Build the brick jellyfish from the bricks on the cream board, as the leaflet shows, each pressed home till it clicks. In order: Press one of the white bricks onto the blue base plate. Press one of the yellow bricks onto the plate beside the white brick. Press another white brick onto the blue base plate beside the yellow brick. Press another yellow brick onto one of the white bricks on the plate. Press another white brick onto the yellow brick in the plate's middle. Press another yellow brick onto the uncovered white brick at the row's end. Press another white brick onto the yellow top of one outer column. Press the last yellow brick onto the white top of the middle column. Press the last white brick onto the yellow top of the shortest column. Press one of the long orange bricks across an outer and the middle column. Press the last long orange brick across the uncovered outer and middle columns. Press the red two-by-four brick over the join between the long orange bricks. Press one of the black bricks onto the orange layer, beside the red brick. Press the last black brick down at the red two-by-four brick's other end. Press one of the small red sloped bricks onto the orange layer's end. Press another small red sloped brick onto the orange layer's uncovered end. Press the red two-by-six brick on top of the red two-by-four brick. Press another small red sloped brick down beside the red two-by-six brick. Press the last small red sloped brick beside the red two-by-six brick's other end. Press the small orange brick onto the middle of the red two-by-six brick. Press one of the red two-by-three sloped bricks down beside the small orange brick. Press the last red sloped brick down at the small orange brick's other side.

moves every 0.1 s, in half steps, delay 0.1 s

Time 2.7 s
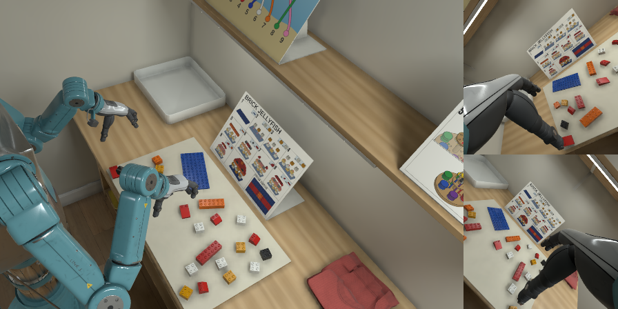C547 R480726414500600500575500566096t515488623i521606624m504606625e450723342 L429730484500600500425500434096t515512623i521394624m504394625e360733474

hold
L496498506e496498512
L489494517e493498523
L476490536e488502515
L462484555e490508484
L450476572e502510455
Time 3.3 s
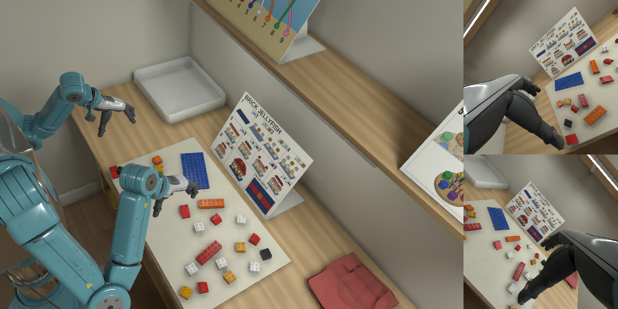C547 R480726414500600500575500566096t515488623i521606624m504606625e450723342 L425728490500600500425500434096t515512623i521394624m504394625e359733477

L452478571e514504449
L470490544e512500468
L490498514
hold
hold
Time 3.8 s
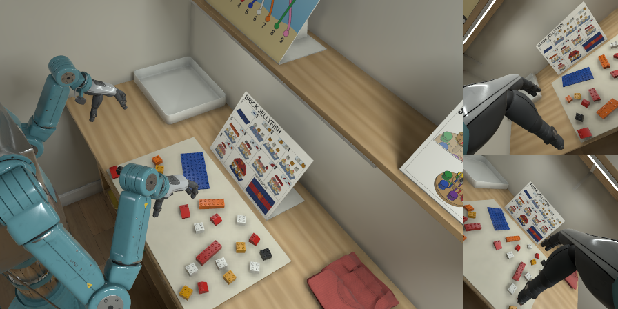C547 R480726414500600500575500566096t515488623i521606624m504606625e450723343 L417725501500600500425500434096t515512623i521394624m504394625e360734469

hold
B502505494
B506517479
B511530462
B514536454
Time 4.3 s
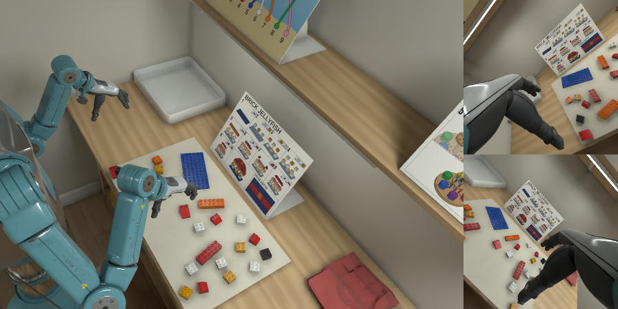C547 R479726413500600500578500563096t515488623i521606624m504606625e447723343 L420724502500600500422500437096t515512623i521394624m504394625e360734472

B513533459
B508521474
hold
hold
hold
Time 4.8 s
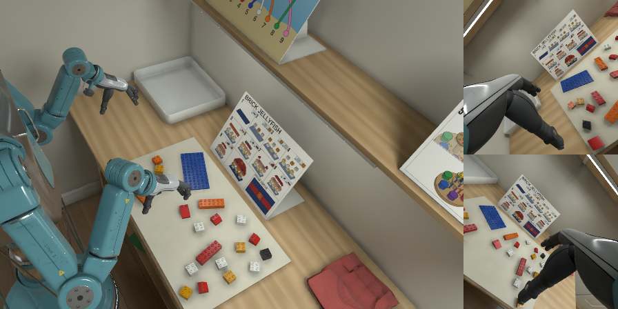C547 R474726414500600500584500555096t515488623i521606624m504606625e434723347 L425725509500600500416500446096t515512623i521394624m504394625e363734485

hold
hold
hold
hold
hold
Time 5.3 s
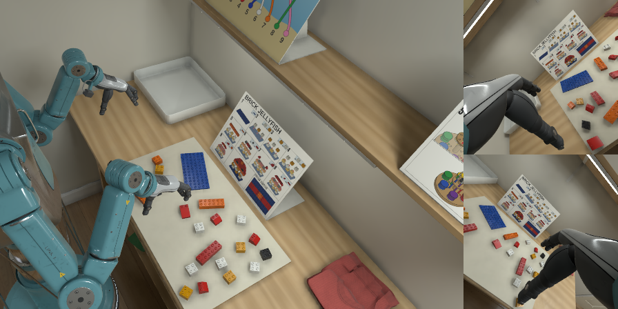C547 R475726413500600500584500555096t515488623i521606624m504606625e434723347 L425725508500600500416500445096t515512623i521394624m504394625e363734485

hold
hold
hold
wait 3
R504502499t500501500i500499500 L498502507
R510504499501500497500t500508502i500495501m500497500 L493502517501502497500e484506522
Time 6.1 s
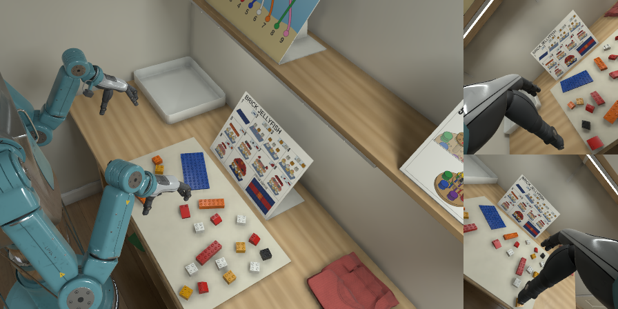C547 R475726413500600500584500555096t515488623i521606624m504606625e434723347 L425725508500600500416500445096t515512623i521394624m504394625e363734485

R520506497503502495500t500501501i500499501m500498500 L488504534504504492500e470510542
R528510497504502492500t500505501i500495501m500495500 L484506548505504490500e457512555
R537514496505502490500i500496500m500495500 L481510561504506488500e442510566
R545516495507504489500t500505500i500494500m500495500 L478512571506508487500e424506574
R551518493507504489500t500503500i500496500m500495500 L473512581508508485500e407500580
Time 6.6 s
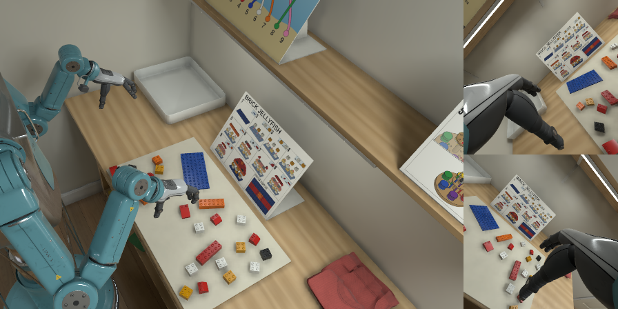C547 R482729413506600503584493553091t515494624i521598625m504601625e432724345 L421726520508600504414509449096t515512623i521394624m504394625e354736496

R553520495506504487500i500495500m500495500 L471512588507510483500e407498561
R557522493508506485500m500495500 L468514593506510481500e412498534
R561522492508506485500t500503499i500495500m500495500 L468516598508510480500
R563522491508504485500t500507499i500496500m500495500 L468516599510510480500
R561522492508504485500t500505500i500494500m500495500 L468516599510510480500
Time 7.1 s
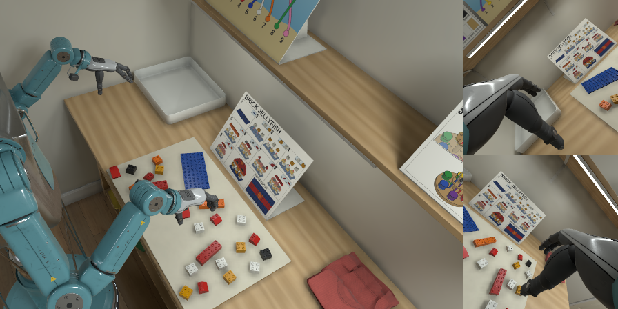C547 R498734411518598510585480549079t515499625i521591625m504593625e428725345 L413730545524597509413526458096t515512623i521394624m504394625e331735509

R559522493509504484500t500504500i500496500m500495500 L469516595509508482500
R555520494508504485500t500504500i500495500m500495500 L469516591507508483500e461488515
R551518493506504487500m500495500 L474514585508508485500e472488516
R547518495506504487500t500504500i500495500m500495500 L476512578508508485500e479486518
R540516495507504489500t500504500m500495500 L478512567506506487500
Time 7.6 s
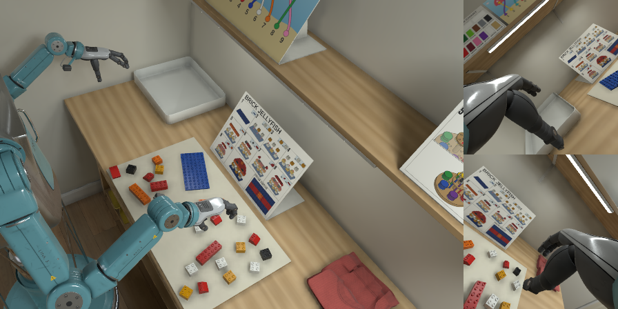C547 R513739410530594516583466544064t515506625i521585625m504585625e427727347 L406733569540591514415542468096t515512623i521394624m504394625e318732514

R533512497506504492500t500504500i500495500m500495500 L482510553505504490500
R525508498502502493500t500504500i500496500m500495500 L488506538504502492500
R515506499501502496500t500504500 L493504523503502495500
R506502498t500504500 L496502512
R502500499502500499500t500504500
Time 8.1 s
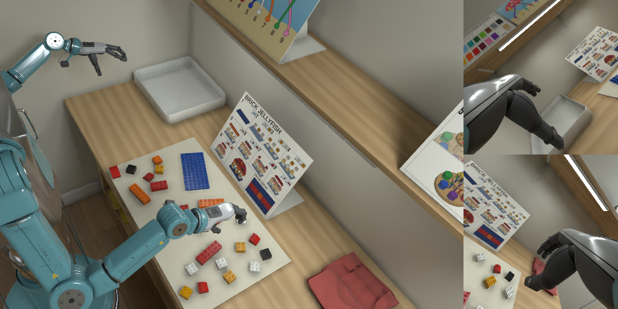C547 R520742409536592518582460541052t515511625i521579625m504579625e428728349 L402735580547587515418550473096t515512623i521394624m504394625e315730518

Rt500507500i500495500m500497500
Rt500501500i501500500m499500500
Rt500501500i500501500m500501500
Rt500499500
hold
R500498500
Re504506499 L500498500e501506502
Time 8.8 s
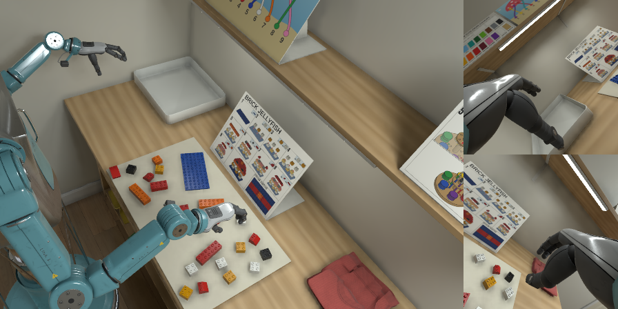C547 R521742409536591518582459541048t515516625i521578625m504579625e428728349 L402735580547587515418550473096t515512623i521394624m504394625e315729518

Le499510504
Re506512498 Le500512506
Re506512498 Le500512506
Re508514497 Le501514508
R500498500e509516497 Le501516508
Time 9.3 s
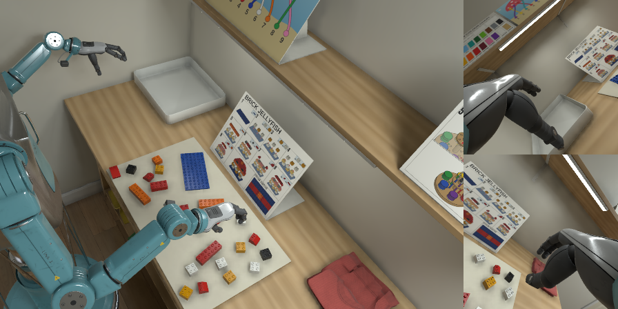C547 R521742409536591518582459541048t515516625i521578625m504579625e429730349 L402735580547587515418550473096t515512623i521394624m504394625e315732519

Re512520498 L502498499e501520510
Re514522497 Le500522513
Re514522497 Le501522515
Re516524497 Le501524515
Re518526496 Le501526516
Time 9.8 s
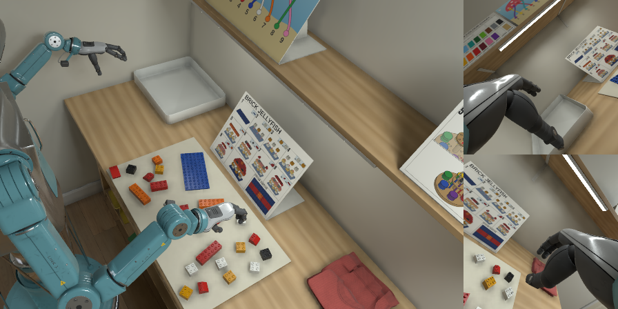C547 R521741409536591518582459541048t515516625i521578625m504579625e432735348 L402735580547587515418550473096t515512623i521394624m504394625e315737522

Re520526497 Le502526518
Re520526497 L500498500e505528520
R500498500e523528499 Le505528520
Re525528498 Le503528522
Re525528498 Le504528524
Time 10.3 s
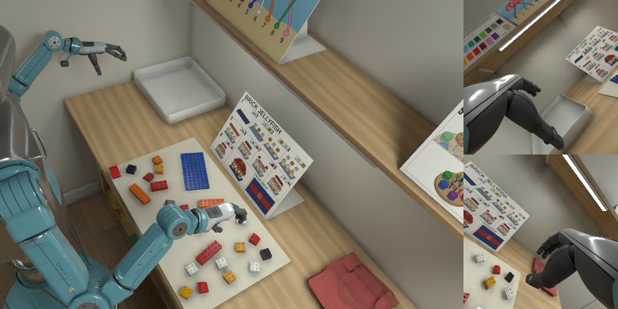C547 R520741409536591518582459541048t515516625i521578625m504579625e437742347 L402735580547587515418550473096t515512623i521394624m504394625e316744527

Re525528498 Le504528524
Re525526500 Le506526523
Re525524500 Le506524523
Re525524500 Le506524523
Re527524499 Le504522524
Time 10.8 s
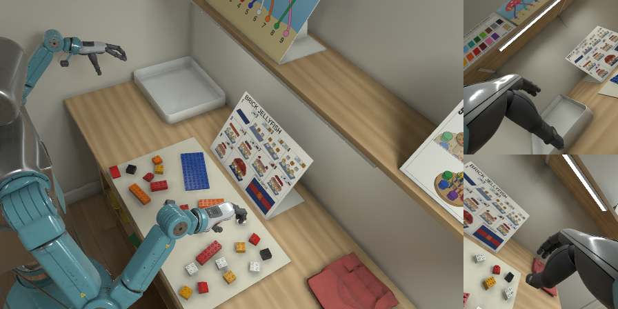C547 R521741409536591518582459541048t515516625i521578625m504579625e444750347 L402735580547587515418550473096t515512623i521394624m504394625e317751533

Re527522499 Le505522526
Re527522499 Le506522525
Re528522501 Le506520525
Re528520501 Le506520525
Re528520501 Le506518525
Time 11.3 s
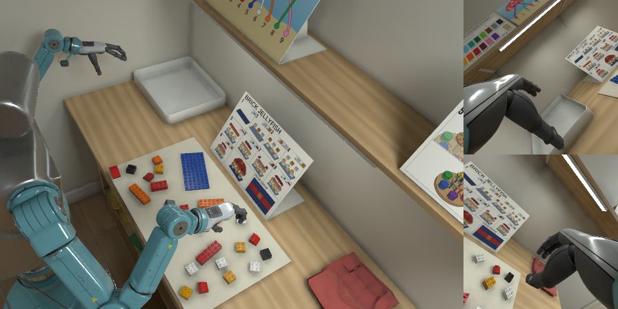C547 R521741409536591518582459541048t515516625i521578625m504579625e451756347 L402735580547587515418550473096t515512623i521394624m504394625e319757540

Re528518501 Le506518525
Re528518501 Le506516525
Re528516501 Le506516525
Re528516501 Le506516523
R500500500e528514501 Le506514523
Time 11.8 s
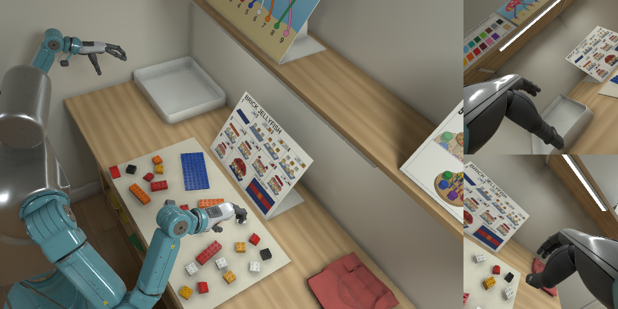C547 R521741409536591518582459541048t515516625i521578625m504579625e459760348 L402735580547587515418550473096t515512623i521394624m504394625e321761547

Re528514501 Le506512523
R500502500e528512501 Le506512523
Re528512501 L500502500e505512521
Re528512503 Le503510522
Re524508502 Le504508518
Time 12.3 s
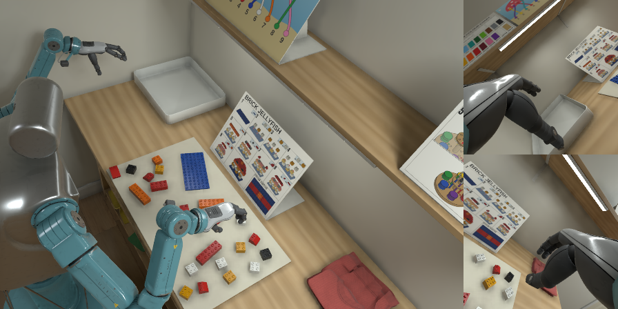C547 R520741409536591518582459541048t515516625i521578625m504579625e466764348 L402735580547587515418550473096t515512623i521394624m504394625e322764553

Re517506501 Le503506514
Re513504502 Le502504512
R500502500e513506502 Le501504510
Re511504501
L501502502
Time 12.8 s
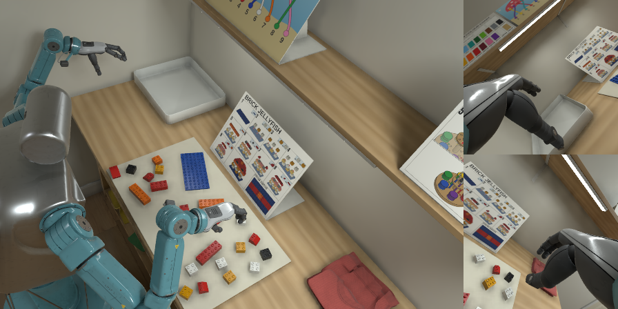C547 R520741409536591518582459541048t515516625i521578625m504579625e471765349 L402735580547587515418550473096t515512623i521394624m504394625e323766557

R500502500e504502501 Le501504504
Re504504501
hold
hold
hold
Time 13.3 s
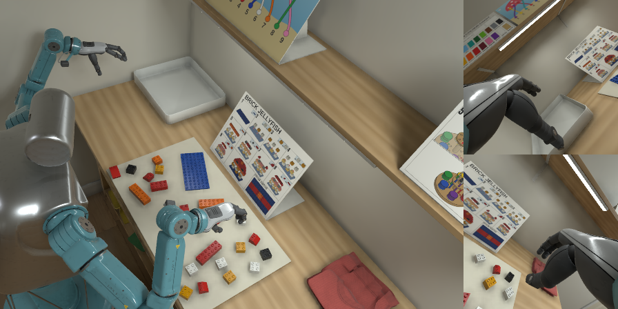C547 R521742409536591518582460541048t515516625i521578625m504579625e472766349 L402735580547587515418550473096t515512623i521394624m504394625e323766558

hold
R500504500498502501500t500502500i500499500m500499500
R496508499499508503500t500503500i500498500
R493516498499514503500t500509499i500495500m500497500
R489524499497518505500t500502500i500499500m500499500e494490487
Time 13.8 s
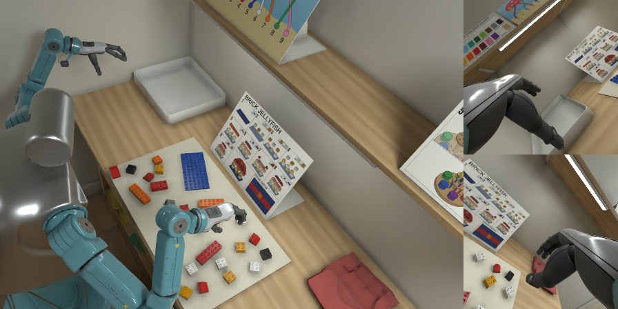C547 R520742409536592517583460539046t516517625i521578625m504578625e472765349 L402735580547587515418550473096t515512623i521394624m504394625e323766558

R485532499498524507500t500498500m500499500e490476476
R482536498497530510500e492464471
R482542498497534510500e495456474
R480546498498538511500e501458485
R478552497500542513500e510472503
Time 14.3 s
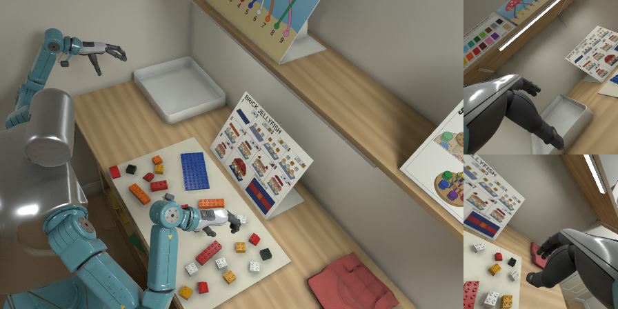C547 R516751408533594506592467519044t515518624i521576625m504577625e471759343 L402735580547587515418550473096t515512623i521394624m504394625e323766558

R477552495500542513500e518486515
R482544498499536511500e517474511
R485534499501528508500e508456499
R486528496503524508500e503444495
R486530496503522508500e503450495
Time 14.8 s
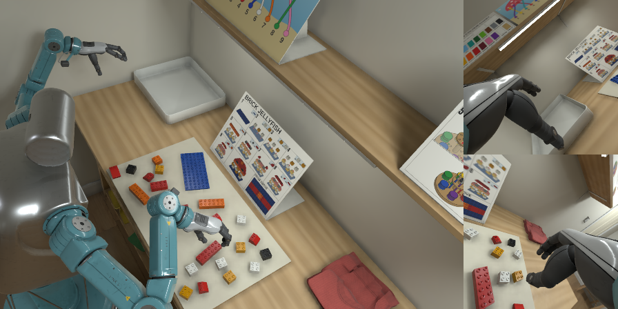C547 R511763407524597496596476486044t515517624i521577625m504577625e474750345 L402735580547587515418550473096t515512623i521394624m504394625e323766558

R489532498501524508500e506450500
R487532498501524508500e508450510
R486532496503524508500e506454511
R485536494503526509500e508464510
R483546493506534511500e511466520
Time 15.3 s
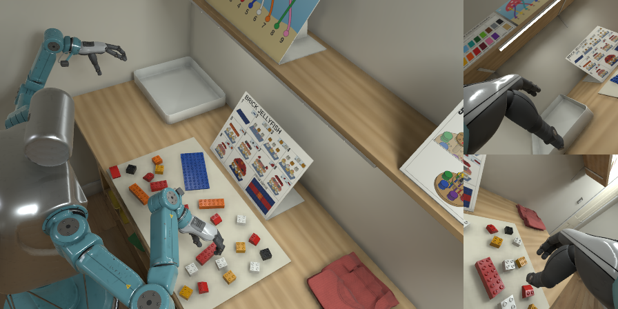C547 R507771406517598494592482465044t515517624i521577625m504577625e475737345 L402735580547587515418550473096t515512623i521394624m504394625e323766558

R479552494506542511500e516468528
R477552493506542511500e517480530
R478552493505540509500e516500522
R481548494507536508500e511510515
R484540495506532506500e509510508
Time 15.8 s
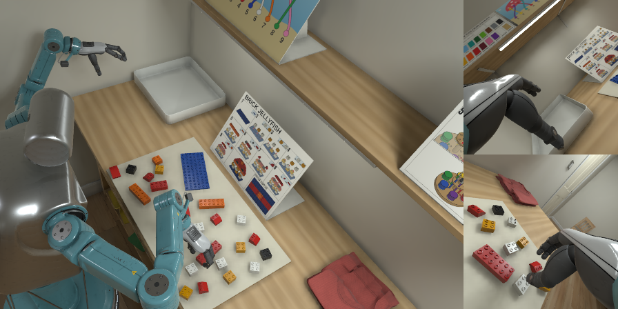C547 R501784404506600495575492434044t515517624i521577625m504577625e479732351 L402735580547587515418550473096t515512623i521394624m504394625e323766558

R485534494506526506500e505508509
R488530496504520505500 L500500500
R490524497503514503500
R496516499503508501500
hold
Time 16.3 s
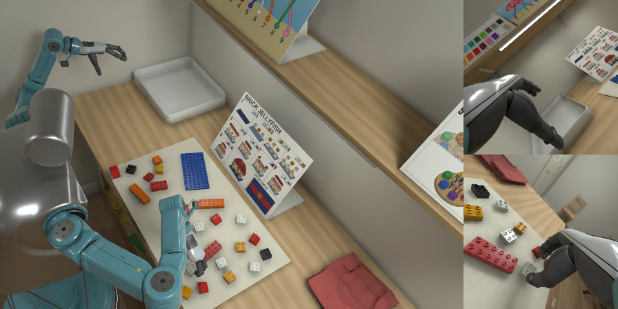C547 R497793403500600499559499419044t515517624i521577625m504577625e480734353 L402735580547587515418550473096t515512623i521394624m504394625e323766558

hold
R500500500
hold
R498504501
R496518501
R494532500500498500500t500504500i500496500m500496500
R496532499t500505500i500495500m500495500
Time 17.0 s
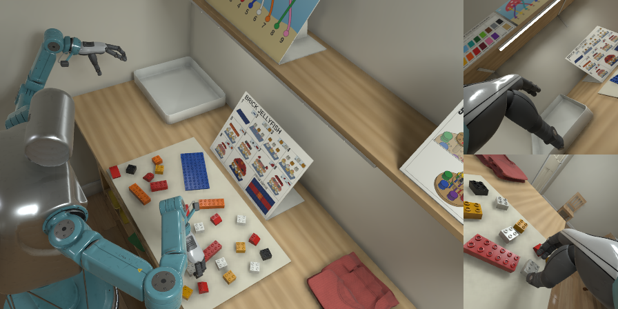C547 R497796403500600500558500418044t515517624i521577625m504577625e480735354 L402735580547587515418550473096t515512623i521394624m504394625e323766558

R500524500i500495500m500495500
R500514500t500504500i500495500m500495500
R500506500t500504500i500495500m500495500
Rt500504500i500495500m500495500
Rt499504500i500495500m500495500
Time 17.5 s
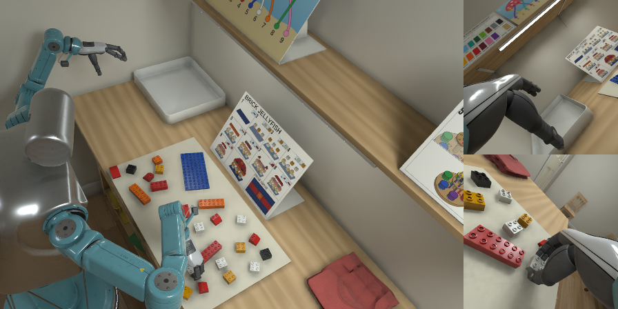C547 R496801403500600500558500419031t516523625i521569625m504569625e481737354 L402735580547587515418550473096t515512623i521394624m504394625e323766558

Rt500506499i500496499m500498499
Rt501517495i500491497m500496498
Rt502527491i500485495m500493497
Rt502527491i499484495m500492497
R500498500t502526491i499482494m500490496
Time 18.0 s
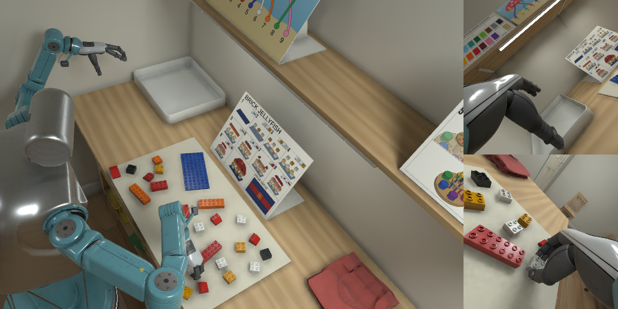C547 R496801403500600500558500419026t515526624i521567625m504567625e481737354 L402735580547587515418550473096t515512623i521394624m504394625e323766558

R500488500
R501474502
R500460513500496500500
R498454530500492500500e510466522
R496458552500486500500e518450547
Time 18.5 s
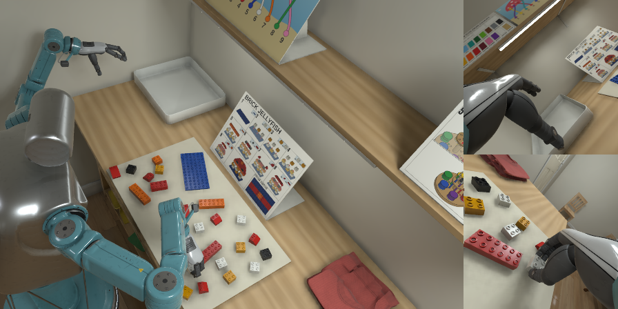C547 R496796404500600500559500419026t515526624i521567625m504567625e481735354 L402735580547587515418550473096t515512623i521394624m504394625e323766558

R497464573500482500500e522440566
R497470592500476500500e522438590
R495476609500470500500e520448603
R494482625500466500500e517466612
R493490635500464500500e512478616
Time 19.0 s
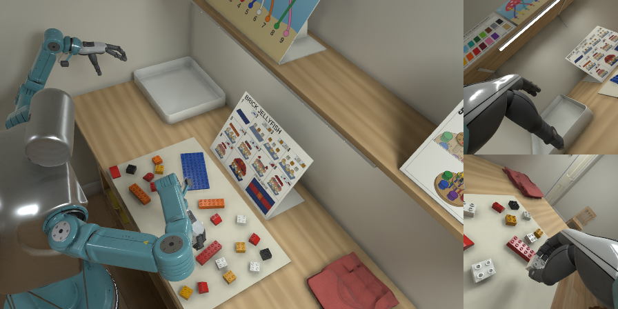C547 R495787425501600500573499432026t515526624i521567625m504567625e486721374 L402735580547587515418550473096t515512623i521394624m504394625e323766558

R494496645501462502500e504488619
R493500652503460501500e496498620
R492504657502458499500e487504618
R492508657502456499500e480512615
R494510656502458499500
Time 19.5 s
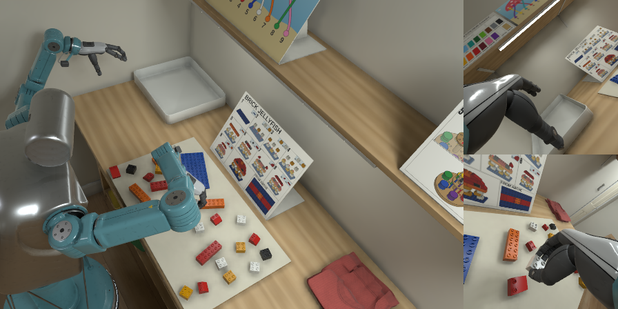C547 R492786464500600499592500462026t515526624i521567625m504567625e485718406 L402735580547587515418550473096t515512623i521394624m504394625e323766558

R494514652502458499500
R494518645502460499500
R494520637504462499500
R496520626504466499500
R497522611504470499500e459556567
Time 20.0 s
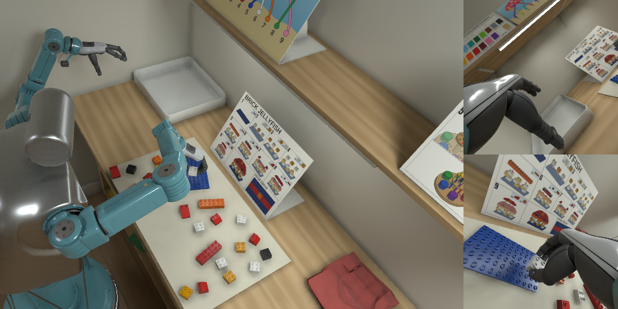C547 R490790503500600499600500498026t515526624i521567625m504567625e476726434 L402735580547587515418550473096t515512623i521394624m504394625e323766558

R498522594504474499500e462564555
R500524574502480499500e462560544
R502522550502486499500e470548531
R503522528501492497500e480534517
R504512511e492518507
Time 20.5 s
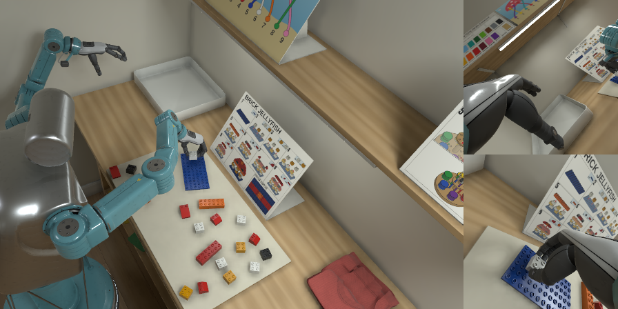C547 R488795526499600499598501519026t515526624i521567625m504567625e464740448 L402735580547587515418550473096t515512623i521394624m504394625e323766558

hold
hold
hold
R502500499
R502502499
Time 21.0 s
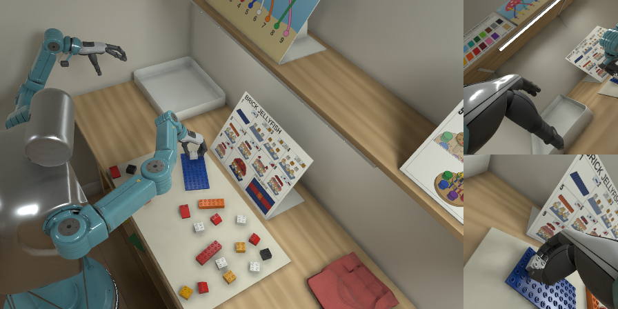C547 R488797528501600500598499520026t515526624i521567625m504567625e463742449 L402735580547587515418550473096t515512623i521394624m504394625e323766558

R499506498
R497508499502498499500
R497510499e505516496
R500510500e501520497
R500510500
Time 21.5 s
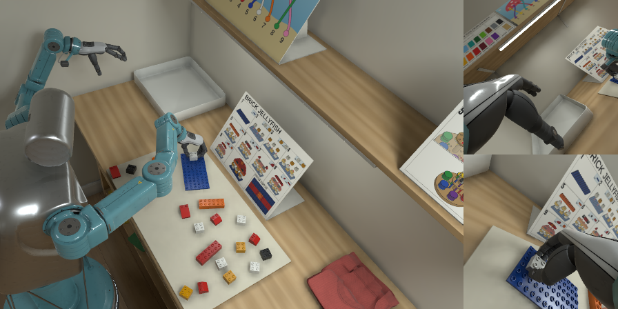C547 R488799528501600501598499521026t515526624i521567625m504567625e464744448 L402735580547587515418550473096t515512623i521394624m504394625e323766558

R500514500
R500518500
R500522500
hold
hold
R498508501
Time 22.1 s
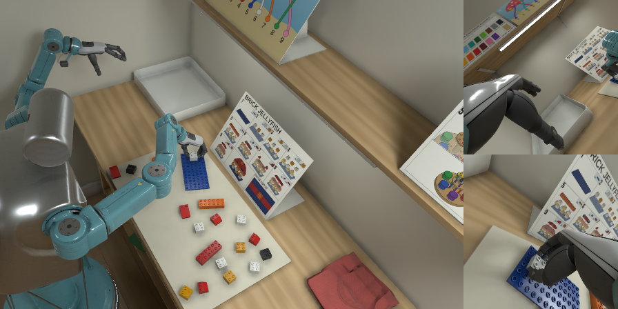C547 R488799528501600502598498521026t515526624i521566625m504567624e464745448 L402735580547587515418550473096t515512623i521394624m504394625e323766558

R498498501t503532488i499480493m501489497
R498498501t503533487i499479492
R496500499500502500500t504534487i499478492m500488496
R496502499
R498504501
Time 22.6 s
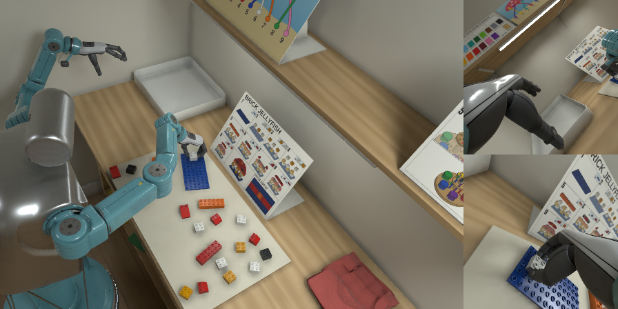C547 R488799528501600501598499520025t515526624i520566625m504567625e464745449 L402735580547587515418550473096t515512623i521394624m504394625e323766558

hold
R502502499
R501502502
R499502503
R498502501
R497504499
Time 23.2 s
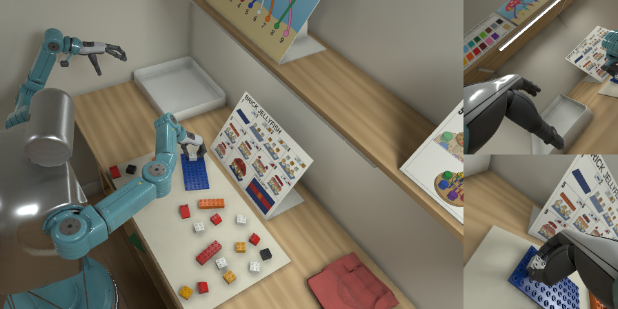C547 R488799528501600501598499520025t515526624i520566625m503566625e463745449 L402735580547587515418550473096t515512623i521394624m504394625e323766558

R499506498
R502508499
R502516499
R500520500
R500520500
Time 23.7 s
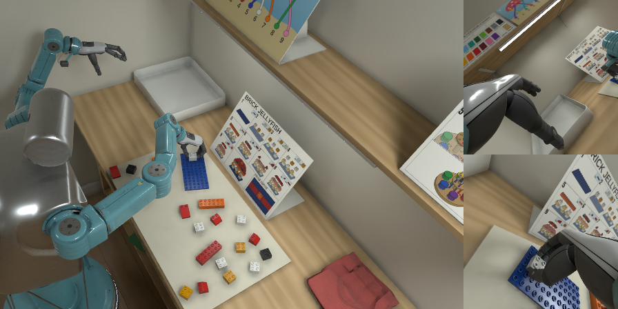C547 R488799528501600501598499520025t515526624i520566625m503566625e463746449 L402735580547587515418550473096t515512623i521394624m504394625e323766558

hold
R502516499499500503500
hold
hold
R502510499t502526491i500484495m501491497
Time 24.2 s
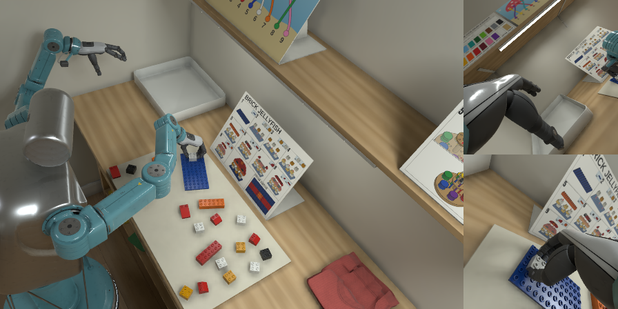C547 R488800528501600501598499520025t515526624i520566625m503566625e463746449 L402735580547587515418550473096t515512623i521394624m504394625e323766558

R502508499t500509498i500494499m500497499
R500506500t500499500i500501500m500501500
R499504498t500499500
R499502498t500499500i500502500m500502500
R500494500t500498500i500502500m500502500
R500478500t500494500i500506500m500506500
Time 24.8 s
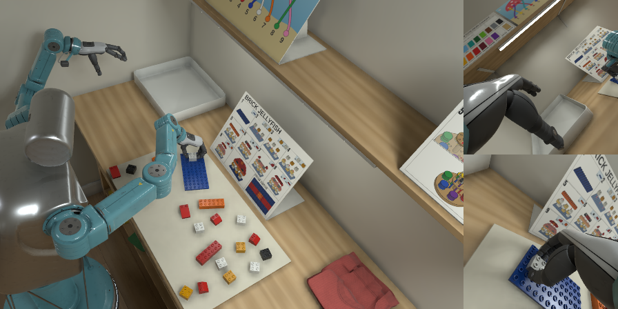C547 R488800528500600501598499520030t515523624i520568625m503568625e464746449 L402735580547587515418550473096t515512623i521394624m504394625e323766558

R502464499498500501500t500492500i500509500m500508500
R505468490t500495500i501506500m501506500
R506478479498498501500t500498500
R511484458500494500500e546484455
R517486439500492500500e559484438
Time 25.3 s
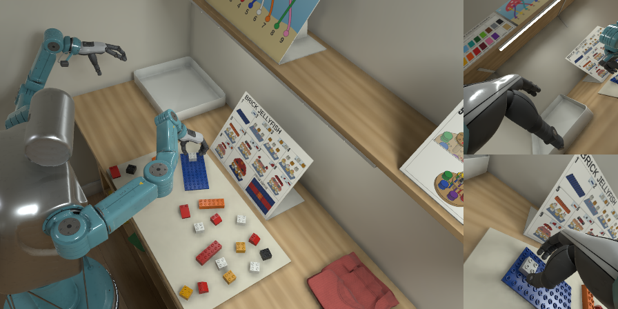C547 R488794526500600500598500521045t515517624i521576625m504576625e466743447 L402735580547587515418550473096t515512623i521394624m504394625e323766558

R526488420500492500500e567488416
R529490406500490500500e566492402
R532490390499488503500t500501500e564492383
R537490378499486503500e556494371
R539494366498486501500e545496358
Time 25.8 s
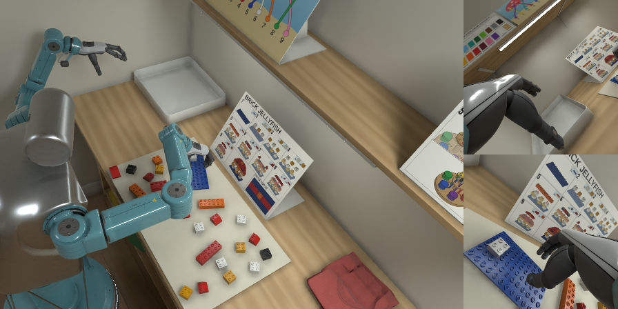C547 R495790504501600500596499529045t515517624i521576625m504576625e483739423 L402735580548587515418550473096t515512623i521394624m504394625e323766558

R541494359498484501500e530496346
R543496352499484503500e513498339
R545498347499484503500e493500331
R545500347498482501500e474502331
R544500350498482501500e456502340
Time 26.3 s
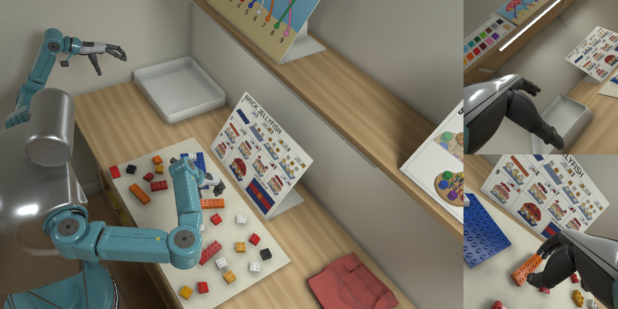C547 R507789466500600500590500543044t515518624i521576625m504576625e490739382 L402735580548587515418550473096t515512623i521394624m504394625e323766558

R541502353498484501500e440504355
R540502357500484500500e428504368
R539504364500486500500
R537508371499486503500
R535508385498486501500
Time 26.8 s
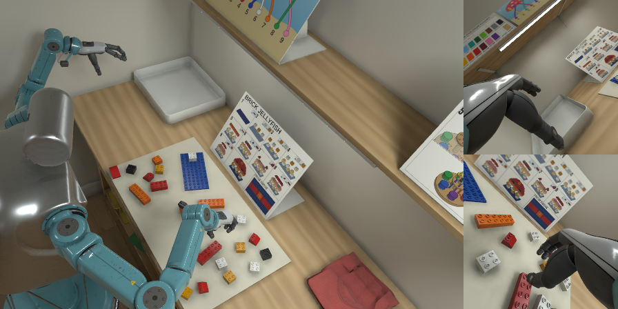C547 R518789428501600500583499556044t515518624i521576625m504576625e474740344 L402735580548587515418550473096t515512623i521394624m504394625e323766558

R530508397500488500500
R525510413500492500500
R522512429498492501500
R515514451
R509516470500496500500
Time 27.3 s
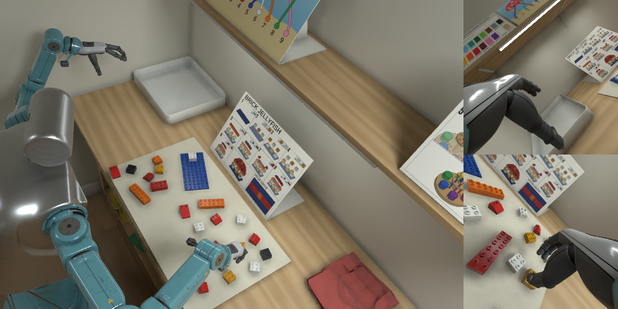C547 R526791402500600500577500564044t515518624i521576625m504576625e461740331 L402735580547587515418550473096t515512623i521394624m504394625e323766558

R504510486
hold
R500500500
hold
R500504500
R498518501
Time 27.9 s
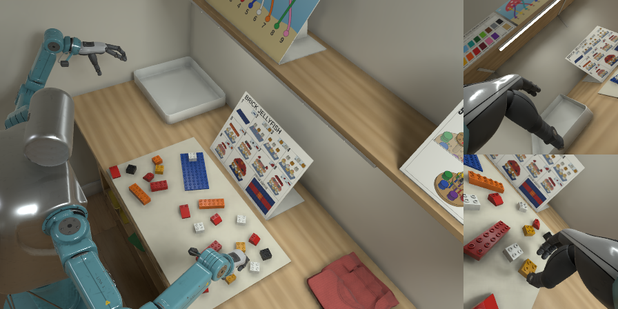C547 R527793398500600500576500566044t515518624i521576625m504576625e459740330 L402735580547587515418550473096t515512623i521394624m504394625e323766558

R496532499t500503500i500498500m500498500
R496534499t500505500i500496500m500496500
R498526501m500496500
R500516500t500504500i500496500m500496500
R502508499t500503500i500496500m500496500
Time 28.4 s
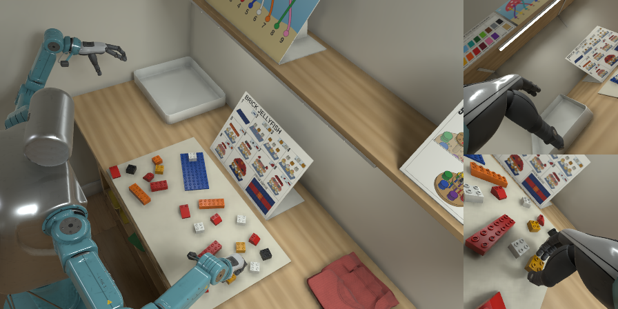C547 R526800398500600500576500566036t515522624i521573625m504572625e460741330 L402735580547587515418550473096t515512623i521394624m504394625e323766558

Rt500503500i500496500m500496500
Rt500504500i500496500m500496500
Rt500504500i500496500m500496500
Rt500501500i500501500m500501500
Rt501510498i500495499m500498499
Rt502520494i500488497m500494498
Rt502526491i500483495m500491497
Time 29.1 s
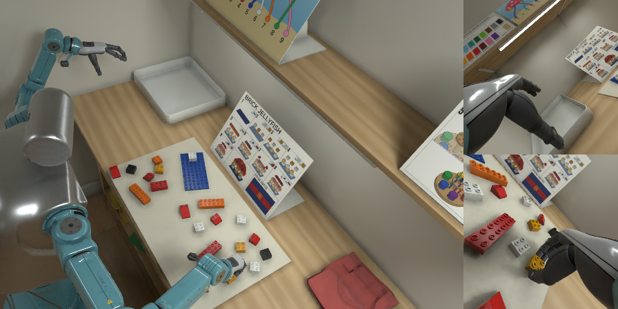C547 R527801398500600500576500566029t515525624i521569625m504569625e460741330 L402735580547587515418550473096t515512623i521394624m504394625e323766558

R500490500
R499476503t502525492i499482495m500489497
R498452511500502500500
R493436523500504500500i499482494
R487436542500506500500t502526491
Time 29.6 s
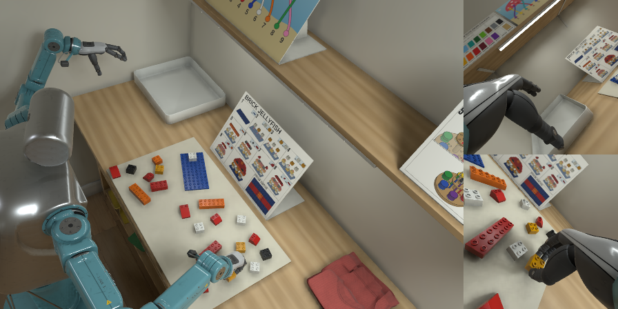C547 R526796399500600500576500565026t515527624i521567625m504568625e460740330 L402735580547587515418550473096t515512623i521394624m504394625e323766558

R481446561500508500500
R476458580500510500500
R471468596500512500500
R466478613500514500500e567490568
R463486622500516500500e571482584
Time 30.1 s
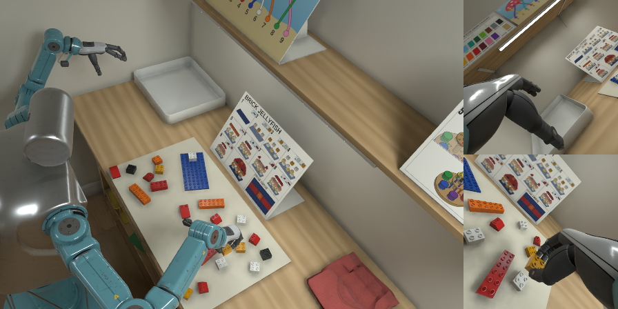C547 R521782417500600500581500559026t515527624i521567625m504567625e468740337 L402735580547587515418550473096t515512623i521394624m504394625e323766558

R462492631500516500500e574484606
R458502637500518500500e572488625
R459512641500518500500e565494641
R458514645502518499500e549496652
R456518644502518499500e533500660
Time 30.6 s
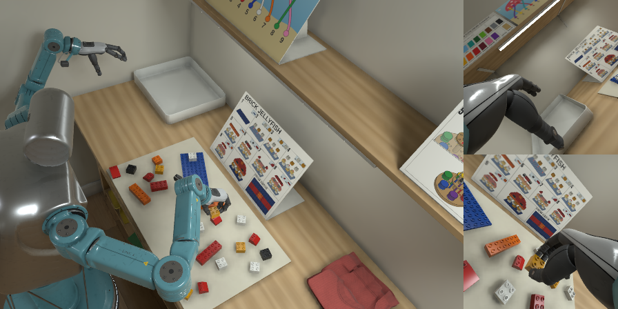C547 R510782452500600499589500545026t515527624i521567625m504567625e486736367 L402735580547587515417550473096t515512623i521394624m504394625e323766558

R456522639500518500500e515504662
R459526634500518500500e498510655
R461526627502516499500e482512646
R463528616502514499500e470514630
R468530604502512499500e463516616
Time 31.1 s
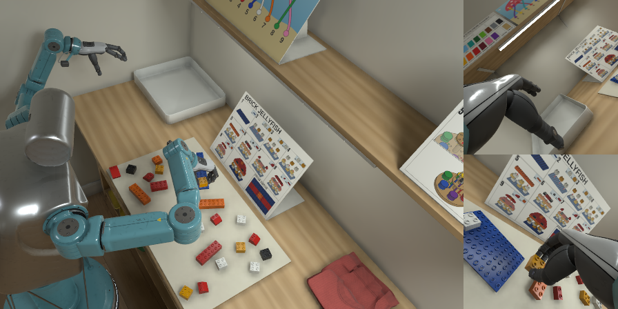C547 R499787488500600499595501530026t515526624i521567625m504567625e488738408 L402735580547587515418550473096t515512623i521394624m504394625e323766558

R473530589501510497500
R478530571502508499500
R485526549502506499500
R492522532502504499500
R497514516
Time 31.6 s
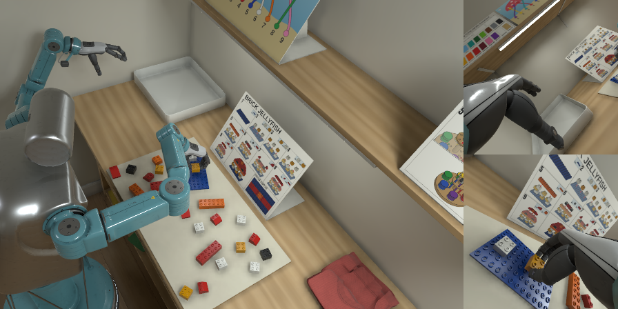C547 R491795510500600500598500521026t515526624i521567625m504567625e479742432 L402735580547587515418550473096t515512623i521394624m504394625e323766558

R499504504500500500500
hold
hold
R499504498
R497508499501502497500
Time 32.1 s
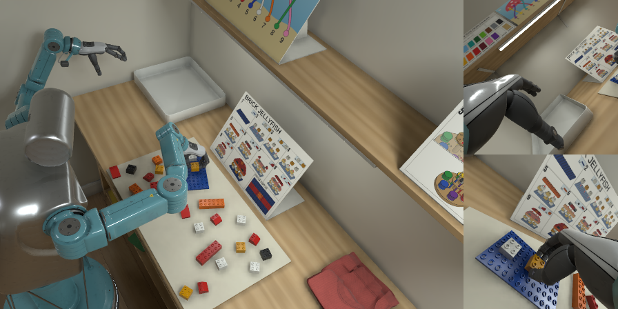C547 R491797512500600500598500520026t515526624i521567625m504567625e477743434 L402735580547587515418550473096t515512623i521394624m504394625e323766558

R497510499
R500510500
R502512499
R500512500
R499518498498500501500
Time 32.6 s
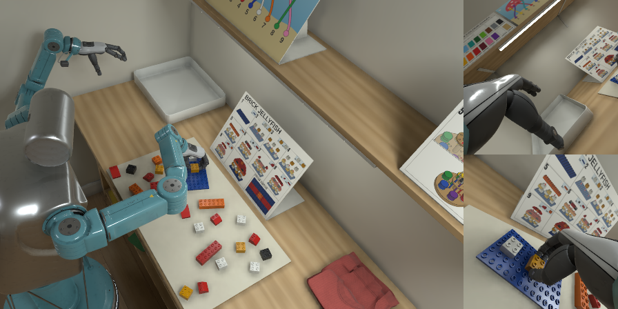C547 R491798512501600501598499519026t515526624i521567625m504567625e477745434 L402735580547587515418550473096t515512623i521394624m504394625e323766558

R499522498
R499522498
hold
hold
R499510498t501514496i499492498m500495498
R499506498t499500500i500499500m500499500
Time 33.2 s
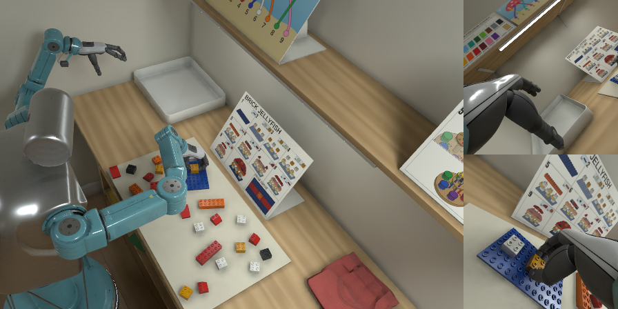C547 R491800512501600500598499519026t515526624i521566625m504567625e477745434 L402735580547587515418550473096t515512623i521394624m504394625e323766558

Rt500499500i500501500m500501500
R499504498t500499500i500502500m500502500
R499500498t500499500i500502500m500502500
R500490500t500498500i500502500m500503500
R500476500t500492500i500507500m500507500
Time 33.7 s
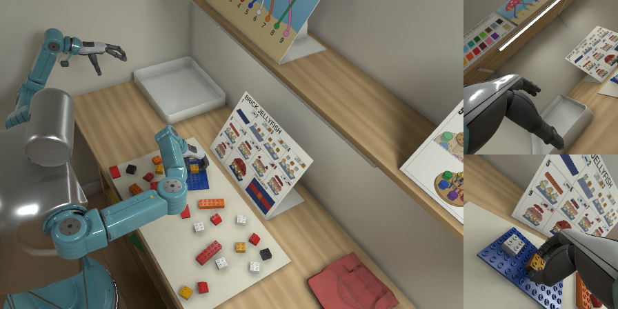C547 R491800511501600500598499519031t515523624i521569625m504569625e477745434 L402735580547587515418550473096t515512623i521394624m504394625e323766558

R502464499501500502500t500494500e503474497
R506468492
R512476479
R521484461500504500500
R530484445500506500500
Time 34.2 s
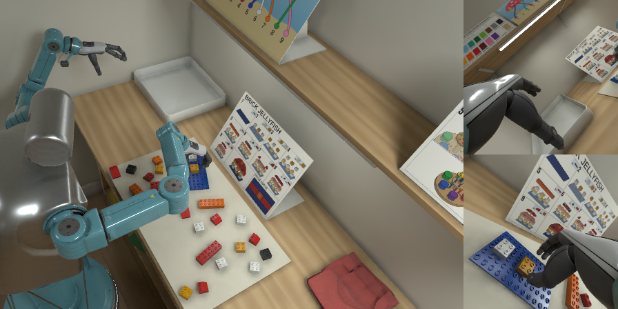C547 R492793508500600500598500519044t515517624i521576625m504576625e479741432 L402735580547587515418550473096t515512623i521394624m504394625e323766558

R540486425500506500500
R548490412498506501500e535490416
R556492399498508501500e533490404
R561492388498508501500e527492394
R565494379500510500500e520496384
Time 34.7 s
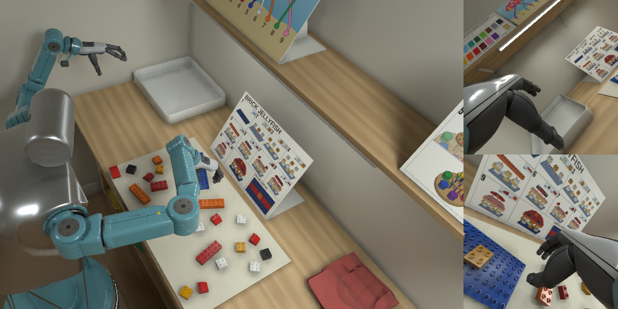C547 R505790486501600500599499512044t515517624i521576625m504576625e487739412 L402735580547587515418550473096t515512623i521394624m504394625e323766558

R567494374500510500500e510496380
R570498371499510503500e501498384
R572498370499510503500e491500387
R570500371500510500500e482502392
R569502373500510500500e476504398
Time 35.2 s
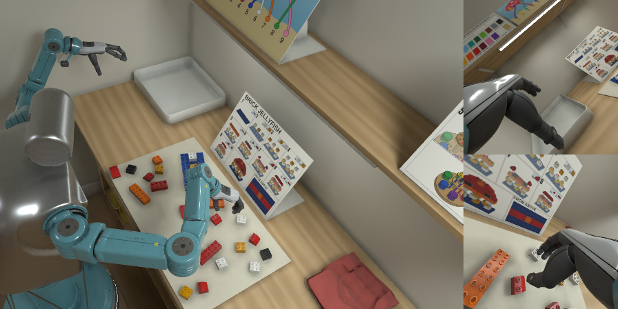C547 R524788452500600500600500503044t515517624i521576625m504576625e490738381 L402735580547587515418550473096t515512623i521394624m504394625e323766558

R566504376498510501500e472504412
R564506383498508501500e472506425
R559506393499508498500e472504438
R552510404499508498500e474504448
R543510420500506500500
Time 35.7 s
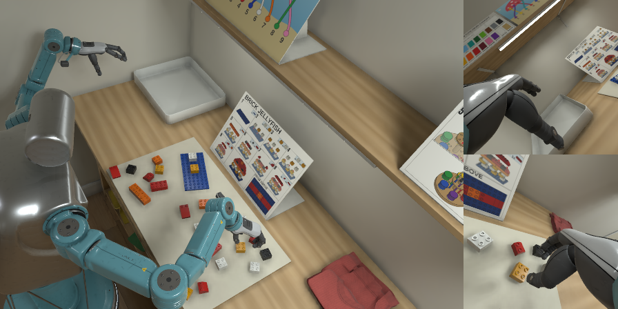C547 R541790421500600500600500495044t515517624i521576625m504576625e483740358 L402735580547587515418550473096t515512623i521394624m504394625e323766558

R535514435500506500500
R527516455
R516516471
R506508485
hold
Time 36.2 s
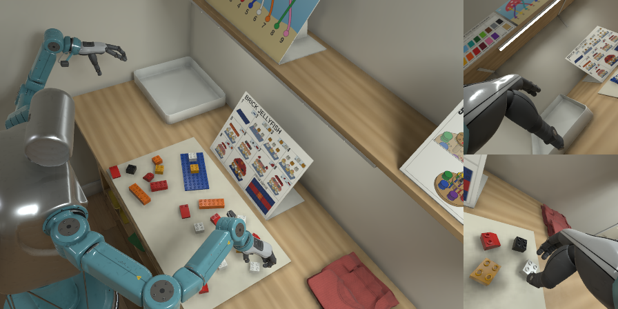C547 R549793408500600500600500492044t515517624i521576625m504576625e479741352 L402735580547587515418550473096t515512623i521394624m504394625e323766558

R500500500
hold
R500504500
R501518502
R499534503t501504500i500498500m500497500
R498534501t501506500i500496500m500495500
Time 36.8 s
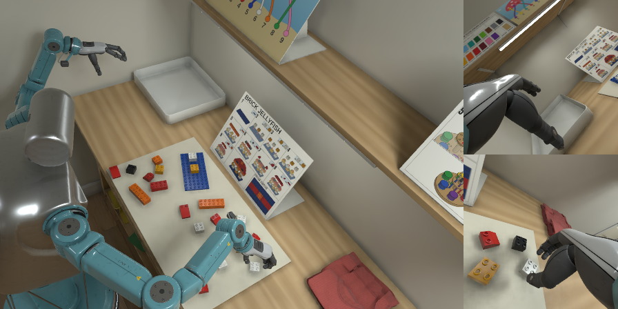C547 R549795408500600500600500492044t515517624i521576625m504576625e479741351 L402735580547587515418550473096t515512623i521394624m504394625e323766558

R500526500i500496500
R500516500t500505500i500496500m500495500
R500508500t500504500i500496500m500495500
Rt500504500i500496500m500495500
Rt500501500i500496500m500499500
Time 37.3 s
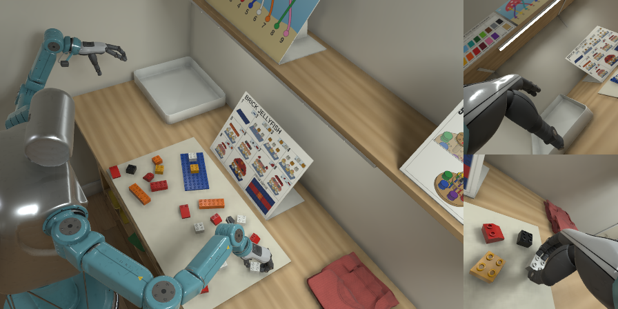C547 R548801408500600500600500492031t515524624i521571625m504569625e479743352 L402735580547587515418550473096t515512623i521394624m504394625e323766558

Rt500499500i500496500m500501500
Rt500509498i500496499m500496499
Rt501521494i499490497m500493497
Rt503529490i499485495m500490496
Rt503527491
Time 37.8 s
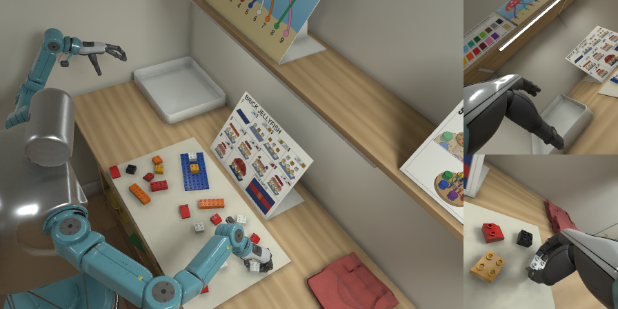C547 R548801408500600500600500492027t515526624i521568625m504568625e479743352 L402735580547587515418550473096t515512623i521394624m504394625e323766558

R500490500i500484495m501490497
R499478503
R494466513t502526491
R486460526500498500500
R472464548500496500500e510484516
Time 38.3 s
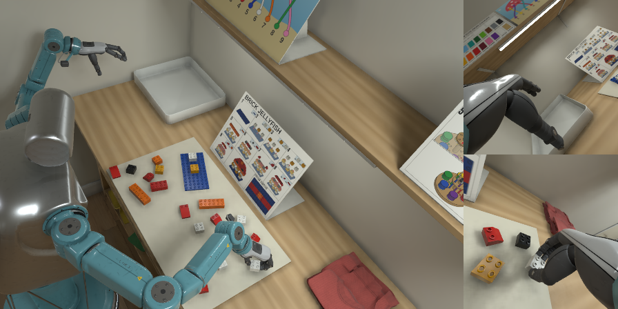C547 R548797409500600500600500492026t516527624i521567625m504568625e479742352 L402735580547587515418550473096t515512623i521394624m504394625e323766558

R458470569500494500500
R446476590500492500500
R437482606500490500500
R428490619498490501500e533492571
R425494627498490501500e533490586
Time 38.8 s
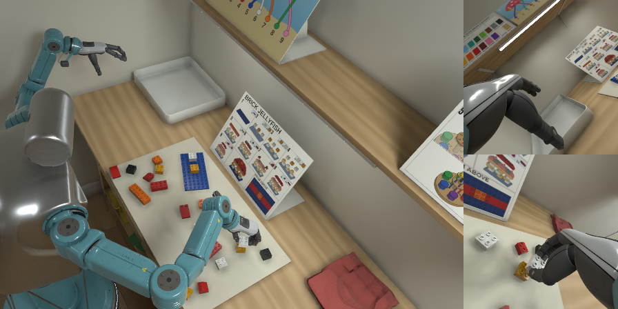C547 R536789429501600500600499498026t516527624i521568625m504568625e484740360 L402735580547587515418550473096t515512623i521394624m504394625e323766558

R421498634500488500500e530494600
R418502638501488502500e523498611
R419508635501488502500e515502619
R422512630500488500500e505504621
R427514622500488500500e496508618
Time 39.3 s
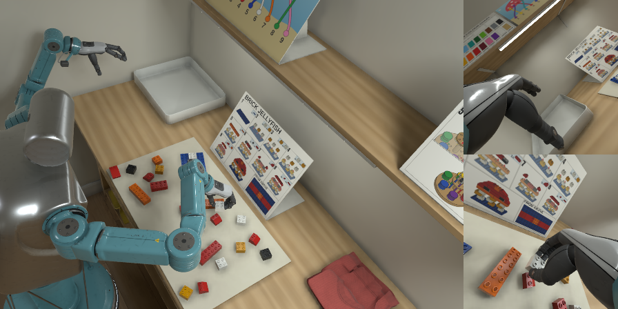C547 R514789464500600499600500509026t516527624i521568625m504568625e490739388 L402735580547587515418550473096t515512623i521394624m504394625e323766558

R432516612500490500500e488510608
R442520596502492499500e483512592
R453520579502492499500e480512577
R466520556e483512554
R478520535
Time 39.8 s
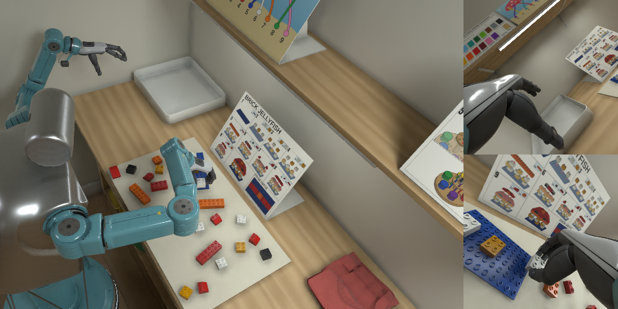C547 R497794491501600499598500517026t516527624i521568625m504568625e487741415 L402735580547587515418550473096t515512623i521394624m504394625e323766558

R491514516500498500500
R497506505
hold
R500500500
hold
R498504501502498499500
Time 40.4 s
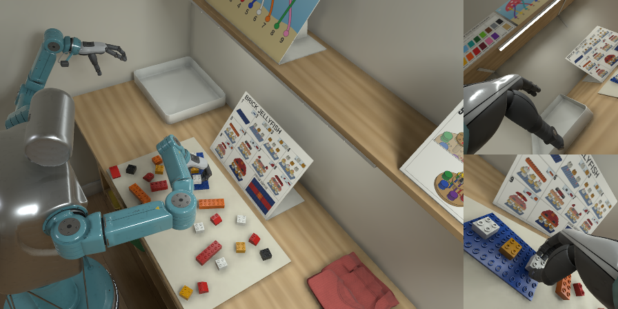C547 R494797496501600499598500519026t516527624i521568625m504568625e485743420 L402735580547587515418550473096t515512623i521394624m504394625e323766558

R496508499
R497510499
R499508498
R500510500
R500512500
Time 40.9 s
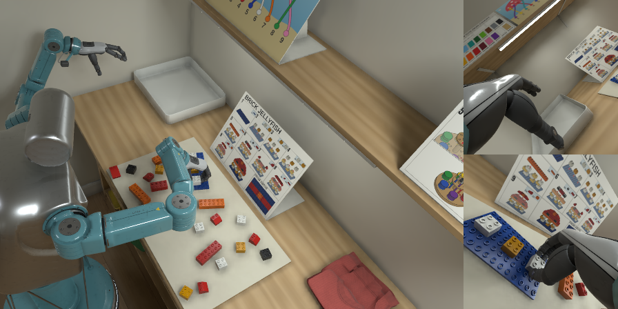C547 R493799496501600500598499520026t515527624i521567625m504568625e485744419 L402735580547587515418550473096t515512623i521394624m504394625e323766558

R500516500
R502520499
R502520499
hold
hold
R500510500t503520495i499488497m500493498
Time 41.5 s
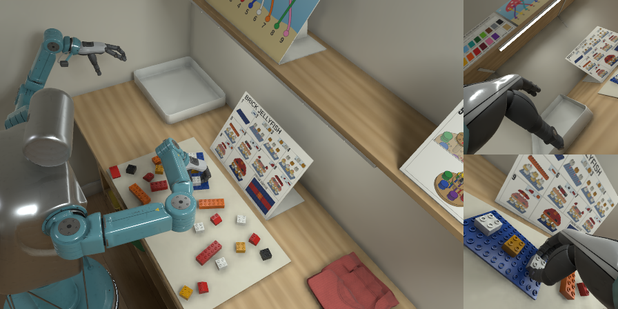C547 R493800496501600501598499520026t515527624i521567625m504567625e485745419 L402735580547587515418550473096t515512623i521394624m504394625e323766558

R500506500t501507498i500496499m500497499
R500506500t500499500i500501500m500501500
R499504498t500499500i500501500
R499500498t500499500i500502500m500502500
R500492500t500498500i500502500m500502500
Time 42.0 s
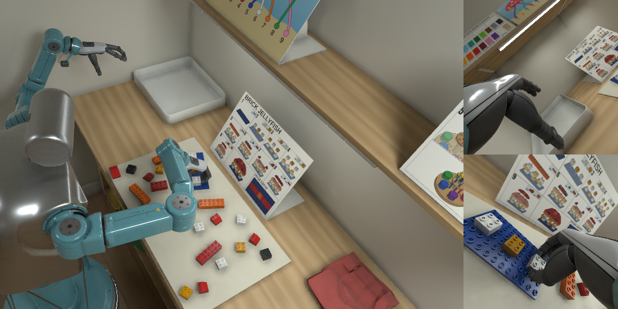C547 R493800496501600500598499520030t515524624i521569625m504569625e485745419 L402735580547587515418550473096t515512623i521394624m504394625e323766558

R500478500t500494500i500506500m500506500
R499466498499498503500t500493500i500507500m500506500
R501468489499492503500t500495500i500504500m500505500
R501476478500486500500i500502500
R499484458500474500500e518482441
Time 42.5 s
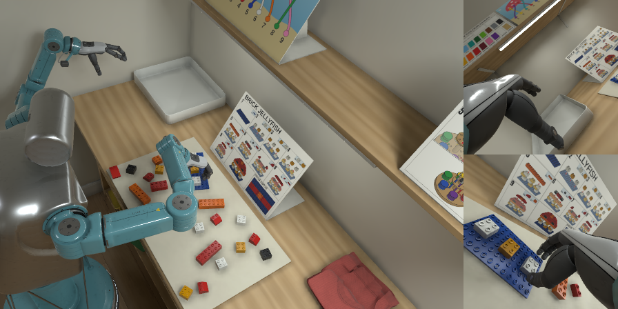C547 R493794494500600500597500523043t515518624i521576625m504576625e486742418 L402735580547587515418550473096t515512623i521394624m504394625e323766558

R498486439500462500500
R500486420500452500500
R500488405501442502500
R499492391499432503500
R498494380499426503500
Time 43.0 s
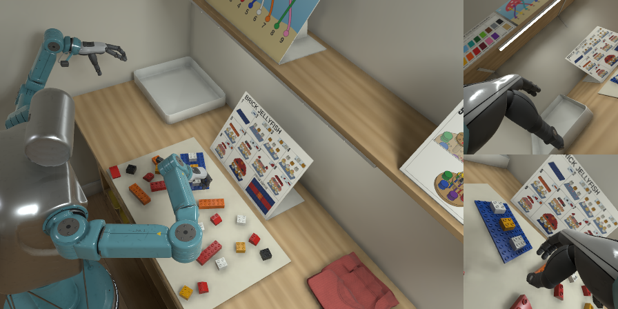C547 R493790475500600500579500561044t515518624i521576625m504576625e490740392 L402735580548587515418550473096t515512623i521394624m504394625e323766558

R497496379499426503500e455494336
R498496380499426503500
R499498386501428502500
R500498388501430502500
R500500388500430500500
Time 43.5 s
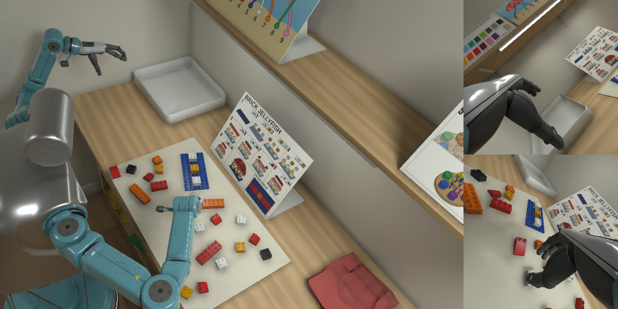C547 R493789443500600500524500597044t515518624i521576625m504576625e479739351 L402735580548587515418550473096t515512623i521394624m504394625e323766558

R499500386498428501500
R500502382499426503500
R499504380499424503500
R499506378499422503500
R498508382499426503500
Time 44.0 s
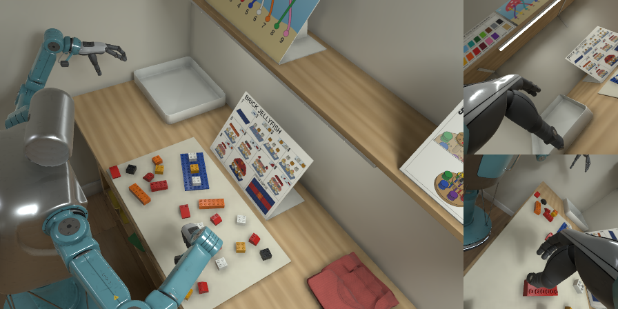C547 R493790412501600500458501591044t515518624i521576625m504576625e465740335 L402735580547587515418550473096t515512623i521394624m504394625e323766558

R499508391499432503500
R500510405499442503500
R499512422497452503500
R500516443496464501500
R500518462498476501500
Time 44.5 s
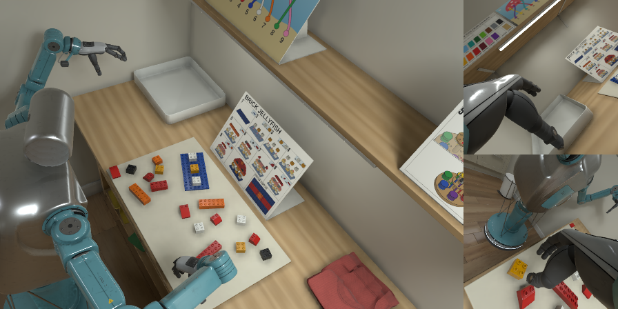C547 R493792387500600501418500557044t515518624i521576625m504576625e462740332 L402735580547587515418550473096t515512623i521394624m504394625e323766558

R499512479498486501500
R501506491
R502502499
hold
hold
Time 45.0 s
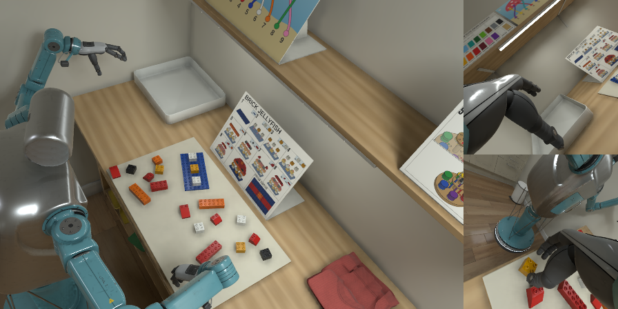C547 R493794383500600500413500549044t515518624i521576625m504576625e462741332 L402735580547587515418550473096t515512623i521394624m504394625e323766558

R500512500
R501528502t500501500m500499500
R501534502500498500500t500505500i500496500m500495500
R500530500
R498520501t500504500i500496500m500495500
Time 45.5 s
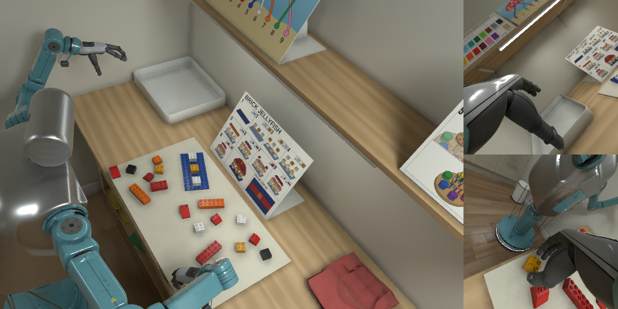C547 R493800384500600500413500549039t515520624i521574625m504574625e462741332 L402735580547587515418550473096t515512623i521394624m504394625e323766558

R500510500t500503500i500496500m500495500
Rt500503500i500496500m500495500
Rt500503500i500496500m500495500
Rt500503500i500496500m500498500
Rt500499500i500496500m500501500
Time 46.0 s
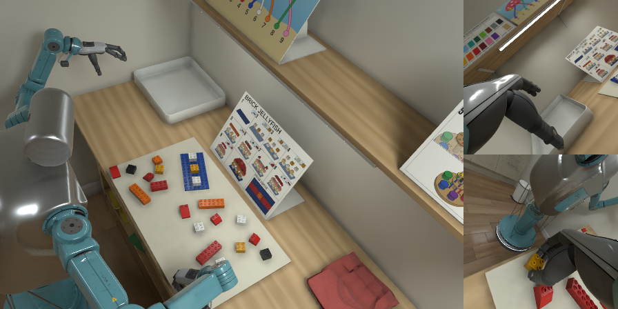C547 R493802384500600500413500549030t515523624i521569625m504567626e463742332 L402735580547587515418550473096t515512623i521394624m504394625e323766558

Rt500502500i499500500m500499500
Rt501513497i500494498m500495498
Rt502524493i499488496m500491497
R500492500t502527491i500484495m500490496
R500482500
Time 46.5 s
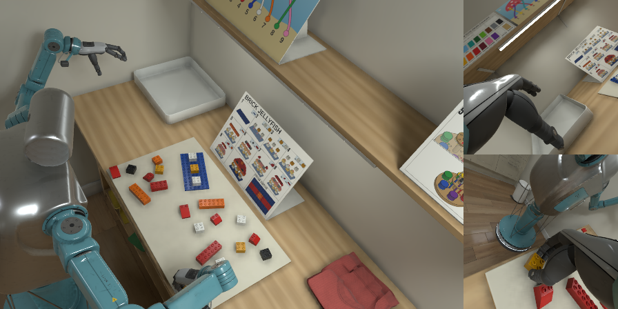C547 R493802384500600500413500549026t515526624i521567625m504567625e463742332 L402735580547587515418550473096t515512623i521394624m504394625e323766558

R498478507500504500500i500484495m501490497
R499482517500508500500
R500484536500516500500i499484495
R499484553500524500500
R499484572500534500500
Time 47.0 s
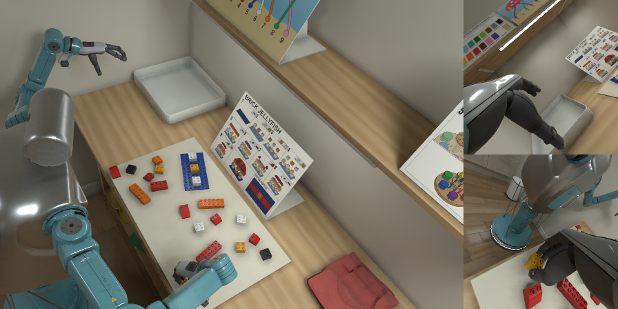C547 R493797389500600500417500556026t515526624i522567625m505567626e463741333 L402735580547587515418550473096t515512623i521394624m504394625e323766558

R498486587500542500500
R497488604500550500500
R497488617502556499500
R497488630502560499500e534494531
R498488638502566499500
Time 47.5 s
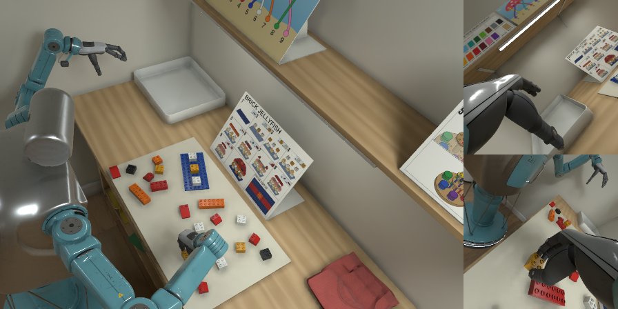C547 R492793415500600499449501586026t515526624i521567625m505567626e468742337 L402735580547587515418550473096t515512623i521394624m504394625e323766558

R498488642502568499500
R496490643502568499500
R497492640502566499500
R497494640504566499500e557482605
R498494642503568497500
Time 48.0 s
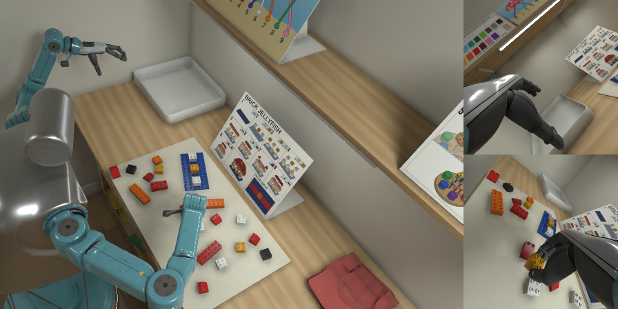C547 R491791452499600498507502600026t515526624i521567625m505567626e481740355 L402735580547587515418550473096t515512623i521394624m504394625e323766558

R498494649501570497500
R497496653501572497500t503525492m500489496
R496498651503572497500e509492683
R496498645503570497500e486492682
R498500636501564497500e464498675
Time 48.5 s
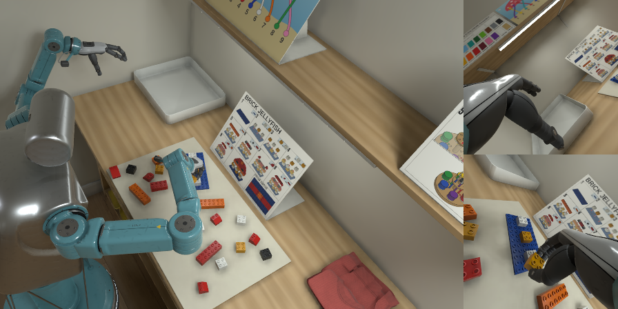C547 R489790491499600500565501576026t516526624i521567625m505566626e490736396 L402735580547587515417550473096t515512623i521394624m504394625e323766558

R498502625501560497500e446504664
R498504613501554497500e433508645
R500506599501548496500e423516628
R500508582501540496500e422528607
R498512564499532498500
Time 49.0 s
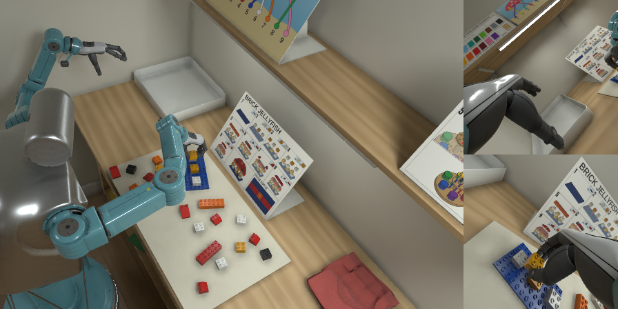C547 R488790522499600500593500536026t516526624i521567625m505566626e475737437 L402735580547587515418550473096t515512623i521394624m504394625e323766558

R500514542499522498500
R500512525499512498500
R501508510
hold
hold
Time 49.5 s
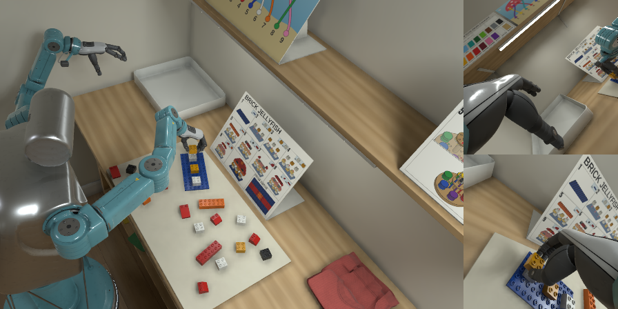C547 R488793530500600500597500522026t516526624i521567625m505566625e461741451 L402735580547587515418550473096t515512623i521394624m504394625e323766558

R500504500501500497500
R497508499
R497510499
R500508500
R500510500
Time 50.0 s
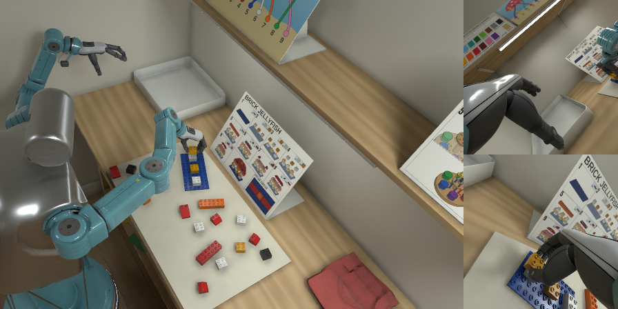C547 R488794530501600500597499522026t516526624i521567625m505566625e462742450 L402735580547587515418550473096t515512623i521394624m504394625e323766558

R500512500500498500500
R499518498503498501500
R501522497507500502500
R501522497
hold
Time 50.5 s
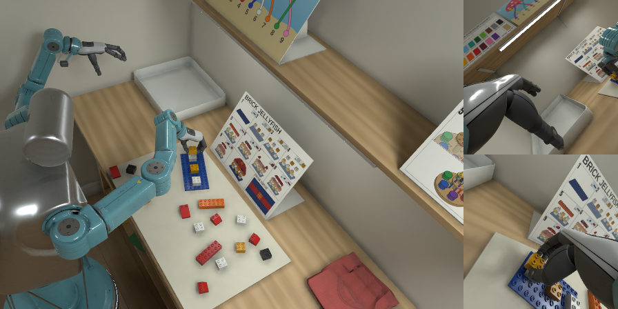C547 R488795530501600504597498523026t516526624i521567625m505566625e463743449 L402735580547587515418550473096t515512623i521394624m504394625e323766558

R499522498
hold
hold
R500508500494500500500t502530489i499482494m500489496
R500498500492500501500t502532488i499480493m500488496
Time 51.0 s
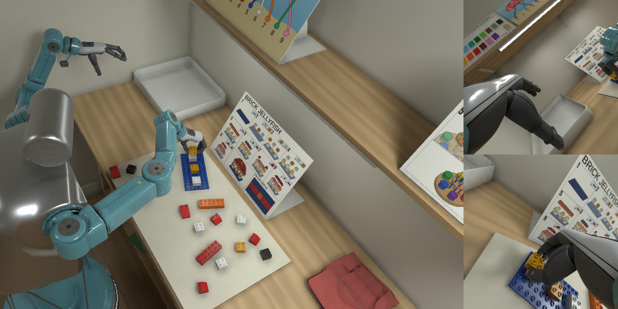C547 R488795530501600504597498523025t516526624i521567625m505566625e464743449 L402735580547587515418550473096t515512623i521394624m504394625e323766558

R498498501494500500500t502533487
R497500499
R497502499t503533487m500487495
R500504500
R502504499
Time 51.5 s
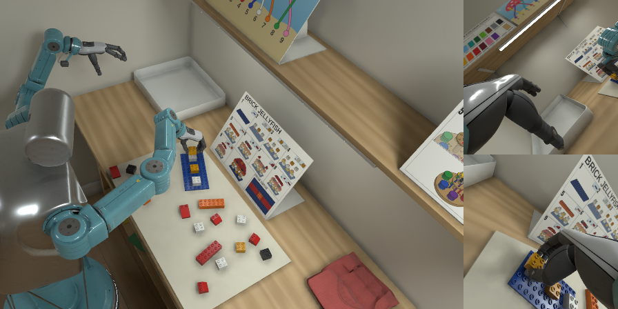C547 R487795530501600500597499523025t516526624i521567625m504566625e462743450 L402735580547587515418550473096t515512623i521394624m504394625e323766558

hold
R503502501
R499502503
R498502501
R497502497500498500500
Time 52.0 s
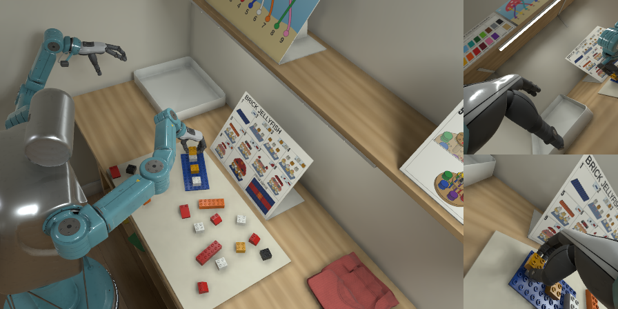C547 R487795530501600500597499523025t515526624i521567625m504566625e462743450 L402735580547587515418550473096t515512623i521394624m504394625e323766558

R499504498
R502508499
R502514499503500501500
R502520499507500502500
R502516499
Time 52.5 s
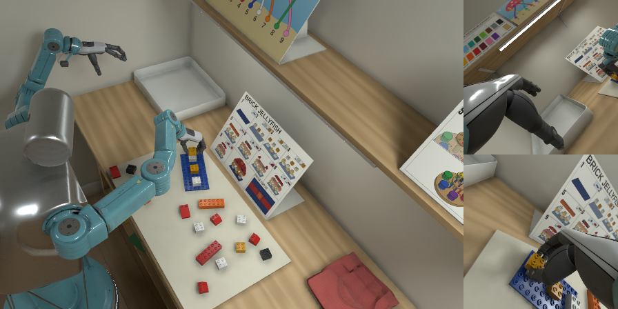C547 R487796530501600502597499524025t515526624i521566625m504566625e463744450 L402735580547587515418550473096t515512623i521394624m504394625e323766558

hold
hold
R502510499t502517495i499490497m501494498
R502508499t501500500i500500501m500499500
R502506499t500499500i500501500m500501500
R500504500t500499500i500502500m500502500
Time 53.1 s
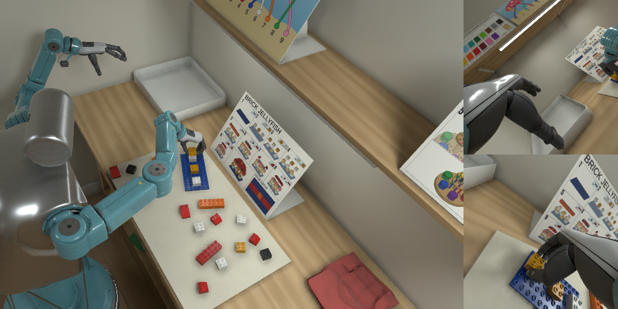C547 R487796530501600503597499524027t516525624i521567625m504566625e464744448 L402735580547587515418550473096t515512623i521394624m504394625e323766558

R500500500t500499500i500502500m500502500
R500492500t500498500i500503500m500503500
R500476500496500501500t500492500i500508500m500508500
R502464499494500500500t500494500
R507466489494502500500i500504500
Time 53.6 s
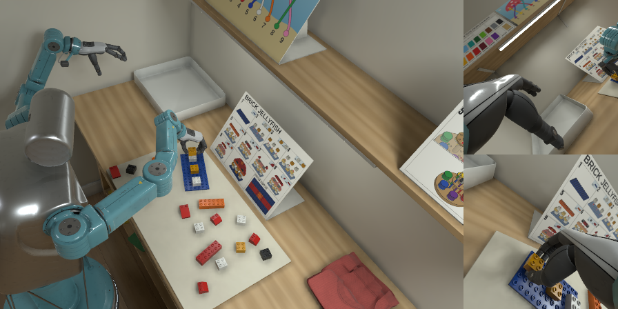C547 R487794530500600502597499524036t516521624i521572625m504571625e464743449 L402735580547587515418550473096t515512623i521394624m504394625e323766558

R518474473498504501500
R535482448500506500500t499500500e548482454
R549486426500508500500
R561492405500510500500t500501500
R571494391500512500500i500501500
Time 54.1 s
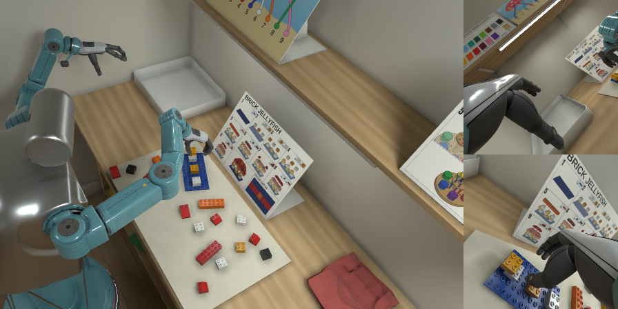C547 R494787519500600500598500520044t515517624i521576625m504576625e472738441 L402735580547587515418550473096t515512623i521394624m504394625e323766558

R579498378498514501500e560496391
R583502371499516503500e551494388
R586506367499516503500e541500385
R584510368498514501500e529504387
R580514376498514501500e518506397
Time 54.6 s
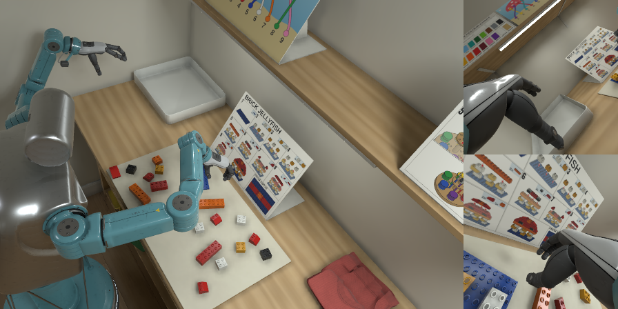C547 R515787487500600500600500507044t515517624i521577625m504576625e488738412 L402735580548587515418550473096t515512623i521394624m504394625e323766558

R575514384500514500500e509506408
R565518398500512500500e504508425
R556522416498510501500
R541524440
R525522462500504500500
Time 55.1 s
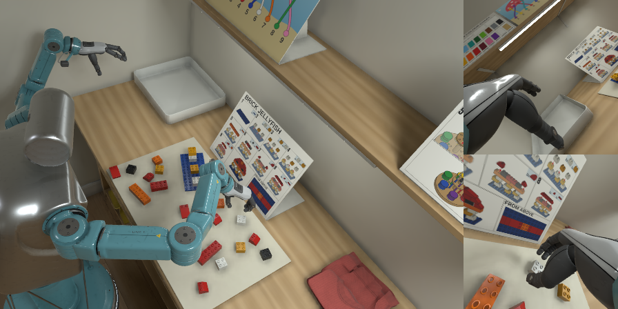C547 R535791459500600500600500496044t515517624i521577625m504576625e490740389 L402735580547587515418550473096t515512623i521394624m504394625e323766558

R513512481
hold
hold
hold
R498518501
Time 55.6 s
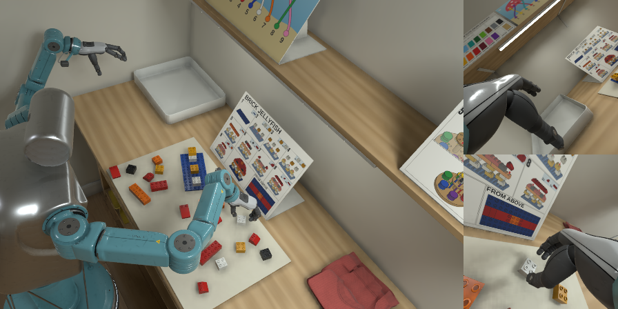C547 R538794453500600500600500494044t515517624i521577625m504576625e490742385 L402735580547587515418550473096t515512623i521394624m504394625e323766558

R496534499t500503500i500498500m500497500
R497536499t500505500i500496500m500495500
R500526500
R500516500t500504500i500496500m500495500
R500508500t500503500i500496500m500495500
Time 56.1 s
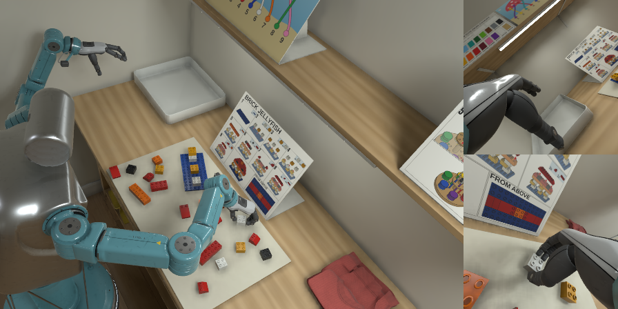C547 R538801453500600500600500494036t515521624i521573625m504571625e490745385 L402735580547587515418550473096t515512623i521394624m504394625e323766558

Rt500503500m500495500
Rt500504500i500496500m500495500
Rt500499500i500496500m501500500
Rm500501500
Rt500505499i500499500m500497499
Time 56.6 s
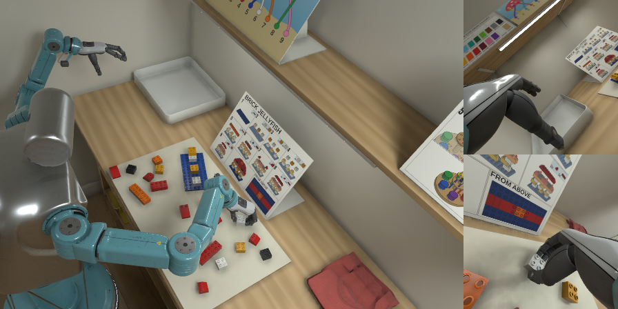C547 R538802453500600500600500494030t515523624i521568625m504567626e490745385 L402735580547587515418550473096t515512623i521394624m504394625e323766558

Rt501517496i500494498m500493498
Rt502526493i499487496m500490497
R500490500t502528491i499484495m501490496
R499478503m501489496
R490472514i500484495e503482508
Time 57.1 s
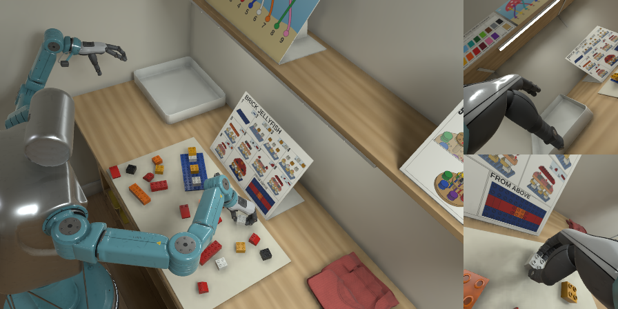C547 R538800453500600500600500494026t516526624i520567625m504566625e490745385 L402735580547587515418550473096t515512623i521394624m504394625e323766558

R478472529500496500500e503482520
R461472553500492500500e503486533
R445472574500490500500e502488550
R430478593500488500500e500490568
R420478607500486500500e495490584
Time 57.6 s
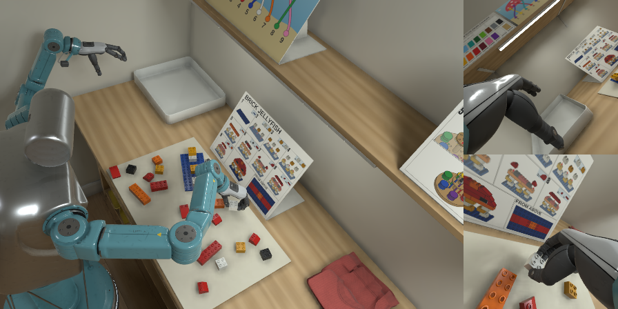C547 R528793466500600500600500500026t516526624i521567625m505566625e490741392 L402735580547587515418550473096t515512623i521394624m504394625e323766558

R413482616500486500500e487492597
R410488619500486500500e478494604
R411492619500484500500e470496605
R416496613500484500500e464500601
R426502599500486500500e461502589
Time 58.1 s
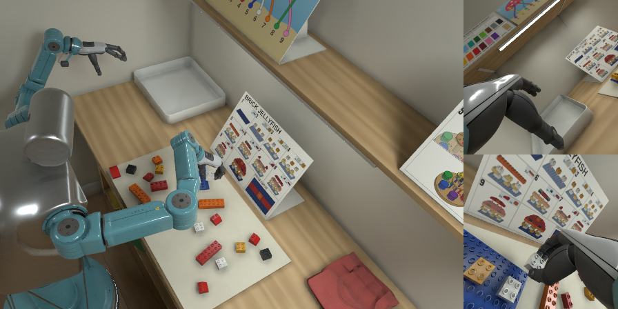C547 R504790497500600500599500513026t516526624i521567625m505566625e486739417 L402735580547587515418550473096t515512623i521394624m504394625e323766558

R437508583500490500500e460504575
R455514560502492499500
R469518540502494499500
R486514520
hold
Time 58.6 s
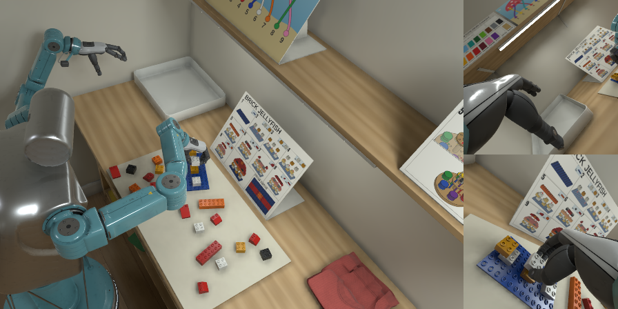C547 R491793514500600500598500521026t516526624i521567625m505566625e476741435 L402735580547587515418550473096t515512623i521394624m504394625e323766558

hold
hold
hold
R499502498500498500500
R497506499
R497510499498498501500
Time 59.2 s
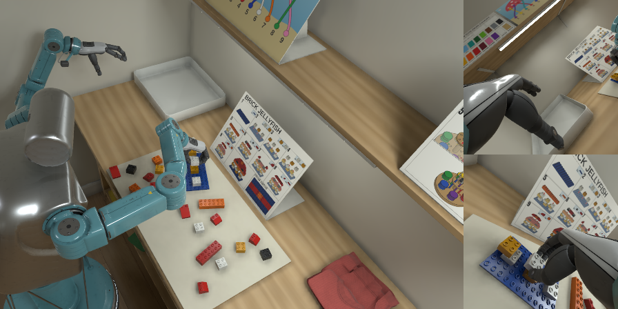C547 R491793514500600500598500522026t516526624i521567625m505566625e476741435 L402735580547587515418550473096t515512623i521394624m504394625e323766558

R498510501
R500510500
R500512500502500499500
R499516498504500501500
R501522497507500502500
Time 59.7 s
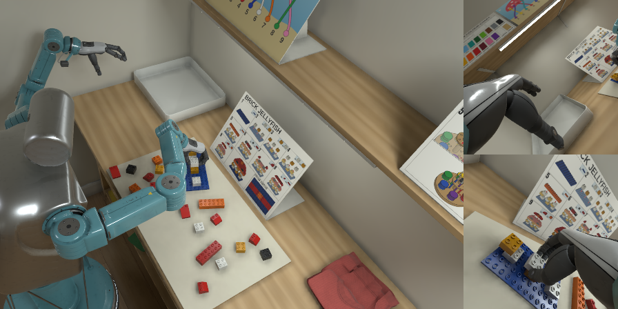C547 R490795514501600500597499523026t516526624i521567625m505566625e476742435 L402735580547587515418550473096t515512623i521394624m504394625e323766558

R501522497505500503500
hold
hold
R500508500494500500500t503532488i499481494m500488496
R500496500491500499500t503533487i499480493
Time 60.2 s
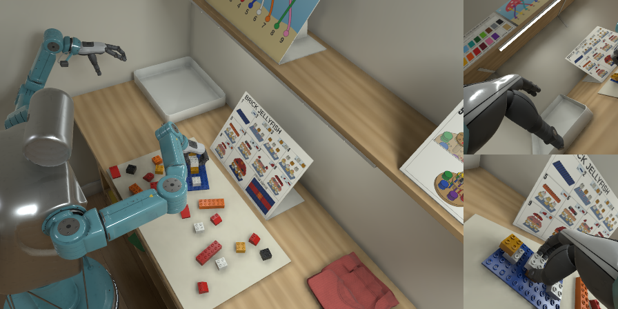C547 R490795514500600504597499523026t516526624i521567625m505566625e477743434 L402735580547587515418550473096t515512623i521394624m504394625e323766558

R499496503494500500500m500487495
hold
R500502500
R500504500
R502504499
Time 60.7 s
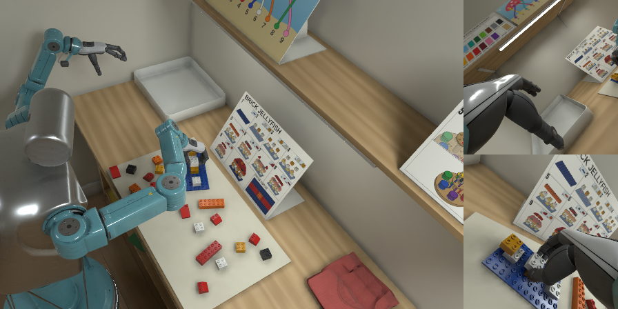C547 R490794514500600500597500523025t516526624i521567625m504566625e476743435 L402735580547587515418550473096t515512623i521394624m504394625e323766558

hold
hold
R499500503
R498500501
R497502497
R499504498
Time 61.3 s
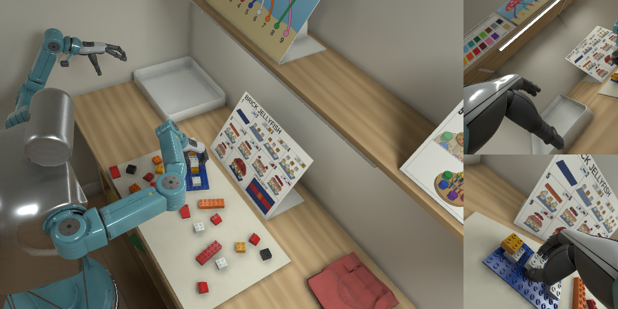C547 R490795514500600500597500523025t516526624i521567625m504566625e476743436 L402735580547587515418550473096t515512623i521394624m504394625e323766558

R502508499
R502514499503498501500
R501518497507500502500
R501514497
hold
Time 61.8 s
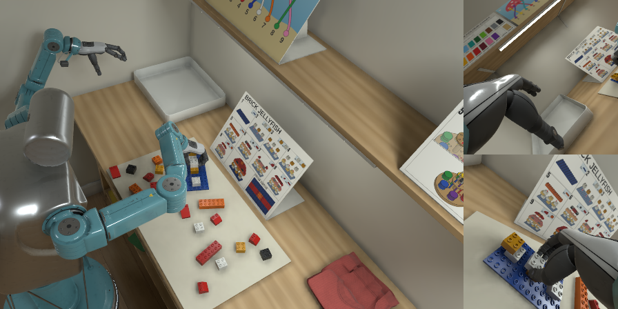C547 R490796514500600502597500523025t516526624i521567625m504566625e477744434 L402735580547587515418550473096t515512623i521394624m504394625e323766558

R500514500500500500500
hold
hold
R502510499t502525491i500484495m501490496
R502506499t500509498i500495499m500496499
Rt500499500i500501500m500501500
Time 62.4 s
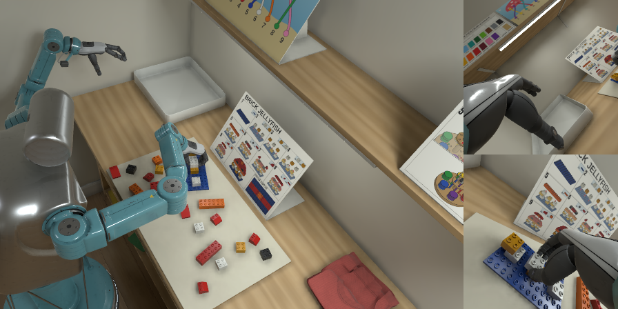C547 R490796514500600504597499523025t516526624i521567625m504566625e477744433 L402735580547587515418550473096t515512623i521394624m504394625e323766558

R500504500t500499500
R500500500t500499500i500502500m500502500
R500492500t500499500i500502500m500502500
R500478500496500499500t500495500i500506500m500506500e497478505
R502464499494500500500t500492500i500509500m500508500
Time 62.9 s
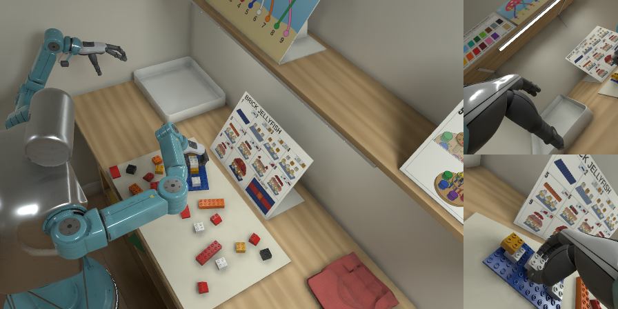C547 R490795514500600503597500523031t516523624i521569625m504569625e477744434 L402735580547587515418550473096t515512623i521394624m504394625e323766558

R507466489494500500500t500494500i500506500
R513476475t500498500i500502500
R524484452500502500500
R536486433500504500500
R548490410500506500500e539492417
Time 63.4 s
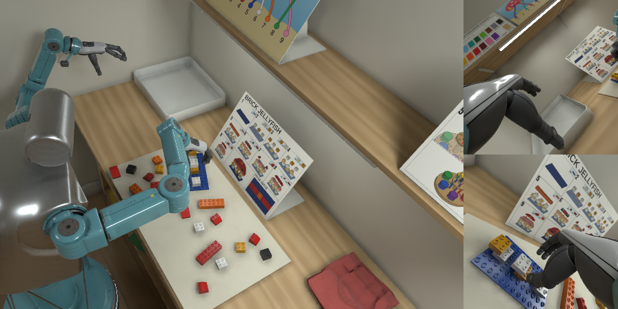C547 R493788508500600500597500522044t516517624i521576625m504576625e480739430 L402735580547587515418550473096t515512623i521394624m504394625e323766558

R555494395500508500500e538492401
R561496382500508500500e534496387
R565500373498508501500e526500377
R568504365498508501500e516502372
R570506364498508501500e503502372
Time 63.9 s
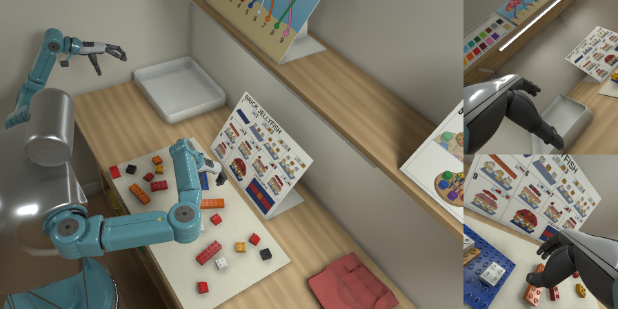C547 R508787480501600500599499516044t516517624i521576625m504576625e490738402 L402735580548587515418550473096t515512623i521394624m504394625e323767558

R568508365500508500500e492504376
R567510367500510500500e482506386
R564514377499508503500e477508400
R557514388498508501500e473508414
R548516404500506500500e474508431
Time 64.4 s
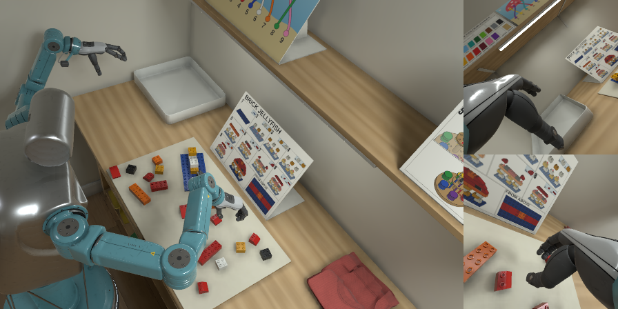C547 R527789445500600500600500508044t516517624i521576625m504576625e487739370 L402735580548587515418550473096t515512623i521394624m504394625e323766558

R541518421500506500500e478506446
R531522443
R519520464
R509512482
hold
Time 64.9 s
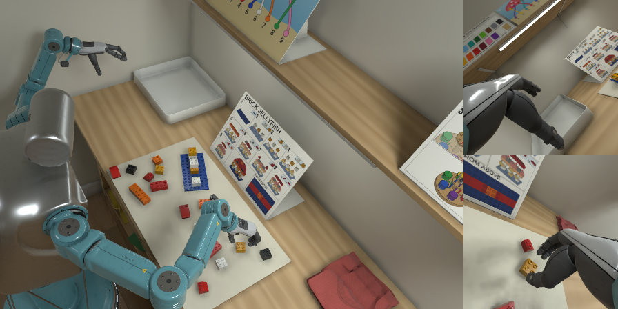C547 R537794426500600500600500505044t516517624i521576625m504576625e482741357 L402735580547587515418550473096t515512623i521394624m504394625e323766558

hold
hold
R498518501
R496534501t499503500i500498500m500497500
R498536501t499505500i500496500m500495500
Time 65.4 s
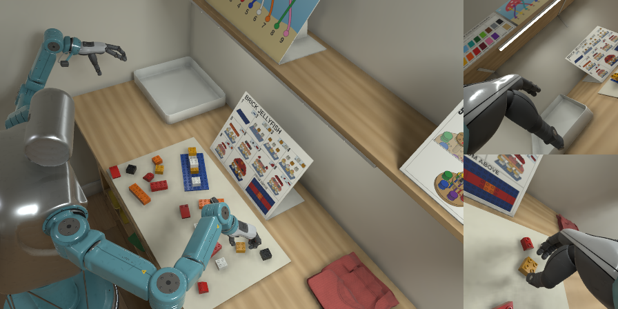C547 R537797425500600500600500504044t516517624i521576625m504576625e482742357 L402735580547587515418550473096t515512623i521394624m504394625e323766558

R500526500t500505500m500495500
R500516500t500504500i500496500m500495500
R500508500t500504500i500496500m500495500
Rm500495500
Rt500504500i500497500m500495500
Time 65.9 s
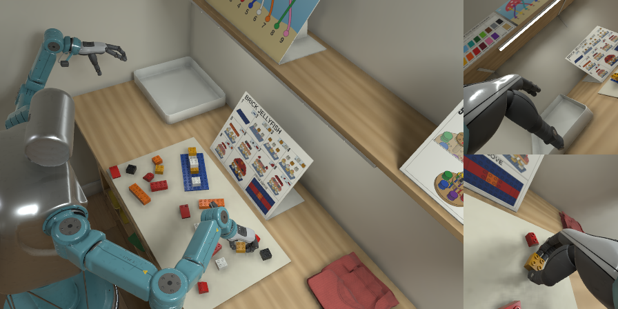C547 R537802425500600500600500504031t515524624i521570625m504569625e482744357 L402735580547587515418550473096t515512623i521394624m504394625e323766558

Rt500499500i500496501m500500499
Rm500501499
Rt500505499i500499499m500497499
Rt501517496i500493497m500493498
Rt502526492i500487495m500490497
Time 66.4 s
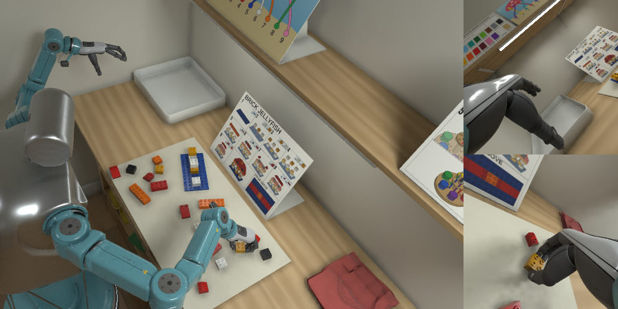C547 R537802425500600500600500504029t515524624i521567625m504567625e482744357 L402735580547587515418550473096t515512623i521394624m504394625e323766558

R500490500t502528491i499484495m501490497
R499480503
R492474513t502526492
R484474529m500489496
R472474549500498500500
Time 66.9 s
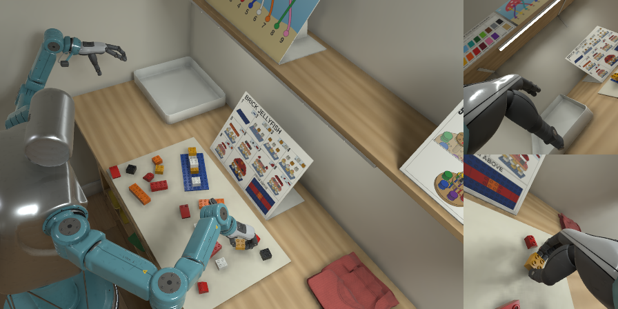C547 R536798427500600500600500504026t515526624i521567625m505567625e483743357 L402735580547587515418550473096t515512623i521394624m504394625e323766558

R461476570500496500500e519488544
R449478591500494500500e526486563
R440480605500492500500e527490580
R434484615498492501500e526494595
R430484623500492500500e520492609
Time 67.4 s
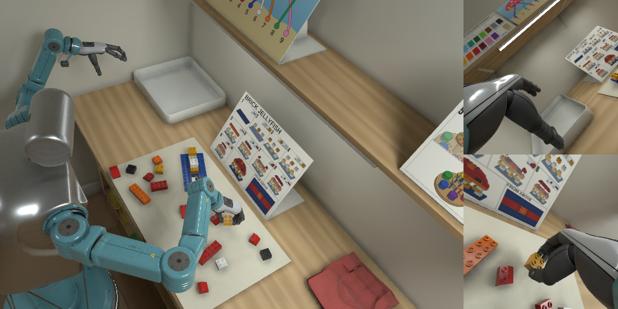C547 R523792449500600500600500509026t515526624i520567625m504567625e488740371 L402735580547587515418550473096t515512623i521394624m504394625e323766558

R427488626500492500500e513494614
R428490624500492500500e503496621
R432496618500494500500e494498618
R436498610500494500500e485500611
R444504597500494500500e480504596
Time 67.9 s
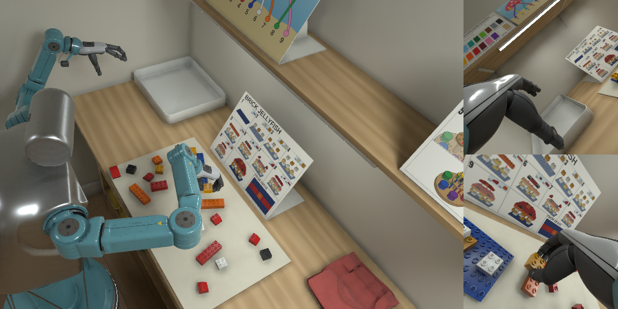C547 R503789481500600499599500516026t515526624i520567625m504567625e490739402 L402735580547587515418550473096t515512623i521394624m504394625e323766558

R454510581502494499500e478506579
R467514558
R479518537
R491512516500498500500
R497504505
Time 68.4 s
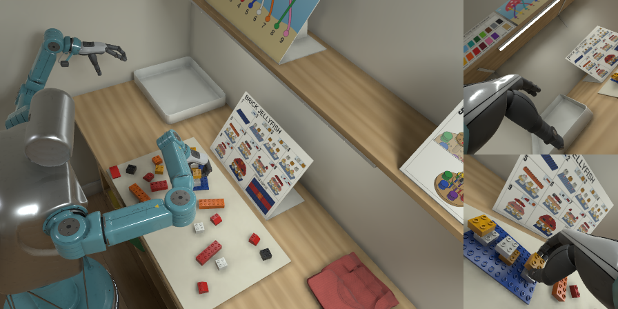C547 R493793498500600499598500519026t515526624i520567625m504567625e484741421 L402735580547587515418550473096t515512623i521394624m504394625e323766558

hold
hold
R498504501498498501500
R496508501
R496510501497498499500
R498508501
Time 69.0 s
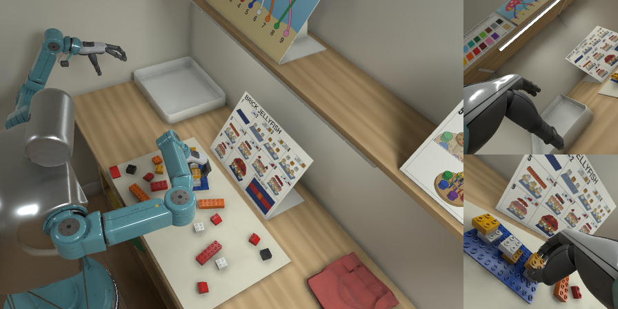C547 R493793498500600498598500521026t515526624i520567625m504567625e484741422 L402735580547587515418550473096t515512623i521394624m504394625e323766558

R499510498
R499512498
R499516498505500503500
R499520496508500504500
R499520496505500503500
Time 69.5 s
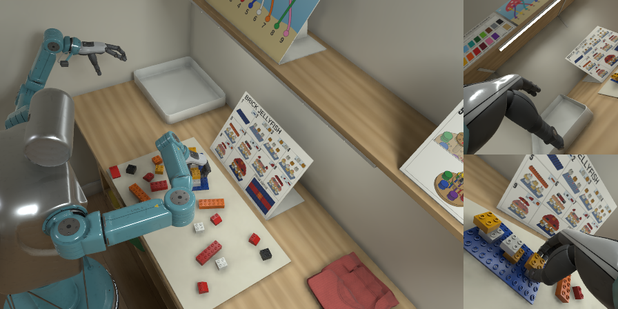C547 R493795498501600500598499521026t516526624i520567625m504566625e484742421 L402735580547587515418550473096t515512623i521394624m504394625e323766558

hold
hold
hold
R499508498t500513496i500492498m500494498
R499506498t501500500i500499500m500499500
Rt500499500i500501500m500501500
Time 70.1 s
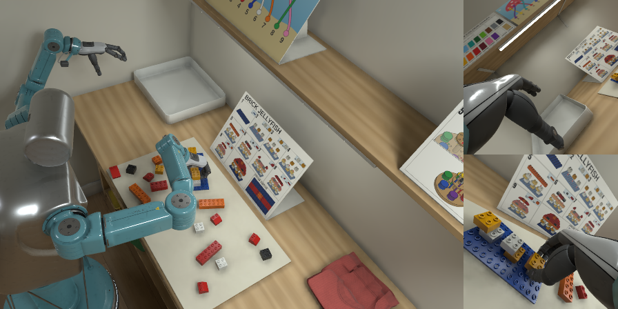C547 R493796498500600502598499521026t515525624i520567625m504567625e485743420 L402735580547587515418550473096t515512623i521394624m504394625e323766558

R499504498t500499500i500502500m500502500
R500498500t500499500i500502500m500502500
R500490500t500498500i500503500m500503500
R500476500497500499500t500493500i500507500m500507500
R501464497496500499500
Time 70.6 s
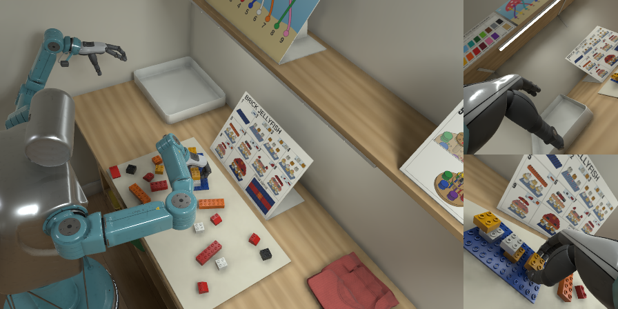C547 R493795498500600502598500521033t516523624i520571625m504570625e485743420 L402735580547587515418550473096t515512623i521394624m504394625e323766558

R502466480t500496500e506474485
R505476454498498501500
R510486418500496500500
R513494388500494500500
R514502366500494500500e519498363
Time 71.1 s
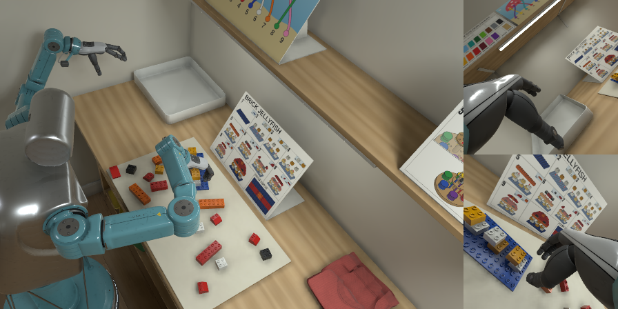C547 R495788485501600500597499523044t515517624i520576625m504576625e488739411 L402735580547587515418550473096t515512623i521394624m504394625e323766558

R514508356e506500350
R514514360499496503500e490506353
R514522373499494503500e477510362
R512526403
R505526435498498501500
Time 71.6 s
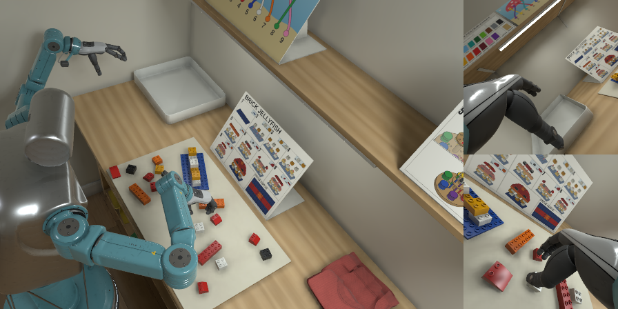C547 R499791450500600501596500528044t515517624i520576625m504576625e488740373 L402735580548587515418550473096t515512623i521394624m504394625e323766558

R504516467
hold
R500502500
hold
hold
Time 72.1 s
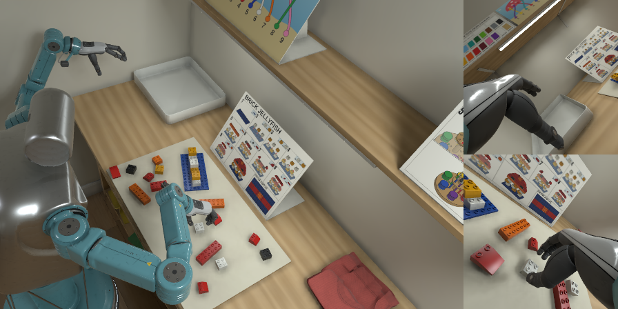C547 R499794444500600500596500528044t515517624i520576625m504576625e485742364 L402735580547587515418550473096t515512623i521394624m504394625e323766558

hold
R500516500500498500500
R498532501t500504500i501498500m500497500
R498534501t500506500i501496500m500495500
R498526501
R500516500t500504500i500496500m500495500
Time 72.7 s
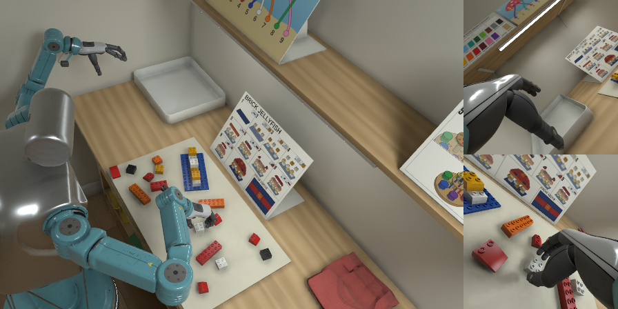C547 R499799444500600500596500529039t516520624i521575625m504573625e485744364 L402735580547587515418550473096t515512623i521394624m504394625e323766558

R500508500t500504500i500496500m500495500
R500504500m500495500
Rt499500500i500497500m501500500
Rt499499500i500497501
Ri500497501m500501500
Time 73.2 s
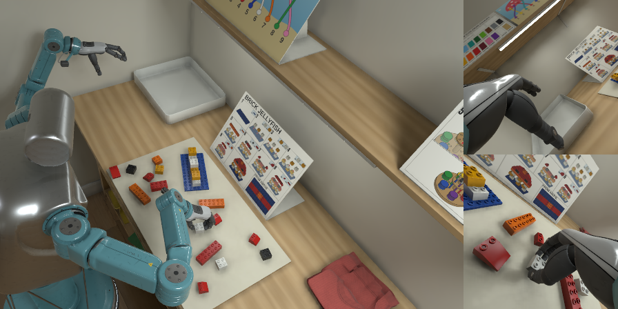C547 R499802444500600500596500529030t516524624i521569625m504568625e485745364 L402735580547587515418550473096t515512623i521394624m504394625e323766558

Rt500505499i500499499m500498499
Rt501516496i499493497m500494498
R500498500t503526492i499487495m500491497
R500488500t503527491i499484495m500491497
R501478502m500491497
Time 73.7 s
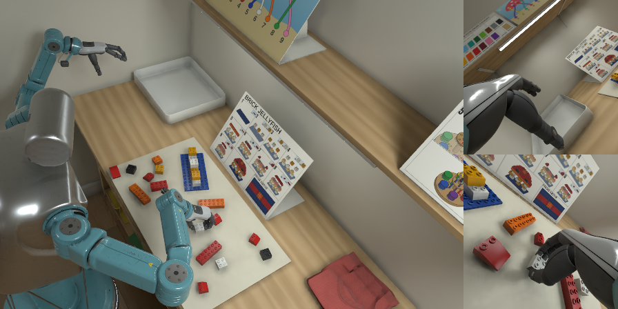C547 R499802444500600500596500529027t515526624i521568625m504568625e485745364 L402735580547587515418550473096t515512623i521394624m504394625e323766558

R498474513t502525492
R496472531
R494472557500502500500e521482563
R492472581500504500500
R488472603500504500500
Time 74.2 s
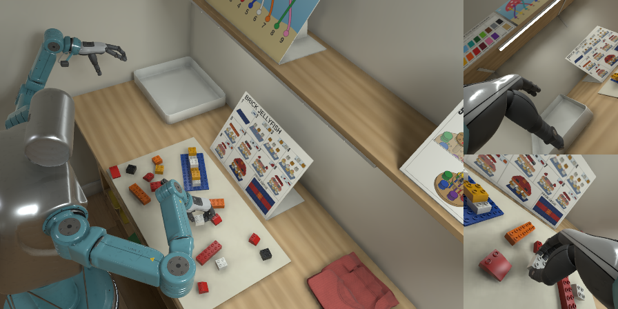C547 R498795451500600500596500529026t515527624i521568625m504568625e488742371 L402735580547587515418550473096t515512623i521394624m504394625e323766558

R485474619500504500500
R484474632500506500500e501486639
R484476639499506498500e486484644
R483480643501504497500e470488643
R483484643502504499500e458492637
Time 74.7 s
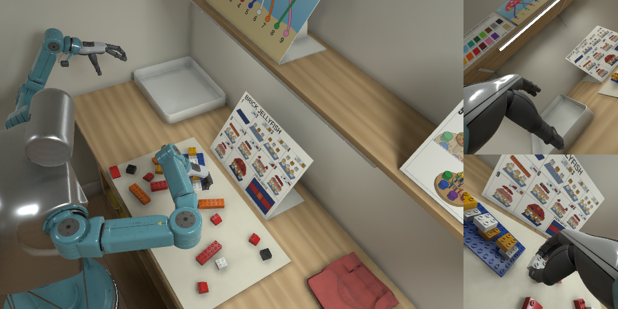C547 R494788483500600499597501524026t515527624i521568625m504568625e489739406 L402735580547587515418550473096t515512623i521394624m504394625e323766558

R485488636502504499500e445494631
R485492625501504497500e435498619
R489498609501504497500e431502602
R491504592502504499500e430504587
R495512565
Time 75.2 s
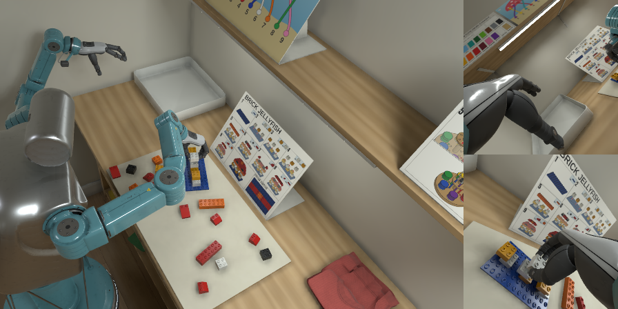C547 R489785517500600499598501520026t515527624i521568625m504568625e473737439 L402735580547587515418550473096t515512623i521394624m504394625e323766558

R497516541
R500512519501500497500
R503504508
hold
R502500499502500499500
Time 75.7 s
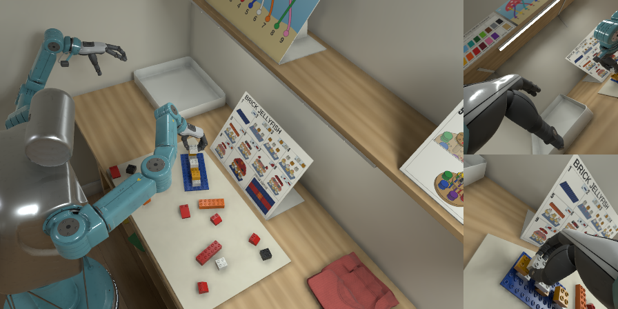C547 R488788527500600499598500519026t515527624i521568625m504568625e463739449 L402735580547587515418550473096t515512623i521394624m504394625e323766558

hold
hold
R497504499500498500500
R496508499498496501500
R498510501
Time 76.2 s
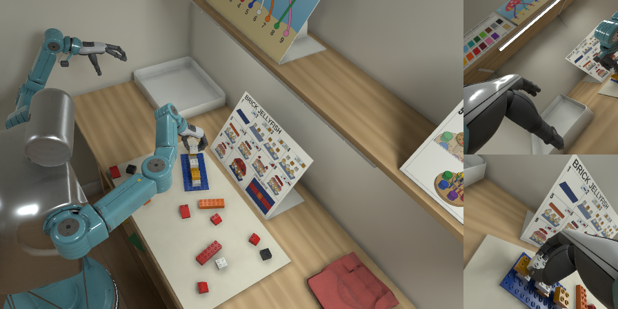C547 R488788527500600500598500519026t515527624i521568625m504568625e464739449 L402735580547587515418550473096t515512623i521394624m504394625e323766558

R498510501
R498512501
R500512500
R501516502496500499500
R499518503491500499500
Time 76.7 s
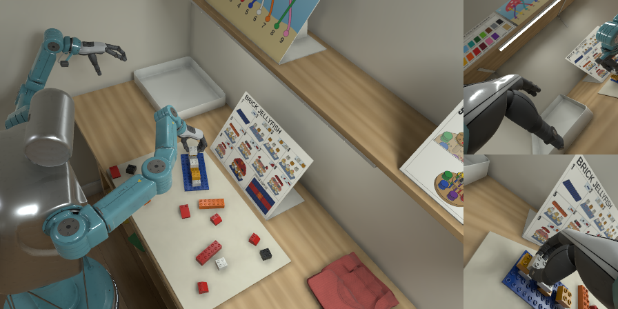C547 R488790527500600499598500520026t515527624i521568625m504568625e464741449 L402735580547587515418550473096t515512623i521394624m504394625e323766558

R501514502493500498500
hold
R500514500498500501500
hold
Rt501519495i500488497m501493498
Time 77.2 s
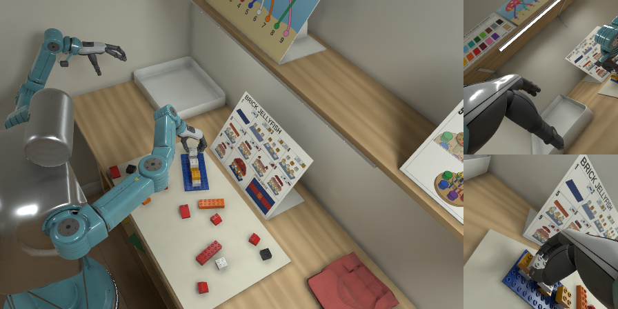C547 R488791527502600495598499520026t515527624i521568624m504568625e461741451 L402735580547587515418550473096t515512623i521394624m504394625e323766558

R500510500t500506498i500496499m500497499
R500506500t500499500i500501500m500501500
R500504500t500499500i500501500
R500502500t500499500i500502500m500502500
R500496500t500498500i500502500m500502500
R500490500t500494500i500506500m500506500
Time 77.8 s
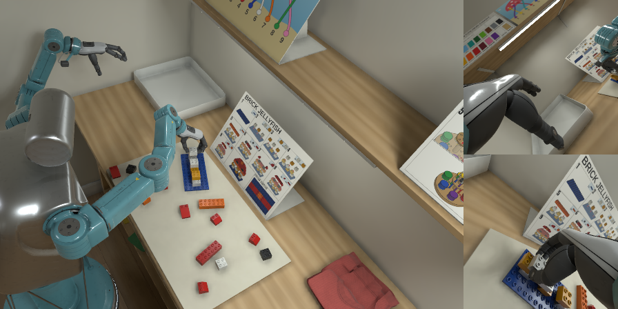C547 R488791527501600495598500520030t515524624i521570625m504569625e461741451 L402735580547587515418550473096t515512623i521394624m504394625e323766558

R501476497506500500500t500493500i500507500m500506500
R499464496511500502500i500505500
R489464491507502502500i500501500
R474474486503506501500
R451486474500510500500i500500501e513486487
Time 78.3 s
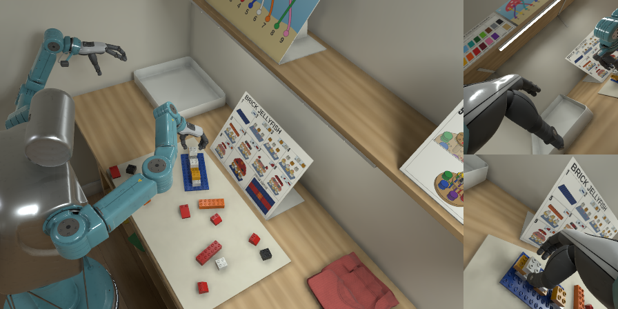C547 R487785527500600500598500520044t514518624i521577625m504576625e465738448 L402735580547587515418550473096t515512623i521394624m504394625e323766558

R435500463500512500500e514492487
R422512457498514501500
R418522452498516501500
R419530454498516501500e500508500
R427536459499516503500e495502504
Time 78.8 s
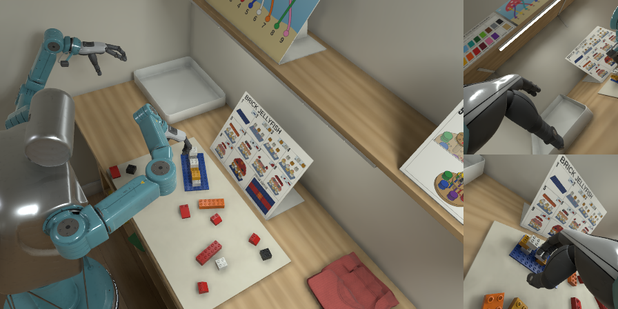C547 R470785517501600500600499509044t514517624i521577626m504576625e468738445 L402735580547587515418550473096t515512623i521394624m504394625e323766558

R443540469499512503500e494508506
R461540477498508501500
R480526490
hold
hold
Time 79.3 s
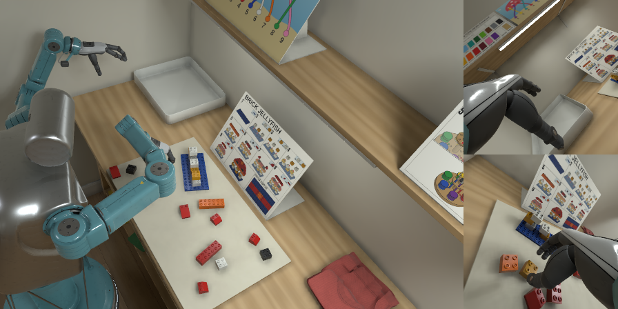C547 R457794509500600500600500499044t514517624i521577626m504576625e467741446 L402735580547587515418550473096t515512623i521394624m504394625e323766558

hold
R500516500
R499532498500502500500t501502501i500496500m500498501
R499534498t501505501i500494500m500496501
R500526500i500494499m500495500
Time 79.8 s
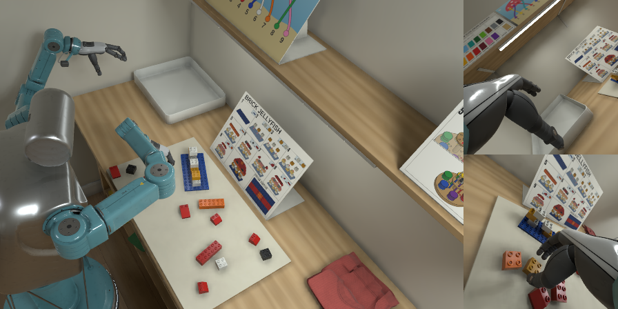C547 R456799509500600500600500499042t515518624i521575626m504575625e466743446 L402735580547587515418550473096t515512623i521394624m504394625e323766558

R500516500t500505500i500494500m500494500
R500508500t500505500i500495500m500494500
Rt500505500i500496500m500495500
Rt500502500i500499500m500494500
Rt500506499i500496499m500498499
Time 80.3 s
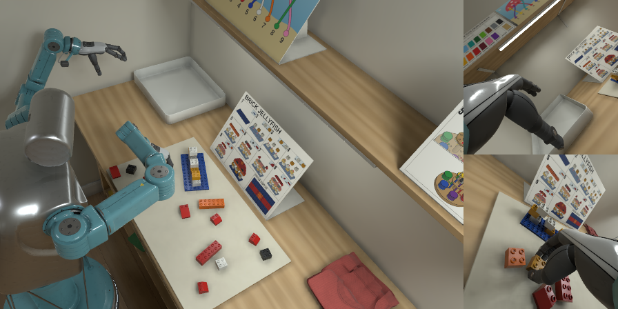C547 R456802509500600500600500498029t515524625i521568626m504568626e466745446 L402735580547587515418550473096t515512623i521394624m504394625e323766558

Rt501516496i500489497m501495498
Rt502526491i500483494m501492496
Rt502528490i500482494m501491496
Rt502528490i499482494m500490496
R500490500
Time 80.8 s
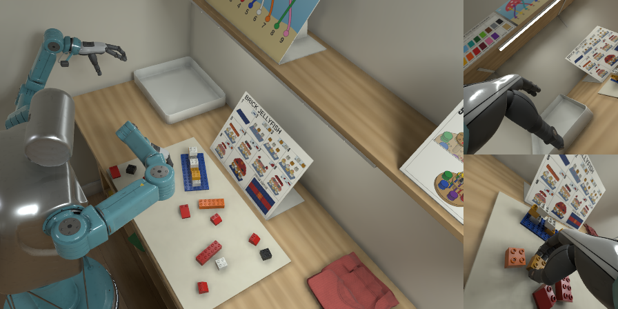C547 R456802509500600500600500499026t515526624i522566625m505567625e466745446 L402735580547587515418550473096t515512623i521394624m504394625e323766558

R503478501
R520462502500496500500t503527491
R545452502500492500500
R577448503500488500500
R601450506500484500500e535462459
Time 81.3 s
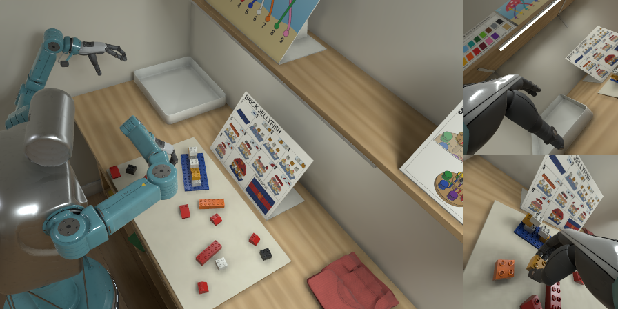C547 R463793510500600500600500503026t515526624i521566625m504567625e469741444 L402735580547587515418550473096t515512623i521394624m504394625e323766558

R612460506500482500500e532468457
R608474506500482500500e527482461
R586496505500484500500e520498472
R562512502501490497500
R532512500501494497500
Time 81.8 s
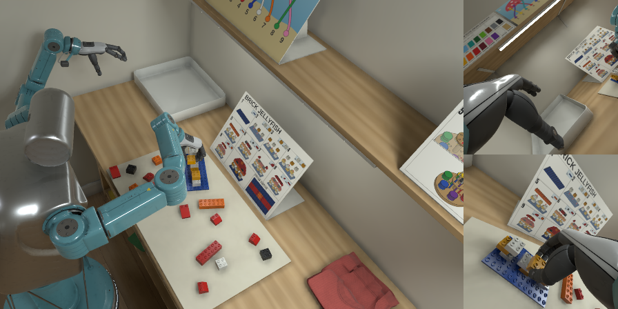C547 R489787511500600499598500518026t515526624i521566625m504567625e476735435 L402735580547587515418550473096t515512623i521394624m504394625e323766558

hold
R500500500
hold
R500502500
R498506501503502501500
R496508501
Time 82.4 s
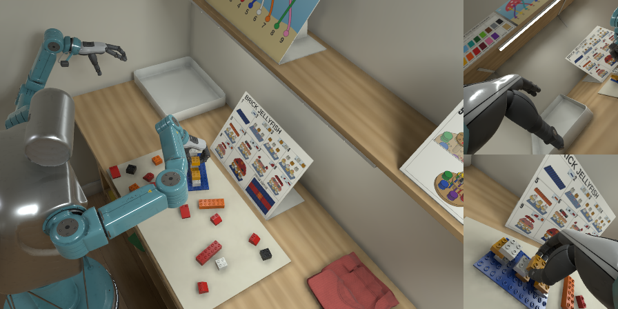C547 R491788511501600500598499519026t515526624i521566625m504567625e477736434 L402735580547587515418550473096t515512623i521394624m504394625e323766558

R496508501
R498510501
R500512500
R500512500
R500516500496500499500
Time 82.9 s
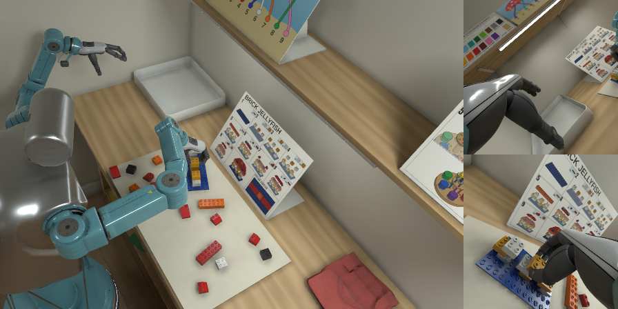C547 R491790512500600501598499518026t515526624i521566625m504567625e477737434 L402735580547587515418550473096t515512623i521394624m504394625e323766558

R499518503491500499500
R499514503
R499514503496500499500
hold
R500514500
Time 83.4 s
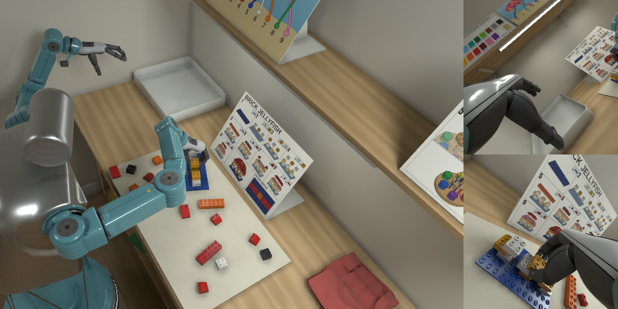C547 R491791512502600497598499518026t515526624i521566625m504567625e476738436 L402735580547587515418550473096t515512623i521394624m504394625e323766558

Rt503521494i500486496m500493498
R500510500t501507498i500495499m500497499
R500506500t500499500i500501500m500501500
R498504501t500499500
R498502501t500499500i500502500m500502500
R498496501t500499500i500502500m500503500
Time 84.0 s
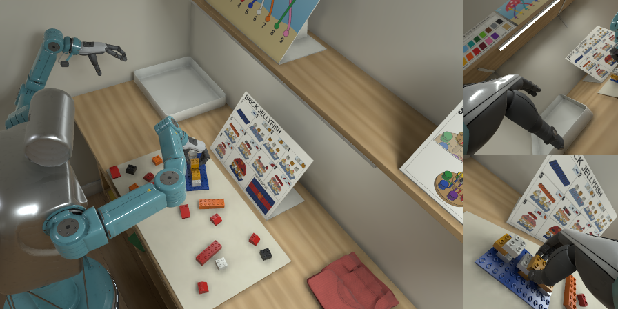C547 R491791512502600496598499518030t515523624i521568625m504568625e476738436 L402735580547587515418550473096t515512623i521394624m504394625e323766558

R500490500t500495500i500506500m500506500
R500476500505500503500t500493500i500508500m500507500
R501466497508500504500t500495500i500506500
R504468488
R506478475e516480471
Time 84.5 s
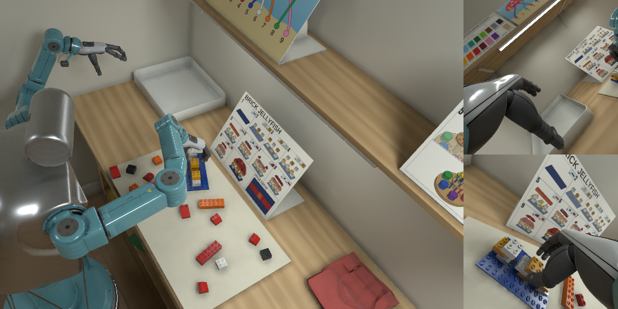C547 R491787512500600499598500518043t515518624i521576625m504575625e477736434 L402735580547587515418550473096t515512623i521394624m504394625e323766558

R512486456500496500500
R518490435500494500500
R525494413500494500500
R529498399500492500500
R533502385498492501500e533498379
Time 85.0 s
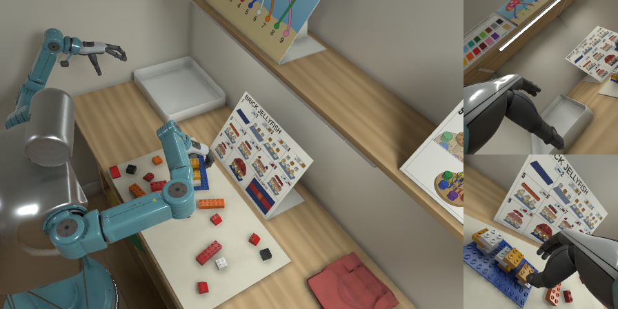C547 R495783498501600500598499522044t515517624i521576625m504576625e484733420 L402735580547587515418550473096t515512623i521394624m504394625e323766558

R535504374499490503500e524498365
R537508365499490503500e512504354
R537512361498490501500e497510347
R537512361498490501500e480512346
R537514361498490501500e463516348
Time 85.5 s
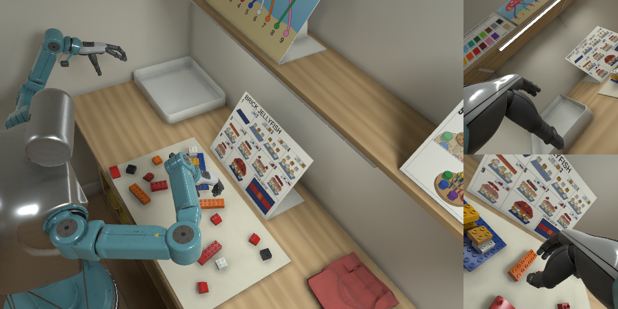C547 R505784464500600500595500530044t515517624i521576625m504576625e490734383 L402735580548587515418550473096t515512623i521394624m504394625e323767558

R538516363500490500500e447516357
R536518370500490500500
R533518379498492501500
R530520390499492503500
R525520407501494502500
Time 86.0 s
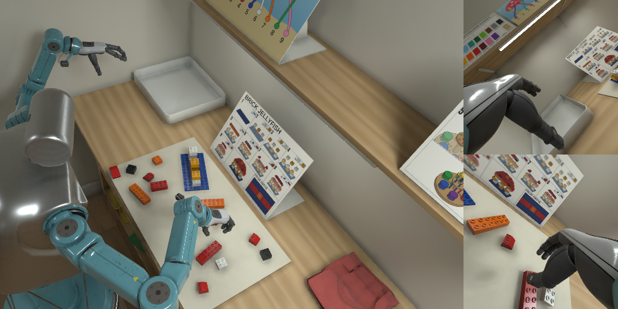C547 R514788429501600500592500539044t515517624i521576625m504576625e476739347 L402735580548587515418550473096t515512623i521394624m504394625e323767558

R522520423500494500500
R516520446
R509520465
R505512484
R503504495
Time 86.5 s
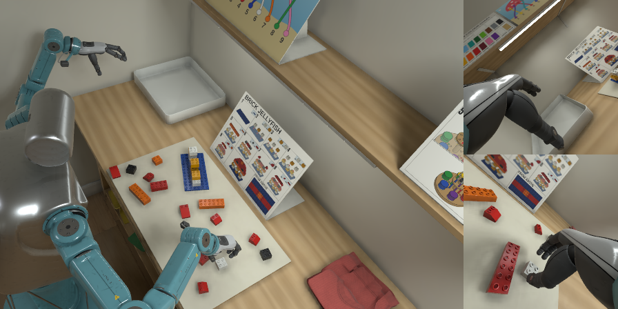C547 R520794411500600500590500543044t515517624i521576625m504576625e465741334 L402735580547587515418550473096t515512623i521394624m504394625e323766558

hold
hold
R498518501
R498534501t501504500i500498500m500497500
R498536501500498500500t501506500i500495500m500495500
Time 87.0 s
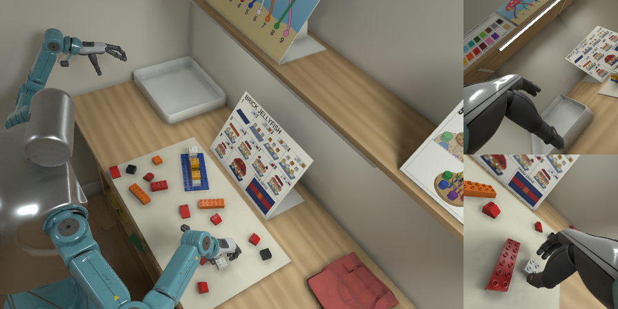C547 R520797410500600500590500543044t515517624i521576625m504576625e465741334 L402735580547587515418550473096t515512623i521394624m504394625e323766558

R500526500
R498516501t500504500i500495500m500495500
R500508500t500504500i500495500m500495500
Rm500495500
Rt500504500i500495500m500495500
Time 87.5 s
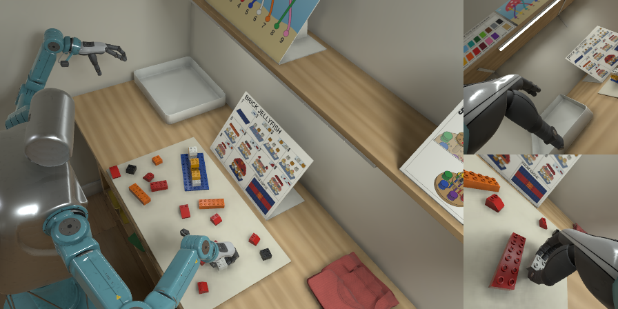C547 R520802410500600500590500544030t515524624i521569625m504569625e465742335 L402735580547587515418550473096t515512623i521394624m504394625e323766558

Rt500504499i500498499m500499499
Rt501515496i500492497m501496498
Rt502525492i500486495m501493497
Rt502526491i499484495m501491497
R500498500i499483495
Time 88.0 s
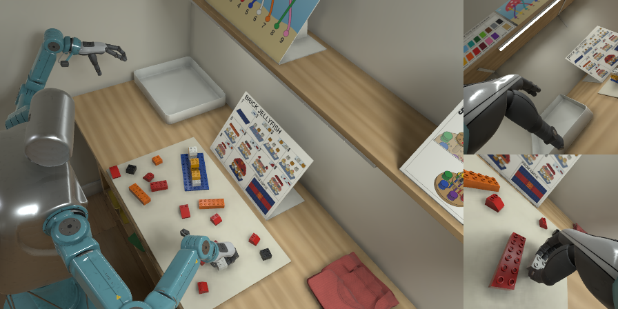C547 R520802410500600500590500544026t516526624i521567625m504568625e465742335 L402735580547587515418550473096t515512623i521394624m504394625e323766558

R500490500t502525492m500490497
R499476503
R495456516500502500500
R492438532500504500500
R484438558500506500500
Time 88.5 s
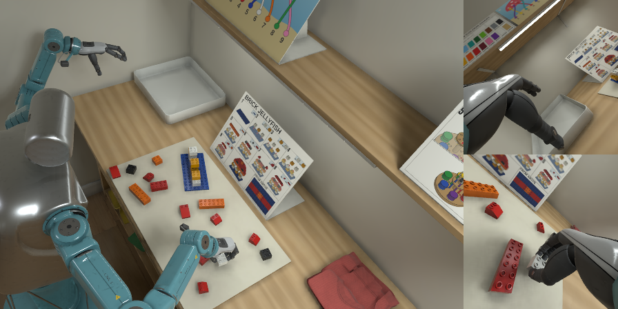C547 R519795412500600500590500543026t516526624i521567625m504567625e465741335 L402735580547587515418550473096t515512623i521394624m504394625e323766558

R477448582500508500500e552480554
R470460605498508501500e569474584
R466468624498510501500e576474605
R462478637500512500500e574476631
R460484644500514500500
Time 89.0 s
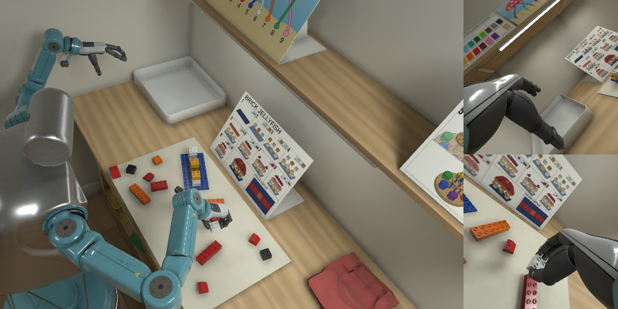C547 R511783438500600499593501536026t516526624i521567625m504567625e480736353 L402735580547587515418550473096t515512623i521394624m504394625e323766558

R457490648500512500500
R456500646500512500500
R459506641502512499500e510490655
R462510631502512499500
R467514615501510497500
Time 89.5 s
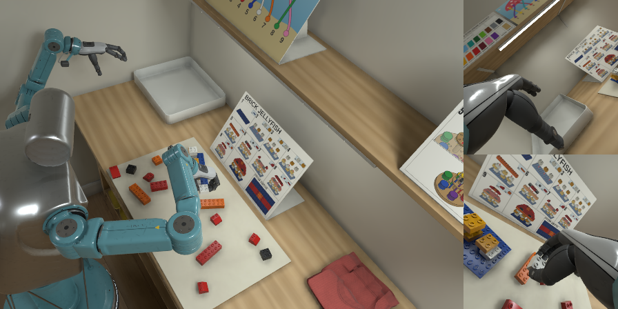C547 R500782476499600499597501524026t516526624i521567625m504567625e490733394 L402735580547587515417550473096t515512623i521394624m504394625e323766558

R471520594501506497500
R479522568502504499500
R487522542500504500500
R494514521
hold
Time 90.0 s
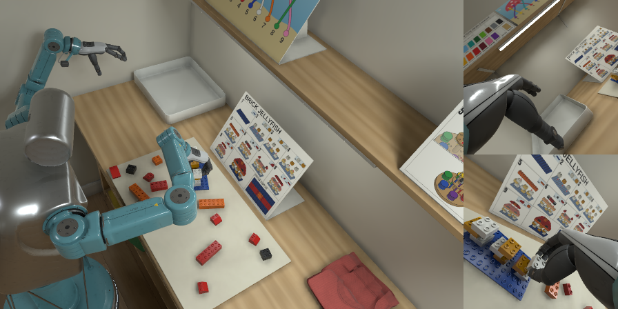C547 R494788496500600499598500518026t516526624i521567625m504567625e485736419 L402735580547587515418550473096t515512623i521394624m504394625e323766558

hold
R499500498502500499500
hold
hold
R500504500500498500500
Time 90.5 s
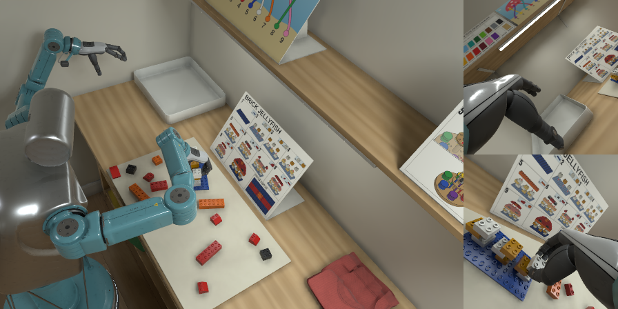C547 R494788496500600500598500518026t516526624i521567625m504567625e485736419 L402735580547587515418550473096t515512623i521394624m504394625e323766558

R498508501
R498510501
R498510501
R500512500
R500512500
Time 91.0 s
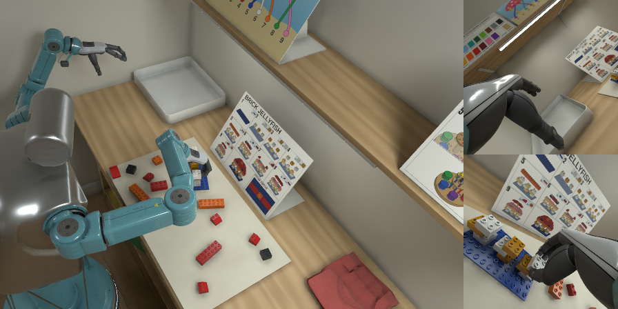C547 R493790496500600500598500519026t515526624i521567625m504567625e485737419 L402735580547587515418550473096t515512623i521394624m504394625e323766558

R500518500494500500500e497498510
R499522503489500499500
hold
hold
hold
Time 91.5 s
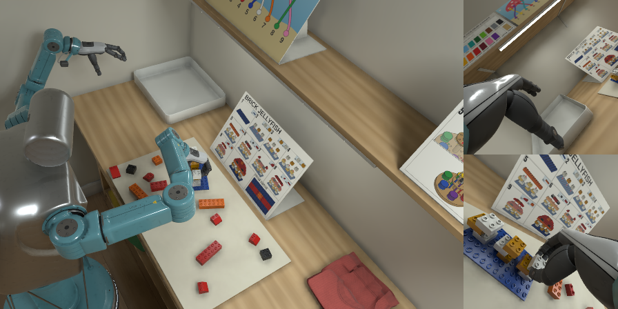C547 R493790496502600496598499519026t515526624i520567625m504567625e484736422 L402735580547587515418550473096t515512623i521394624m504394625e323767558

R499508498503498503500t504531488i500480493m500490496
R501498496508498504500t504532487i500479493m500489496
R501498496
Rm501489496
R498500501
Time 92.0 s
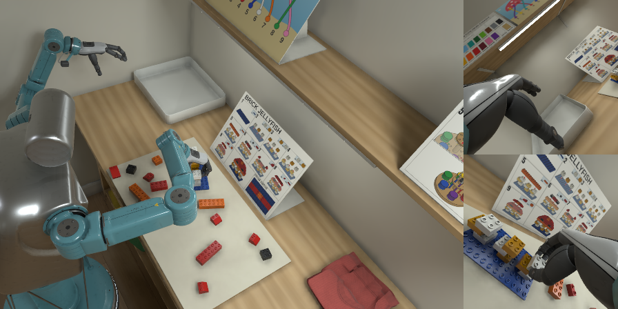C547 R493790496500600500598500520025t515527624i522567625m504567625e485736419 L402735580547587515418550473096t515512623i521394624m504394625e323767558

R500502500500502500500
hold
R502502499500500500500
R501502502
R499502503
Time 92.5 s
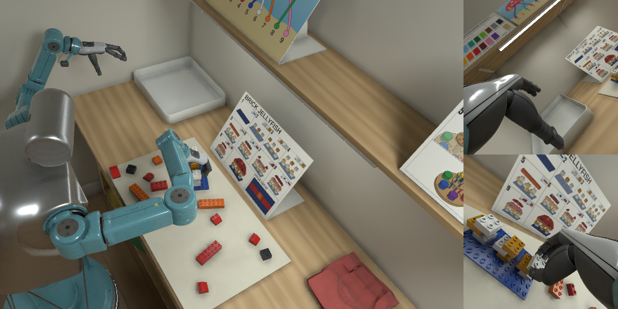C547 R493790496500600500598500519025t516527624i522567625m505567625e485736419 L402735580547587515418550473096t515512623i521394624m504394625e323766558

R498502501
R497502497
R499504498
R500508500
R501514502496500499500
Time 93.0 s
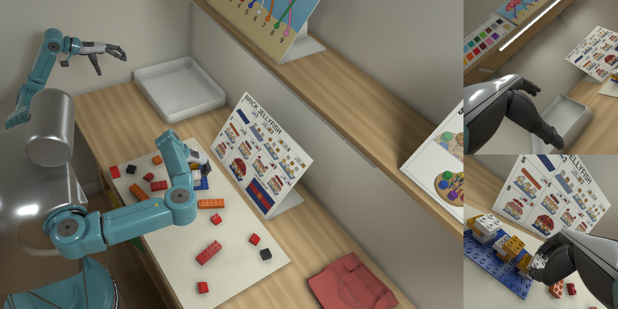C547 R493790496500600500598500519025t516527624i522567625m505567625e485737419 L402735580547587515418550473096t515512623i521394624m504394625e323766558

R501518504491500499500
R501514502
R501514502496500499500
hold
hold
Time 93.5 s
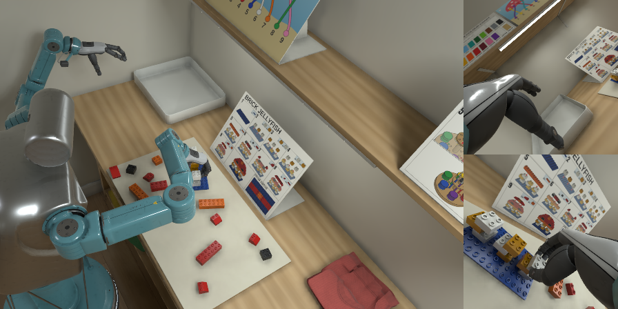C547 R493791496502600496598499519025t515526624i522567625m504567625e484737422 L402735580547587515418550473096t515512623i521394624m504394625e323766558

R500510500t502525492i499484495m500491497
R500506500t501509498i499494499m500497499
R500504500t500499500i500501500m500501500
R500504500t500499500i500501500
R500500500t500499500i500502500m500502500
R500492500501500502500t500498500i500502500m500502500
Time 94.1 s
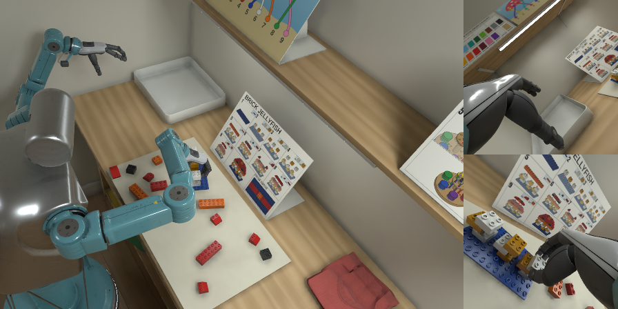C547 R493791496501600495598500519029t515524624i522568625m504569625e484737422 L402735580547587515418550473096t515512623i521394624m504394625e323766558

R500476500505500503500t500494500i500506500m500506500
R501464497509498501500t500492500i500508500m500507500
R504468492506490500500t500494500i500505500m500505500
R508480487503480501500t500498500
R516490478501464502500e517490444
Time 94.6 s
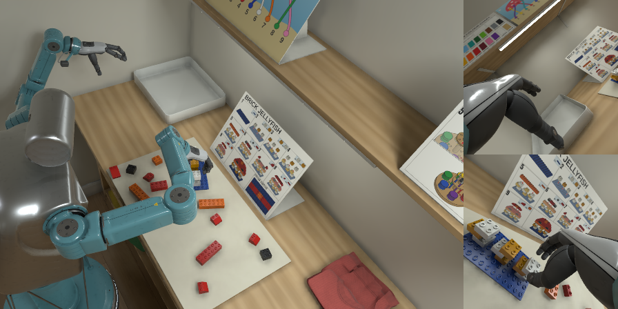C547 R493785495500600499598500522044t515517624i522576625m504576625e485735418 L402735580547587515418550473096t515512623i521394624m504394625e323766558

R521496470500448500500e519494424
R527504461500434500500e518506405
R529512454501426502500e515516396
R532518451501420502500e509520396
R534520450500416500500
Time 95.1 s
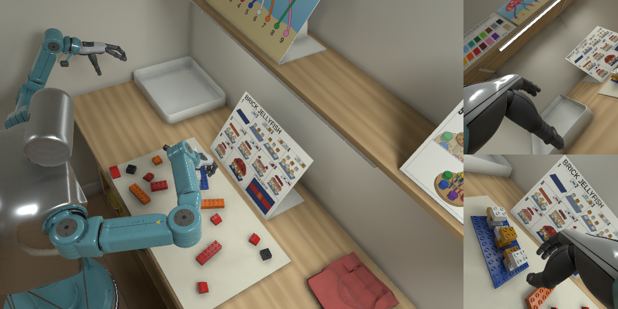C547 R499785487500600499575501566044t515517624i522576625m504576625e490735398 L402735580547587515418550473096t515512623i521394624m504394625e323767558

R532522451500418500500
R531522454501422502500
R528524459501430502500
R524522464502438499500
R516520473500454500500
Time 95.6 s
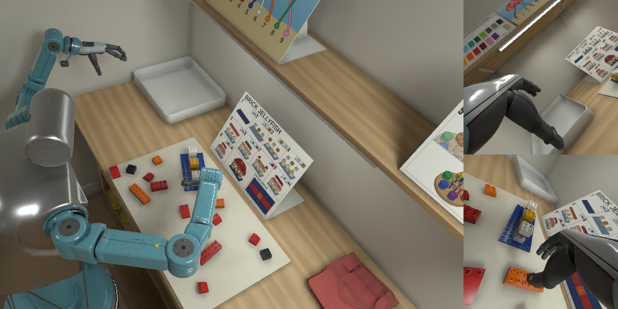C547 R507791475500600500513500599044t515517624i522576625m504576625e490742381 L402735580547587515418550473096t515512623i521394624m504394625e323766558

R511518483500470500500
R506512492500484500500
hold
hold
hold
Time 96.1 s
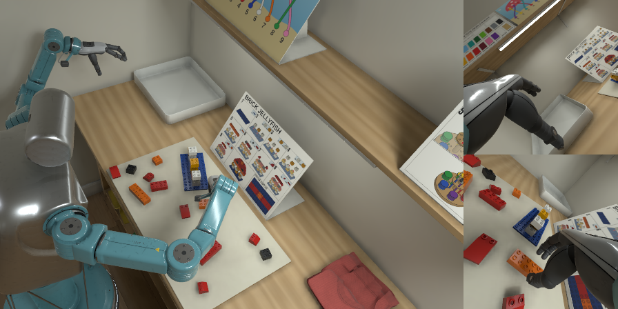C547 R510794470500600500488500599044t515517624i522576625m504576625e490746381 L402735580547587515418550473096t515512623i521394624m504394625e323766558

R498518501
R497534499t500503500i499497500m500497500
R497536499t500505500i499495500m500495500e498508501
R500526500
R500514500t500504500i500496500m500495500
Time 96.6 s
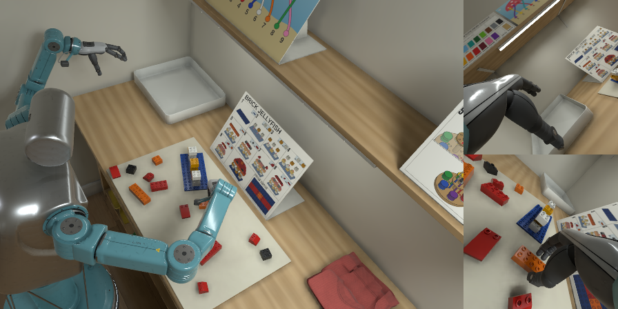C547 R510800470500600500488500599037t515520624i521573625m504573625e489747381 L402735580547587515418550473096t515512623i521394624m504394625e323766558

R500510500t500503500i500496500m500495500
Rt500503500i500496500m500495500
Rt500503500i500495500m500495500
Rt500499500i500495500m500501500
Rt500504499i500497499m500498499
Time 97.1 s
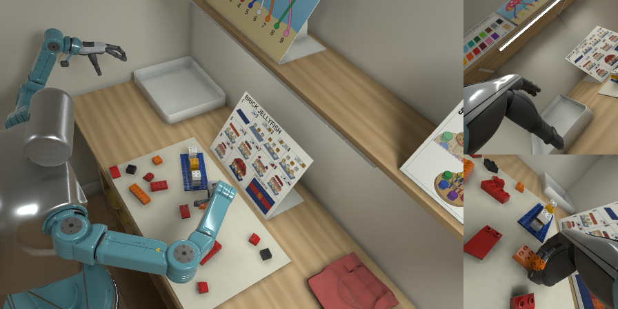C547 R510802470500600500488500599029t515523624i521567625m504567626e489748381 L402735580547587515418550473096t515512623i521394624m504394625e323766558

Rt501517496i500491497m500495498
Rt503530491i500484495m500490497
R500498500t503532489i499482493m500490496
R500490500t503531489i499480493m500488496
R500476500
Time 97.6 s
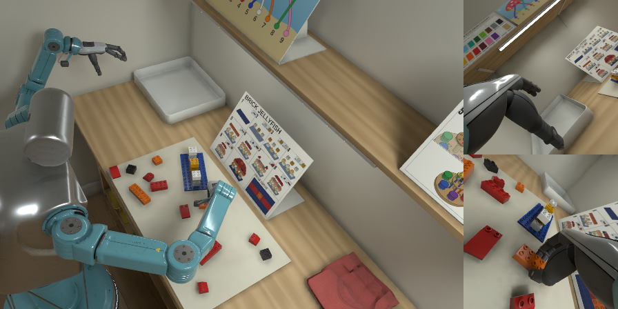C547 R510801470500600500488500599026t515526624i521566625m504567625e489748381 L402735580547587515418550473096t515512623i521394624m504394625e323766558

R496454508500506500500
R492436520500516500500
R487430536500528500500
R481434551500542500500
R476440565500554500500e504446543
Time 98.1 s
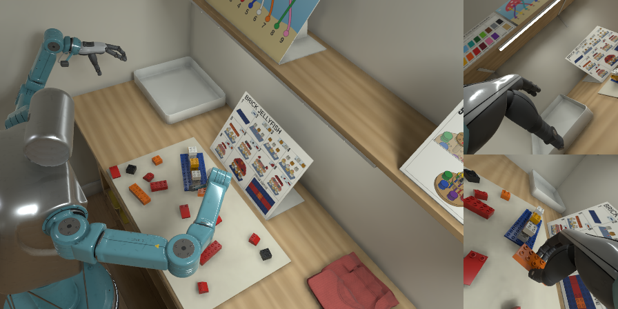C547 R508787476500600500503500600026t515526624i521566625m504566625e490742382 L402735580547587515418550473096t515512623i521394624m504394625e323766558

R471446575500562500500
R469454582500568500500
R466460587500572500500
R465470590500576500500
R465480590502576499500
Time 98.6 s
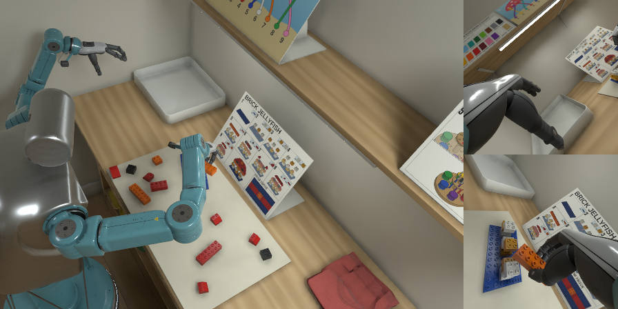C547 R499774497499600499559501581026t515526624i521566625m504566625e489729401 L402735580547587515418550473096t515512623i521394624m504394625e323766558

R468492587502572499500e451474631
R470502580500566500500
R473514568499558498500
R477530556499550498500
R484544541502536499500e458550569
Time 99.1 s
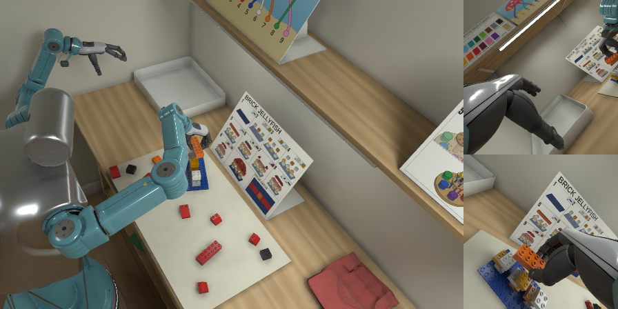C547 R491775517500600500594500533026t515526624i521566625m504566625e476724433 L402735580547587515418550473096t515512623i521394624m504394625e323766558

R490552527502522499500e475562544
R496538512500510500500e488542521
hold
hold
hold
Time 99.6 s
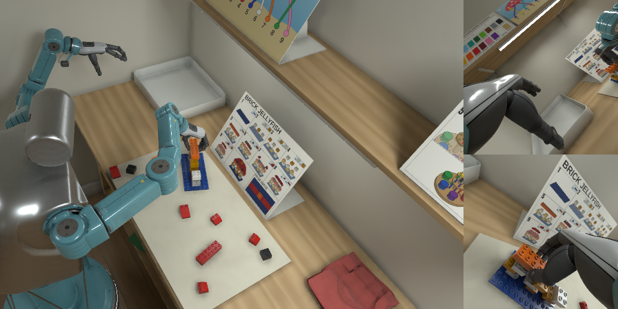C547 R489783522500600500598500519026t515526624i521566625m504566625e469734444 L402735580547587515418550473096t515512623i521394624m504394625e323766558

R497506499
R495510497
R495510497
R498510501
R500510500
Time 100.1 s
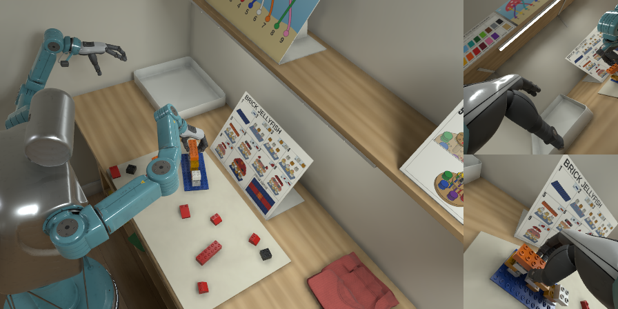C547 R489784522500600500598500519026t515526624i521566625m504566625e469735443 L402735580547587515418550473096t515512623i521394624m504394625e323766558

R500512500
R500520500
R500526500
R500526500
hold
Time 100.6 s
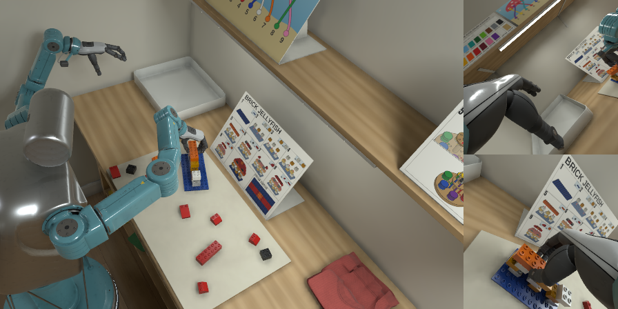C547 R489786522501600501598499519025t515526624i521566625m504566625e469736444 L402735580547587515418550473096t515512623i521394624m504394625e323766558

hold
R500512500t501516496i500490497m500494498
R500506500t501500500i500499500m500499500
R500506500t500499500i500501500m500501500
R500504500t500499500i500502500m500502500
R498498501t500499500i500502500m500502500
R498490501t500498500i500503500m500503500
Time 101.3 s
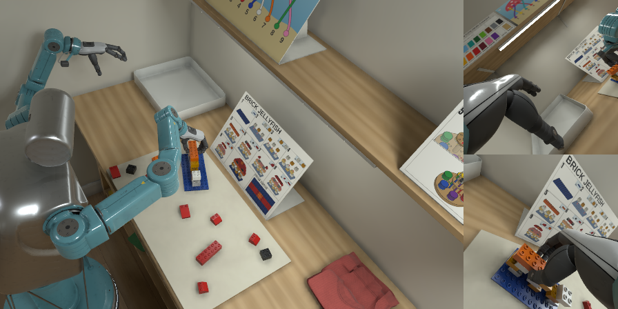C547 R489786522500600500598500519030t515523624i521568625m504567625e469736444 L402735580547587515418550473096t515512623i521394624m504394625e323767558

R500476500t500493500i500508500m500508500
R497464497500498500500t500494500
R487464486500494500500t500496500
R472470474500490500500t500499500
R448484452500482500500e536480452
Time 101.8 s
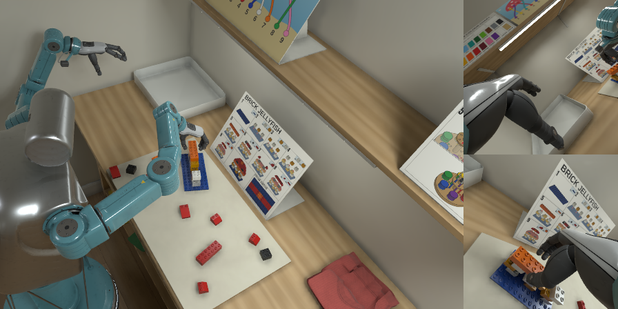C547 R487780521500600500598500521044t515517624i521576625m504576625e470733442 L402735580547587515418550473096t515512623i521394624m504394625e323766558

R426500432498474501500e543486439
R408516415498468501500e545500432
R396524404499464503500e539508434
R392534399499462503500e531512443
R393540401498462501500e521516457
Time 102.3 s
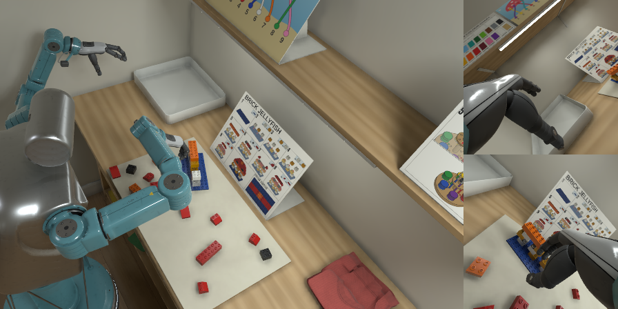C547 R467781502501600501590499544045t515517624i521576625m504576625e481731427 L402735580547587515418550473096t515512623i521394624m504394625e323767558

R402546409496466501500e516520471
R414544421497470503500e508522485
R436544442499478503500
R457538462498486501500
R477524482498492501500
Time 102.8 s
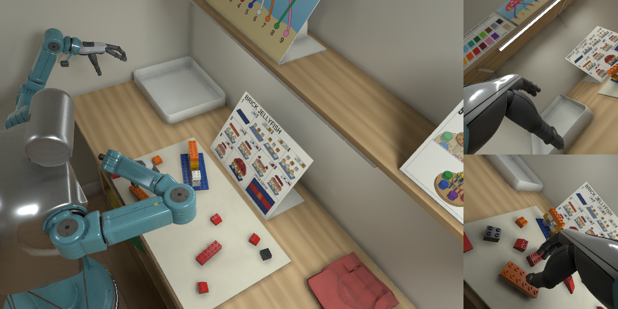C547 R444791480500600501573499568045t515517624i521576625m504576625e485736420 L402735580547587515418550473096t515512623i521394624m504394625e323766558

R492508494
hold
hold
R498508501t500503500i500498500m501498500
R497514499500502500500t500506500i500497500
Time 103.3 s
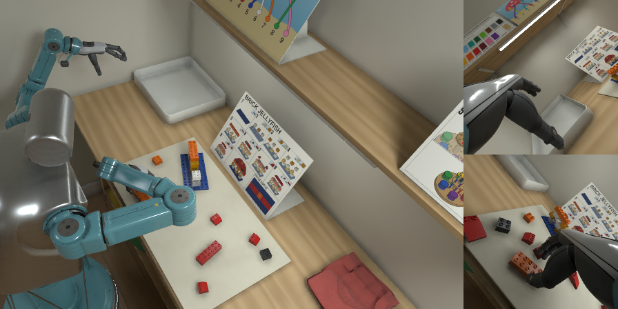C547 R441794477500600500571500571045t515517624i521576625m504576625e485738420 L402735580547587515418550473096t515512623i521394624m504394625e323766558

R497520499t500502500i500499500
R499524498t500506500i500496500m500498500
R500526500t500501500i500499500
R500522500t500504500i500496500m500495500
R500516500t500504500i500496500m500495500
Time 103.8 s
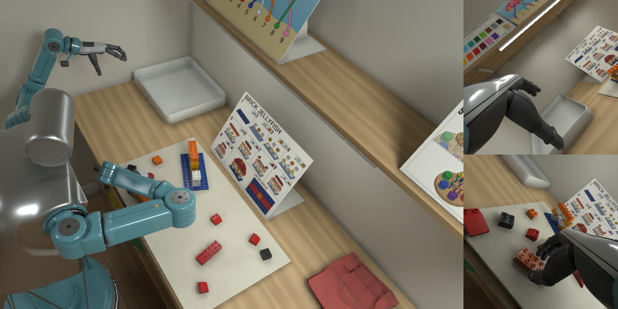C547 R441800477500600500571500570035t515523624i521572625m504573625e484742421 L402735580547587515418550473096t515512623i521394624m504394625e323766558

R500508500m500495500
Rt500504500i500496500m500495500
Rt500504499i500498500m500499500
Rt501517495i500490497m500495498
Rt502528490i499483494m500491496
Rt503531489i499481494m500489496
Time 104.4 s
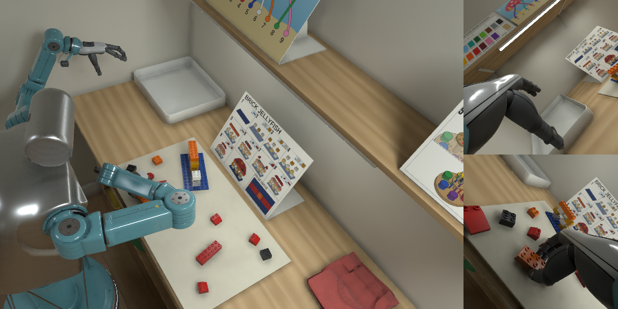C547 R441801477500600500571500570028t515526624i521568625m504569625e484743421 L402735580547587515418550473096t515512623i521394624m504394625e323766558

Rt503531489i499480494m500489496
hold
R500490500t503530488
R503478501e501480497
R515468506500504500500e504472492
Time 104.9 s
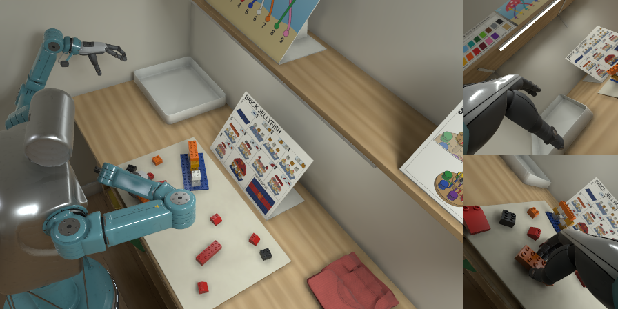C547 R441801477500600500571500570026t515527624i521568625m504568625e484743421 L402735580547587515418550473096t515512623i521394624m504394625e323766558

R532462514500510500500
R559458524498520501500
R583450533500526500500
R603446541500532500500e506468479
R613446546500536500500e499468492
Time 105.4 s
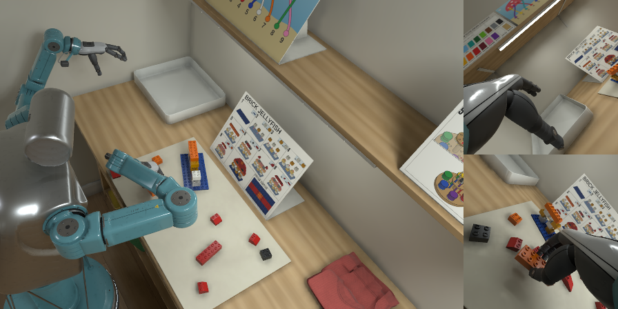C547 R452790482500600500580500560025t515528624i521568625m504568625e486736417 L402735580547587515418550473096t515512623i521394624m504394625e323766558

R615450547501538497500e497476503
R615456547501538497500e492480515
R608468544501534497500e489486525
R593480538501530497500e488492527
R568498527501522497500
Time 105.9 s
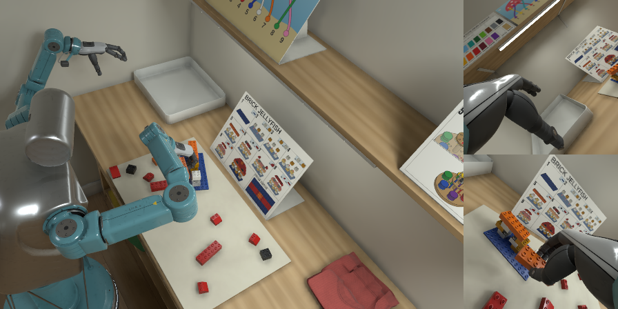C547 R482778495500600499595500530025t516528624i521568625m504568625e485730418 L402735580547587515418550473096t515512623i521394624m504394625e323766558

R544512519501514497500
R520514510
R506506504499502498500
hold
hold
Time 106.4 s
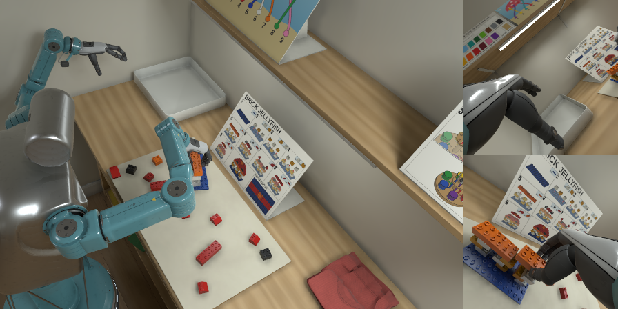C547 R493779499500600499598500519025t516528624i521568625m504568625e483731423 L402735580547587515418550473096t515512623i521394624m504394625e323766558

R497504499504500499500
R497508497506498498500
R497514499
R498520501
R499520503
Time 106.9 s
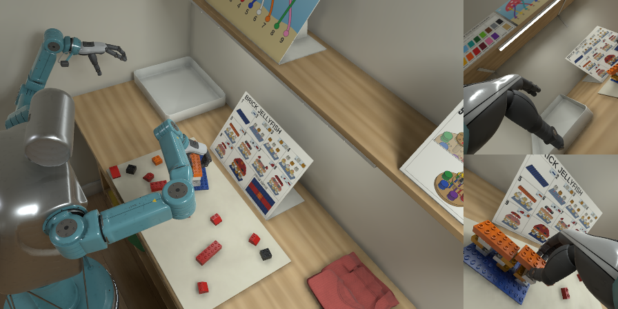C547 R492780499502600502598498520025t516528624i521568625m504568625e484732421 L402735580547587515418550473096t515512623i521394624m504394625e323766558

R499518504t502529489i500479493
R499512503
R500510500
R500510500
R500514500
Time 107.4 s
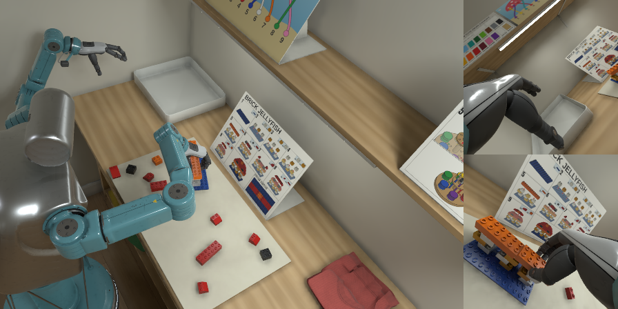C547 R492784500502600502598498520026t515528624i522568625m504568625e484734422 L402735580547587515418550473096t515512623i521394624m504394625e323766558

R500522500
R500528500499500503500
R499530498t503530488i499480493
R499528498
hold
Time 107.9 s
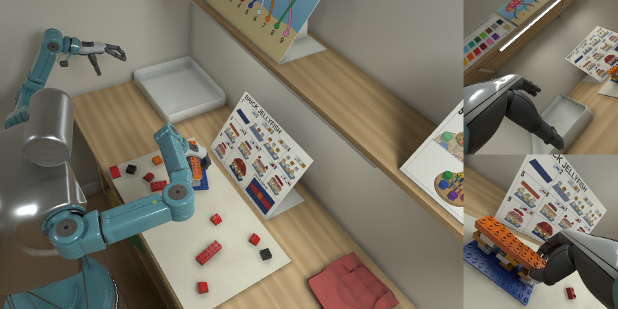C547 R492785500502600503598498519025t515527624i522567625m504568624e484735422 L402735580547587515418550473096t515512623i521394624m504394625e323767558

hold
R499512498t504536485i498478492m501488496
R499498498t504537484i498477491
R498498501i499476491m500487495
R497500499500502500500
hold
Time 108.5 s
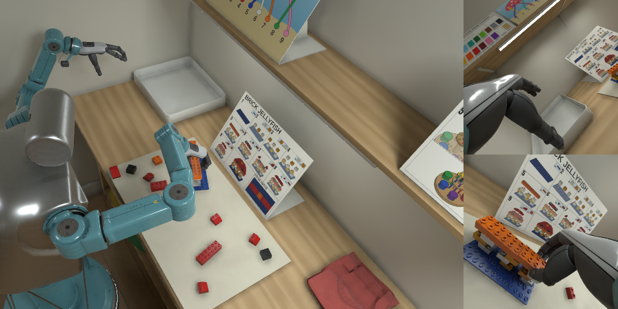C547 R492785500501600502598499519025t515527624i520567625m504568625e484735422 L402735580547587515418550473096t515512623i521394624m504394625e323767558

R500504500
R502504499e499494503
hold
R501502502
hold
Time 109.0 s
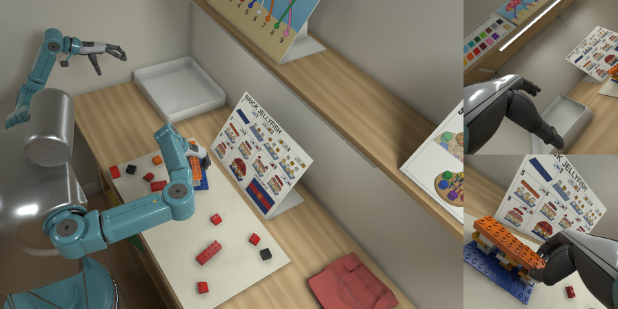C547 R492785499501600502598499519025t515527624i522567625m504568625e484734422 L402735580547587515418550473096t515512623i521394624m504394625e323766558

R498502501
R497502499
R499506498
R502510499
R502518499
R500526500
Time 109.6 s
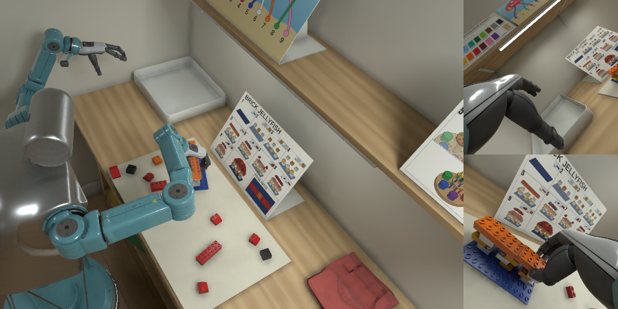C547 R492785499501600502598499519025t515527624i522567625m504568625e484734422 L402735580547587515418550473096t515512623i521394624m504394625e323766558

R500526500
R502522499
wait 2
R502512499t502520494i499488497m501494498
R502506499t500501500i500499500m500499500
R502504499t500499500i500501500m500501500
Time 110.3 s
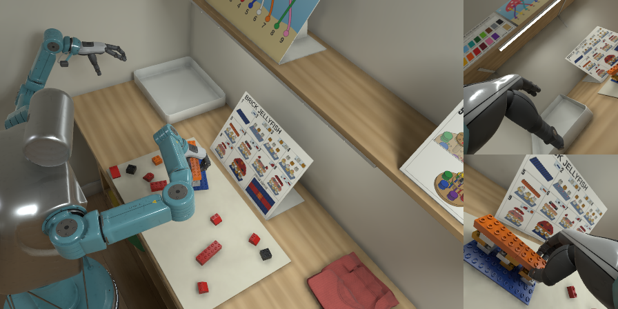C547 R492786499501600503598498519026t515527624i521567625m504568624e484735422 L402735580547587515418550473096t515512623i521394624m504394625e323767558

R500504500t500499500i500502500m500502500
R500500500t500499500i500502500m500502500
R500492500t500498500i500502500m500503500
R500476500498500501500t500491499i500508500m500508500
R500464500496500501500t500492500i500507500m500506500
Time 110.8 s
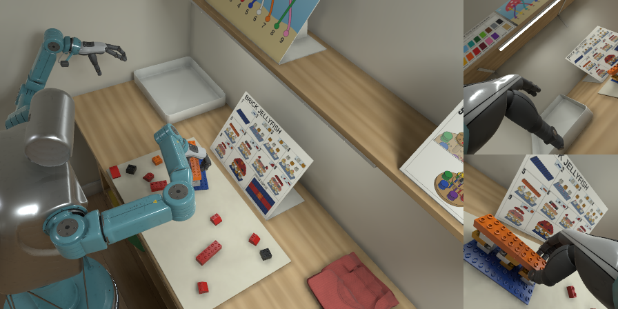C547 R492786499501600502598499519032t515523624i521570625m504570625e484735422 L402735580547587515418550473096t515512623i521394624m504394625e323766558

R496466499496492501500t501495500i500504500
R489476498498482501500
R478486493500468500500t500501500e510490473
R467492490500454500500e514490459
R459498484500440500500e518498447
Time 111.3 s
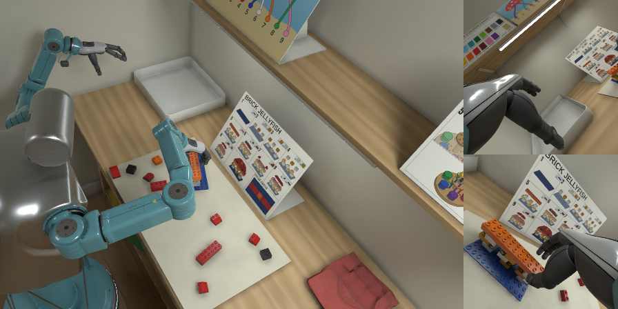C547 R489779499500600500595500531045t515517624i521576625m504576625e484731420 L402735580547587515418550473096t515512623i521394624m504394625e323766558

R452504483501432502500m500500501e518506441
R447510482501424502500
R443512481501418502500
R440520480499416503500
R442524479499416503500
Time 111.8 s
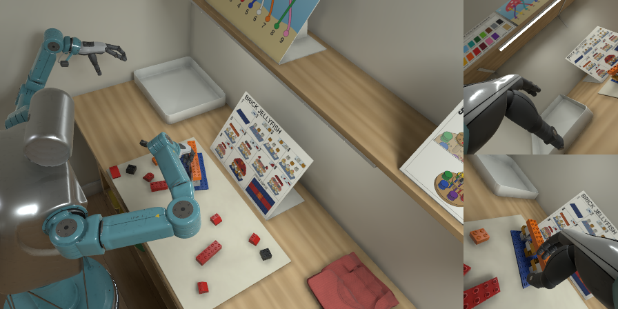C547 R476780494500600500557500582044t515517624i521576625m504576625e489733405 L402735580547587515418550473096t515512623i521394624m504394625e323766558

R445526481501420502500e506520466
R448530484501426502500e503518478
R455534486500436500500
R462538488501446502500
R473540490499460503500
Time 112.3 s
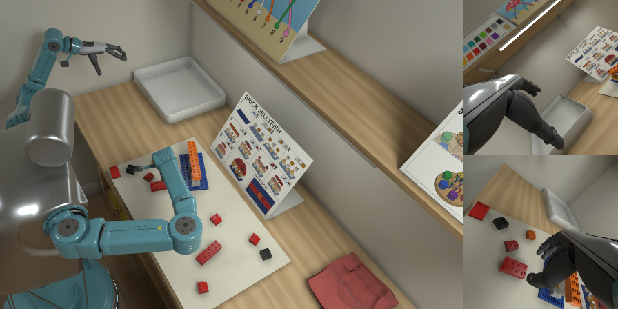C547 R462787489501600500491500600044t515517624i521576625m504576626e490739397 L402735580547587515418550473096t515512623i521394624m504394625e323766558

R484538495498474501500
R491524499500488500500
R496510499
hold
hold
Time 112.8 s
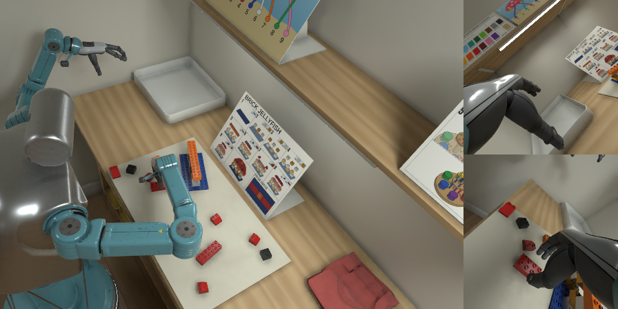C547 R458794488500600500470500595044t515517624i521576625m504576626e490744397 L402735580547587515418550473096t515512623i521394624m504394625e323766558

R499516498
R497532499t500502501i500498501m500497500
R497534499t500505501i500496501m500495500
R500526500t500505500i500495500m500495500
R500516500t500506500i500493500m500494500
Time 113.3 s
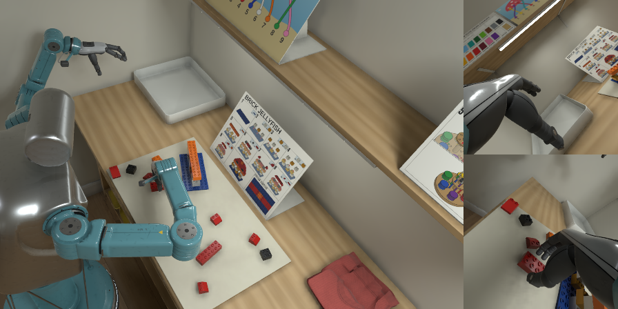C547 R458799487500600500470500595040t515519625i521574626m504574626e490747397 L402735580547587515418550473096t515512623i521394624m504394625e323766558

R500510500t500506500i500493500m500494500
Ri500494500m500494500
Rt500501500i500498500m500499500
Rt501514496i499491497m500496498
Rt503527491i499482494m501492496
Rt504536485i499476491m501488495
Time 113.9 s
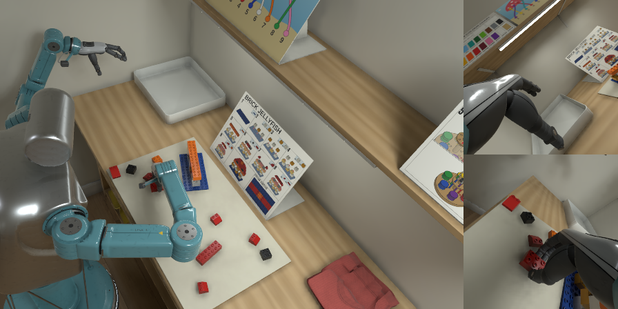C547 R458802487500600500470500595027t515525625i521567626m504567625e490748397 L402735580547587515418550473096t515512623i521394624m504394625e323766558

hold
R500498500t504535486i498476491m500487496
R500488500
R500478500500502500500m500487495
R506470504500508500500e503478501
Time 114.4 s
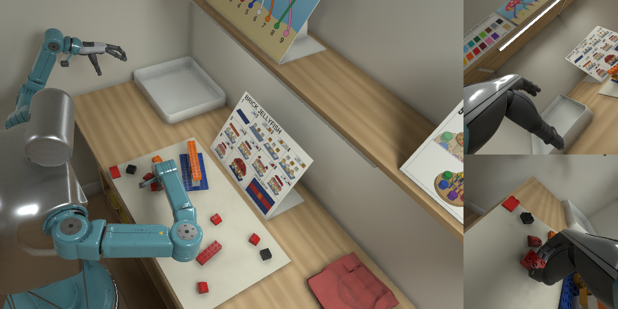C547 R458800487500600500470500595025t515526624i520566625m504567625e490748397 L402735580547587515418550473096t515512623i521394624m504394625e323766558

R511466509500518500500e501474504
R522462516500532500500e501474508
R531458523500546500500
R541456528500560500500
R547454533500568500500
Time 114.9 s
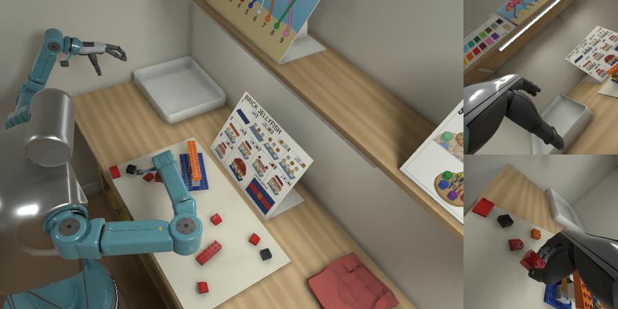C547 R463790491500600500498500600025t516526624i520566625m504566625e490742399 L402735580547587515418550473096t515512623i521394624m504394625e323767558

R553454537500576500500
R556456540499582498500e488462557
R556458540499584498500t502535486e482460565
R556462540501582497500e476468573
R553472539502580499500e473476575
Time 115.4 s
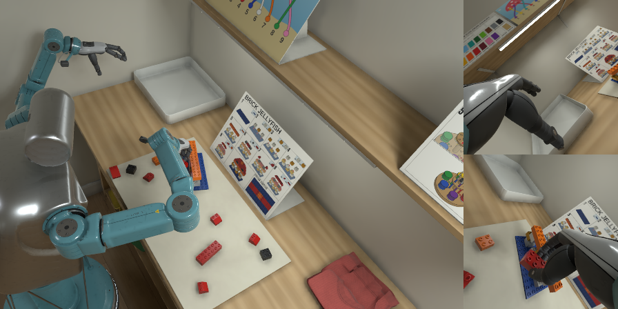C547 R477778501500600500565501576025t515526624i520566625m504566625e487733411 L402735580547587515418550473096t515512623i521394624m504394625e323766558

R550480536500574500500
R544488530499564498500
R536500524499554498500
R527514518499540498500
R517524511499526498500
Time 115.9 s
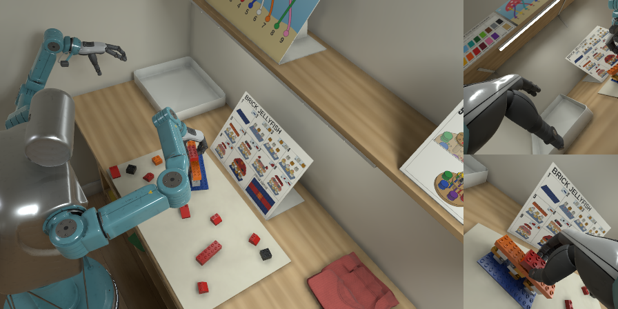C547 R489775510499600500596500527025t515526624i520566625m504566625e479730429 L402735580547587515418550473096t515512623i521394624m504394625e323766558

R508518506
hold
hold
hold
R497506499502498499500
R497510499502496499500
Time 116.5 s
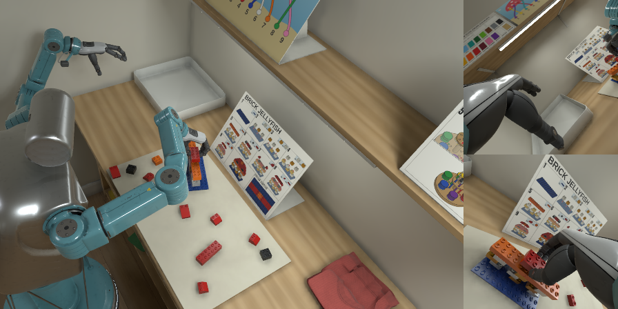C547 R491778511500600500598500519025t515526624i520566625m504566625e477731433 L402735580547587515418550473096t515512623i521394624m504394625e323766558

R497510499
R498510501500498500500
R500510500
R500514500
R500524500
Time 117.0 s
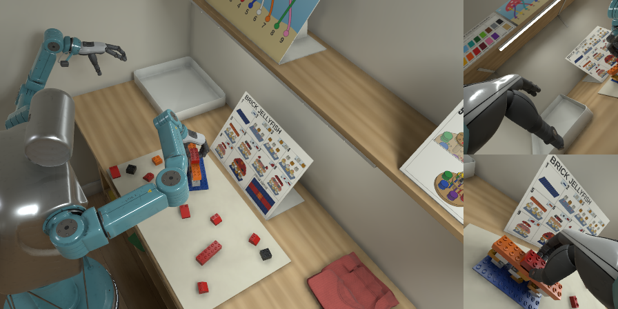C547 R490780511501600501598499521025t515526624i519566625m504567625e478733432 L402735580547587515418550473096t515512623i521394624m504394625e323766558

R500534500
R499536498t504535486
Re502508499
hold
hold
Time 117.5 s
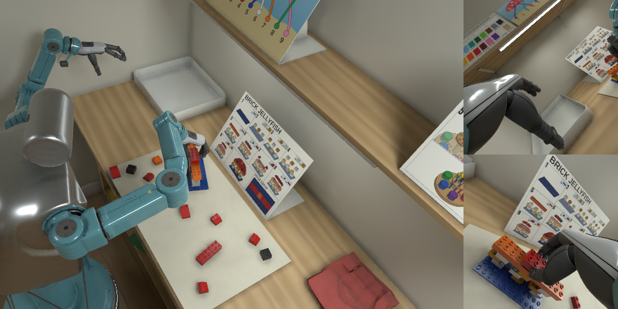C547 R490781511502600502598498521025t514526624i519566625m504566624e478733432 L402735580547587515418550473096t515512623i521394624m504394625e323767558

R500514500t505537484i501475490
R500498500
R500498500t505538483i500474490m501487496
R498498501500498500500t504539483
R497502499m500487495
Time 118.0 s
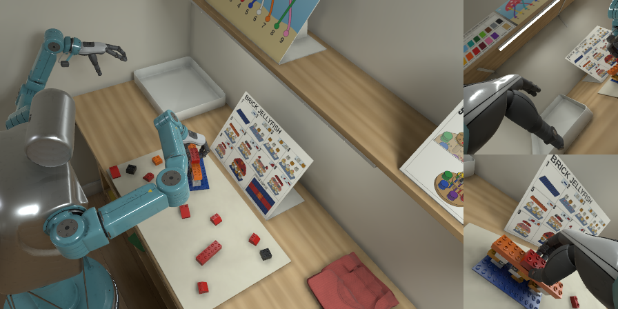C547 R490781511501600501598499521025t515526624i523566625m504566625e478733432 L402735580547587515418550473096t515512623i521394624m504394625e323767558

Rm500486494
R502504499
hold
R501502502
R499502503
R498502501
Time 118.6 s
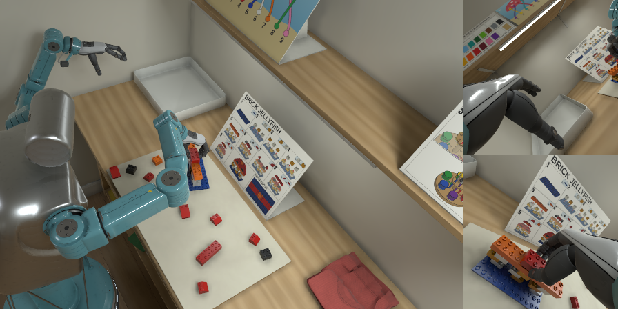C547 R490781511501600501598499522025t515526624i523566625m505566625e478733432 L402735580547587515418550473096t515512623i521394624m504394625e323766558

R497504499
R499506498
R502510499t506539483
R502522499
R500532500
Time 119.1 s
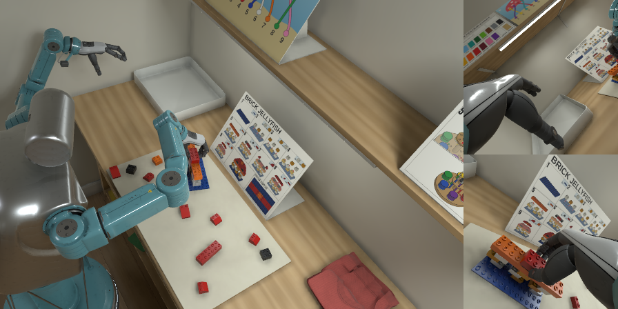C547 R490781511501600501598499522025t515526624i523565625m505566625e478733432 L402735580547587515418550473096t515512623i521394624m504394625e323766558

R500532500
R502528499t504539483
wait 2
R500516500t502521494i498487496m500494498
R500508500t501500500i500500501m500499500
R500506500t500499500i500501500m500501500
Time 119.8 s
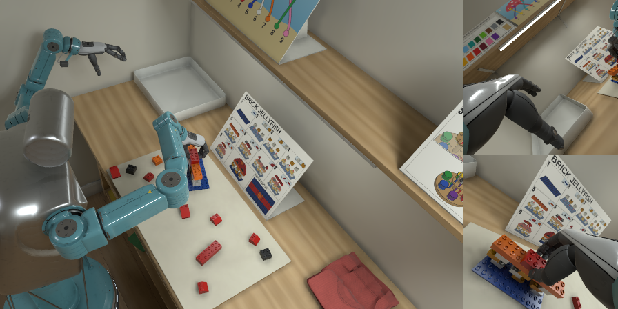C547 R490782511501600502598498522025t515525624i522565625m505566624e478734432 L402735580547587515418550473096t515512623i521394624m504394625e323767558

R499504498t500499500i501501500m500501500
R499498498t500499500i500502499m500502500
R500490500t500498500i500502500m500502500
R501476502498500501500t500492499i500509499m500509500
R498464501i499508500e494474502
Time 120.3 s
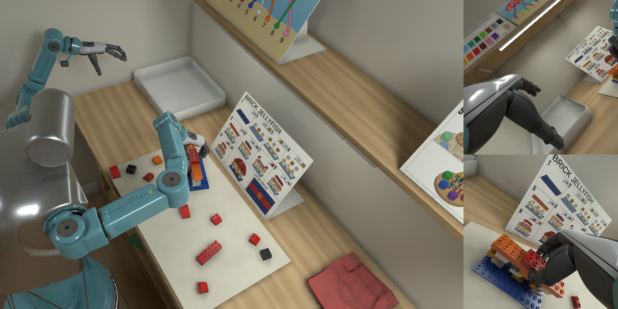C547 R490781511501600501598499522032t515522625i522568625m505569625e478733432 L402735580547587515418550473096t515512623i521394624m504394625e323766558

R483458499498490501500t500496500m499505501
R463462498498480501500
R433480495501464502500t500501500
R405500494500450500500
R381522492500436500500e511504482
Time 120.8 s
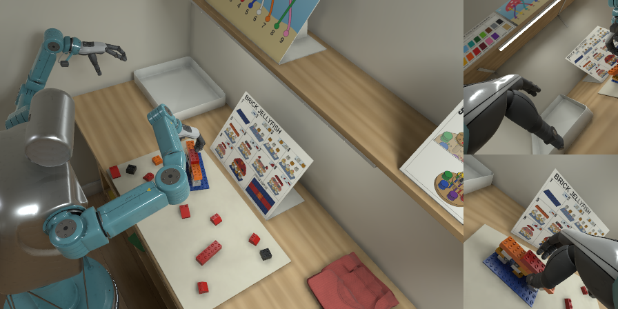C547 R482773510500600500593500536045t515516624i521576625m504576626e478728430 L402735580547587515418550473096t515512623i521394624m504394625e323766558

R368538492500428500500
R362548492499426503500
R362556492499426503500
R373560492499432503500e495534516
R388560494499442503500e492532520
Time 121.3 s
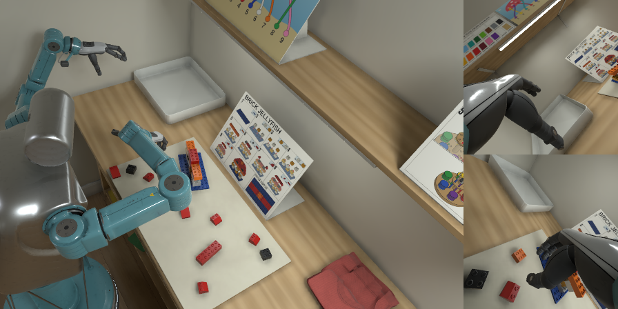C547 R448782508501600500553500585044t515517624i521576625m504576626e480733429 L402735580547587515418550473096t515512623i521394624m504394625e323766558

R418554494501456502500
R446544495501470502500
R474526498
R492510501500496500500
hold
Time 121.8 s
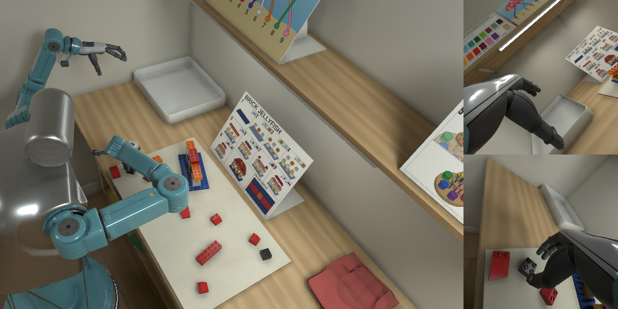C547 R429794506500600500521500598044t515517624i521576625m504576626e478740433 L402735580547587515418550473096t515512623i521394624m504394625e323766558

R500500500
R500502500
R498516501
R497530499500498500500t500502500i500497500m500497499
R497532499t500505500i500495500m500494499
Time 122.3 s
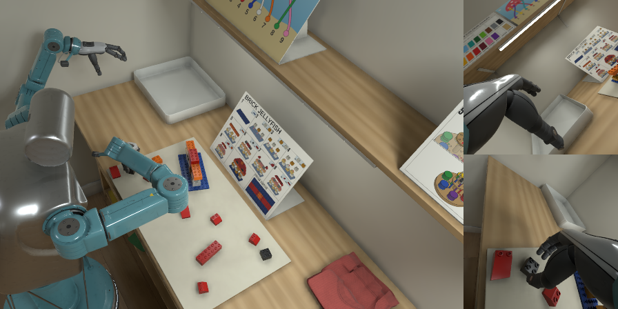C547 R428797506500600500520500598044t515517624i521576625m504576626e478741433 L402735580547587515418550473096t515512623i521394624m504394625e323766558

R500526500m500495500
R500516500i500495500m500496500
R500508500t500503500i500495500m500496500
R500504500t500503500i500495500m500495500
Rt500503500i500495500m500495500
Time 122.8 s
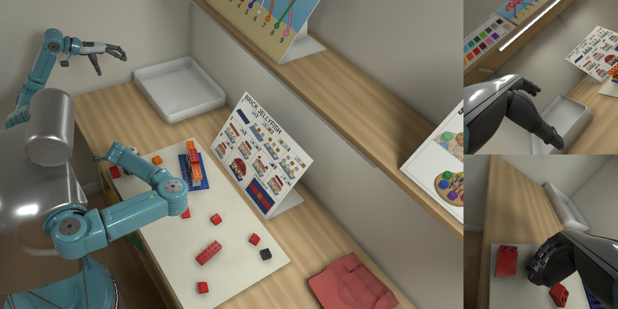C547 R428802506501600500520500598031t515522624i521568625m504569625e478745433 L402735580547587515418550473096t515512623i521394624m504394625e323766558

Rt500499500i500495500m500495500
Rt501505499i500497499m500499499
Rt501516496i499492497m500497498
Rt502527492i499487495m500495497
R500498500t502527492i499485495m501493497
R500490500i499483494m501491497
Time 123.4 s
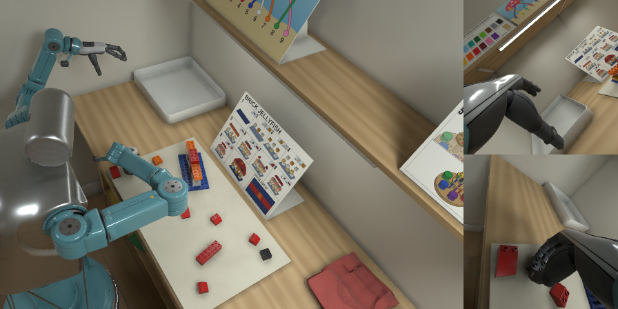C547 R428802506500600500520500598026t515525623i521566625m504566625e478745433 L402735580547587515418550473096t515512623i521394624m504394625e323766558

R503478501
R518462504500510500500e503472497
R537448511500520500500t503526492i500484495e504462494
R568440519500536500500e504462492
R594436527500550500500e503462495
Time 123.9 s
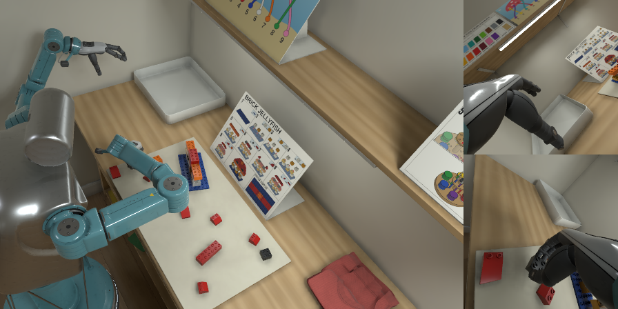C547 R433793508500600500529500596026t515525624i521565625m504566625e478740432 L402735580547587515418550473096t515512623i521394624m504394625e323766558

R617436532500562500500e498462501
R630438534500570500500e491464510
R635442537499574498500e482468521
R633450537499574498500e473476532
R622464535499566498500e467484541
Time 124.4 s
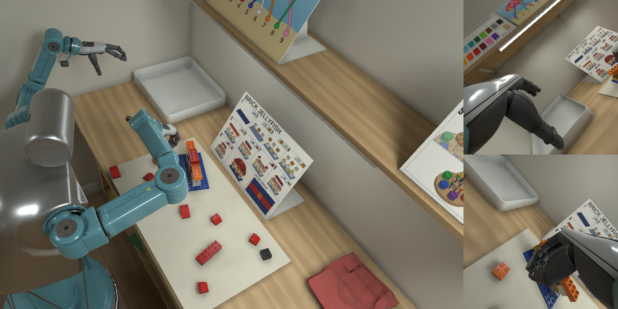C547 R466776517500600499579501561026t515525624i522565625m505566625e477731433 L402735580547587515418550473096t515512623i521394624m504394625e323766558

R605478530501558497500e463494546
R579498522501544496500e467502539
R551514514501528496500
R526514508501514497500
hold
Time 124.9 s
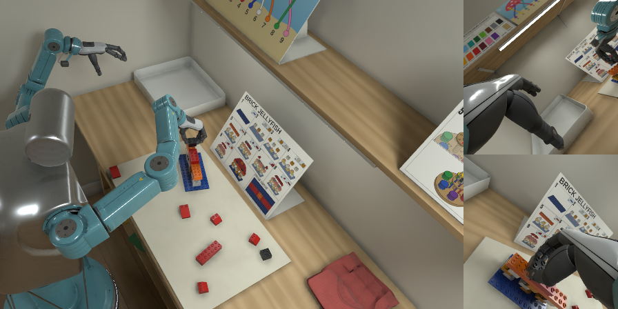C547 R487774523500600499597500524026t515525624i522565625m505566625e468729443 L402735580547587515418550473096t515512623i521394624m504394625e323766558

hold
hold
R496504499501500497500
R493508498
R495514497
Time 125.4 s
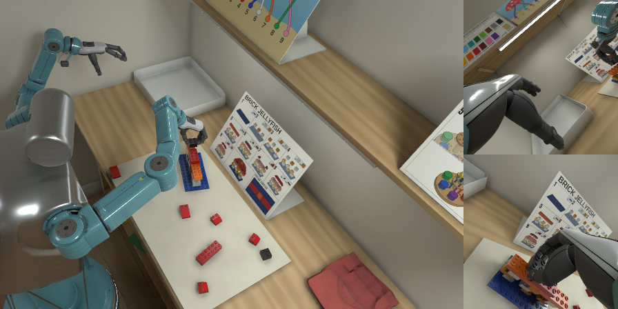C547 R487775523501600500597499523026t515525624i522565625m505566625e468730444 L402735580547587515418550473096t515512623i521394624m504394625e323766558

R497520499
R499520498
R501518497
R501514497
R499510498
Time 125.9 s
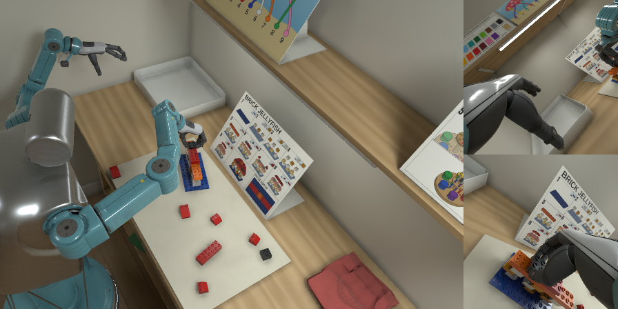C547 R487779523501600500597499523026t515525624i522565625m505566625e469732443 L402735580547587515418550473096t515512623i521394624m504394625e323766558

R500510500
R500514500
R500518500
R500522500t504526492
hold
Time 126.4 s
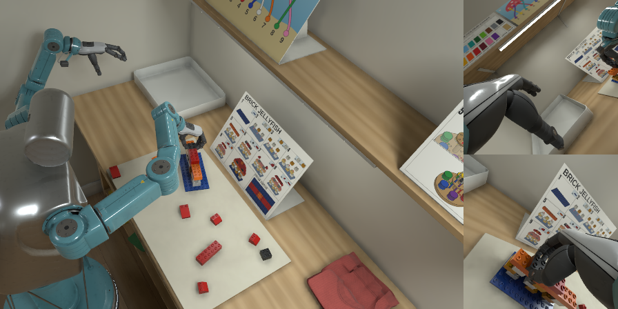C547 R487781523502600501597498523026t515525624i522565625m505566625e469734443 L402735580547587515418550473096t515512623i521394624m504394625e323766558

hold
R500516500
hold
Rt503520494i499487496m500493498
R500512500t501507499i500496499m500498500
R500506500t500499500i500501500m500501500
Rt500499500i500501500m500501500
R500502500t500498500i500502500m500502500
R500496500t500498500i500502500m500502500
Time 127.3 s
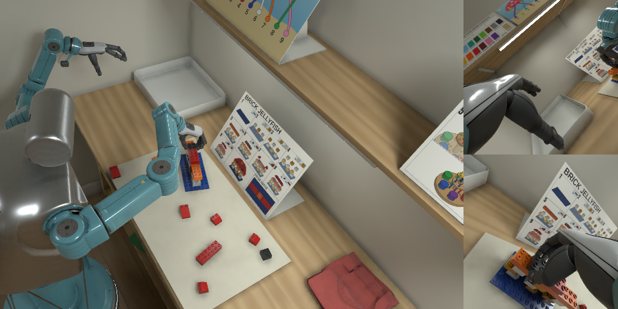C547 R487782523501600500597499523030t515523624i522567625m505568625e469734443 L402735580547587515418550473096t515512623i521394624m504394625e323767558

R500488500t500495500i500507500m500506500
R500476500t500494500i500508500m500507500
R502464499499500503500t500496500i499506500
R506466492m500503500
R513476481
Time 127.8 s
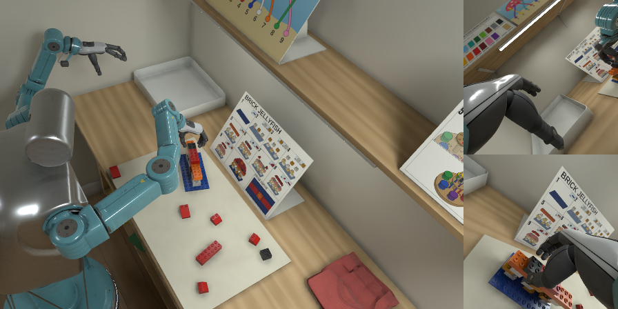C547 R487777522501600500597499523043t515517624i522575625m504575625e469732443 L402735580547587515418550473096t515512623i521394624m504394625e323766558

R527484461500498500500e531484460
R540490444e543488439
R551496426500498500500e551496421
R559502412500496500500e554502410
R570508400e551506396
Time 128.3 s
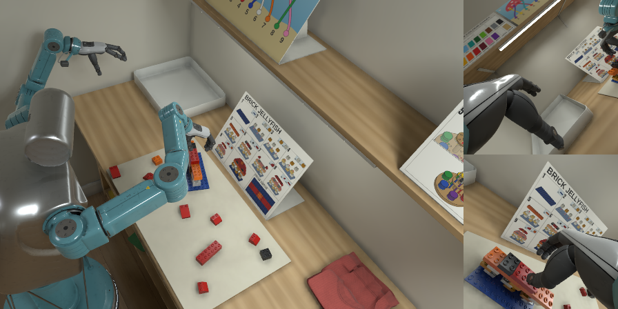C547 R495773511501600500597499525044t515517624i521576625m504576625e478729431 L402735580547587515418550473096t515512623i521394624m504394625e323766558

R577512391499496503500e545510383
R580518382499494503500e537512378
R585522376498494501500e526516371
R588522373500494500500e515520375
R589524371500494500500e503520379
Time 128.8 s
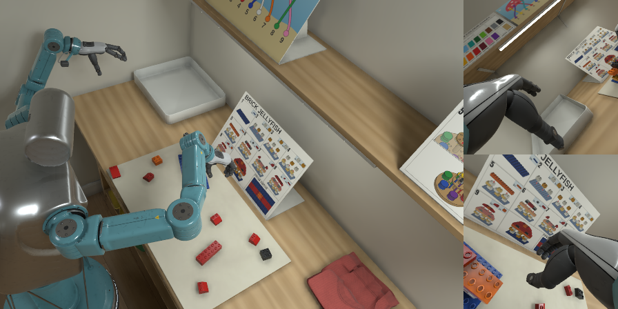C547 R516777481500600500596500529044t515517624i521576625m504576625e489732400 L402735580548587515418550473096t515512623i521394624m504394625e323767558

R587526371500496500500e494520388
R586530374500496500500e487522401
R584530379500496500500e481518413
R578530387500496500500
R570528396500496500500
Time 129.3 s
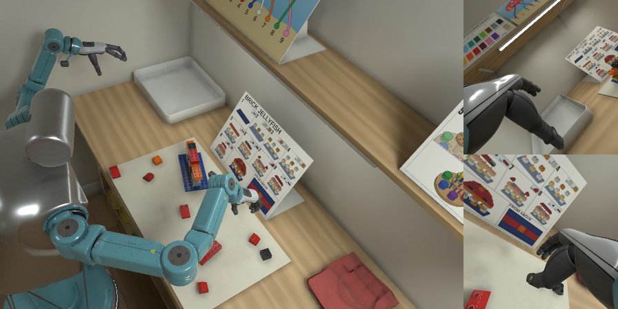C547 R540784448500600500594500534044t515517624i521576625m504576625e488737372 L402735580547587515418550473096t515512623i521394624m504394625e323767558

R565530406500496500500
R555528420
R543528435499498498500
R531524456499498498500
R520522472
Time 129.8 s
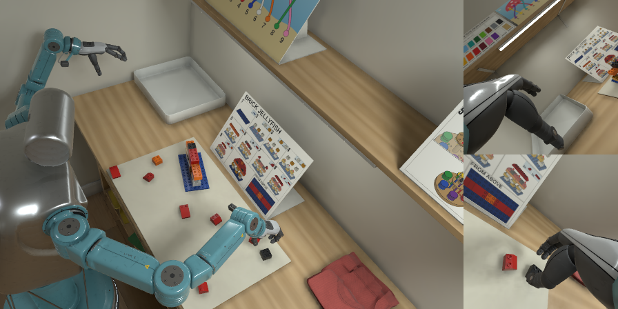C547 R556791425500600500593500537044t515517624i521576625m504576625e484741361 L402735580547587515418550473096t515512623i521394624m504394625e323766558

R510512486
hold
R500500500
hold
R500504500
R498518501
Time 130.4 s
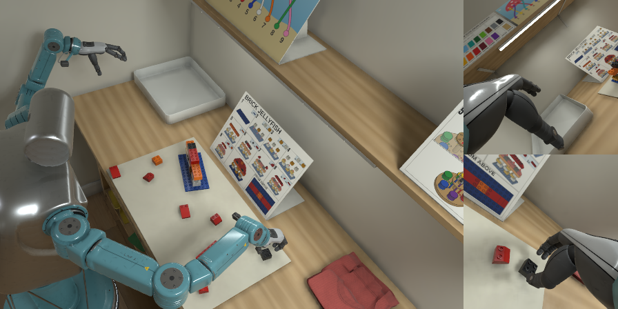C547 R559794421500600500593500537044t515517624i521576625m504576625e484743361 L402735580547587515418550473096t515512623i521394624m504394625e323766558

R496532501t500503500i500498500m500498500e503504503
R497534503t500505500i500496500m500495500
R498526501i500496500
R500516500t500504500i500496500m500495500
R502508499t500503500i500496500m500495500
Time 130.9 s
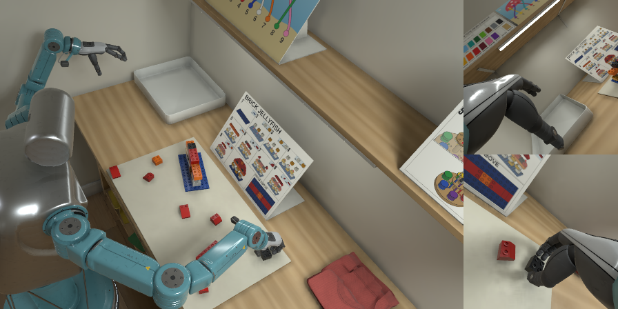C547 R558801421500600500593500537036t515521624i521572625m505572625e484744361 L402735580547587515418550473096t515512623i521394624m504394625e323766558

R500504500t500503500i500496500m500495500
Rt500503500i500496500m500495500
Rt500499500i500496500m499500500
Ri500495500
Rt501509498i500495499m500497499
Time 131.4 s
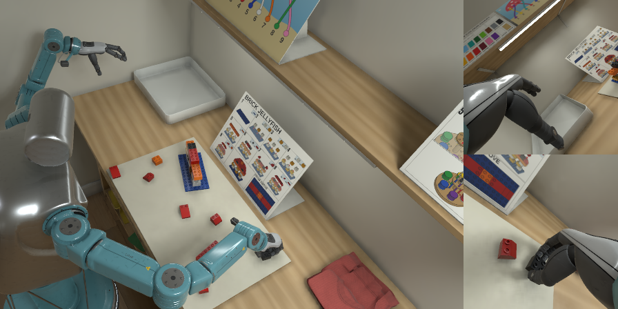C547 R558802421500600500593500537029t515523624i521567625m504567626e484744361 L402735580547587515418550473096t515512623i521394624m504394625e323766558

Rt502521495i500490497m501493498
R500498500t503529491i499485495m501490497
R500490500
R499478503i499483494m500490496
R491464511
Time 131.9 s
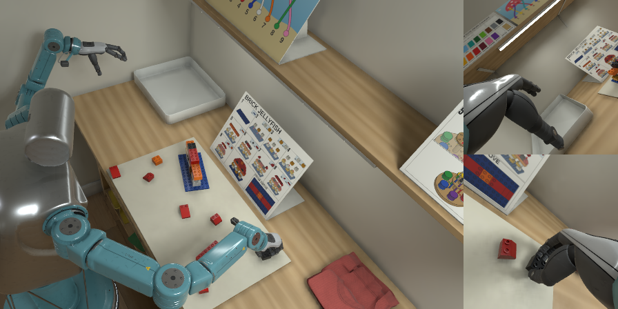C547 R558801421500600500593500537026t516525624i521566625m505566625e484744361 L402735580547587515418550473096t515512623i521394624m504394625e323766558

R482454523
R466450543500502500500
R449452562498504501500
R437454581498504501500e511476526
R426456595501504502500e515474539
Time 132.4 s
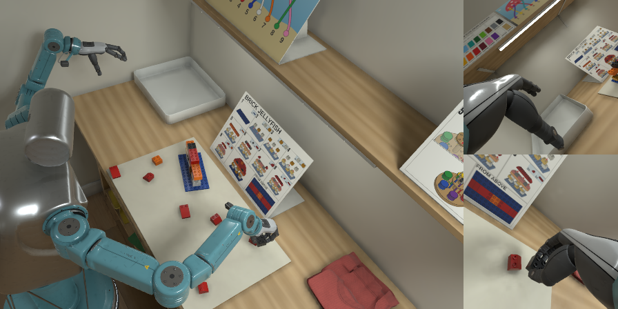C547 R551790430500600500593500536026t516525624i521566625m504566625e485741362 L402735580547587515418550473096t515512623i521394624m504394625e323766558

R415458605501506502500e518478553
R408460614500506500500e519478569
R403464619500506500500e519474588
R402468622500506500500
R403474619500506500500
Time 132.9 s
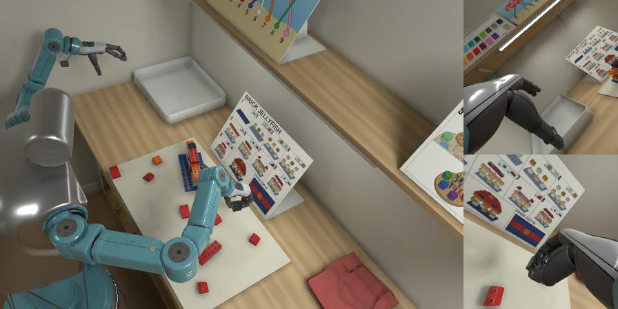C547 R528779458501600500595499531026t516525624i521566625m504566625e489734378 L402735580547587515418550473096t515512623i521394624m504394625e323766558

R406476616500506500500
R413480610e490478615
R420486601500504500500e482480610
R430494585500504500500e478488596
R442500570501504502500e476494580
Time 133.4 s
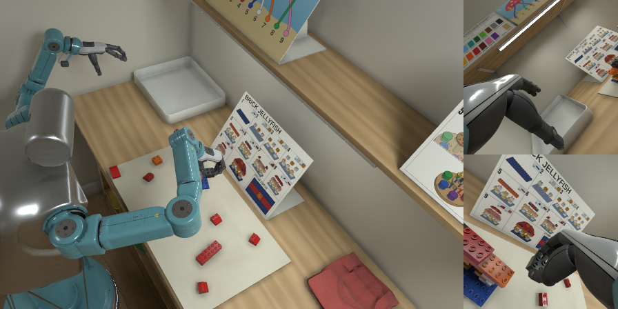C547 R504773487501600500596499526026t516525624i521566625m504566625e488729408 L402735580547587515418550473096t515512623i521394624m504394625e323766558

R460508550
R475512532
R488510515t501526492m500490497
hold
R500500500
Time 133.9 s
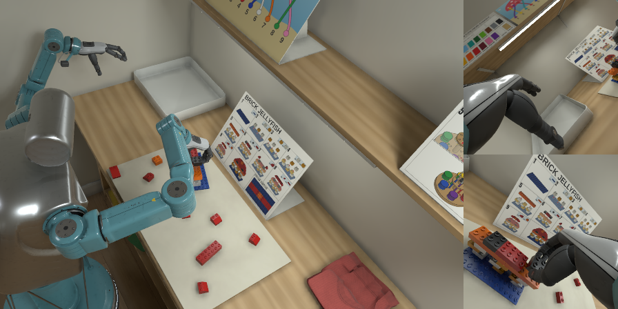C547 R493774499500600500597500524026t516525624i521566625m504566625e483729421 L402735580547587515418550473096t515512623i521394624m504394625e323766558

hold
hold
R497504499501500497500
R495508497501498497500
R496514499
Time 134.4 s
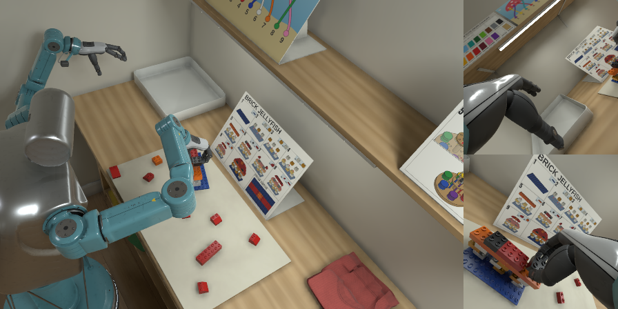C547 R493775499501600500597499525026t515525624i521566625m504566625e483729421 L402735580547587515418550473096t515512623i521394624m504394625e323766558

R498518501
R499520503
R499518503
R501514502
R501510502
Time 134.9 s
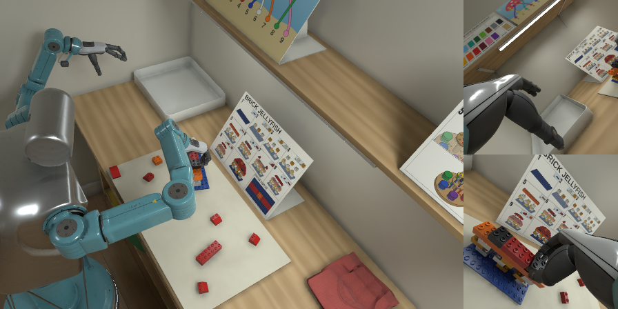C547 R492780499501600500597499525026t515525624i521566625m504566625e484732421 L402735580547587515418550473096t515512623i521394624m504394625e323767558

R500510500
R500512500
R500516500
R500520500
R499520498
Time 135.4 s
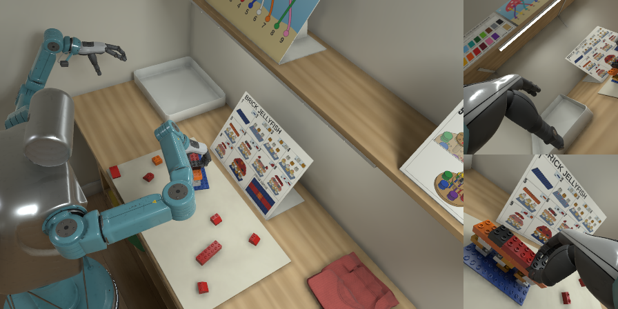C547 R493781500502600501597498525026t515525624i521565625m504566625e484733421 L402735580547587515418550473096t515512623i521394624m504394625e323766558

hold
hold
R500510500t501514497i500492498m500495499
R500506500t501500500i500499500m500499500
R500504500t500499500i500501500m500501500
Rt500499500i500502500m500502500
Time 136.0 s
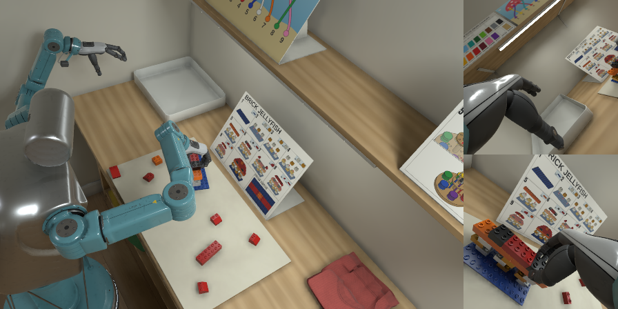C547 R493781500501600501597499525028t515523624i521566625m503566626e484733421 L402735580547587515418550473096t515512623i521394624m504394625e323767558

R497498499t500499500i500502500m500502500
R499490498t500498500i500503500m500503500
R500476500t500493500i500508500m500509500
R502466499499502503500t500495500
R502468489499506503500m501505500
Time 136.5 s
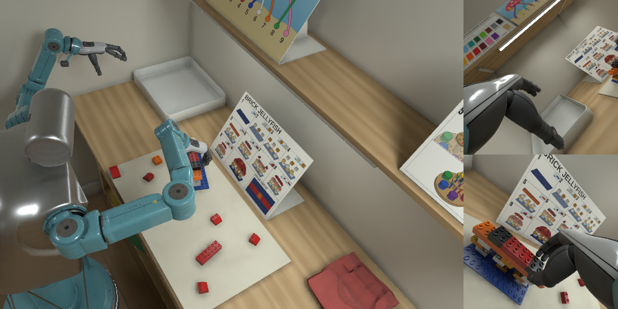C547 R492778499501600500597499525039t515519624i521573625m503573626e484732421 L402735580547587515418550473096t515512623i521394624m504394625e323766558

R504480473498510501500e503482484
R504490450500518500500e509488471
R508498430500528500500e514494459
R511504408500538500500e517494444
R513508390500546500500e511468433
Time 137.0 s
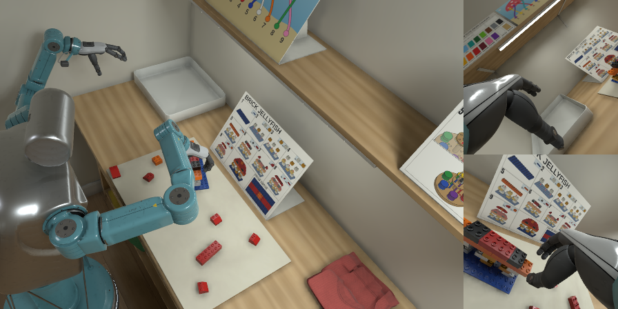C547 R494775487500600500600500508044t515517624i521576625m504576626e486729415 L402735580547587515418550473096t515512623i521394624m504394625e323767558

R514512373498552501500e503442423
R514516362498556501500e497438417
R518522353498560501500e493450411
R518522346498562501500e489460406 Le500498500
R516524342498564501500e489486400
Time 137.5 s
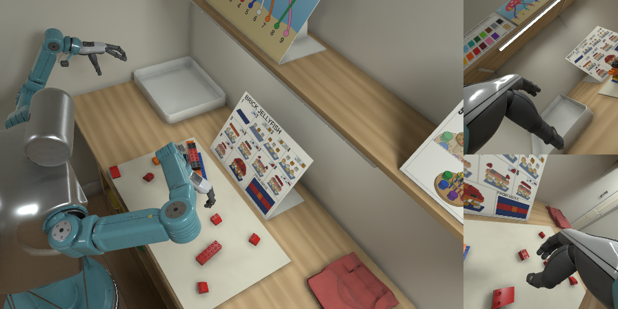C547 R499779452501600500592500460044t515517624i521576625m504576626e487717394 L402735580547587515418550473096t515512623i521394624m504394625e323767558

R517528344499564503500e490516396
R516530349499562503500e485526393
R516532355498558501500
R514532366497554499500
R514532379498550501500
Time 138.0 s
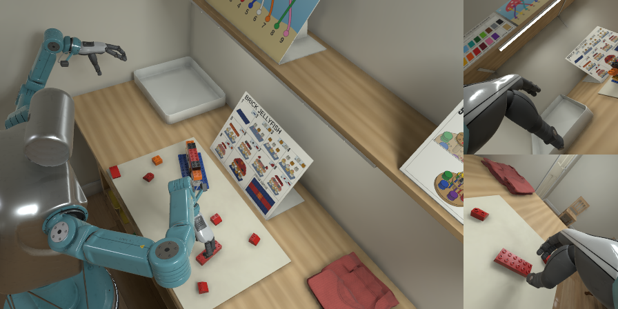C547 R503786412500600501557501418044t515517624i521576625m504576626e483720366 L402735580548587515418550473096t515512623i521394624m504394625e323766558

R512530397498542501500
R509530415498534501500
R507528441497524499500
R504524463497516499500
R502514482
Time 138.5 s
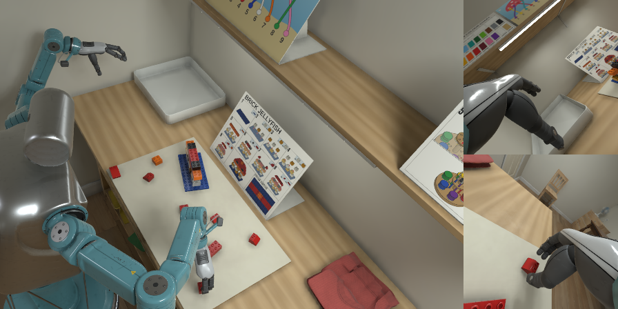C547 R506794390500600500528500404044t515517624i521576625m504576626e476730349 L402735580547587515418550473096t515512623i521394624m504394625e323767558

R500504494500502500500
hold
hold
R500518500
R498534501t500503500i500497500m500497500
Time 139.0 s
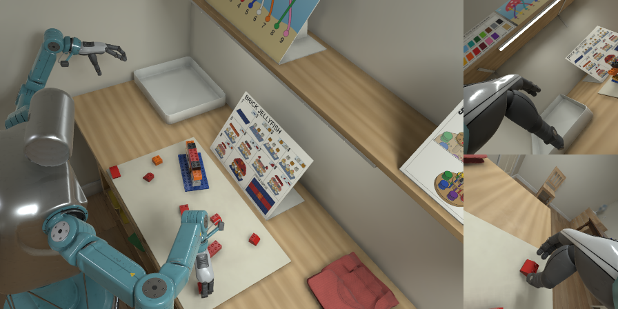C547 R506795388500600500526500404044t515517624i521576625m504576626e476731347 L402735580547587515418550473096t515512623i521394624m504394625e323766558

R498536501t500505500i500495500m500494500
R498526501t500505500
R500516500t500504500i501495500m500494500
R500508500t500504500i501495500m500494500
Rt500504500i500495500m500494500
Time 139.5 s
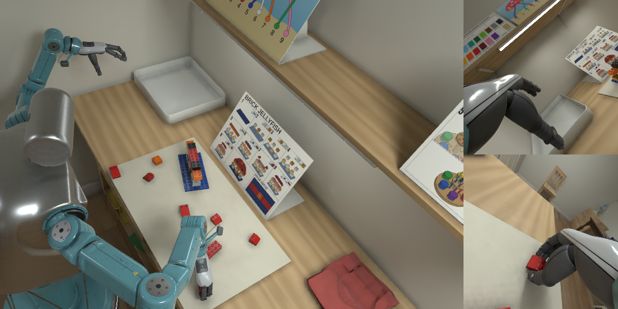C547 R506803388500600500526500404032t515522624i521570625m504569626e477733348 L402735580547587515418550473096t515512623i521394624m504394625e323766558

Rt500504500i500495500m500494500
Rt500501500i500499500m500499499
Rt501511498i500494498m500496498
Rt502521494i499489496m500494497
Rt502527492i499485495m500491497
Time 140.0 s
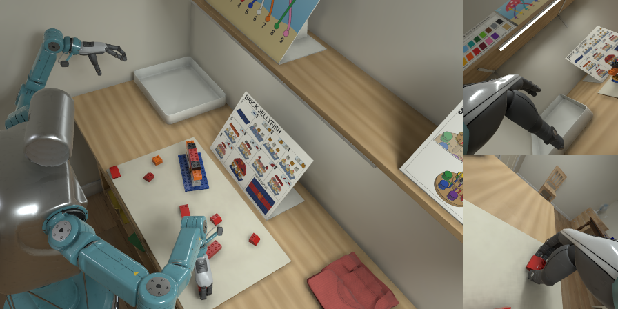C547 R506803388500600500526500404028t515524625i521566625m504566625e477733348 L402735580547587515418550473096t515512623i521394624m504394625e323766558

R500498500i499485495
R500490500t502526492i499484495m500490496
R501480502
R499478509500496500500
R498478520500494500500
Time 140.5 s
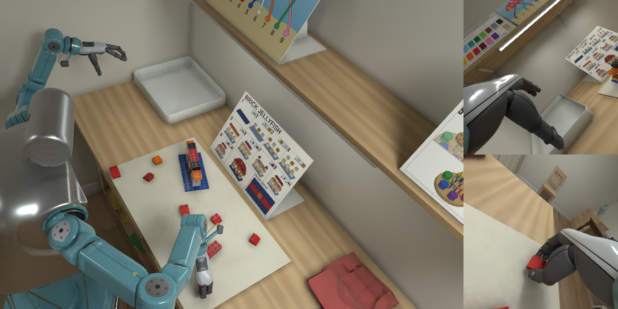C547 R506800389500600500527500404026t515525624i520566625m504566625e477733348 L402735580547587515418550473096t515512623i521394624m504394625e323766558

R496476539500488500500
R492474558500482500500e522476539
R490472575500476500500e527468554
R488470591500472500500e529466568
R487468606500466500500e529464581
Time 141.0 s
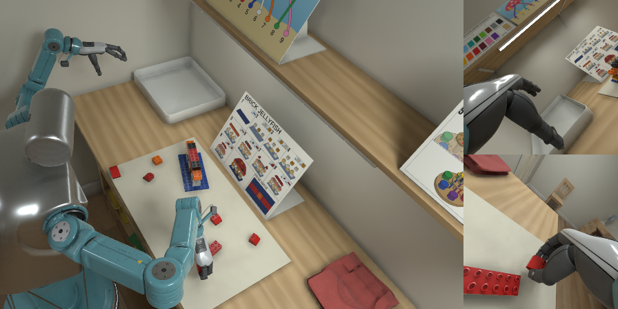C547 R504793403500600500541500409026t515525624i520566625m504566625e481728356 L402735580547587515418550473096t515512623i521394624m504394625e323767558

R485466617500462500500e526464597
R484464628501460502500e520462603
R483466637501456502500e510458611
R481466644500454500500e499454616
R481466648500452500500e490460615
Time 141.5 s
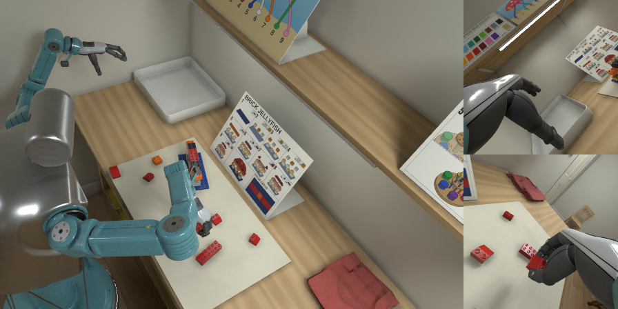C547 R499784436500600499572499430026t515525624i520566625m504566625e486717382 L402735580547587515418550473096t515512623i521394624m504394625e323766558

R479466651502452499500t501526491i500484495m501490497e483474613
R480468653502452499500e480486604
R482472652503452501500e473492602
R484474651503452501500e471502596
R482476646502452499500e469514591 Le500500500
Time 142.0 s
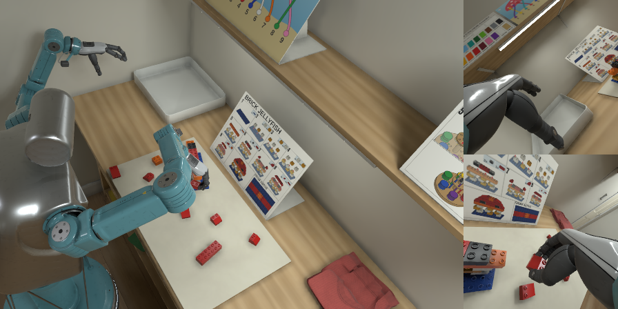C547 R493776477500600499595500468026t515526624i521566625m504566626e481711413 L402735580547587515418550473096t515512623i521394624m504394625e323766558

R484480639502454499500
R485484632502458499500
R487488623502460499500
R489494611504464499500e463534565
R491498598504468499500e467550560
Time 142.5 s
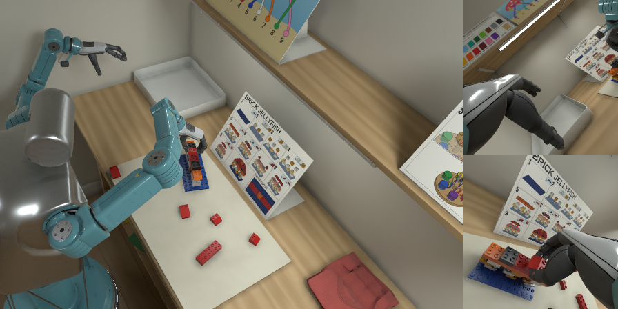C547 R488771512500600499600500507026t514526624i521566625m504566626e470716436 L402735580547587515418550473096t515512623i521394624m504394625e323766558

R493506580501474497500e469558553
R497514565501478497500e471552546
R500520544502486499500
R503522527502492499500
R503516514
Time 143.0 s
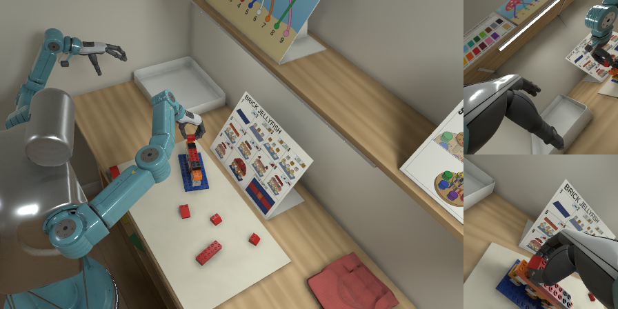C547 R485774530500600499596500526026t514526624i521566625m504566626e461728449 L402735580547587515418550473096t515512623i521394624m504394625e323766558

hold
R502500499502500499500
hold
R502500499
hold
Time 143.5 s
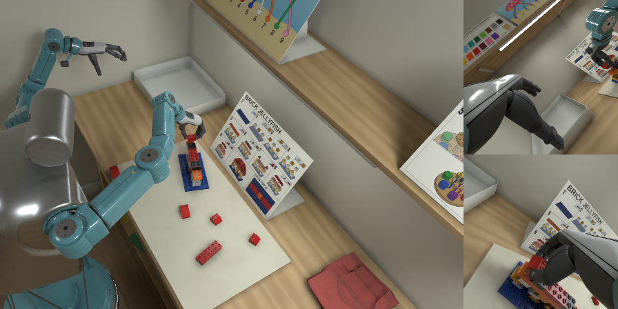C547 R486775531501600500596499528026t514526624i521566625m504566626e461729450 L402735580547587515418550473096t515512623i521394624m504394625e323766558

hold
R497502499
R495506497499500498500
R497514497
R499520496
R499520498e507522496
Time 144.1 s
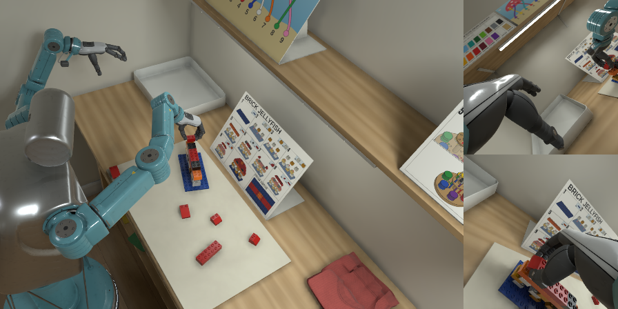C547 R485777531501600500596499528026t514526624i521566625m504566626e461730450 L402735580547587515418550473096t515512623i521394624m504394625e323767558

R501518497e506522498
R501514497e504514499
R499510498
R500510500
R500512500
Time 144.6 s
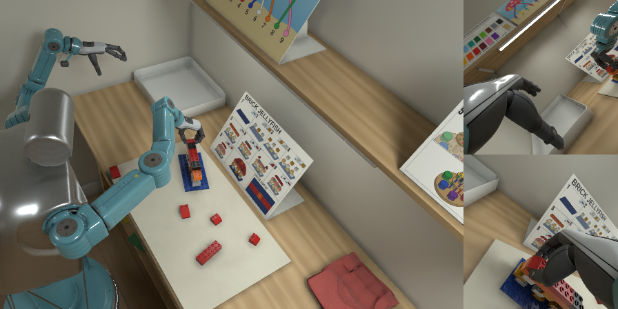C547 R485781530501600500596499528026t515526624i521566625m504566626e462734449 L402735580547587515418550473096t515512623i521394624m504394625e323766558

R500518500
R500522500
R500520500
hold
hold
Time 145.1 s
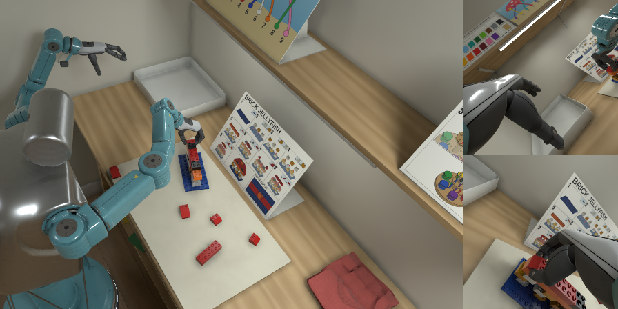C547 R485782530502600500596498527026t515526624i521566625m504566626e462735449 L402735580547587515418550473096t515512623i521394624m504394625e323767558

R500512500t501513497i500492498m500494498
R500506500t500501500i500500501m500499500
Rt500499500i500501500m500501500
R500504500t500499500i500502500m500502500
R500498500t500499500m500502500
R500490500t500498500i500503500m500503500
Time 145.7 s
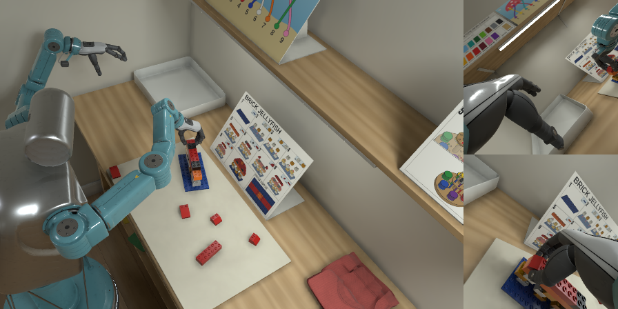C547 R485783530501600500596499528030t515523624i521568625m504568626e463735449 L402735580547587515418550473096t515512623i521394624m504394625e323767558

R500476500501500502500t500493500i500508500m500509500
R502464499i500507500m500508499
R508464491499498503500t501496500
R516472478499494503500m500501500
R530482456500490500500
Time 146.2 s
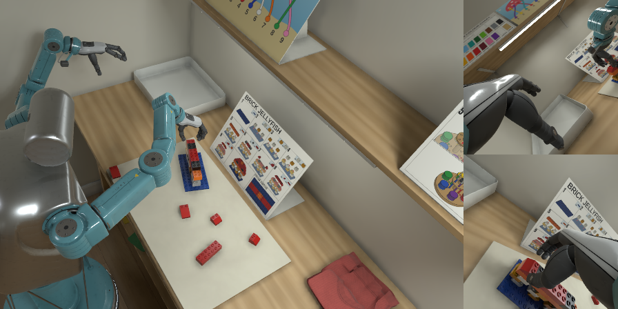C547 R486775529500600499596500529045t515517624i521576625m504577625e463732449 L402735580547587515418550473096t515512623i521394624m504394625e323766558

R540486438500488500500e565490425
R553492419500484500500e573490404
R563498405500478500500e573496391
R571504391501476502500e567506374
R578508381499474503500e557514362
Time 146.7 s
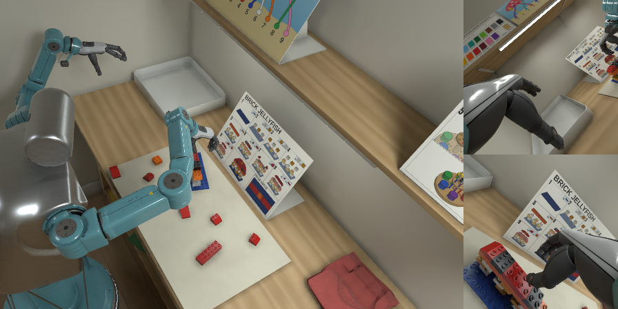C547 R499773509501600500590499543045t515517624i521576625m504576626e480729428 L402735580548587515418550473096t515512623i521394624m504394625e323767558

R584514374498472501500e542518357
R587518369498472501500e526524354
R586520367501472502500e511524359
R586524367501472502500e499524372
R585530372498472501500e488524390
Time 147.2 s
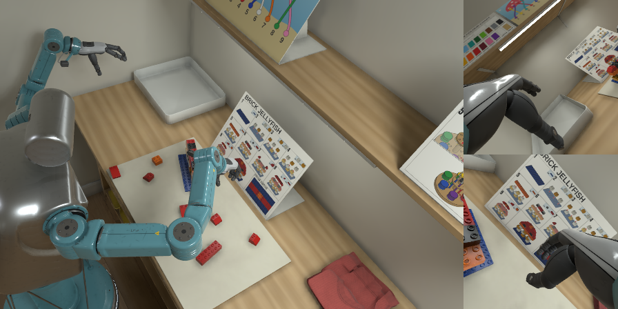C547 R522777475500600500576500565045t515517624i521576625m504576626e490735391 L402735580548587515418550473096t515512623i521394624m504394625e323767558

R581532378498474501500e482524409
R575534386500476500500e483522430
R568538397500478500500
R557540413500480500500
R548540429499484498500
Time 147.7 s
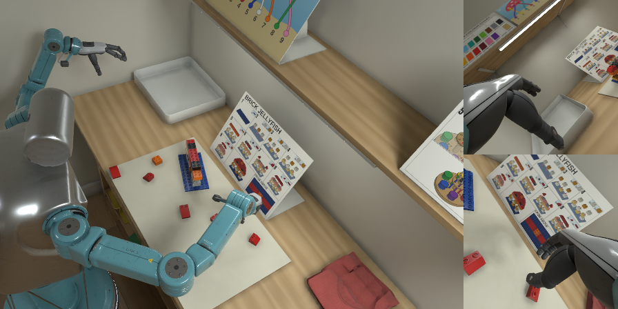C547 R542786445499600500560500580044t515517624i521576625m504576626e487741368 L402735580547587515418550473096t515512623i521394624m504394625e323767558

R533542449499488498500
R521542468498492501500
R511528483
hold
hold
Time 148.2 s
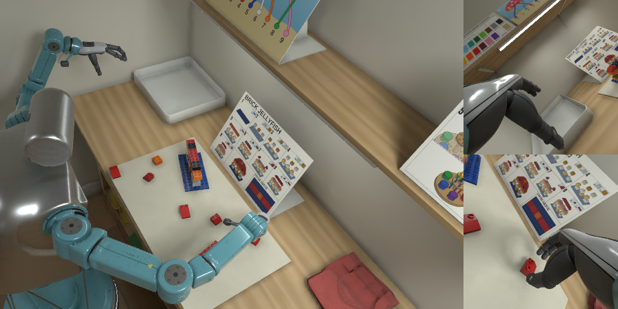C547 R549795435500600500553500585044t515517624i521576625m504576626e486746365 L402735580547587515418550473096t515512623i521394624m504394625e323767558

hold
R498516501
R496532501t500503500i500497500m500497500
R496536501500502500500t500505500i500495500m500494500
R498526501t500505500i500495500
R500516500t500504500i500495500m500494500
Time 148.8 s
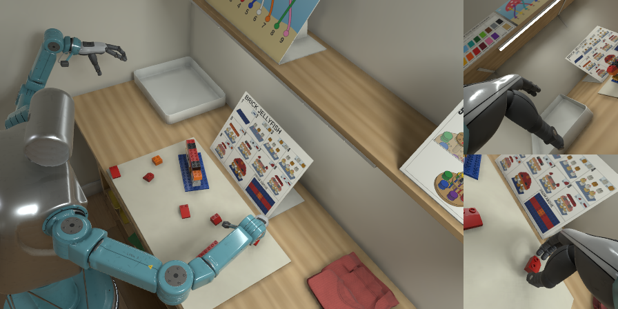C547 R549800435500600500554500584040t515519624i521574625m504574626e485748365 L402735580547587515418550473096t515512623i521394624m504394625e323766558

R500508500t500504500i500495500m500494500
Ri500495500m500494500
Rt500504500i500495500m500494499
Rt500499500i500497500m500500499
Rt500510498i500495498m500497498
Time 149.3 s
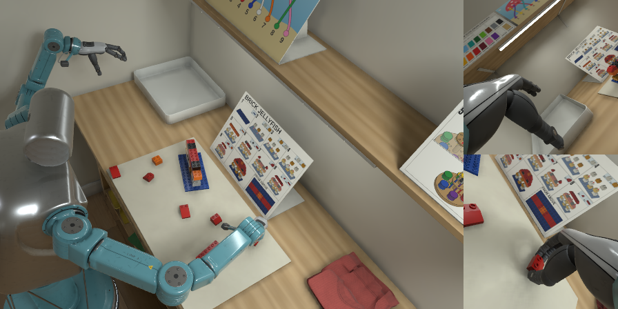C547 R549803435500600500554500584029t516523624i521567626m504566626e485749365 L402735580547587515418550473096t515512623i521394624m504394625e323766558

Rt501520495i500489497m500494498
Rt502527492i500485495m500491497
R500498500
R500490500t502526492i499484495m500489497
R499478503
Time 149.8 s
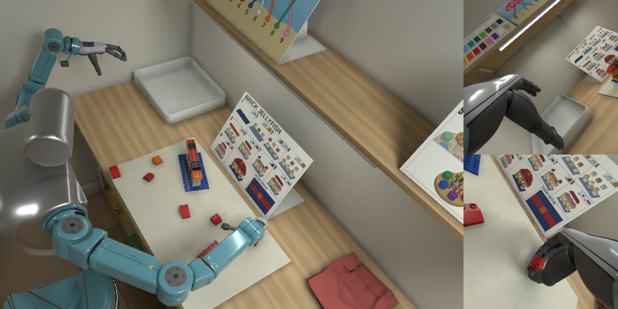C547 R549803435500600500554500584026t515525624i522566625m504566625e485749365 L402735580547587515418550473096t515512623i521394624m504394625e323767558

R489464512500504500500
R477454527500510500500e500474494
R455448549500518500500e501468497
R437446570500524500500
R420446588500530500500
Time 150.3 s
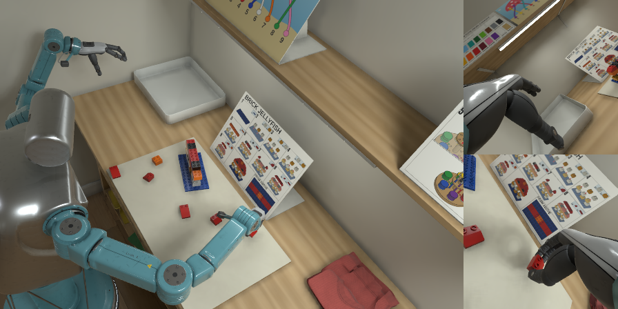C547 R543793441500600500560500580026t515524624i521565625m503565626e486744364 L402735580547587515418550473096t515512623i521394624m504394625e323767558

R408448601500536500500
R400450610501542502500e521470575
R399454612501542502500e521468599
R400460610500542500500e515468618
R402466605500540500500e503468628
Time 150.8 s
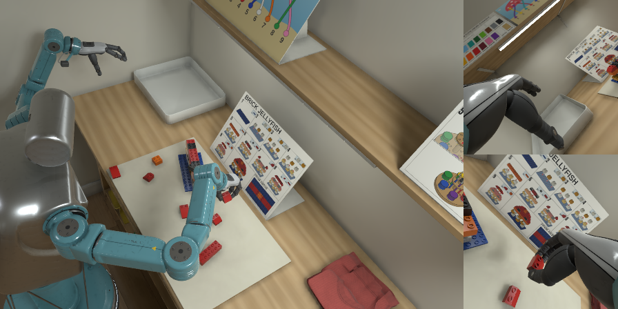C547 R519780467500600500583501556026t515524624i521565625m503565626e490736380 L402735580547587515418550473096t515512623i521394624m504394625e323767558

R413476593500536500500e493474623
R428488579501530502500e485482611
R448500558501520502500
R466508537500512500500
R482510517500506500500
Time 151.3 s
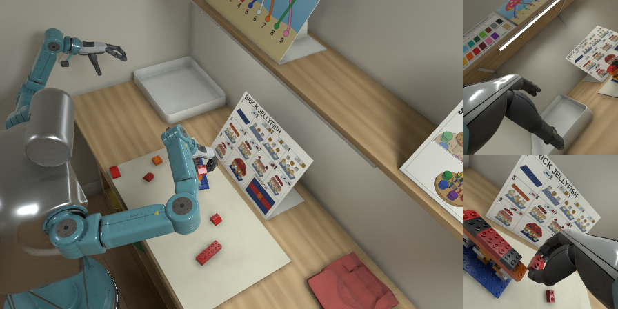C547 R497774490499600500596501530026t515524624i521565625m503565626e487731410 L402735580547587515418550473096t515512623i521394624m504394625e323766558

hold
R501500502
hold
R500500500
R497502499500502500500
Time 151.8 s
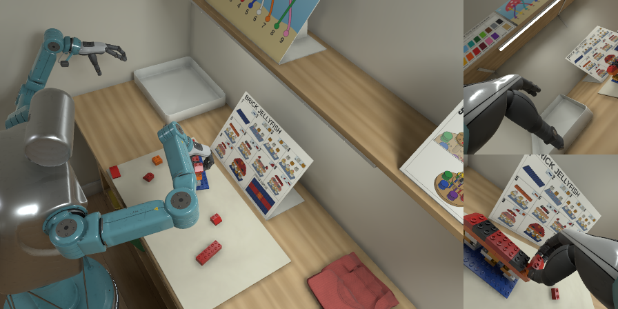C547 R495775492499600500596501527026t515524624i521565625m503565626e487731413 L402735580547587515418550473096t515512623i521394624m504394625e323767558

R495506497501502497500
R496514499
R498520501
R499520503
R499516504
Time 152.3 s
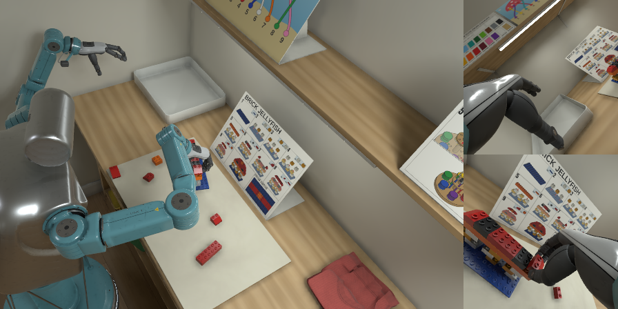C547 R495779492501600500597499526026t515524624i521565625m503565626e487733413 L402735580547587515418550473096t515512623i521394624m504394625e323767558

R501512502
R500512500
R500512500
R500512500
R502518499503502501500
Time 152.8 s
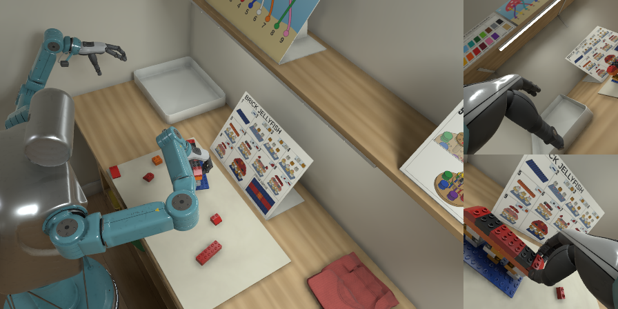C547 R494781492501600501596499526026t515524624i521565625m503565626e487734413 L402735580547587515418550473096t515512623i521394624m504394625e323767558

R501522497505502503500
R501520497
hold
hold
R499510498t501514497i500492498m501495498
R500506500t501500500i500499500m500499500
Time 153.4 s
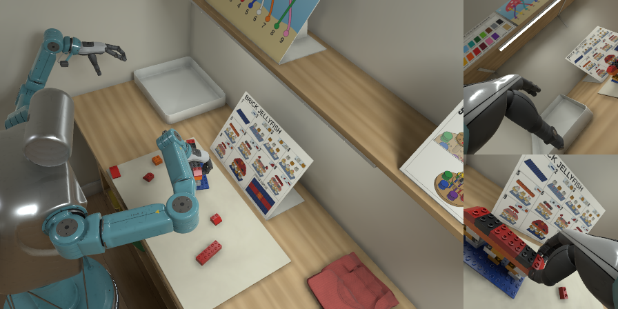C547 R495782492500600503597499525026t515524624i521565625m503565626e487736412 L402735580547587515418550473096t515512623i521394624m504394625e323767558

R500506500t500499500i500501500m500501500
R500504500t500499500i500502500m500501500
R499498498t500499500i500502500m500502500
R499490498t500498500i500503500m500503500
R500476500497500499500t500492500i500509500m500511500
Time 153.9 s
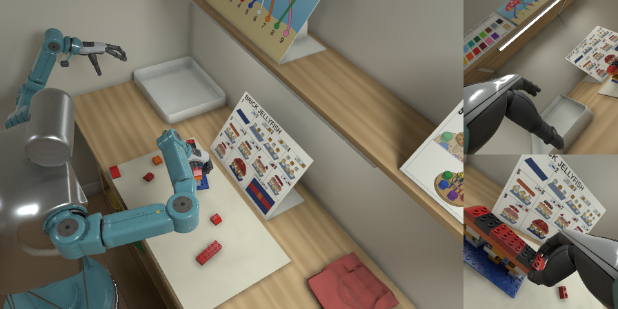C547 R494782492500600503597500525031t515522624i521568626m504568626e487736412 L402735580547587515418550473096t515512623i521394624m504394625e323767558

R500464500494498500500t500494500i500508500m500509500
R502468493494492500500t500497500m500506499e499476496
R505480484497486499500e506482473
R506490468500474500500t500501500
R509494453501460502500
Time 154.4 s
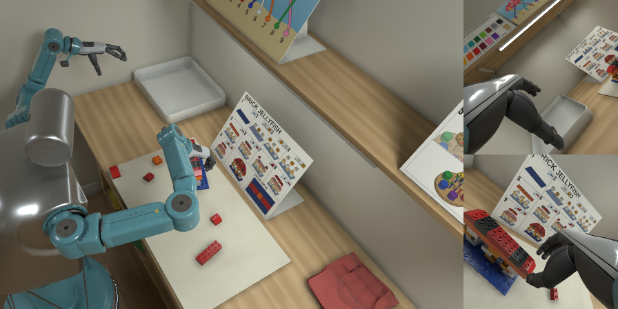C547 R495776489500600500594500533045t515516624i521576626m504577625e487731411 L402735580547587515418550473096t515512623i521394624m504394625e323767558

R512498437501448502500
R515504427500440500500
R517508418500432500500
R516512410501424502500e482518365
R518514405501420502500
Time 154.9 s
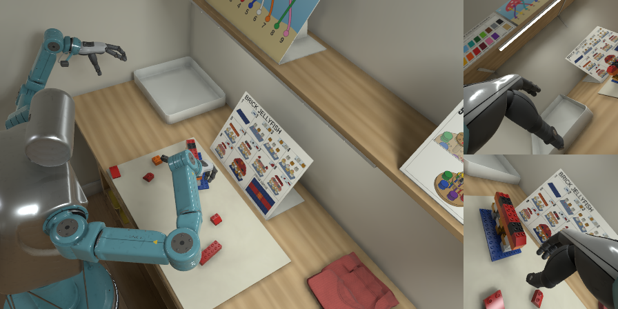C547 R499776471500600500564500577045t515517624i521576626m504577625e490735383 L402735580548587515418550473096t515512623i521394624m504394625e323767558

R518516403500420500500
R520520403498420501500
R520522404499418503500
R518526405499418503500
R517528408501420502500
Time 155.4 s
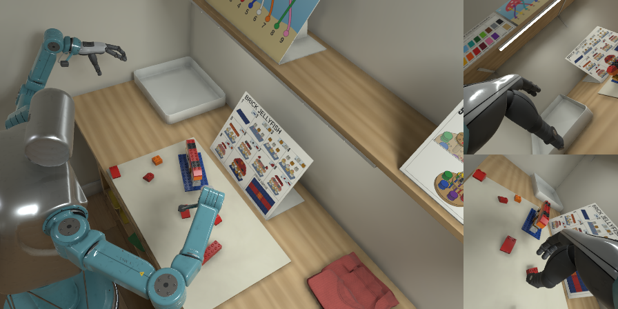C547 R504781445501600500495500600045t515517624i521576626m504577625e482740357 L402735580547587515418550473096t515512623i521394624m504394625e323767558

R517530412501426502500
R515530419499432503500
R513532432496440501500
R510532444498450501500e509504514
R507532458498462501500
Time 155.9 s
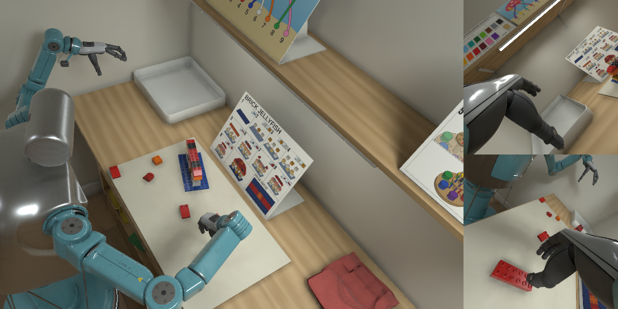C547 R508789424500600501438500579045t515517624i521576626m504577625e480744354 L402735580547587515418550473096t515512623i521394624m504394625e323767558

R505532471498476501500
R502524487498488501500
R501510496
hold
R500500500498500501500
hold
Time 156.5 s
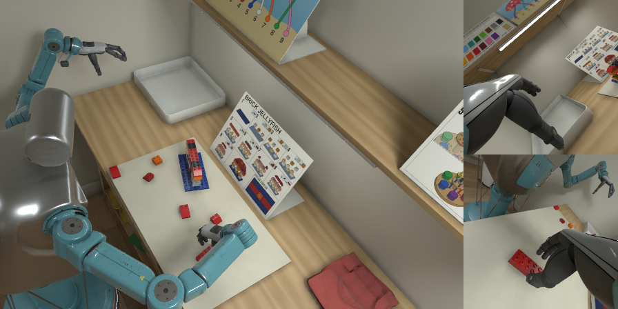C547 R509794419500600500427500568045t515517624i521576626m504577625e481746355 L402735580547587515418550473096t515512623i521394624m504394625e323767558

hold
R498514501
R498530501t500502500i500498500m501499500
R498534501500502500500t500505500i500495500m501495500
R500528500t500505500i500495500
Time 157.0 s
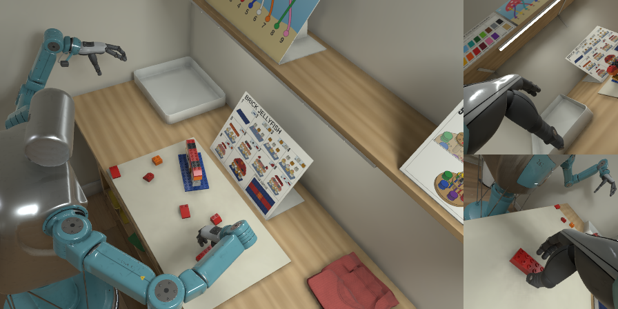C547 R509797419500600500427500568044t515517624i521576626m504577625e481747355 L402735580547587515418550473096t515512623i521394624m504394625e323767558

R500516500t500505500i500494500m500496500
R500508500t500504500i500494500m500496500
R500504500t500504500i500494500m500496500
Rt500504500i500494500m500496500
Rt500499500i500499500m500496501
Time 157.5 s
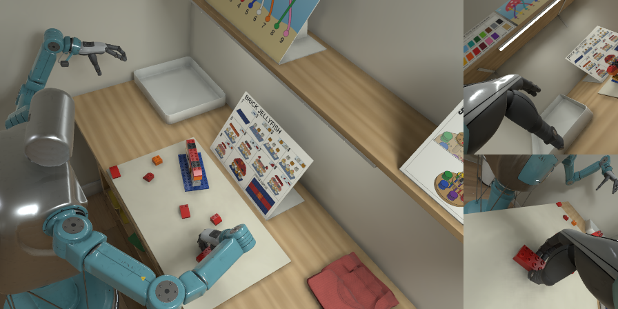C547 R509801419500600500427500569030t515523625i521568626m504569625e481748355 L402735580547587515418550473096t515512623i521394624m504394625e323767558

Rm500495500
Rt501513497i499491497m500497499
Rt502529491i499481494m500494497
Rt504541483i499475490m500490495
R500492500t504539484i499474490m500489495
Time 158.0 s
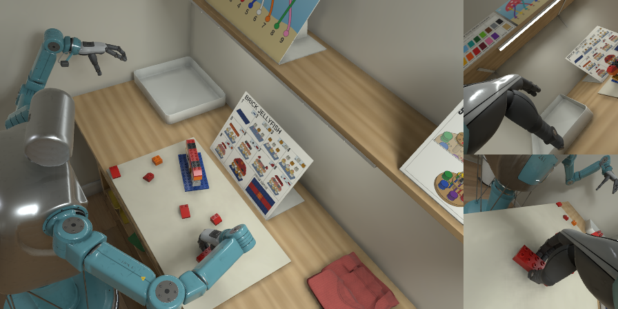C547 R509802419500600500428500569027t515525624i521566625m504567625e481748355 L402735580547587515418550473096t515512623i521394624m504394625e323767558

R498480501m500488495
R499470509500504500500
R496466518500512500500
R492462539500524500500
R490458556500538500500
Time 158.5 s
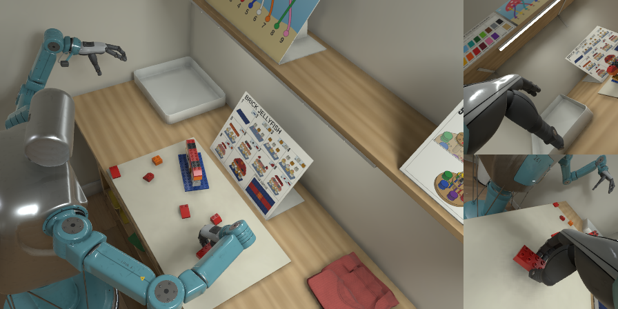C547 R509796421500600500430500572025t515526624i520566626m504567625e481747355 L402735580547587515418550473096t515512623i521394624m504394625e323767558

R487456574500550500500e503480503
R483454588500560500500
R480452602500570500500
R479454613502576499500
R478456617502578499500
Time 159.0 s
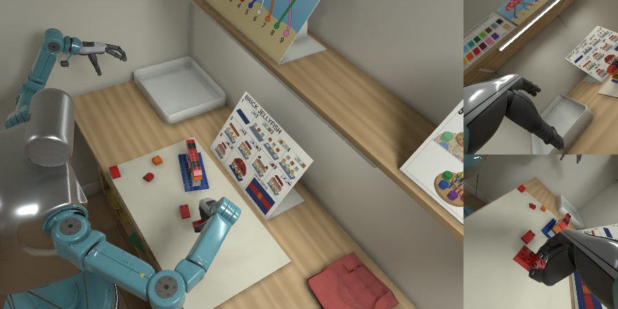C547 R505784441500600498472501596025t515526624i520566626m504567625e482742357 L402735580547587515418550473096t515512623i521394624m504394625e323767558

R477458618502578499500
R477462620502580499500e529460592
R478464622502582499500e527454616
R478468622501582497500e517454638
R478474622501582497500e503458657
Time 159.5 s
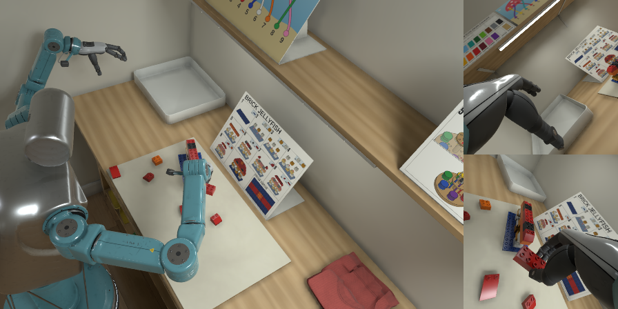C547 R498774473499600499542501591025t515526624i520566626m504567625e489733378 L402735580547587515418550473096t515512623i521394624m504394625e323766558

R480478615501578497500e485462661
R481486606501572497500
R483494594501564497500
R485504579499554498500
R488514559499542498500
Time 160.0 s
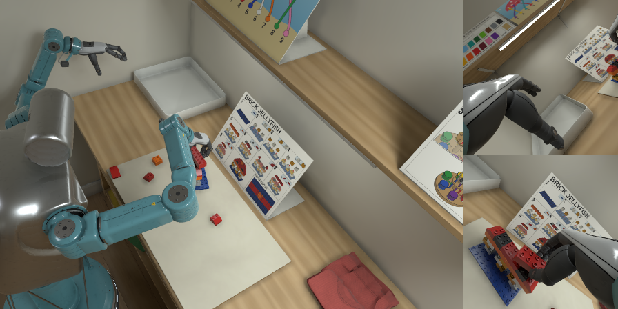C547 R492769502499600501590501544025t515526624i520566626m504567625e484725418 L402735580547587515418550473096t515512623i521394624m504394625e323766558

R492526539499528498500
R496526520499516498500
R499514509
hold
R500500500
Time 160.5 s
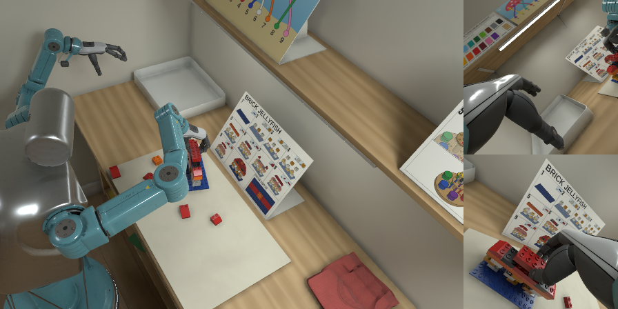C547 R490773511500600500598500522025t515526624i520566626m504567625e477727433 L402735580547587515418550473096t515512623i521394624m504394625e323766558

hold
R499502498502500499500
R495506497504498501500
R495508497
R497510499
R500510500
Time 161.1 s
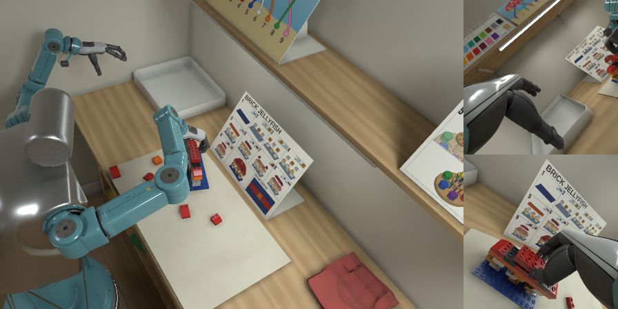C547 R490774511500600502597500523025t515526624i520566626m504567625e478728431 L402735580547587515418550473096t515512623i521394624m504394625e323767558

R500512500
R500520500
R500534500e502508499
R500540500
R500538500
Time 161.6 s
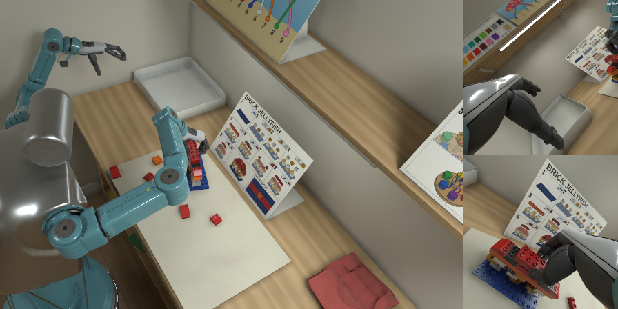C547 R490776511501600503597498523025t515526624i520566625m504566624e478728431 L402735580548587515418550473096t515512623i521394624m504394625e323767558

hold
hold
R501526497506500504500
R503526495513500506500t505539483i500473489
R501532496
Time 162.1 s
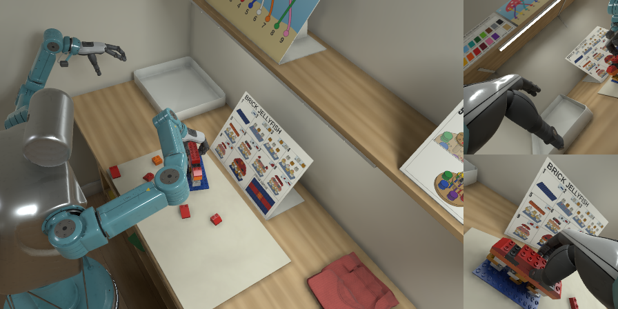C547 R490777511500600505597499523025t514526624i520565625m504566624e479729430 L402735580547587515418550473096t515512623i521394624m504394625e323767558

R499538498
R498536501
Ri491475490
R498524501498498501500
hold
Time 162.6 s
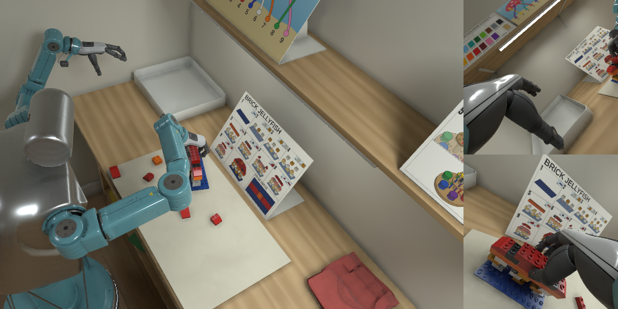C547 R490780511498599510598499522024t515526624i527564625m504566624e480731428 L402735580547587515418550473096t515512623i521394624m504394625e323767558

Rt504529489i501479492m501491497
R501512497t502510498i503491498m500497499
R501506497t500499500i502500500m500500499
R500504500i501501500m500501500
R500502500t499499500i501502500m500502500
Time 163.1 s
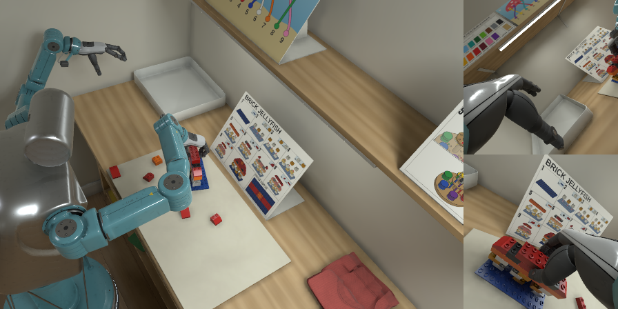C547 R490780511498600510597499523027t515524624i521566626m504567624e480731428 L402735580547587515418550473096t515512623i521394624m504394625e323767558

R500498500t500499500i501502500
R500490500t500495499i501506499m500506500
R499472504489498499500t501494500i500507500m500508501
R498454507480498496500t501503500i500499499m500499501
R496454506484498497500i499495499m501498500
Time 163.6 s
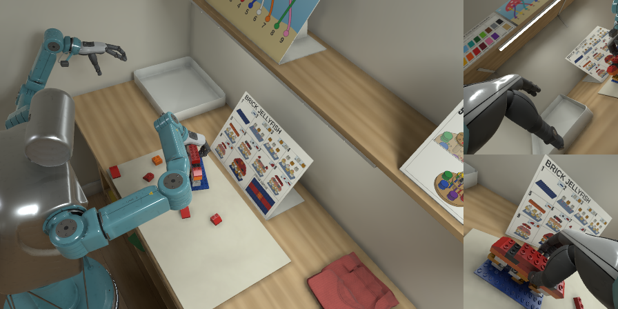C547 R490777511499600506597500523038t514520624i522573625m504573624e479730429 L402735580547587515418550473096t515512623i521394624m504394625e323766558

R497462503t501514498i499489498m501495499
R500480500t500502500i500498500m500498500
Rt500505499i500499500m500498500
Rt501512497i500494499m500495499
Rt500500501i500499501m500497501
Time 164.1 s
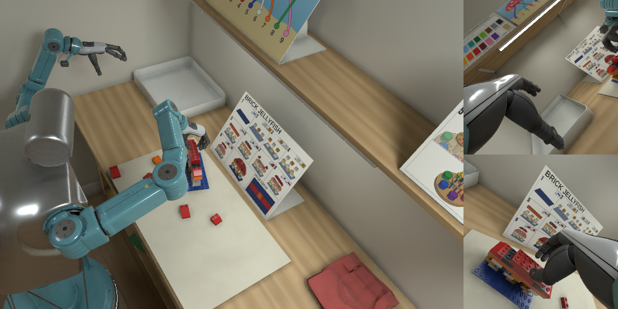C547 R489769511500600499597500524025t515528623i521567625m504570625e476725433 L402735580547587515418550473096t515512623i521394624m504394625e323766558

Rt500499502i500499501m500497501
R500500500t499497502i500499501m500497501
Rt500502501i500496500m500495500
Rt500504500i500495500m500495500
Rt500504500i500496500m500495500
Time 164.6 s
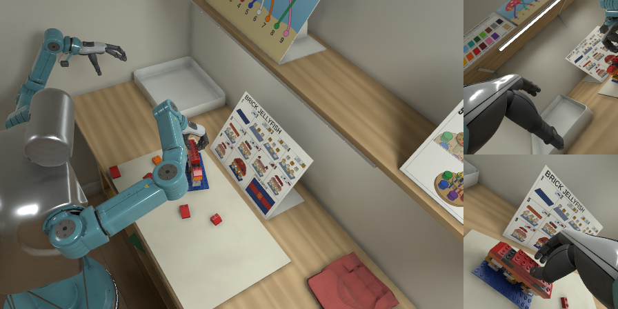C547 R489769511500600499597500524017t515531624i521562625m504564625e476725433 L402735580547587515418550473096t515512623i521394624m504394625e323767558

Rt500505500i500496500m500495500
Ri500495500m500495500
Rt500504500i500495500m500495500
Rt500505500i500495500m500495500
Ri500495500m500495500
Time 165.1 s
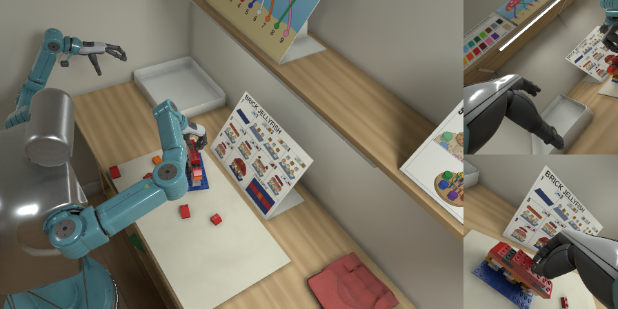C547 R489769511500600499597500524004t516537624i521555625m504556625e476725433 L402735580547587515418550473096t515512623i521394624m504394625e323767558

Rt499505500m500496500
Rt500507498i500494498m500497499
R500506500t501517493i499488495m500494497
R500512500t502517493i499488495m500494497
R502522499t501509497i499493498m500497499
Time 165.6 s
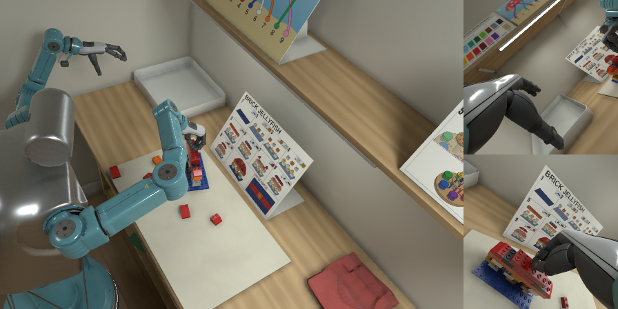C547 R489770511500600499597500524000t515543624i522551625m504550625e476725433 L402735580547587515418550473096t515512623i521394624m504394625e323767558

R502528499t501501499i499497499m500500501
R500534500t501505498i499496498m500499499e503512497
R500544500t502510497i499492497m501497499e503512497
R499546498t504523490i498484492m501492496
Rt504520492i498486494m501493497
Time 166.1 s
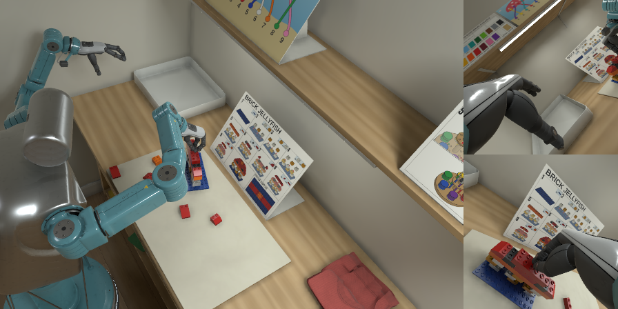C547 R489772511501600501597499524000t513544623i522549625m504550625e477726432 L402735580548587515418550473096t515512623i521394624m504394625e323767558

Rt504514495i498491495m500495497
Rt505517494i499489495m500494497
R506540498t505515494m500494496
R506522498t504504498i501496498m500501499
R506504498496500501500t503485502i501512501m500514501
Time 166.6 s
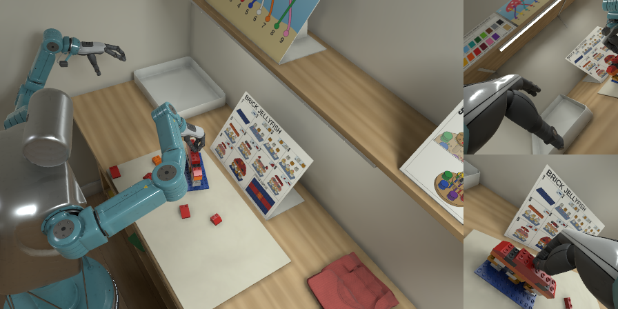C547 R489772512501600501597499524000t512547623i519551625m503551626e476726432 L402735580548587515418550473096t515512623i521394624m504394625e323767558

R506492498t503473502i501520501m500522501
R501482497t503473502i501522501m500518501
R488474496500494500500i501517499m501516499
R472474493500486500500m501507499
R453490486500476500500
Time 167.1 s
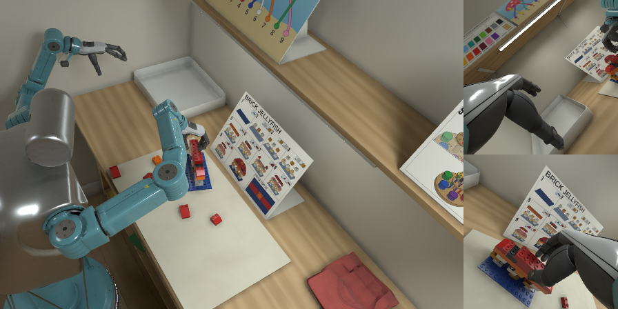C547 R488769511500600500597500526037t515520625i521572626m504572626e476724432 L402735580547587515418550473096t515512623i521394624m504394625e323766558

R435512482500466500500i500502500
R418536477500458500500e519510470
R409550476500454500500e518516473
R404562473498452501500e516528480
R404570473499452503500e513534487
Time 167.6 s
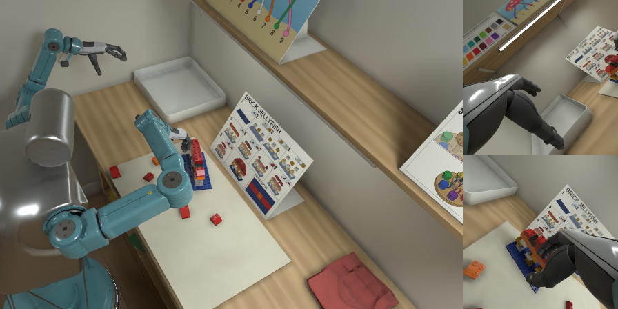C547 R470773506501600500584499555044t515517625i521576625m504576625e481725425 L402735580547587515418550473096t515512623i521394624m504394625e323767558

R413574475499456503500e508534493
R423572480501462502500
R442564486501470502500
R463554489499480503500
R484532495
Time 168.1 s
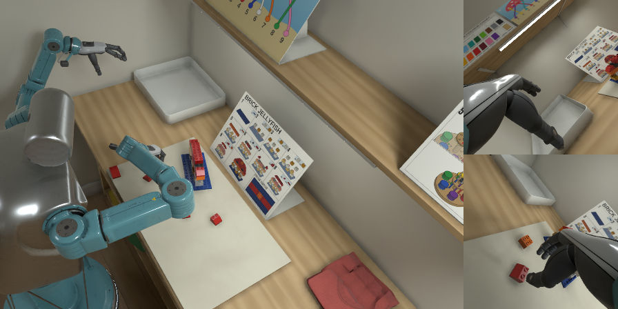C547 R449791499500600500558500582044t515517625i521576625m504576625e483735424 L402735580547587515418550473096t515512623i521394624m504394625e323766558

R496510499500498500500
R500502500
hold
R500504500
R498516501
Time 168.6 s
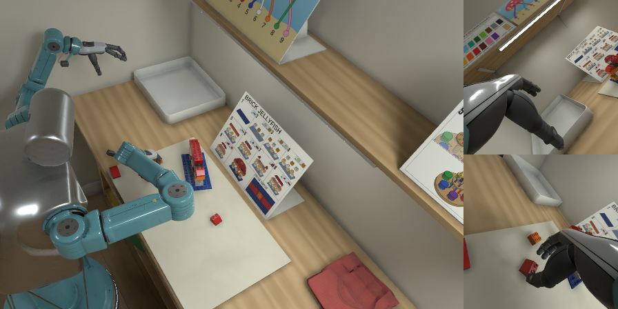C547 R447795499500600500554500584044t515517625i521576625m504576625e483737424 L402735580547587515418550473096t515512623i521394624m504394625e323766558

R497530499t500504500i500498500m500497500
R497532499t500506500i500496500m500495500
R500526500i500496500
R500516500t500505500i500496500m500495500
R500508500t500505500i500496500m500495500
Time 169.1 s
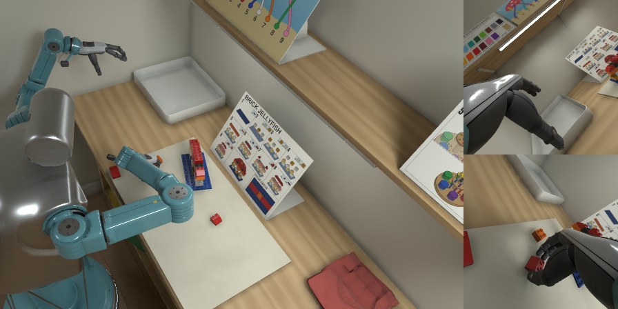C547 R446802498500600500554500584036t515522625i521573625m504572625e483742425 L402735580547587515418550473096t515512623i521394624m504394625e323767558

Ri500496500m500495500
Rt500502500i500496500m500498500
Rt500499500i500496501m500501500
Rt500506498i500498499m500498499
Rt501517496i499493498m500494498
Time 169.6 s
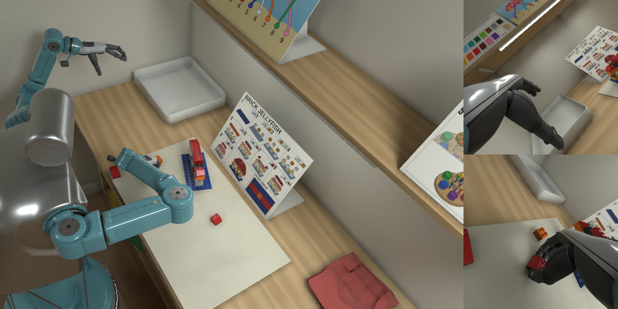C547 R446802499500600500554500584030t516524625i521569626m504569626e483742425 L402735580547587515418550473096t515512623i521394624m504394625e323767558

Rt502526492i499487496m500491497
Rt502526491i499485495m500491497
R500490500i500484495m500490497
R503478501500502500500e500480500
R513464508500508500500
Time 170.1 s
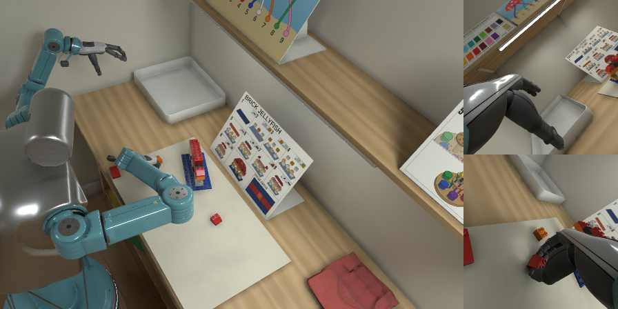C547 R446802498500600500554500584026t516528624i521568625m504568625e483742425 L402735580547587515418550473096t515512623i521394624m504394625e323767558

R527452518500514500500
R549434532500524500500
R568420545500534500500
R584412556500540500500e480450528
R593410562500546500500
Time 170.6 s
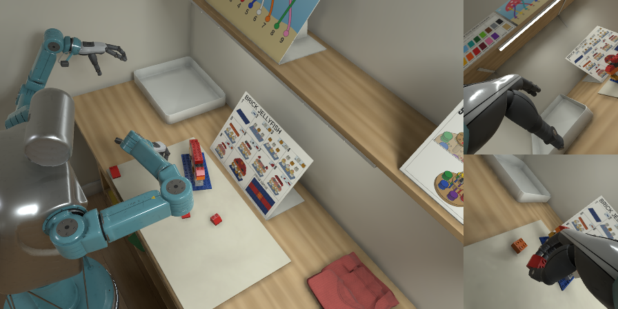C547 R456787505500600500568500573026t516528624i521568625m504568625e481734426 L402735580547587515418550473096t515512623i521394624m504394625e323767558

R598414564499548498500
R595426563501548497500
R587448557501544497500
R576472550501538497500
R559508537501530497500
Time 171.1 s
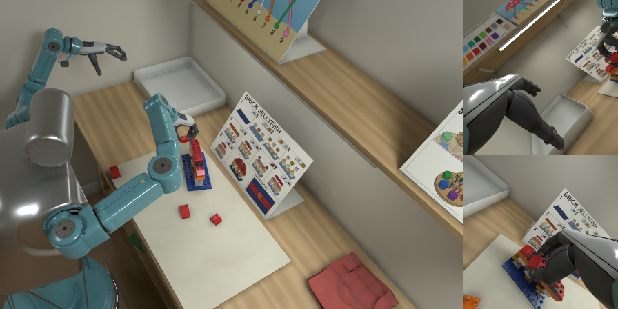C547 R480767522499600499592501538026t516528624i521568625m504568625e470725440 L402735580547587515418550473096t515512623i521394624m504394625e323766558

R538534525501520497500
R519532513
hold
hold
R500502500
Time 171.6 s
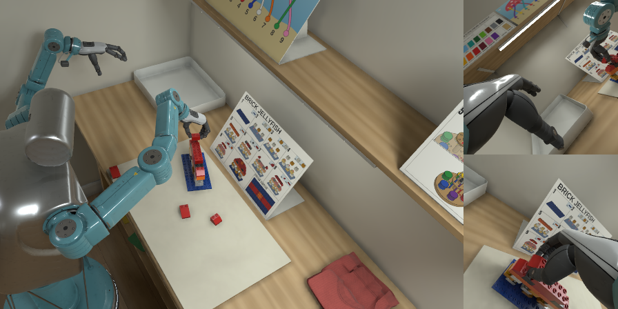C547 R489770528500600500597500524026t516528624i521568625m504568625e463728448 L402735580547587515418550473096t515512623i521394624m504394625e323767558

hold
hold
R497502499499498498500
R495506497501498497500
R497514497e508498493
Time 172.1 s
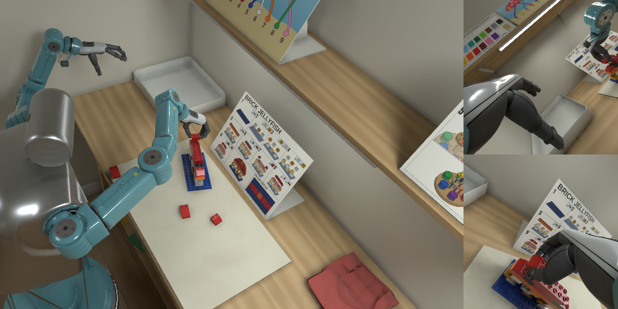C547 R489771527501600500597500524026t516528624i521568625m504568625e463728448 L402735580547587515418550473096t515512623i521394624m504394625e323767558

R499520496500498500500
R501520497
R501518497500500500500
R499514498t501524492i499484495m501489496
R499510498
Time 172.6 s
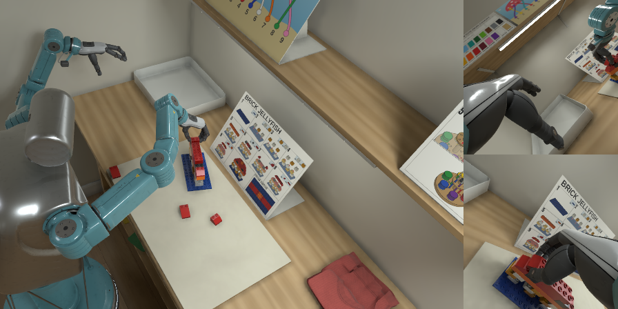C547 R489775527501600500597499525026t516528624i521568625m504568625e465729446 L402735580547587515418550473096t515512623i521394624m504394625e323767558

R500510500
R500512500
R500518500
R500522500
R500520500
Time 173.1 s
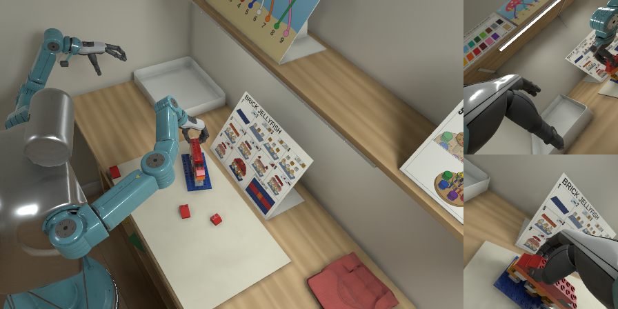C547 R489777527502600501597498525026t516528624i521568625m504568625e466730446 L402735580547587515418550473096t515512623i521394624m504394625e323767558

hold
hold
R500512500t500512497i500492498m500495499
R500506500t500501500i500500501m500500501
R500506500t500499500i500501500m500501500
R500504500t500499500i500502500m500502500
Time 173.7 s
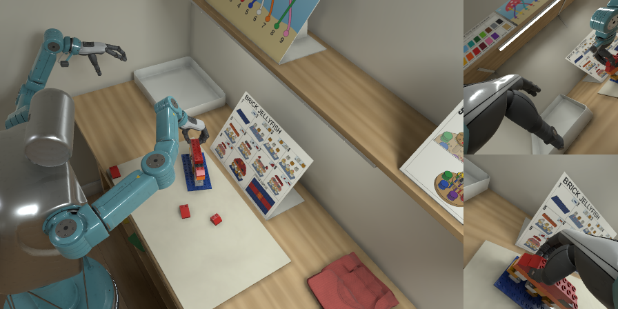C547 R489777527501600500597499525028t516526624i521569625m504569626e466731446 L402735580547587515418550473096t515512623i521394624m504394625e323767558

R500498500t500499499i500502499m500502499
R500490500t500498500i500503500m500503500
R500476500501500502500t500492500i500507500m500506500
R501462497499500503500i500505500
R504452488499498503500
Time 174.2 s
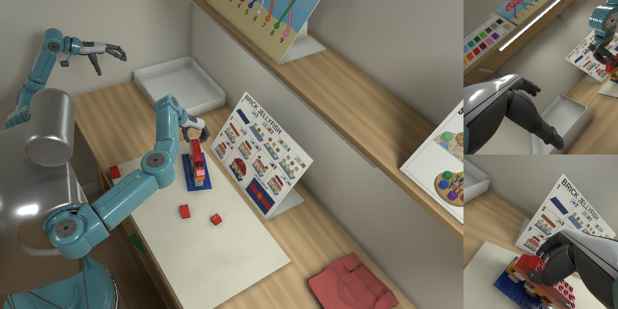C547 R489774526500600500597500525039t515521624i521575625m504574625e465730446 L402735580547587515418550473096t515512623i521394624m504394625e323767558

R508448474500494500500t500498500
R517462452500490500500e543472445
R525480430500486500500e560480421
R531502411500484500500e569496398
R535518397501480502500e569510386
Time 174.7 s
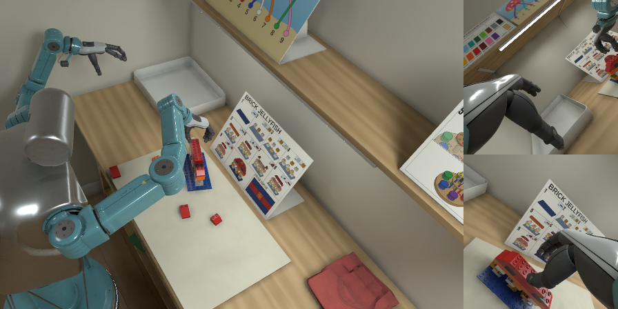C547 R493765514501600500594499533044t515517624i521576625m504576625e474723436 L402735580547587515418550473096t515512623i521394624m504394625e323767558

R539532383499478503500e563518367
R542542376498476501500e551528358
R544554373498476501500e536536357
R542560376499476503500e520538358
R540562381499478503500e504540363
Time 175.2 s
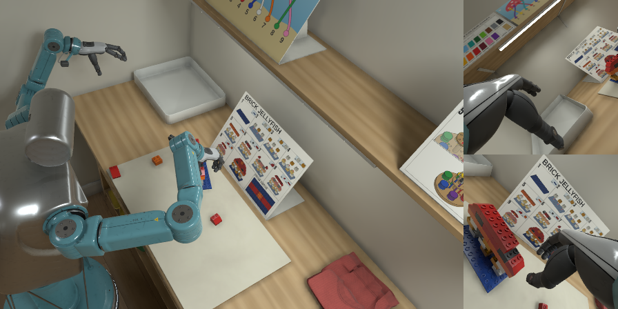C547 R504775483501600500585499552044t515517624i521576625m504576625e489729400 L402735580548587515418550473096t515512623i521394624m504394625e324767558

R536564389498478501500e492538376
R533562404500482500500e484534396
R528556421501486502500e481528418
R521550442499488503500
R512540462498492501500
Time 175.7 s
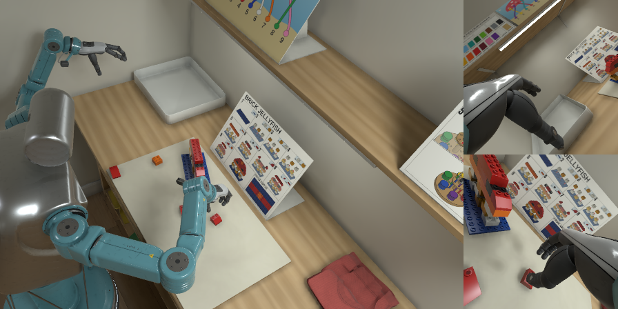C547 R513791458500600500575500566044t515517624i521576625m504576625e487738370 L402735580547587515418550473096t515512623i521394624m504394625e323767558

R506524481
hold
hold
hold
R498516501
R498532501500502500500t500503500i500498500m500497500
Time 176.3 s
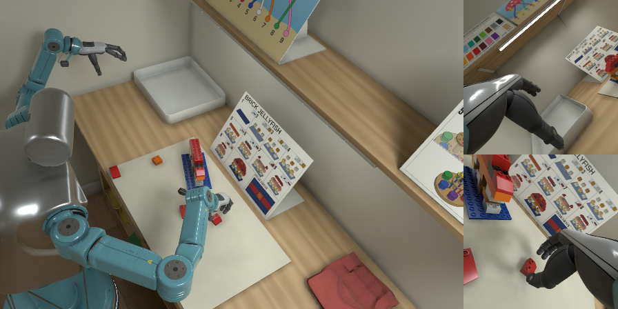C547 R514795454500600499573500568044t515517624i521576625m504576625e486741365 L402735580547587515418550473096t515512623i521394624m504394625e323767558

R498534501t500505500i500496500m500495500
R498526501
R500516500t500504500i500497500m500495500
R500508500t500503500i500497500m500495500
R500502500t500503500i500497500m500495500
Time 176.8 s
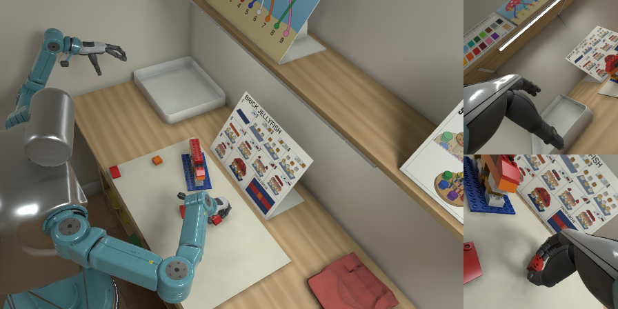C547 R514802454500600499574501567035t516522624i521572625m504571625e486744366 L402735580547587515418550473096t515512623i521394624m504394625e323767558

Rt499503500i500497500m500495500
Rt499499500i500497501m499500500
Ri500497501m500501500
Ri500496500
Ri500494500
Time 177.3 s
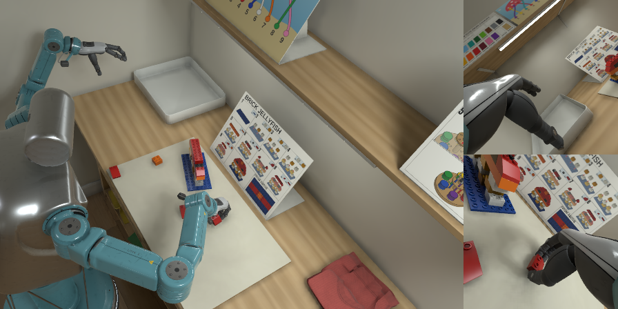C547 R514803454500600499574500567031t515522624i521568626m504568626e486744366 L402735580547587515418550473096t515512623i521394624m504394625e323767558

R500498500t500501500i500498500m500499500
R500490500t501511498i500494498m500496499
R499478503t502521495i499489496m500493498
R493458517500506500500t503527492i499484494m500491497
R485440537500512500500m500492497e513472538
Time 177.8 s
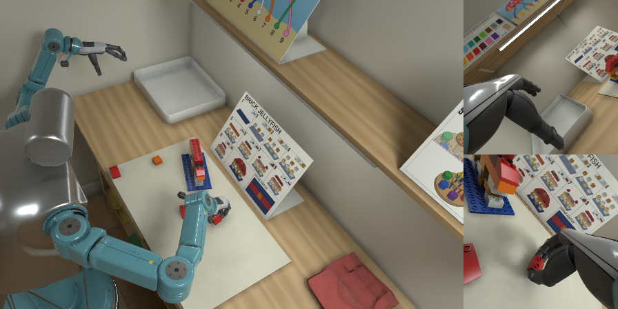C547 R514800454500600500574500567027t515524624i521565625m504566625e486743366 L402735580547587515418550473096t515512623i521394624m504394625e323767558

R474426566500522500500t503526492i499483494m500491497e520462571
R464418588500530500500e522458602
R459416605500534500500e516456628
R456420612500538500500e503452645
R457430610499536498500e487454644
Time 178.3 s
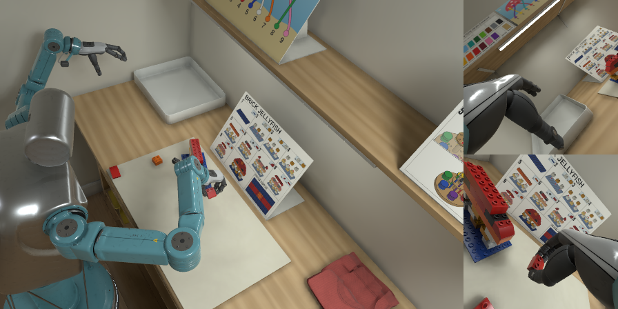C547 R506781473499600500587501550026t515524624i520565625m504566625e490734387 L402735580547587515418550473096t515512623i521394624m504394625e323767558

R460448600499532498500e475466633
R471474575500524500500e475480599
R481496549500516500500
R491504524500508500500
R496504508
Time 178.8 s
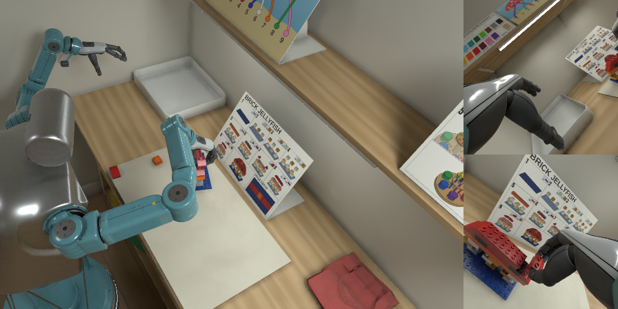C547 R497770495500600499597501525026t515524624i520565625m503566625e485726416 L402735580547587515418550473096t515512623i521394624m504394625e324767558

Rt502526492m501492497
hold
hold
hold
R497502499501502497500
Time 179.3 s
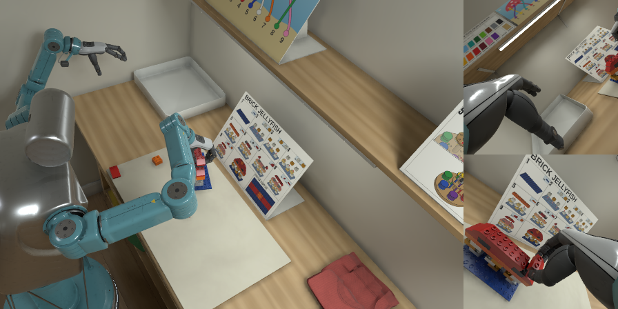C547 R497771496500600499597501524026t515525624i520565625m504566625e484726418 L402735580547587515418550473096t515512623i521394624m504394625e324767558

R497506499501504497500
R498514501
R499520503
R499520503
R499516503
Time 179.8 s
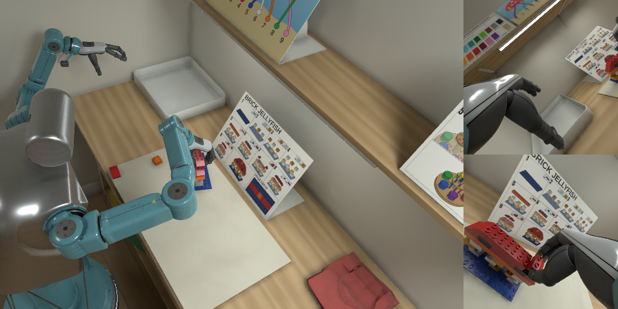C547 R496773496501600500597499523026t515525624i520565625m504566625e484728418 L402735580547587515418550473096t515512623i521394624m504394625e324767558

R501512502
R500510500
R500512500
R500514500
R501516497503500501500t501526492
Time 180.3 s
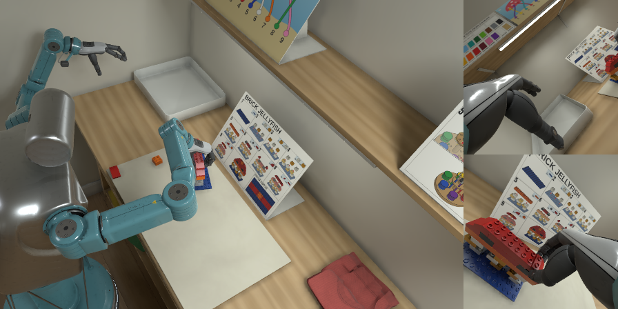C547 R496776497501600500597499523026t515524624i520565625m504566625e485729418 L402735580547587515418550473096t515512623i521394624m504394625e324767558

R501520497505500503500
R501518497
hold
hold
R499510498t501520495i500487496m500494498
R499506498t500507499i500496499m500498500
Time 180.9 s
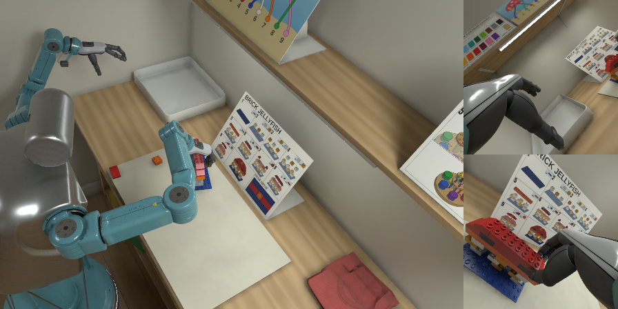C547 R496777496500600503597499523026t515524624i520565625m504565625e485731417 L402735580547587515418550473096t515512623i521394624m504394625e324767558

Rt500499500i500501500m500501500
R500504500t500499500i500501500m500501500
R500500500t500498500i500502500m500502500
R500492500t500498500i500502500m500502500
R500476500498500501500t500495500i500507500m500506500
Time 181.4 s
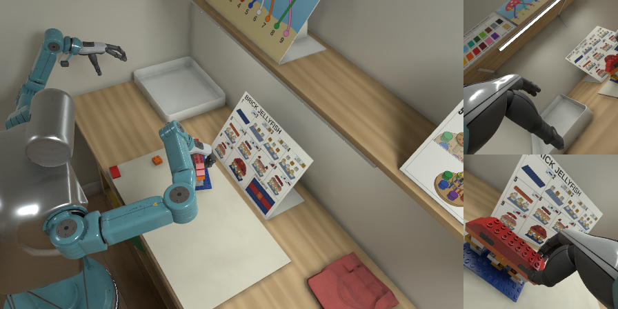C547 R496778496500600502597500523030t515522624i520567625m504567625e485731417 L402735580547587515418550473096t515512623i521394624m504394625e324767558

R498462501496500499500t500494500i500508500m500508500
R486450509496496499500t500497500e489466510
R474448517497492499500
R453468529500486500500
R431498538500480500500
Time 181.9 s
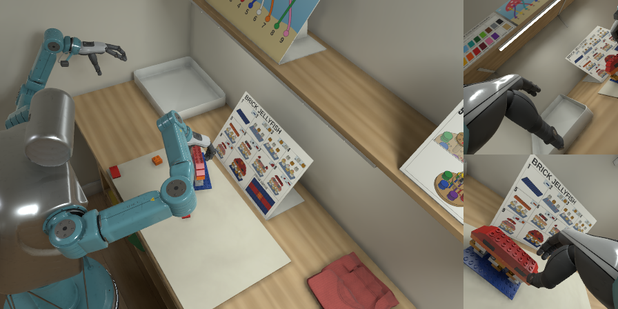C547 R494767498500600500597500525044t515517624i521576625m504576625e483724419 L402735580547587515418550473096t515512623i521394624m504394625e323766558

R415524548500476500500i501500500
R407544555500474500500e477512550
R403560556500472500500
R403570556500472500500
R412576551501476502500
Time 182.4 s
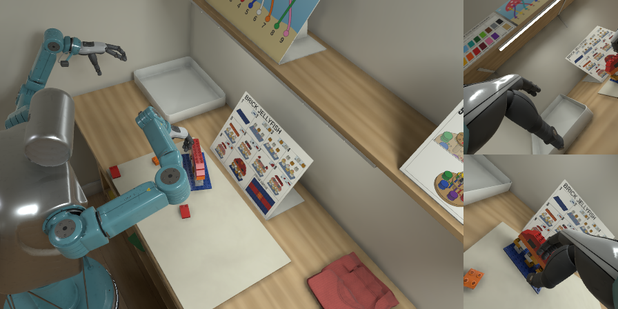C547 R471774510501600500589500546044t515517624i521576625m504576625e477727431 L402735580547587515418550473096t515512623i521394624m504394625e323766558

R424576545501478502500
R443570532500484500500e478560535
R463558521500490500500
R482534510
R492510503502498499500
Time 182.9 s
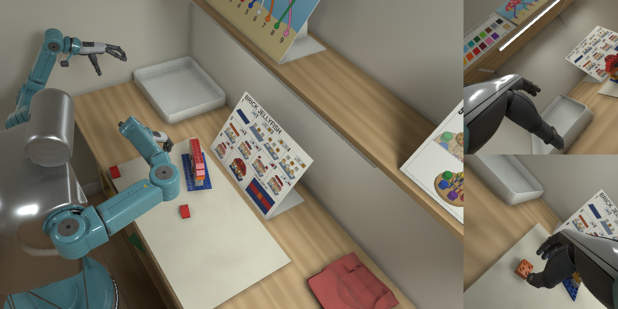C547 R453793520500600499580500560044t515517624i521576625m504576625e471740442 L402735580547587515418550473096t515512623i521394624m504394625e324767558

hold
R502500499
hold
hold
R500516500e501522497
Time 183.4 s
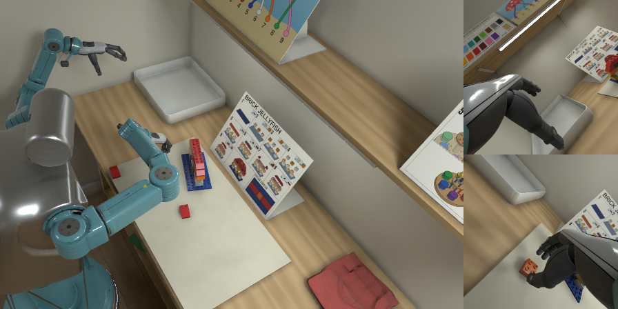C547 R452795521500600500579500561044t515517624i521576625m504576625e470741443 L402735580547587515418550473096t515512623i521394624m504394625e324767558

R497532499t501503500i500497500m500497500e499542498
R499536498t501505500i500495500m500495500
R500526500m500495500
R500516500t500504500i500495500m500495500
Rt500504500i500495500m500495500
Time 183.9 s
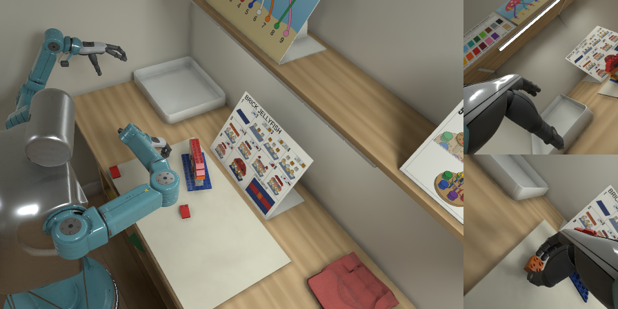C547 R452801521500600500579500561036t515521624i521572625m504572625e470748442 L402735580547587515418550473096t515512623i521394624m504394625e324767558

R500502500t500504500i500495500m500495500
Rt500504500i500495500m500495500
Rt500504499i500497499m500499499
Rt501515496i499491497m500496498
Rt502525492i499486495m500493497
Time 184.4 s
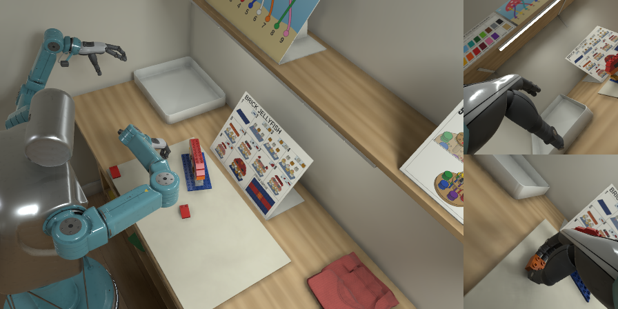C547 R452802521500600500579500561029t515523625i522567626m504567626e470748442 L402735580547587515418550473096t515512623i521394624m504394625e324767558

Rt502527491i499484495m501492497
Ri499483495m501490497
R500490500
R502476499i499482494
R518458496500504500500
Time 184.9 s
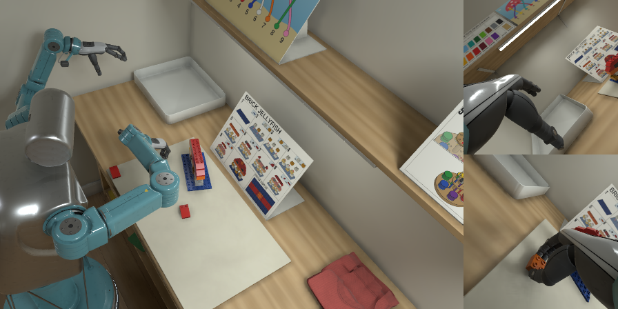C547 R452801521500600500579500561026t515526624i521566625m504567625e470748442 L402735580547587515418550473096t515512623i521394624m504394625e324767558

R535442492501510502500
R561420486500520500500
R586400479500526500500e519444477
R602392478500530500500e517438475
R610396475498534501500e510442480
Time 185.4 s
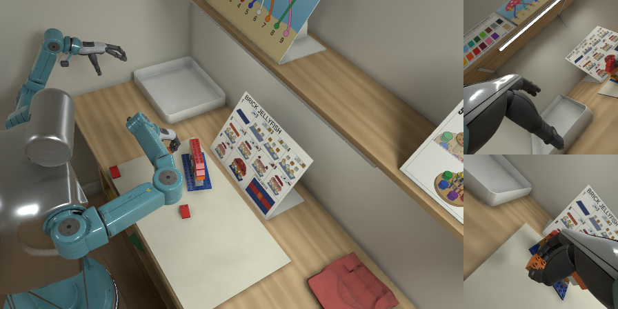C547 R464783518500600500586500550026t515526624i521566625m504567625e474739438 L402735580547587515418550473096t515512623i521394624m504394625e324767558

R605416475498534501500e505454484
R594442479499530498500
R573488484499522498500
R549524490499514498500
R525528494
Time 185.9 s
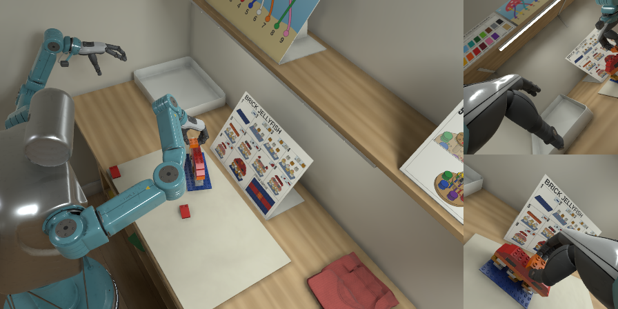C547 R490765513500600499597500525026t515526624i521566625m504567625e476729434 L402735580547587515418550473096t515512623i521394624m504394625e323767558

R506512498501502497500
R498502501
hold
hold
R497504499
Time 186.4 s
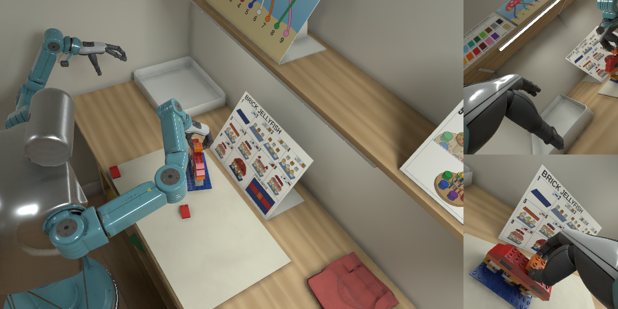C547 R493769512501600500598499522026t515526624i521566625m504567625e476731434 L402735580547587515418550473096t515512623i521394624m504394625e324767558

R495508497
R497510499
R500510500
R500510500
R500512500
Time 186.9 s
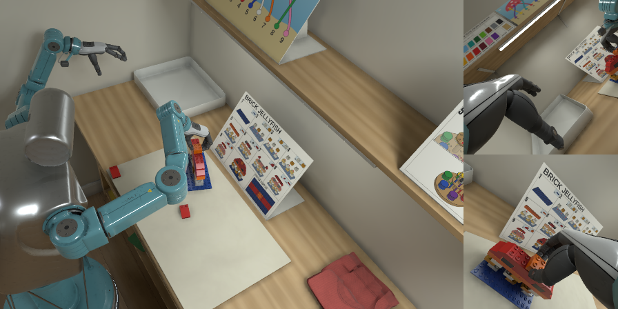C547 R493771512501600500597499522026t515526624i521566625m504567625e477732434 L402735580547587515418550473096t515512623i521394624m504394625e324767558

R500516500
R500520500
R500520500
hold
hold
R500510500t502520494i500487496m500493497
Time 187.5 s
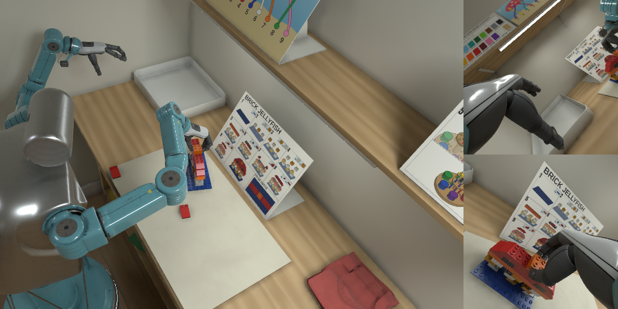C547 R493772512501600500598499522026t515526624i521566625m504566625e477733434 L402735580547587515418550473096t515512623i521394624m504394625e324767558

R500506500t501507499i500496499m500498499
Rt500499500i500501500m500501500
R498504501t500499500i500501500m500501500
R498500501t500499500i500502500m500502500
R499492498t500498500i500502500m500502500
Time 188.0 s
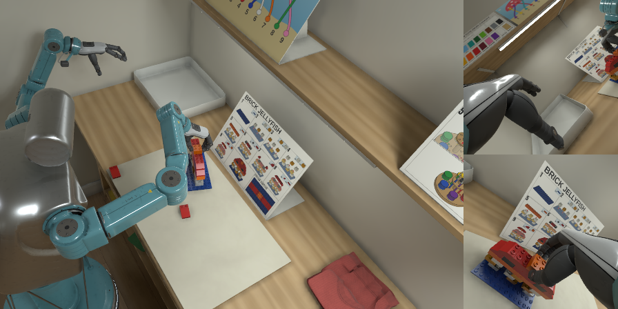C547 R493772512501600500598499522030t515523624i521568625m504568625e477733434 L402735580547587515418550473096t515512623i521394624m504394625e324767558

R499476498t500495500i500506500m500506500
R500464500501500502500t500494500i500507500m500507500
R496468501501494502500
R491480499500488500500
R484486497500480500500e508488487
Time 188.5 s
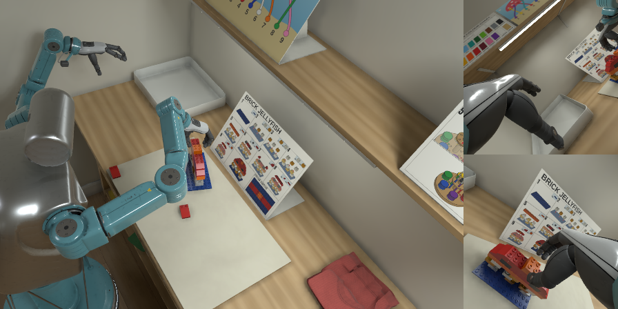C547 R492766512500600500597500525043t515518624i521576625m504576625e477730434 L402735580547587515418550473096t515512623i521394624m504394625e324767558

R478490497500472500500e513492477
R469496496500460500500e518500471
R461502496501452502500e520508466
R454506495501444502500e520512466
R449508494500436500500e520518466
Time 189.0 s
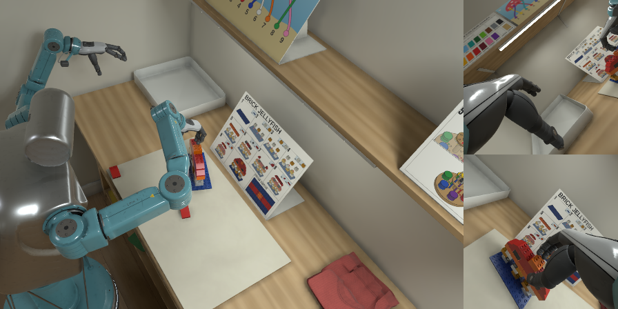C547 R484764511500600500583500556044t515517624i521576625m504576625e480729427 L402735580547587515418550473096t515512623i521394624m504394625e324767558

R445510493500430500500e519520464
R441514493499426503500e516522467
R436516492499420503500
R434518493501416502500
R432522491501412502500
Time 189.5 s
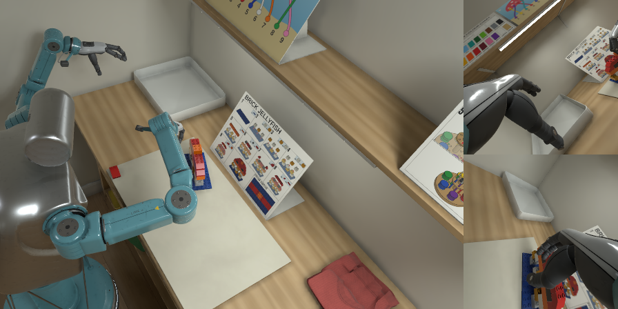C547 R468768508500600500529500596044t515517624i521576625m504576625e485735418 L402735580547587515418550473096t515512623i521394624m504394625e324767558

R430524492500410500500
R428526493500410500500
R426528493499408503500
R428528493499408503500
R428530493500410500500e477526546
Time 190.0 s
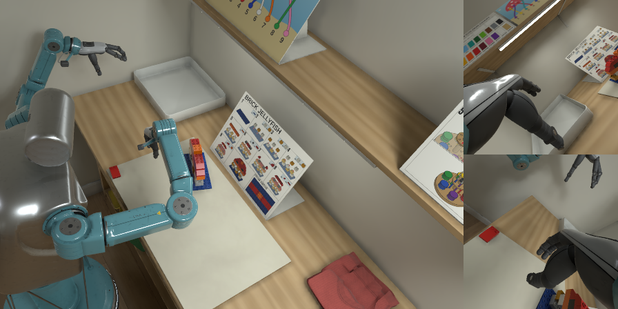C547 R449774506500600500448500586044t515517624i521576625m504576625e485745420 L402735580547587515418550473096t515512623i521394624m504394625e324767558

R430530492500412500500e471522552
R432530491500414500500e465520558
R434532493500416500500
R439532493500420500500
R442530492500428500500e460490556
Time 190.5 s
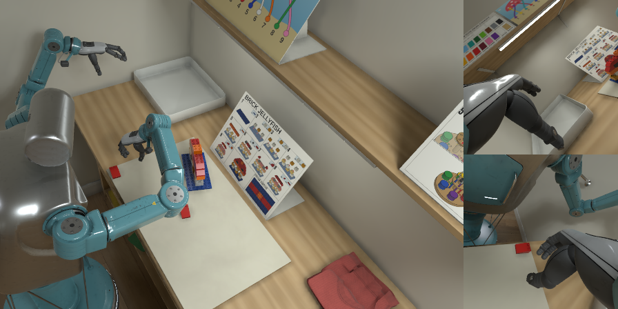C547 R431782503500600500403500523044t515517624i521576625m504576625e476751434 L402735580547587515418550473096t515512623i521394624m504394625e323767558

R447530493500434500500e465468548
R454530495500440500500e463464546
R458530495500448500500e462472543
R465528497500456500500e465482535
R472526497500466500500e470496529
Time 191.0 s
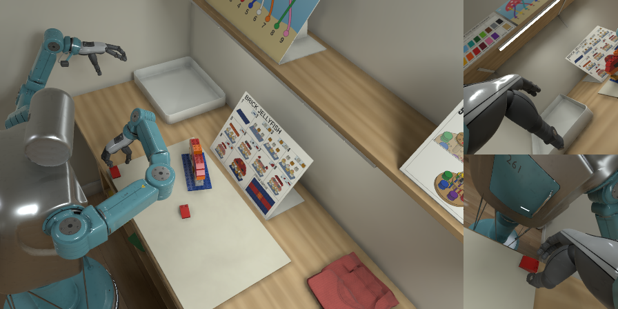C547 R418790502500600500405500468044t515517624i521576625m504576625e466746447 L402735580547587515418550473096t515512623i521394624m504394625e323767558

R480524498500476500500
R489522498500484500500
R496514499
hold
hold
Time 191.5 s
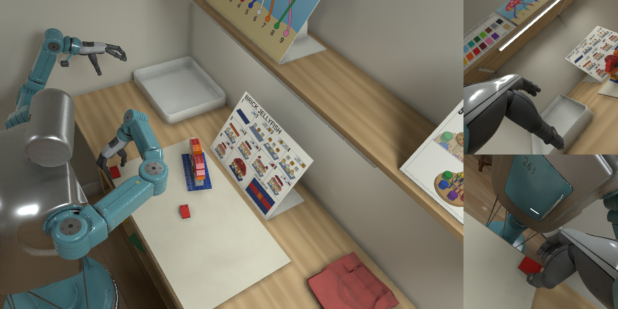C547 R414795501500600500412500452044t515517624i521576625m504576625e460747452 L402735580547587515418550473096t515512623i521394624m504394625e324767558

hold
R497516499
R496532499500502500500t500503500i500497500m500498500
R497534499t500505500i500495500m500495500
R498526501
R500516500t500504500i500495500m500495500
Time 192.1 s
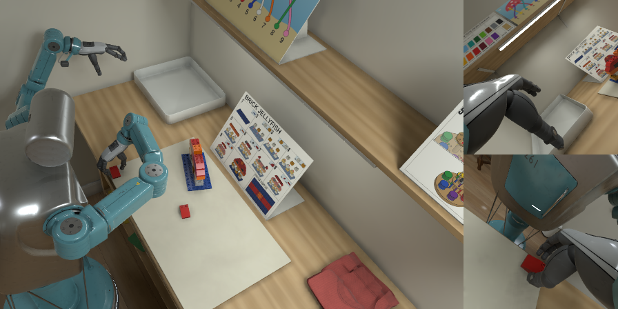C547 R413800501500600499412500453040t515519624i521574625m504574625e460750452 L402735580547587515418550473096t515512623i521394624m504394625e324767558

R500508500t500503500i500495500m500495500
Rt500503500i500495500m500495500
Rt500503500i500495500m500495500
Rt500499500i500499500m499500500
Rt501510498i500494498m500498499
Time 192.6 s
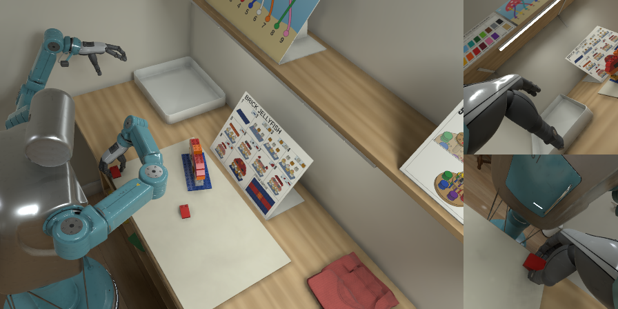C547 R413803501500600500412500453029t515523624i521567626m504567625e459751451 L402735580547587515418550473096t515512623i521394624m504394625e324767558

Rt502522494i499487496m500494498
Rt503530490i499482494m501491497
R500498500
R500490500t503528490i500481493m500490496
R500480500
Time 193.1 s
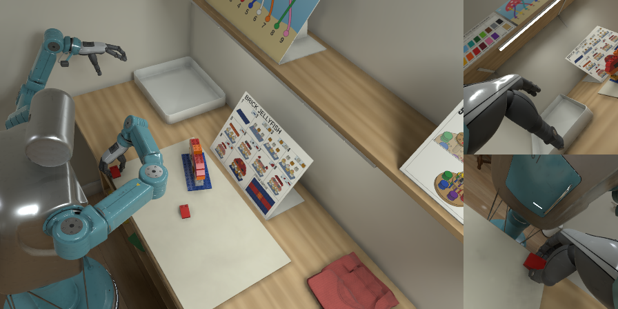C547 R413802501500600500412500453026t515526624i521566625m504567625e459751451 L402735580547587515418550473096t515512623i521394624m504394625e324767558

R504478501500504500500
R510480503500510500500e510484492
R516480505500520500500e518482485
R523478507500530500500
R532476508500540500500
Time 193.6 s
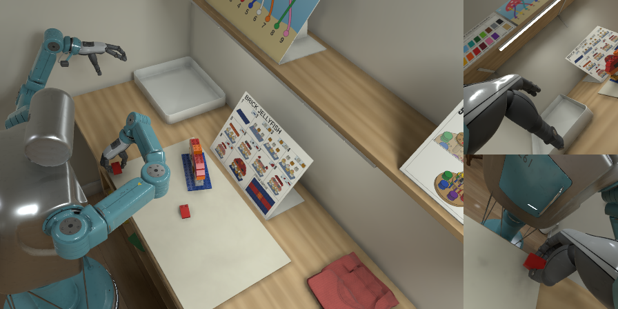C547 R416797502500600500407500463026t515526624i522566625m504567625e462747450 L402735580547587515418550473096t515512623i521394624m504394625e324767558

R539474510500548500500
R546472510500556500500
R551470512500564500500e547478450
R556470515500570500500e545470447
R560468516500574500500e542468444
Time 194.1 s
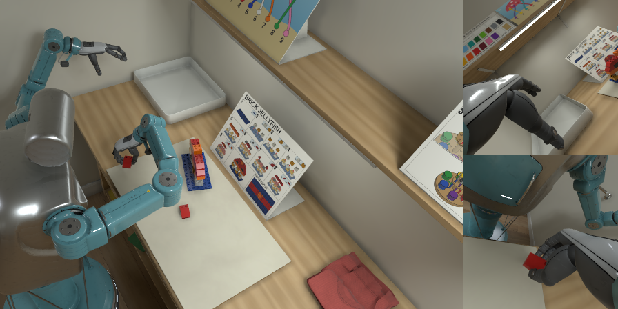C547 R428789505500600500401500513026t515526624i522566625m504567625e473744440 L402735580547587515418550473096t515512623i521394624m504394625e324767558

R562466515501578502500e538466443
R566468515500584500500e531458443
R569468517500588500500e524450447
R572466518500588500500e514438455
R572468518500590500500
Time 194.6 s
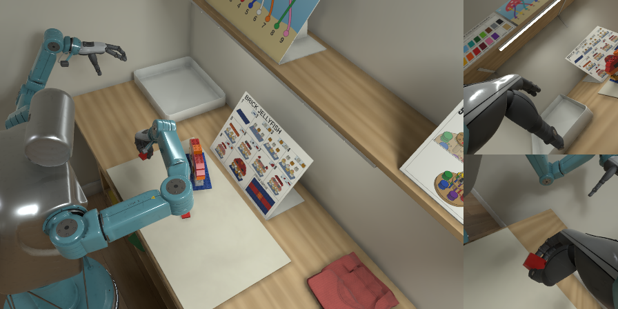C547 R445781510500600500437500578026t515526624i522566625m504567625e482733425 L402735580547587515418550473096t515512623i521394624m504394625e324767558

R572468518502592499500
R572470518502592499500
R572470518500590500500
R570472519500588500500e472440516
R568474519500586500500e463448529
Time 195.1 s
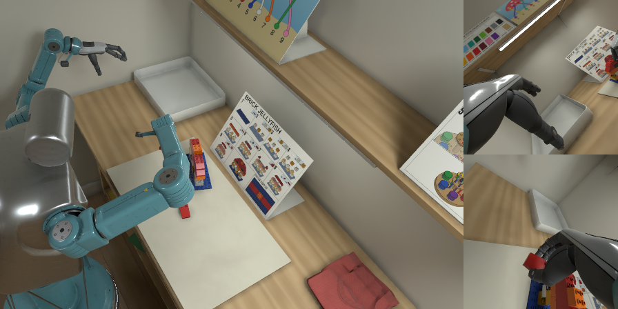C547 R464772515499600500515500599026t515526624i522566625m504567625e480716420 L402735580547587515418550473096t515512623i521394624m504394625e324767558

R565476516500584500500
R562478515499580498500
R556482515499574498500
R551486514499568498500
R547488514499560498500
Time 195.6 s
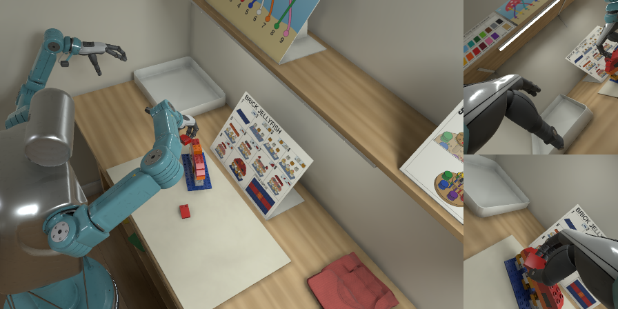C547 R481766519500600501577500564026t515526624i522566625m504567625e471707429 L402735580547587515418550473096t515512623i521394624m504394625e324767558

R540492512499552498500e474518547
R532496508500544500500e484528541
R527500506500536500500e488532534
R518504504499524498500e490526527
R511510502499514498500e497522516
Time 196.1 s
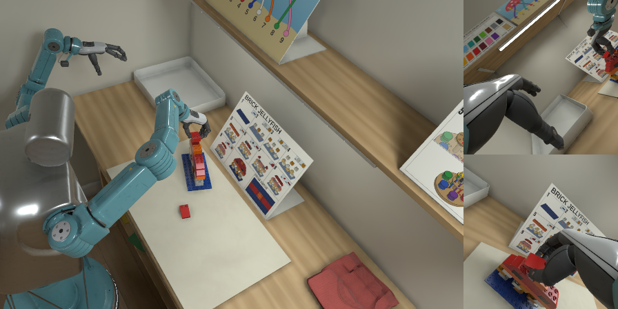C547 R490765522500600501596500528026t515526624i522566625m504567625e465712440 L402735580547587515418550473096t515512623i521394624m504394625e324767558

R505506503500508500500
hold
hold
hold
R497502497499500498500
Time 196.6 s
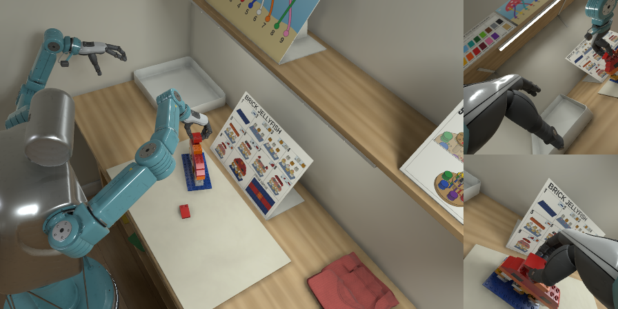C547 R491766522500600500597500523026t515526624i522566625m504567625e464715442 L402735580547587515418550473096t515512623i521394624m504394625e324767558

R494506496499500496500e506506498
R496512495e509512497
R499520498t502528490m501489496e510518499
R501522497e510518499
R501518497e509516497
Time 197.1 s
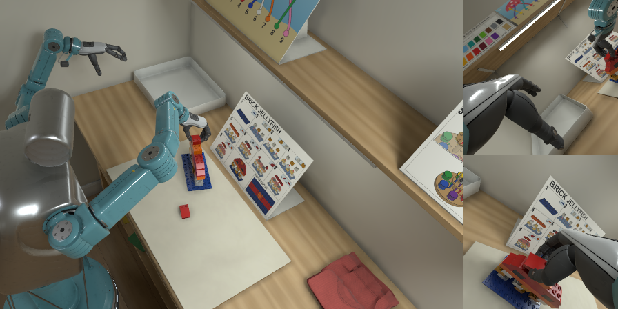C547 R491769521502600500597498523026t515526624i522566625m504567625e466717442 L402735580547587515418550473096t515512623i521394624m504394625e324767558

R499512498e506514500
R499510498e507516502
R500510500e506516500
R500514500e505516503
R500522500e505518503
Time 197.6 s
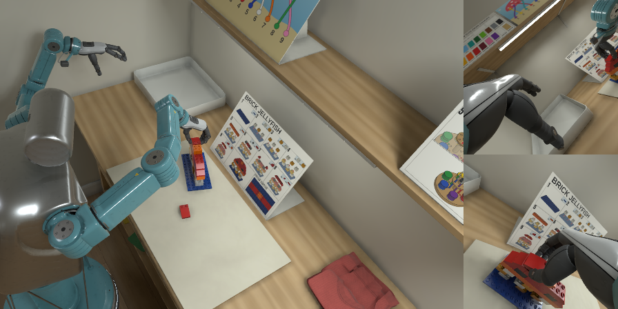C547 R491772521502600500597498523026t516526624i522566625m504566625e468721441 L402735580547587515418550473096t515512623i521394624m504394625e324767558

R500528500e507522502
R500528500
Ri498482494m500491497
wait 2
R500514500t501515497i500490498m500495499
R500508500t501500500i501500500m501500500e501510504
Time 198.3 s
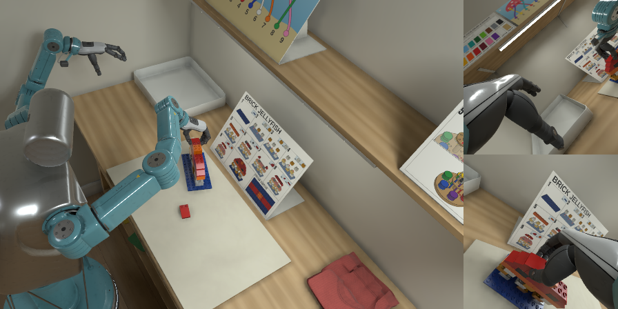C547 R491773521502600501597497523026t515526624i520566625m504566624e469724441 L402735580547587515418550473096t515512623i521394624m504394625e324767558

R500506500t500499500i501501500m500501500
R500504500t500499500i500501500m500502500
R500498500t500499500i500502500m500502500
R500490500t500498500i500502500m500502500
R500476500501502502500t500493500i500508500m500507500
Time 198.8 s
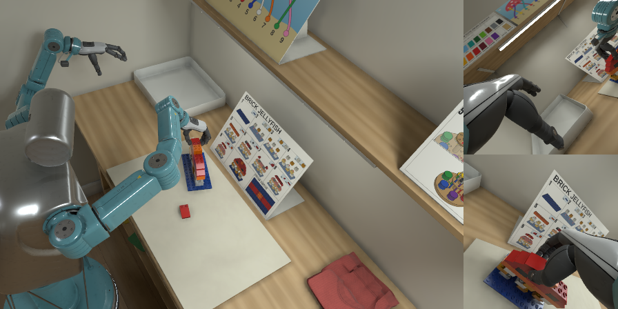C547 R491773521502600500597498523031t515523624i521568625m504569625e469725442 L402735580547587515418550473096t515512623i521394624m504394625e324767558

R501460497499500504500t500494500i500507500
R499442490t500496500m500505500
R499430477t500499500
R495444461m500501500
R494468445500498500500
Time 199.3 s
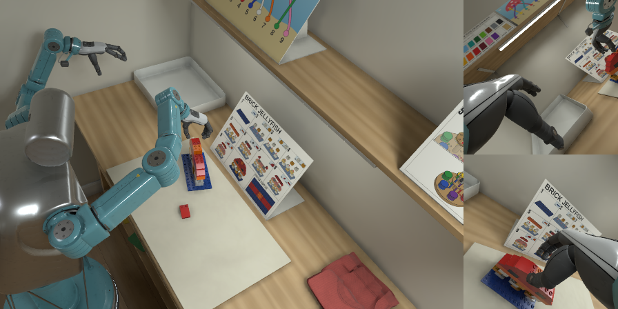C547 R491761519500600500597500523044t515517624i521576625m504576625e469719440 L402735580547587515418550473096t515512623i521394624m504394625e324767558

R494496426e544486430
R492518414500498500500e546492419
R491540406498498501500
R489554400498496501500
R490568396
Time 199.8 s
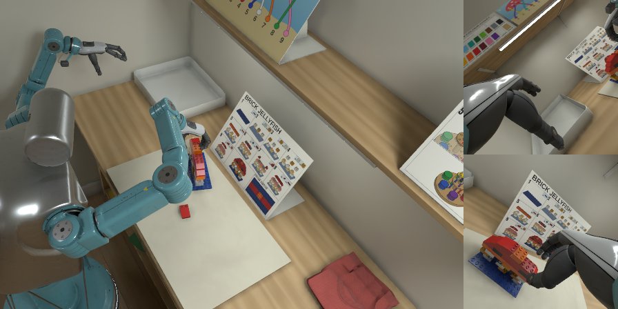C547 R489761499501600500597499524044t515517624i521576625m504576625e480716421 L402735580548587515418550473096t515512623i521394624m504394625e324767558

R491576398499498503500
R490582402499498503500e525534413
R490582408499496503500
R492580420
R493574435
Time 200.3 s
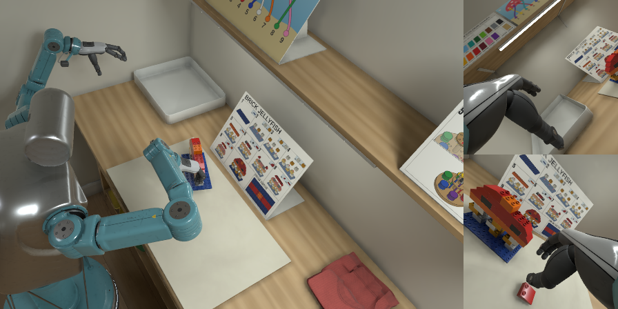C547 R486780473500600500596500528044t515517624i521576625m504576625e489725397 L402735580547587515418550473096t515512623i521394624m504394625e324767558

R495566453
R496552470
R499530485500498500500
hold
R500502500
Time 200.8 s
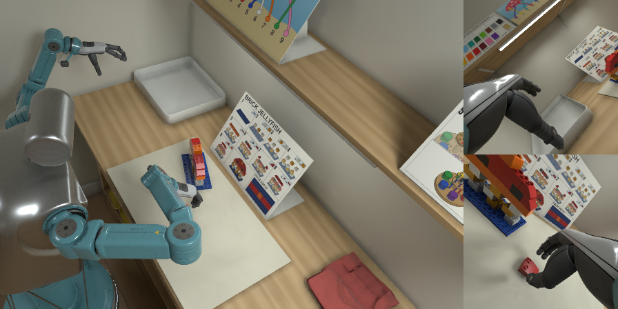C547 R485795461500600500596500528044t515517624i521576625m504576625e490734388 L402735580547587515418550473096t515512623i521394624m504394625e324767558

R500500500
R500502500
R500516500
R497530499t500503500i500498500m500498500
R497532499t500505500i500495500m500496500
R497526499m500496500
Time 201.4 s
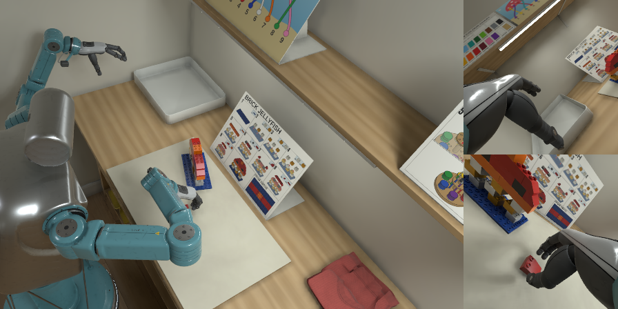C547 R485799461500600500596500529043t515517624i521576625m504576625e490736388 L402735580547587515418550473096t515512623i521394624m504394625e324767558

R500516500t500504500i500496500m500496500
R500508500t500504500i500496500m500496500
Ri500496500m500496500
Rt500504500i500496500m500496500
R500500500t500499500i500496500m500496500
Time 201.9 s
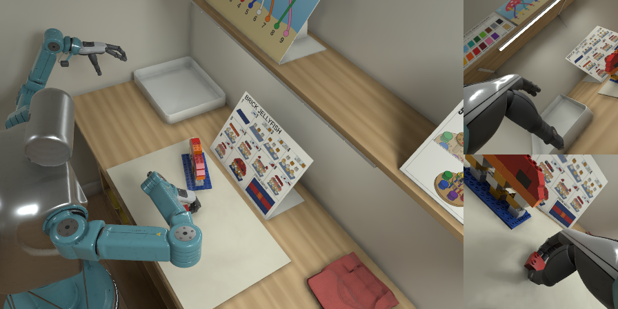C547 R485803461500600500596500529031t515523624i521569625m504569625e490738388 L402735580547587515418550473096t515512623i521394624m504394625e324767558

Rt499500500i499500500m499500500
Rt501511497i500494498m500498499
Rt502524493i499488496m500495498
Rt503530490i499482494m501491497
R500490500t503528491i499482494
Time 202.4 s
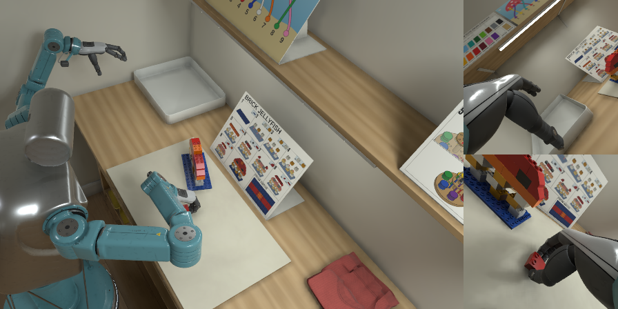C547 R485803461500600500596500529027t515526624i521567625m504568625e490738388 L402735580547587515418550473096t515512623i521394624m504394625e324767558

R501476502i500481494m500490496
R504452511
R506430525500502500500
R512412547
R518404566498504501500e493446555
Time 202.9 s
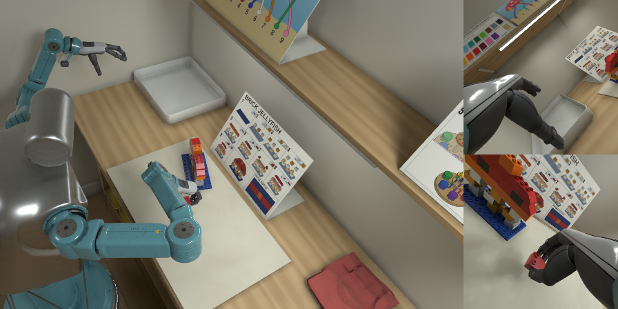C547 R486791465500600500596500528026t515526624i522566625m504567625e490734389 L402735580547587515418550473096t515512623i521394624m504394625e324767558

R523402581e487440568
R524402589499504498500
R524412591501504497500
R524428591502504499500
R522450583502504499500
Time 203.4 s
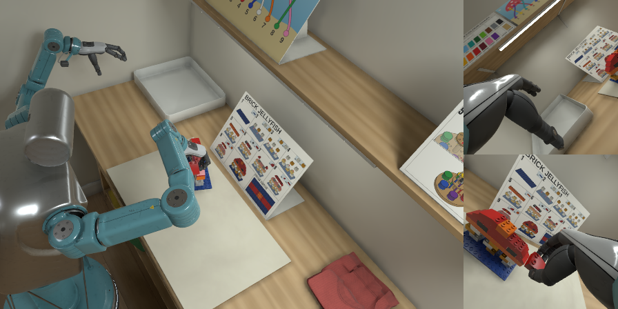C547 R492766487500600500597500524026t515526624i522566625m504567625e486721407 L402735580547587515418550473096t515512623i521394624m504394625e324767558

R519472574502504499500
R516508554
R512536534
R508532516
R502512506
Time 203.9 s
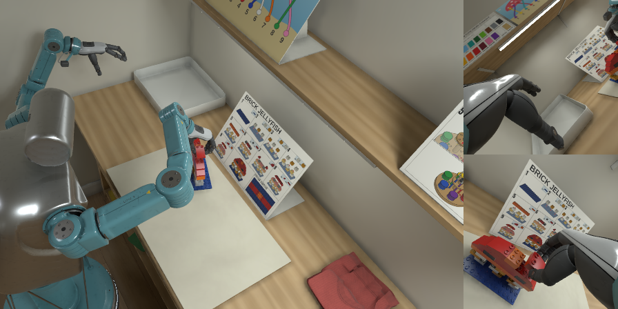C547 R496765502499600500597501522026t515526624i522566625m504567625e480721423 L402735580547587515418550473096t515512623i521394624m504394625e324767558

hold
hold
hold
hold
R495502497501502497500
R492506496501504497500
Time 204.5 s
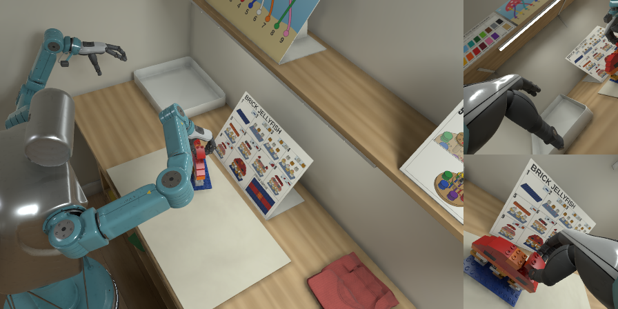C547 R496766502500600500597500522026t515526624i522566625m504567625e481721423 L402735580547587515418550473096t515512623i521394624m504394625e324767558

R495514497
R498520501e500502500
R501520502
R499516503
R499514503
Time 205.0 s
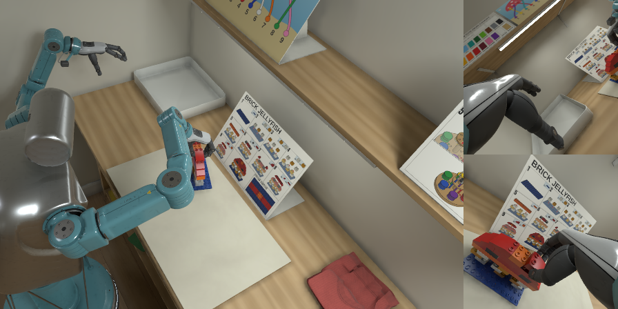C547 R495769502501600501598499521026t515526624i522566625m504567625e481722423 L402735580547587515418550473096t515512623i521394624m504394625e324767558

R501510502
R500510500
R500512500
R499520498504500501500
R501526497507500502500
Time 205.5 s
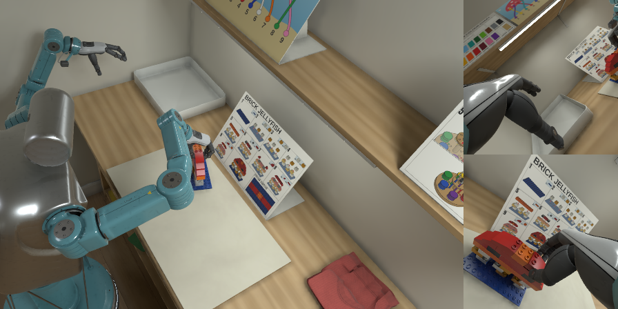C547 R495772502501600501598498521026t515526624i522566625m504567624e481724424 L402735580547587515418550473096t515512623i521394624m504394625e324767558

R501526497
R499522498
R499520498499500503500
hold
Rt502522493i499487496m500493498
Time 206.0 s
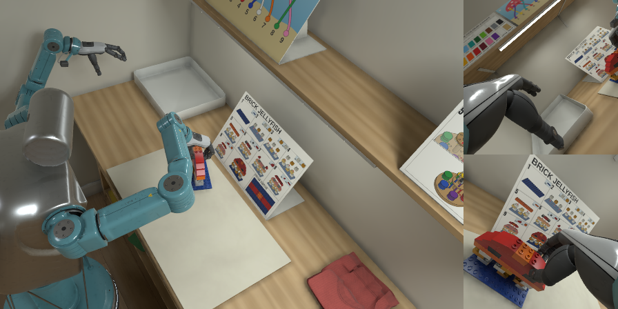C547 R495773502501600505598498520026t515526624i522566625m504567624e482725422 L402735580547587515418550473096t515512623i521394624m504394625e324767558

R499514498t501507499i500495499m500498500
R500508500t500499500i500501500m500501500
R500506500t500499500i500501500m500501500
R499502498t500499500i500502500m500502500
R499496498t500498500i500502500m500502500
R500488500t500497500i500502500m500503500
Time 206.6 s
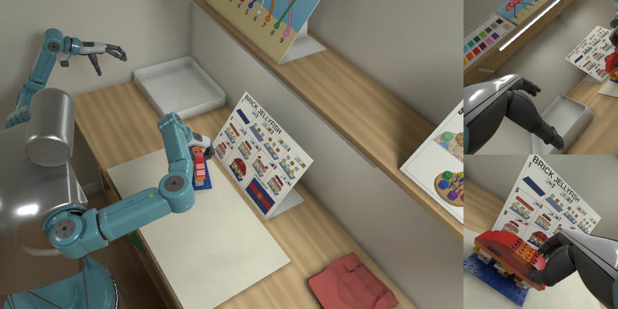C547 R495773502500600505598499521030t515524624i522569625m504569624e482725422 L402735580547587515418550473096t515512623i521394624m504394625e324767558

R501474502494500500500t500492500i500508500m500508500
R499464503489500499500t500487500i500514500m500514500
R491462503t500484500i500517500m500517501
R479464505t500482500i499518500m500519501
R462464507t500482500i499518500m500518500
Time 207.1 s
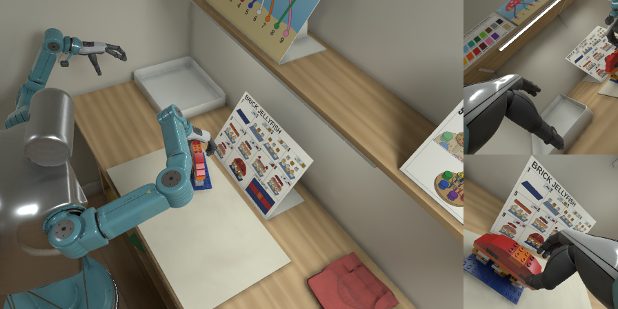C547 R494766502500600500598500521057t515511624i522582625m504583625e480721424 L402735580547587515418550473096t515512623i521394624m504394625e324767558

R447466512t500482499i500517499m500517500e481472519
R433466514i500511499e475468525
R427468514i500505499
R423470516
R423476516e468472530
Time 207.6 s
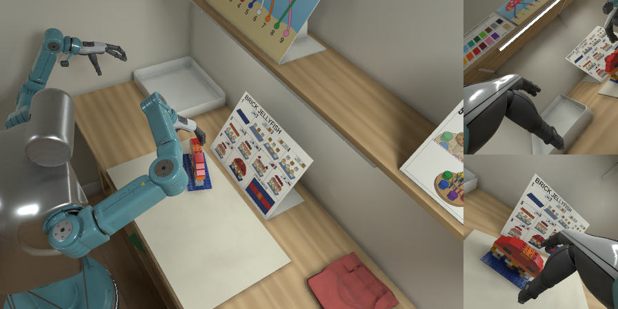C547 R479757505500600500598500521096t515488623i521605625m504606626e475715429 L402735580547587515418550473096t515512623i521394624m504394625e324767558

R431480515e462460524
R441482512
R456488508
R470492506
R486496503
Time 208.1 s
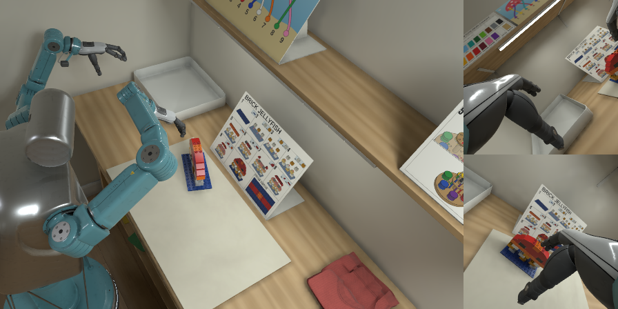C547 R462752508500600500598500521096t515488623i521606624m504606626e466708436 L402735580547587515418550473096t515512623i521394624m504394625e324767558

hold
hold
R500500500
hold
hold
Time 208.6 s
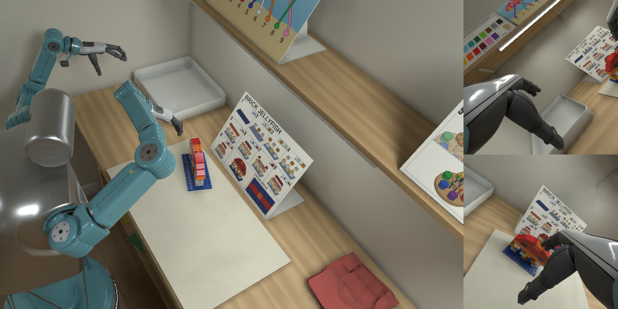C547 R460751509500600500598500520096t515488623i521606624m504606626e466707436 L402735580547587515418550473096t515512623i521394624m504394625e324767558

hold
hold
hold
hold
hold
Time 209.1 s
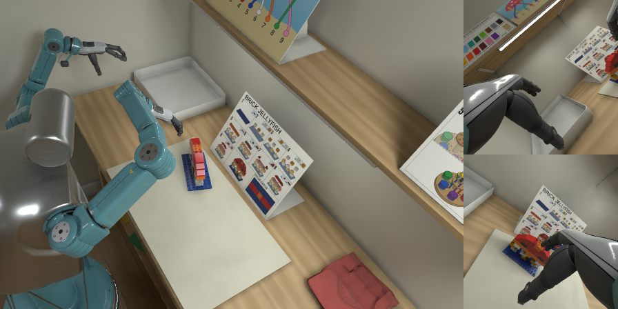C547 R460751509500600500598500520096t515488623i521606624m504606626e466707436 L402735580547587515418550473096t515512623i521394624m504394625e324767558

done
